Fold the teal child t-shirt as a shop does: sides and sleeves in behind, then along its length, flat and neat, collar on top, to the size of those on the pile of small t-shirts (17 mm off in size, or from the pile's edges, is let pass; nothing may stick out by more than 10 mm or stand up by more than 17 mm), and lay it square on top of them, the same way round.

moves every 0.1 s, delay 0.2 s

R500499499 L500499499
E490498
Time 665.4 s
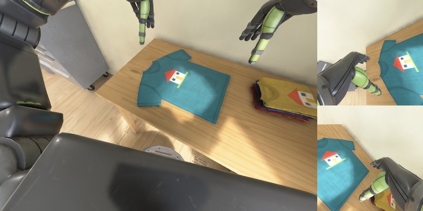C559 R568546326500600499523501597096t515488623i521606624m504606625r487607622l472604602e623524263 L492548355500600500478501403096t515512623i521394624m504394625r487393622l472396602e416529320 E513559

E466495
E432490
E400485
E378481
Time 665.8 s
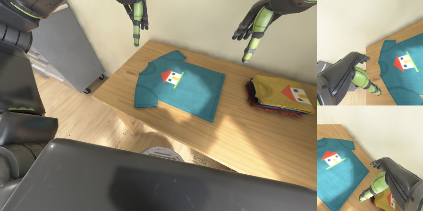C558 R557546333500600499511501599096t515488623i521606624m504606625r487607622l472604602e618525276 L478548353500600500489500401096t515512623i521394624m504394625r487393622l472396602e407530309 E506558

E372480
E382481
E409486
E445491
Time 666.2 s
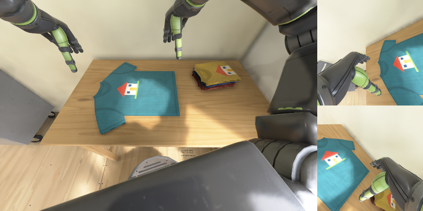C554 R507547346500600499466501594096t515488623i521606624m504606625r487607622l472604602e587526322 L427549328500600501535500406096t515512623i521394624m504394625r487393622l472396602e384531257 E480554

hold
hold
hold
hold
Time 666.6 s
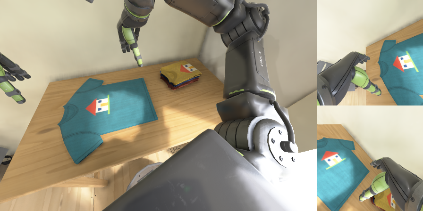C552 R479548343500600499444501583096t515488623i521606624m504606625r487607622l472604602e562527340 L406550306500600501557500418096t515512623i521394624m504394625r487393622l472396602e381532227 E465552

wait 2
R500498499 L500498499
R500494499e500495500 L500494499e500495500
R500487499e500488500 L500487499e500488500
R501480499e500482500 L501480499e500482500
R501475499e499478500 L501475499e501478501
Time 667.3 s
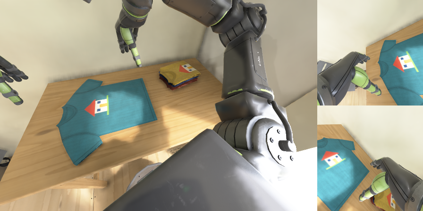C552 R478548343501600499444501583096t515488623i521606624m504606625r487607622l472604602e562526340 L405550306500600501557500418096t515512623i521394624m504394625r487393622l472396602e381531226 E465552

R500473499e499477500 L501473499e501477501
R500476499e499478500 L500476499e500479500
R501478499e500480500 L500478499e500480500
R501480499e500481500 L500480499e500481500
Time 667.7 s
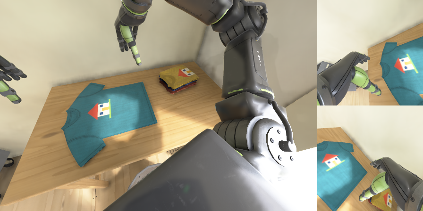C552 R478546343500600499444501583096t515488623i521606624m504606625r487607622l472604602e561526340 L406548306500600501557501418096t515512623i521394624m504394625r487393622l472396602e381531226 E465552

R501480499e500481500 L501480499e500481500
R501481499e500481500 L501481498e500481500
R500481499e500481500 L501481498e500481500
R500483499e500483501 L500484499e499483500
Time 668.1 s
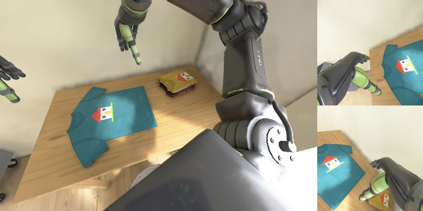C552 R479546343500600499444501583096t515488623i521606624m504606625r487607622l472604602e562525340 L406548306500600501557500418096t515512623i521394624m504394625r487393622l472396602e381530226 E465552

R500489498e501487501 L500489499e499487499
hold
R501500499
L501499499
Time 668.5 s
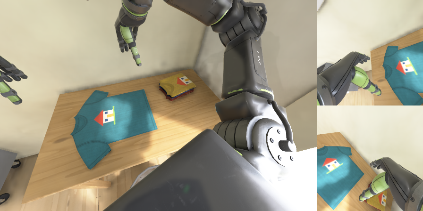C552 R478547343500600500444500583096t515488623i521606624m504606625r487607622l472604602e562526340 L406550306500600501557500418096t515512623i521394624m504394625r487393622l472396602e381531226 E465552

hold
hold
B500503497
B499512489
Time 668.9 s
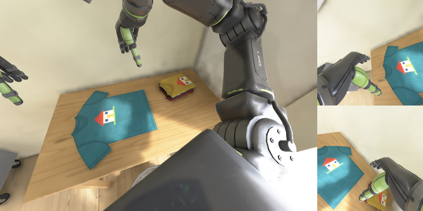C552 R479548343500600499444501583096t515488623i521606624m504606625r487607622l472604602e562526340 L406550306500600501557500418096t515512623i521394624m504394625r487393622l472396602e381531226 E465552

B499524476
B499536464
B499547454
B499554447
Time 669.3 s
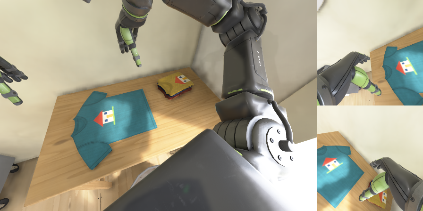C552 R478548342500600499444501583096t515488623i521606624m504606625r487607622l472604602e560526341 L405550305500600500557501418096t515512623i521394624m504394625r487393622l472396602e381531224 E465552

B499558443
B499559442
B499557443
B499553446
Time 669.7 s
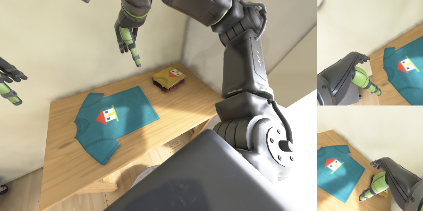C552 R478548343501600500444501583096t515488623i521606624m504606625r487607622l472604602e562526341 L405550306500600501557500418096t515512623i521394624m504394625r487393622l472396602e381531226 E465552

B499546454
B499537464
B499525476
B500512488
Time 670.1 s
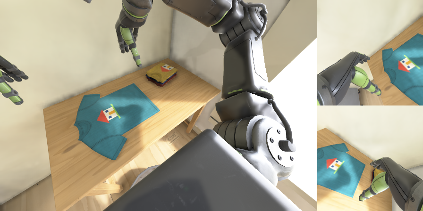C552 R479548343501600500444501583096t515488623i521606624m504606625r487607622l472604602e563527343 L406550306500600501557500418096t515512623i521394624m504394625r487393622l472396602e384531226 E465552

hold
hold
hold
hold
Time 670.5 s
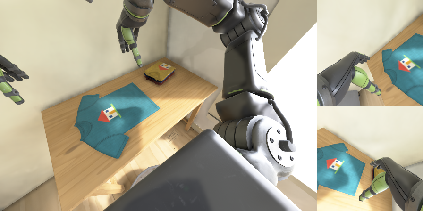C552 R479548343500600499444501583096t515488623i521606624m504606625r487607622l472604602e563527340 L406550306500600500557500418096t515512623i521394624m504394625r487393622l472396602e381531226 E465552

hold
hold
hold
hold
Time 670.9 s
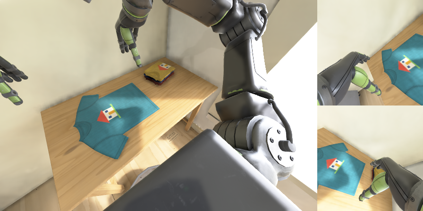C552 R479548343501600500444501583096t515488623i521606624m504606625r487607622l472604602e562526340 L406550306500600501557501418096t515512623i521394624m504394625r487393622l472396602e381531226 E465552

hold
E512500
E539500
E571500
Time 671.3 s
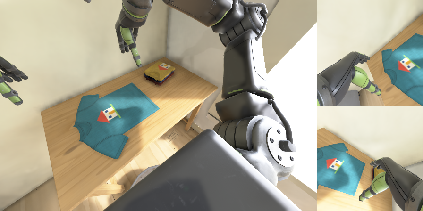C552 R479548343500600499444501583096t515488623i521606624m504606625r487607622l472604602e562526340 L406550306500600501557500418096t515512623i521394624m504394625r487393622l472396602e381531226 E465552

E595500
E601500
E585500
E554500
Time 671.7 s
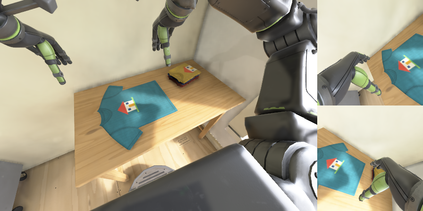C552 R518548344500600499476501597096t515488623i521606624m504606625r487607622l472604602e596526313 L437550335500600501525500403096t515512623i521394624m504394625r487393622l472396602e387531268 E485552

hold
hold
hold
hold
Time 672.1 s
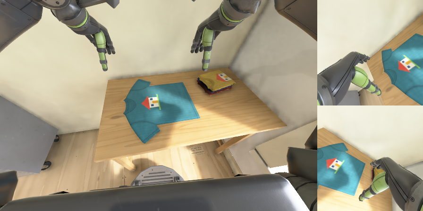C552 R539548339500600499494501600096t515488623i521606624m504606625r487607622l472604602e609526294 L457550345500600500507500400096t515512623i521394624m504394625r487393622l472396602e395531289 E496552

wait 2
R507518503500498500500t500506501i500494501m500493500r500493500l500495503 L502518494500498500500t500494501i500506501m500507500r500507500l500505503
R515538507500497500500t500512501i500488501m500488500r500488500l500491505 L504537490500497500500t500489501i500512501m500512500r500512500l500509505
R519546508500497500500t500513501i500486501m500488500r500488500l500491504 L505546489500497500500t500487501i500514501m500512500r500512500l500509504
R518543508501496500500t500512500i500489500m500488500r500488500l501490504 L505543490500497500500t500488500i500511500m500512500r500512500l501510504
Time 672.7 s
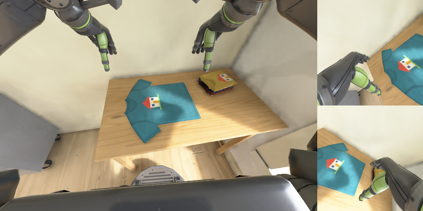C552 R541553340500600499492501600094t515492624i521601625m504602625r488602622l472601604e613532292 L458555344500600501508500400095t515508624i521399625m504398625r488398622l472399604e394535289 E496552

R516541507501496500500t500512500i500489500m500488500r500488500l501492503 L504541489500497500500t500488500i500511500m500512500r500512500l501508503
R514540506501497500500t500511500i500490500m500489500r500489500l500490502e515519486 L504540489500497500500t500493500i500504500m500507500r500507500l500509502e499516501
R512539505500498500500t500510500i500496500m500498500r500495500l500494500 L503538491500497500500t500490500i500504500m500502500r500506500e499515501
R512537505500498500500t500503500i500497500m500497500r500497500 L502536492499498500500t500497500i500504500m500504500r500504500e499516501
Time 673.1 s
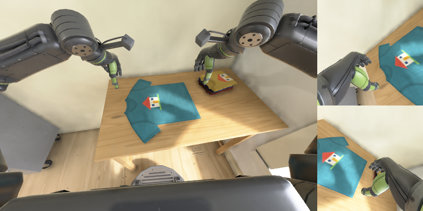C552 R548570343500600500488500599066t515506624i521587626m504588625r488588622l473590609e619540288 L460572340500600501512501401066t515494624i521413626m504413625r488412622l473410609e392542289 E496552

R510535504t500508499i500494499m500496499l500499500 L502534493t500497500l500502499e500517501
R508532504t501520497i500488499m500492499l500499500 L502532494500499500500t500489499i500506500m500504500e500516501
R506531503t500498500i500501500m500499500 L501531495t499500500i500501500m500501500e499514501
R505530502 L501529495t500502500m500501500
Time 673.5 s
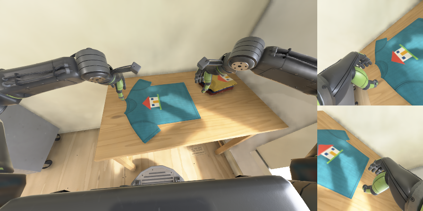C552 R553587346500600500485500599050t515516624i521579625m504581625r488581622l472584609e623547283 L461588337500600500515500401054t515487624i521419626m504418625r488418622l472417609e392548290 E496552

R504529502 L501528495t500505500
R504528502 L501528496
R504527502 L501526496
R504526502 L500525496
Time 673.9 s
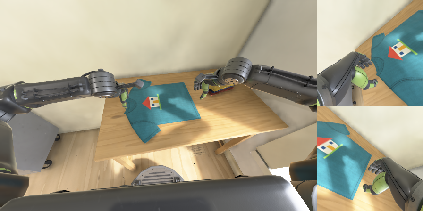C552 R556600347501600500484500599050t515515624i521580625m504580625r488581622l473583609e624552282 L462601335500600500516500401051t515486624i521420626m504420625r488419622l472418609e392555290 E496552

R503525502 L500524496
R503524501 L500524497
R502522501501499501500 L500522498e502508500
R501521501 L500520498
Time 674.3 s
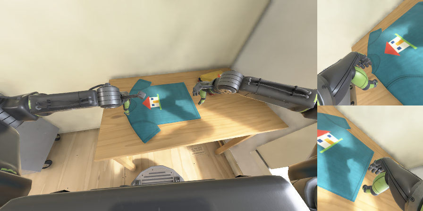C552 R558614348501600500484500599051t515514624i521580625m504580625r488581622l473583609e624557281 L462614334500600500516500401052t515486624i521420626m504420625r488419622l472418609e392563289 E496552

R501519501500500500500 L500518498
R500517500 L500517498
R500509500 L500510498
hold
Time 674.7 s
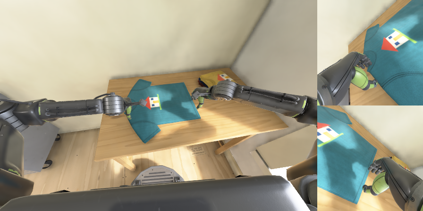C552 R558623349500600500484500599051t515514624i521580625m504580625r488581622l473583609e624560281 L462623334500600500516500401052t515486624i521420626m504420625r488419622l472418609e393565289 E496552

hold
hold
hold
R499499499
L499498499
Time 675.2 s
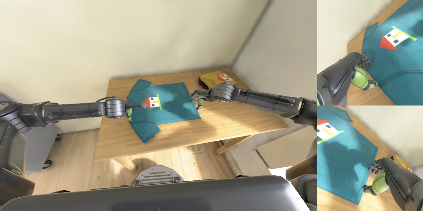C552 R558625349500600500484500599051t515514624i521580625m504580625r488581622l473583609e624561281 L463625334500600500516500401052t515486624i521420626m504420625r488419622l472418609e393567289 E496552

hold
L499498499
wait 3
R499505499e499499502 L500505499
R499512498 L500511498
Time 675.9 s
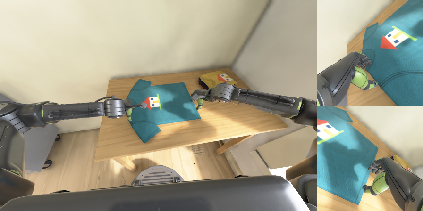C552 R558625349500600500484500599051t515514624i521580625m504580625r488581622l473583609e624561281 L462625334500600500516500401052t515486624i521420626m504420625r488419622l472418609e393567289 E496552

R499513498 L500512498
R500511498 L500510499
R500507499 L500507499
R500505499 L500505499
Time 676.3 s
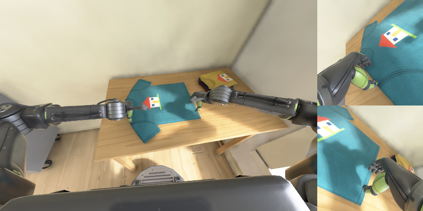C552 R558629349500600500484500599051t515514624i521580625m504580625r488581622l473583609e623561282 L462629333500600500516500401052t515486624i521420626m504420625r488419622l472418609e393569288 E496552

R499503499 L499503499
R500503499 L499503499
R500502499 L499502499
L499503499
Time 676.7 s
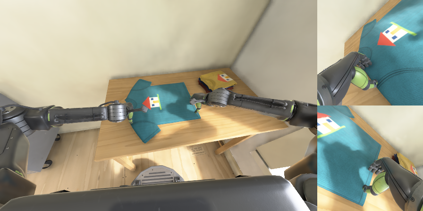C552 R558632349500600500484500599051t515514624i521580625m504580625r488581622l473583609e623563282 L463632333500600500516500401052t515486624i521420626m504420625r488419622l472418609e393570288 E496552

Lm500499500
Li500499500
hold
Li500498500
hold
Lm500498501
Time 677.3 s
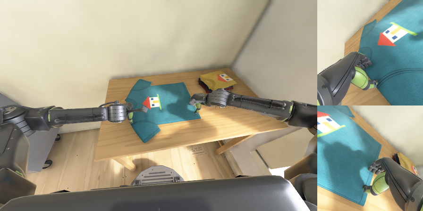C552 R558633349500600500484500599051t515514624i521580625m504580625r488581622l473583609e623563282 L463632334500600501516501401051t515487624i521420625m504420625r488419622l472418609e393571288 E496552

hold
R499498499
Li501498500
Li501497500
Lm499497501
hold
Rt500504500i500498500m500499500r500494500l500494500 Lt500495500i500502500m500500501r500507500l500506500
Rt501512499i500494500m500497500 L499502498t501488499i499506500m500503500
R499499499t501519497i500490499m500495499r500495500l500495500 Lt501480497i499511499m500505499
Ri500491499m500494499r500496500l500496500 Li500510499m500506499r500503500l500503500
Rt500507499i500494499m500495500r500494500l500495500 Lt500492498i500508499m500506499r500505500l500504500
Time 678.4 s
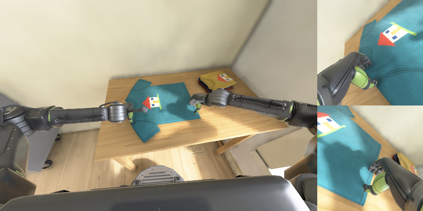C552 R558633349500600500484500599040t516522624i521576625m504578625r488576622l472577609e623563282 L463632334500600501516501401042t515479624i521423625m504422625r488425622l472423609e393571288 E496552

Rt499487502i500505501m500501501r500502500l500503500 Lt500500501i500504500m500504500r500506500l500506500
Ri500507501 L500501498t500504502m500503501r500505500l500505500
Rr500505500 Lt499505502i500500501r500504500l500504500
Lr500503500l500503500
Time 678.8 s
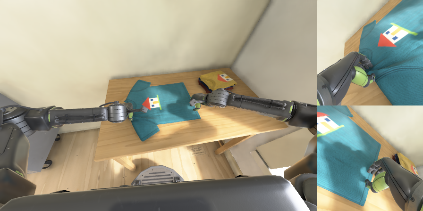C552 R558633349500600500484500599034t515525623i521573625m504574625r488574622l472576609e623563282 L463632334500600501516501401024t516468622i521430624m504429624r488431622l472428609e394571288 E496552

Li500501500m500501500r500503500l500503500
L500499499500500500500t500502500
Lt500501500m500501500
hold
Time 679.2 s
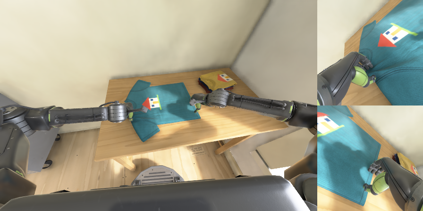C552 R558633349500600500484500599043t515518624i521576625m504576625r488577622l472579609e623563282 L463632334500600501516501401027t515472624i521431625m504430625r488435622l472433609e394571288 E496552

L499500499
hold
Rt500503500i500496500m500497500r500496500l500496500 Lt500499500m500501500
R500500499t500505500i500495500m500495500r500495500l500494500 L499501499t501489497i500506499m500503499
R500501499i500495500m500495500r500495500 L499502499t502477492i500513497m500507498
Rt500504500i500495500m500495500r500495500l500495500 L499502498499500500500t503469487i500517495m500509497r500501500l500501500
Rt500503500i500495500m500495500r500495500l500495500 Lt503477490i500514495m500508498r500502500l500503500
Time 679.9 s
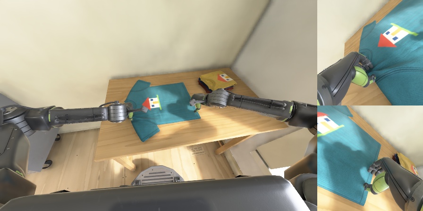C552 R558633349500600500484500599036t515521624i521572625m504572625r488573622l472574609e623563282 L463632334500600501516501401018t516466622i521434624m504433624r488435622l472433609e394571288 E496552

Rt500503500i500495500m500495500r500495500l500495500 Lt502485493i499512496m500506499r500503500l500504500
Rt500503500i500495500m500495500r500494500l500495500 Lt502484493i499514496m500506499r500504500
Rt500504500i500495500m500495500r500494500l500495500 Lt502483492i499515495m501507498r500504500l500503500
Rt500504500i500494500m500495500r500494500l500495500 Lt502482491i500516495m501507498r500503500l500503500
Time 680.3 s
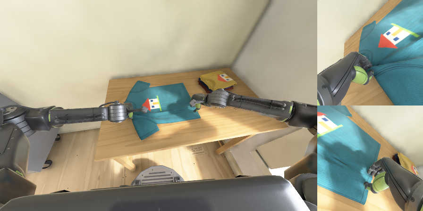C552 R558633349500600500484500599025t515525624i521565626m504566625r488565622l472567609e623563282 L463632334500600500516500401000t516454619i520439624m504439623r488439622l472437609e394571288 E496552

Rt500504500i500494500m500495500r500494500l500495500 Li500517494m501508498r500503500l500503500
Rt500504500i500494500m500495500r500494500l500495500 Lt502481490
Rt500504500i500494500m500495500r500494500l501495500 Lt502480490i499517494m500509497r500502500l501502500
Rt500505500i500494500m500495500r500494500l501495500
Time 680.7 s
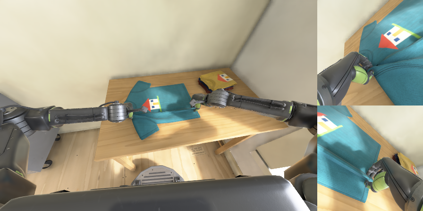C552 R558633349500600500484500599016t515529624i521559626m504560625r488559622l472561609e623563282 L462632334500600500516500401000t517454619i521440624m505440624r488442622l472440609e394571288 E496552

Rt500505500i500493499m500495500r500494500l500495500 L500502499t502479489i499518493r500502500l500502500
Rt500505500i500493499m500495500r500494500l500495500 Li499519493m500510497
Rt500505500i500494499m500495500r500495499l500495500 Lt502478489
Rt500506500i500495499m500494500l500495500 Lm500510496r500501500l500501500
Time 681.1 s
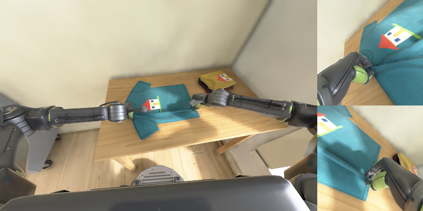C552 R558633349500600500484500599005t515534625i521552626m504554626r487551622l472555609e623563282 L463632334500600500516500401000t517454620i521440625m504440625r488444622l472442609e394571288 E496552

Rt500507499m500494499 Lt503477488i499519492r500502500l500502500
Rt500512497i499494498m500496498 Lt503476488i499520492m501510496
Rt502526490i498486494m501493496
Rt504538482i497479490m501490494 Lt503476487
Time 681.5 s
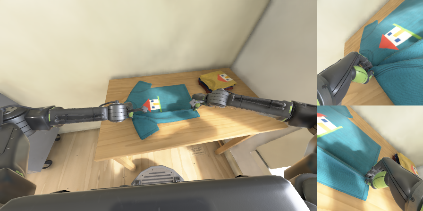C552 R558633349500600500484500599001t515535626i522550626m504550627r487547621l472549609e623563283 L463632334500600500516500401000t516454620i520440625m503441625r488446622l472444609e394571288 E496552

Rt504540479i496478488m501488493 L499502499i500521491m501511495r500501500l500501500
Ri495478489 Li500522491
R500499500 L499501499
R500498500 L499500499
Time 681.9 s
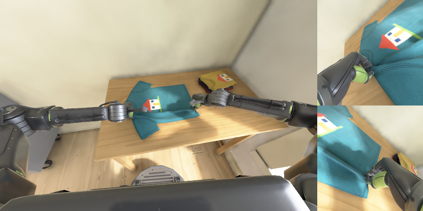C552 R558633349500600500484500599000t516537625i522551626m503549625r487547621l472549609e623563282 L463632334500600500516500401000t517454621i522440626m505441626r488447622l472445609e394571288 E496552

R500496500 L500499499m500512495
R500494500 L500497500
R499493501 L500494501t502475486
R499492501 L499492501
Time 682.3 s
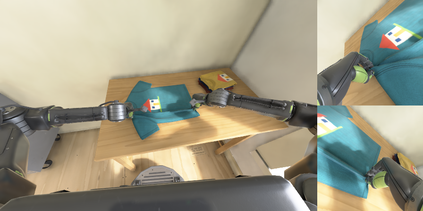C552 R558632349500600500484500599000t516538625i522551626m503549625r487547621l472549609e623563282 L462631334500600500516500401000t518454621i524440626m504441626r488448622l472445609e394570288 E496552

R499490502 L498490502r500501500l500501500
R500489502 L498489503
R500488504 L499489504
R499488505 L499488505
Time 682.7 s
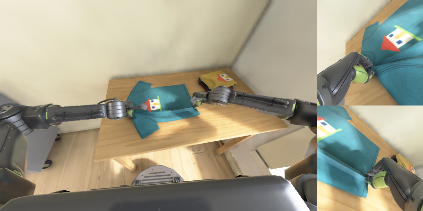C552 R558629350500600500484500599000t516538625i522551626m503549625r487547621l472549609e623562282 L462628335500600500516500401000t518454621i524440626m504441626r488448622l472446609e393569288 E496552

R498487507 L498487507
R498485507 L498485508
R498484508 L498484508
R499484508 L498484508
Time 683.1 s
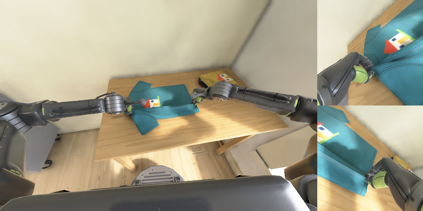C552 R558624353500600500484500599000t516538625i522551626m503549625r487547621l472549609e622560283 L462622338500600500516500401000t518454621i524440626m504441626r488449622l472446609e393566289 E496552

R499489505 L498490505
hold
L499499499
hold
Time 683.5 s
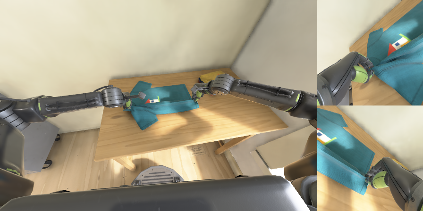C552 R557620355500600500484500599000t516538625i522551626m503549625r487547621l472549609e622559285 L461618340500600500516500401000t518454621i524440626m504441626r488449622l472446609e393564289 E496552

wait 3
R499492505 L499492505e500492502
R498484512 L497485512
R497481515 L497482515
R497483514 L497483514
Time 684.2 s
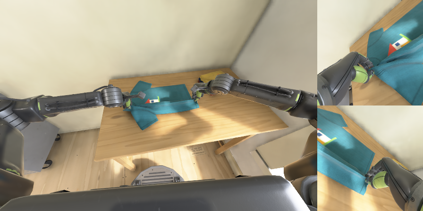C552 R557618357500600500484500599000t516538625i522551626m503549625r487547621l472549609e621558286 L461616342500600500516500401000t518454621i524440626m504441626r488449622l472446609e393562290 E496552

R498482513 L497483513
R498483513 L497483513
R497483513 L497484513
R497483513e493492509 L497484514
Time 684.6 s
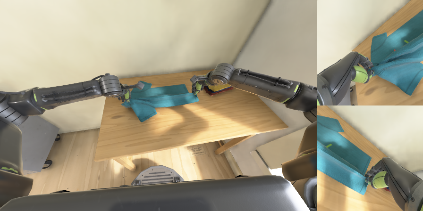C552 R556612363500600500484500599000t516538625i522551626m503549625r487547621l472549609e619556289 L460610348500600500516500401000t518454621i524440626m504441626r488449622l472446609e394559291 E496552

R497483513e493490509 L497484513
R498484513 L497484512
R498485512 L497484512
R498484512 L497484513
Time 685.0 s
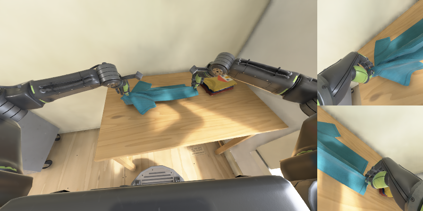C552 R555605369500600500484500599000t516538625i522551626m503549625r487547621l472549609e616553292 L459604354500600500516500401000t518454621i524440626m504441626r488449622l472446609e395556292 E496552

R497485512 L497486512
R497485512 L497486512e504491504
R498485512 L498486512
R498485511 L498486512
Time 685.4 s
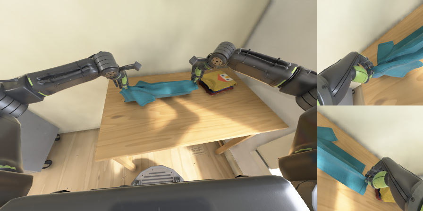C552 R554598375500600500484500599000t516538625i522551626m503549625r487547621l472549609e612550297 L457597360500600500516500401000t518454621i524440626m504441626r488449622l472446609e397552294 E496552

R498486511 L497486511
R497486511 L497486511
R497485511 L498486511
R497486511 L498486512
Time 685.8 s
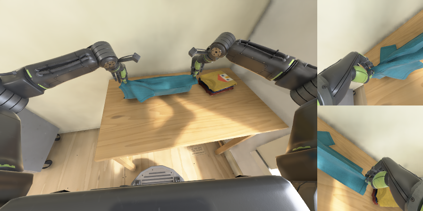C552 R554592381500600500484500599000t516538625i522551626m503549625r487547621l472549609e608548300 L456591366500600500516500401000t518454621i524440626m504441626r488449622l472446609e399550295 E496552

R498487511 L497487511
R498487511 L498487511
R498486510 L498487511
R498487509 L498488510
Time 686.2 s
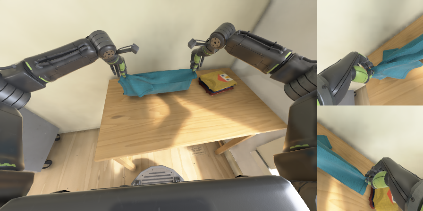C552 R553588385500600500484500599000t516538625i522551626m503549625r487547621l472549609e605547302 L456586370500600500516500401000t518454621i524440626m504441626r488449622l472446609e401548297 E496552

R499492505501500500500 L498492505
R499497501
R500499499
hold
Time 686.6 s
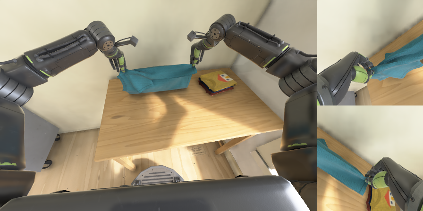C552 R552583389500600500484500599000t516538625i522551626m503549625r487547621l472549609e602545304 L455582374500600500516500401000t518454621i524440626m504441626r488449622l472446609e403546298 E496552

hold
L500500499
hold
L500500499
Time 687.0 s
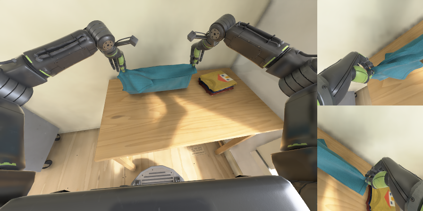C552 R552583390500600500484500599000t516538625i522551626m503549625r487547621l472549609e602545304 L455582374500600500516500401000t518454621i524440626m504441626r488449622l472446609e403546298 E496552

hold
hold
L500499498
hold
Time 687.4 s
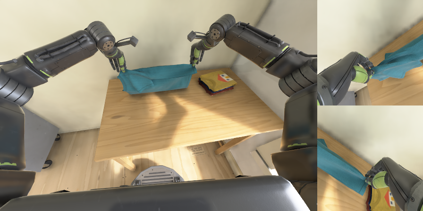C552 R552583390500600500484500599000t516538625i522551626m503549625r487547621l472549609e602545304 L455582375500600500516500401000t518454621i524440626m504441626r488449622l472446609e403546298 E496552

hold
hold
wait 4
R500502497507500501500 L500502497508500502500
R501506495515500502500 L500506494515500503500
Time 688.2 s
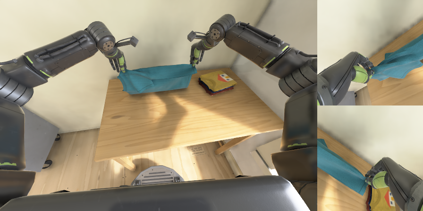C552 R552583390500600500484500599000t516538625i522551626m503549625r487547621l472549609e602545304 L455582374500600500516500401000t518454621i524440626m504441626r488449622l472446609e403546298 E496552

R502508492518500503500 L501508492518500503500e487508491
R501507492518500503500 L501507492518500502500
R501508493517500503500 L501509492517501502500
R500510493516500503500 L501511493516500503500
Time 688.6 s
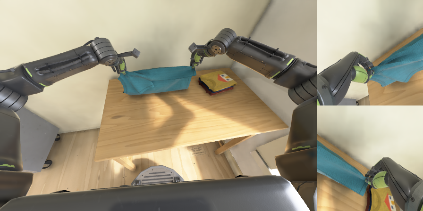C552 R552587388497597524484476596000t516538625i522551626m503549625r487547621l472549609e611550298 L455586373496597524516524404000t518454621i524440626m504441626r488449622l472446609e397550294 E496552

R501510493515500503500 L501510493515500503500
R501510493514500503500e511514487 L501510492514500502500
R501510492514500502500 L500510492514500502500
R501510492513500502500 L500510492513500502500e497513496
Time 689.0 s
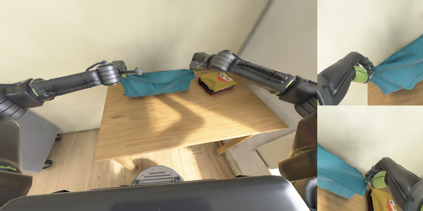C552 R553591387493589545486454588000t515538625i522551626m503549625r487547621l472549609e617557291 L456590371493589545514546412000t518454621i524440626m504441626r488449622l472446609e395556292 E496552

R501510493512500502500 L501510492512500502500
R501511493511500502500 L501511492511500502500
R501511493510501502500 L501512492510500502500
R501511492509500501500 L500511492509500501500
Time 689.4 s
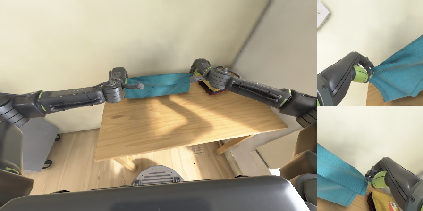C552 R553595384490579560487439578000t515538625i522551626m503549625r487547621l472549609e620565286 L456595369490579560513561422000t518454621i524440626m504441626r488449622l472446609e394563290 E496552

R501511492508500501500 L501511491507500501500
R501510493507500501500 L501511492506500501500
R501512492505500501500 L501512492505500501500
R501511492504500500500 L501511492504500500500
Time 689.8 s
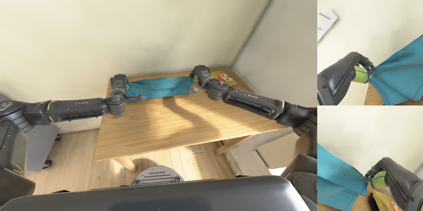C552 R553600382489572569489431571000t515538624i522551626m503549625r487547621l472549609e620570284 L457599366489572568512569429000t518454621i524440626m504441626r488449622l472446609e394567289 E496552

R500507495 L501507494503500500500
R500501498501500500500
hold
hold
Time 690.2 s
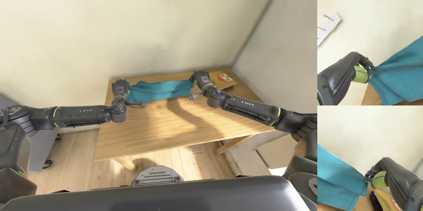C552 R554604380488569572489427568000t515539624i522551626m503549625r487547621l472549609e621574281 L457603364488568572511573433000t518454621i524440626m504441626r488449622l472446609e394572288 E496552

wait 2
L499498499
hold
L499498499
hold
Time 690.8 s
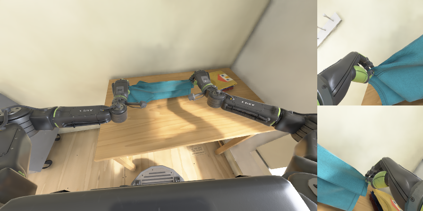C552 R554604380488569572489427568000t515539624i522551626m503549625r487547621l472549609e621574281 L457603364488568572511573433000t518454621i524440626m504441626r488449622l472446609e394572288 E496552

hold
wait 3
R500502495501500500500 L500502495501500500500e499499500
R501504491502500500500 L501504491502500500500
R501505489503500501500 L501505489502500500500
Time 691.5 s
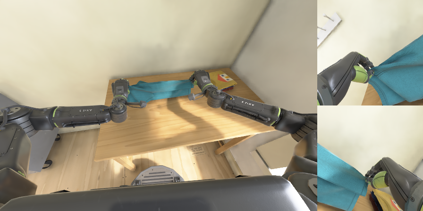C552 R554604379488568572489427567000t515539624i522551626m503549625r487547621l472549609e621574280 L457603363488568572511573433000t518454621i524440626m504441626r488449622l472446609e394572288 E496552

R501506489 L501507489502500501500
R501507490502500500500 L501507490502500501500
R501507491502500500500 L502507490502500500500
R501508491 L501507491
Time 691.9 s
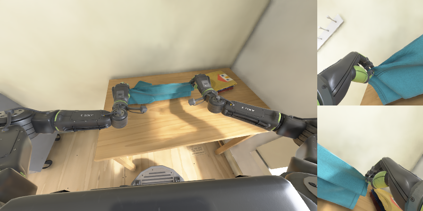C552 R554606375488566574489425565000t515539624i522551626m503549625r487547621l472549609e622576278 L457606360488566574510575435000t518454621i524440626m504441626r488449622l472446609e394574288 E496552

R501508491501500500500 L501508491501500500500
R501508492502500500500 L501508492501500500500
R501509493 L500508492502500500500
R501510493501500500500e500502499 L500510493e502505500
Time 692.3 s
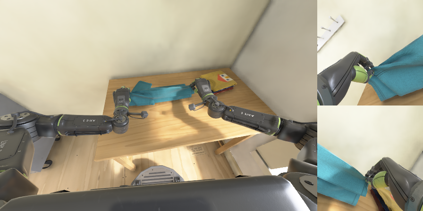C552 R555610372488564576489423563000t515539624i522551626m503549625r487547621l472549609e622578276 L458609356488565575511576436000t518454621i524440626m504441626r488449622l472446609e395577287 E496552

R501510493501500500500 L500511493501500500500e503505500
R501510494502501500500 L501511494502500501500e503506500
R500512494 L500511493
R500511494501500500500 L500511493
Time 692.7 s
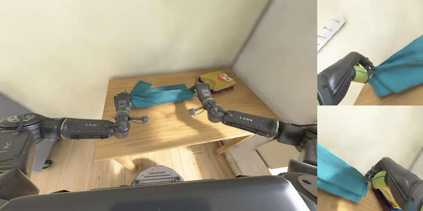C552 R556615369488563577490422562000t515539624i522551626m503549625r487547621l472549609e623579275 L459614354488563577510578438000t518454621i524440626m504441626r488449622l472446609e396579287 E496552

R501510493 L501510494
R501508493 L501509493501500500500
R501507493 L501508493
R501506493 L500506493500500500500
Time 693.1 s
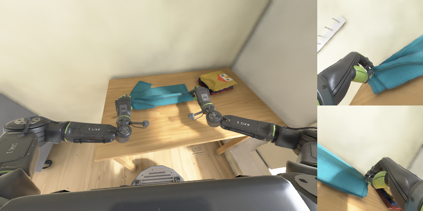C552 R556620367488562578490421561000t515539624i522551626m503549625r487547621l472549609e622582273 L459619351487562578510579439000t518454621i524440626m504441626r488449622l472446609e397583286 E496552

R501505493499500500500 L500505492498500499500
R501504492497500500500 L500504492497500499500
R500503492496500499500 L501503492497500499500
R500503492496500499500 L501503492496500499500
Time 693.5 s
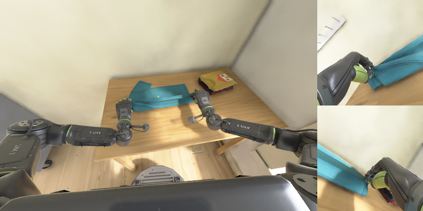C552 R556623364488563576490423563000t515539624i522551626m503549625r487547621l472549609e623582272 L459622348488564576510577437000t518454621i524440626m504441626r488449622l472446609e397585285 E496552

R501502492495500499500 L501502492494500499500
R501502491494500499500 L501502492494500499500e498496501
R500502492494500499500 L501502491494500499500
R500502492494500499500 L501502491494500499500
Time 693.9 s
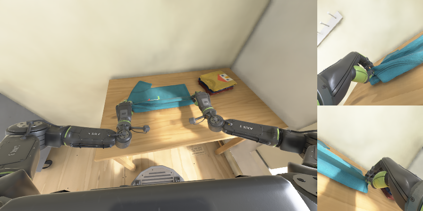C552 R557625360489569571489428568000t515539624i522551626m503549625r487547621l472549609e624580270 L460624345489569571511572432000t518454621i524440626m504441626r488449622l472446609e396585284 E496552

R501502492494500499500 L500502492495500500500
R501502492495500499500 L500502492495500500500
R501502492495500499500 L500502492495500499500
R501502492495500499500 L500502493495500499500
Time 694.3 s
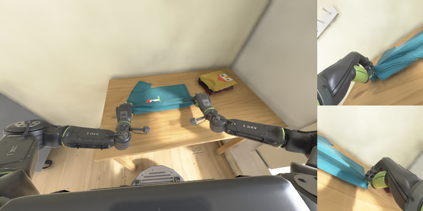C552 R557627357490575565488434574000t515539624i522551626m503549625r487547621l472549609e625578269 L461626341489575565512566426000t518454621i524440626m504441626r488449622l472446609e396584284 E496552

R500501492495500499500 L501502493495500499500
R500501492495500499500 L501502492495500499500
R501502493495500499500 L500502492495500499500
R501502492495499499500 L500502492495500499500
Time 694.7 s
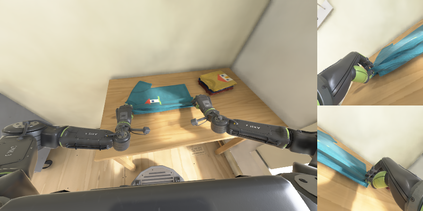C552 R558628354491580560488439579000t515539624i522551626m503549625r487547621l472549609e626577269 L461627339490579560513561422000t518454621i524440626m504441626r488449622l472446609e395584283 E496552

R500501492495499499500 L501502492494500499500
R501502492495500499500 L501502492494500499500
R501502492494500499500 L500502492495500499500e499497501
R501501492494500499500 L500502492495500499500
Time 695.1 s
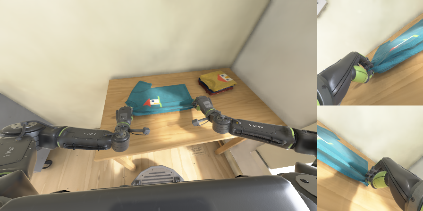C552 R558630351492585553486447583000t515539624i522551626m503549625r487547621l472549609e627574268 L462629335492585552514553416000t518454621i524440626m504441626r488449622l472446609e395584283 E496552

R500501493495500499500 L500501493495500499500
L500500496
R499499498499500500500 L500500498499500500500
hold
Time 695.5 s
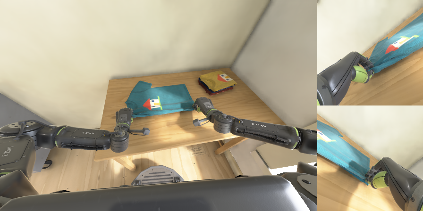C552 R559631348492588547486453587000t515539624i522551626m503549625r487547621l472549609e628573268 L462630332493588547514547413000t518454621i524440626m504441626r488449622l472446609e394583283 E496552

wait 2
R500498498 L500498498
R501498496 L500498496
R501498495 L500498494
R501498494 L500498494
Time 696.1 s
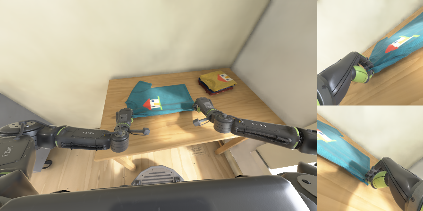C552 R559630348492588546486453587000t515539624i522551626m503549625r487547621l472549609e628573267 L462630332492588546514547413000t518454621i524440626m504441626r488449622l472446609e394583283 E496552

R500498494 L500499495
R500498495 L500499495
R500498495 L500499495
R500499495 L500499495
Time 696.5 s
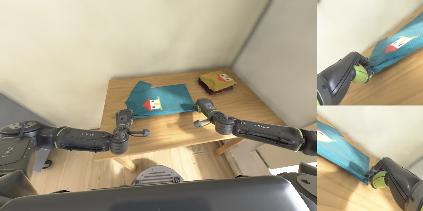C552 R559630345492588546486453587000t515539624i522551626m503549625r487547621l472549609e629572266 L462629330492588547514547413000t518454621i524440626m504441626r488449622l472446609e394584283 E496552

R501499495 L500499495
R501499496 L500499495
R500500496 L500500495
R500500495 L500500496
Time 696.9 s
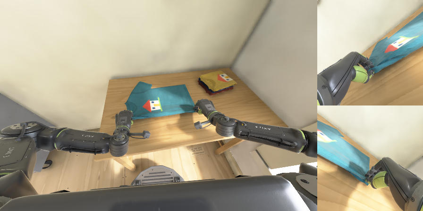C552 R560630344492588546486453587000t515539624i522551626m503549625r487547621l472549609e629571265 L463629328492588546514547413000t518454621i524440626m504441626r488449622l472446609e394585282 E496552

R500500495 L500500496
R500501496 L500500496
R500502496 L501501495
R500501496 L501501496
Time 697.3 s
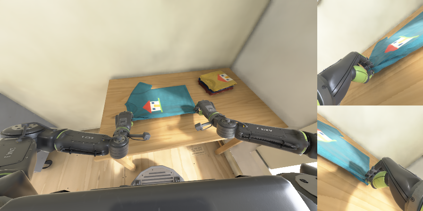C552 R560630342492588546486453587000t515539624i522551626m503549625r487547621l472549609e630571264 L463629327492588547514547413000t518454621i524440626m504441626r488449622l472446609e395585282 E496552

R500500497 L500501497
hold
hold
hold
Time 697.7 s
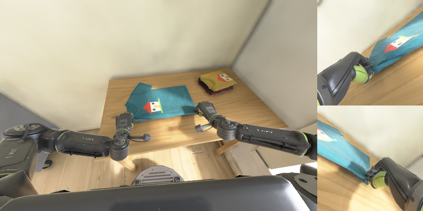C552 R560631341492588546486453587000t515539624i522551626m503549625r487547621l472549609e630571264 L463630325492588546514547413000t518454621i524440626m504441626r488449622l472446609e395586282 E496552

hold
Rt504533483i497480490m502492495r500502501l500501500 Lt501479489i496519492m500510495r500498500l500499501
R499499499t502516492i498493496m501502498r499509501l499508501 Lt499493497i497509496m500503497r500493500l499493501
Rt500496499i499509500m500512500r500513501l499514501 L499498499t498512502i498498499m500496499r500489500l500489500
R499498499t500488500i500514500m499511499r500515500l500516500 L499498499499500500500t498518504i500494500m500493500r500492499
R500497499499500500500t500485502i500515500m500514501 L500498499t498520503m500493500r500492500l500493500
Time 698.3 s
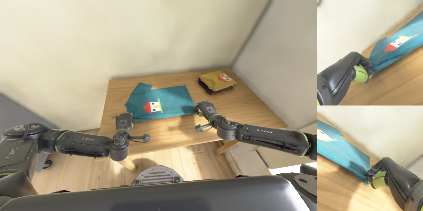C552 R560631341492588546486453587000t515540623i521553626m504552625r487553622l471554610e630571264 L463630325492588546514547413000t517454621i521439626m504440625r488444622l471442610e395586282 E496552

R500497499t500491501i500508499m500508500r500507499l501506499 L500497499t499510501i500496500m500496500l501495500e500496503
R500497499i500501499 L500497498499500499500t500503500
R500497498499500499500m500500501 L500497498t500499500
R500496498498500499500m500499500 L499496499498500500500r500499500
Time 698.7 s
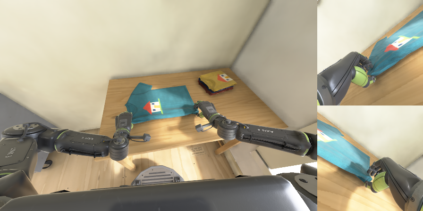C552 R560631341492589546486454588025t515527624i521567625m504567625r487566621l472568609e630571264 L463630325493589546514546412025t515473624i521434625m504434625r488434621l472432609e395586282 E496552

R500494498497500500500t500501500m500499500 L498495499498500500500
R500492498497500500500 L498493498497500499500
R501490498496500499500 L498491497495500499500
R501489498494500499500 L498490498494500499500
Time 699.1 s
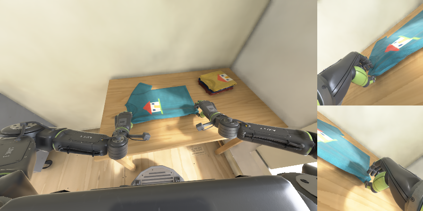C552 R560629340493590542486457589023t515528624i521566625m504566625r487567621l472568609e631569263 L463628324493591542514543411024t515472624i521434625m504434625r488433622l473432609e394584282 E496552

R501488498494500499500 L498488499494500499500
R501488499494500498500 L499487499494500499500
R501487500493500498500t500493500i500507500m500507500r500506500l500507500 L499487499493500499500t500507500i500493500m500494500r500493500l500493500
R500484502493500499500t500485500i500514500m500514500r500512501l501512500 L498485502493500499500t500514500i500486500m500486500r500489500l500485500
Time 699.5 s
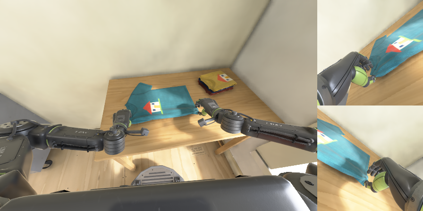C552 R561624339495594534485466593023t515528624i521566625m504566625r487567621l472568609e631566263 L463623324495594534515534407024t515472624i521434625m504434625r488433622l473432609e392580283 E496552

R499482505493500499500r500512500 L498483505493500499500r500488500l500487500
R497481508493500499500l500507500 L498481509493500499500r500492500e498480507
R497479512492500499500e496493515 L497480512492500499500t500503500e498479506
R497480513492500499500m500501500l500502500 L497480514492500499500
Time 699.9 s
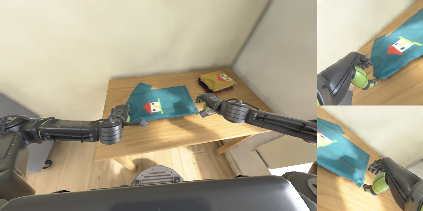C552 R561619341496597525485475596049t515515624i521579625m504579625r487579622l473580609e631564265 L462618325496597524515525404049t515485624i521421625m504421625r488421622l473418609e391576284 E496552

R496480514493500498500l500501500 L497481515493500498500
R496483514493500498500 L497483515494500498500
R496484515494500499500 L497485515494500499500
R496485516495500499500 L497487516495500499500
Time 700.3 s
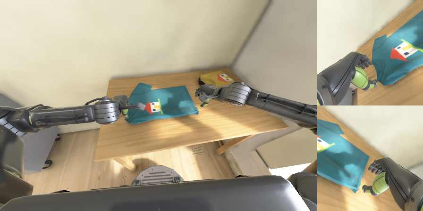C552 R560610347498599512484488598052t515513624i521580625m504580625r487580621l473583609e628561274 L461609331498599512516512402052t515487624i521420625m504420625r488419622l473417609e390567286 E496552

R496486518495500499500 L498488518495500499500
R495487519496500499500 L497488520496500500500
R494488520496500500500 L497489521496500500500
R494488522497500500500 L497491522496500499500
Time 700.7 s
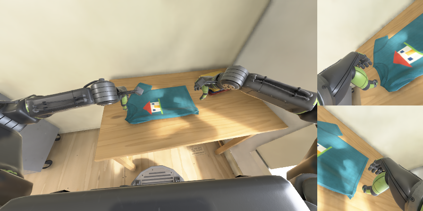C552 R559605354499600505484495599052t515513624i521580625m504580625r487580621l473583609e625561280 L461605338499600505516505401052t515487624i521420625m504420625r488419622l473417609e391565288 E496552

R494489521497500499500 L498493522497500499500
R496494513 L498495514
Le502496502
hold
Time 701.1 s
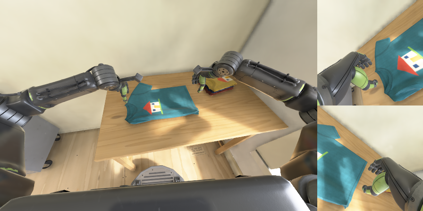C552 R556601363500600500484500599052t515513624i521580625m504580625r487580621l473583609e618560289 L460601347500600500516500401052t515487624i521420625m504420625r488419622l473417609e394562290 E496552

R500498498
hold
hold
R499499499
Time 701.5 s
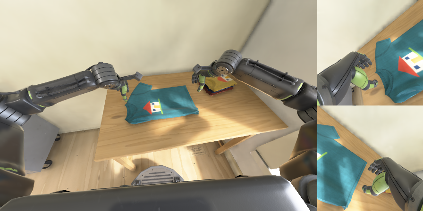C552 R556601363500600500484500599052t515513624i521580625m504580625r487580621l473583609e618560289 L460601348500600500516500401052t515487624i521420625m504420625r488419622l473417609e394561291 E496552

L500500499
L500500499
hold
hold
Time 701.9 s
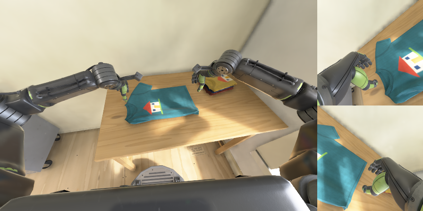C552 R556601363500600500484500599052t515513624i521580625m504580625r487580621l473583609e618560289 L460601348500600500516500401052t515487624i521420625m504420625r488419622l473417609e394561291 E496552

R498509509e495501506 L498509509
R496518519e490505511 L497519519
R495522523e487509513 L497523523
R495521521e487510512 L497521522
R496520518e488509511 L497520518
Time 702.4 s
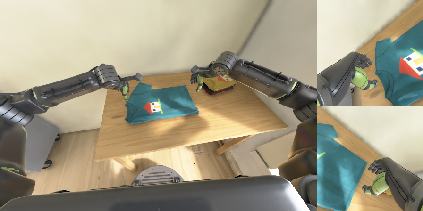C552 R556605367500600500484500599052t515513624i521580625m504580625r487580621l473583609e616561292 L459605352500600500516500401052t515487624i521420625m504420625r488419622l473417609e395563292 E496552

R496518516e489509509 L498519516
R496517514e489507509 L498517514
R497517512 L498516512
R497517509 L499516509
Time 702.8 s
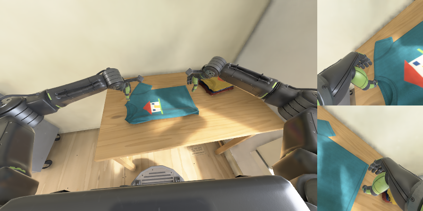C552 R554614375500600500484500599052t515513624i521580625m504580625r487580621l473583609e611564296 L458614360500600500516500401052t515487624i521420625m504420625r488419622l473417609e398567293 E496552

R498516507 L499515507
R499515505 L499515505
R498514503 L500514503
R498514502 L500513502
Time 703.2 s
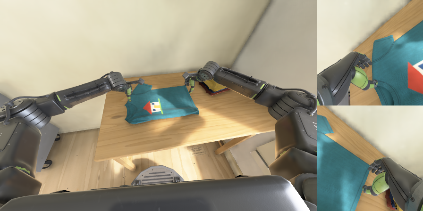C552 R553623380500600500484500599052t515513624i521580625m504580625r487580621l473583609e607568299 L457623366500600500516500401052t515487624i521420625m504420625r488419622l473417609e401571294 E496552

R499513502 L500513502
R500511502 L500510501
R499509500 L500508500
R499506499 L499506500e502500501
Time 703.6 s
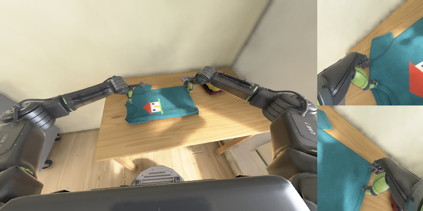C552 R553629382500600500484500599052t515513624i521580625m504580625r487580621l473583609e605571299 L458629367500600500516500401052t515487624i521420625m504420625r488419622l473417609e402574294 E496552

R499504499 L499505499
R500503500 L500503499
R500503499 L500504499
R500502499
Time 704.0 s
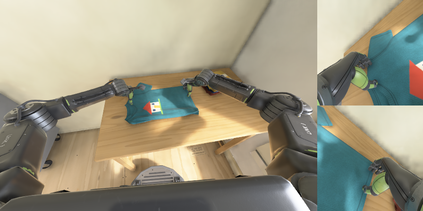C552 R552633382500600500484500599052t515513624i521580625m504580625r487580621l473583609e605572299 L458632367500600500516500401052t515487624i521420625m504420625r488419622l473417609e402575294 E496552

hold
R500500500 L500505498i500499501
hold
Li500498501m501499501
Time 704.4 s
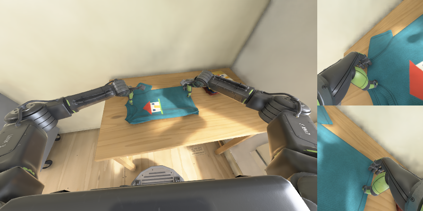C552 R552634382500600500484500599052t515513624i521580625m504580625r487580621l473583609e604573300 L458632368500600501516501401053t514488624i521421625m504420625r488419622l473417609e402575294 E496552

L499505498t501498501
hold
Li500497500
Lm500499500
Rt500505500i500495500m500495500r500495500l500495500 Lt501495500i500504500m500505500r500505500l500504500
R499500500 L499504498i500505500
Rt500505500i500495500m500495500r500495500l500496500 Li500505500m500505500r500505500l500504500
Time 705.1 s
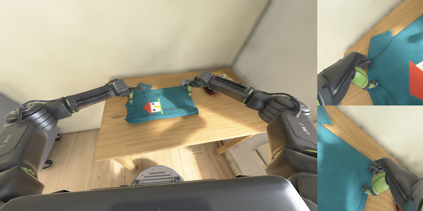C552 R552634382500600500484500599052t515513624i521580625m504580625r487580621l473583609e604573300 L458632368500600501516501401052t514487625i521420626m505420625r488419622l473417609e402575294 E496552

Rt500504500i500496500m500495500r500495500l500496500 Lt500495500i500506500m499505500r500505500l500504500
Rt500504500i500496500m500495500r500495500l500495500 Li500506500m499505500r500505500l500504500
Rt500504500i500496500m500495500r500495500 Lt500494500i500506500m500505500r500505500l500504500
Rt499504500i500496500m500495500r500496500l500495500 L499504498i500507500m500505500r500505500l500504500
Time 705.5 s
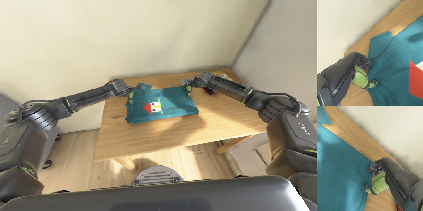C552 R552634382500600500484500599040t516519624i521573625m504573625r487573621l472576609e604573300 L458632368500600501516501401044t515485625i521426626m504427625r488426622l473423609e402575294 E496552

Rt499504500i500496500m500495500r500496500l500495500 Lt501493500i500507500m500505500r500505500l500504500
Rt500504500i500496500m500495500r500496500l500495500 Lt501492500i500507500m500505500r500505500l500505500
Rt500504500i500496500m500495500r500496500l500495500 Lt500492499i500507499m500505499r500505500l500505500
Rt500505500i500496500m500495500r500496500l500495500 Lt500491499i500507499m500506500r500505500l500505500
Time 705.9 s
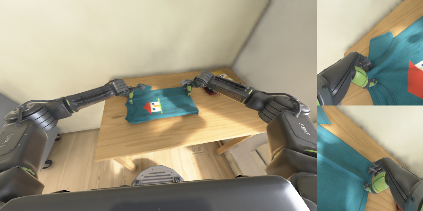C552 R552634382500600500484500599031t515522624i521569625m504568625r487568621l472570609e604573300 L458632368500600501516501401035t515482625i521432626m504432626r488432622l472428609e402575294 E496552

Rt500505500i500496500m500495500r500496500l500495500 Lt500492499i500506500m500505500r500505500l500505500
Rt500505500i500496500m500495500r500496500l500495500 Li500505500m500505500r500505500l500505500
Rt500505500i500496500m500495500r500496500l500495500 Lt500494500i500505500m500505500r500505500l500506500
Rt500505500i500496500m500495500r500496500l500494500 Lt500495500i500506500m500505500r500505500l500506500
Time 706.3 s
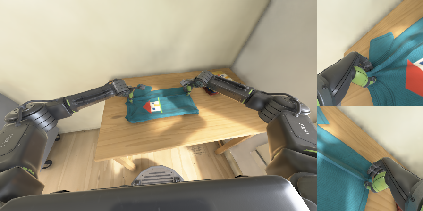C552 R552634382500600500484500599021t515527624i521564625m504562625r487563621l472564609e604573300 L458632368500600500516500401020t515474625i521440625m504439625r488439622l472434609e402575294 E496552

Rt500506500i500495500m500495500r500495500l500494500 Lt500494500i500506500m500505500r500505500l500506500
R500500499t499506500i500495500m500495500r500495500l500494500 Lt500493500i500506500m500505500r500505500l500506500
Rt499506500i500495500m500495500r500495500l501494500 Lt500493500i500507499m500505500r500505500l500506500
Rt499507500i500495500m500494500r500495500l501494500 Lt500492499i500506498m500506499r500506500l501506500
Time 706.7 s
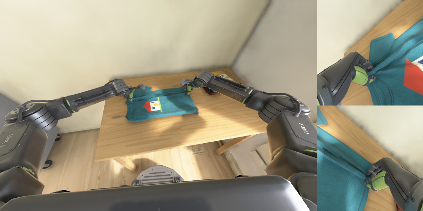C552 R552634382500600500484500599010t516532625i521559625m504556626r487558621l472557609e604573300 L458632368500600501516501401009t515469625i521446626m504445625r488445622l472442609e402575294 E496552

Rt500508500i500494500m500494500r500495500 L499504498t500497499m500506500r500505500l501506500
Rt500509499i500494499m500495499r500495500 Lt502482494i499508497m501505498
Rt500505498i500493498r500496500 Lt503468487i498515493m501508495
Rt500514496i499493498m501495498 Lt505458480i498520490m501510494
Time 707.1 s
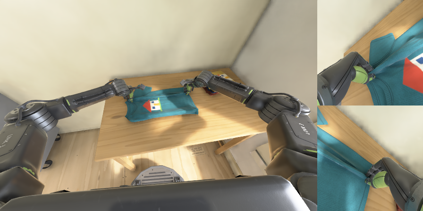C552 R552634383500600500484500599001t515536626i522554626m504550627r487550622l473549610e604573300 L458632368500600501516500401002t515468625i521452625m504450626r488452622l473450610e403575294 E496552

Rt502528489i498487495m501491495 Lm501510494
Rt504540481i497481491m501488493
Rt505543478i498479490m501487493
hold
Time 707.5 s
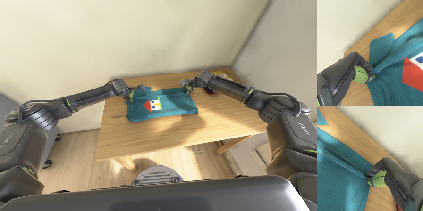C552 R552634383500600500484500599000t515537626i521552626m504550627r487547622l473549609e604573300 L458632368500600500516500401000t515465625i521450625m504450626r488453622l473451610e402575294 E496552

Rm499486492
hold
hold
Ri499478489
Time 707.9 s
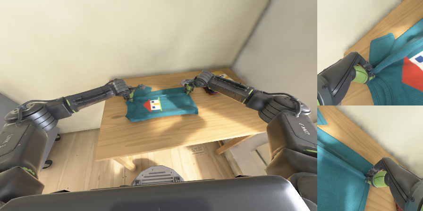C552 R552634383500600500484500599000t515538626i520552626m505551627r487547622l473549609e604573300 L458632368500600500516500401000t515465625i521450626m505449626r488453622l473451610e403575294 E496552

Rm503489494
hold
R500499499 L499503499
R500498499 L499501498
R499497499 L499499498
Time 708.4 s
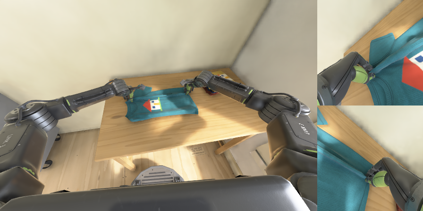C552 R552634382500600500484500599000t516539626i521553626m503548626r487547622l473549609e604573300 L458632368500600500516500401000t515465625i521450626m505449626r488453622l473451610e402575294 E496552

R499495499 L499497497
R500493498 L499495497
R500492498 L499493496
R500491497 L500492496
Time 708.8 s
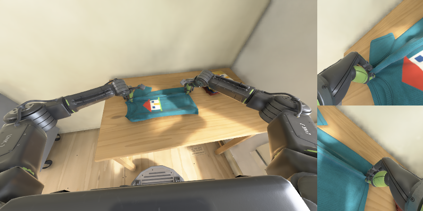C552 R552633382500600500484500599000t516539626i521554626m503548626r487547622l473549609e605573299 L458631367500600500516500401000t515465625i521450626m505449626r488453622l473451610e402574294 E496552

R501490496499500500500 L500491495499500500500
R501489494498500500500 L500489494498500500500
R501488492497500500500 L500488492497500499500
R502487490496500499500 L501486490495500499500
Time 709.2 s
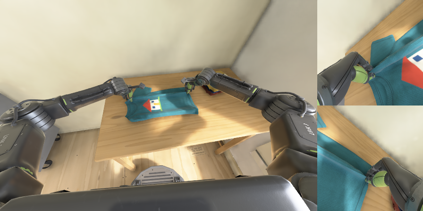C552 R553629381500600499484501599000t516539626i521554626m503548626r487547622l473549609e606571299 L458628365500600499516499401000t515465625i521450626m505449626r488453622l473451610e401573293 E496552

R502486489494500499500 L501485489494500499500
R501485488494500499500 L501485488494500499500
R502484487493500499500 L501485487493500499500
R502484487493499499500 L501484487493500499500
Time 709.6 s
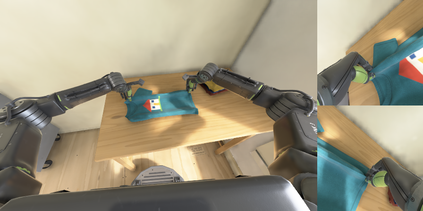C552 R554624377501600492484508598000t516539626i521554626m503548626r487547622l473549609e607568298 L458622361501600492516492402000t515465625i521450626m505449626r488453622l473452610e400571294 E496552

R502484487493499499500 L501484487493500499500
R502485487493500498500 L501485488493500499500e500489503
R502485488493500498500e500490502 L501485489493500499500
R502487489493500499500e499489503 L501487489493500499500
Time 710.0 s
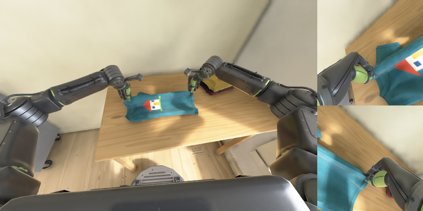C552 R555618371503598482484518597000t516540626i521554626m503548626r487547622l473549609e608565298 L459616355503598482515482403000t515465625i521450626m505449626r488453622l473452610e399567294 E496552

R502487490494500499500 L501487490494500499500
R502488491494500499500 L501488491494500499500
R501488491494500499500 L501488491494500499500
R501487491493500499500 L500488491493500499500
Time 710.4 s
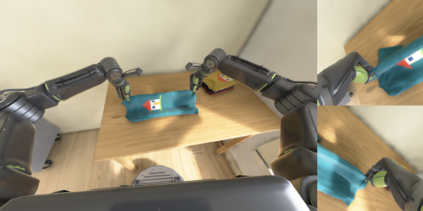C552 R556611366505596472485529595000t516540626i521554626m503548626r487547622l473549609e609560299 L460610350505596472515471405000t515465625i521450626m505449626r488453622l473452610e400563295 E496552

R501487490493500499500 L500487491493500499500
R501488491493500499500 L501488491493500499500
R501488491494500499500 L501488491493500499500
R501488491493500498500 L501488491493500499500
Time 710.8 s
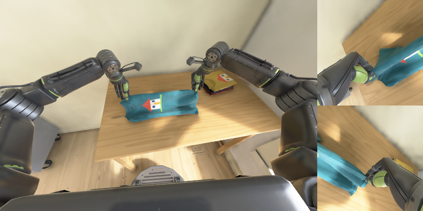C552 R556607362506593463485537592000t516540626i521554626m503548626r487547622l473549609e608558300 L460605347506593463515463408000t515465625i521450626m505449626r488453622l473452610e400561295 E496552

R501489491493500498500 L501489491493500499500
R501489492493500499500 L501489491493500499500
R501489492493500499500 L501489492493500498500
R501489491493500499500 L501489492493500498500
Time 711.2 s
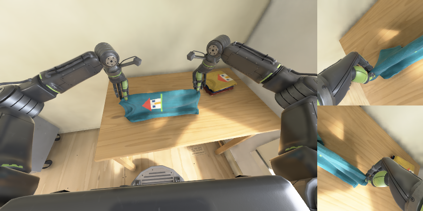C552 R557602359507589454486546587000t516540625i521554626m503548626r487547622l473549609e606556301 L461601343507588454514453413000t515465625i521450626m505449626r488453622l473452610e401559297 E496552

R501489491493499498500 L500489492493500499500
R501490492492499498500 L501489492492500499500
R501490492492500499500 L501490492492500499500e505491504
R500492494494500499500 L500492494494500499500e502491502
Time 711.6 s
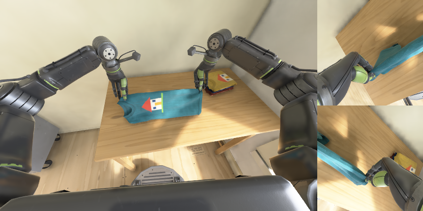C552 R557598355509583445487556582000t516540625i521554626m503548626r487547622l473549609e605554303 L461596340509583445513444418000t515465625i521450626m505449626r488453622l473452610e402558297 E496552

R500495497
L499499498
R500498499
hold
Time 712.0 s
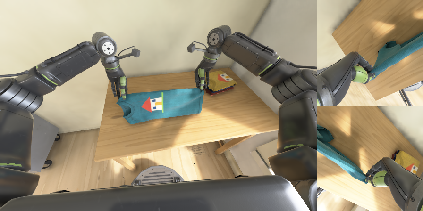C552 R558595353510579439487562578000t516540625i521554626m503548626r487547622l473549609e603553304 L462593338510579439512438422000t515465625i521450626m505449626r488453622l473452610e403555298 E496552

hold
hold
hold
hold
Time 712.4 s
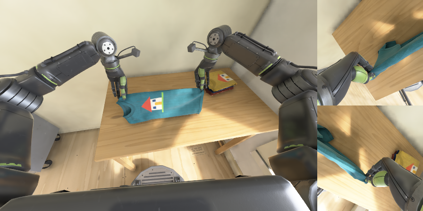C552 R558595353510579439487562578000t516540625i521554626m503548626r487547622l473549609e603552304 L462593338510579439512438422000t515465625i521450626m505449626r488453622l473452610e403555298 E496552

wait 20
R500496497 L500497497
R500494495 L500494495
R501493494 L500492494
R501493494 L500492494e498491499
R500493494 L500493494e498489499
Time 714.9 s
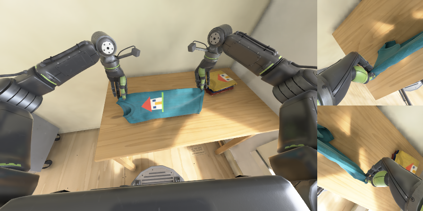C552 R558594352510579439487562578000t516540625i521554626m503548626r487547622l473549609e604552303 L462592336510579439512438422000t515465625i521450626m505449626r488453622l473452610e403554298 E496552

R500493494e501498500 L500492495e499489499
R501494494e503498497 L501493495
R501493494 L501492495
R501492495 L500492494
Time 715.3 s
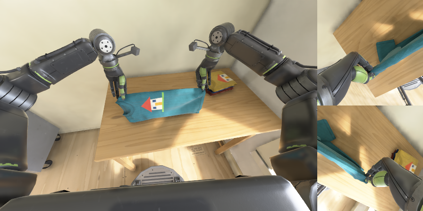C552 R558592350510579439487562578000t516540625i521554626m503548626r487547622l473549609e605551303 L462590335510579439512438422000t515465625i521450626m505449626r488453622l473452610e402551297 E496552

R500494495 L500493495
R500496496 L500495496
hold
L499499499
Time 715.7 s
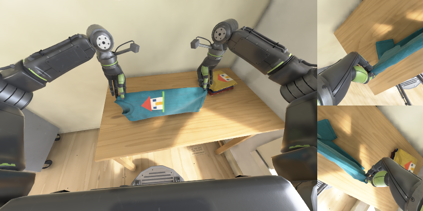C552 R559589348510579439487561578000t516540625i521554626m503548626r487547622l473549609e606550302 L462587333510579439512438422000t515465625i521450626m505449626r488453622l473452610e401549297 E496552

hold
hold
hold
hold
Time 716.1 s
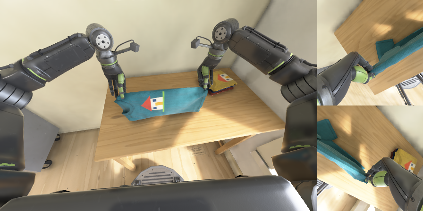C552 R559589348510579439487562578000t516540625i521554626m503548626r487547622l473549609e606550302 L462587333510579439512438422000t515465625i521450626m505449626r488453622l473452610e401549297 E496552

hold
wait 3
R500502492 L501502493
R502505486 L502506487
R503506484 L502508486
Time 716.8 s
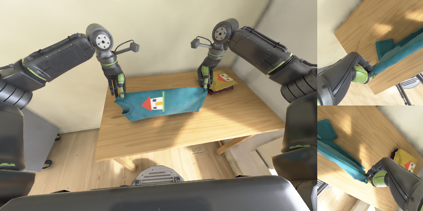C552 R559589348510579439487562578000t516540625i521554626m503548626r487547622l473549609e606550302 L462587333510579439512438422000t515465625i521450626m505449626r488453622l473452610e401549297 E496552

R502506486 L501508488
R501507489 L501508490
R501507491 L500508492
R501507492 L500507494
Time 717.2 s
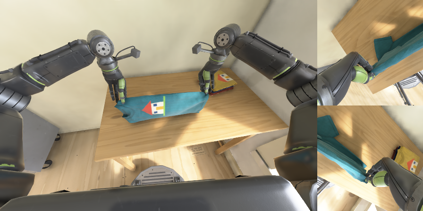C552 R560592343510579439487561578000t516540625i521554626m503548626r487547622l473549609e610552299 L463590328510579439512438422000t515465625i521450626m505449626r488453622l473452610e399551296 E496552

R500507493 L500508495
R500507495 L500508496
R500507497 L500508497
R500507500 L500508499
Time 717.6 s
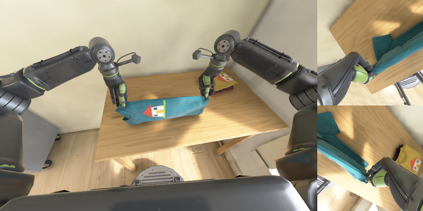C552 R560596339510579439487562578000t516540625i521554626m503548626r487547622l473549609e612553297 L464594325510579439513438422000t515465625i521450626m505449626r488453622l473452610e398553295 E496552

R500508502499501500500 L499508502499500500500
R499508504498500500500 L498508505498500500500
R498508506498500500500 L498509507498500500500
R498508508498500499500 L498509509498500499500
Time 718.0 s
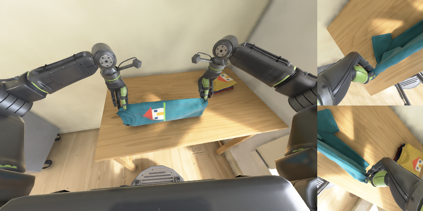C552 R560599339510578439488562577000t516540625i521554626m503548626r487547622l473549609e612555297 L464598326510578439512438423000t515465625i521450626m505449626r488453622l473452610e398555295 E496552

R498509508497500499500 L498508509497500499500
R498509508497500499500 L498508509497500499500
R498508508498500500500 L498509509498500500500
R499508508498500500500 L498509509498500500500
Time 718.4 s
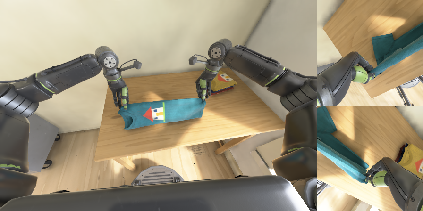C552 R559603343510576436488565575000t516540625i521554626m503548626r487547622l473549609e609557299 L463602329510576435512435425000t515465625i521450626m505449626r488453622l473452610e400557296 E496552

R499509507498500499500 L498509508498500500500
R498509507498500499500 L498510508497500499500
R498509507498500500500 L498510508497500499500
R499509507497500500500 L498510508497500500500
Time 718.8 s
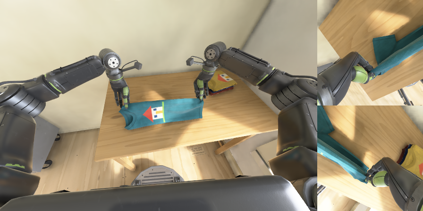C552 R559608346511573433489568572000t516540625i521554626m503548626r487547622l473549609e605558302 L462606334511573433512432428000t515465625i521450626m505449626r488453622l473452610e402559297 E496552

R498510507497500499500 L498509507498500500500
R498510507497500499500 L498510507498500499500
R498509506498500499500 L498509507498500499500
R499505503 L498505504498500500500
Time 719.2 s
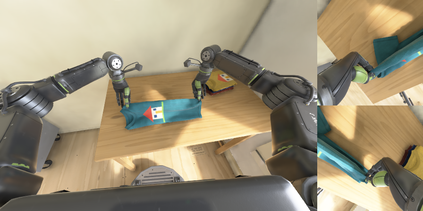C552 R558613350511570429489572569000t516540625i521554626m503548626r487547622l473549609e599561306 L462611338511570429511428431000t515465625i521450626m505449626r488453622l473452610e406562299 E496552

R500501500500500500500 L499501501
hold
R500498499
hold
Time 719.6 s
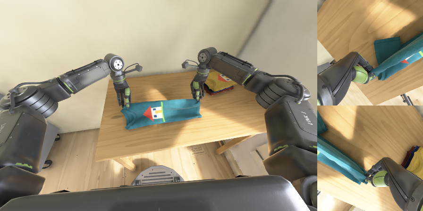C552 R558615351512568428489573568000t516540625i521554626m503548626r487547622l473549609e598561306 L461613339511568427511427433000t515465625i521450626m505449626r488453622l473452610e408563300 E496552

hold
L500498500
hold
hold
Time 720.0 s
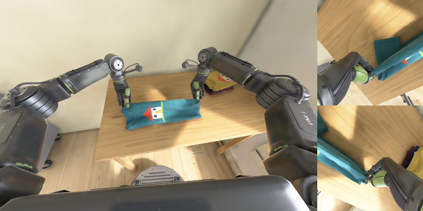C552 R558615351512568428489573568000t516540625i521554626m503548626r487547622l473549609e598561307 L461613340511568428511427433000t515465625i521450626m505449626r488453622l473452610e408563300 E496552

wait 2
R500503500499500500500 L499503500e502497502
R500508502 L499507501499500500500e503501501
R499510503499500500500 L499508502e505505502
R498508503 L499508503e505505502
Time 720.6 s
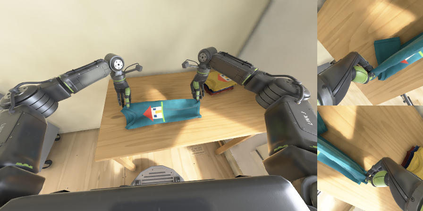C552 R558616352512568427489573567000t516540625i521554626m503548626r487547622l473549609e597562307 L461614340511568428511427433000t515465625i521450626m505449626r488453622l473452610e408562301 E496552

R499507503 L499507503e505502503
R500505503 L499505503499500499500
R499503504 L499503504
R498502505 L499503505500500500500
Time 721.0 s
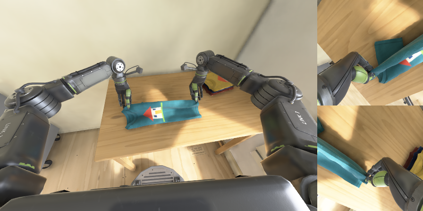C552 R558620353511567427489574566000t516540625i521554626m503548626r487547622l473549609e595563308 L461618341511567427511426434000t515465625i521450626m505449626r488453622l473452610e409564301 E496552

R498502506 L499502506
R499501507 L499501506
R499501507 L498501507
R499500507 L498501507
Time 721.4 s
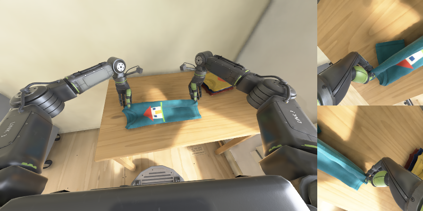C552 R557621356511567427489574566000t516540625i521554626m503548626r487547622l473549609e592564309 L461619344512567426511425434000t515465625i521450626m505449626r488453622l473452610e411564302 E496552

R498500507 L498501507
R498501507 L498501507
R498502506 L498502507
R499502506 L499502506501500500500
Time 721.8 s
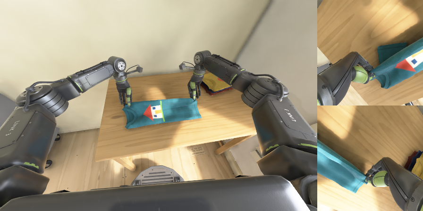C552 R557622360511567427489574566000t516540625i521554626m503548626r487547622l473549609e587564312 L460620348512567426511425434000t515465625i521450626m505449626r488453622l473452610e415564304 E496552

R499502506 L499503506
R498503506501500500500 L498503506501500500500
R499503506502500500500 L498503505501500500500
R499503506 L499503505502500500500
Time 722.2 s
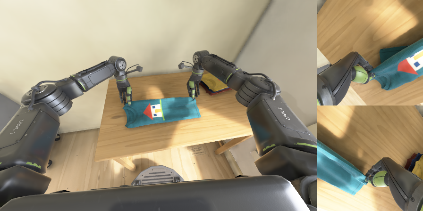C552 R556624363511567427489574566000t516540625i521554626m503548626r487547622l473549609e583564313 L460622351512567427510426434000t515465625i521450626m505449626r488453622l473452610e417565305 E496552

R499503506502500500500 L499503505502500501500
R498503505 L499504505502500501500
R499503504502500500500 L499504504
R499504503502500500500 L499504503502500500500
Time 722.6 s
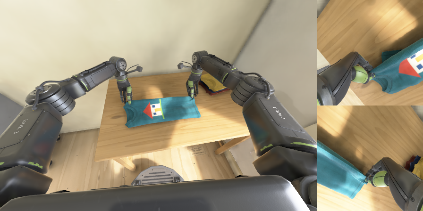C552 R556626366512569429489572568000t516540625i521554626m503548626r487547622l473549609e580565314 L459624354511569428511428432000t515465625i521450626m505449626r488453622l473452610e419565305 E496552

R499504503502500500500 L499503503
R499503503 L498503503502500500500
R499503503502500501500 L499504503502500500500
R499504503502500501500 L499504503502500500500
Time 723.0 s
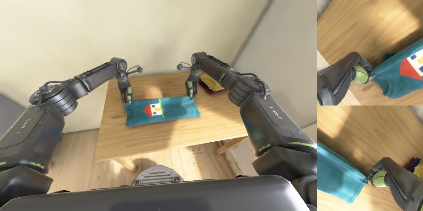C552 R555628368511571430489571570000t516540625i521554626m503548626r487547622l473549609e579565314 L459626356511570430511429430000t515465625i521450626m505449626r488453622l473452610e420566305 E496552

R500504502502500500500 L500504503502500500500
R499504502503500500500 L499504502502500500500
R499504502 L499504501502500501500
R500503501502500500500 L499504501502500501500
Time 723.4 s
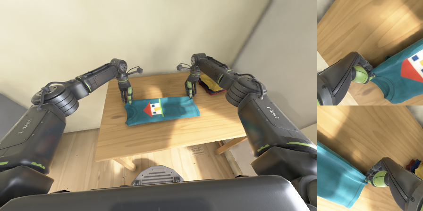C552 R555630370511572432489569571000t516540625i521554626m503548626r487547622l473549609e577566315 L459628358511572432511431428000t515465625i521450626m505449626r488453622l473452610e421567305 E496552

R500502500
hold
L500499499
hold
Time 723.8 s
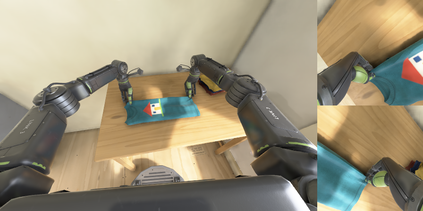C552 R555632371511574434489567573000t516540625i521554626m503548626r487547622l473549609e577567314 L458630359510574434512433427000t515465625i521450626m505449626r488453622l473452610e421568305 E496552

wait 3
R500498497 L500499498
hold
R500499498
hold
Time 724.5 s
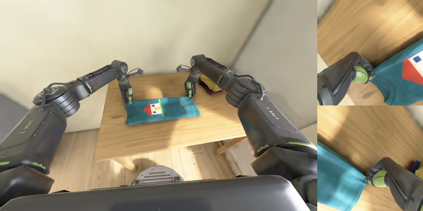C552 R555632371511574434489567573000t516540625i521554626m503548626r487547622l473549609e578567314 L458630359510574434512433427000t515465625i521450626m505449626r488453622l473452610e421568305 E496552

hold
R500499500 L499499500
R500499501 L499499501
R499499502 L499499502
R499499502 L499499502
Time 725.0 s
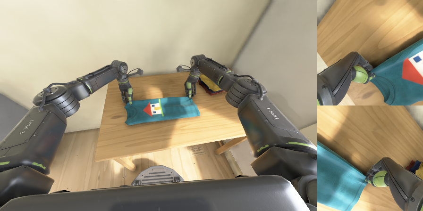C552 R555632371511574434489567573000t516540625i521554626m503548626r487547622l473549609e577567315 L458630359510574434512433427000t515465625i521450626m505449626r488453622l473452610e421568305 E496552

R499499502 L499499502
R500499502 L500499502
R499499502 L500499502
R499499502 L499499502
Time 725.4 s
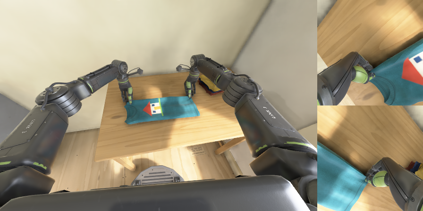C552 R555632373511574434489567573000t516540625i521554626m503548626r487547622l473549609e574567315 L458630360510574434512433427000t515465625i521450626m505449626r488453622l473452610e422568306 E496552

R499499502 L499499502
R499499501 L499499502
hold
L500499499
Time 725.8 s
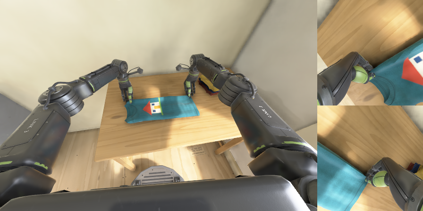C552 R554632374511574434489567573000t516540625i521554626m503548626r487547622l473549609e569567316 L458630362510574434512433427000t515465625i521450626m505449626r488453622l473452610e425568307 E496552

hold
hold
Rt503536482i498480491m501491495r500501500l499502500 Lt504464483i498519491m499509495r500498500l499498500
R500498498t501518492i499492496m501502498r500508501l498508501 Lt502480492i499506497m499499498r500493500l497492500
R500497499501500501500t499496498i499507499m501513500r499515500l498515501 L500498499501500500500t500500498i500490501m499489500r499481502l499484500
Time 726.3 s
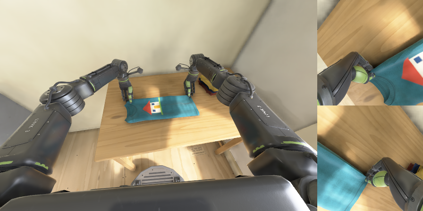C552 R554632375511574434489567573000t516540625i522554626m502547625r487547622l473549609e569567316 L458630362510574434512433427000t515465625i521450626m505449626r488453622l473451610e425568307 E496552

Rt498487499i499513500m501515500r500513500l500516500 L500497499t500508499i500485500m501485500r500487500l500484500
R500497498501500500500t498484500i499511499m501515500r501508499l501509499 L500496499501500500500t500512500i500483500m500487500r501493499
R500496498502500500500m501511500r501507500l501506499 L500497499502500500500t500509501i500491499m500488501r500495499l501494500
R500496499t500496501i500502500m501509501l501503499 L499498500t500503500i500498499m500490501
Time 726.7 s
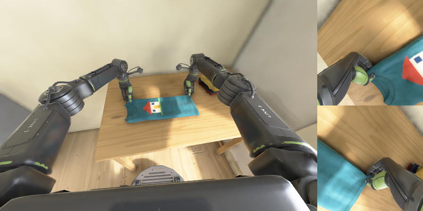C552 R554632375510575435488566574017t515531624i521565626m504561624r487562621l472566610e570566316 L458629362510575435512434426018t515470624i521435626m504439624r488438622l472434610e424567307 E496552

R500496499502500500500t501500500i500499500m501507501r500503500 L499498500502500500500m500492501
R499495500503500501500 L499496500503500500500t500499500i500501500
R500494500505500501500t500501500i500499500m500501501e514494499 L498494500505500501500m500495502
R500491499507500501500m499497500e520494497 L498492500507500501500i500501500
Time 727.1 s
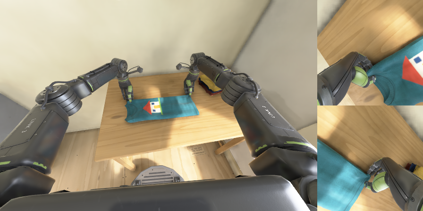C552 R554631375510577437488564576026t515527624i521566625m505570625r488567621l472569609e573566316 L458629363510577437512436424025t515473624i521433625m504432624r487433622l472431610e423567306 E496552

R501489499508500501500m499496500 L498489500509500501500m500503500
R501488500510500502500 L499488500510500502500m500505499
R501487500511500502500m500498500 L499487501511500502500e486492495
R501486500511500502500 L499488500511500501500e485492494
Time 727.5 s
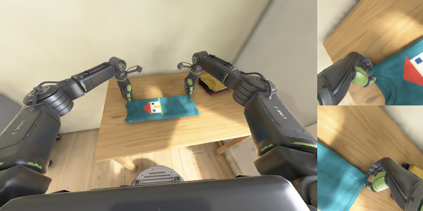C552 R555627377509585448487553584024t515527625i521566625m504567625r488567621l472569609e585564313 L457625364508585448513447416025t515472624i521434625m504431625r487433622l472431610e415565304 E496552

R500486499511500502500 L499487499511500501500m500501500e485491494
R500486497511500502500 L499487497510500502500e487493494
R501486495510500502500 L500486496510500502500
R501485494510500502500 L501485494511500501500
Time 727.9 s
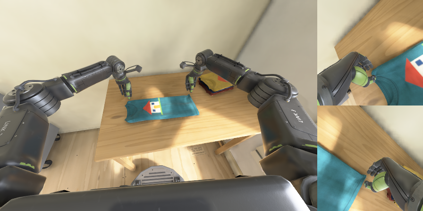C552 R555622377507592460485540590023t515527625i521566625m504566625r488567621l472569609e593562309 L457621364506592460514460410024t515472624i521434625m504433625r487433622l472431610e410561301 E496552

R501485492510500502500 L501486492510500501500
R501484489510500502500 L501485489510500502500
R502483488511500502500 L501484488511500502500
R502482487511500502500 L501483487511500501500
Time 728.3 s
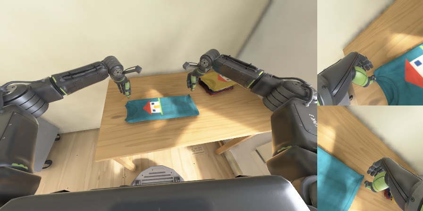C552 R555616375504597477484523596023t515527625i521566625m504566625r488567621l472569609e605561302 L457614362503597477515477404024t515472624i521434625m504434625r487433622l472431610e402559297 E496552

R502482485511501502500 L502482485511500501500
R502482484511500502500 L503481484511500502500
R502483484510500502500 L502483484511500502500
R501488490506500501500 L501489490507500501500
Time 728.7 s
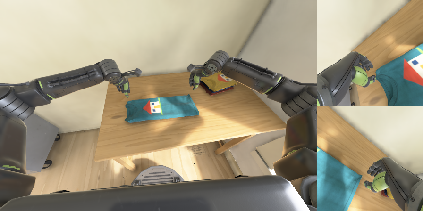C552 R556609371502600492484508598023t515527625i521566625m504566625r488567621l472569609e612560296 L458608357502600492516492402024t515472624i521434625m504434625r487433622l472431610e397557294 E496552

L500496496
R499499500500500500500
hold
hold
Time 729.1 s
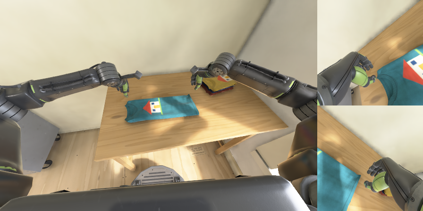C552 R556606368500600500484500599023t515527625i521566625m504566625r488567621l472569609e616559292 L458604355500600500516500401024t515472624i521434625m504434625r487433622l472431610e395556292 E496552

R500499498
Lt504498501i500496501m500499501
Lt528485497i502476501m500486504r500495501
Lt546467485i503451492m499463504r498473502l497489499
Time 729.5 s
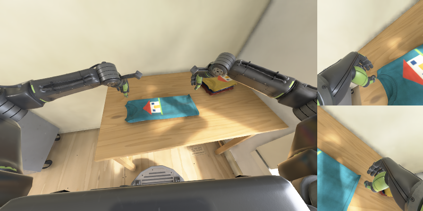C552 R556606368500600500484500599023t515527625i521566625m504566625r488567621l472569609e616559291 L458605355500600500516500401024t515472624i521434625m504434625r487433622l472431610e395556292 E496552

Lt544451468i504441480m500435490r497445493l493476496
Lt518445458i504451473m500436478r496436478l490459485
Lt493455464m501460479l492463481
Lt488475480l496477485
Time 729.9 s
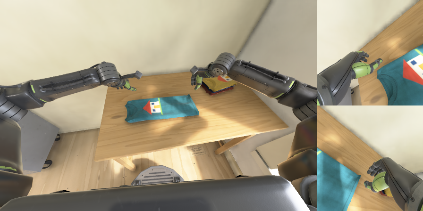C552 R556606368500600500484500599023t515527625i521566625m504566625r488567621l472569609e616559291 L458605355500600500516500401040t568432602i525376613m504378625r484389621l467413607e395556292 E496552

Lt492490491i501496496m500491491r500492492
Lt496497498m500494493l499494494
Rt504502500i501505501m500501500 Lt497499500r500497496l499495495
Rt528514497i502525500m500512503r500505502l500501500
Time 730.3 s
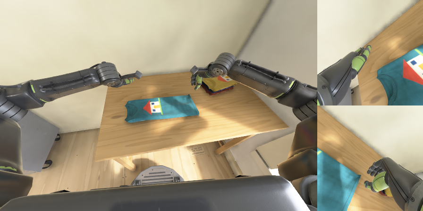C552 R556606368500600500484500599023t515527625i521566625m504566625r488567621l472569609e616559291 L458605355500600500516500401029t557396573i527357597m504348603r483356599l461381589e395556292 E496552

Rt547533485i503547494m499545502r498523503l497510500
Rt544549469i505564475m500563493r496552495l493525497
Rt518556458i504548474m501565476r496563480l490540486
Rt494545464i502523482m501538479r497550473l492537481
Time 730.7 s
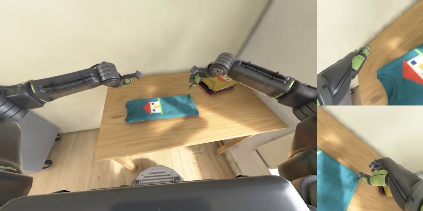C552 R556606368500600500484500599040t563558610i524616619m503610628r485595624l469581609e616559291 L458605355500600500516500401030t555396574i527357597m504347602r483355597l460377585e395556292 E496552

Rt489525479i500507493l495526481
Rt491510492i500505495m500508492
Rt494503499l499505495
R498505496503500501500l500502498 L504505489503500501500
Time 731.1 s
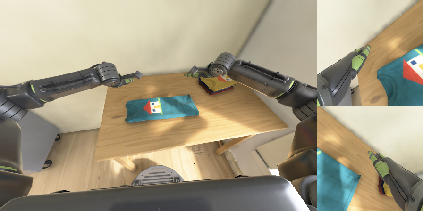C552 R556606368500600500484500599028t560602574i526642599m504650606r482644598l460621587e616559291 L458605355500600500516500401030t555396574i527357597m504347602r483355597l460377585e395556292 E496552

R494516491509500502500 L512516472509500502500
R491524487513500502500i500500499 L518523460513500502500e502516499
R490526485513500502500 L520524458513500502500
R491525487512500502500i501500500 L519524461512500502500
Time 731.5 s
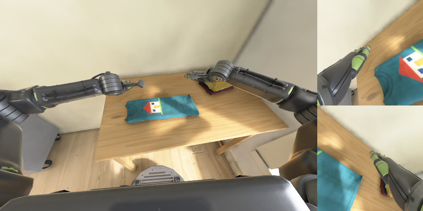C552 R555610366499600508484492598030t555604575i527644597m504653602r482644598l460622585e618561289 L461609348498600508516509402030t555396574i527357597m504347602r483355597l460377585e395559291 E496552

R491524489512500502500i500500501 L517524464511500502500
R491523490511500502500i500500501e501515493 L515522468510500501500
R493522491509500501500 L513521471509500501500
R494520492508500501500 L511520474508500501500e517523504
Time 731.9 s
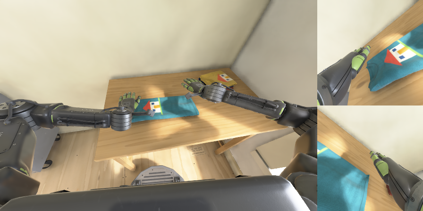C552 R550623361495596528485472595030t555604575i527644597m504653602r482644598l460622585e620571284 L470621331495596528516528405030t555396574i527357597m504347602r483355597l460377585e400572293 E496552

R494520492506500501500 L510519477506500501500
R495519494505500501500 L508519481504501501500
R497518496 L506519485503501501500
R498517497502500500500 L504517489
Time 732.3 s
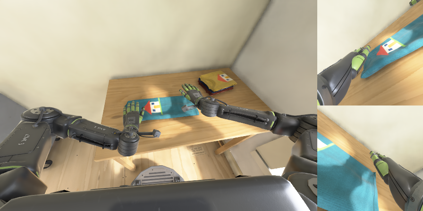C552 R547632359494593537485462591030t555604575i527644597m504653602r482644598l460622585e619577282 L474630322494593537515538409030t556396574i527357597m504347602r483355597l460377585e407582294 E496552

R498517497 L502517491
R498516497 L501516493e505509498
R499515498 L500515493e504507498
R499514498 L500513495e503506498
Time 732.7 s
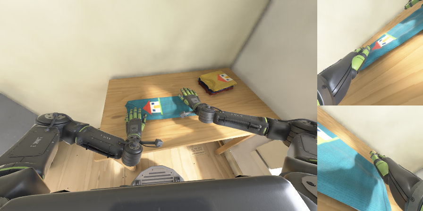C552 R547639358494592539485461591030t555604575i527644597m504653602r482644598l460622585e618582281 L476637318494592538514539409030t556396574i527357597m504347602r483355597l460377585e410587293 E496552

R499512498 L500512496e502506497
R499510498 L499510498e502505498
R500508500 L499509498e501504498
R500508500 L499508498e501504498
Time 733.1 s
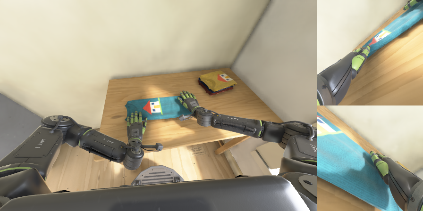C552 R547645357494592539485461591030t555604575i527644597m504653602r482644598l460622585e616585280 L476643317494592538514539409030t556396574i527357597m504347602r483355597l460377585e411590292 E496552

R499507499 L500507499e502503498
R499506499 L500506500
R500503499 L500504500
R500501499 L499502499
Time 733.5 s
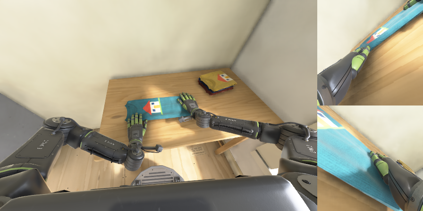C552 R547649357494592539485461591030t555604575i527644597m504653602r482644598l460622585e615587280 L476647316494592538514539409030t555396574i527356597m504347602r483355597l460377585e411592291 E496552

hold
Li499501500m500500501
hold
hold
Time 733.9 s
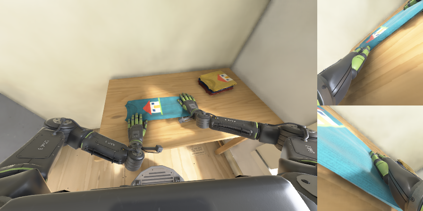C552 R547649357494592539485461591030t555604575i527644597m504653602r482644598l460622585e615587280 L476647316494592539514539409031t555396574i527356596m504346601r483355597l460377585e411592291 E496552

Rt500501499 Li500501501m500501502
R499499499
Li500501502
Rt501500500 Lm501500500
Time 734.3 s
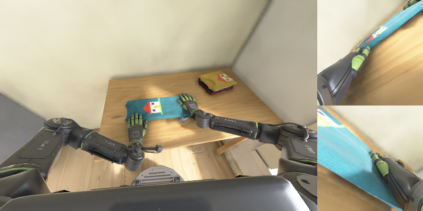C552 R547649357494592539485461591029t556604574i527644597m504653602r482644598l460622585e615587280 L476647316494592538514539409031t555396574i527356596m504346601r483355597l460377585e411592291 E496552

Lm501500499
Rt501499500
R499499500t499500501 Lm500502501
Rt498501501 Li500501502m500502502
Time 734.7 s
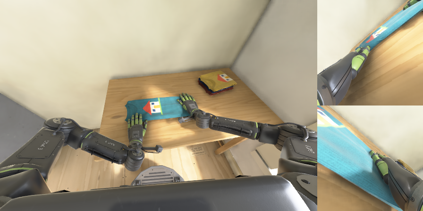C552 R547649357494592539485461591030t557604574i527644597m504653602r482644598l460622585e615587280 L476647316494592539514539409031t556396574i527356596m505346601r483355597l460377585e411592291 E496552

Rt499500501
Li500502502m500502502
Rt499500500 Li500500499
Li500501500m500502502
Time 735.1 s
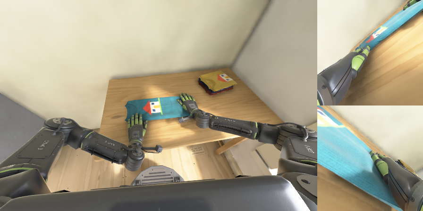C552 R547650358494592539485461591030t556604575i527644597m504653602r482644598l460622585e615587280 L476647316494592538514539409030t555396574i527356597m505346601r483355597l460377585e411592291 E496552

Li500501501m500501502
hold
hold
R499500499t501500500 L500501499
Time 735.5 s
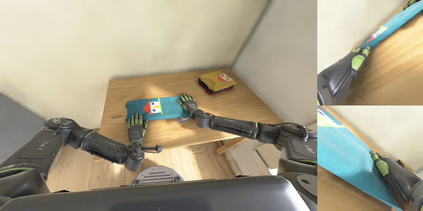C552 R547649358494592539485461591030t555604575i527644597m504653602r482644598l460622585e615587280 L476647316494592539514539409030t556396574i527356597m505347602r483355597l460377585e411592291 E496552

R499502500 L500502499
L500502499
R500501499 L499502499i500502502
Lm500502503
hold
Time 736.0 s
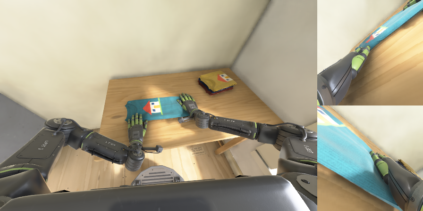C552 R547650358494592539485461591030t556604575i527644597m504653602r482644598l460622585e615587281 L476648317494592539514539409031t555396574i527356596m504346601r483355597l460377585e411592291 E496552

Ri500500499
Ri500500499 Lm500503503
Rt499500500i500500498 Li500502503
Ri500500498
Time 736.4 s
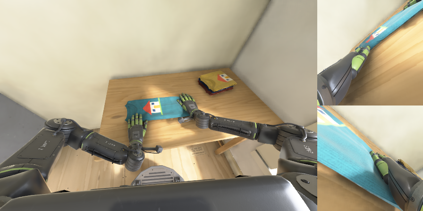C552 R547650358494592539485461591029t556604574i527644597m504653602r482644598l460623585e615588280 L476648317494592539514540409031t556396574i527356596m504346602r483355597l460377585e411592291 E496552

Ri500500498
Ri500500498 Lm500503503
Ri500500497 Li500503503
R500499499t501500500i500501495 Lm500503503
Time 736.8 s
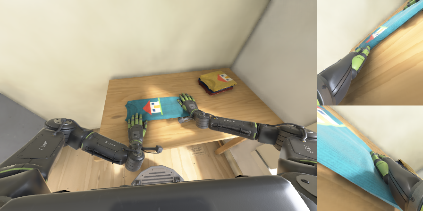C552 R547650358494592539485460591029t555604574i527643598m504653602r482644598l460623585e615588280 L476648317494592539514540409031t555396574i527356597m504346601r483355597l460377585e411592291 E496552

R500495499i500503493 L499497499
R499489499i500502499 L499492499m500504503
R499486500i500502500 L500488499
R499484499i500499502 L500486499i500501501m500501501
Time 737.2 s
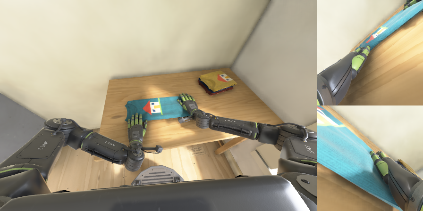C552 R547649357494592539485461591030t556604574i527645592m504653602r482644598l460623585e615587280 L476647316494592539514539409029t556396574i527357598m504347602r483355597l460377585e411592291 E496552

R500483499i500497504 L499485500i500499499m500498499e499493504
R500483499i500498503 L499484500i500498498m500497498e500492505
R500483498499500500500 L501483500i500498498e500493505
R500481497498500500500 L502482500499500500500e501493505
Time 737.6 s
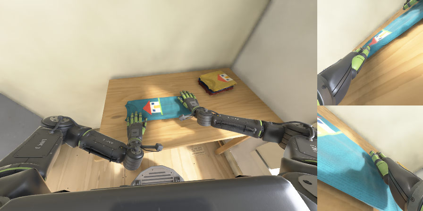C552 R547643357494592539485461591030t556604574i527644596m504653602r482644598l460623585e617584280 L476641316494592538514539409029t555396574i527358599m504348603r483355597l460377585e410590292 E496552

R502480494497500499500 L505481501497500499500e502492506
R503479491497500499500 L507479501496499499500e504492507
R503478489495500499500 L509477502495500499500
R504477488494500499500 L511477502494500499500
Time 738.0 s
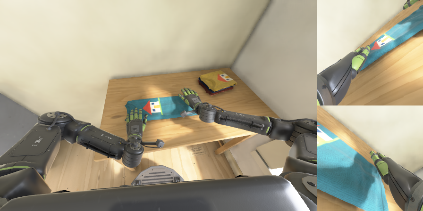C552 R547635356494593536485464592030t556604574i527644597m504653602r482644598l460623585e619580280 L477633317494593535515536408030t555396574i527357597m504347602r483355597l460377585e411586294 E496552

R505476486493500499500 L513476503493500499500
R506475484492500499500e509477497 L514474503492500499500
R507474482491500498500e509477496 L515473504492500499500
R507475482491500498500 L515474504492500499500
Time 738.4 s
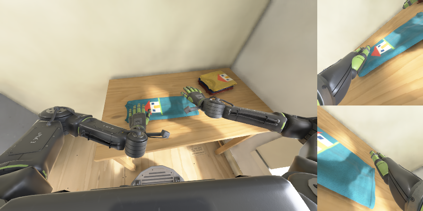C552 R550626350496596527485473595029t556604574i527644597m504653602r482644598l460623585e622573279 L483624318496596526515527405030t555396574i527357597m504347602r483355597l460377585e414583298 E496552

R504484488 L510483502495500499500
hold
L499499499
hold
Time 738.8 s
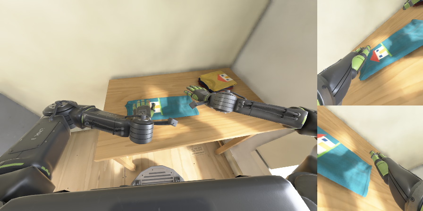C552 R552618344497598517485482597029t556604574i527644597m504653602r482644598l460623585e625566277 L488615319497598517516517403030t556396574i527357597m504347602r483355597l460377585e419580302 E496552

R499499499
hold
R500506493502498500500 L501506499502503500500
R501518483507495502500 L503519498507508500500e494502497
R501526476510492503500 L505527498510511500500
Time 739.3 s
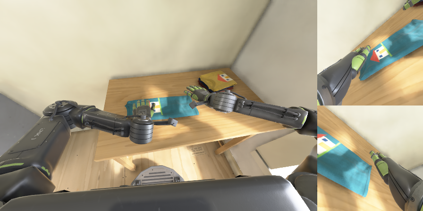C552 R552618344497598518484482597029t556604574i527644597m504653602r482644598l460623585e626566276 L488616319497598518515518403030t556396574i527357597m504347602r483355597l460377585e419580301 E496552

R501527474510492502500 L505528498511512500500
R501525476509493502500 L505527498510511500500
R500524480508494502500 L504525498508509499500
R500522483506495502500 L503522498506507499500e498507496
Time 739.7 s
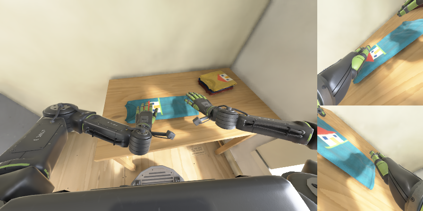C552 R553629335492595530475469592029t556604574i527644597m504653602r482644598l460623585e630569266 L491627319500595531499531405030t556396574i527357597m504347602r483355597l460377585e416583299 E496552

R500519486504497501500 L502520498504505500500e501506497
R500517490502498500500 L502517498e503507497
R499516493 L502516498e503507498
R499515494500500500500 L501514499
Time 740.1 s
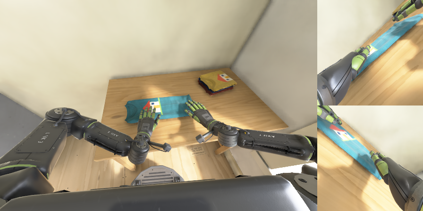C552 R553638328487592537470461587029t556604574i527644597m504653602r482644598l460623585e630571262 L492636319503592539491539408030t556396574i527357597m504347602r483355597l460377585e416587297 E496552

R498513495 L501513499
R498511496 L500511499
R499509497 L500509498
R499508498 L500508498
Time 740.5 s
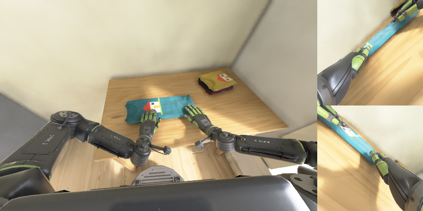C552 R552645326487592537470461587029t556604574i527644597m504653602r482644598l460623585e629575262 L493643319504592539491539408030t556396574i527357597m504347602r483355597l460377585e418590296 E496552

R499506499 L500506499
R500506500 L499506500
R500505500 L499505500
R499504499 L499504499
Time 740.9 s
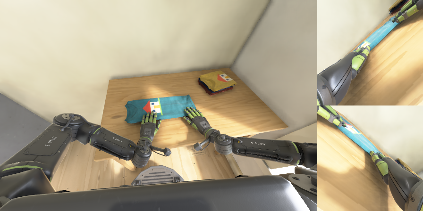C552 R552648326487592537470461587029t556604574i527644597m504653602r482645597l460623585e628577262 L493646318504592539491539408030t556396574i527357597m504347602r483355597l460377585e418591295 E496552

R499503499 L499503499
R500503500i500499501 L499503500l500501500
Lr500501502
Rm500498502r500499502 Lm500502502
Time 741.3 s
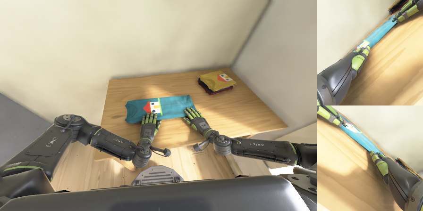C552 R552650326487592538470460587030t556604574i527644596m504655600r482646596l460623585e628578262 L493648319504592539491540409031t556396574i527356596m504345600r482355596l460377585e418592295 E496552

R499501499i500498502m500498503l499500500 L499501499i500501501m500502503
R499501498 L500501498
R500501497m500497503r500498502 L500501497m500503503r500502502l500500501
R500502496i500498502m500497503 L500501496i500502501
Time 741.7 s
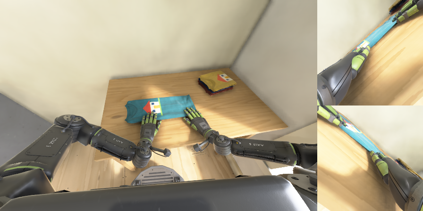C552 R552650326487591538470460586030t556604574i527644596m504655601r482646597l460623585e628578262 L493648319504592540491540409031t556396574i527356596m504345600r482354596l460377584e418593295 E496552

R500502495m500497503r500498502 L499501495m501503503r500502503l500501502
R501502493 L500501494i500501502m501503504e501500501
R501502492i500498503m500497504l501500501 L500502493i500501502e502500501
R501502492r500498503 L500501493m500504504r500501501e502501500
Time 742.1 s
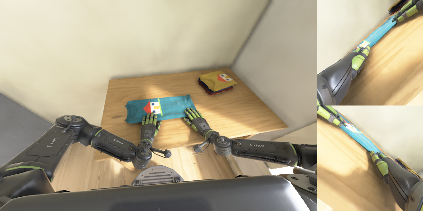C552 R553650325487591538470460586030t556604574i527644596m504654601r482645597l460623585e629577261 L494648317504592540491540409031t556396574i527357596m504346601r482354597l460377585e419593295 E496552

R501502492 L500501492i501502502m500504504e501502499
R500502493 L500502493
Ri499498503m501496504r500497503l500499500
R500502497 Li500501501r500500499
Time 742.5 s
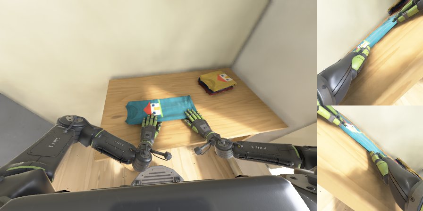C552 R553650322487591538470459586030t556604574i527644596m504654601r482646597l460623585e629577261 L494648315504592540491540409030t556396574i527357597m504346601r482355598l460377586e420593295 E496552

Rm501496504 Lm500504504r500500499l500501500
Ri500499500r500498502l499499500 Lr500500498
Ri500500499l499499499 Lr500500498
Rl499499498 Lr500500497
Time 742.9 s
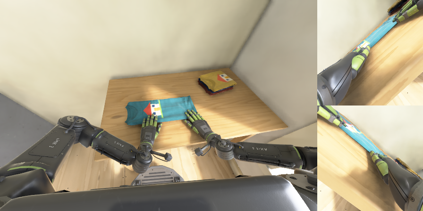C552 R553650322487591539470459586029t556604574i526643597m504653602r482645598l461622587e629577260 L494648315504592540491540409030t556396574i527357597m504347602r482355598l460378586e420594295 E496552

Ri500500499r500499501l499503494 Lr500499496
Rl499503493 Lr500499495
Lr500500498
Ri501500498l500502499 Li500501501m501504505r500499499l500499500
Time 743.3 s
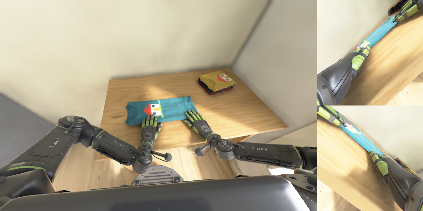C552 R553650322487591539470459586029t556604574i526643598m504653602r482645598l460622584e629577260 L494648315504592540491540409030t556396574i527357597m504347601r482354595l460378585e420594295 E496552

Ri501500498l501499504 Lr500501504
R500500498i501501497 L499499499r500498500
R500494499i501502495r501499501 L499492499r500501503l501501501
R500487499497500499500i501503494m500497503 L499485499498501500500r500502503l501500500
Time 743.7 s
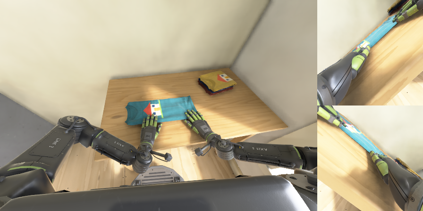C552 R553650322487591539470459586029t556604574i527643598m505653602r482645598l459625582e629577260 L494648314504592540491540409030t556396574i527356596m504346601r482353594l460376585e420594295 E496552

R499483500 L499482500498501500500
R499482500498500499500i500500501m499501499r499501499 L498483501498500500500i500499499m500499499l499500500e498490506
R499485500498500499500i499498504m500503497 L498486500498499500500m499497497
R498488502498500499500 L498488502498500500500m499497496
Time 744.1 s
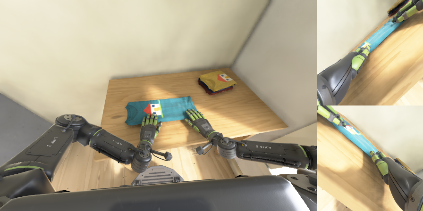C552 R553645321487592536470462587029t556604574i528646592m505650605r483644599l460623585e631573259 L494642314504593538490538408028t556396574i527358598m505350606r482355597l461377585e418591296 E496552

R493491505498500499500 L495491506497499500500
R486492510497499499500e495503515 L490493511497498500500
R479492517497499499500e489508524 L484494518497497500500
R473493523496499498500 L479495524496496500500
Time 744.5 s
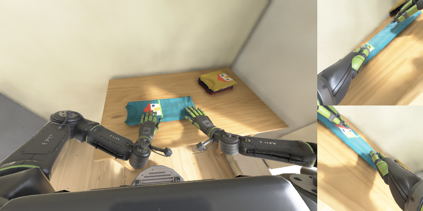C552 R551640323489594533469465589029t556604574i527643597m505653602r482645598l460623585e630572263 L493638316503594534492534406030t556396574i527357597m504347602r482355597l460377585e416587297 E496552

R468494526496499498500 L476495528496496500500
R467494527496499498500 L476496529496496500500e480481497
R469494526497498499500 L477496528496496500500e483482497
R473495523498498499500 L479496524497496500500e486486496
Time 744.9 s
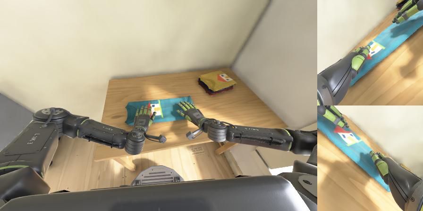C552 R542638332490596527467471590029t556604574i527643597m505653602r482645598l460623585e624577273 L485636325502596529496529404030t556396574i527357597m504347602r482355597l460377585e409582296 E496552

R479496518498499499500 L483497518498497500500e491489497
R486498512 L489499513499498500500e495494498
R493502507 L494503507
R498507503 L498507503
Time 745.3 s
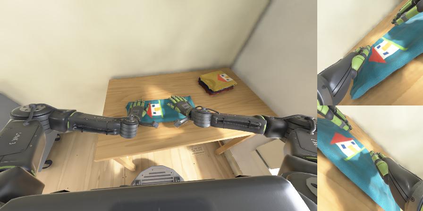C552 R530637342492597522465476590029t556604574i527643597m505653602r482645598l460623585e614580287 L476635336500597524502524403030t556396574i527357597m504347602r482355597l460377585e402574294 E496552

R500511502 L500511502
R500512502 L500512501
R500511501 L500511501
R499508499 L500508500
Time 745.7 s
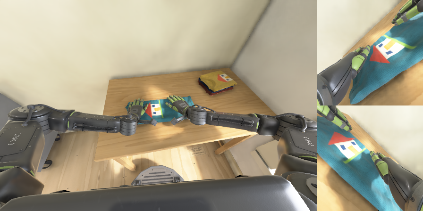C552 R529640344491597522465476590029t556604574i527643597m505653602r482645598l460623585e612583287 L475639338500597524502524403030t556396574i527357597m504347602r482355597l460377585e402577293 E496552

R500504498 L500504498
R500500497 L500500496
R501499495 L501499495
R501499493 L501499493
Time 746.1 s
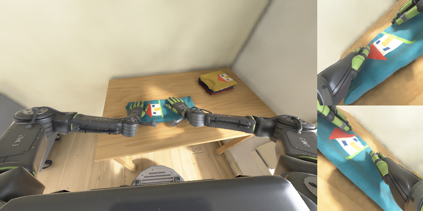C552 R529644344491597522465476590029t556604574i527643597m505653602r482645598l460623585e612584287 L475642338500597524502524403030t556396574i527357597m504347602r482355597l460377585e403579293 E496552

R501499492 L501499492
R501499492 L501499492
R501499493 L500499492
R501499494 L501500493e501499502
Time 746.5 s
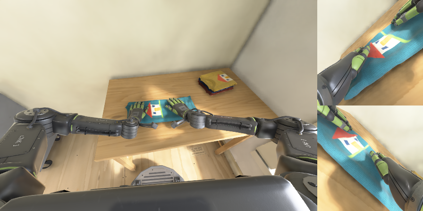C552 R529644342491597523465476590029t556604574i527643597m505653602r482645598l460623585e613584285 L476642335500597524502524403030t556396574i527357597m504347602r482355597l460377585e403579292 E496552

R500500495 L500500495
R500500496 L500499497
hold
L500499499
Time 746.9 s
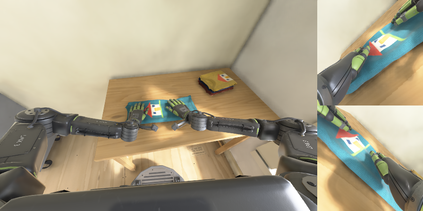C552 R529643340491597523465476590029t556604574i527643597m505653602r482645598l460623585e614584284 L476642333500597524502524403030t556396574i527357597m504347602r482355597l460377585e403579293 E496552

hold
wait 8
R500502499e499498502 L500501499
R500505499 L500504499
R499506499 L499505499
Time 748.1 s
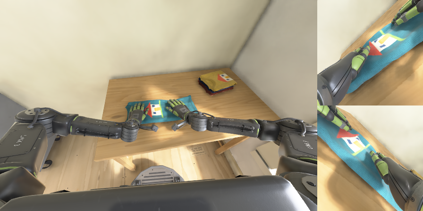C552 R529644339491597523465476590029t556604574i527643597m505653602r482645598l460623585e614584284 L476642333500597524502524403030t556396574i527357597m504347602r482355597l460377585e403579293 E496552

R499506499 L499504499
R500504499m500499501 L499503499
R500503499m500498502 L500503499m500501502
R500503500m500498503r501499501 L500502500i500501501
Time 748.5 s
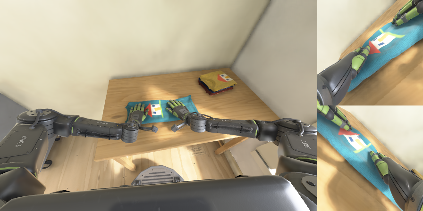C552 R529646340491597524465475590030t556604574i527644596m504655600r482646596l460623585e613585284 L476644333500597525502525403031t556396574i527356596m504346600r482355597l460377585e403580293 E496552

R499502501i500499501 L499501501i500501502
R499502503m501497504r501498502 L499501503m500503503
R499501504m501496504 L498501505i500502502m501503504
R499501506m501496505r500498503 L498501506i500501501
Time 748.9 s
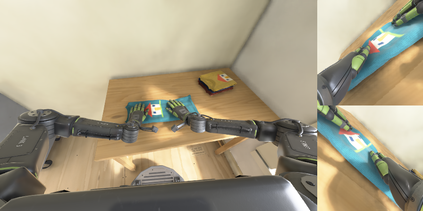C552 R529646340491597524465474590031t556604574i527644596m504655600r483646596l460623585e613586285 L476644334500597525502525403032t556396574i527355596m504345600r482355597l460377585e404581293 E496552

R499502507i500499501 L498501507i500502502r500501501
R499502507 L498501507m500503504
R499502506i500499501m500496504 L498501507m500503503
R499502506r499498502 L498501506m500502502
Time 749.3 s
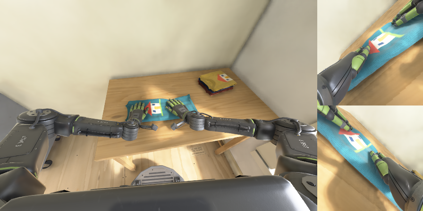C552 R529646343491597524465474590030t556604574i527643597m505654601r483646597l460623585e612586286 L475644337500597526502526403031t556396574i527356596m505345601r482355597l460377585e404580293 E496552

R499502506m500496504 L498502505m499501501
Ri500500501r499498502 L498502504m499501501
R500502503 Lm499501500
L499502501m499501500
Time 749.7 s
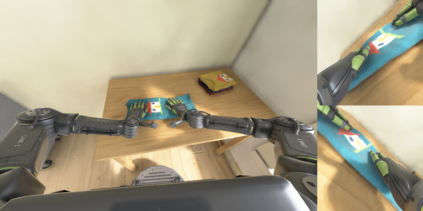C552 R528646345491597525465474590029t556604574i527643597m504653602r483645598l460623585e611586287 L475644339500597526502526403030t556396574i527357597m505347603r482355598l460377585e403580293 E496552

Lm499501499
Lm499501499
Lm499500498
Ri499500500 Lm499499496
Lm499498495
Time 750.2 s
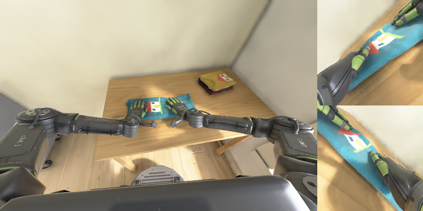C552 R528646346491597524465474590029t556604574i527643597m504653602r482645598l460623585e611586287 L475644340500597526502526403030t556396574i527357597m505347603r482355598l460377585e403580293 E496552

Ri500500499 L499502500m499498494
Lm500500498
Lm500499500
Li499502502
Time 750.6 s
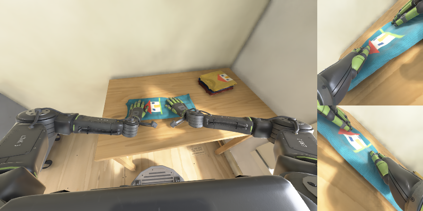C552 R528646346491597524465474590029t556604574i527644596m504653602r482645598l460623585e611586287 L475644340500597525502525403031t556396574i527356596m504344596r482355597l460377585e404580293 E496552

Ri500500501 Lm500500502
Lm501503505
hold
Ri500499500r499499501
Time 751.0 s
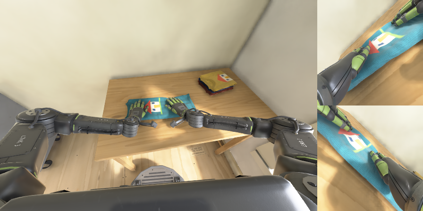C552 R528646346491597524465474590030t556604574i527644596m504653602r482645598l460623585e611586287 L475644340500597525502525403032t556396574i527356596m504344598r482355597l460377585e403580293 E496552

Lm500502503
Lm500503503
Rr500499501
Lm500503503
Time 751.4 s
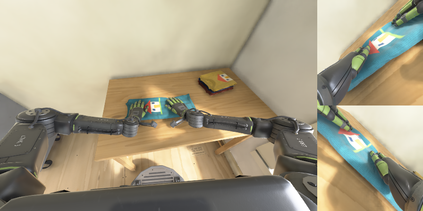C552 R528646346491597524465474590029t556604574i527643596m504653602r482645597l460623585e611586287 L475644340500597525502525403031t556396574i527356596m504345600r482355597l460377585e403580293 E496552

hold
Lm500503504r501500500
R500498499 L499498499i499502503
R500494499 L499494499m501504504
R500490499 L500490499i499502502e499492503
R500487499 L500488499r499500500e499491503
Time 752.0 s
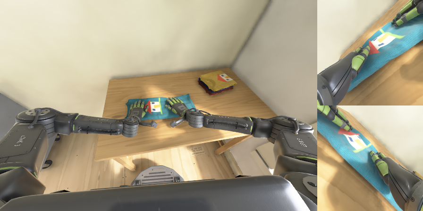C552 R528646346491597524465475590029t556604574i527643596m504653603r482645598l460623585e611585287 L475643339500597525502525403030t556396574i527357598m504346602r483355597l460377585e403579293 E496552

R500485499r500501500 L500486499i500499499m500500501e499492502
R500484499m500502498r500501499 L499485499i501498498m499498498e497492501
R501483500m500503497 L499484500m499498498
R502483501499500500500 L498484501499500500500
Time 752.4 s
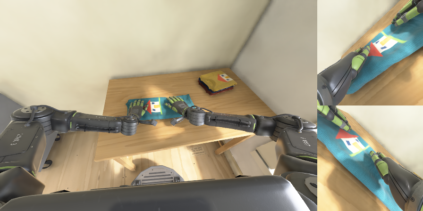C552 R528642345491597523465476590028t556604574i527643596m504650605r482645598l460623585e612583287 L475640339500597524502524403028t556396574i526358599m505349604r482355597l460377585e403576294 E496552

R504482503498501499500 L496483502498500500500m500499499
R507481506497501499500 L493482504497500500500
R511480509497501499500e505480504 L490481505496500500500
R513479511496501499500e506479503 L488480507496500500500
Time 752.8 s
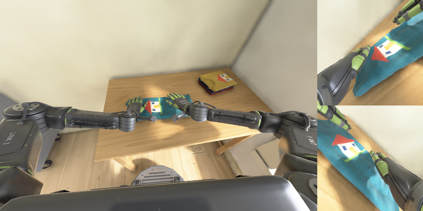C552 R530634347492598521466478591029t556604574i527643596m504653602r482645597l460623585e614578288 L474632340500598522502522402030t556396574i527357597m504347602r482355597l460377585e400571293 E496552

R515479512495501498500 L486480509495500500500
R518477514494502498500 L485479510494500500500
R520477517494502497500 L483478510493500500500e490478495
R522476519493502497500 L481476511493500500500e490478494
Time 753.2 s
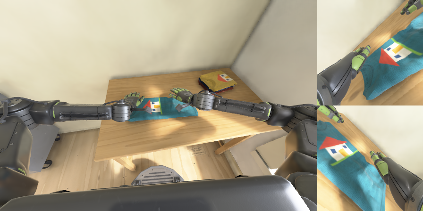C552 R536625352495599514467485593029t556604574i527643596m504653602r482645597l460623585e616569289 L468624343500599515502515401030t556396574i527357597m504347602r482355597l460377585e395564292 E496552

R523475519493502497500 L480476513492500500500e491480494
R524474519493503497500 L479476513491500500500e492482494
R517481514494502498500 L485482509494500499500e495485496
R507491505 L494491503e498494498
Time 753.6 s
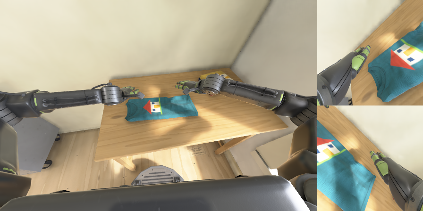C552 R545617358498600505469495595029t556604574i527643596m504653602r482645597l460623585e617563290 L462615347500600505502505400030t556396574i527357597m504347602r482355597l460377585e392557290 E496552

hold
L500499499
hold
hold
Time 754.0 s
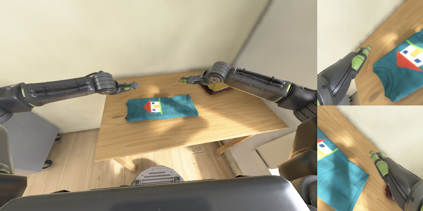C552 R550612362500600500470500596029t556604574i527643596m504653602r482645597l460623585e617560291 L458611350501600500502500400030t556396574i527357597m504347602r482355597l460377585e391553288 E496552

hold
L499500499
hold
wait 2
Lt506503502i499502503m500501501
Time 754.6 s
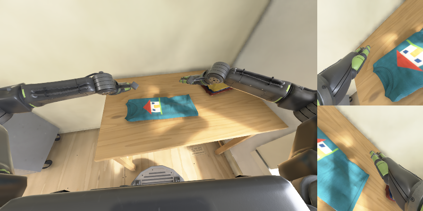C552 R550612362500600500470500596029t556604574i527643596m504653602r482645597l460623585e617560291 L458611350501600500502500400030t556396574i527357597m504347602r482355597l460377585e391553288 E496552

Lt521524515i498512512m500509508r501503504l501501500
Lt519553534i496525521m500520516r502512512l503504505
Lt491579544i495531521m500530517r504524518l506508509
Lt446588534m500530513r504526516l509514514
Lt444563515i498514506m500522507r503519510l509514512
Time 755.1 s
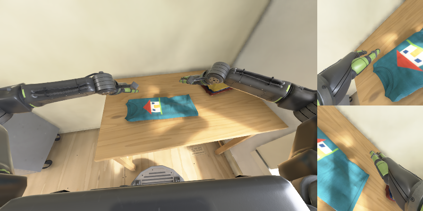C552 R549612362500600500470500596029t556604574i527643596m504653602r482645597l460623585e617560291 L458611350501600500502500400059t574448608i523381618m504368618r484369610l463381590e391553288 E496552

Lt465533500m500515503r501515506l505509507
Lt489513497l502504503
Lt494505498
hold
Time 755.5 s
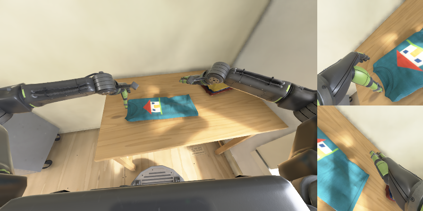C552 R549612362500600500470500596029t556604574i527643596m504653602r482645597l460623585e617560291 L458611350501600500502500400096t520510624i521394624m504393625r487392621l471395602e391553288 E496552

hold
Lt499501500
Rt503498501i500499503
Rt518481511i498491510m500494506r501498502
Rt521452530i496482517m500483514r502489511l502497504
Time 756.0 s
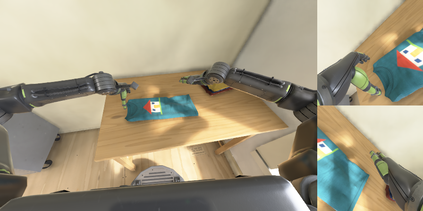C552 R549612362500600500470500596029t556604574i527643596m504653602r482645597l460623585e617560291 L458611350501600500502500400096t516512623i521394624m504394625r487393622l472395602e391553288 E496552

Rt499425543i495468523m500470519r503483515l505493508
Rt456412539i497476516m500462516r504468519l509487513
Rt442432520i498484508m500472508r503475513l509486512
Rt460461503i499492504r502483507
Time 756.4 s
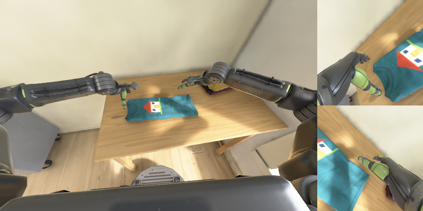C552 R549612362500600500470500596056t576559604i523624615m504635617r484634608l463620589e617560291 L458611350501600500502500400096t515513623i521394624m504394625r487393622l472395602e391553288 E496552

Rt484482496l503495504
Rt491493498l501498502
Rt494497499l501499501
hold
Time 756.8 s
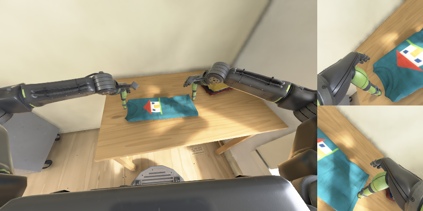C552 R549612362500600500470500596096t521491624i521606624m505607625r487608621l471606601e617560291 L458611350501600500502500400096t515513623i521394624m504394625r487393622l472395602e391553288 E496552

hold
B500501498
B498504490
B495510476
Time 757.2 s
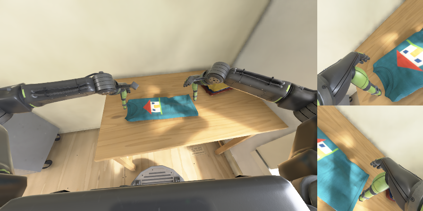C552 R549612362500600500470500596096t515487623i521606624m505607625r487607621l472604602e617560291 L458611350501600500502500400096t515513623i521394624m504394625r487393622l472395602e391553288 E496552

B493517460
B491523447
B489528437
B488531431
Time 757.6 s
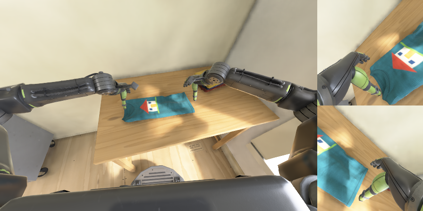C552 R549612362500600500470500596096t515488623i521606624m505607625r487607621l472604602e616560294 L457611349500600500502500400096t515513623i521394624m504394625r487393622l472395602e390553286 E496552

B488531428
R500500500 L500500500500500501500 B488531428
B489529433
B490526441
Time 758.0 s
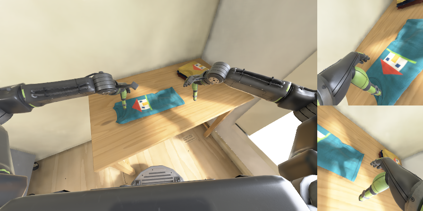C552 R550612362500600500470500596096t515488623i521606624m505607625r487607621l472604602e617560291 L458611350500600500502500400096t515513623i521394624m504394625r487393622l472395602e391553289 E496552

B492521452
B494515465
B497508480
hold
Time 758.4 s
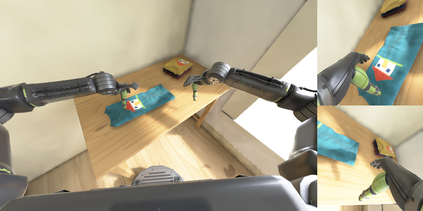C552 R550612362500600500470500596096t515488623i521606624m505607625r487607621l472604602e618560291 L458611350500600500502500400096t515513623i521394624m504394625r487393622l472395602e392553289 E496552

hold
hold
hold
hold
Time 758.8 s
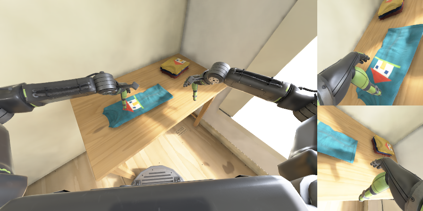C552 R549612362500600500470500596096t515488623i521606624m505607625r487607621l472604602e617560291 L458611350500600500502500400096t515513623i521394624m504394625r487393622l472395602e391553288 E496552

hold
hold
hold
hold
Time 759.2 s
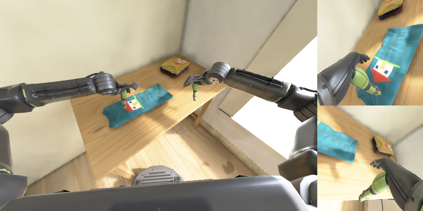C552 R550612362500600500470500596096t515488623i521606624m505607625r488607621l472604602e617560291 L458611350500600500502500400096t515513623i521394624m504394625r487393622l472395602e391553288 E496552

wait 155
R488498495500504501500t500512501i500484501m499488500r500488500l500491505 L500499507499508499500t500482502i500517502m500513501r500512500l501509505
R476497492499508502500 L500500516499515498500
R470497491499509503500t500513500i500487500m500488500r500488500l501491504 L498500520499517497500t500485501i500514501m500512500r500511500l500509504
R471498492499509503500t500512500i500495500m500488500r500488500l501490503 L498500519499517497500t500495500i500503500m500511500r500511500l500509503
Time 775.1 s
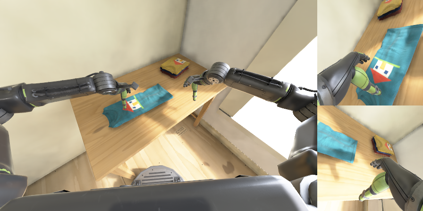C552 R546612361499600500474500597088t515495624i521595625m504600625r488600622l472599605e614561293 L458611352500600499494499400085t515503624i521405626m504401626r487401622l472400605e390553288 E496552

R473498492500508502500t500507500i500495500m500490500r500495500l500492502 L500499517500517497500t499495500i500503500m500504500r500505500l500508502
R474498491500508502500t500505500m500495500r500495500l500495501 L501499516500517497500i500503500m500505500r500504500l500506501
R474498491500509502500t500504500m501500500r500497500 L500500516499515497500r500503500
R474498492499509503500t500511500i500495500m500499500e481501515 L500500515499514497500t500497500i501500500
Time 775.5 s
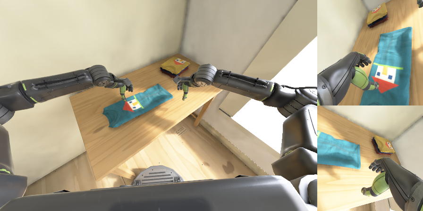C552 R534611358495600499487500599063t515507624i521586625m504586625r488588621l472588609e608563300 L458612360504600497469498405065t515492625i521413626m504412626r487412622l472412609e391554289 E496552

R475498493499508503500t500501500i500499500r500498500 L501500514500514498500t501486499i500506500m500504499
R476499493500508502500 L502500512500514498500t501497500i500501500m500502500
R476499492500508502500 L502500510500512498500t500504500m499500500
R476499492500508502500 L501501509500511498500m500499500
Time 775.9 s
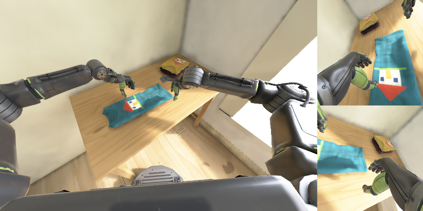C552 R523611355491600499500501600056t515513624i521583625m504585625r488585622l473587609e599564306 L458612367507600494449499414052t515483624i521418626m504417625r487415622l472414609e395556292 E496552

R477499493501508501500 L502501507500510498500m500499500e509505507
R479499493501507501500 L502501505499509499500e510503508
R479500494501507502500t500499500 L503500504500508499500
R479501494501507502500 L503501503500507498500
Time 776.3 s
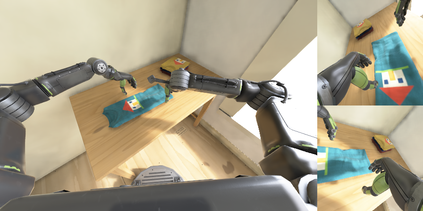C552 R514611352489599501511500599059t515510624i521584625m504585625r488585622l473587609e592565310 L459613370509599493437500422059t515490625i521416626m504416625r487415622l472414609e397558294 E496552

R479502494501507501500 L503502502500507498500
R480503493501508501500 L503503502499507499500
R480505494501508501500e476504506 L503504502499507499500
R481506495501507502500 L504504502500506499500
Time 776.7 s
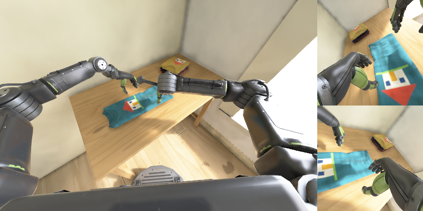C552 R504611350487599504521499598060t515510624i521584625m504585625r488585622l473587609e581568313 L460613372510599491429501430060t515490625i521416626m504416625r487415622l472414609e400560296 E496552

R482507495501507502500 L503505501500506499500
R482508494501507501500 L503505501500506499500
R482509494501506501500 L503505501500505499500
R482509495501506502500 L504507500500504499500
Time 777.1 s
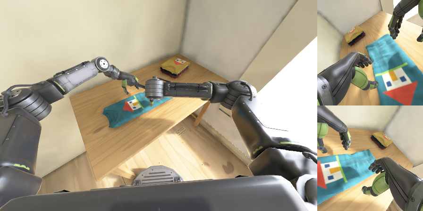C552 R495615348485599507534498594060t515509624i521584625m504585625r488585622l473587609e568571316 L461616374511599489422502438060t515490625i521416626m504416625r487415622l472414609e405564298 E496552

R483510495501507502500 L503507499499503499500
R484511495501507501500 L504506499499503499500
R484511495501506501500 L504506499500503500500
R486511496501505502500e482505498 L503507498
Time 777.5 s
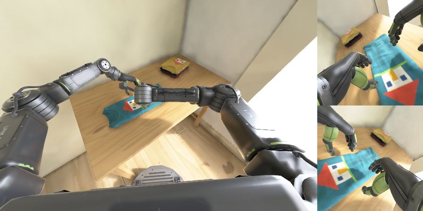C552 R488619346484598510542498591060t515509624i521584625m504585625r488585622l473587609e561575315 L462619374512599488418502442060t515490625i521416626m504416625r487415622l472414609e407566299 E496552

R492506497501503501500
L502500498500500500500
L502499499
hold
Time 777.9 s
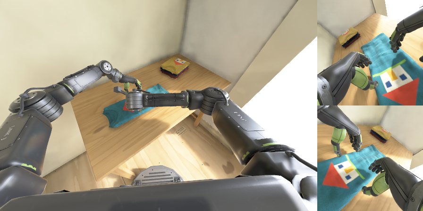C552 R482624345483598512549497587060t515509624i521584625m504585625r488585622l473587609e554577315 L463622374512598487417502444060t515490625i521416626m504416625r487415622l472414609e409568300 E496552

hold
hold
R501499500 L501498499
R502499500 L502497499
hold
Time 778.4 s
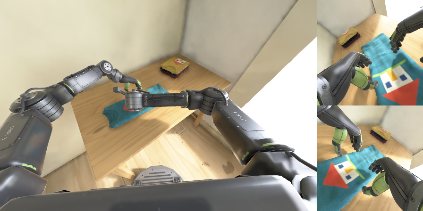C552 R482624345483598512548497587060t515509624i521584625m504585625r488585622l473587609e554577315 L464622374512598487417503444060t515490625i521416626m504416625r487415622l472414609e409568300 E496552

hold
hold
R500503502500502500500 L501504498
R499508505500504500500 L502508498
R498510506500504500500 L502510498
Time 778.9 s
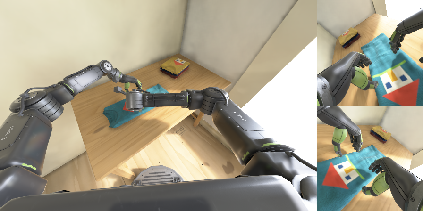C552 R482624346483598512549497587060t515509624i521584625m504585625r488585622l473587609e554577315 L464622374512598487417503444060t515490625i521416626m504416625r487415622l472414609e409568300 E496552

R499508506500504501500 L502509499
R499507504 L501508499
R500506502501502500500 L501506499
R501506500 L501505498
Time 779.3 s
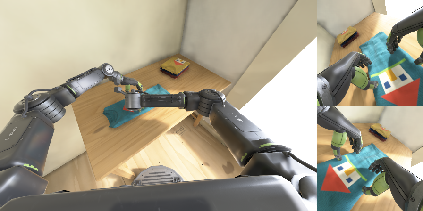C552 R481628348484598513553498584060t515509624i521584625m504585625r488585622l473587609e552579314 L464626374512598487417503444060t515490625i521416626m504416625r487415622l472414609e410570300 E496552

R501506499 L501505498
R501505499 L501505499
R501504499 L501504499
R501504500 L501502499
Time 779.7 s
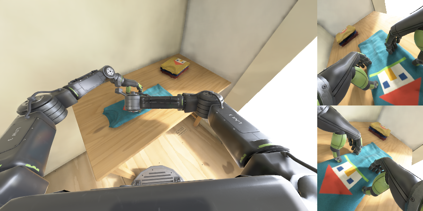C552 R481631349484598514555497584060t515509624i521584625m504585625r488585622l473587609e551581313 L464630373512598487417502444060t515490625i521416626m504416625r487415622l472414609e411572300 E496552

R501503500 L501502499
R501501499
hold
hold
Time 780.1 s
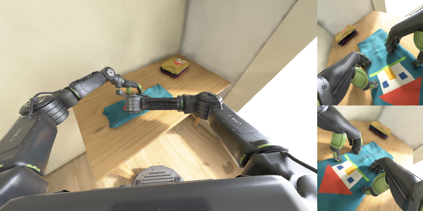C552 R481633349484598514555497584060t515509624i521584625m504584625r488585622l473587609e551582313 L464631374512598487417503444060t515491625i521416626m504416625r487415622l472414609e411572300 E496552

R501501500t500506500i500495500m500495500r500495500l500494500 Lt500496500i500504500m500505500r500505500l500506500
hold
R500501499i500495500m500495500r500495500l500495500 Lt500496500m500505500r500505500l500506500
Rt499504500i500495500m500495500r500495500l500495500 Lt500496500i500505500m500505500r500505500l500506500
Rt499504500i500495500m500495500r500495500l500495500 Lt500496500i500506500m500505500r500505500l500506500
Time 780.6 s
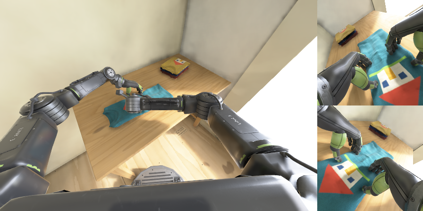C552 R481633349484598514555497584052t516513624i521579625m504581625r488581621l473581609e550582313 L464631374512598487417503444055t515489625i521419626m504419625r487419622l472419609e411572300 E496552

R501501499t500504500i500496500m500495500r500495500l500495500 Lt500496500i500506500m500505500r500505500l500506500
Rt500504500i500496500m500495500r500495500l500495500 Lt500495500i500507500m500505500r500506500l500506500
Rt500504500i500496500m500495500r500495500l500495500 Li500507499m500505500r500506500l500506500
Rt500504500i500496500m500496500r500495500l500495500 Lt500495499i500507499m500505500r500506500l500505500
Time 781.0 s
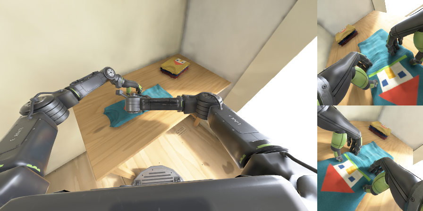C552 R481633349484598514555497584043t515517624i521574625m504576625r488576622l472575609e550582313 L464631374512598487417503444046t515486625i521426626m504425625r487425622l472427609e411572300 E496552

Rt500504500i500496500m500496500r500495500l500495500 Lt500494500i500506500m499505500r500506500l501505500
Rt500505500i500496500m500496500r500495500l500495500 Lt500494500m499504500r500506500l501505500
Rt500505500i500496500m500496500r500495500l500495500 Lt500495500i500505500m500504500r500506500l500505500
Rt500505500i500496500m500496500r500495500l500495500 Lt499494500i500506500m500504501r500506500l500504500
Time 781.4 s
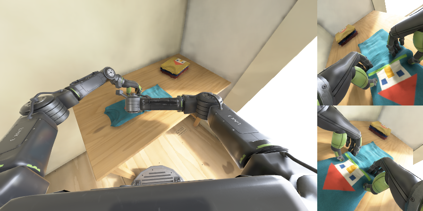C552 R481633349484598514555497584035t515520624i521569625m504572625r488571621l472569609e550582313 L464631374512598487417503444036t515482624i521433625m504430625r487432622l472433609e411572300 E496552

Rt500505500i500496500m500496501r500495500l500495500 Lt499494500i500506500m500504501r500506500l500504500
Rt500505500i500496500m500496501r500495500l500495500 Lt500494500i500506500m500505500r500506500l500504500
Rt499506500i500496500m500496500r500495500l500495500 Lt500493500i500506500m500506500r500506500l500504500
Rt499506500i500496500m500495500r500495500l500495500 L500502499t500493500i500507500m500505500r500506500l500504500
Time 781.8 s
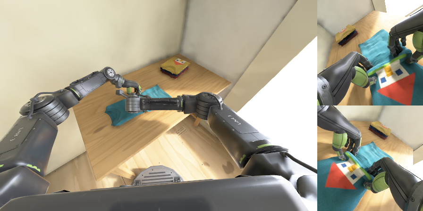C552 R481633349484598514555497584024t516526625i521563625m504566625r488565622l472562609e550582313 L464631374512598487417503444023t515476625i521441626m504435626r487441622l472440609e411572300 E496552

Rt500506500i500495500m500495500r500495500l500495500 Lt500493499i500507499m500505500r500506500l500504500
Rt500506499i500495500m500496500r500495500l501495500 Lt500492499i500508498m500505500r500506499l500505500
Rt500507499i500495500m500495500r500495500l501495500 Lt499492499i500507498m500505500r500506499l500505500
Ri500495500r500495500l500495500 Lt500497500m500505500l500505500
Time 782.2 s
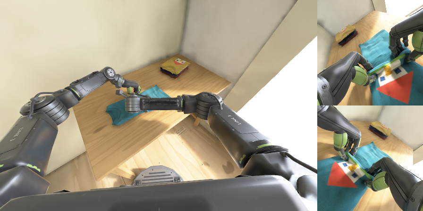C552 R481633349484598514555497584013t515532625i521558625m504561625r488559622l472555609e550582313 L464631374512598487417503444013t516471625i521447626m504441625r487449622l472445609e411572300 E496552

Rt500506500i500494500m500496500r500495500l500496500 L500502498t500498499i499501499m500506499
Rt500506500i500493499m500495500r500495500 Lm500506500
Rt500503499i500492498r500494500 Lm500506500
Rm500495500r500494499 Lt500495499i500501500m500501499r500499500
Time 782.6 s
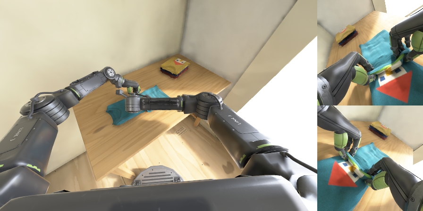C552 R481633350484598514555497584007t515534625i521555627m504556625r488554622l472550609e550582313 L465631374512598487417503444009t515471625i521448626m504445626r487453621l472450609e411572300 E496552

Ri500496499m500494500r500495499 Lt501480495i500508497m500503497
Rm500494500 Lt503468488i499516493m501507496
Rt500506499i499497499m500499499 Lt504462482i498520490m501510495
Rt501519494i498490496m500497497
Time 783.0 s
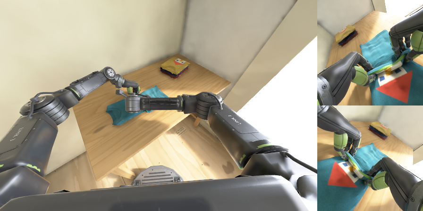C552 R481633350484598514555497584005t516532625i522552626m504552626r488549622l472549609e550582313 L464631374512598487417503444006t515468625i521448626m504447625r487453621l472451609e411572300 E496552

Rt503533488i498483493m500493496 Lm500511495
Rt505541480i498478490m501490495 Li497521491
Rt505540480i499477489 Lt504465482i498521490
Rm501489494 Lt504464483i498522490m501512495
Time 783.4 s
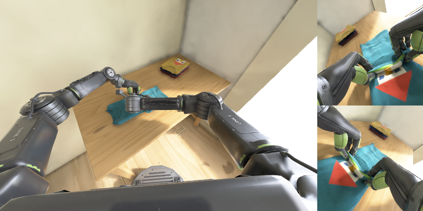C552 R481633350484598514555497584003t515533625i520552626m504551625r488548622l472549609e550582313 L465631374512598487417503444003t515465624i521448625m505447625r487453621l472451609e411572300 E496552

Rr501495497 Lt505463482
Lm500512494
Li498522489m499513494
Rt504540480r501497498
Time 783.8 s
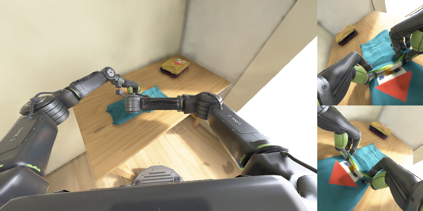C552 R481633349484598514555497584002t516534625i521551626m506551625r488548621l472549609e550582313 L464631374512598487417503444002t515465624i520449626m505447626r487453621l472451609e411572300 E496552

Lt505462481i498523489
hold
Rr500498499
R501500499 L500501499t505461481
R501498499 L500499499
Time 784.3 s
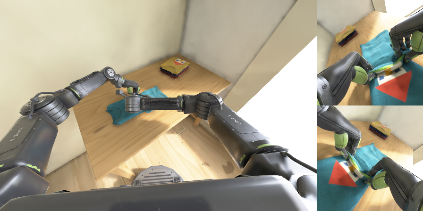C552 R481633349484598514555497584002t516534625i521551626m506551625r488548621l472549609e550582313 L465631374512598487417503445002t515465624i521449626m501448626r487453621l472451609e411572300 E496552

R501496499 L500497500m504512494
R501494499 L500494500
R502492499 L501492499
R502491499 L501491499e499493502
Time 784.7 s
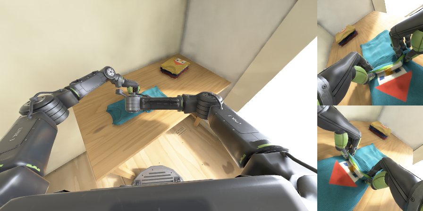C552 R481632349484598514555497584002t516534625i521551626m506552625r488548621l472549609e551581313 L465630374512598487417502444002t515465625i521449626m505448626r487453621l472451609e411572300 E496552

R501491499 L501490499
R501490499e501492503 L501489499
R501489499500499500500 L501488499
R502488500 L501488499
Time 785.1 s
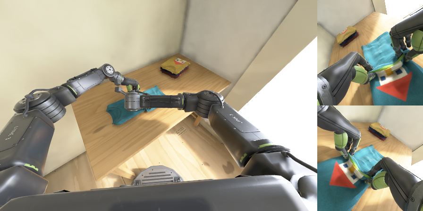C552 R481628349484598514555497584002t516534625i521551626m506552625r488548621l472549609e551579314 L465626374512598487417503444002t516465625i521449626m506448626r487453621l472451609e410569300 E496552

R502487499499498501500 L501488499500499501500m499514493
R501486499 L502486500
R501485499500498501500 L502485500500499501500
R501484499500497501500 L501484499
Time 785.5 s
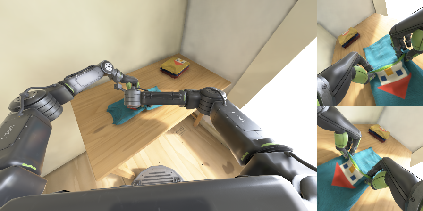C552 R481623349483598513553498585002t516534625i521551626m506552625r488548621l472549609e552577314 L465622374511599487417502444002t516465625i521449626m506448626r487453621l472451609e409567300 E496552

R502483500500497501500 L501483499500499501500
R502483500499497501500 L501482499500499501500
R501482499499497501500 L501482499500499501500
R501483499500497501500 L501483500500499501500
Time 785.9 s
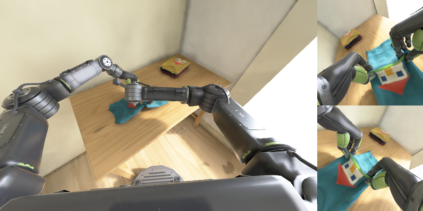C552 R481616349481598511549499587002t516534625i521551626m506552625r488548621l472549609e554574316 L465614374510599487418501443002t516465625i521449626m506448626r487453621l472451609e408563300 E496552

R501490499 L501490499
hold
hold
hold
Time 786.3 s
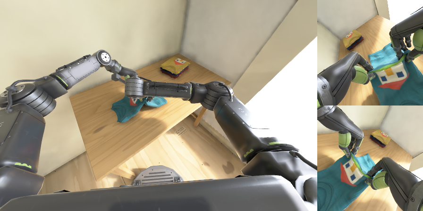C552 R481612349480597511547500588002t516534625i521551626m506552625r488547621l472549609e555572316 L465610374509599487419500442002t516465625i521449626m506448626r487453621l472451609e408561300 E496552

hold
R499493497 L499493498
R497487495e496491502 L498487497
R496484494e496483504 L496484496r500501500
R496485495e497480504 L496484494501499501500e494490498
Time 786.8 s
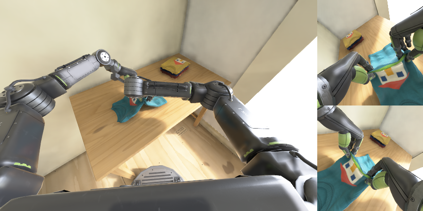C552 R480610349480597511547500588002t516534625i521551626m506552625r488547621l472549609e554570317 L464608373509599487419500442002t516465625i521449626m506448626r487453621l472451609e407560300 E496552

R496485495500499500500e497479503 L495485494e492490497
R495485495e497478503 L495484495
R495486494500499501500e496482502 L495486494
R495485494e495484501 L494484494500499500500
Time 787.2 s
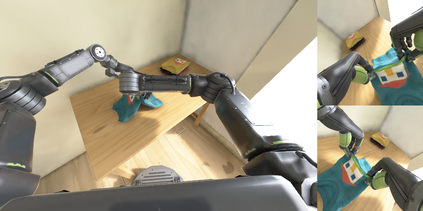C552 R478603347480597511546500589002t516534625i521551626m506552625r488547621l472549609e552561318 L462602371509599488419500441002t516465625i521449626m506448626r487453621l472451609e403556298 E496552

R495485493500499500500e496480501 L494485494
R495485493500498500500e495482501 L494485493
R494485493e496485500 L493486493500499500500
R494485493500498501500e494481499 L493485493
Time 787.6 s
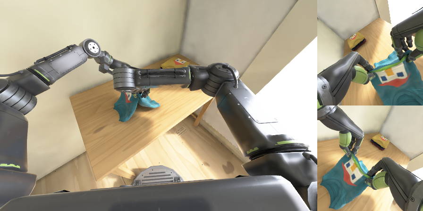C552 R475597345479597511545500589002t516534625i521551626m506552625r488547621l472549609e550553319 L459595369509599488420500440002t516465625i521449626m506448626r487453621l472451609e400553296 E496552

R494485494e494482499 L493484494500499501500
R494487493500498500500e495490499 L493487492500499501500
R493484493500498500500e493484498 L492483493501498500500
R493485493500498500500e492480497 L491485492500498500500
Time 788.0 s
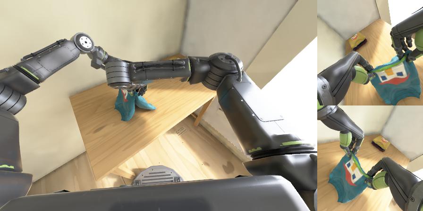C552 R472592342478597510543500590002t516534625i521551626m506552625r488547621l472549609e548547318 L455590366509599489421500439002t516465625i521449626m506448626r487453621l472451609e397550293 E496552

R493484492500498500500 L490483492500498500500
R492483491500497501500 L490483491500498501500
R492483492500497501500e495486497 L490483491500497501500
R492483492500496500500e494479495 L490483491500497500500
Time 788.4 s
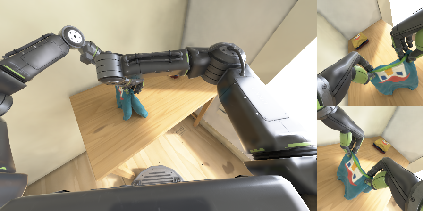C552 R469586340478597510540500591002t516534625i521551626m506552625r488547621l472549609e546541317 L452584364509599489423500437002t516465625i521449626m506448626r487453621l472451609e394548290 E496552

R491484491500496500500e493481495 L488484490500497500500
R491485491500496501500e494483495 L488484489500497501500
R491486491500496501500e494481494 L488485490501496501500
R492487491500496500500e494485494 L489487490500496500500
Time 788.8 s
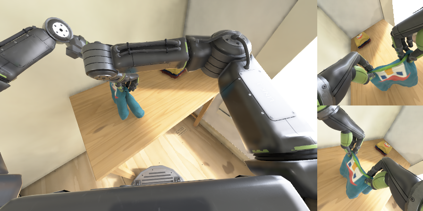C552 R464579336477597508535500594002t516534625i521551626m506551625r488547621l472549609e543532315 L446577359509599490426500433002t515465625i521449626m506448626r487453621l472451609e389545285 E496552

R492488491500496500500 L489488489500496500500
R492489491500495501500 L489489489500496500500
R492490492500495501500 L489490489500496500500
R493491491500495500500 L489491489500496501500
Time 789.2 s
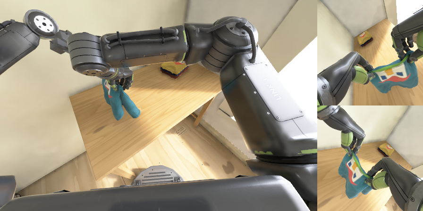C552 R460574333476597507530500595002t516534625i521551626m506551625r488547620l472549609e541527314 L441573355509599491430500429002t515465625i521449626m506448626r487453621l472451609e386543281 E496552

R493492491500495500500e494492496 L489492488500496501500
R493492491500495500500e495489495 L490492488500495500500
R493492491500495500500e496490495 L490491488500495500500
R494492492500495501500e497492496 L490492488500495500500
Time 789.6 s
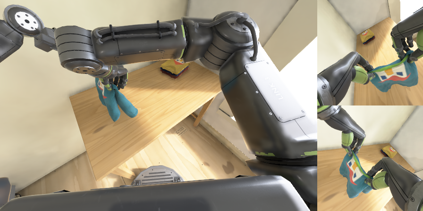C552 R456571330476597505522500598002t517534625i521551626m506551625r488547620l472549609e539524312 L435569350510599492435500424002t515465625i521449626m506448626r487453621l472451609e381543274 E496552

R494493492500495501500e497494497 L489492488500495501500
R493493491500494500500 L490493487500495501500
R493493491500494500500 L490493487500494500500
R493494491500494501500 L489493487500494500500
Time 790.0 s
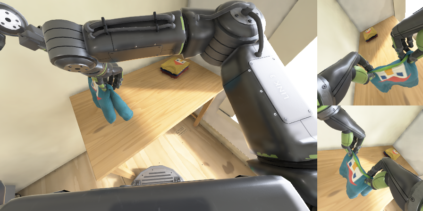C552 R453568327475597503514500599002t517534625i521551626m506551625r488547620l472549609e538521310 L431567345510599493441500419002t515465625i521449626m506448626r487453621l472451609e378542268 E496552

R494495491500494501500 L489494487500494500500
R494495492500493500500 L490495487500494500500
R494495492500493500500e497496497 L490495487500494501500
R494496491500493500500t503540480e496492495 L489496486500494501500
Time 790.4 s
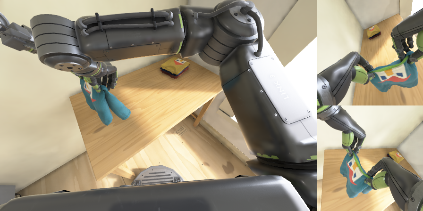C552 R449566323475597501505500600002t517534625i521551626m506551625r488547620l472549609e537521310 L426565340511599494449500414002t515465625i521449626m506448627r487453621l472451609e375543261 E496552

R495497491500493500500e498492496 L489497485500493500500
R495498492500494501500e498494497 L490497486500493500500
R498499495500496501500 L495498492
hold
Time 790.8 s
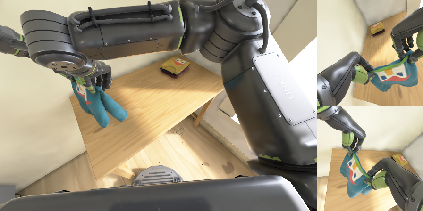C552 R446566320474597498495500600002t517534625i521551626m506551625r488547620l472549609e536518309 L421564335511599495458500409002t515465625i521449626m506448627r487453621l472451609e372544254 E496552

R502498499500500500500
Rm499489495
hold
hold
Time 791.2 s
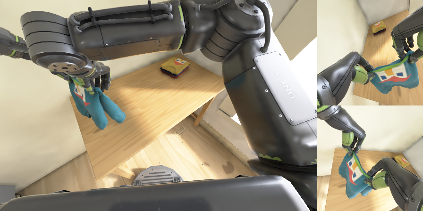C552 R446566320474597498494500600002t517534625i521551626m506551625r488547620l472549609e536518309 L420564334511599495458500409002t515465625i521449626m506448627r487454621l472451609e372544253 E496552

R501499499
hold
hold
hold
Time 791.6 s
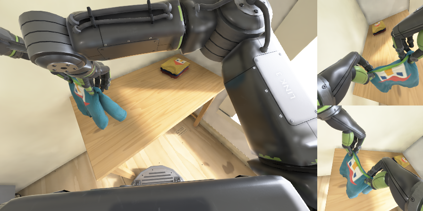C552 R446566320474597498494500600002t517534625i521551626m506551626r488547620l472549609e536518309 L420564334511599495458500409002t515465625i521449626m506448627r487454621l472451609e372544254 E496552

hold
hold
hold
hold
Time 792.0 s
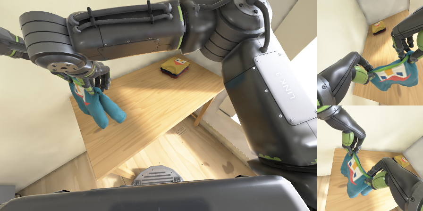C552 R446566320474597498494500600002t517534625i521551626m506551626r488547620l472549609e536518308 L420564334511599495458500409002t515465625i521449626m506448627r487454621l472451609e372544254 E496552

hold
hold
hold
hold
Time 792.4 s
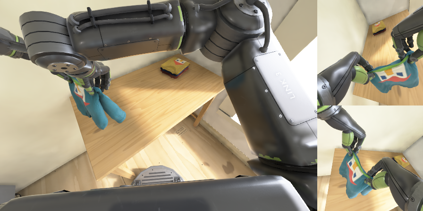C552 R446566320474597498494500600002t517534625i521551626m506551626r488547620l472549609e536518308 L420564334511599495458500409002t515465625i521449626m506448627r487454621l472451609e372544254 E496552

hold
hold
hold
hold
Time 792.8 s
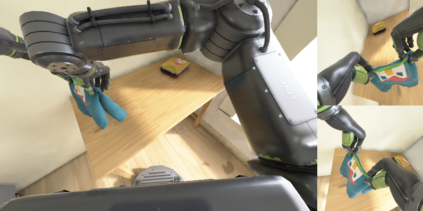C552 R446566320474597498494500600002t517534625i521551626m506551626r488547620l472549609e536518309 L420564334511599495458500409002t515465625i521449626m506448627r487454621l472451609e372544254 E496552

hold
hold
hold
hold
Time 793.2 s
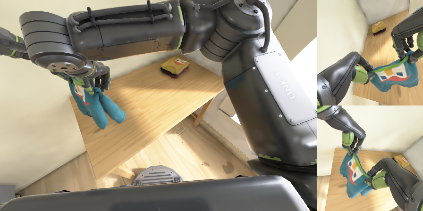C552 R446566320474597498494500600002t517534625i521551626m506551626r488547620l472549609e536518309 L420564334511599495458500409002t515465625i521449626m506448627r487454621l472451609e372544254 E496552

hold
hold
hold
hold
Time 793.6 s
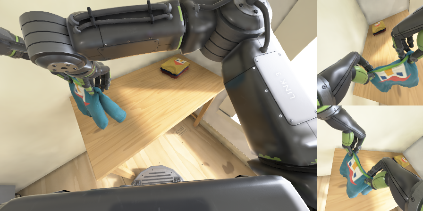C552 R446566320474597498494500600002t517534625i521551626m506551626r488547620l472549609e536518309 L420564334511599495458500409002t515465625i521449626m506448627r487454621l472451609e372544254 E496552

hold
hold
hold
B504497499
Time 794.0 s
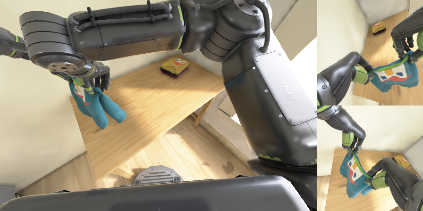C552 R446566320474597498494500600002t517534625i521551626m506551626r488547620l472549609e536518309 L420564334511599495458500409002t515465625i521449626m506448627r487454621l472451609e372544254 E496552

B511493497
B520487494
B528482492
B535478490
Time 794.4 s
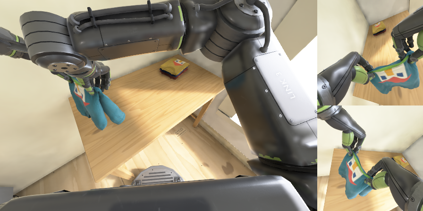C552 R446565320475597499494500600002t517534625i521551626m506551626r488547620l472549609e538518310 L421564335511599496458501409002t515465625i521449626m506448627r487454621l472451609e373544255 E496552

B540474488
B546470486
B550467485
B554465485
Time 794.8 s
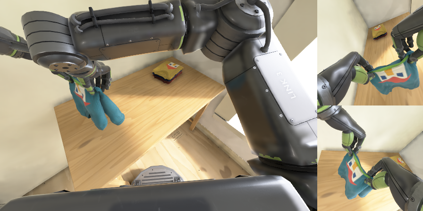C552 R446566320474597498494500600002t517534625i521551626m506551626r488547620l472549609e535518307 L421564334511599495458500409002t515465625i521449626m506448627r487454621l472451609e371544251 E496552

B556463484
B558462483
B558462483
B557463483
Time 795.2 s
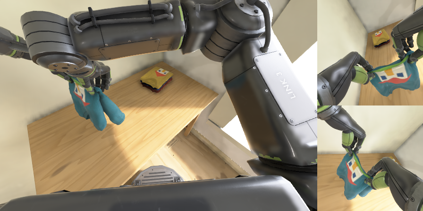C552 R446566320474597498494500600002t517534625i521551626m506551626r488547620l472549609e534518306 L421564334511599495458500409002t515465625i521449626m506448627r487454621l472451609e370544250 E496552

B555464484
B551467485
B547469486
B542473487
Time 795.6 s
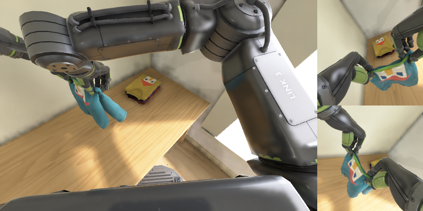C552 R446566320474597498494500600002t517534625i521551626m506551626r488547620l472549609e536518308 L420564334511599495458500409002t515465625i521449626m506448627r487454621l472451609e372544253 E496552

B536477490
B529481492
B522486494
B514491495
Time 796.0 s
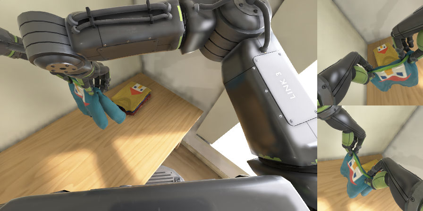C552 R445566319474597498494500600002t517534625i521551626m506551626r488547620l472549609e534517306 L420564333511599495458500409002t515465625i521449626m506448627r487454621l472451609e370544250 E496552

hold
hold
L500498497
hold
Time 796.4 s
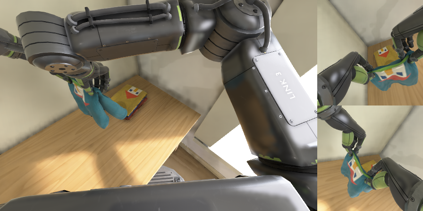C552 R445566319474597498494500600002t517534625i521551626m506551626r488547620l472549609e535517307 L420564333511599495458500409002t515465625i521449626m506448627r487454621l472451609e371544252 E496552

hold
hold
hold
hold
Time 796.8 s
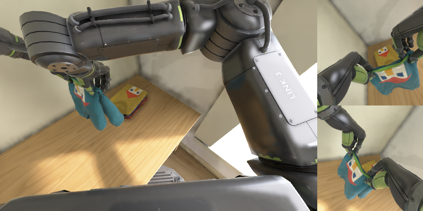C552 R446566320474597498494500600002t517534625i521551626m506551626r488547620l472549609e536518309 L420564334511599495458500409002t515465625i521449626m506448627r487454621l472451609e372544254 E496552

hold
hold
hold
hold
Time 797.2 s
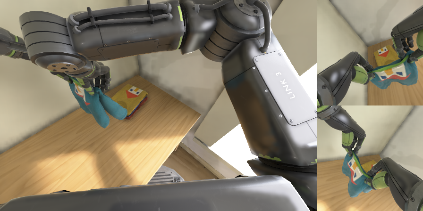C552 R446566320474597498494500600002t517534625i521551626m506551626r488547620l472549609e536518309 L420564334511599495458500409002t515465625i521449626m506448627r487454621l472451609e372544253 E496552

hold
hold
hold
hold
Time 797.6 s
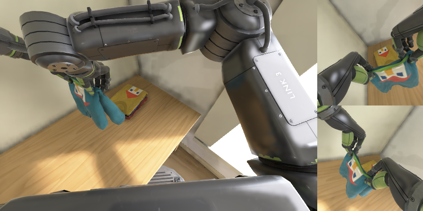C552 R446566320474597498494500600002t517534625i521551626m506551626r488547620l472549609e536518308 L420564334511599495458500409002t515465625i521449626m506448627r487454621l472451609e372544253 E496552

hold
hold
hold
hold
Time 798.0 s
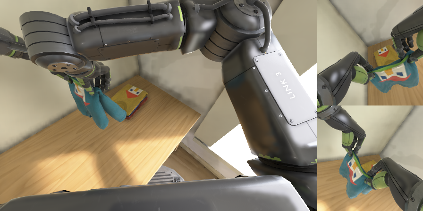C552 R446566320474597498494500600002t517534625i521551626m506551626r488547620l472549609e536518309 L420564334511599495458500409002t515465625i521449626m506448627r487454621l472451609e372544253 E496552

hold
hold
hold
hold
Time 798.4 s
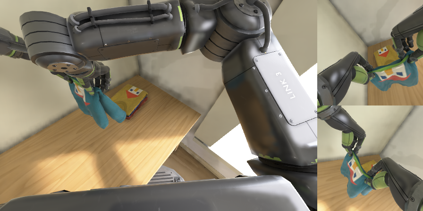C552 R446566320474597498494500600002t517534625i521551626m506551626r488547620l472549609e536518309 L420564334511599495458500409002t515465625i521449626m506448627r487454621l472451609e372544253 E496552

hold
hold
hold
hold
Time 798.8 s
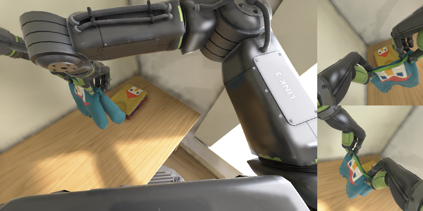C552 R446566320474597498494500600002t517534625i521551626m506551626r488547620l472549609e536518309 L420564334511599495458500409002t515465625i521449626m506448627r487454621l472451609e372544253 E496552

hold
hold
hold
hold
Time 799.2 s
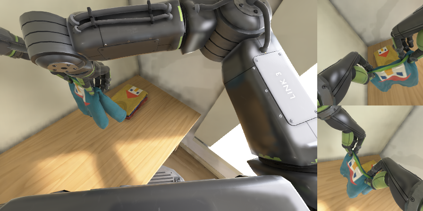C552 R446566320474597498494500600002t517534625i521551626m506551626r488547620l472549609e536518309 L420564334511599495458500409002t515465625i521449626m506448627r487454621l472451609e372544253 E496552

hold
hold
hold
hold
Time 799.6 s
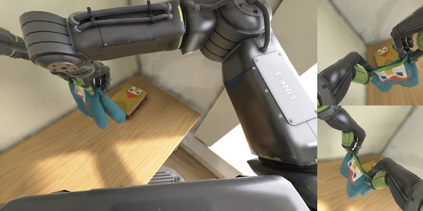C552 R446566320474597498494500600002t517534625i521551626m506551626r488547620l472549609e536518309 L420564334511599495458500409002t515465625i521449626m506448627r487454621l472451609e372544253 E496552

hold
hold
hold
hold
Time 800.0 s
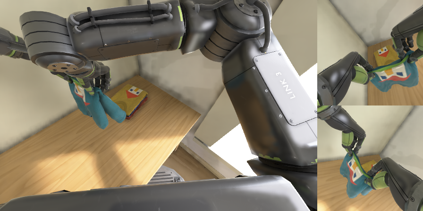C552 R446566320474597498494500600002t517534625i521551626m506551626r488547620l472549609e536518309 L420564334511599495458500409002t515465625i521449626m506448627r487454621l472451609e372544253 E496552

R498504501 L498504501
R495509503 L495509504
R494511505500501500500 L493511505
R495510505 L494510506500501500500
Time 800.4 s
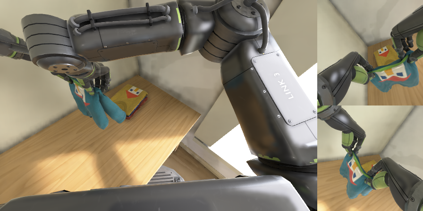C552 R445567321474597498494500600002t517534625i521551626m506551626r488547620l472549609e536518309 L419565335511599495458500409002t515465625i521449626m506448627r487454621l472451609e372544253 E496552

R497509505 L496509506
R498509505 L499509506
R499508506 L500508506
R500508506 L500508506
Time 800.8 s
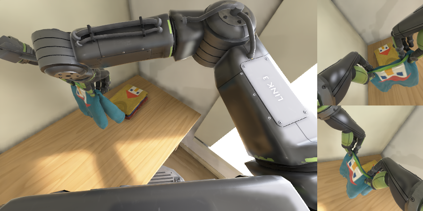C552 R443572323474597498495500600002t517534625i521551626m506551626r488547620l472549609e533521309 L417570338511599495457500409002t515465625i521449626m506448627r487454621l472451609e372545254 E496552

R502508505 L501508506
R503508505 L502508506
R504507506 L503508506
R505507506 L505507507
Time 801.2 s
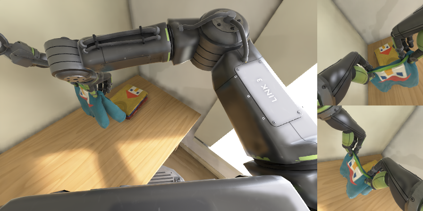C552 R442577326474597498495500600002t517534625i521551626m506551626r488547620l472549609e533525310 L417575341511599495457500409002t515465625i521449626m506448627r487454621l472451609e373547256 E496552

R507506507499501500500 L507506508499500501500
R508506509498501500500e507512506 L507506509498500501500
R509506511498500500500e507515507 L508506510498500501500
R509505510498500500500e507513506 L509505509
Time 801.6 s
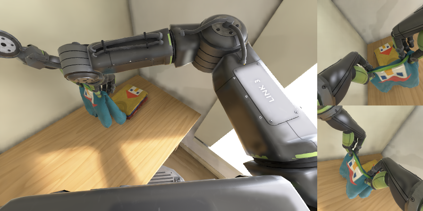C552 R444579329474597498495501600002t517534625i521551626m506551626r488547620l472549609e534526312 L419578344510599494457499410002t515465625i521449626m506448627r487454621l472451609e373547258 E496552

R506502505 L506503505
L503500501500500500500
hold
R501499498
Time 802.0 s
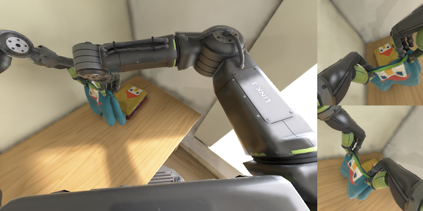C552 R446582333474597496496503600002t517534625i521551626m506551626r488547620l472549609e537531314 L421580347510599492457497410002t515465625i521449626m506448627r487454621l472451609e375547263 E496552

hold
hold
hold
R502499499
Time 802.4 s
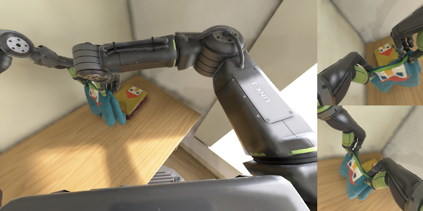C552 R446582333475597496496503600002t517534625i521551626m506551626r488547620l472549609e537531314 L421580347510599492457497410002t515465625i521449626m506448627r487454621l472451609e375547263 E496552

hold
hold
hold
hold
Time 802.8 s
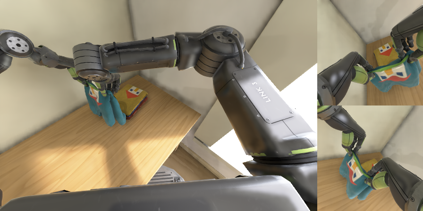C552 R447582333475597496496503600002t517534625i521551626m506551626r488547620l472549609e538531314 L421580347510599492457497410002t515465625i521449626m506448627r487454621l472451609e375547263 E496552

hold
hold
hold
hold
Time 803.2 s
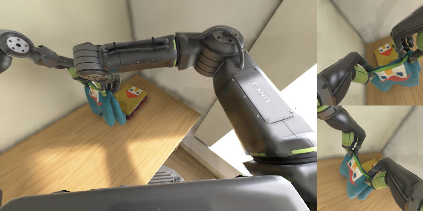C552 R447582333475597496496503600002t517534625i521551626m506551626r488547620l472549609e538531314 L421580347510599492457497410002t515465625i521449626m506448627r487454621l472451609e375547263 E496552

R501499505 L500499505
R500500510499500500500 L500500511499500501500
R500502512 L501502513
R501502511 L501502512
R503502509499499501500 L502502509
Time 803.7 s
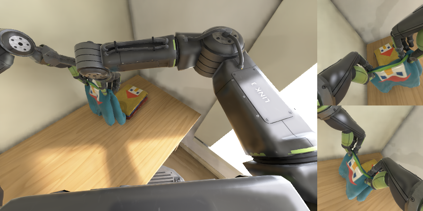C552 R446582336475597495496504600002t517534625i521551626m506551626r488547620l472549609e537532314 L421581351509599491457496410002t515465625i521449626m506448627r487454621l472451609e377547267 E496552

R504502508 L504502507499500501500
R506502507499500500500 L505503507
R507503506 L506503506
R509504505499500500500 L508503505499500500500
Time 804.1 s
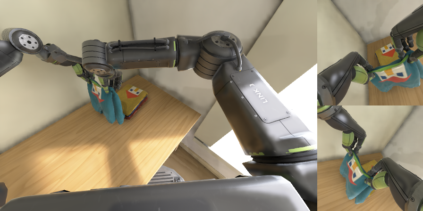C552 R447584340474596494495505600002t517534625i521551626m506551626r488547620l472549609e539534315 L422582355509599490457494410002t515465625i521449626m506448627r487454621l472451609e379547271 E496552

R510504503499500500500 L510504504e504496506
R512504502499500500500 L512504502499500501500e504496506
R514505501499500500500 L514504501
R516505500499500500500 L516505500499500501500
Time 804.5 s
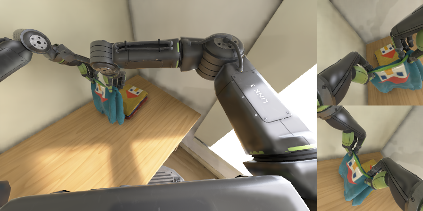C552 R450586342474596492495507600002t517534625i521551626m506551626r488547620l472549609e541535316 L424584357509599489457493410002t515465625i521449626m506448627r487454621l472451609e380546273 E496552

R516505499499500500500 L515505499
R511503499499500500500 L510502498
hold
L501499499
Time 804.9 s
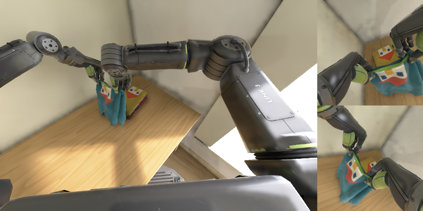C552 R456588342474596491495508600002t517534625i521551626m506551626r488547620l472549609e547537317 L430587357507599487457492410002t515465625i521449626m506448627r487454621l472451609e382546276 E496552

R500498498
hold
hold
hold
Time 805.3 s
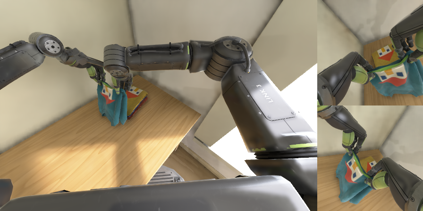C552 R456589342475596490495509600002t517534625i521551626m506551626r488547620l472549609e548537317 L431587357508599487457492410002t515465625i521449626m506448627r487454621l472451609e382546276 E496552

hold
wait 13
R505500506498500501500e504499500 L504500506
R509501514496500502500 L508501513
R511502518495500503500 L510503516
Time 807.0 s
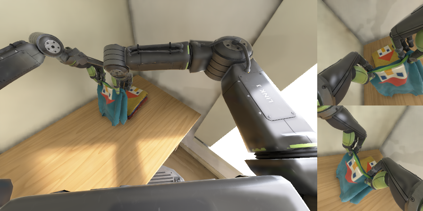C552 R456589343474596490495509599002t517534625i521551626m506551626r488547620l472549609e547537317 L431587358507599487458492410002t515465625i521449626m506448627r487454621l472451609e382546276 E496552

R511504517495500503500 L510504516
R510504516495500503500 L510504515
R510504515496500503500 L509504515
R510505515496500503500 L509505515
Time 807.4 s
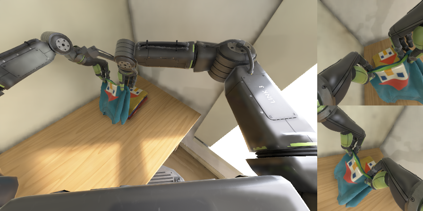C552 R460590350471594483495516599002t517534625i521551626m506551626r488547620l472549609e551539318 L435589365508599487457491410002t515465625i521449626m506448627r487454621l472451609e386547282 E496552

R511506516495500503500 L510506514
R511508515495500503500 L510507514501500500500
R510508515496500503500 L510508514
R510509514496500503500 L510509513501500500500
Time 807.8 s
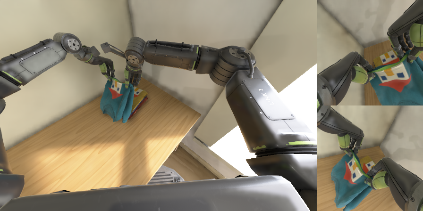C552 R465594358467591476494524597002t517534625i521551626m506551626r488547620l472549609e556545319 L439592372508599487457492410002t515465625i521449626m506448627r487454621l472451609e392548289 E496552

R510510514496500503500 L509510512
R509510512495500503500 L509510512501500499500
R508510512496500503500 L508510511502500499500
R508511511496500503500 L508511510e511505509
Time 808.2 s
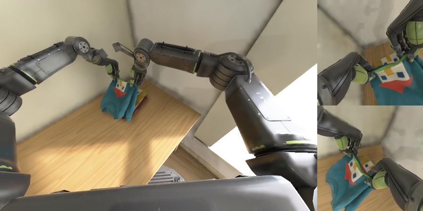C552 R468599363463588470493530595002t517534625i521551626m506551626r488547620l472549609e557550319 L442597378508599488457493410002t515465625i521449626m506448627r487454621l472451609e397551293 E496552

R509513510496500502500 L507511510e512503509
R508513510496500502500 L508512509501500500500
R507513509497500502500 L507513507
R504506504498500502500 L504507504
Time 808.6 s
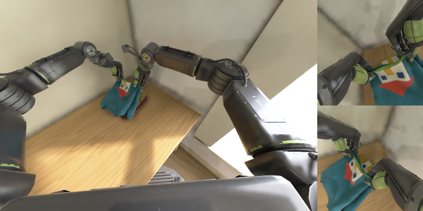C552 R471605368460584464492536593002t517534625i521551626m506551626r488547620l472549609e557555319 L445603383509599490457494410002t515465625i521449626m506448627r487454621l472451609e402553297 E496552

R502501500
hold
hold
hold
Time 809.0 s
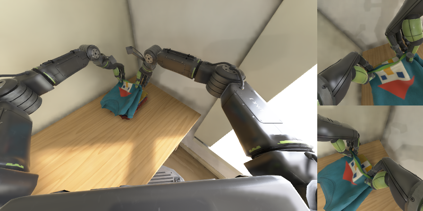C552 R472607370458583463491537592002t517534625i521551626m506551626r488547620l472549609e557557318 L446605384509599490457495410002t515465625i521449626m506448627r487454621l472451609e403555298 E496552

hold
hold
hold
hold
hold
L501499499
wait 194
R505502502501500500500 L504502502499500501500
R508506505 L507505504497500502500
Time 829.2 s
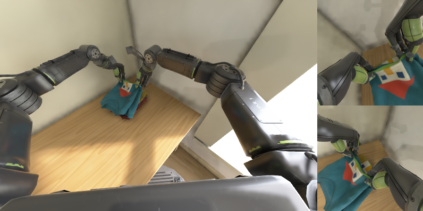C552 R472607370458583463491537592002t517534625i521551626m506551626r488547620l472549609e557557319 L446605384509599490457495410002t515465625i521449626m506448627r487454621l472451609e403555298 E496552

R509508506501500499500 L509507504497500502500
R508507505502500499500 L508507504497500502500
R507507504 L506508503497500502500
R506507503501500499500 L506507503497500502500
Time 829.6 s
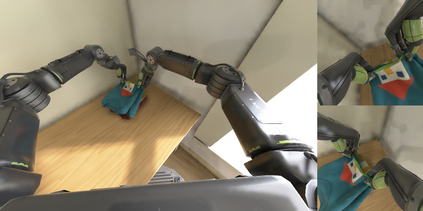C552 R475610372459584465491535593002t517534625i521551626m506551626r488547620l472549609e558559318 L449608386506599486458490410002t515465625i521449626m506448627r487454621l472451609e409555301 E496552

R506507503501500499500 L506507502497500502500
R506507502502500499500e502501499 L505507502497500502500
R506507502e502501499 L504507501497500502500
R505506501502500500500 L505507501497500503500
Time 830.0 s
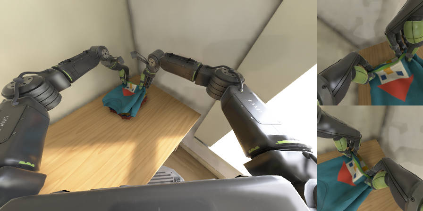C552 R477614374461586466492533594002t517534625i521551626m506551626r488547620l472549609e558560318 L451612388504598481458484411002t515465625i521449626m506448627r487454621l472451609e415557304 E496552

R504507501 L505507500497500503500
R503506500501500499500 L504506500497500502500
R502504499 L502504499498500501500
hold
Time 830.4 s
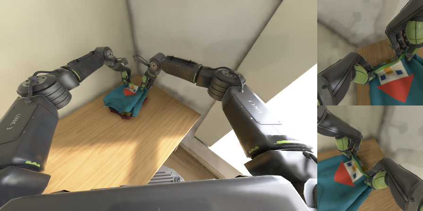C552 R478617375461586468492532594002t517534625i521551626m506551626r488547620l472549609e559561318 L452615388501597477458479411002t515465625i521449626m506448627r487454621l472451609e420558306 E496552

hold
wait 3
L500499498
hold
hold
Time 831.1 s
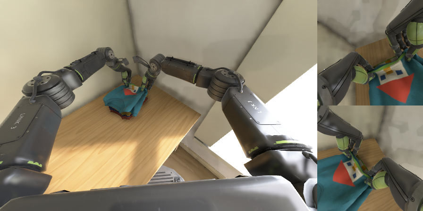C552 R478618375462587468492532595002t517534625i521551626m506551626r488547620l472549609e559561318 L452616388500597475459478412002t515465625i521449626m506448627r487454621l472451609e422558307 E496552

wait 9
Rt503536483i498481491m499491495r500501500l500502500 Lt504465484i498520491m499511494r500498501l500499501
Rt501519492i499495497m499502498r499509501l499507501 L501499499t502482493i499505497m498500497r500492501l498492501
Rt499499498i500511500m499511500r499517502l499518501 Lt500503499i500489501m498488500r500482501l499483501
Rt498490500i500515500m500515500r500520501l500520500 Lt500510500i500488499m499484500r499481500l500481500
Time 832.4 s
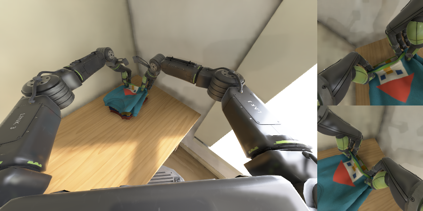C552 R478618375462587468492532595002t517534625i521551626m505551626r488547620l472549609e559561318 L452616388500597475459478412002t515465625i521449626m506448627r487453621l472450609e421558307 E496552

Rt498487500i500517499m500514499r500513500l501513499 Lt500513500i500485499m500487499r501487500l501489499
R500498499i500510499m500508500l501506499 Lt500510500i500488499m500494499r501494499l502494499
Rt500497500i500502499m500502500r500502500 Lt500503500i500495500
Ri500498500
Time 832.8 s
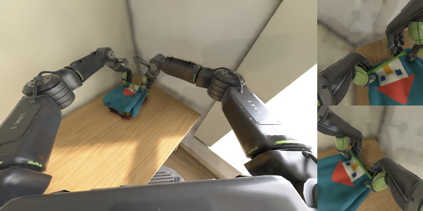C552 R478618375462587468492532595024t515527624i521567626m504567625r487567622l472570610e559561318 L452616389500597475459478412024t515473624i521436625m504432626r487433622l471432610e422558307 E496552

Lt500499500m500501500
R501498499t500504500i500501500r500496500l500496500 L501497499t500499500i500501500
Rt501509499i500498500m500498500
R502497500t501510498i500497499m500498499l500496500 L501497499
R502497500t500506499m500498500r500498500 L501497499
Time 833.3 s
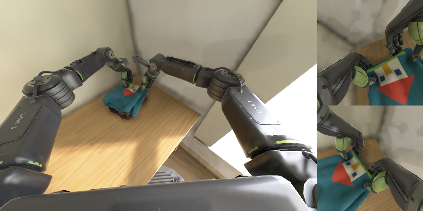C552 R478618375462587468492532595028t515526624i521569625m504569625r487567622l472569609e559561318 L452616389500597475459478412030t515476624i521431625m504431625r488431621l473429609e422558307 E496552

R502497500t500501500i500499500r500498500l500498500 L502497499
R502495500t499498500 L502495499
R502492501t500498501r500498500l500498500 L501492500
R502489501t500498501m500499500 L501489500
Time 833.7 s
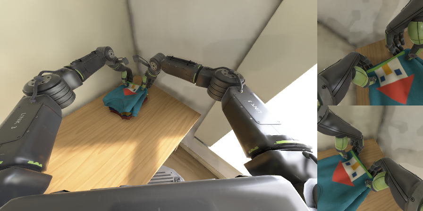C552 R479617375462587468492532595018t516533623i521566625m504567625r487564621l472566609e559561318 L452616389500597475459478412029t515475624i521431625m504432625r488431621l473429609e422558307 E496552

R502486501t500498501i500501500 L502486499
R502483501t500494500i500502500m500502500r500507500l500507500 L502483499
R502482501r500507500 L501481499
R502482499501500500500 L500481499
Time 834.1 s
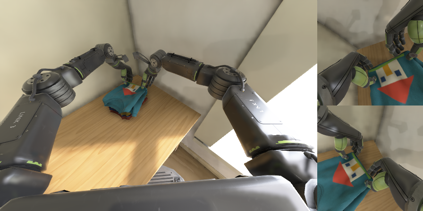C552 R479613376462587468492532595020t515531624i521567625m504566625r487562621l472564609e559559318 L453612389500597475459478412029t515475624i521431625m504432625r488431621l473429609e423556307 E496552

R503481496502500498500m500501500 L499480498501500499500
R505480493504500496500 L497480496503500498500
R507480490506500495500 L494479494505500497500
R509479487508500493500e512479499 L492476493506500497500e477491490
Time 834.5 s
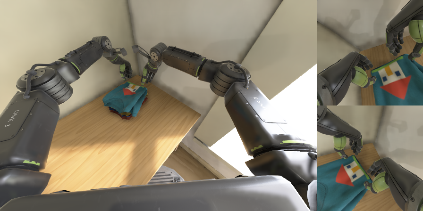C552 R480606376463587469493530595028t515526624i521568625m504568625r487569621l472571609e560555318 L452604390501597476458479412029t515475624i521431625m504432625r488431621l473429609e422553307 E496552

R510479484509499491500e511476498 L492475493507500496500e475490487
R509482487507500493500 L493481494506500496500
R505491493504500497500 L497491496
hold
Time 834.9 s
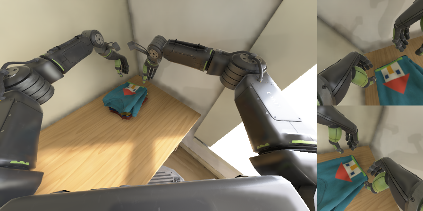C552 R484596371473594481495519598028t515526624i521568625m504568625r487569621l472571609e566545318 L449594388506599486457490410029t515475624i521431625m504432625r488431621l473429609e409548302 E496552

hold
L501499499
B497503500
B489512500
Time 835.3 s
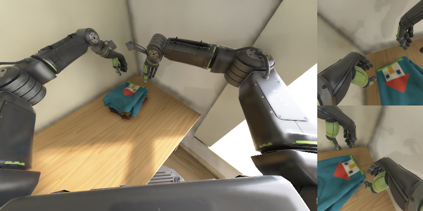C552 R485596371475595483496517598028t515526624i521568625m504568625r487569621l472571609e567545318 L449593387508599487457491410029t515475624i521431625m504432625r488431621l473429609e409548301 E496552

B478524500
B469533500
B465536500
B467534500
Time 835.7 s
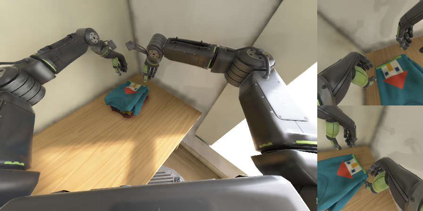C552 R484596370474595482495517598028t515526624i521568625m504569625r487569621l472571609e565544316 L448593386507599486457491410029t515475624i521431625m504432625r488431621l473429609e406548299 E496552

B475526500
B487514500
hold
hold
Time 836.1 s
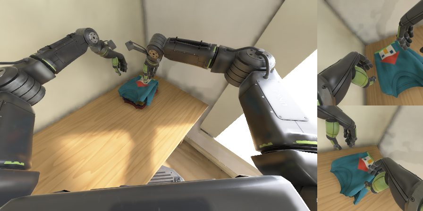C552 R485595372475595483495516599028t515526624i521568625m504569625r487569621l472571609e569545320 L449592388508599487457492410029t515475624i521431625m504432625r488431621l473429609e411548303 E496552

hold
hold
hold
hold
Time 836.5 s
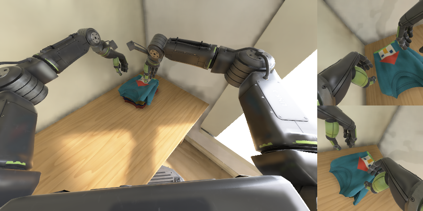C552 R485596371474595482496517598028t515526624i521568625m504569625r487569621l472571609e566545317 L449593387507599486457491410029t515475624i521431625m504432625r488431621l473429609e409548301 E496552

hold
hold
hold
hold
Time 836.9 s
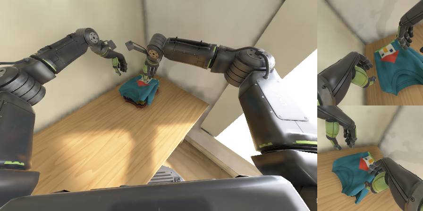C552 R485595371475595483495517598028t515526624i521568625m504569625r487569621l472571609e567545318 L448593387508599487457491410029t515475624i521431625m504432625r488431621l473429609e409548302 E496552

Rt506502501i500506501m500501501
Rt530517497i501520501m500512503r500507502l500501500 L500498498
Rt547536484i503547492m499547501r498529502l497512499
Rt543552467i505561476m500563490r497547495l492531493
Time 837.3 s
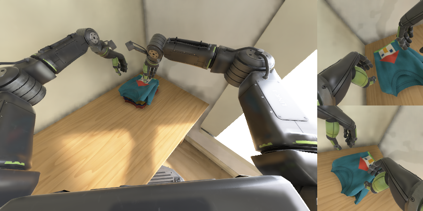C552 R485595371475595483495517598029t520527625i521573626m504570626r487570622l472572609e567545318 L448593387508599487457491410029t515475624i521431625m504432625r488431621l473429609e409548301 E496552

Rt515557457i504545476m500559479r496556481l491538486
Rt490545464i502522485r497545475l492534479
Rt489523481i501509491l496518486
Rt492509494i501506494m501509491l499508492
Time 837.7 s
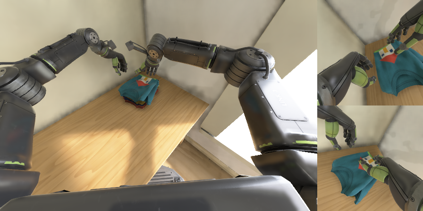C552 R485595371475595483495517598039t571579593i525633607m504634618r484619617l464602603e567545318 L448593387508599487457491410029t515475624i521431625m504432625r488431621l473429609e409548301 E496552

Rt496503498r500503497l499504495
Rt496501501m500505495 Lt506497501i501494501m500498501
Rt497501501 Lt531483497i502473500m500488503r499493502l499498500
Rr500501499 Lt548464483i504447488m500453501r498471502l497491500
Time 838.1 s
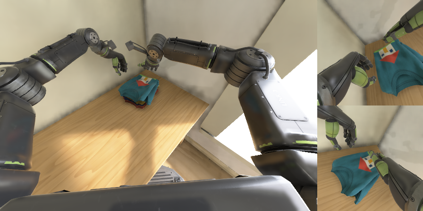C552 R485595371475595483495517598029t558603574i527644597m505652603r482645598l460621586e567545318 L448593387508599487457491410029t515475624i521431625m504431625r488431621l473429609e409548301 E496552

Lt543448467i504441475m500437490r497453495l492472494
Rt501500500r500501498 Lt515442457i503458475m501441479r496443481l490462486
Lt489455465i502480484m501467481r497454475l492463479
Rt501500500 Lt485476482i501491492l497481486
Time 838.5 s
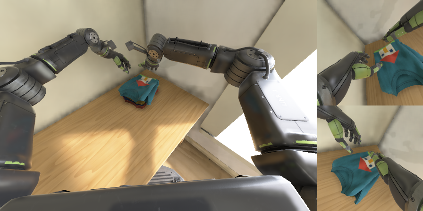C552 R485595371475595483495517598029t555604575i527644597m504653602r482646596l460622585e567545318 L448593387508599487457491410044t570431601i525371609m504375623r485391621l467409607e409548301 E496552

Rt499500500r500501498 Lt492493496m500491491l499492492
Rt500500499r500501498 Lt496498500r500498497l499495494
R506499493503497499500t499500500r500502497 L503499497500498498500i500499499l499496496
R513501483507493496500 L505500496499495495500t498499499i500499498
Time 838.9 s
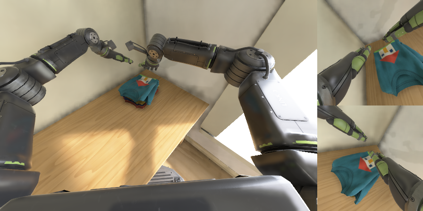C552 R485595371475595483495517598030t556604575i527644597m504653602r483644600l460622585e567545318 L448593387508599487457491410029t558397575i527356597m504351607r483356599l461382590e409548301 E496552

R518502477509490495500r500503497 L506500494499493492500
R519503476509489495500 L507501493499493491500
R519505477509488495500r499503496 L505502493499493491500i500499498
R518507478508488496500 L503502493499493491500
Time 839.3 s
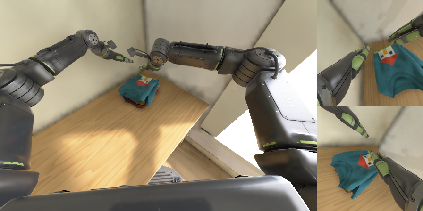C552 R490596364481598490485507599030t555604575i527644597m504653602r483644599l460622585e577544316 L451593386517598487463494407029t555396575i526357598m504347602r482355597l460378586e405550299 E496552

R517509479507489496500r500500499 L502503493498493490500
R517509479507489496500r500499501e521500492 L502503492498493489500
R517509480507489496500 L501504492498494488500
R517510482506489496500 L499504492498494488500
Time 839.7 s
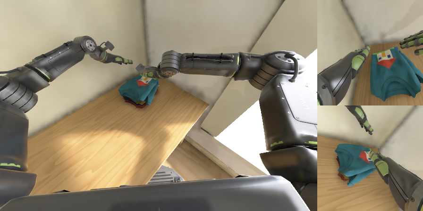C552 R498600356489599500468497595030t555604575i527644597m504653602r482645597l460622585e587544313 L452594383532594487472496404029t555396574i526359600m504347602r482355597l460378586e400554296 E496552

R516511483505488497500t501500500 L498504493498493488500
R516511484505488497500 L498504493499494488500
R517513485504488497500 L497505492498494487500
R518515485504488499500 L495506492498494485500
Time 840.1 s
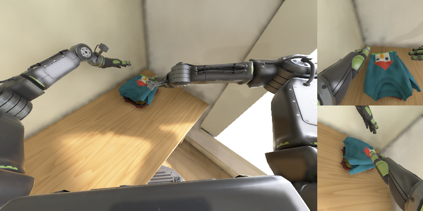C552 R504604349493600507454491588030t555604575i527644597m504653602r482645598l460622585e594546310 L452596381547587488480497402029t555396574i526359600m504347602r483355597l460378586e396557293 E496552

R519516486504487501500 L492508491498494484500e488515484
R519518486504486503500 L490509489498493483500
R518520487504486505500 L489509488498494482500
R517523488504486506500 L490511488497494482500
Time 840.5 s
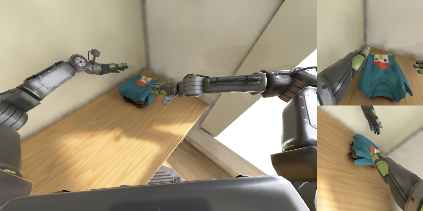C552 R512610343493599512438486578030t556604575i527644597m504653602r482645598l460622585e604550303 L451599378566575491488498401029t555396574i526359600m504347602r483355597l460378586e391564286 E496552

R514522490503488505500 L491510490498495483500
R511521492502490504500 L492509491498496485500
R507520494502491504500 L494508493498496488500
R505520496502493503500 L497507494499497490500
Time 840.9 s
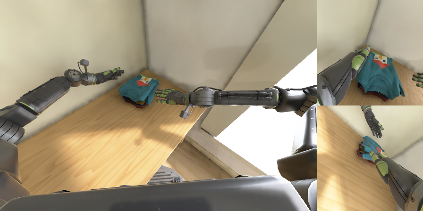C552 R519621338482597515424476561030t556604575i527644597m504653602r482645598l460622585e616557293 L446603373585552496497497400029t555396574i526359600m504347602r483355597l460378586e386575277 E496552

R503520497502494503500 L499506494499498491500
R502519498502495502500 L499506495499498492500
R502518498501496502500 L500505496499499493500
R501518498501497502500 L500505497499499494500
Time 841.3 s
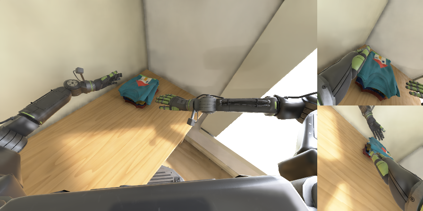C552 R520630337476596516419471552030t556604575i527644597m504653602r482645598l460622585e617562291 L445606371592539499501495400029t555396574i526359600m504347602r483355597l460378586e386581274 E496552

R501513499501498501500 L500503498
R500506499 L501501498500500499500
hold
hold
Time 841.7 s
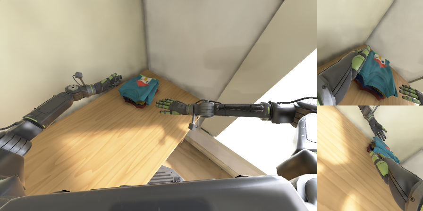C552 R521637336473595516418469548030t556604575i527644597m504653602r482645598l460622585e616565291 L445608371595533499502493400029t555396574i526359600m504347602r483355597l460378586e387583273 E496552

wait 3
R500498500
hold
R499499499
hold
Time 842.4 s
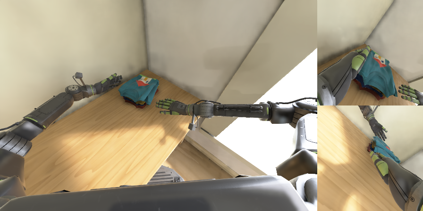C552 R520637337473595516418469548030t556604575i527644597m504653602r482645598l460622585e616565291 L445608370595532499501493400029t555396574i526359600m504347602r483355597l460378586e387583273 E496552

hold
R495501498500502500500 L502501498502501501500
R490503497500505501500 L505504497505502502500
R488504497500506501500 L506505497505502502500
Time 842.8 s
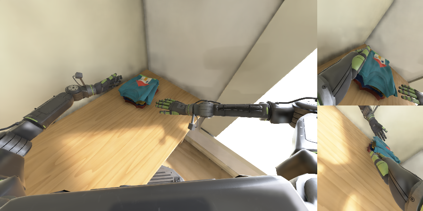C552 R520637336473595516418469548030t556604575i527644597m504653602r482645598l460622585e616566291 L445608370595532499501493400029t555396574i526359600m504347602r483355597l460378586e387583273 E496552

R489503498501506501500 L505505497505502502500
R489501499501505501500 L505504497505502502500
R490500499501504501500 L506505496504502502500
R491498500501504501500 L506504496504501502500
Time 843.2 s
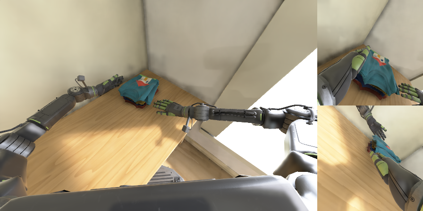C552 R515639336474595518422468554030t556604575i527644597m504653602r482645598l460622585e614575290 L447610370594535499499500400029t555396574i526359600m504347602r483355597l460378586e388586272 E496552

R491497501501504501500 L505503496504501502500e500501500
R491495502501503500500 L505503497503501502500
R491494502500502500500 L505503497503501502500
R491494502500502501500e493500507 L505503497503501501500
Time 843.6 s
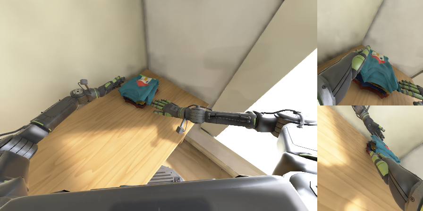C552 R511638336474594521427466559030t556604575i527644597m504653602r482645598l460622585e611581290 L449613368592539499496507400029t555396574i526358600m504347602r483355597l460378586e388587272 E496552

R492495502 L505503497502501501500
R492495502 L505503497502501501500
R492496503 L505503496503501501500
R492496504 L505502496
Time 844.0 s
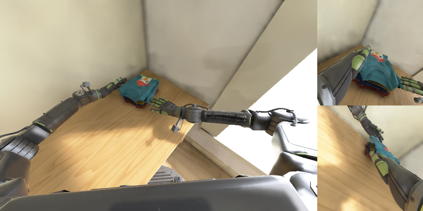C552 R507636338474594522428466561030t556604575i527644597m504653602r482645598l460622585e608581293 L451615367592540499494510401029t555396574i526358599m504347602r483355597l460378586e389589271 E496552

R492496504 L505502496502500501500
R493496504501500500500 L505501497
R493497504 L505501497
hold
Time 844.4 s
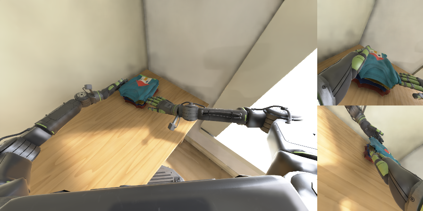C552 R504635339474594522428466561030t556604575i527644597m504653602r482645598l460622585e606581295 L453616366591541500494513401029t555396574i526358599m504347602r483355597l460378586e389590271 E496552

R499498500 L502500499501501500500
L501499499
L500499499500500500500
Rm500500499
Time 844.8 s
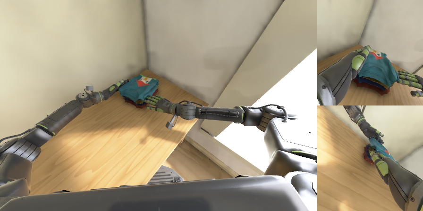C552 R502635341474594522428466560030t556604575i527644597m504653602r482645598l460622585e604581296 L454617366591542500493514401029t555396574i526358599m504347602r483355597l460378586e390591270 E496552

hold
hold
R498500500500501500500 L502499499
R496500501 L502499498
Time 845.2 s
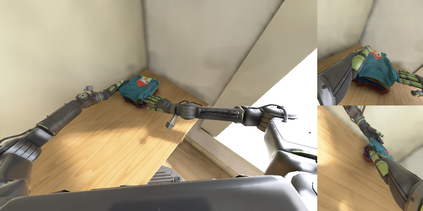C552 R502634341474594522428466560030t556604575i527644597m504653602r482645598l460622585e604581297 L454617366591542500493514401029t555396574i526358599m504347602r483355597l460378586e390591270 E496552

R494500502500502500500 L502499498500500501500
R494499502501502501500 L502499498
R494500502m500500501 L502499498501500501500
R494500502 L502500498
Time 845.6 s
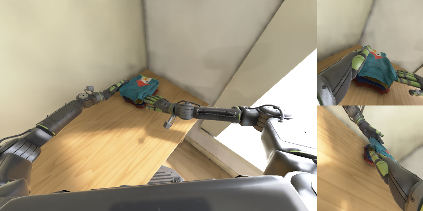C552 R499635342474594523430465562030t556604575i527644597m504653602r482645598l460622585e602582297 L454617366591542500493514401029t555396574i526358599m504347602r483355597l460378586e390591270 E496552

R494500502500501500500 L502500498
R494500502
R494500502 L502499498
R494499503501500501500 L502499498501500501500
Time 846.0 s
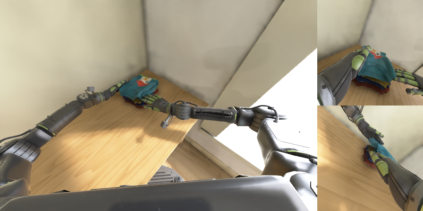C552 R496635343474594524431465563030t556604575i527644597m504653602r482645598l460622585e599585298 L455618365590543500493515401029t555396574i526358599m504347602r483355597l460378586e389591270 E496552

R494500503 L503500498
R494500503m501501499
R494500503 L502500498
R494500504 L502500498500500501500
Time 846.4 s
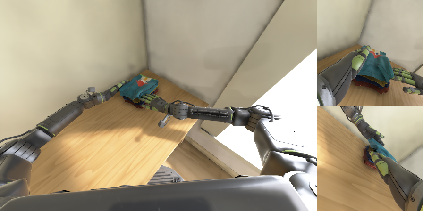C552 R494636344473593524431463562030t556604575i527644597m504653602r482645598l460622585e598586299 L456618365590544501493516401029t555396574i526358599m504347602r482355597l460378586e389591270 E496552

R494500504501500501500 L502499498
R494499504 L502498499
Rm500499500 L502499499
hold
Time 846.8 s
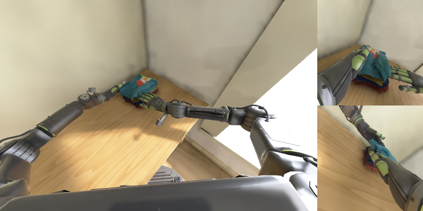C552 R491636346472593525431462562030t556604575i527644597m505654601r482645598l460622585e594587300 L456618364590544501493516401029t555396574i526358599m504347602r482355597l460378586e389591269 E496552

hold
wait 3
R501500499m500500501
hold
hold
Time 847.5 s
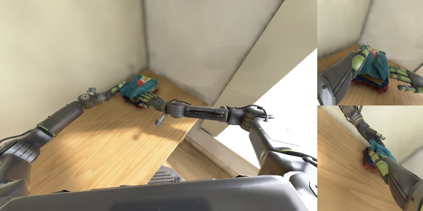C552 R491636347472593525431462562030t556604575i527644597m505653601r482645598l460622585e594587300 L457618364590544501493516401029t555396574i526358599m504347602r482355597l460378586e389591269 E496552

hold
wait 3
R503499498
R505499496 Li500499498
R506499495499500499500
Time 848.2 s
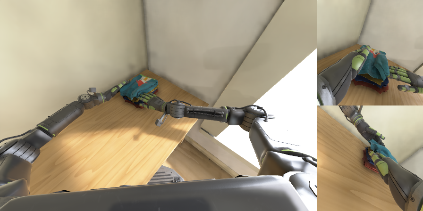C552 R491636347472593525431462562030t556604575i527644597m504653602r482645598l460622585e594587300 L457618364590544501493516401029t555396574i526358599m504347602r482355597l460378586e389591269 E496552

R506499495 Li501498497
R506499496m500500499 Li501497497
R506500496
R506499496 Li500497496
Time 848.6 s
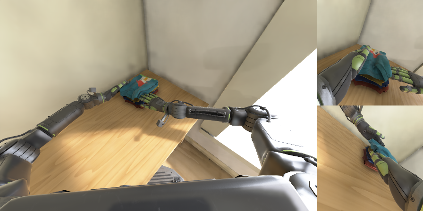C552 R493636345473593525431463563030t556604575i527644597m504653602r482645598l460622585e596587300 L457618364590544501493516401029t555396574i526359600m504347602r482355597l460378586e389591269 E496552

R506499496499500499500
R506499496 Li500500499
R506499497 Li500501501
R506499497500499500500
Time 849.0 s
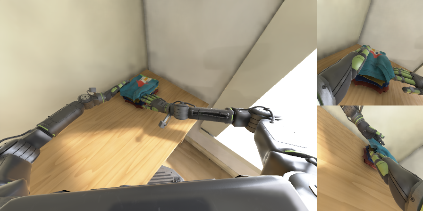C552 R495636344473593524431464563030t556604575i527644597m505653601r482645598l460622585e598586298 L457618364590544501493516401030t555396574i527356596m504347602r482355597l460378586e389591269 E496552

R506498497
R506498497500499499500
R506498497500498499500
R506498498e504491502
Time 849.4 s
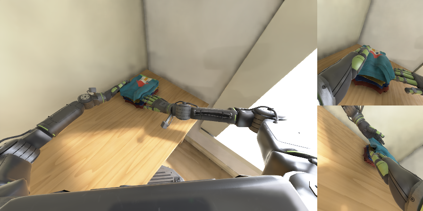C552 R498636342474594523430465562030t556604575i527644597m504653601r482645598l460622585e601585297 L457618364590544501493516401030t555396574i527357597m504347602r482355597l460378586e389591269 E496552

R505498498499499500500e504492502
R503498498499499500500
hold
hold
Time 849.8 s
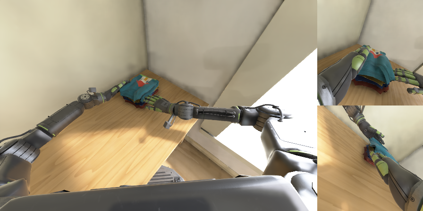C552 R500635342474594522428466561030t556604575i527644597m504653601r482645598l460622585e603581298 L457618364590544501493516401030t555396574i527357597m504347602r482355597l460378586e389591270 E496552

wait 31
R500497499
R499495499
R497494500500501500500
R497494500
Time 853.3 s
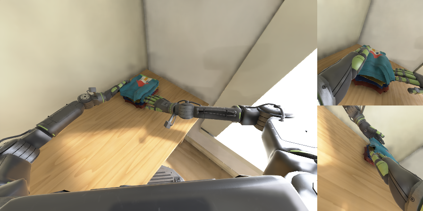C552 R500635342474594522428466561030t556604575i527644597m504653601r482645598l460622585e603581298 L457618364590544501493516401030t555396574i527357597m504347602r482355597l460378586e389591269 E496552

R496494500
R496494500500501500500
R496495501
R496496501
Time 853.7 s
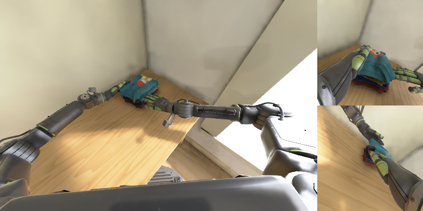C552 R498632342474594522429466561030t556604575i527644597m504653601r482645598l460622585e601581299 L457618364590544501493516401030t555396574i527357597m504347602r482355597l460378586e389591269 E496552

R495497502501501500500
R494497502
R494497501500501500500
R494497502
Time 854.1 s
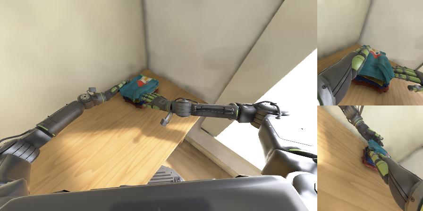C552 R496631343474594523430466562030t556604575i527644597m504653601r482645598l460622585e600581300 L457618364590544501493516401030t555396574i527357597m504347602r482355597l460378586e389591269 E496552

hold
hold
hold
hold
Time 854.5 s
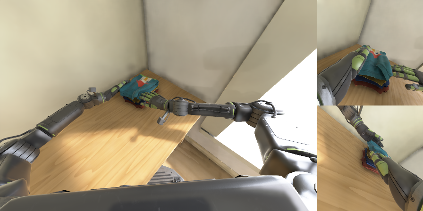C552 R494631344475594523430466563030t556604575i527644597m504653601r482645598l460622585e597581301 L457618364590544501493516401030t555396574i527357597m504347602r482355597l460378586e389591269 E496552

hold
R500499499
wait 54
R498500500
R496501501500501501500
R495502501
R495502501501501500500
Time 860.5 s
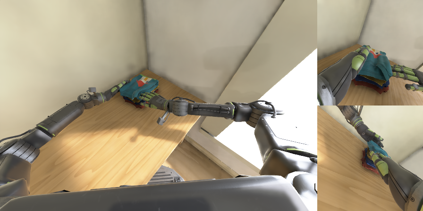C552 R493631344475594523430466563030t556604575i527644597m504653601r482645598l460622585e596582302 L457618364590544501493516401030t555396574i527357597m504347602r482355597l460378586e389591269 E496552

R495501502
R495502501501501501500
R496503501m500500501
R496504501501500501500
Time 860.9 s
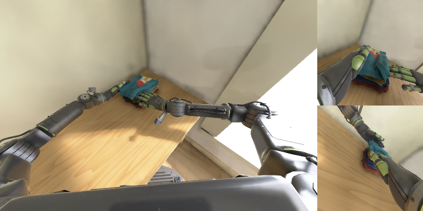C552 R491632345475594524431465564030t556604575i527644597m504653601r482645598l460622585e594584302 L457618364590544501493516401030t555396574i527357597m504347602r482355597l460378586e389591269 E496552

R496504502
R497504502501500502500
R498505501502500502500
R499505501
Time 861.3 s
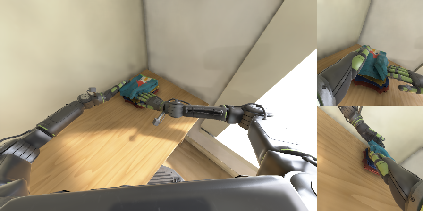C552 R489634346473593525432463564030t556604575i527644597m504654602r482645598l460622585e592587302 L457618364590544501493516401030t555396574i527357597m504347602r482355597l460378586e389591269 E496552

R499504501501500501500
R499504500
R500504500501500501500
R500503500
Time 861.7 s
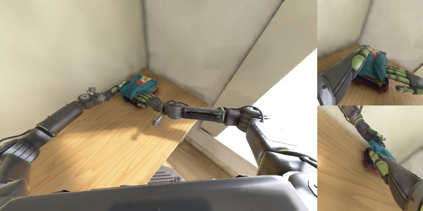C552 R488636347471592527433460563030t556604575i527644597m504654602r482645597l460622585e592590300 L457618364590544501493516401030t555396574i527357597m504347602r482355597l460378586e389591270 E496552

hold
hold
hold
hold
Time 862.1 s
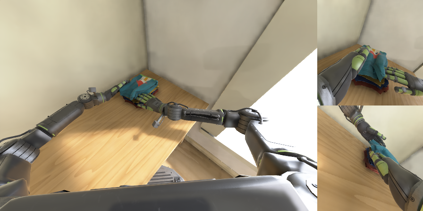C552 R487638347470591528433459562030t556604575i527644597m504654602r482645597l460622585e591591300 L457618364590544501493516401030t555396574i527357597m504347602r482355597l460378586e389591270 E496552

hold
hold
Rm501499501
Rr501499500
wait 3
Rm500499500r499500501
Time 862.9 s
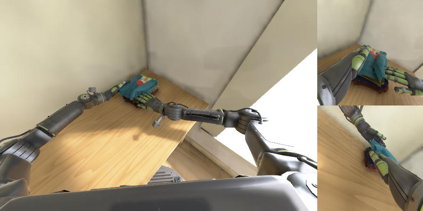C552 R487638347470591528433459562030t556604575i527644597m505653602r483644597l460622585e591591300 L457618364590544501493516401030t555396574i527357597m504347602r482355597l460378586e389591270 E496552

hold
Rr499500500
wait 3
Rm500500501
hold
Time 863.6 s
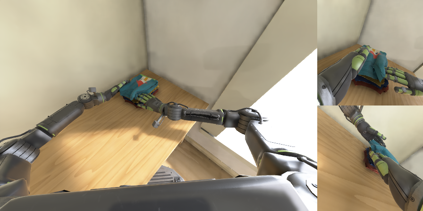C552 R487638347470591528433459563030t556604575i527644597m504653602r482645597l460622585e591591300 L457618364590544501493516401030t555396574i527357597m504347602r482355597l460378586e389591270 E496552

hold
Rm501500501
hold
hold
hold
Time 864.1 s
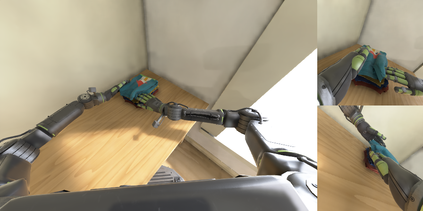C552 R487638347470591528433459562030t556604575i527644597m504654602r482645597l460622585e591591300 L457618364590544501493516401030t555396574i527357597m504347602r482355597l460378586e389591270 E496552

hold
Rm500500499
Rm500500499
hold
Rm500502496
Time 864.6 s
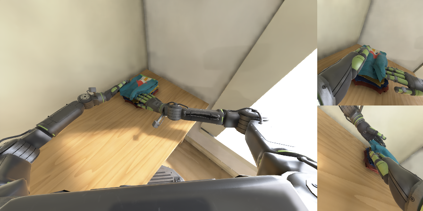C552 R487638347470591528433459563029t556604575i527644597m504652604r482645597l460622585e591591300 L457618364590544501493516401030t555396574i527357597m504347602r482355597l460378586e389591270 E496552

Rm500500498
Rm500500497
hold
Rm500503492
Rm500503494
Rm500501499
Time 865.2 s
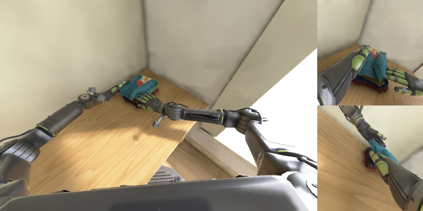C552 R487638347470591528433459562029t556604575i527644597m504652602r482645597l460622585e591591300 L457618364590544501493516401030t555396574i527357597m504347602r482355597l460378586e389591270 E496552

Rm500500502
Rm500499504r501500501
Rm500499504
Rm500498503
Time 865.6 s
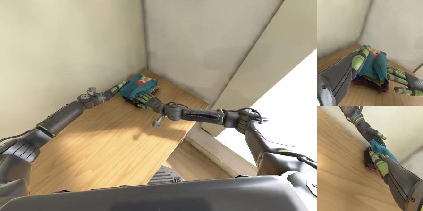C552 R488638347471591528433459563030t556604575i527644597m504654599r482645597l460622585e591591300 L457618364590544501493516401030t555396574i527357597m504347602r482355597l460378586e389591269 E496552

Rm500499502
hold
Rm501500500
hold
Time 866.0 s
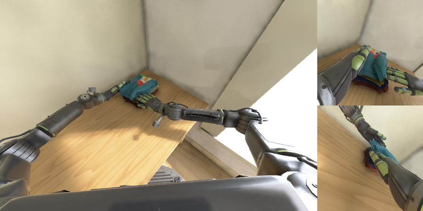C552 R487638347470591528433459563030t556604575i527644597m504653602r483645597l460622585e591591300 L457618364590544501493516401030t555396574i527357597m504347602r482355597l460378586e389591270 E496552

hold
hold
Rr499500500
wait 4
Rm499500500
hold
hold
hold
Rm501500500
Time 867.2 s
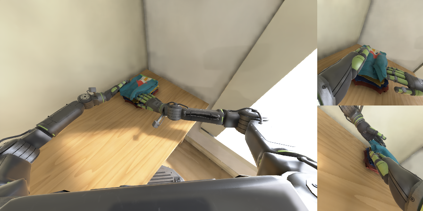C552 R487638347470591528433459563030t556604575i527644597m504653602r482645597l460622585e591591300 L457618364590544501493516401030t555396574i527357597m504347602r482355597l460378586e389591270 E496552

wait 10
R500502499
R500503500501500501500
R500504500
R501503500
R501502499m500499500r500499500
R501501499500500500500
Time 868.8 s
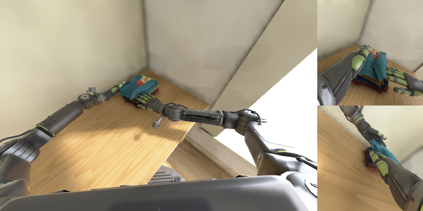C552 R487639347470591529434458562030t556604575i527644597m504654602r482645597l460622585e591592299 L457618364590544501493516401030t555396574i527357597m504347602r482355597l460378586e389591270 E496552

R501501500
hold
Ri500499501r500499501
Rm501499502
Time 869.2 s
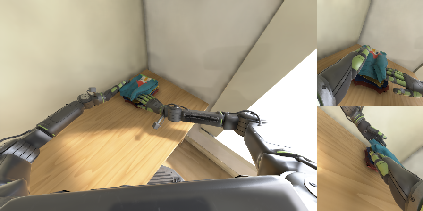C552 R487640347469591529434458562030t556604575i527644596m504653601r482645596l460622585e591593298 L457618364590544501493516401030t555396574i527357597m504347602r482355597l460378586e389591270 E496552

Rr500499502
hold
hold
hold
Rr500499501
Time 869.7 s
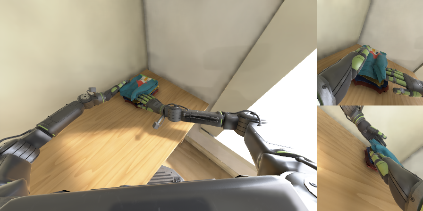C552 R487640347469591529434458562030t556604575i527643597m505653602r482645597l460622585e591593298 L457618364590544501493516401030t555396574i527357597m504347602r482355597l460378586e389591270 E496552

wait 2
Rm500499501
hold
Ri499500500
hold
R501500499500500499500r500500501
R501501500502500498500i500499501
R502502501504500497500
R502502501503500497500
R501501500501500497500r500499500
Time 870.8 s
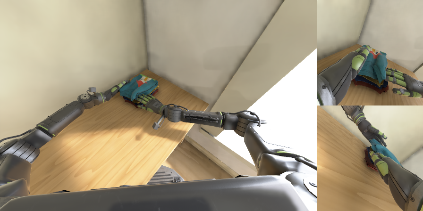C552 R488640348471590532433457560030t556604575i526643597m504653602r483645598l460622585e591594298 L457618364590544501493516401030t555396574i527357597m504347602r482355597l460378586e389591270 E496552

R501499500
R501498499499500500500
R501497499i501499501r500499500
Rr500500499
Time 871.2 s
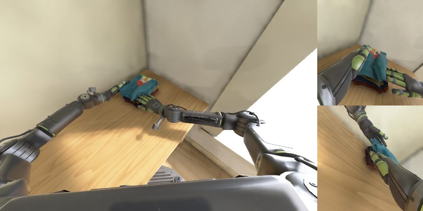C552 R488640348473590533432457560030t556604575i526644597m504653602r483643600l460622585e591594298 L457618364590544501493516401030t555396574i527357597m504347602r482355597l460378586e389591270 E496552

R501498499499499500500m500500501r500500498
Rr499505492
R502499499r499505491e501495502
R503500499m500500499r499505490e501496501
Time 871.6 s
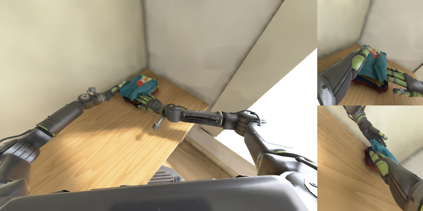C552 R488640348472590532432458560030t556604575i527643597m504654602r483642601l460622585e591593298 L457618364590544501493516401030t555396574i527357597m504347602r482355597l460378586e389591270 E496552

R504499498m500501498r499502496e503497500
R504500497m501500500r500500501e503498500
R505499497500499500500m500499501r500501501
R506499497i499500501m500498502r500498504
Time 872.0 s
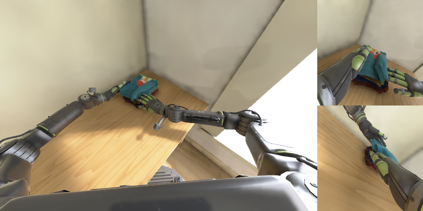C552 R489640347472590532432458560030t556604575i527643597m504654601r482647593l460622585e592592298 L457618364590544501493516401030t555396574i527357597m504347602r482355597l460378586e389591270 E496552

R506499497500499500500m500498502
R506499497500499500500
R507500497500498500500i500501499
R507500497
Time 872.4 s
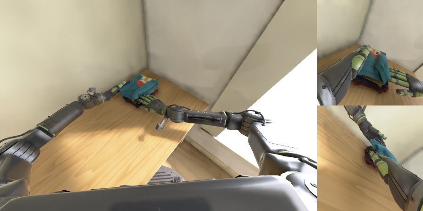C552 R491640346472590532431458559030t556604575i527644597m505653602r482646597l460622585e594592298 L457618364590544501493516401030t555396574i527357597m504347602r482355597l460378586e389591270 E496552

R504499498i500501498
hold
hold
Ri500501498
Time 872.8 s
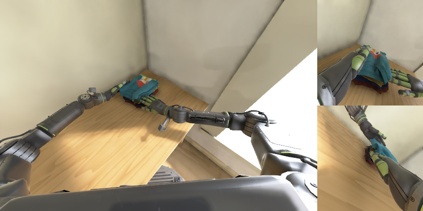C552 R493640346471590532430458558029t556604575i526643598m505653602r482645598l460622585e596591297 L457618364590544501493516401030t555396574i527357597m504347602r482355597l460378586e389591270 E496552

Ri500501498
Rm499500500
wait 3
R502496498499500500500
R503494497498500499500
R504492497497500499500
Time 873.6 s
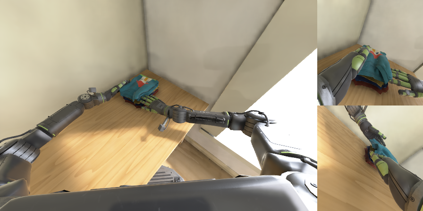C552 R493639345471591531430458558028t556604575i526641600m504653602r482645598l460622585e597590297 L457618364590544501493516401030t555396574i527357597m504347602r482355597l460378586e389591269 E496552

R504492497497500499500
R505492496498500499500
R505491495498500498500
R506491495497500498500m501500500
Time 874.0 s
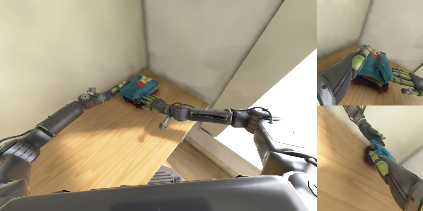C552 R495637344472592528430461559028t556604575i526641600m504653602r482645598l460622585e598587298 L457618364590544501493516401030t555396574i527357597m504347602r482355597l460378586e389591269 E496552

R507491495497500499500
R508491494497500499500
R508490494497500499500
R510490494497500498500
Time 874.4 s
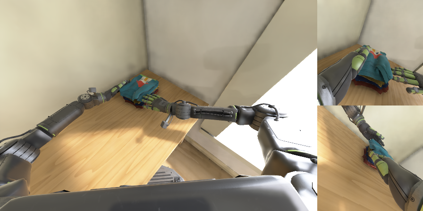C552 R497634342474594524429465561028t556604575i526641600m505653602r482645598l460622585e600583299 L457618364590544501493516401030t555396574i527357597m504347602r482355597l460378586e389591269 E496552

R510491493498500498500
R506494495
R502497498499500500500
hold
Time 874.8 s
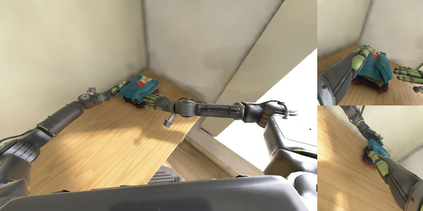C552 R501630340477595521428469562028t556604575i526641600m505653602r482645598l460622585e603578299 L457618364590544501493516401030t555396574i527357597m504347602r482355597l460378586e389591269 E496552

hold
hold
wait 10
R500490500500500499500
R499480501499500499500
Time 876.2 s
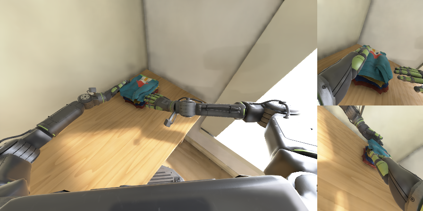C552 R501630340477595520428469562028t556604575i526641600m505653602r482645598l460622585e604577299 L457618364590544501493516401030t555396574i527357597m504347602r482355597l460378586e389591269 E496552

R497477503499500499500
R496481504499500498500e495482510
R495485505
R494489507
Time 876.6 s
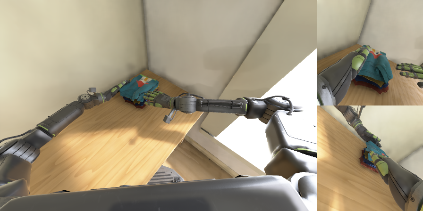C552 R500624341478596519428471563028t556604575i526641600m505653602r482645598l460622585e603573301 L457618364590544501493516401030t555396574i527357597m504347602r482355597l460378586e389591269 E496552

R491493510499500500500
R488495514
R484497516500499500500
R482498517
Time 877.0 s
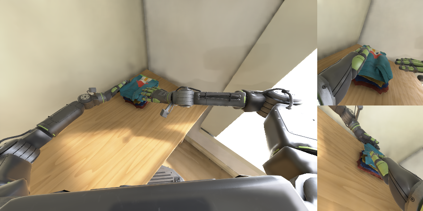C552 R497619344479596518427473563028t556604575i526641600m505653602r482645598l460622585e599569305 L457618364590544501493516401030t555396574i527357597m504347602r482355597l460378586e389591269 E496552

R484498515
R488498511
R493500506501499501500
R497503502
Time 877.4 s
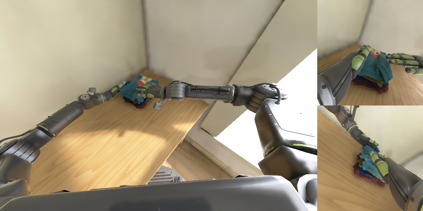C552 R489619352480596518427473562028t556604575i526641600m505653602r482645598l460622585e590567310 L457618364590544501493516401030t555396574i527357597m504347602r482355597l460378586e389591269 E496552

R500507501501500501500
R500508500501501502500
R500509500501500502500
R501509499502500502500
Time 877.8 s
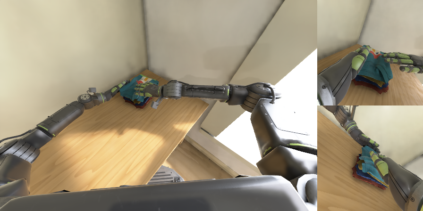C552 R488621354478596518427471562028t556604575i526641600m505653602r482645598l460622585e589570310 L457618364590544501493516401030t555396574i527357597m504347602r482355597l460378586e389591269 E496552

R501507499
R502505499501500501500
R503504498501500501500
R504505498501500501500
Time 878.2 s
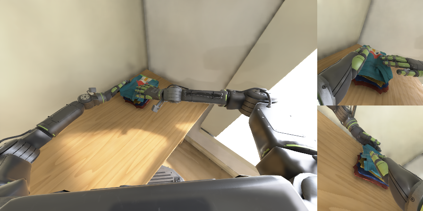C552 R487625354476595520427469561028t556604575i526641600m505653602r482645598l460622585e590574309 L457618364590544501493516401030t555396574i527357597m504347602r482355597l460378586e389591269 E496552

R505505497501500501500
R506504496501500501500
R506503496501500502500
R507503496e507502496
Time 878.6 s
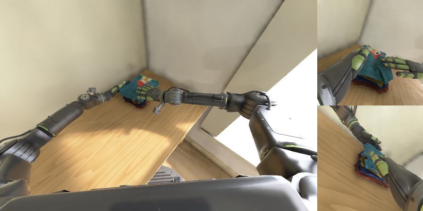C552 R489627353475594521428467561028t556604575i526641600m505653602r482645598l460622585e591576307 L457618364590544501493516401030t555396574i527357597m504347602r482355597l460378586e389591269 E496552

R508503495501500501500e506502496
R508502495501500501500e507503495
hold
hold
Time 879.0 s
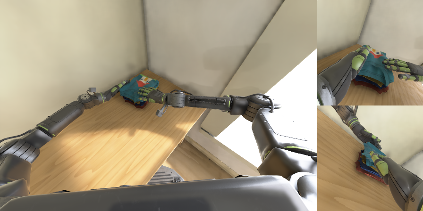C552 R492629351473594523428465560028t556604575i526641600m505653602r482645598l460622585e595578304 L457618364590544501493516401030t555396574i527357597m504347602r482355597l460378586e389591269 E496552

R501499499
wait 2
R501502499501500501500
R502506499
R503508499501499501500
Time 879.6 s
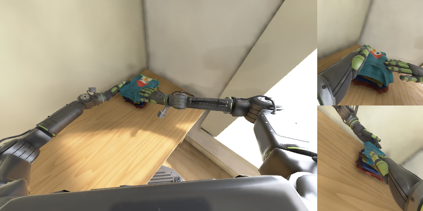C552 R493629351473593523429464560028t556604575i526641600m505653602r482645598l460622585e595578304 L457618364590544501493516401030t555396574i527357597m504347602r482355597l460378586e389591269 E496552

R503506499501499501500
R502506499501499501500
R502506500501499501500
R502507500502499501500
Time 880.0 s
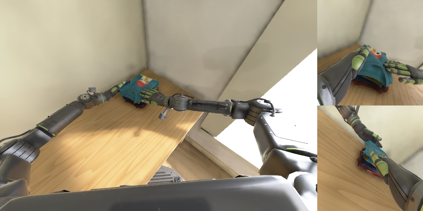C552 R493632351471593524429462559028t556604575i526641600m505653602r482645598l460622585e596581303 L457618364590544501493516401030t555396574i527357597m504347602r482355597l460378586e389591269 E496552

R503507500502499501500
R503506500502499501500
R503505500503499500500i501503496
R502505500i501504495
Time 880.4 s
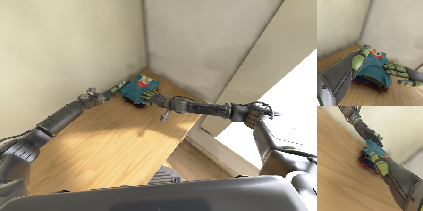C552 R494635351469591526428460557029t556604575i526641600m505653602r482645597l460622585e597584300 L457618364590544501493516401030t555396574i527357597m504347602r483355597l460378586e389591269 E496552

R501504500502500500500i501504494m499500500
R501503500i501504494
R501503500i501503494
Ri501503494r501499500
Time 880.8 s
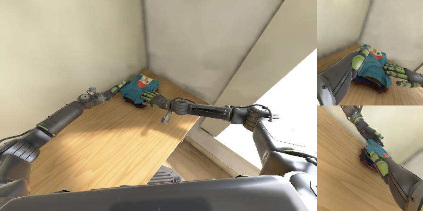C552 R494637352469591529428458555030t556604575i526643597m505654601r482645597l460622585e597586299 L457618364590544501493516401030t555396574i527357597m504347602r483355597l460378586e389591270 E496552

Ri501503493m500499501
R501500499i501504493
Ri501501497m500499502
Ri500498503r500499501
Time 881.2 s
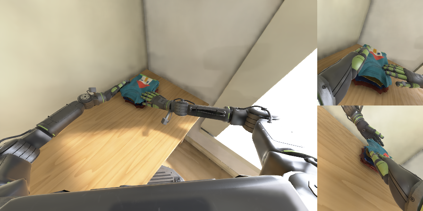C552 R494638352469590529428457555032t556604575i527646593m504654601r483645597l460622585e597587299 L457618364590544501493516401030t555396574i527357597m504347602r483355597l460378586e389591270 E496552

Ri499496507m500498503
Ri499497504
Ri499497503r499499501
Ri500498502m499498501
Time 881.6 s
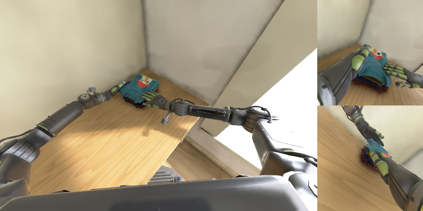C552 R494638352469590529428457555031t556604575i527646593m504654601r483645597l460622585e597587299 L457618364590544501493516401030t555396574i527357597m504347602r483355597l460378586e389591270 E496552

Ri500499502m499499500
Rr500500501
Rr500500502
Rm500499500
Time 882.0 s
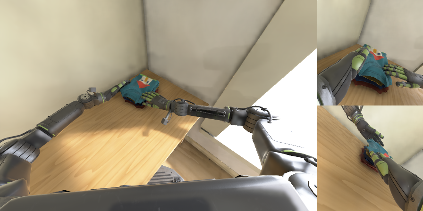C552 R494638352469590529428457555030t556604575i527644596m504653602r482644597l460622585e597587299 L457618364590544501493516401030t555396574i527357597m504347602r483355597l460378586e389591270 E496552

hold
Ri500499501m501499501r500499500
Rr500501499
Rm501499502r500499500
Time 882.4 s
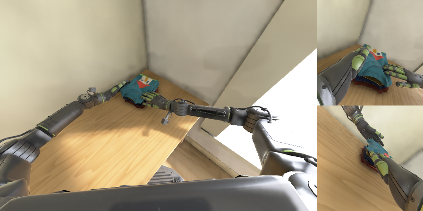C552 R494638352469590529428457555030t556604575i527644597m504653601r482645598l460622585e597587299 L457618364590544501493516401030t555396574i527357597m504347602r483355597l460378586e389591270 E496552

Ri500499501m500499502r500499501
hold
hold
R500498499 L501502499502501502500
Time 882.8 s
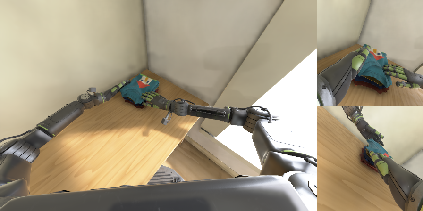C552 R494638352469590529428457555030t556604575i527643597m504653602r482645598l460622585e597587299 L457618364590544501493516401030t555396574i527357597m504347602r483355597l460378586e389591270 E496552

R500497499 L501505499504501504500
L500507499504500506500
R501498499i499499501 L500507500504500507500
L500506500505501507500
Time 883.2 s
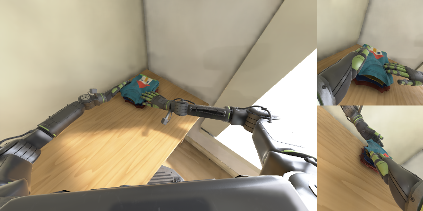C552 R494638352469590529428457555029t556604575i527643597m504653602r482645598l460622585e597587299 L457620364588548502491519402030t555396574i527357597m504347602r483355597l460378586e390591269 E496552

Rr500500499 L500506500505501508500
Rm500500501 L500507500506500509500
Ri500501500 L500507501507500510500
L499508500507501511500
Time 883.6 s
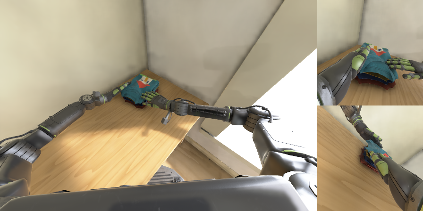C552 R494637352469590529428458555029t556604575i526643598m504653602r482645597l460622585e597586299 L456624365581559506488526404030t555396574i527357597m504347602r483355597l460378586e389591269 E496552

Rr500500501 L498507501507501512500
Rm500499500 L497507501508501513500e497492503
Rm500500499 L497507502508501513500
Rm500500499 L497506502507500512500
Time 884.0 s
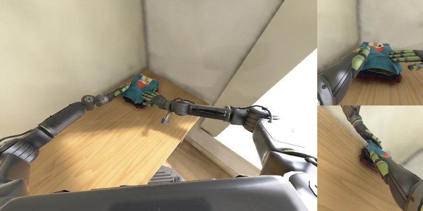C552 R494637352469590529428458555030t556604575i526644597m504653603r482645597l460622585e597587299 L455628366571569511483532407030t555396574i527357597m504347602r483355597l460378586e389590270 E496552

Rm500500499 L498506501507500512500
Rm500500499 L497505501507501512500
Rm500500498 L497505501506501511500
Rm500501497 L497504501505500510500
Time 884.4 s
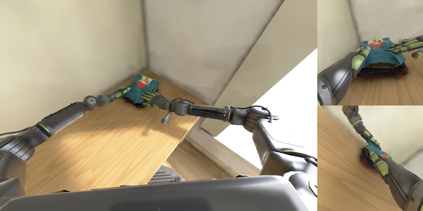C552 R494637352469590529428458555028t556604575i526644597m504650606r482645598l460622585e597587299 L452632367556581520474539412030t555396574i527357597m504347602r483355597l460378586e387586271 E496552

Rm500505491 L497503502505500509500
Rm500506489 L497503501505501509500
Rm500505490 L497503501504501508500e498484508
Ri501500499m499500500 L498501500503500505500
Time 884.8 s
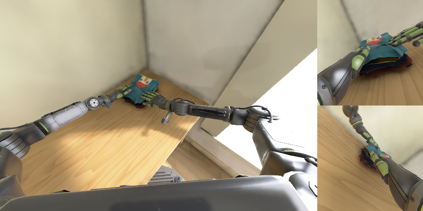C552 R494637352469590529428458555030t556604575i526644597m504654600r482645598l460622585e597587299 L450634368544586526468542415030t555396574i527356597m504347602r483355597l460378586e386581273 E496552

Rm500498505
Rm500498505
Rm500498504
Rm500499502
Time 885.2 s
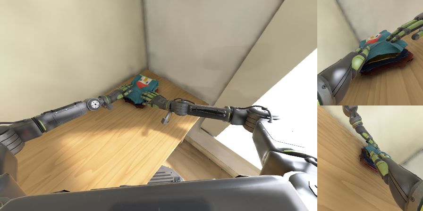C552 R494638352469591529428458555031t556604575i527644596m504655600r482645597l460622585e597587299 L450635369541587529466543416030t555396574i527356597m504347602r483355597l460378586e385577275 E496552

hold
Li499501501
Ri500499501
Rm500499501
Lm500499500
L502500499498500499500
Ri499500501 L503501499496500495500
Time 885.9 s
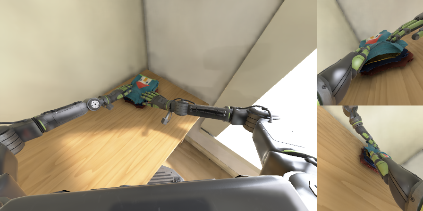C552 R494637352469590529428458555030t556604575i527643596m504654602r482645597l460622585e597587299 L450635369541587528466543416030t555396574i526357597m504347602r483355597l460378586e385578275 E496552

Rm500499500 L503502498496500494500
L502502497497500495500m499500500
L502500499498499496500
Lm499500500
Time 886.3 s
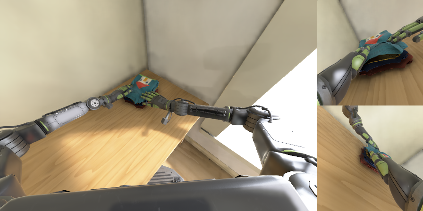C552 R494637352469590529428458555030t556604575i527644597m504653602r482645597l460622585e597587299 L450635368545586525469541415030t555396574i526357597m505346601r483355597l460378586e387582273 E496552

L501500499500500500500
Ri501500500 Lm500501500
R501496500499500500500m500500501 L501496500499500500500i501500500
R501491500i500499500 L501491501498500499500m500502501
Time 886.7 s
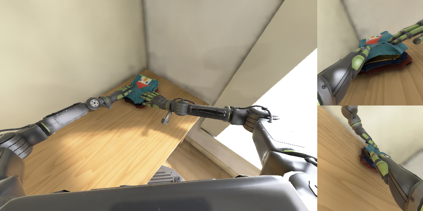C552 R494637352469591529428458555030t556604575i526644597m504653602r482645597l460622585e597587299 L451636368548584524470541414031t555396574i526357597m504345601r483355597l460378586e387584272 E496552

R502485500498500499500 L501484502497500498500
R502480500497500499500 L503479503496500497500
R502478501497500499500i500501500 L504477505496499496500i499500500
R503482501497500499500m500500499 L504479506496499496500
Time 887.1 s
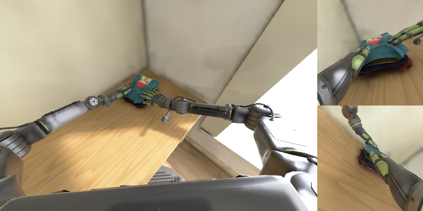C552 R495634352469591527428459556029t556604575i527643597m504653602r482645598l460622585e597583300 L451633369549584522471540413030t555396574i527357597m504347602r483355597l460378586e387582273 E496552

R504487503 L505485508496500496500
R506492507499500500500e501485505 L508491511497500496500m500499500
R508496511m500501500 L512495516497501495500
R510497515 L514495521497501495500
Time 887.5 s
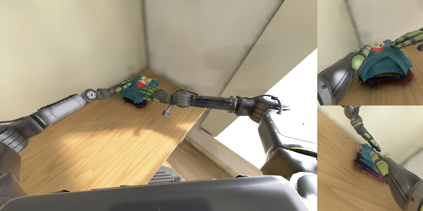C552 R496627353470593524427462557030t556604575i527644597m504653602r482645598l460622585e599574304 L453624372555582516474535410030t555396574i526357597m504347602r483355597l460378586e388579278 E496552

R511497518 L516497523498501495500
R511498518 L516496524498500496500
R509498515 L515498520498500497500
R507498511 L512497516499501497500
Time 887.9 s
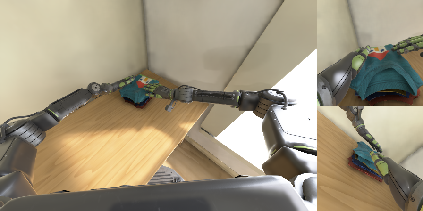C552 R500626359470593523427462557030t556604575i527644597m504654602r482645598l460622585e599570305 L459623380561579513475534409030t555396574i526357597m504346602r483355597l460378586e395582283 E496552

R504499506 L508499510
R502502503 L505501505501501500500
R501504501 L504503502
R500507500501500501500 L502507501501501501500
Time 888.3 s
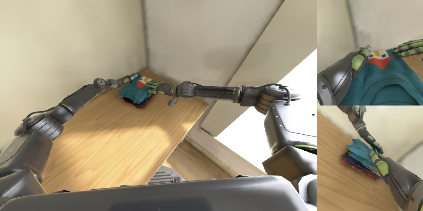C552 R503626364470593523427462557030t556604575i527644597m504654602r482645598l460622585e598566306 L464623387564576510475532409030t555396574i526357597m504346602r483355597l460378586e403584290 E496552

R500509500 L503509501502502502500
R500511499501500501500 L502510501503502502500
R500510499501500501500 L502510500503501502500
R500509499501500501500 L502510499502501503500
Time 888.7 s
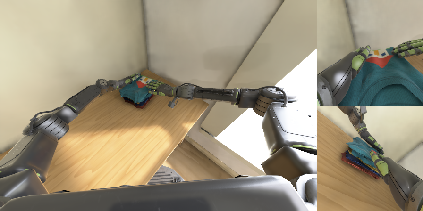C552 R503630365469592524428461557030t556604575i527644597m504654602r482645598l460622585e598570305 L465626388563577510472534410030t555396574i526357597m504346602r483355597l460378586e408587291 E496552

R500508500501500501500 L500509500503501504500
R500507500501500501500 L500508501505501505500
R500506499501500501500 L499508501506500507500
R500506498501500501500 L498508501507500509500
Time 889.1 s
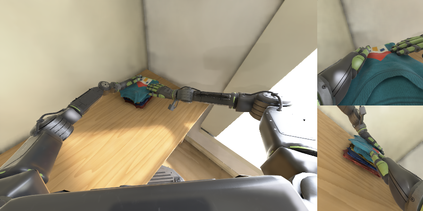C552 R503634365468592525428460557030t556604575i527644597m504654602r482645598l460622585e598574304 L465630389560579512470536412030t555396574i526357597m504346602r483355597l460378586e409589291 E496552

R501505499 L497507500507500509500e498497501
R501505499 L498505500505501507500e500497502
R500503499 L498503500503500504500
R500502499m500499500 L500502499501500502500
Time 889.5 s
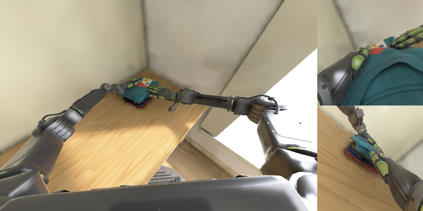C552 R503637365467591526429458556030t556604575i527644597m504654602r482645598l460622585e597577303 L464634390550584520465541416030t555396574i526357597m504346602r483355597l460378586e409590291 E496552

R500501499i500500499
Ri500500499
Lt501500500m501501501
Ri500500499
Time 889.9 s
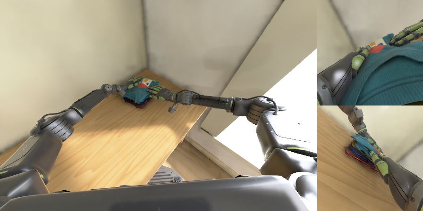C552 R503638365467591526429458556030t556604575i527644597m504653601r482645597l460622585e597578303 L463636390547586522463541417030t555396574i526357597m504346601r483355597l460378586e409589291 E496552

R501500499500500500500i500500498
Ri500500497
hold
Ri501503493 Lt499500500m499501500
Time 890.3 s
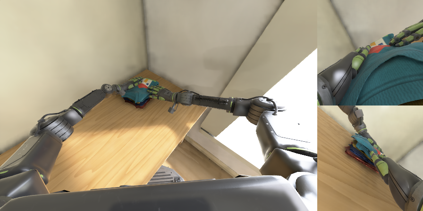C552 R503638365467591526429458556029t556604575i526641600m504653601r482645597l460622585e597578303 L463636390547586522463541417030t556396574i526357597m505347602r483355597l460378586e409589291 E496552

Ri501502495
Ri501501498
Ri500500502m500500501
Ri500500503 Lm500500501
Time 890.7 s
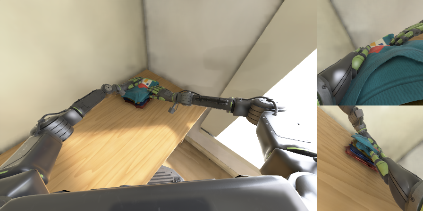C552 R503638365467591526429458556030t556604575i527644593m504653601r482645597l460622585e597578303 L463636390547586522463541417030t555396574i526357597m504347602r483355597l460378586e409589291 E496552

Ri499498504 Lm500501502
Ri500499503 Lm500500501
Rm500499501r500499500
hold
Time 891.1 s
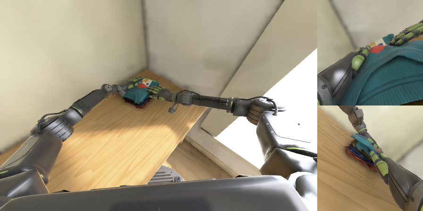C552 R503638365467591526429458556030t556604575i527644595m504654601r482645597l460622585e597578303 L463636390547586522463541417030t555396574i526357597m504347602r483355597l460378586e409589291 E496552

Ri500499501
hold
Ri500500499r500500501
hold
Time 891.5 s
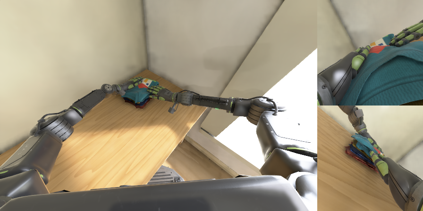C552 R503638365467591526429458556030t556604575i527644597m504653602r482644597l460622585e597578303 L463636390547586522463541417030t555396574i526357597m504346602r483355597l460378586e409589291 E496552

hold
Lm500501501
R500500499i500500501 L500500499
R500502499 L500501499
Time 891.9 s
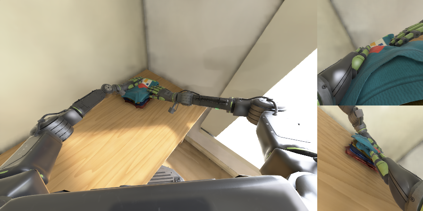C552 R503638365467591526429458556030t556604575i527644596m504653602r482645598l460622585e597578303 L463636390547586522463541417030t555396574i526357597m504346602r483355597l460378586e409589291 E496552

R499503499 L501502499t499500500
R500503499i500500499 Lt498499500
L500501499
Ri500499500 Lt498499500
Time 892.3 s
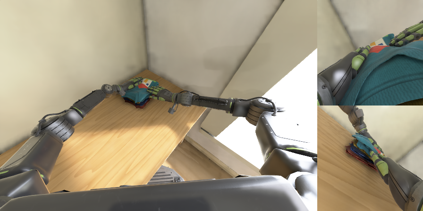C552 R503639365467591526429458556030t556604575i527644596m504654602r482645597l460622585e597579302 L463636391547586522463541417030t555396574i526357597m504347602r483355597l460378586e409590291 E496552

Ri500498502
hold
R500498499m501499502 L500498499
R500495499 L500495499500500501500
R501490499499500499500i499499502 L499490499499500502500m501500500
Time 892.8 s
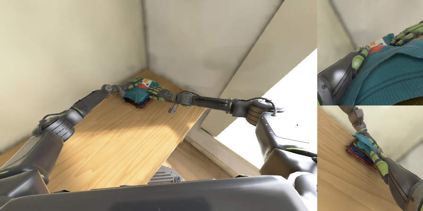C552 R503639365467591526429458556030t556604575i527644596m504654602r482645597l460622585e597579302 L463636390547586522463541417029t553395574i526357597m504347602r483355597l460378586e409590291 E496552

R502484499498500498500m500500499 L499484499499499503500
R502479499498500497500m500501498 L498478499499499504500t501500500
R503476499498500497500i500500499 L498475499498500504500t502501500m499500500
R503475499498500497500m499502497 L498475499498500505500t502501500m499500500
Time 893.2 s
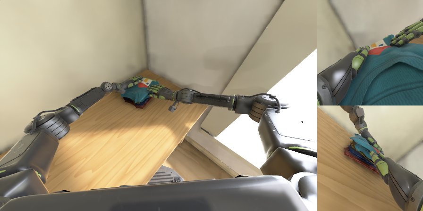C552 R504633365469592524428461557029t556604575i526643598m505652604r483645598l460622585e598572304 L463631390543588521462539416029t553395574i526357597m505347602r483355597l460378586e406584292 E496552

R503476499498500497500 L498475499498500505500
R502477499497500497500 L497476499497499505500
R502478500497501496500e493463508 L497477499497499506500t501500500e497474507
R501479501496501496500e491463507 L497478499496500506500e499475506
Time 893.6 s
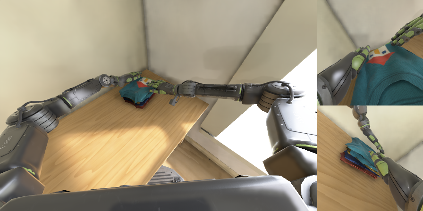C552 R505625365473594522426465558028t556604575i526643597m504651605r483645598l460622585e599563306 L461622390537591518460534415030t555396574i526357597m504347602r483355597l460378586e403576293 E496552

R501479501495502495500e489465506 L496477499495500506500
R501478501495504494500e487464505 L496477499495500507500
R501478501495505494500e487465503 L496476500495500508500t501500500
R502479501494505494500e486469502 L495477499493500508500
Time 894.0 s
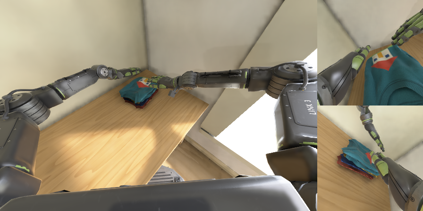C552 R506617366479597516426474562028t556604575i526643597m504651606r483644598l460622585e596549309 L460614390529595512458524413030t556396574i526357597m504347602r483355597l460378586e402566296 E496552

R502477502493506493500 L495474500493500508500t499500500
R501477503493507492500 L495475500492500509500t497499500
R501478503492507492500 L494474501492500510500t496499500
R501477503492507492500 L494474501491500510500t499500500
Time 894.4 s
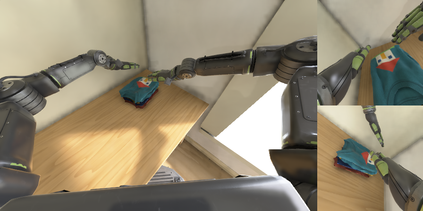C552 R507606367492599507431489571028t556604575i526643597m504651606r483644598l460622585e589532310 L457602390515599501456508411030t556396574i526357597m504347602r483355597l460378586e406554300 E496552

R501477503491508491500 L494474500491500510500
R501482502493506493500 L495479499493500508500
L497488499
hold
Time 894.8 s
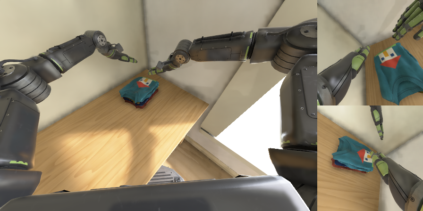C552 R508598368503600496438505578028t556604575i526643596m504651606r482644598l460622585e584527310 L454593390503599490456492411030t555396574i526357597m504347602r483355597l460378586e412547303 E496552

R500499499 L501499499500500501500
hold
hold
R496504494502498501500e498499500 L496504492500496493500
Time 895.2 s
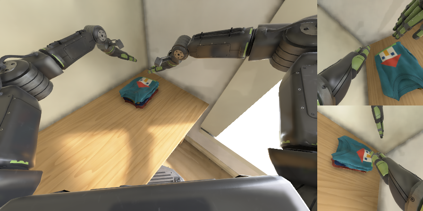C552 R508597369504600495439507579028t556604575i526643596m504651606r483644598l460622585e582526310 L453592390500599488456489411030t555396574i526357597m504347602r483355597l460378586e415545304 E496552

R491509490504497503500e499500500 L493509485500493486500
R488511487504496504500e500503501 L490511482501492484500
R488511488504496504500 L492511482501492483500
R490512489504496504500 L493512483500492484500e473514480
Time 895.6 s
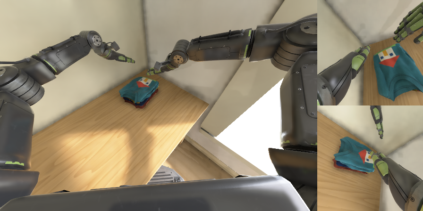C552 R505600366501600499435501576028t556604575i526643596m504651606r483644598l460622585e582525310 L451595385517598489462496407030t555396574i526357597m504347602r483355597l460378586e404549299 E496552

R490512489504495504500 L494512484499492485500
R491512489504495504500 L495511485500493485500
R491512489504496504500 L495512485500494486500
R491511490504497504500 L494512485500495487500
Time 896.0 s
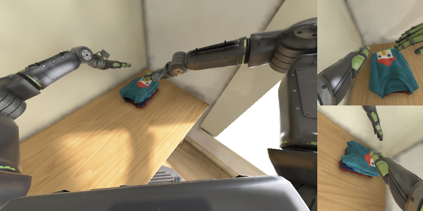C552 R500606362495600505430493571028t556604575i526643596m504651606r483644598l460622585e583528311 L449600379540591492473504404030t555396574i526357597m504347602r483355597l460378586e393556290 E496552

R491512490504496504500 L495513485500496487500
R492512491503496504500 L496513486500497487500
R493511492503497503500 L496512487501498487500
R493511492503497503500 L496513487501499488500
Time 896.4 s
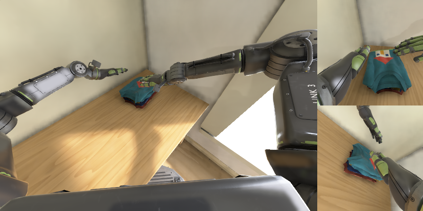C552 R495611358489599510427485567028t556604575i526643596m504651606r483644598l460622585e584535312 L448606373557582496481508402030t555396574i526357597m504347602r483355597l460378586e387564282 E496552

R492511492503496504500 L496515486501499488500
R492512492503496504500 L496516486501499487500
R493512492504497504500 L496517486501499487500
R493512492503497504500 L496517487501500487500
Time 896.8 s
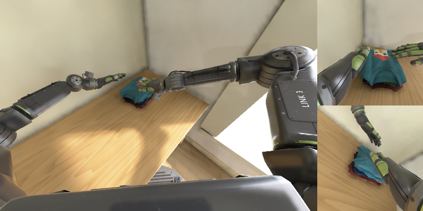C552 R492615356484598513425479563028t556604575i526643596m504651606r483644598l460622585e585541313 L446611369570572498484513402030t555396574i526357597m504347602r483355597l460378586e384570276 E496552

R492512492503497504500 L497517488500500488500
R491513493503496504500 L498516489500499489500
R492513493503496504500 L499513490501499491500
R494511494503497504500 L500509491501500494500
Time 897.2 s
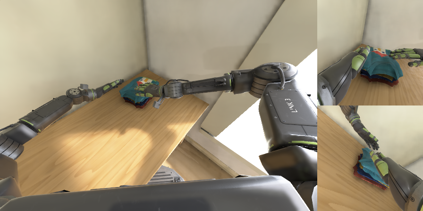C552 R488621353478596517423472558028t556604575i526643596m504651606r483644598l460622585e587552313 L444618364582557499487517402030t555396574i526357597m504347602r483355597l460378586e384581270 E496552

R496511495502498503500 L502506493501500496500
R497510496502498503500 L503503495e504510496
R498509497502499503500 L504501496500500499500e504509497
R500508499502500503500 L506500496e503507497
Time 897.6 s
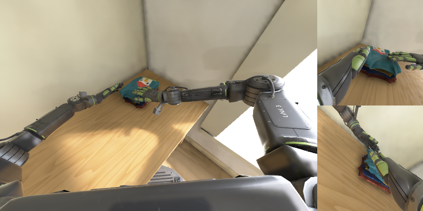C552 R484627350472594519422466553028t556604575i526643596m504651606r483644598l460622585e587564312 L444622361587550500489519402030t555396574i526357597m504347602r483355597l460378586e386589265 E496552

R501508499 L506500496
R501507499501500502500 L507500496501500500500
R501506499501500502500 L507499496
R502506499501500502500 L508499495
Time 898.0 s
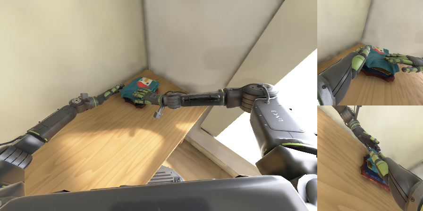C552 R484631350469593521423462552028t556604575i526643596m504651606r483644598l460622585e588570310 L447623359587550501489520402030t555396574i526357597m504347602r483355597l460378586e386591264 E496552

R502505498 L508499495
R503505498501500501500 L509500495
R503503499 L508499495500500499500
L505499497
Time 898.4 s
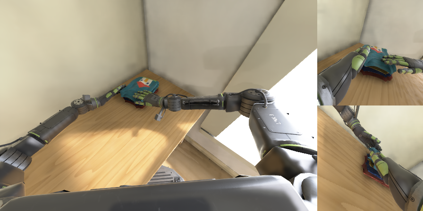C552 R484633350467592522424460552028t556604575i526643596m504651606r483644598l460622585e589574309 L449623358587550501489520403030t555396574i526357597m504347602r483355597l460378586e386591263 E496552

hold
R501499499
hold
hold
hold
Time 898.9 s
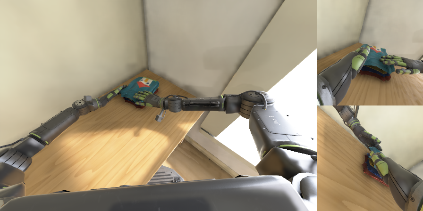C552 R485634350467592523424460551028t556604575i526643596m504651605r483644598l460622585e590575308 L451623357587549501490520403030t555396574i526357597m504347602r483355597l460378586e386592263 E496552

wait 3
R502500498501500501500 L502499498
R503501498 L502499498501500501500
R504502497 L502499498
R504501498 L502499499
R503501498m500504495 L502500499500500501500
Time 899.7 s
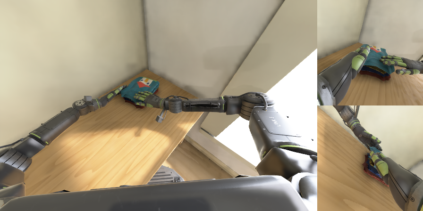C552 R485635349466591523425459551028t556604575i526643596m504651605r483644598l460622585e590577307 L451623357587549501490520403030t555396574i526357597m504347602r483355597l460378586e386592262 E496552

R503500498500500501500 L501500499501500502500
R503501498m501504494 L501499499
R503501498m500503496 L501500499501500502500
R502501498m500502498 L502500499501501502500
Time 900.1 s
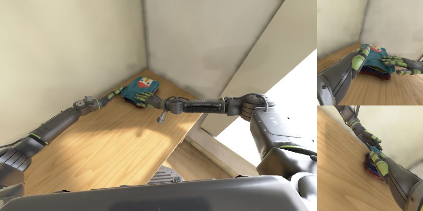C552 R487635349465591523425458551029t556604575i526643596m504653603r483645598l460622585e592578306 L451624357586551502489521403030t555396574i526357597m504347602r483355597l460378586e386592262 E496552

R502501499 L501500499501501502500
R501502499501500500500m500502497 L501501499503500504500
R501502500r500500499 L500503500504500506500
R501501500502500500500m500499500 L500505500506501510500
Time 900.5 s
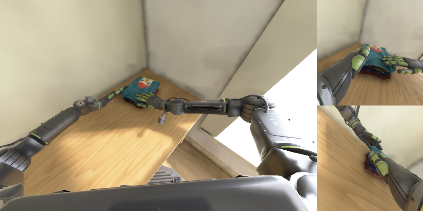C552 R487636349465591524425458551030t556604575i526643596m504655601r482645598l460622585e592579306 L451625357585553502488522403030t555396574i526357597m504347602r483355597l460378586e386591262 E496552

R502501500502500500500m500498502 L499507500508501512500
R502501500502500500500 L499509500509501514500
R502501500503500499500r500500501 L499510500510501515500
R501501500 L498508501510501515500
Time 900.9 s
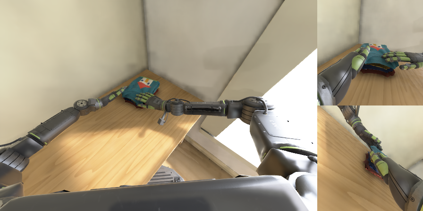C552 R487637349466590525425457550030t556604575i526643596m504654601r482645596l460622585e592580305 L451627357577563506484529405030t555396574i526357597m504347602r483355597l460378586e385590262 E496552

R501501500502500500500 L498509500509501514500
R501501500 L498507501508500514500
R502501499501500499500e499498502 L497507501508500514500
R501500500m500499501e498496503 L497506501508501513500e496487506
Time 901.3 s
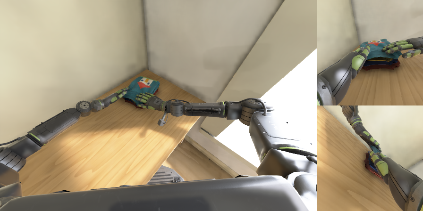C552 R488638349466590529424456548030t556604575i526643596m504654601r482645597l460622585e592583304 L449633358560578516475538411030t555396574i526357597m504347602r483355597l460378586e384588263 E496552

R501500500r500499501e499499501 L497507501507501512500e497485508
R501501499e499501500 L497505502505500510500e498487508
L498504500503500508500
R501500499501500500500 L499502500
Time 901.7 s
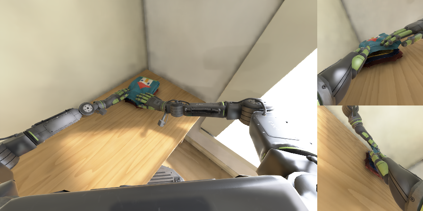C552 R488639350467590529424456548029t556604575i526643596m504653602r482645597l460622585e592582305 L447636360547585525468542415030t555396574i526357597m504346602r483355597l460378586e382583265 E496552

L500501500
Rm500500501 L501501499500500500500
Lm500501501
L501500499i501500501
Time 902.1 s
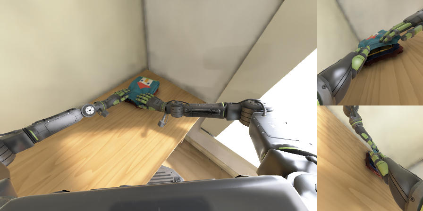C552 R488639350467589530424456548030t556604575i526643596m504653602r482645597l460622585e592582304 L446637360541587527465543416030t555396574i526356596m504346601r483355597l460378586e382581266 E496552

hold
Rm500501499
Li500501501m500502502
hold
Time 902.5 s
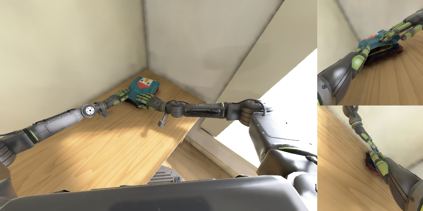C552 R488639350467589530424456548030t556604575i526643596m504654602r482645597l460622585e592582304 L446638360541587528465543417031t555396574i527356597m504346601r483355597l460378586e382581266 E496552

Li500501500
hold
Rm500500499
Rm500500499
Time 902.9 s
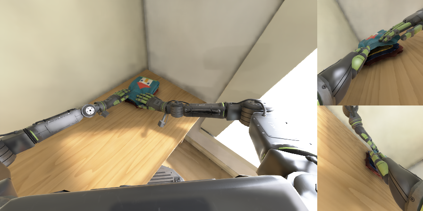C552 R488639350467589530424456548030t556604575i526643596m504655601r482645597l460622585e592582304 L446638360541587528465543417030t555396574i527357597m505347602r483355597l460378586e382581266 E496552

Rm500500499 Li499500500
Rm500500498
Rm500500497
Rm500501496
Rm500502495 Li500500501
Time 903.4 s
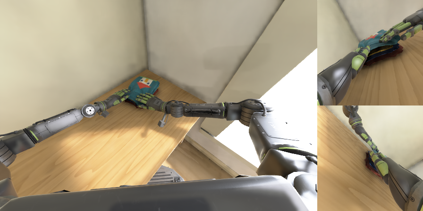C552 R488639350467589530424456548029t556604575i526643596m504652604r482645597l460622585e592582304 L446638360541587528465543417030t555396574i527357596m505347602r483355597l460378586e382581266 E496552

Rm500500498
Rm500500501 Li500501501m499501502
Rm500501501 Li500501501
Rm500500502 Li500501501
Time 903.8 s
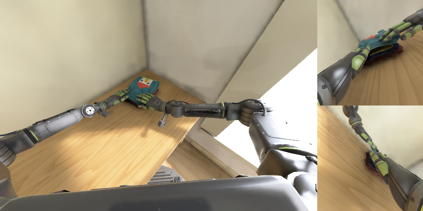C552 R488639350467589530424456548030t556604575i526643596m504654599r482645597l460622585e592582304 L446638360541587528465543417030t555396574i527356596m505347602r483355597l460378586e382581266 E496552

Rm500499503
L501500499
R501501499 L501502499
R501502499 L501503499
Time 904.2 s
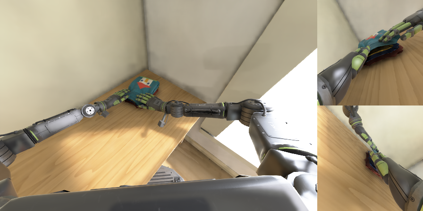C552 R488639350467589530424456548030t556604575i526643596m504655601r482645597l460622585e592582304 L446638360541587528465543417030t555396574i526357597m504346602r483355597l460378586e382581266 E496552

R501502500 L501502500
R500501500m500499500 L501501500m500502502
Rm500499500 Li501501501
Rm500499499
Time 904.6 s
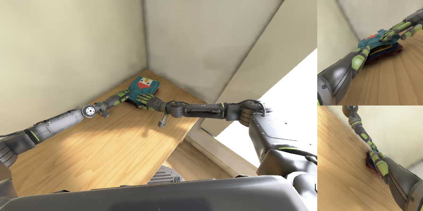C552 R488640350467589530424456548030t556604575i526643596m504654601r482645597l460622585e592583304 L446639360541587528465543417030t555396574i526357597m504346602r483355597l460378586e382582266 E496552

R501500499m500499499
R501498499499500499500m500499498 L501499499
R502495499 L501495499499501501500
R502489498498500499500m500502494 L500489499498501502500
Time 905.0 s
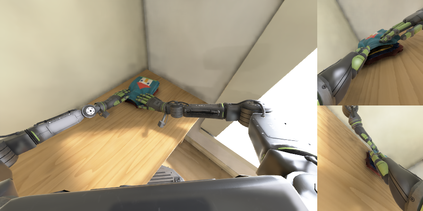C552 R488640350467589530424456547029t556604575i526643596m504652605r482645597l460622585e592583304 L446639360541587528465543417030t555396574i527357597m505346602r483355597l460378586e382582266 E496552

R502484498497501498500m500502495 L500483500497500503500
R502478499497501498500m500500499 L499479500497500503500
R503475498497501498500m500500502 L500475500497500503500i499499499e496489500
R504475497496501497500m500500503 L499474499497500504500m500499499
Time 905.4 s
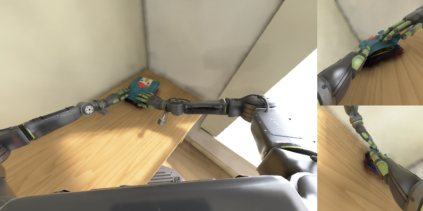C552 R488634349469591527423460550029t556604575i526643596m505653599r482645598l460622585e592575307 L445633360538589525463539416029t555396574i527357598m504348603r483355597l460378586e380575268 E496552

R503476497496501497500 L499474500497500504500
R503477498496501497500m500499502 L500476501497500504500
R504479500496501496500m500500501e496464507 L500477503496500504500
R506480502496502496500 L501478506496500504500
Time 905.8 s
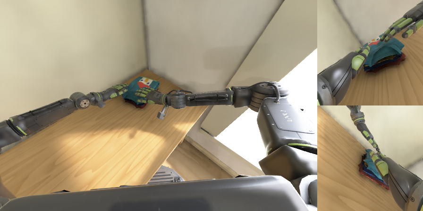C552 R489625349473594523423465553029t556604575i526643596m505653601r482645598l460622585e593566309 L444624360534592521462534414030t555396574i526356597m504347603r483355597l460378586e379572267 E496552

R507480504495503496500 L502478509496501504500m500500499
R509481506495504496500 L503479511495501505500
R510480509495504496500 L503478514495500506500
R511481511495505495500 L504478517494500506500
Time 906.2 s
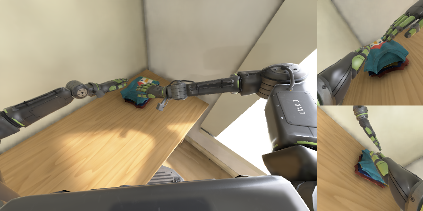C552 R492617350480596517423473558030t556604575i526643596m505653602r482645598l460622585e591552311 L444615363528595515459526412030t555396574i526356597m504347602r483355597l460378586e380568271 E496552

R512481513494505495500 L505478519494500506500
R514481514494506494500 L505478522494500507500
R515480516494507494500e488466496 L505478525493501508500
R516481517494508494500 L506478526493501508500
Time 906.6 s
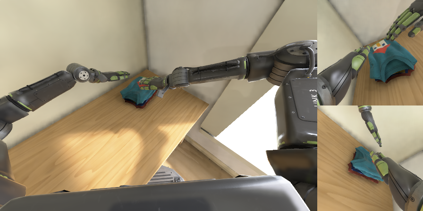C552 R497609355488599510426484565030t556604575i526643596m505653602r482644598l460622585e589537311 L445606370519598506458514411030t555396574i526356597m504347602r483355597l460378586e385564280 E496552

R516481519493508494500 L507477527493500508500
R517481520493508493500 L507477529493500508500
R518481520493508493500 L508477531493500508500
R514485515494506495500 L506482523494500507500
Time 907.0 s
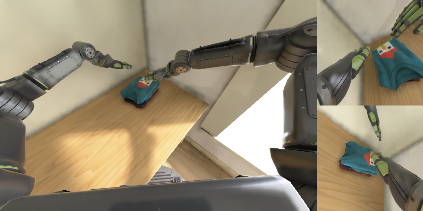C552 R504601363498600501433498574030t556604575i526643596m505653602r482644598l460622585e585526309 L447597382508600495456499410030t555396574i526356597m504347602r483355597l460378586e397557293 E496552

R507492507497503497500 L503491510
hold
hold
hold
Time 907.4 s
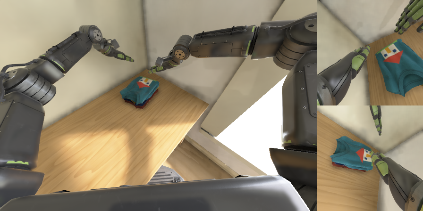C552 R509597368505600494439507579030t556604575i526643596m505653602r482644598l460622585e582524309 L449592389501599488456489411030t555396574i526356597m504347602r483355597l460378586e412551303 E496552

L500499499
R502501498500500501500
R506508491502497503500
R509515484505494504500e518505495
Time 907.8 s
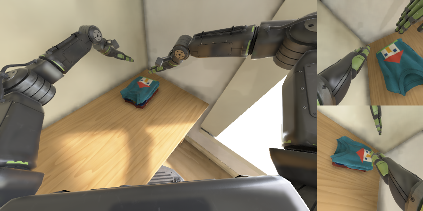C552 R509597368505600495439507579030t556604575i526643596m505653602r482644598l460622585e582524309 L449592390501599488456490411030t555396574i526356597m504347602r483355597l460378586e413551304 E496552

R511519481506493505500e521505493
R510519482505493505500e522515495
R509520483505493505500e525523495
R508519484505494505500e522523495
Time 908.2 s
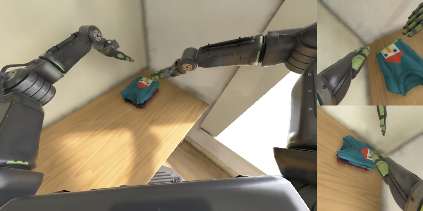C552 R512603362499600502432498573030t556604575i526643596m505653602r482644598l460622585e589525307 L449592390501599488456490411030t555396574i526356597m504347602r483355597l460378586e412551304 E496552

R506519485504494504500
R505519486504494504500
R504519487504494504500
R502519488503494504500
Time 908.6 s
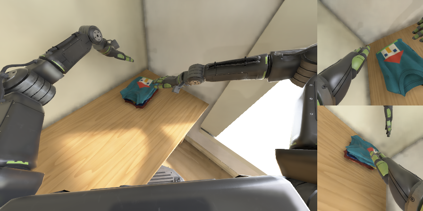C552 R515613355491599509425487565030t556604575i526643596m505653602r482644598l460622585e600537304 L449592390501599488456490411030t555396574i526356597m504347602r483355597l460378586e412551304 E496552

R501519490503494504500
R500520490503494504500
R500521490503494504500
R499521491502495504500
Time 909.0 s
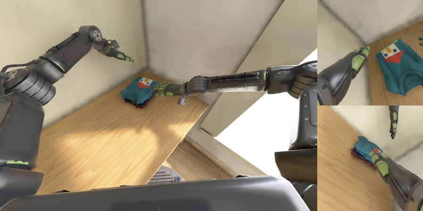C552 R516622351484598512421480557030t556604575i526643596m505653602r482644598l460622585e605546303 L448592390501599488456490411030t555396574i526356597m504347602r483355597l460378586e412551304 E496552

R499520492502495504500
R499519493502495504500
R500517495502497503500
R500514496502498502500
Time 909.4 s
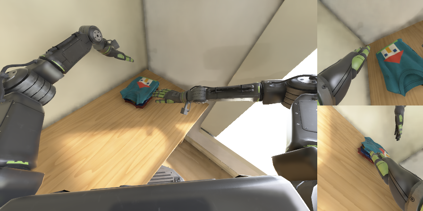C552 R515630348478597513418474551030t556604575i526643596m505653602r482644598l460622585e606553301 L448592390501599488456490411030t555396574i526356597m504347602r483355597l460378586e412551304 E496552

R499512498502499502500
R497510500
R496508501500500501500
R495505502500500501500
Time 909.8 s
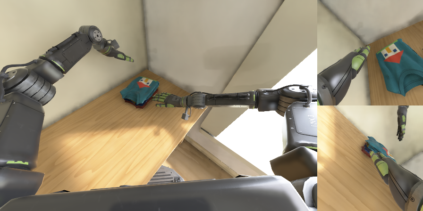C552 R514637347474595515418470548030t556604575i526643596m505653602r482644598l460622585e607563300 L448592390501599488456490411030t555396574i526356597m504347602r483355597l460378586e412551304 E496552

R495503503501500501500
R494500502
R494498502
R494498503501500501500
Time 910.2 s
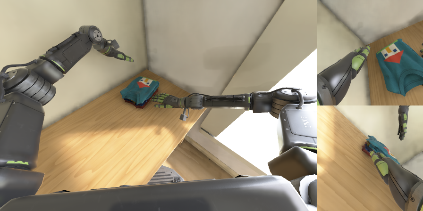C552 R513639349473595516418469548030t556604575i526643596m505653602r482644598l460622585e606565300 L448592390501599488456490411030t555396574i526356597m504347602r483355597l460378586e413551304 E496552

R494498503
R494498502
R494498502
R494498502500500501500
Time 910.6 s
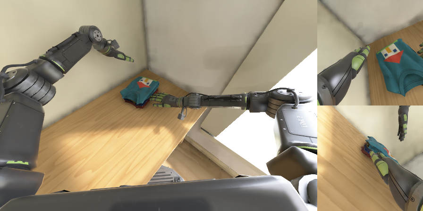C552 R510639350472595516418468547030t556604575i526643596m505653602r482644598l460622585e604566302 L449592390501599488456490411030t555396574i526356597m504347602r483355597l460378586e412551304 E496552

R494498502
R495498502
R495497502501500501500
R495497501
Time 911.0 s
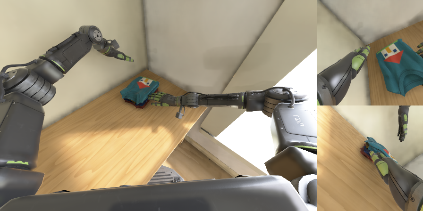C552 R507638352471594516418467547030t556604575i526643596m505653602r482644598l460622585e602566303 L449592390501599488456490411030t555396574i526356597m504347602r483355597l460378586e413551304 E496552

R495497501
R496497502
hold
hold
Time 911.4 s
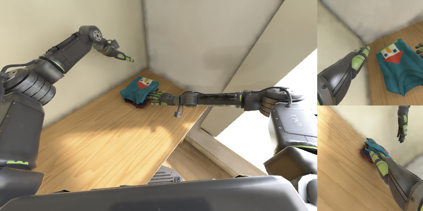C552 R505637353470594517419466547030t556604575i526643596m505653602r482644598l460622585e601567304 L448592390501599488456490411030t555396574i526356597m504347602r483355597l460378586e412551304 E496552

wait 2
R498499500
R496500501501500501500
R495501501
R496501500501500501500
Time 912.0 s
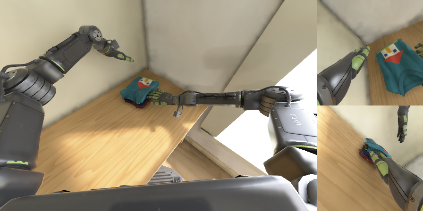C552 R505637353470594517419466547030t556604575i526643596m505653602r482644598l460622585e600566304 L448592390501599488456490411030t555396574i526356597m504347602r483355597l460378586e412551304 E496552

R498501501501500501500
R499503500
R499504499500500501500
R499504499
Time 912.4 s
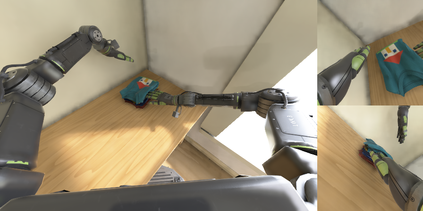C552 R503638354469593518419464547030t556604575i526643596m505653602r482644598l460622585e599569304 L448592390501599488456490411030t555396574i526356597m504347602r483355597l460378586e413551304 E496552

R499503499501500501500
R499503499
hold
R500501499
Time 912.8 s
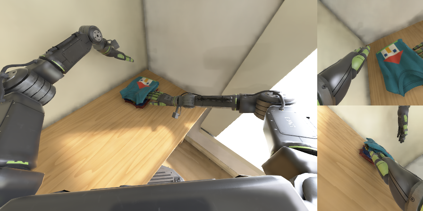C552 R503640354467593519420462546030t556604575i526643596m505654602r482644598l460622585e599572304 L448592390501599488456490411030t555396574i526356597m504347602r483355597l460378586e412551304 E496552

hold
hold
R500500499r500501499
Rm499499500
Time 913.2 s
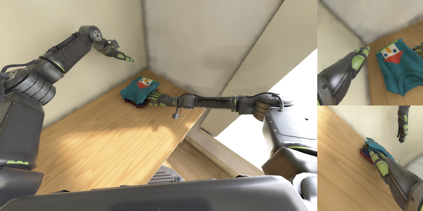C552 R503641354467592519420462546030t556604575i526643596m505654602r482645598l460622585e599573303 L448592390501599488456490411030t555396574i526356597m504347602r483355597l460378586e413551304 E496552

hold
hold
Rr500499501
Rm500499501
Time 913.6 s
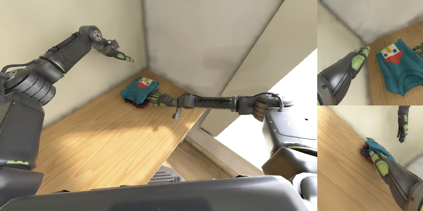C552 R503641354467592519420462546030t556604575i526643596m504653601r482645597l460622585e599573303 L449592390501599488456490411030t555396574i526356597m504347602r483355597l460378586e413551304 E496552

R499499499
hold
Rm500499501
hold
Rm500499502
hold
hold
Rm500500501
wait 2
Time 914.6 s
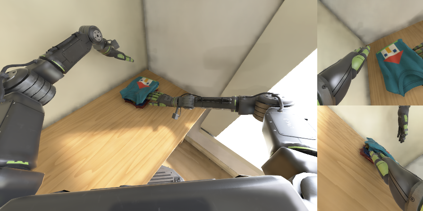C552 R503641354467592519420462546029t556604575i526643596m504653602r482645597l460622585e599573303 L449592390501599488456490411030t555396574i526356597m504347602r483355597l460378586e413551304 E496552

hold
hold
Rm501499500
Rm501499500
Rm500500499
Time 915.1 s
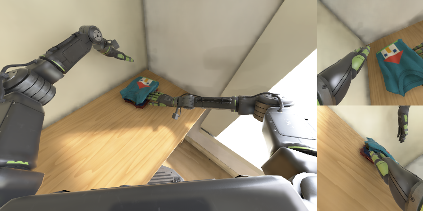C552 R503641354467592519420462546030t556604575i526643596m504654602r482645597l460622585e599573303 L448592390501599488456490411030t555396574i526356597m504347602r483355597l460378586e413551304 E496552

Rm500499499
Rm500500498
Rm500500498
Rm500505491
Rm500506489
Rm499505490
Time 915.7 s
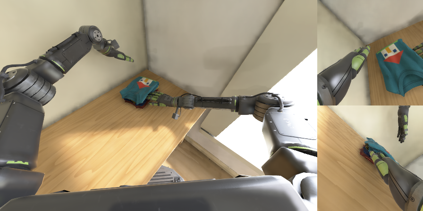C552 R503641354467592519420462546028t556604575i526643596m505650606r482645597l460622585e599573303 L448592390501599488456490411030t555396574i526356597m504347602r483355597l460378586e413551304 E496552

Rm499502495
hold
Rm500499504
Rm500498505
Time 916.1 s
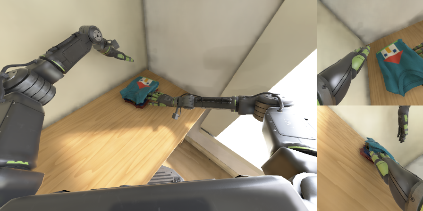C552 R503641354467593519420462546031t556604575i526643596m504656596r482645597l460622585e599573303 L449592390501599488456490411030t555396574i526356597m504347602r483355597l460378586e413551304 E496552

Rm500498505
Rm500497505
hold
hold
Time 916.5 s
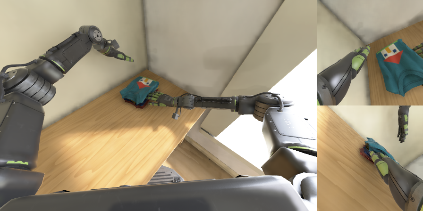C552 R503641354467593519420462546030t556604575i526643596m504654600r482645597l460622585e599573303 L449592390501599488456490411030t555396574i526356597m504347602r483355597l460378586e413551304 E496552

hold
hold
Rm501500500
hold
hold
hold
hold
hold
Rm499500500
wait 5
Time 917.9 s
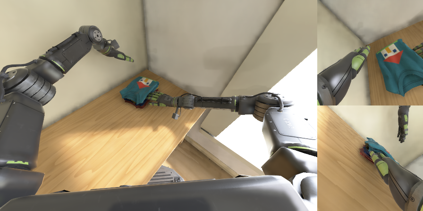C552 R503641354467593519420462546029t556604575i526643596m504653602r482645597l460622585e599573303 L449592390501599488456490411030t555396574i526356597m504347602r483355597l460378586e413551304 E496552

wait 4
R500495499499500499500
R500491499
R500490498
R501492498500500499500m500500499
R503494497499500498500
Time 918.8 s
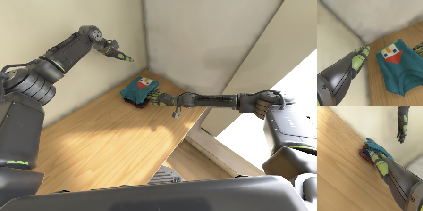C552 R503639354468593518420463547029t556604575i526643596m504653602r482645598l460622585e599571304 L449592390501599488456490411030t555396574i526356597m504347602r483355597l460378586e413551304 E496552

R505495496m500501500
R508497494
R510497493500500499500
R511497493499500499500
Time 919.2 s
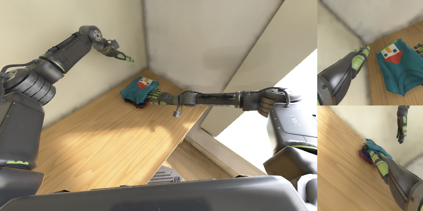C552 R504637353470594518419465547030t556604575i526643596m504654601r482645598l460622585e600568304 L449592390501599488456490411030t555396574i526356597m504347602r483355597l460378586e413551304 E496552

R510497493499500499500
R510498493
R508497494500500499500m500500499
R506494496
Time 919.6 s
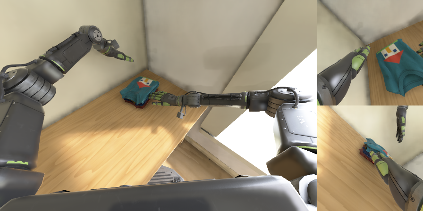C552 R509636350471594517419466547029t556604575i526643596m504653603r482645598l460622585e604565302 L448592390501599488456490411030t555396574i526356597m504347602r483355597l460378586e412551304 E496552

R505492497499501499500m500500499
R504489497499501499500m500499500
R503486498500501499500m500499500
R502484498500502499500m500504494
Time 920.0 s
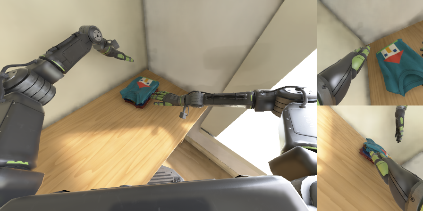C552 R512633349472595516419468548027t556604575i526643596m504649607r482645598l460622585e607562300 L448592390501599488456490411030t555396574i526356597m504347602r483355597l460378586e412551304 E496552

R501485498499502499500
R501490498
hold
R500499499
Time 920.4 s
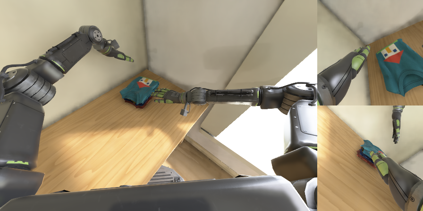C552 R513627349474595516419469550028t556604575i526643596m504650606r482645598l460622585e608558300 L448592390501599488456490411030t555396574i526356597m504347602r483355597l460378586e412551304 E496552

Rm500499500
Rm500503496
hold
Lt503502501i500502502m500500501
Lt519519512i499510511m500506507r500502503
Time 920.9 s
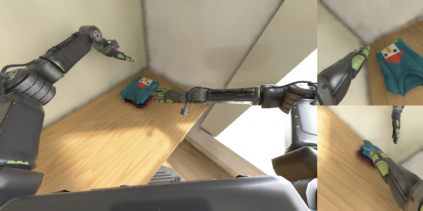C552 R513627349474595516419469551027t556604575i526643596m504648608r482645598l460622585e608558300 L448592390501599488456490411030t555396574i526356597m504347602r483355597l460378586e412551304 E496552

Lt521547530i497518517m500520516r502511511l502503503
Lt499575544i495531523m500533519r503518515l505508509
Lt456588538i496524515m500534514r504526517l510517515
Lt446569519i498518509m500523507r503524513l509516513
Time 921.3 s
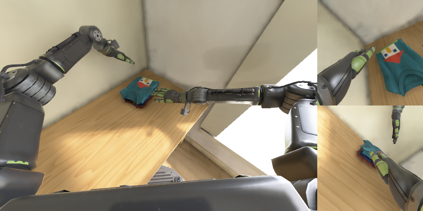C552 R513627349474595516419469550028t556604575i526643596m504650606r482645598l460622585e608558300 L449592390501599488456490411041t573416588i525366607m504355610r483359602l461378586e412551304 E496552

Lt460540503m500513503r502516507l506509507
Lt484517497r501510503l502504503
Lt492506498l501500500
R498498500 L500499498500497500500t493486501i500512501m500513500r500514501l501508504
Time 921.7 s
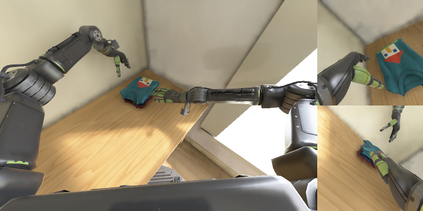C552 R513627349474595516419469550028t556604575i526643596m504650606r482645598l460622585e608558300 L448592390501599488456490411096t525506625i521395625m504391625r487389620l471395602e412551304 E496552

R495495501 L499499497499490501500t495484501r500513501e498494498
R493494502501501500500e494498505 L497499496499485501500t498486501i500511500m500511500r500512500
R492495501e494498505 L497500496499484501500t499490499i500509499m500512500r500511500l500507503
R491495501e493501505 L498501496499484501500t500489500i500510500m500512500r500511500l500514503
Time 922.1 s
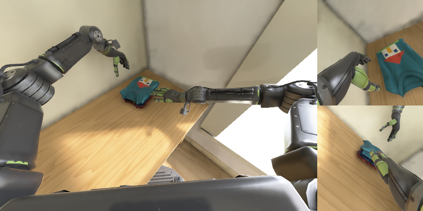C552 R512626349474595516419469550028t556604575i526643596m504650606r482645598l460622585e607557300 L448592389501599487462489408080t516499625i521406626m504403625r488403622l472402605e412550303 E496552

R492497502 L498503495498484501500t500490500i500511500m500512500r500512500
R491496502500501501500 L498502496499484500500t500496500i500505500m500505500r500505500
R491496502 L498502496499484500500t500498500i500505500m500505500r500505500l500505500
R491497502 L497502495499485501500t500499500m500501500
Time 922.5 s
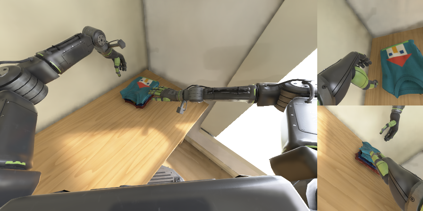C552 R509626350474595517420469551028t556604575i526643596m504650606r482645598l460622585e605558302 L447593388503599486486486402054t515486625i521418626m504417625r488417622l472416609e410548302 E496552

R490498502501500501500 L498503494499486501500t501486498i500508499m500504499
R490499502 L498504495499486501500t500495499i500503499m500502499
R490500503 L498505495498486501500t500502500i500498500m499501500
R488499504501501501500 L498505495499486501500
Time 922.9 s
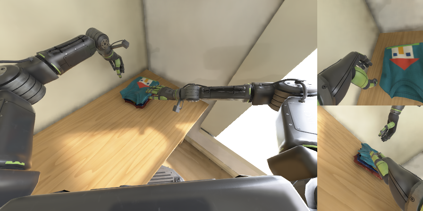C552 R504624352473595518421468551028t556604575i526643596m504650606r482645598l460622585e603560304 L446595386506599485508485402043t515481624i521425625m505422625r488422622l472421609e409547302 E496552

R486500504 L498505495499486501500
R486501504501501501500 L498506494499486501500
R485501504 L498506494499487500500
R486502504501501502500 L497506494499487500500
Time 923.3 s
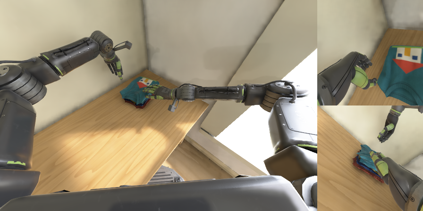C552 R499625354472594518421466552028t556604575i526643596m504650606r482645598l460622585e599562306 L446598385508599485529483406045t515482624i521423625m504422625r488422622l472421609e410547302 E496552

R487502503 L497506494499487501500
R490503502501500501500 L498507494499488501500
R493502502502500501500 L499507495499488501500
R496504501501500502500 L498507494499488501500
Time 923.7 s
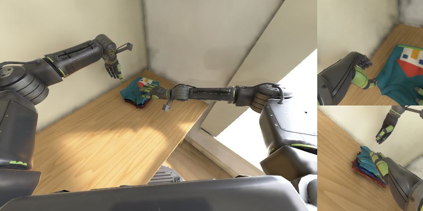C552 R493626356470593520423464553028t556604575i526643596m504650606r482645598l460622585e594567308 L445601382510598485547482414045t515483624i521423625m504422625r488422622l472421609e411548302 E496552

R498505500501500502500 L498507494499488501500
R499506500 L498508494499487500500
R499507499501500501500 L498510493499487500500e505503503
R499509499501500501500 L497512492500487500500e503503502
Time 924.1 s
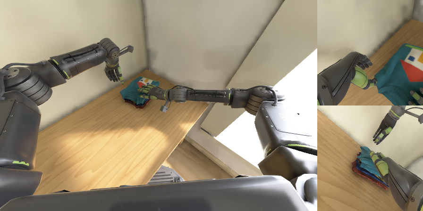C552 R491629357468592521423462552028t556604575i526643596m504650606r482645598l460622585e593571308 L444605380512598486564481426045t515483624i521423625m504422625r488422622l472421609e412550303 E496552

R500510500501500501500 L498514492500487500500
R500511500501500501500 L498515492499488499500
R500508500501500502500 L499512494499492499500
R500509499501500502500 L499512496500495500500
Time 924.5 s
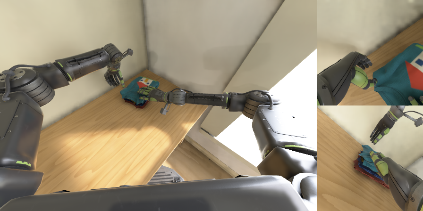C552 R490632357467592522424460551028t556604575i526643596m504650606r482645598l460622585e592576306 L443611378516598488577480440045t515483624i521423625m504422625r488422622l472421609e413552304 E496552

R500507500 L500510497
R499505499 L500508498
R500504499501500501500m500499500 L500507499
R500504499m500504494 L500507499
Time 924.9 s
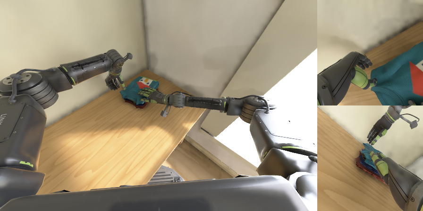C552 R490636357465591523425458551028t556604575i526643596m504650606r482645598l460622585e592579305 L442615376517598489581480445045t515483624i521423625m504422625r488422622l472421609e413554304 E496552

R500504500m500505493 L500506498
R500503500m500506491 L500505499
R500502499501500500500m500502496 L500504499
Ri501500501m500502495 L501502499
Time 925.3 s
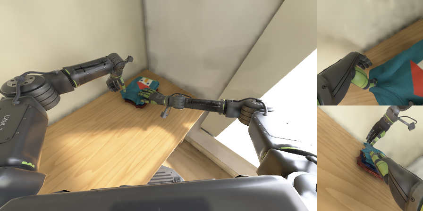C552 R490638358464590524425457550028t556604575i526643596m504651605r482645598l460622585e591582304 L442619376517598488581480445045t515483624i521423625m504422625r488422622l472421609e413556304 E496552

R500500499
Rm501503493
Rm500501500
hold
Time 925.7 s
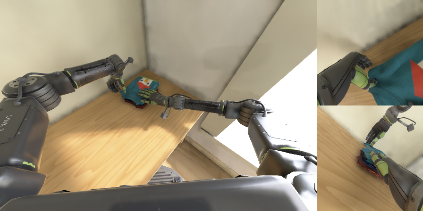C552 R490639358464590525425456550030t556604575i527644596m504654600r482645597l460622585e591583304 L442620376517598489581480445045t515483624i521423625m504422625r488422622l472421609e413557304 E496552

Rm500498504l500501500 L500499499
R500500499 L500500499
R500501499 L500502499
Ri499499501m500499501 L501503499
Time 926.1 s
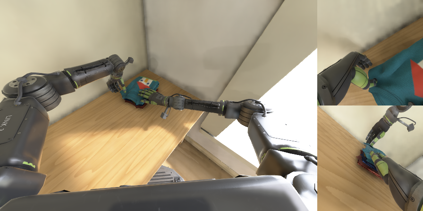C552 R490639358464590525425456550030t556604575i527644597m504654601r482645597l460624584e591583304 L442620376517598488581480445045t515483624i521423625m504422625r488422622l472421609e413557304 E496552

R500501499l500499501 L501503499
L501501499t500495500i500505500m500505500r500505500l500506500
Rl500499500 L502500499
L503499498i500505500m500505500r500505500l500506500
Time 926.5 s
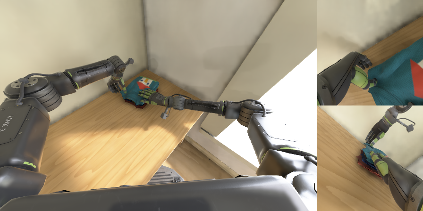C552 R490639358464590525425456550030t556604575i527643597m504654602r482645597l460623585e591584304 L443622376517598488581480445045t515483624i521423625m504422625r488422622l472421609e413557304 E496552

R500500499499500500500 L503498498t500496500i500505500m500505500r500505500l501506500
Ri500499501 L503498498t500496500i500505500m500505500r500505500l501505500
L503498498t500496500i500505500m500505500r500505500l500505500
L503499497t500496500i500505500m500505500r500505500l500505500
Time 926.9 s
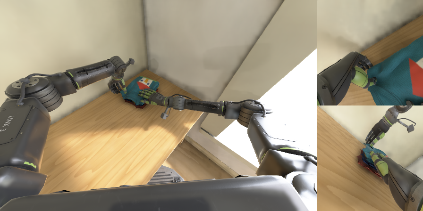C552 R490639358464590525425456550030t556604575i526644597m504654601r482645597l460623585e591584304 L443622376517598488581480445034t515478624i521429625m504429625r488428622l472429609e414557304 E496552

R500498499m500499501 L504499497t500496500i500505500m500505500r500505500l500505500
R500497499 L503499498t500496500i500505500m500505500r500506500l500505500
R500497499 L504499498t500495500i500505500m500505500r500506500l500505500
R500497499 L503499497t501495500i500506500m500505500r500506500l500505500
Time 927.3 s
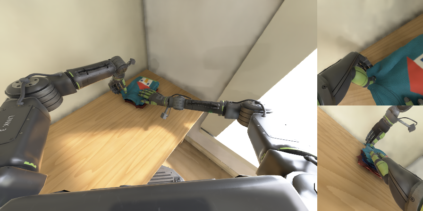C552 R490639358463590525426456550030t556604575i527643597m504653602r482645597l460623585e591583304 L445621375517598488581480445023t515473624i521436626m504436625r488435622l472435609e414557304 E496552

L503499497t501495500i500506500m500505500r500506500l500505500
L502499498t501495500i500506500m500505500r500506500l500505500
L502499498t500495500i500507500m500506500r500506500l500505500
Ri501500500 Lt500494500i500507499m500506500r500506500l500505500
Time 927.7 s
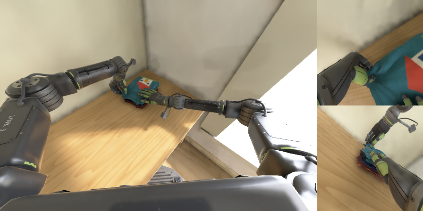C552 R490638358464590524425456550029t556604575i527643597m504653602r482645597l460623585e592583304 L446621375517598488581480445010t515468625i521443626m504442626r488444622l472443609e414557304 E496552

Lt500494500i500508498m500506500r500506500l500505500
L500499499t500493499m501506499l501504500
Lt500495499i500504499m501502499
Lt502481494i499511496m501506497
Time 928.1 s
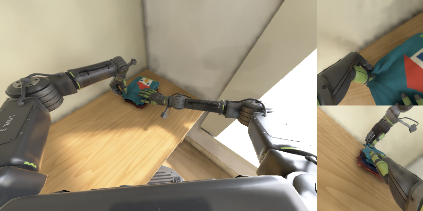C552 R490638358464590524425456550029t556604575i527643597m504653602r482645597l460623585e592583304 L447621374517598488581480445003t515465625i521448626m503448626r488450622l472448609e414557304 E496552

Lt504468486i498518492m501509495
Ri499500500 Lt505460479i497523489m501512494
hold
hold
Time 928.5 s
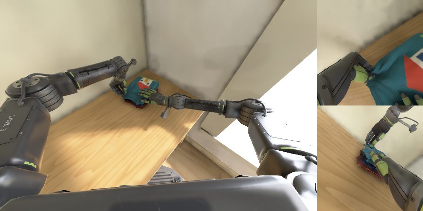C552 R490638358464590524425456550029t556604575i527643597m504653602r482645597l460623585e592583304 L447621374517598488581480445000t515463625i520448626m505450626r488453622l473451609e414557304 E496552

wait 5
Ri500500501
hold
hold
hold
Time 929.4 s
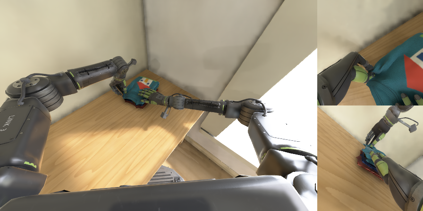C552 R490638358464590524425456550030t556604575i527644596m504653602r482645597l460623585e592583304 L447621374517598488581480445000t516462625i521448626m508449626r488453622l473451609e414557304 E496552

hold
Ri501500500
hold
Ri501500499
Ri500500499
Ri500500498
Ri500500498
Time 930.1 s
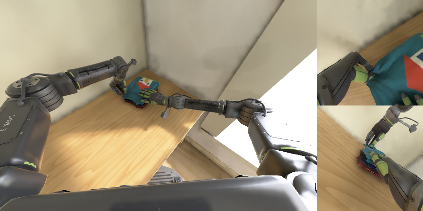C552 R490638358464590524425456550029t556604575i527642598m504653602r482645597l460623585e592583304 L447621374517598488581480445000t516462625i521448626m508449626r488453622l473451609e414557304 E496552

Ri500500498
Ri500500497
hold
Ri500503493
Ri500502495
Ri500501498
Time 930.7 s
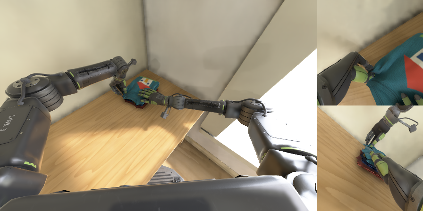C552 R490638358464590524425456550029t556604575i527642597m504653602r482645597l460623585e592583304 L447621374517598488581480445000t516462625i521448626m508449626r488453622l473451609e414557304 E496552

Ri500500502
Ri500500503 Lt504462480i497523489
Ri500498504 Lt503471486i498515494m497508495r499496500l499496501
Ri500498503 L499499500t500492495i499500498m496496498r499486501l499491501
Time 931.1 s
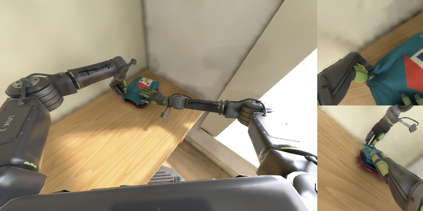C552 R490638358464590524425456550030t556604575i527645594m504653602r482645597l460623585e592583304 L447621374517598488581480445000t516462625i521448626m508449626r488453622l473451609e414557304 E496552

Ri500499501 L498498501t499509499i500489500m497484500r500484500l499483500
L497498501t500512500i500491498m498484500l500485499
L498497500t500514501i500485499m499488500r501492499l501493499
Ri500500501 L498497500t501510501i500492500m499496500l501495500
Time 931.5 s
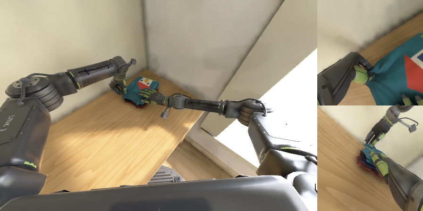C552 R490638358464590524425456550029t556604575i527643596m504653602r482645597l460623585e592583304 L446621375517598488581480445005t515463623i521444626m505443625r487441622l472441610e414557304 E496552

L499496500t501507500r500497500
R500499499 L499496500i500501500m500501500
R500495499 L499494500t500502500i500501500e502494502
R501490499499501498500e500487506 L498491500t500497500
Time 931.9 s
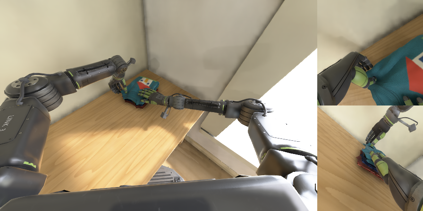C552 R490638358464590524425456550030t556604575i527644596m504653602r482645597l460623585e592583304 L445620375517598488581480445031t515477624i521432625m504432626r488433622l473431610e414557304 E496552

R502483498498501497500 L499487499t500495500
R503476498498501496500 L499484500
R504475497497501495500m500501500 L499484499
R503474497496501495500 L498483500
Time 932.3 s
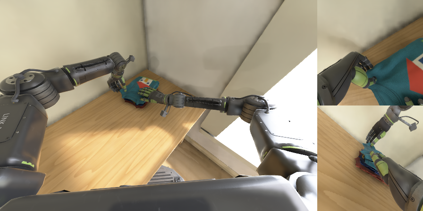C552 R490634357466591524425458551029t556604575i527643597m504653602r482645597l460622585e592578306 L445617376517598489581480445029t515476624i521432625m504433625r488433622l473430610e413554304 E496552

R504475498496501495500 L498484500500501500500
R505476499496502494500m500500499 L497485499500502500500
R507478500495503494500m500501498 L495485499501503500500
R509477502495504494500m500500499e496464505 L494485499501505501500
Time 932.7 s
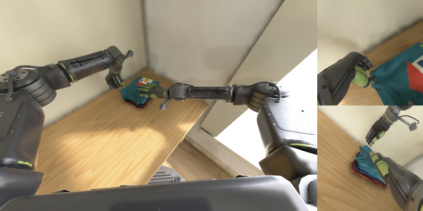C552 R493623357474595519423468555030t556604575i527643597m504654602r482645598l460622585e593561310 L444610376517598488581480444026t516474624i521432625m504433625r488433622l473430610e412550304 E496552

R511477504495505494500m500500501 L493485498501507501500
R512477506494505494500 L492485498501509501500
R514478508494506493500m500499501 L490485498502511502500
R515477509494507493500m500501499 L490486497502512502500
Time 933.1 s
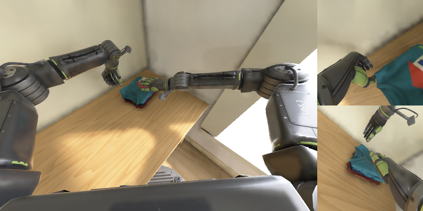C552 R496614358482597514424477561030t556604575i527643597m504654601r482645598l460622585e592550311 L442604376515598488577481439026t516474624i521432625m504433625r488433622l473430610e410548302 E496552

R516477510493508493500 L488486497502513502500
R518476512492509492500m500502498 L488485497503514502500
R519476513492509492500m500501498 L488485497503515502500
R519477512492509492500e491482500 L487486496502515502500
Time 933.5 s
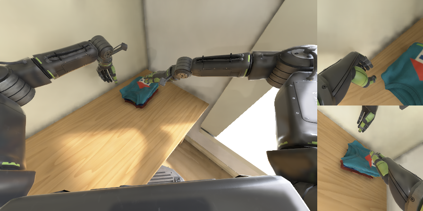C552 R503605362493600505430491570030t556604575i527643597m504654602r482645598l460622585e591538310 L437598375510599489565485426026t516474624i521432625m504433625r488433622l473430610e404546298 E496552

R512485507495506494500m500499500 L492491497502510501500
R505493502m500499501
L500499499
hold
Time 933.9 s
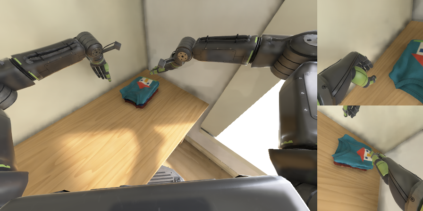C552 R511597367504600495438507579030t556604575i527643597m504654601r482645598l460622585e588532310 L432594374506599491550490414026t516474624i521432625m504433625r488433622l473430610e397544293 E496552

hold
R500499499
R502503496501499501500
R506511490503496503500
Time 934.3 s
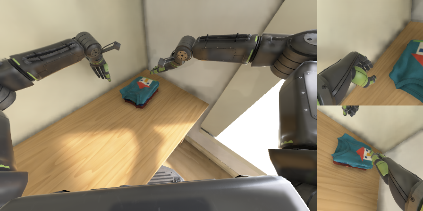C552 R511597367505600495439507579030t556604575i527643597m504654601r482645598l460622585e588531310 L431594374506599491549490414026t516474624i521432625m504433625r488433622l473430610e397544293 E496552

R510518486505494505500
R511519485506493505500
R510519486505493505500
R508519487505493505500
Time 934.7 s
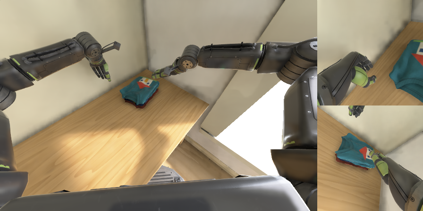C552 R514602363500600500434500575030t556604575i527643597m504654602r482645598l460622585e593534308 L431594374506599491549490414026t516474624i521432625m504433625r488433622l473430610e397544293 E496552

R507520488505494505500
R507519489504494505500
R506519491504494504500e511513494
R505518493504494504500e507511496
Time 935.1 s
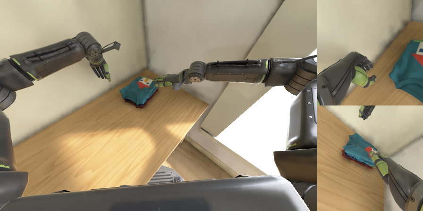C552 R517612358491599508426488566030t556604575i527643597m504654602r482645598l460622585e603543303 L431594374506599491549490414026t516474624i521432625m504433625r488433622l473430610e397544293 E496552

R503519494503494504500
R503519495503495504500
R503521496503495504500
R502521497503494504500
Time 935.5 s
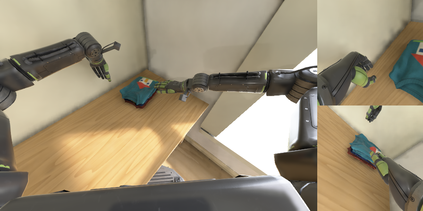C552 R518619356485598511422482560030t556604575i527643597m504654602r482645598l460622585e606547302 L431594374506599491549490414026t516474624i521433625m504433625r488433622l473430610e397544293 E496552

R502520497502494504500
R501519497502495504500
R501518498502496503500
R501516498502497502500
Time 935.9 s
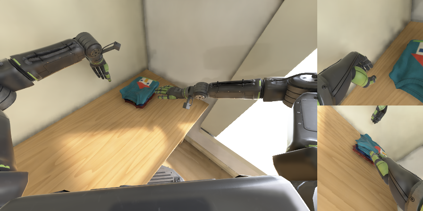C552 R519630354478597514418474551030t556604575i527643597m504654602r482645598l460622585e606552302 L431594374506599491549490414026t516474624i521432625m504433625r488433622l473430610e397544293 E496552

R500512499502498502500
R499511499
R497509500501500501500
R496507501
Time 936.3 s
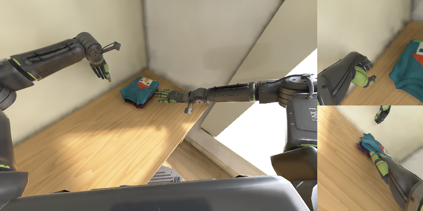C552 R519636354474596515417470548030t556604575i527643597m504654602r482645598l460622585e604554303 L431594374506599491549490414026t516474624i521432625m504433625r488433622l473430610e397544293 E496552

R495504502500500501500
R494500502501500502500
R494499502
R495498502
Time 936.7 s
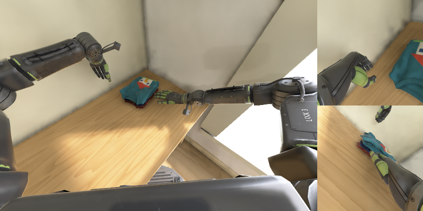C552 R516638356473595516418469547030t556604575i527643597m504654602r482645598l460622585e603558304 L431594374506599491549490414026t516474624i521432625m504433625r488433622l473430610e397544293 E496552

R494497502
R494498502
R493499502501500501500
R493498502
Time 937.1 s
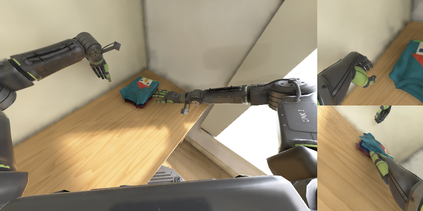C552 R514638357473595516418468548030t556604575i527643597m504654602r482645598l460622585e601559305 L431594374506599491549490414026t516474624i521432625m504433625r488433622l473430610e397544293 E496552

R494498502
R494497502500500501500
R495498502
R495498502
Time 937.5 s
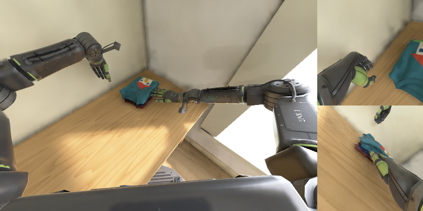C552 R512638358472594517418467547030t556604575i527643597m504654602r482645598l460622585e600560305 L431594374506599491549490414026t516474624i521432625m504433625r488433622l473430610e397544293 E496552

R494498502501500500500
R494497502501500501500
R496498501
hold
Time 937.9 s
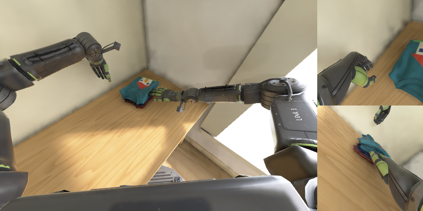C552 R509637360471594517419466547030t556604575i527643597m504654602r482645598l460622585e598560307 L431594374506599491549490414026t516474624i521432625m504433625r488433622l473430610e397544293 E496552

hold
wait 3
R498500499
R497500500501500501500
R496500500
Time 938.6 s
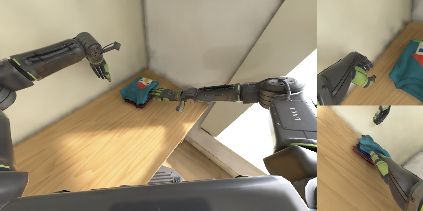C552 R509637360470594517419466547030t556604575i527643597m504654602r482645598l460622585e597560307 L431594374506599491549490414026t516474624i521432625m504433625r488433622l473430610e397544293 E496552

R498501500
R498502499500500501500
R499502499
R499503499501500501500
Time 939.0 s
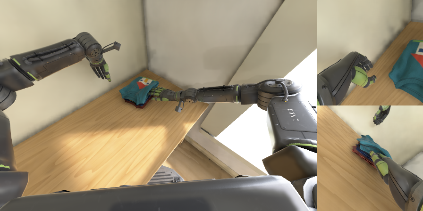C552 R507638361469593518419464547030t556604575i527643597m504654602r482645598l460622585e596562308 L431594374506599491549490414026t516474624i521432625m504433625r488433622l473430610e397544293 E496552

R499504499
R500504499
R500503499m500500501
hold
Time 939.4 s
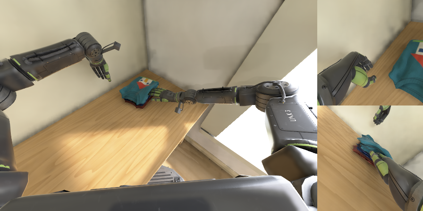C552 R507639361468593519420463547030t556604575i527643597m504654601r482645598l460622585e596564307 L431594374506599491549490414026t516474624i521433625m504433625r488433622l473430610e397544293 E496552

R499501499m500499501
R499500499
hold
R500498498m500499500
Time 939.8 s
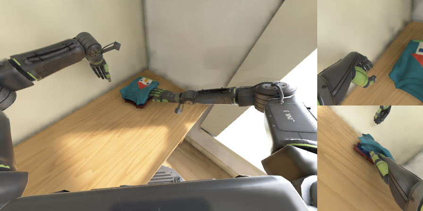C552 R507641361468593519420463546029t556604575i527643597m504653603r482645598l460622585e596565308 L431594374506599491549490414026t516474624i521432625m504433625r488433622l473430610e397544293 E496552

R500496498m500499499
R501494498m500500499
R501492498m500505492
R501493498499500499500m500506490
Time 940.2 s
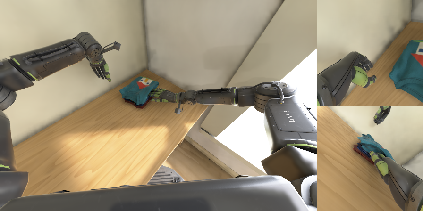C552 R507640361468593519420463546028t556604575i527643597m504650607r482645598l460622585e596565307 L431594374506599491549490414026t516474624i521432625m504433625r488433622l473430610e397544293 E496552

R501493498m500505492
R501494497500500499500m500501498
R504497496m500499502
R507497494499500499500m500499502
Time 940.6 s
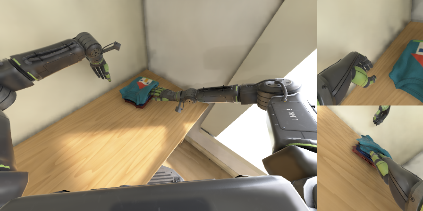C552 R507637361468593518419464547030t556604575i527643597m504654600r482645598l460622585e597561308 L431594374506599491549490414026t516474624i521432625m504433625r488433622l473430610e397544293 E496552

R509497493
R511497493500500499500
R511498492500500499500
R510497492499500499500
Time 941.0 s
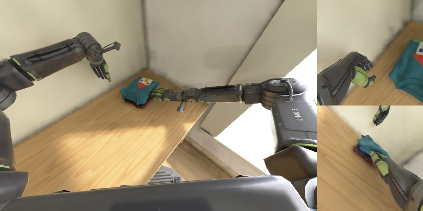C552 R510636359470594517419465547030t556604575i527643597m504653602r482645598l460622585e599560306 L431594374506599491549490414026t516474624i521432625m504433625r488433622l473430610e397544293 E496552

R509496493499500498500
R507493494499501498500
R506489494499501498500
R506484494498502497500
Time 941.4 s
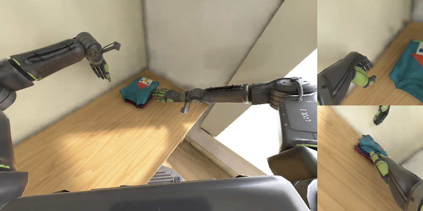C552 R515635357472595516418468548030t556604575i527643597m504653602r482645598l460622585e604558303 L431594374506599491549490414026t516474624i521432625m504433625r488433622l473430610e397544293 E496552

R505479494498503497500
R503478495498504496500
R502478497497504496500
R500478499497504496500
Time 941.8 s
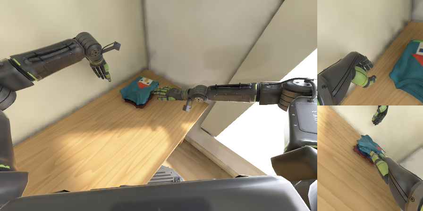C552 R517629355476596515419472551030t556604575i527643597m504653602r482645598l460622585e607556301 L431594374506599491549490414026t516474624i521432625m504433625r488433622l473430610e397544293 E496552

R499479500497505496500
R498479501497505496500
R498479503497505495500
R498479504496506495500
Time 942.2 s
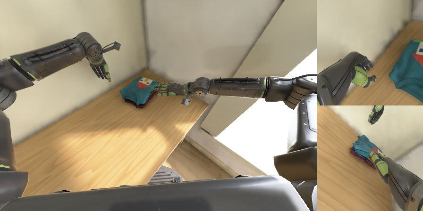C552 R518620355484598512421480558030t556604575i527643597m504653602r482645598l460622585e608551301 L431594374506599491549490414026t516474624i521432625m504433625r488433622l473430610e397544293 E496552

R497479505495506495500
R497478508495507495500
R496477509495507495500e484481509
R495478510495507495500e482480509
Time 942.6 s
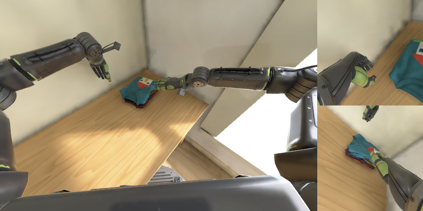C552 R517611357492599507426489566030t556604575i527643597m504653602r482645598l460622585e604544303 L431594374506599491549490414026t516474624i521432625m504433625r488433622l473430610e397544293 E496552

R495478511495508494500
R494477513494509494500
R493478513495508494500
R495486507497505496500
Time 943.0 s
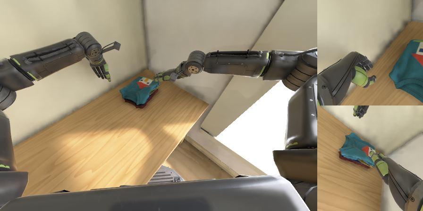C552 R516601362500600499434501575030t556604575i527643597m504653602r482645598l460622585e595536307 L431594374506599491549490414026t516474624i521432625m504433625r488433622l473430610e397544293 E496552

R499494501499502499500
hold
hold
hold
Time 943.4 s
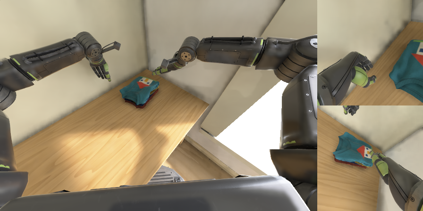C552 R514597365505600494439507579030t556604575i527643597m504653602r482645598l460622585e592534309 L432594374506599491549490414026t516474624i521432625m504433625r488433622l473430610e397544293 E496552

hold
R496507498503497503500
R493515496506495505500
R492518494507494506500
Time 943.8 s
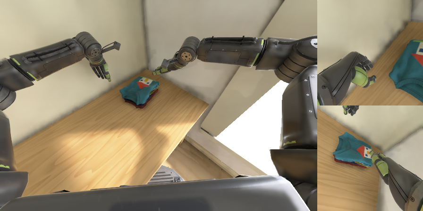C552 R514597365504600495438506579030t556604575i527643597m504653602r482645598l460622585e592535309 L431593374506599491549490414026t516474624i521432625m504433625r488433622l473430610e397544293 E496552

R492517494507494507500
R492517494506494507500
R492517494506494506500
R492516495506495506500
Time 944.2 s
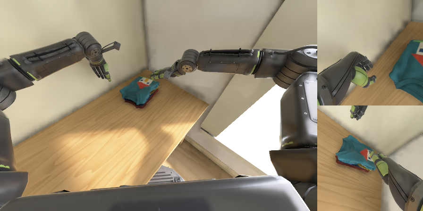C552 R510604364496600504432494573030t556604575i527643597m504653602r482645598l460622585e595540308 L431594374506599491549490414026t516474624i521432625m504433625r488433622l473430610e397544293 E496552

R493515496505495505500
R494515496505495505500e502515500
R494515496505496505500e502516500
R495515497504497505500
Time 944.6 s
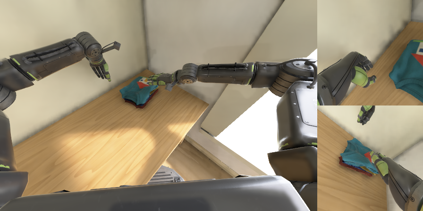C552 R506612362486598512427481566030t556604575i527643597m504653602r482645598l460622585e597548308 L431594374506599491549490414026t516474624i521432625m504433625r488433622l473430610e397544293 E496552

R496514498504497504500
R497514499504497504500
R497513499503498504500
R497513499503499504500
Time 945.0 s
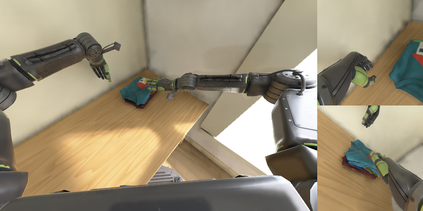C552 R504619361479596517425472560030t556604575i527643597m504653602r482645598l460622585e598557307 L431594374506599491549490414026t516474624i521432625m504433625r488433622l473430610e397545293 E496552

R497513500503499503500
R498513500502498503500
R498512500502498503500
R499512500502499502500
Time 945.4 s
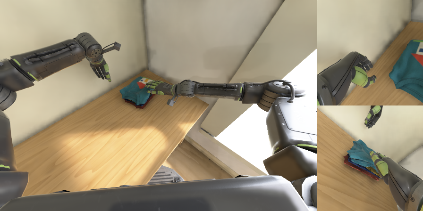C552 R502625361474594520426467558030t556604575i527643597m504653602r482645598l460622585e598563306 L431594374506599491549490414026t516474624i521432625m504433625r488433622l473430610e397544293 E496552

R499512499502499502500
R499511499502499502500
R499510499502500502500
R499509500501500502500
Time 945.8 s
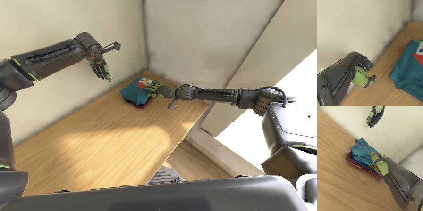C552 R501630362470593522425463555030t556604575i527643597m504653602r482645598l460622585e598569305 L431594374506599491549490414026t516474624i521432625m504433625r488433622l473430610e397544293 E496552

R499508500501500502500
R499507499501500502500
R499507499501500502500
R499505500502500502500
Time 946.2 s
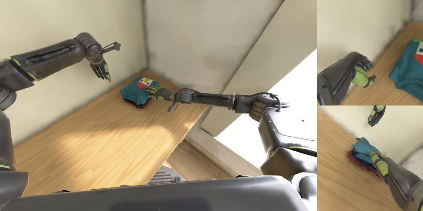C552 R501635362467591524426459554030t556604575i527643597m504653602r482645598l460622585e597576303 L431594374506599491549490414026t516474624i521432625m504433625r488433622l473430610e397545293 E496552

R500505500
R500504499
R500503499
R500502499500500501500
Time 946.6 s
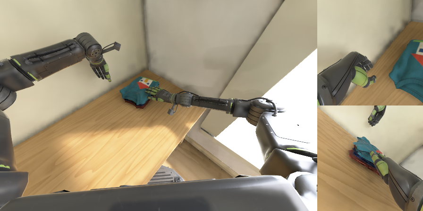C552 R500638362465590526427457553030t556604575i527643597m504653602r482645598l460622585e597580302 L431594374506599491549490414026t516474624i521432625m504433625r488433622l473430610e397545293 E496552

R500502500
hold
R500500499m500500501
hold
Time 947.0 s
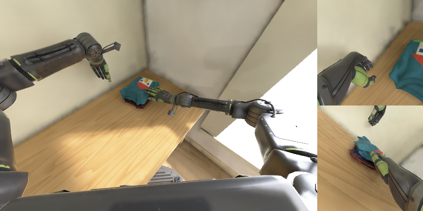C552 R500639363464590526428456553030t556604575i527644597m504654601r482645597l460622585e597581302 L431594374506599491549490414026t516474624i521432625m504433625r488433622l473430610e397545293 E496552

hold
hold
Rm500499501
Rm500499500
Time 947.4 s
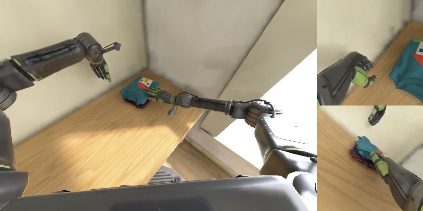C552 R500639362464590526428456553030t556604575i527644597m504654602r482645597l460622585e597581302 L431594374506599491549490414026t516474624i521432625m504433625r488433622l473430610e397545293 E496552

R500501499
R500502499i500499500
hold
R500501500
hold
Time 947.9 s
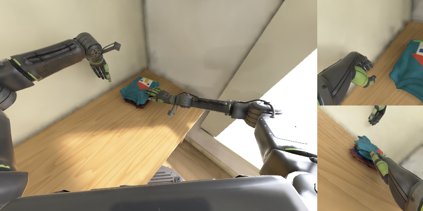C552 R500640362464590526428456553030t556604575i527643597m504654601r482645597l460622585e597582301 L431594374506599491549490414026t516474624i521432625m504433625r488433622l473430610e397545293 E496552

R500500499500500499500
Rm500499501
Ri500500501
R500496499m500499502
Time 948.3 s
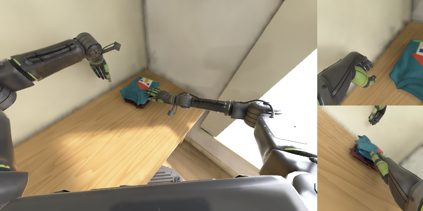C552 R500640363464590526428456553030t556604575i527643596m504654601r482645597l460622585e596582302 L431594374506599491549490414026t516474624i521432625m504433625r488433622l473430610e397545293 E496552

R501493499499500499500
R501488498499500498500
R501482499498501497500
R502479499497501497500
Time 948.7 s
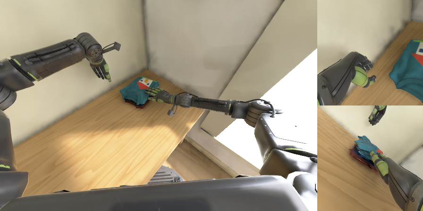C552 R500639362465590526427457553030t556604575i527644597m504654602r482645597l460622585e597580302 L431594374506599491549490414026t516474624i521432625m504433625r488433622l473430610e397545293 E496552

R502476498497500497500m500500499
R502476497497500496500m500501499
R503477498497501496500m500501499e498468509
R503478499497502496500
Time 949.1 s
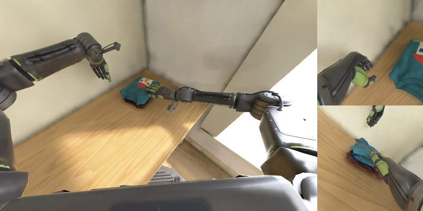C552 R501631362469592523426462555029t556604575i527643597m504652603r482645598l460622585e598571305 L431594374506599491549490414026t516474624i521432625m504433625r488433622l473430610e397544293 E496552

R504479499497502495500
R504478500496502495500
R505478500495503495500
R507478501494505494500
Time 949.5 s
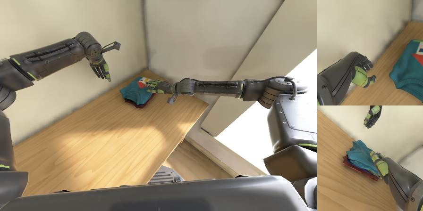C552 R503621362476595519425469559030t556604575i527643597m504653602r482645598l460622585e598558307 L431593374506599491549490414026t516474624i521432625m504433625r488433622l473430610e397544293 E496552

R508478501494505493500
R509477502494506493500
R510477503493507493500e493473500
R511477503492507493500e492475500
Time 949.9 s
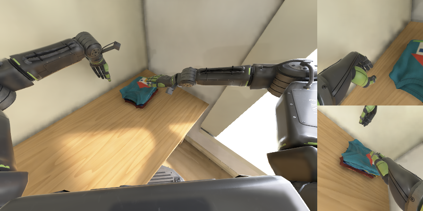C552 R506611363486598511427482566030t556604575i527643597m504653602r482645598l460622585e595543308 L431594374506599491549490414026t516474624i521432625m504433625r488433622l473430610e397544293 E496552

R511476503492507492500e491478500
R512476504492508491500e490480500
R512478503492507492500
R508485501495505495500
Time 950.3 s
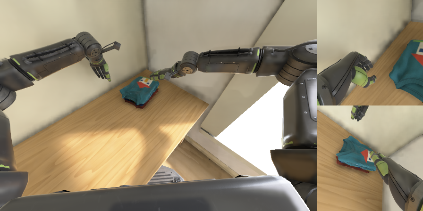C552 R511601364498600501434498575030t556604575i527643597m504653602r482645598l460622585e592532308 L431594374506599491549490414026t516474624i521432625m504433625r488433622l473430610e397544293 E496552

hold
hold
hold
hold
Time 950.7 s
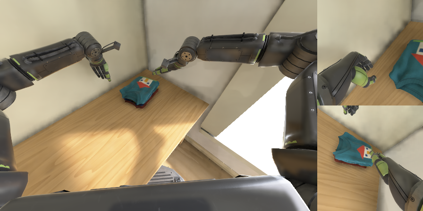C552 R514597365504600494439507579030t556604575i527643597m504653602r482645598l460622585e591530308 L431593374506599491549490414026t516474624i521432625m504433625r488433622l473430610e397544293 E496552

R500499499
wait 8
R503496493 L500496491t499513500i500488500m500487500r500489500l500488500
R505494487 L499494484t499525500i500476500m500477500r500481501l499476498
R506493484 L498492481t500530500i500467499m500470500r500469500l498471494
R507493484 L498493481t501523499i500477499m500476500r500476500l500481493
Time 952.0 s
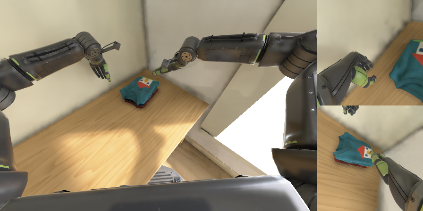C552 R515596363504600494439507579030t556604575i527643597m504653602r482645598l460622585e593529307 L431593372505599491549490414041t515481624i521425626m504425626r488426622l472422610e395544291 E496552

R507493484 L498493481t500516498m500484499r500483499l501489495e491493490
R506494485 L498493481i500495499r500491499e492494491
R506494485 L498493481499500500500
R507494485 L498494481
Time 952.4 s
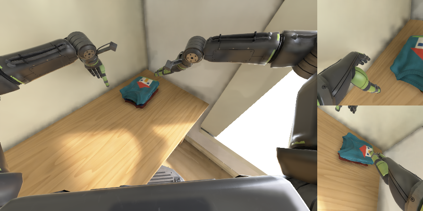C552 R517593357504600495439507579030t556604575i527643597m504653602r482645598l460622585e597527304 L430590364505600492549490414096t515510623i521397625m504395625r487396622l472398603e390542287 E496552

R506494485 L498493481
R506493485e508494492 L498492482
R506493484e508493492 L499493482
R507494484 L499493481
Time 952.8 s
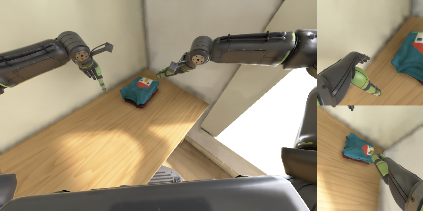C552 R520591352504600495439507579030t556604575i527643597m504653602r482645598l460622585e600526301 L429588357505599491549490414096t515513623i521394624m504394625r487393622l472396602e387542283 E496552

R506494485 L498493481
R506494485 L498493481
R506493485 L498493481
R506493485 L498493481
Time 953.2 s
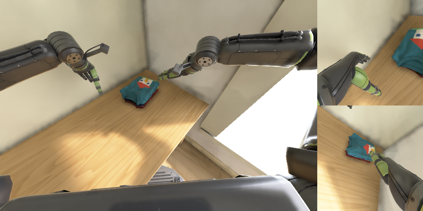C552 R522589345504600495439507579030t556604575i527643597m504653602r482645598l460622585e605525297 L428586349505599491549490414096t515513623i521394624m504394625r487393622l472396602e383541277 E496552

R506493484 L498493482
R506494485 L498494483
R504496491 L499496489
hold
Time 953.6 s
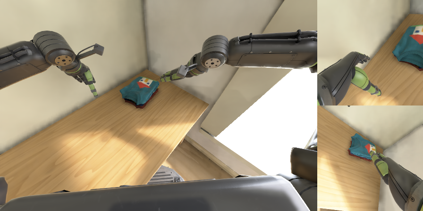C552 R525586338504600495439507579030t556604575i527643597m504653602r482645598l460622585e609524293 L427583341505599491549490414096t515513623i521394624m504394625r487393622l472396602e380541272 E496552

hold
L501499500
hold
hold
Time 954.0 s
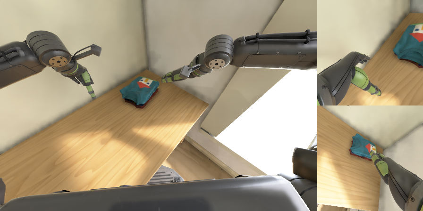C552 R525586337504600495439507579030t556604575i527643597m504653602r482645598l460622585e609524293 L427583340505599491549489414096t515513623i521394624m504394625r487393622l472396602e379541272 E496552

hold
hold
hold
hold
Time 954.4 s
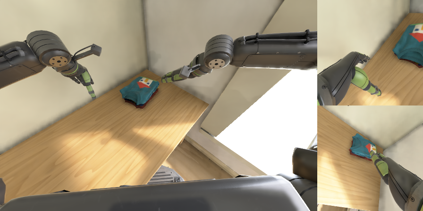C552 R525586337504600494439507579030t556604575i527643597m504653602r482645598l460622585e609524293 L427583340505599491549489414096t515513623i521394624m504394625r487393622l472396602e379541272 E496552

hold
hold
hold
hold
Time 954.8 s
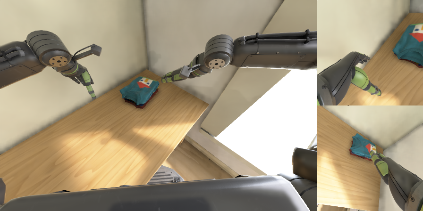C552 R525586337504600494439507579030t556604575i527643597m504653602r482645598l460622585e609524293 L427583340505599491549489414096t515513623i521394624m504394625r487393622l472396602e379541272 E496552

hold
hold
hold
hold
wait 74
done
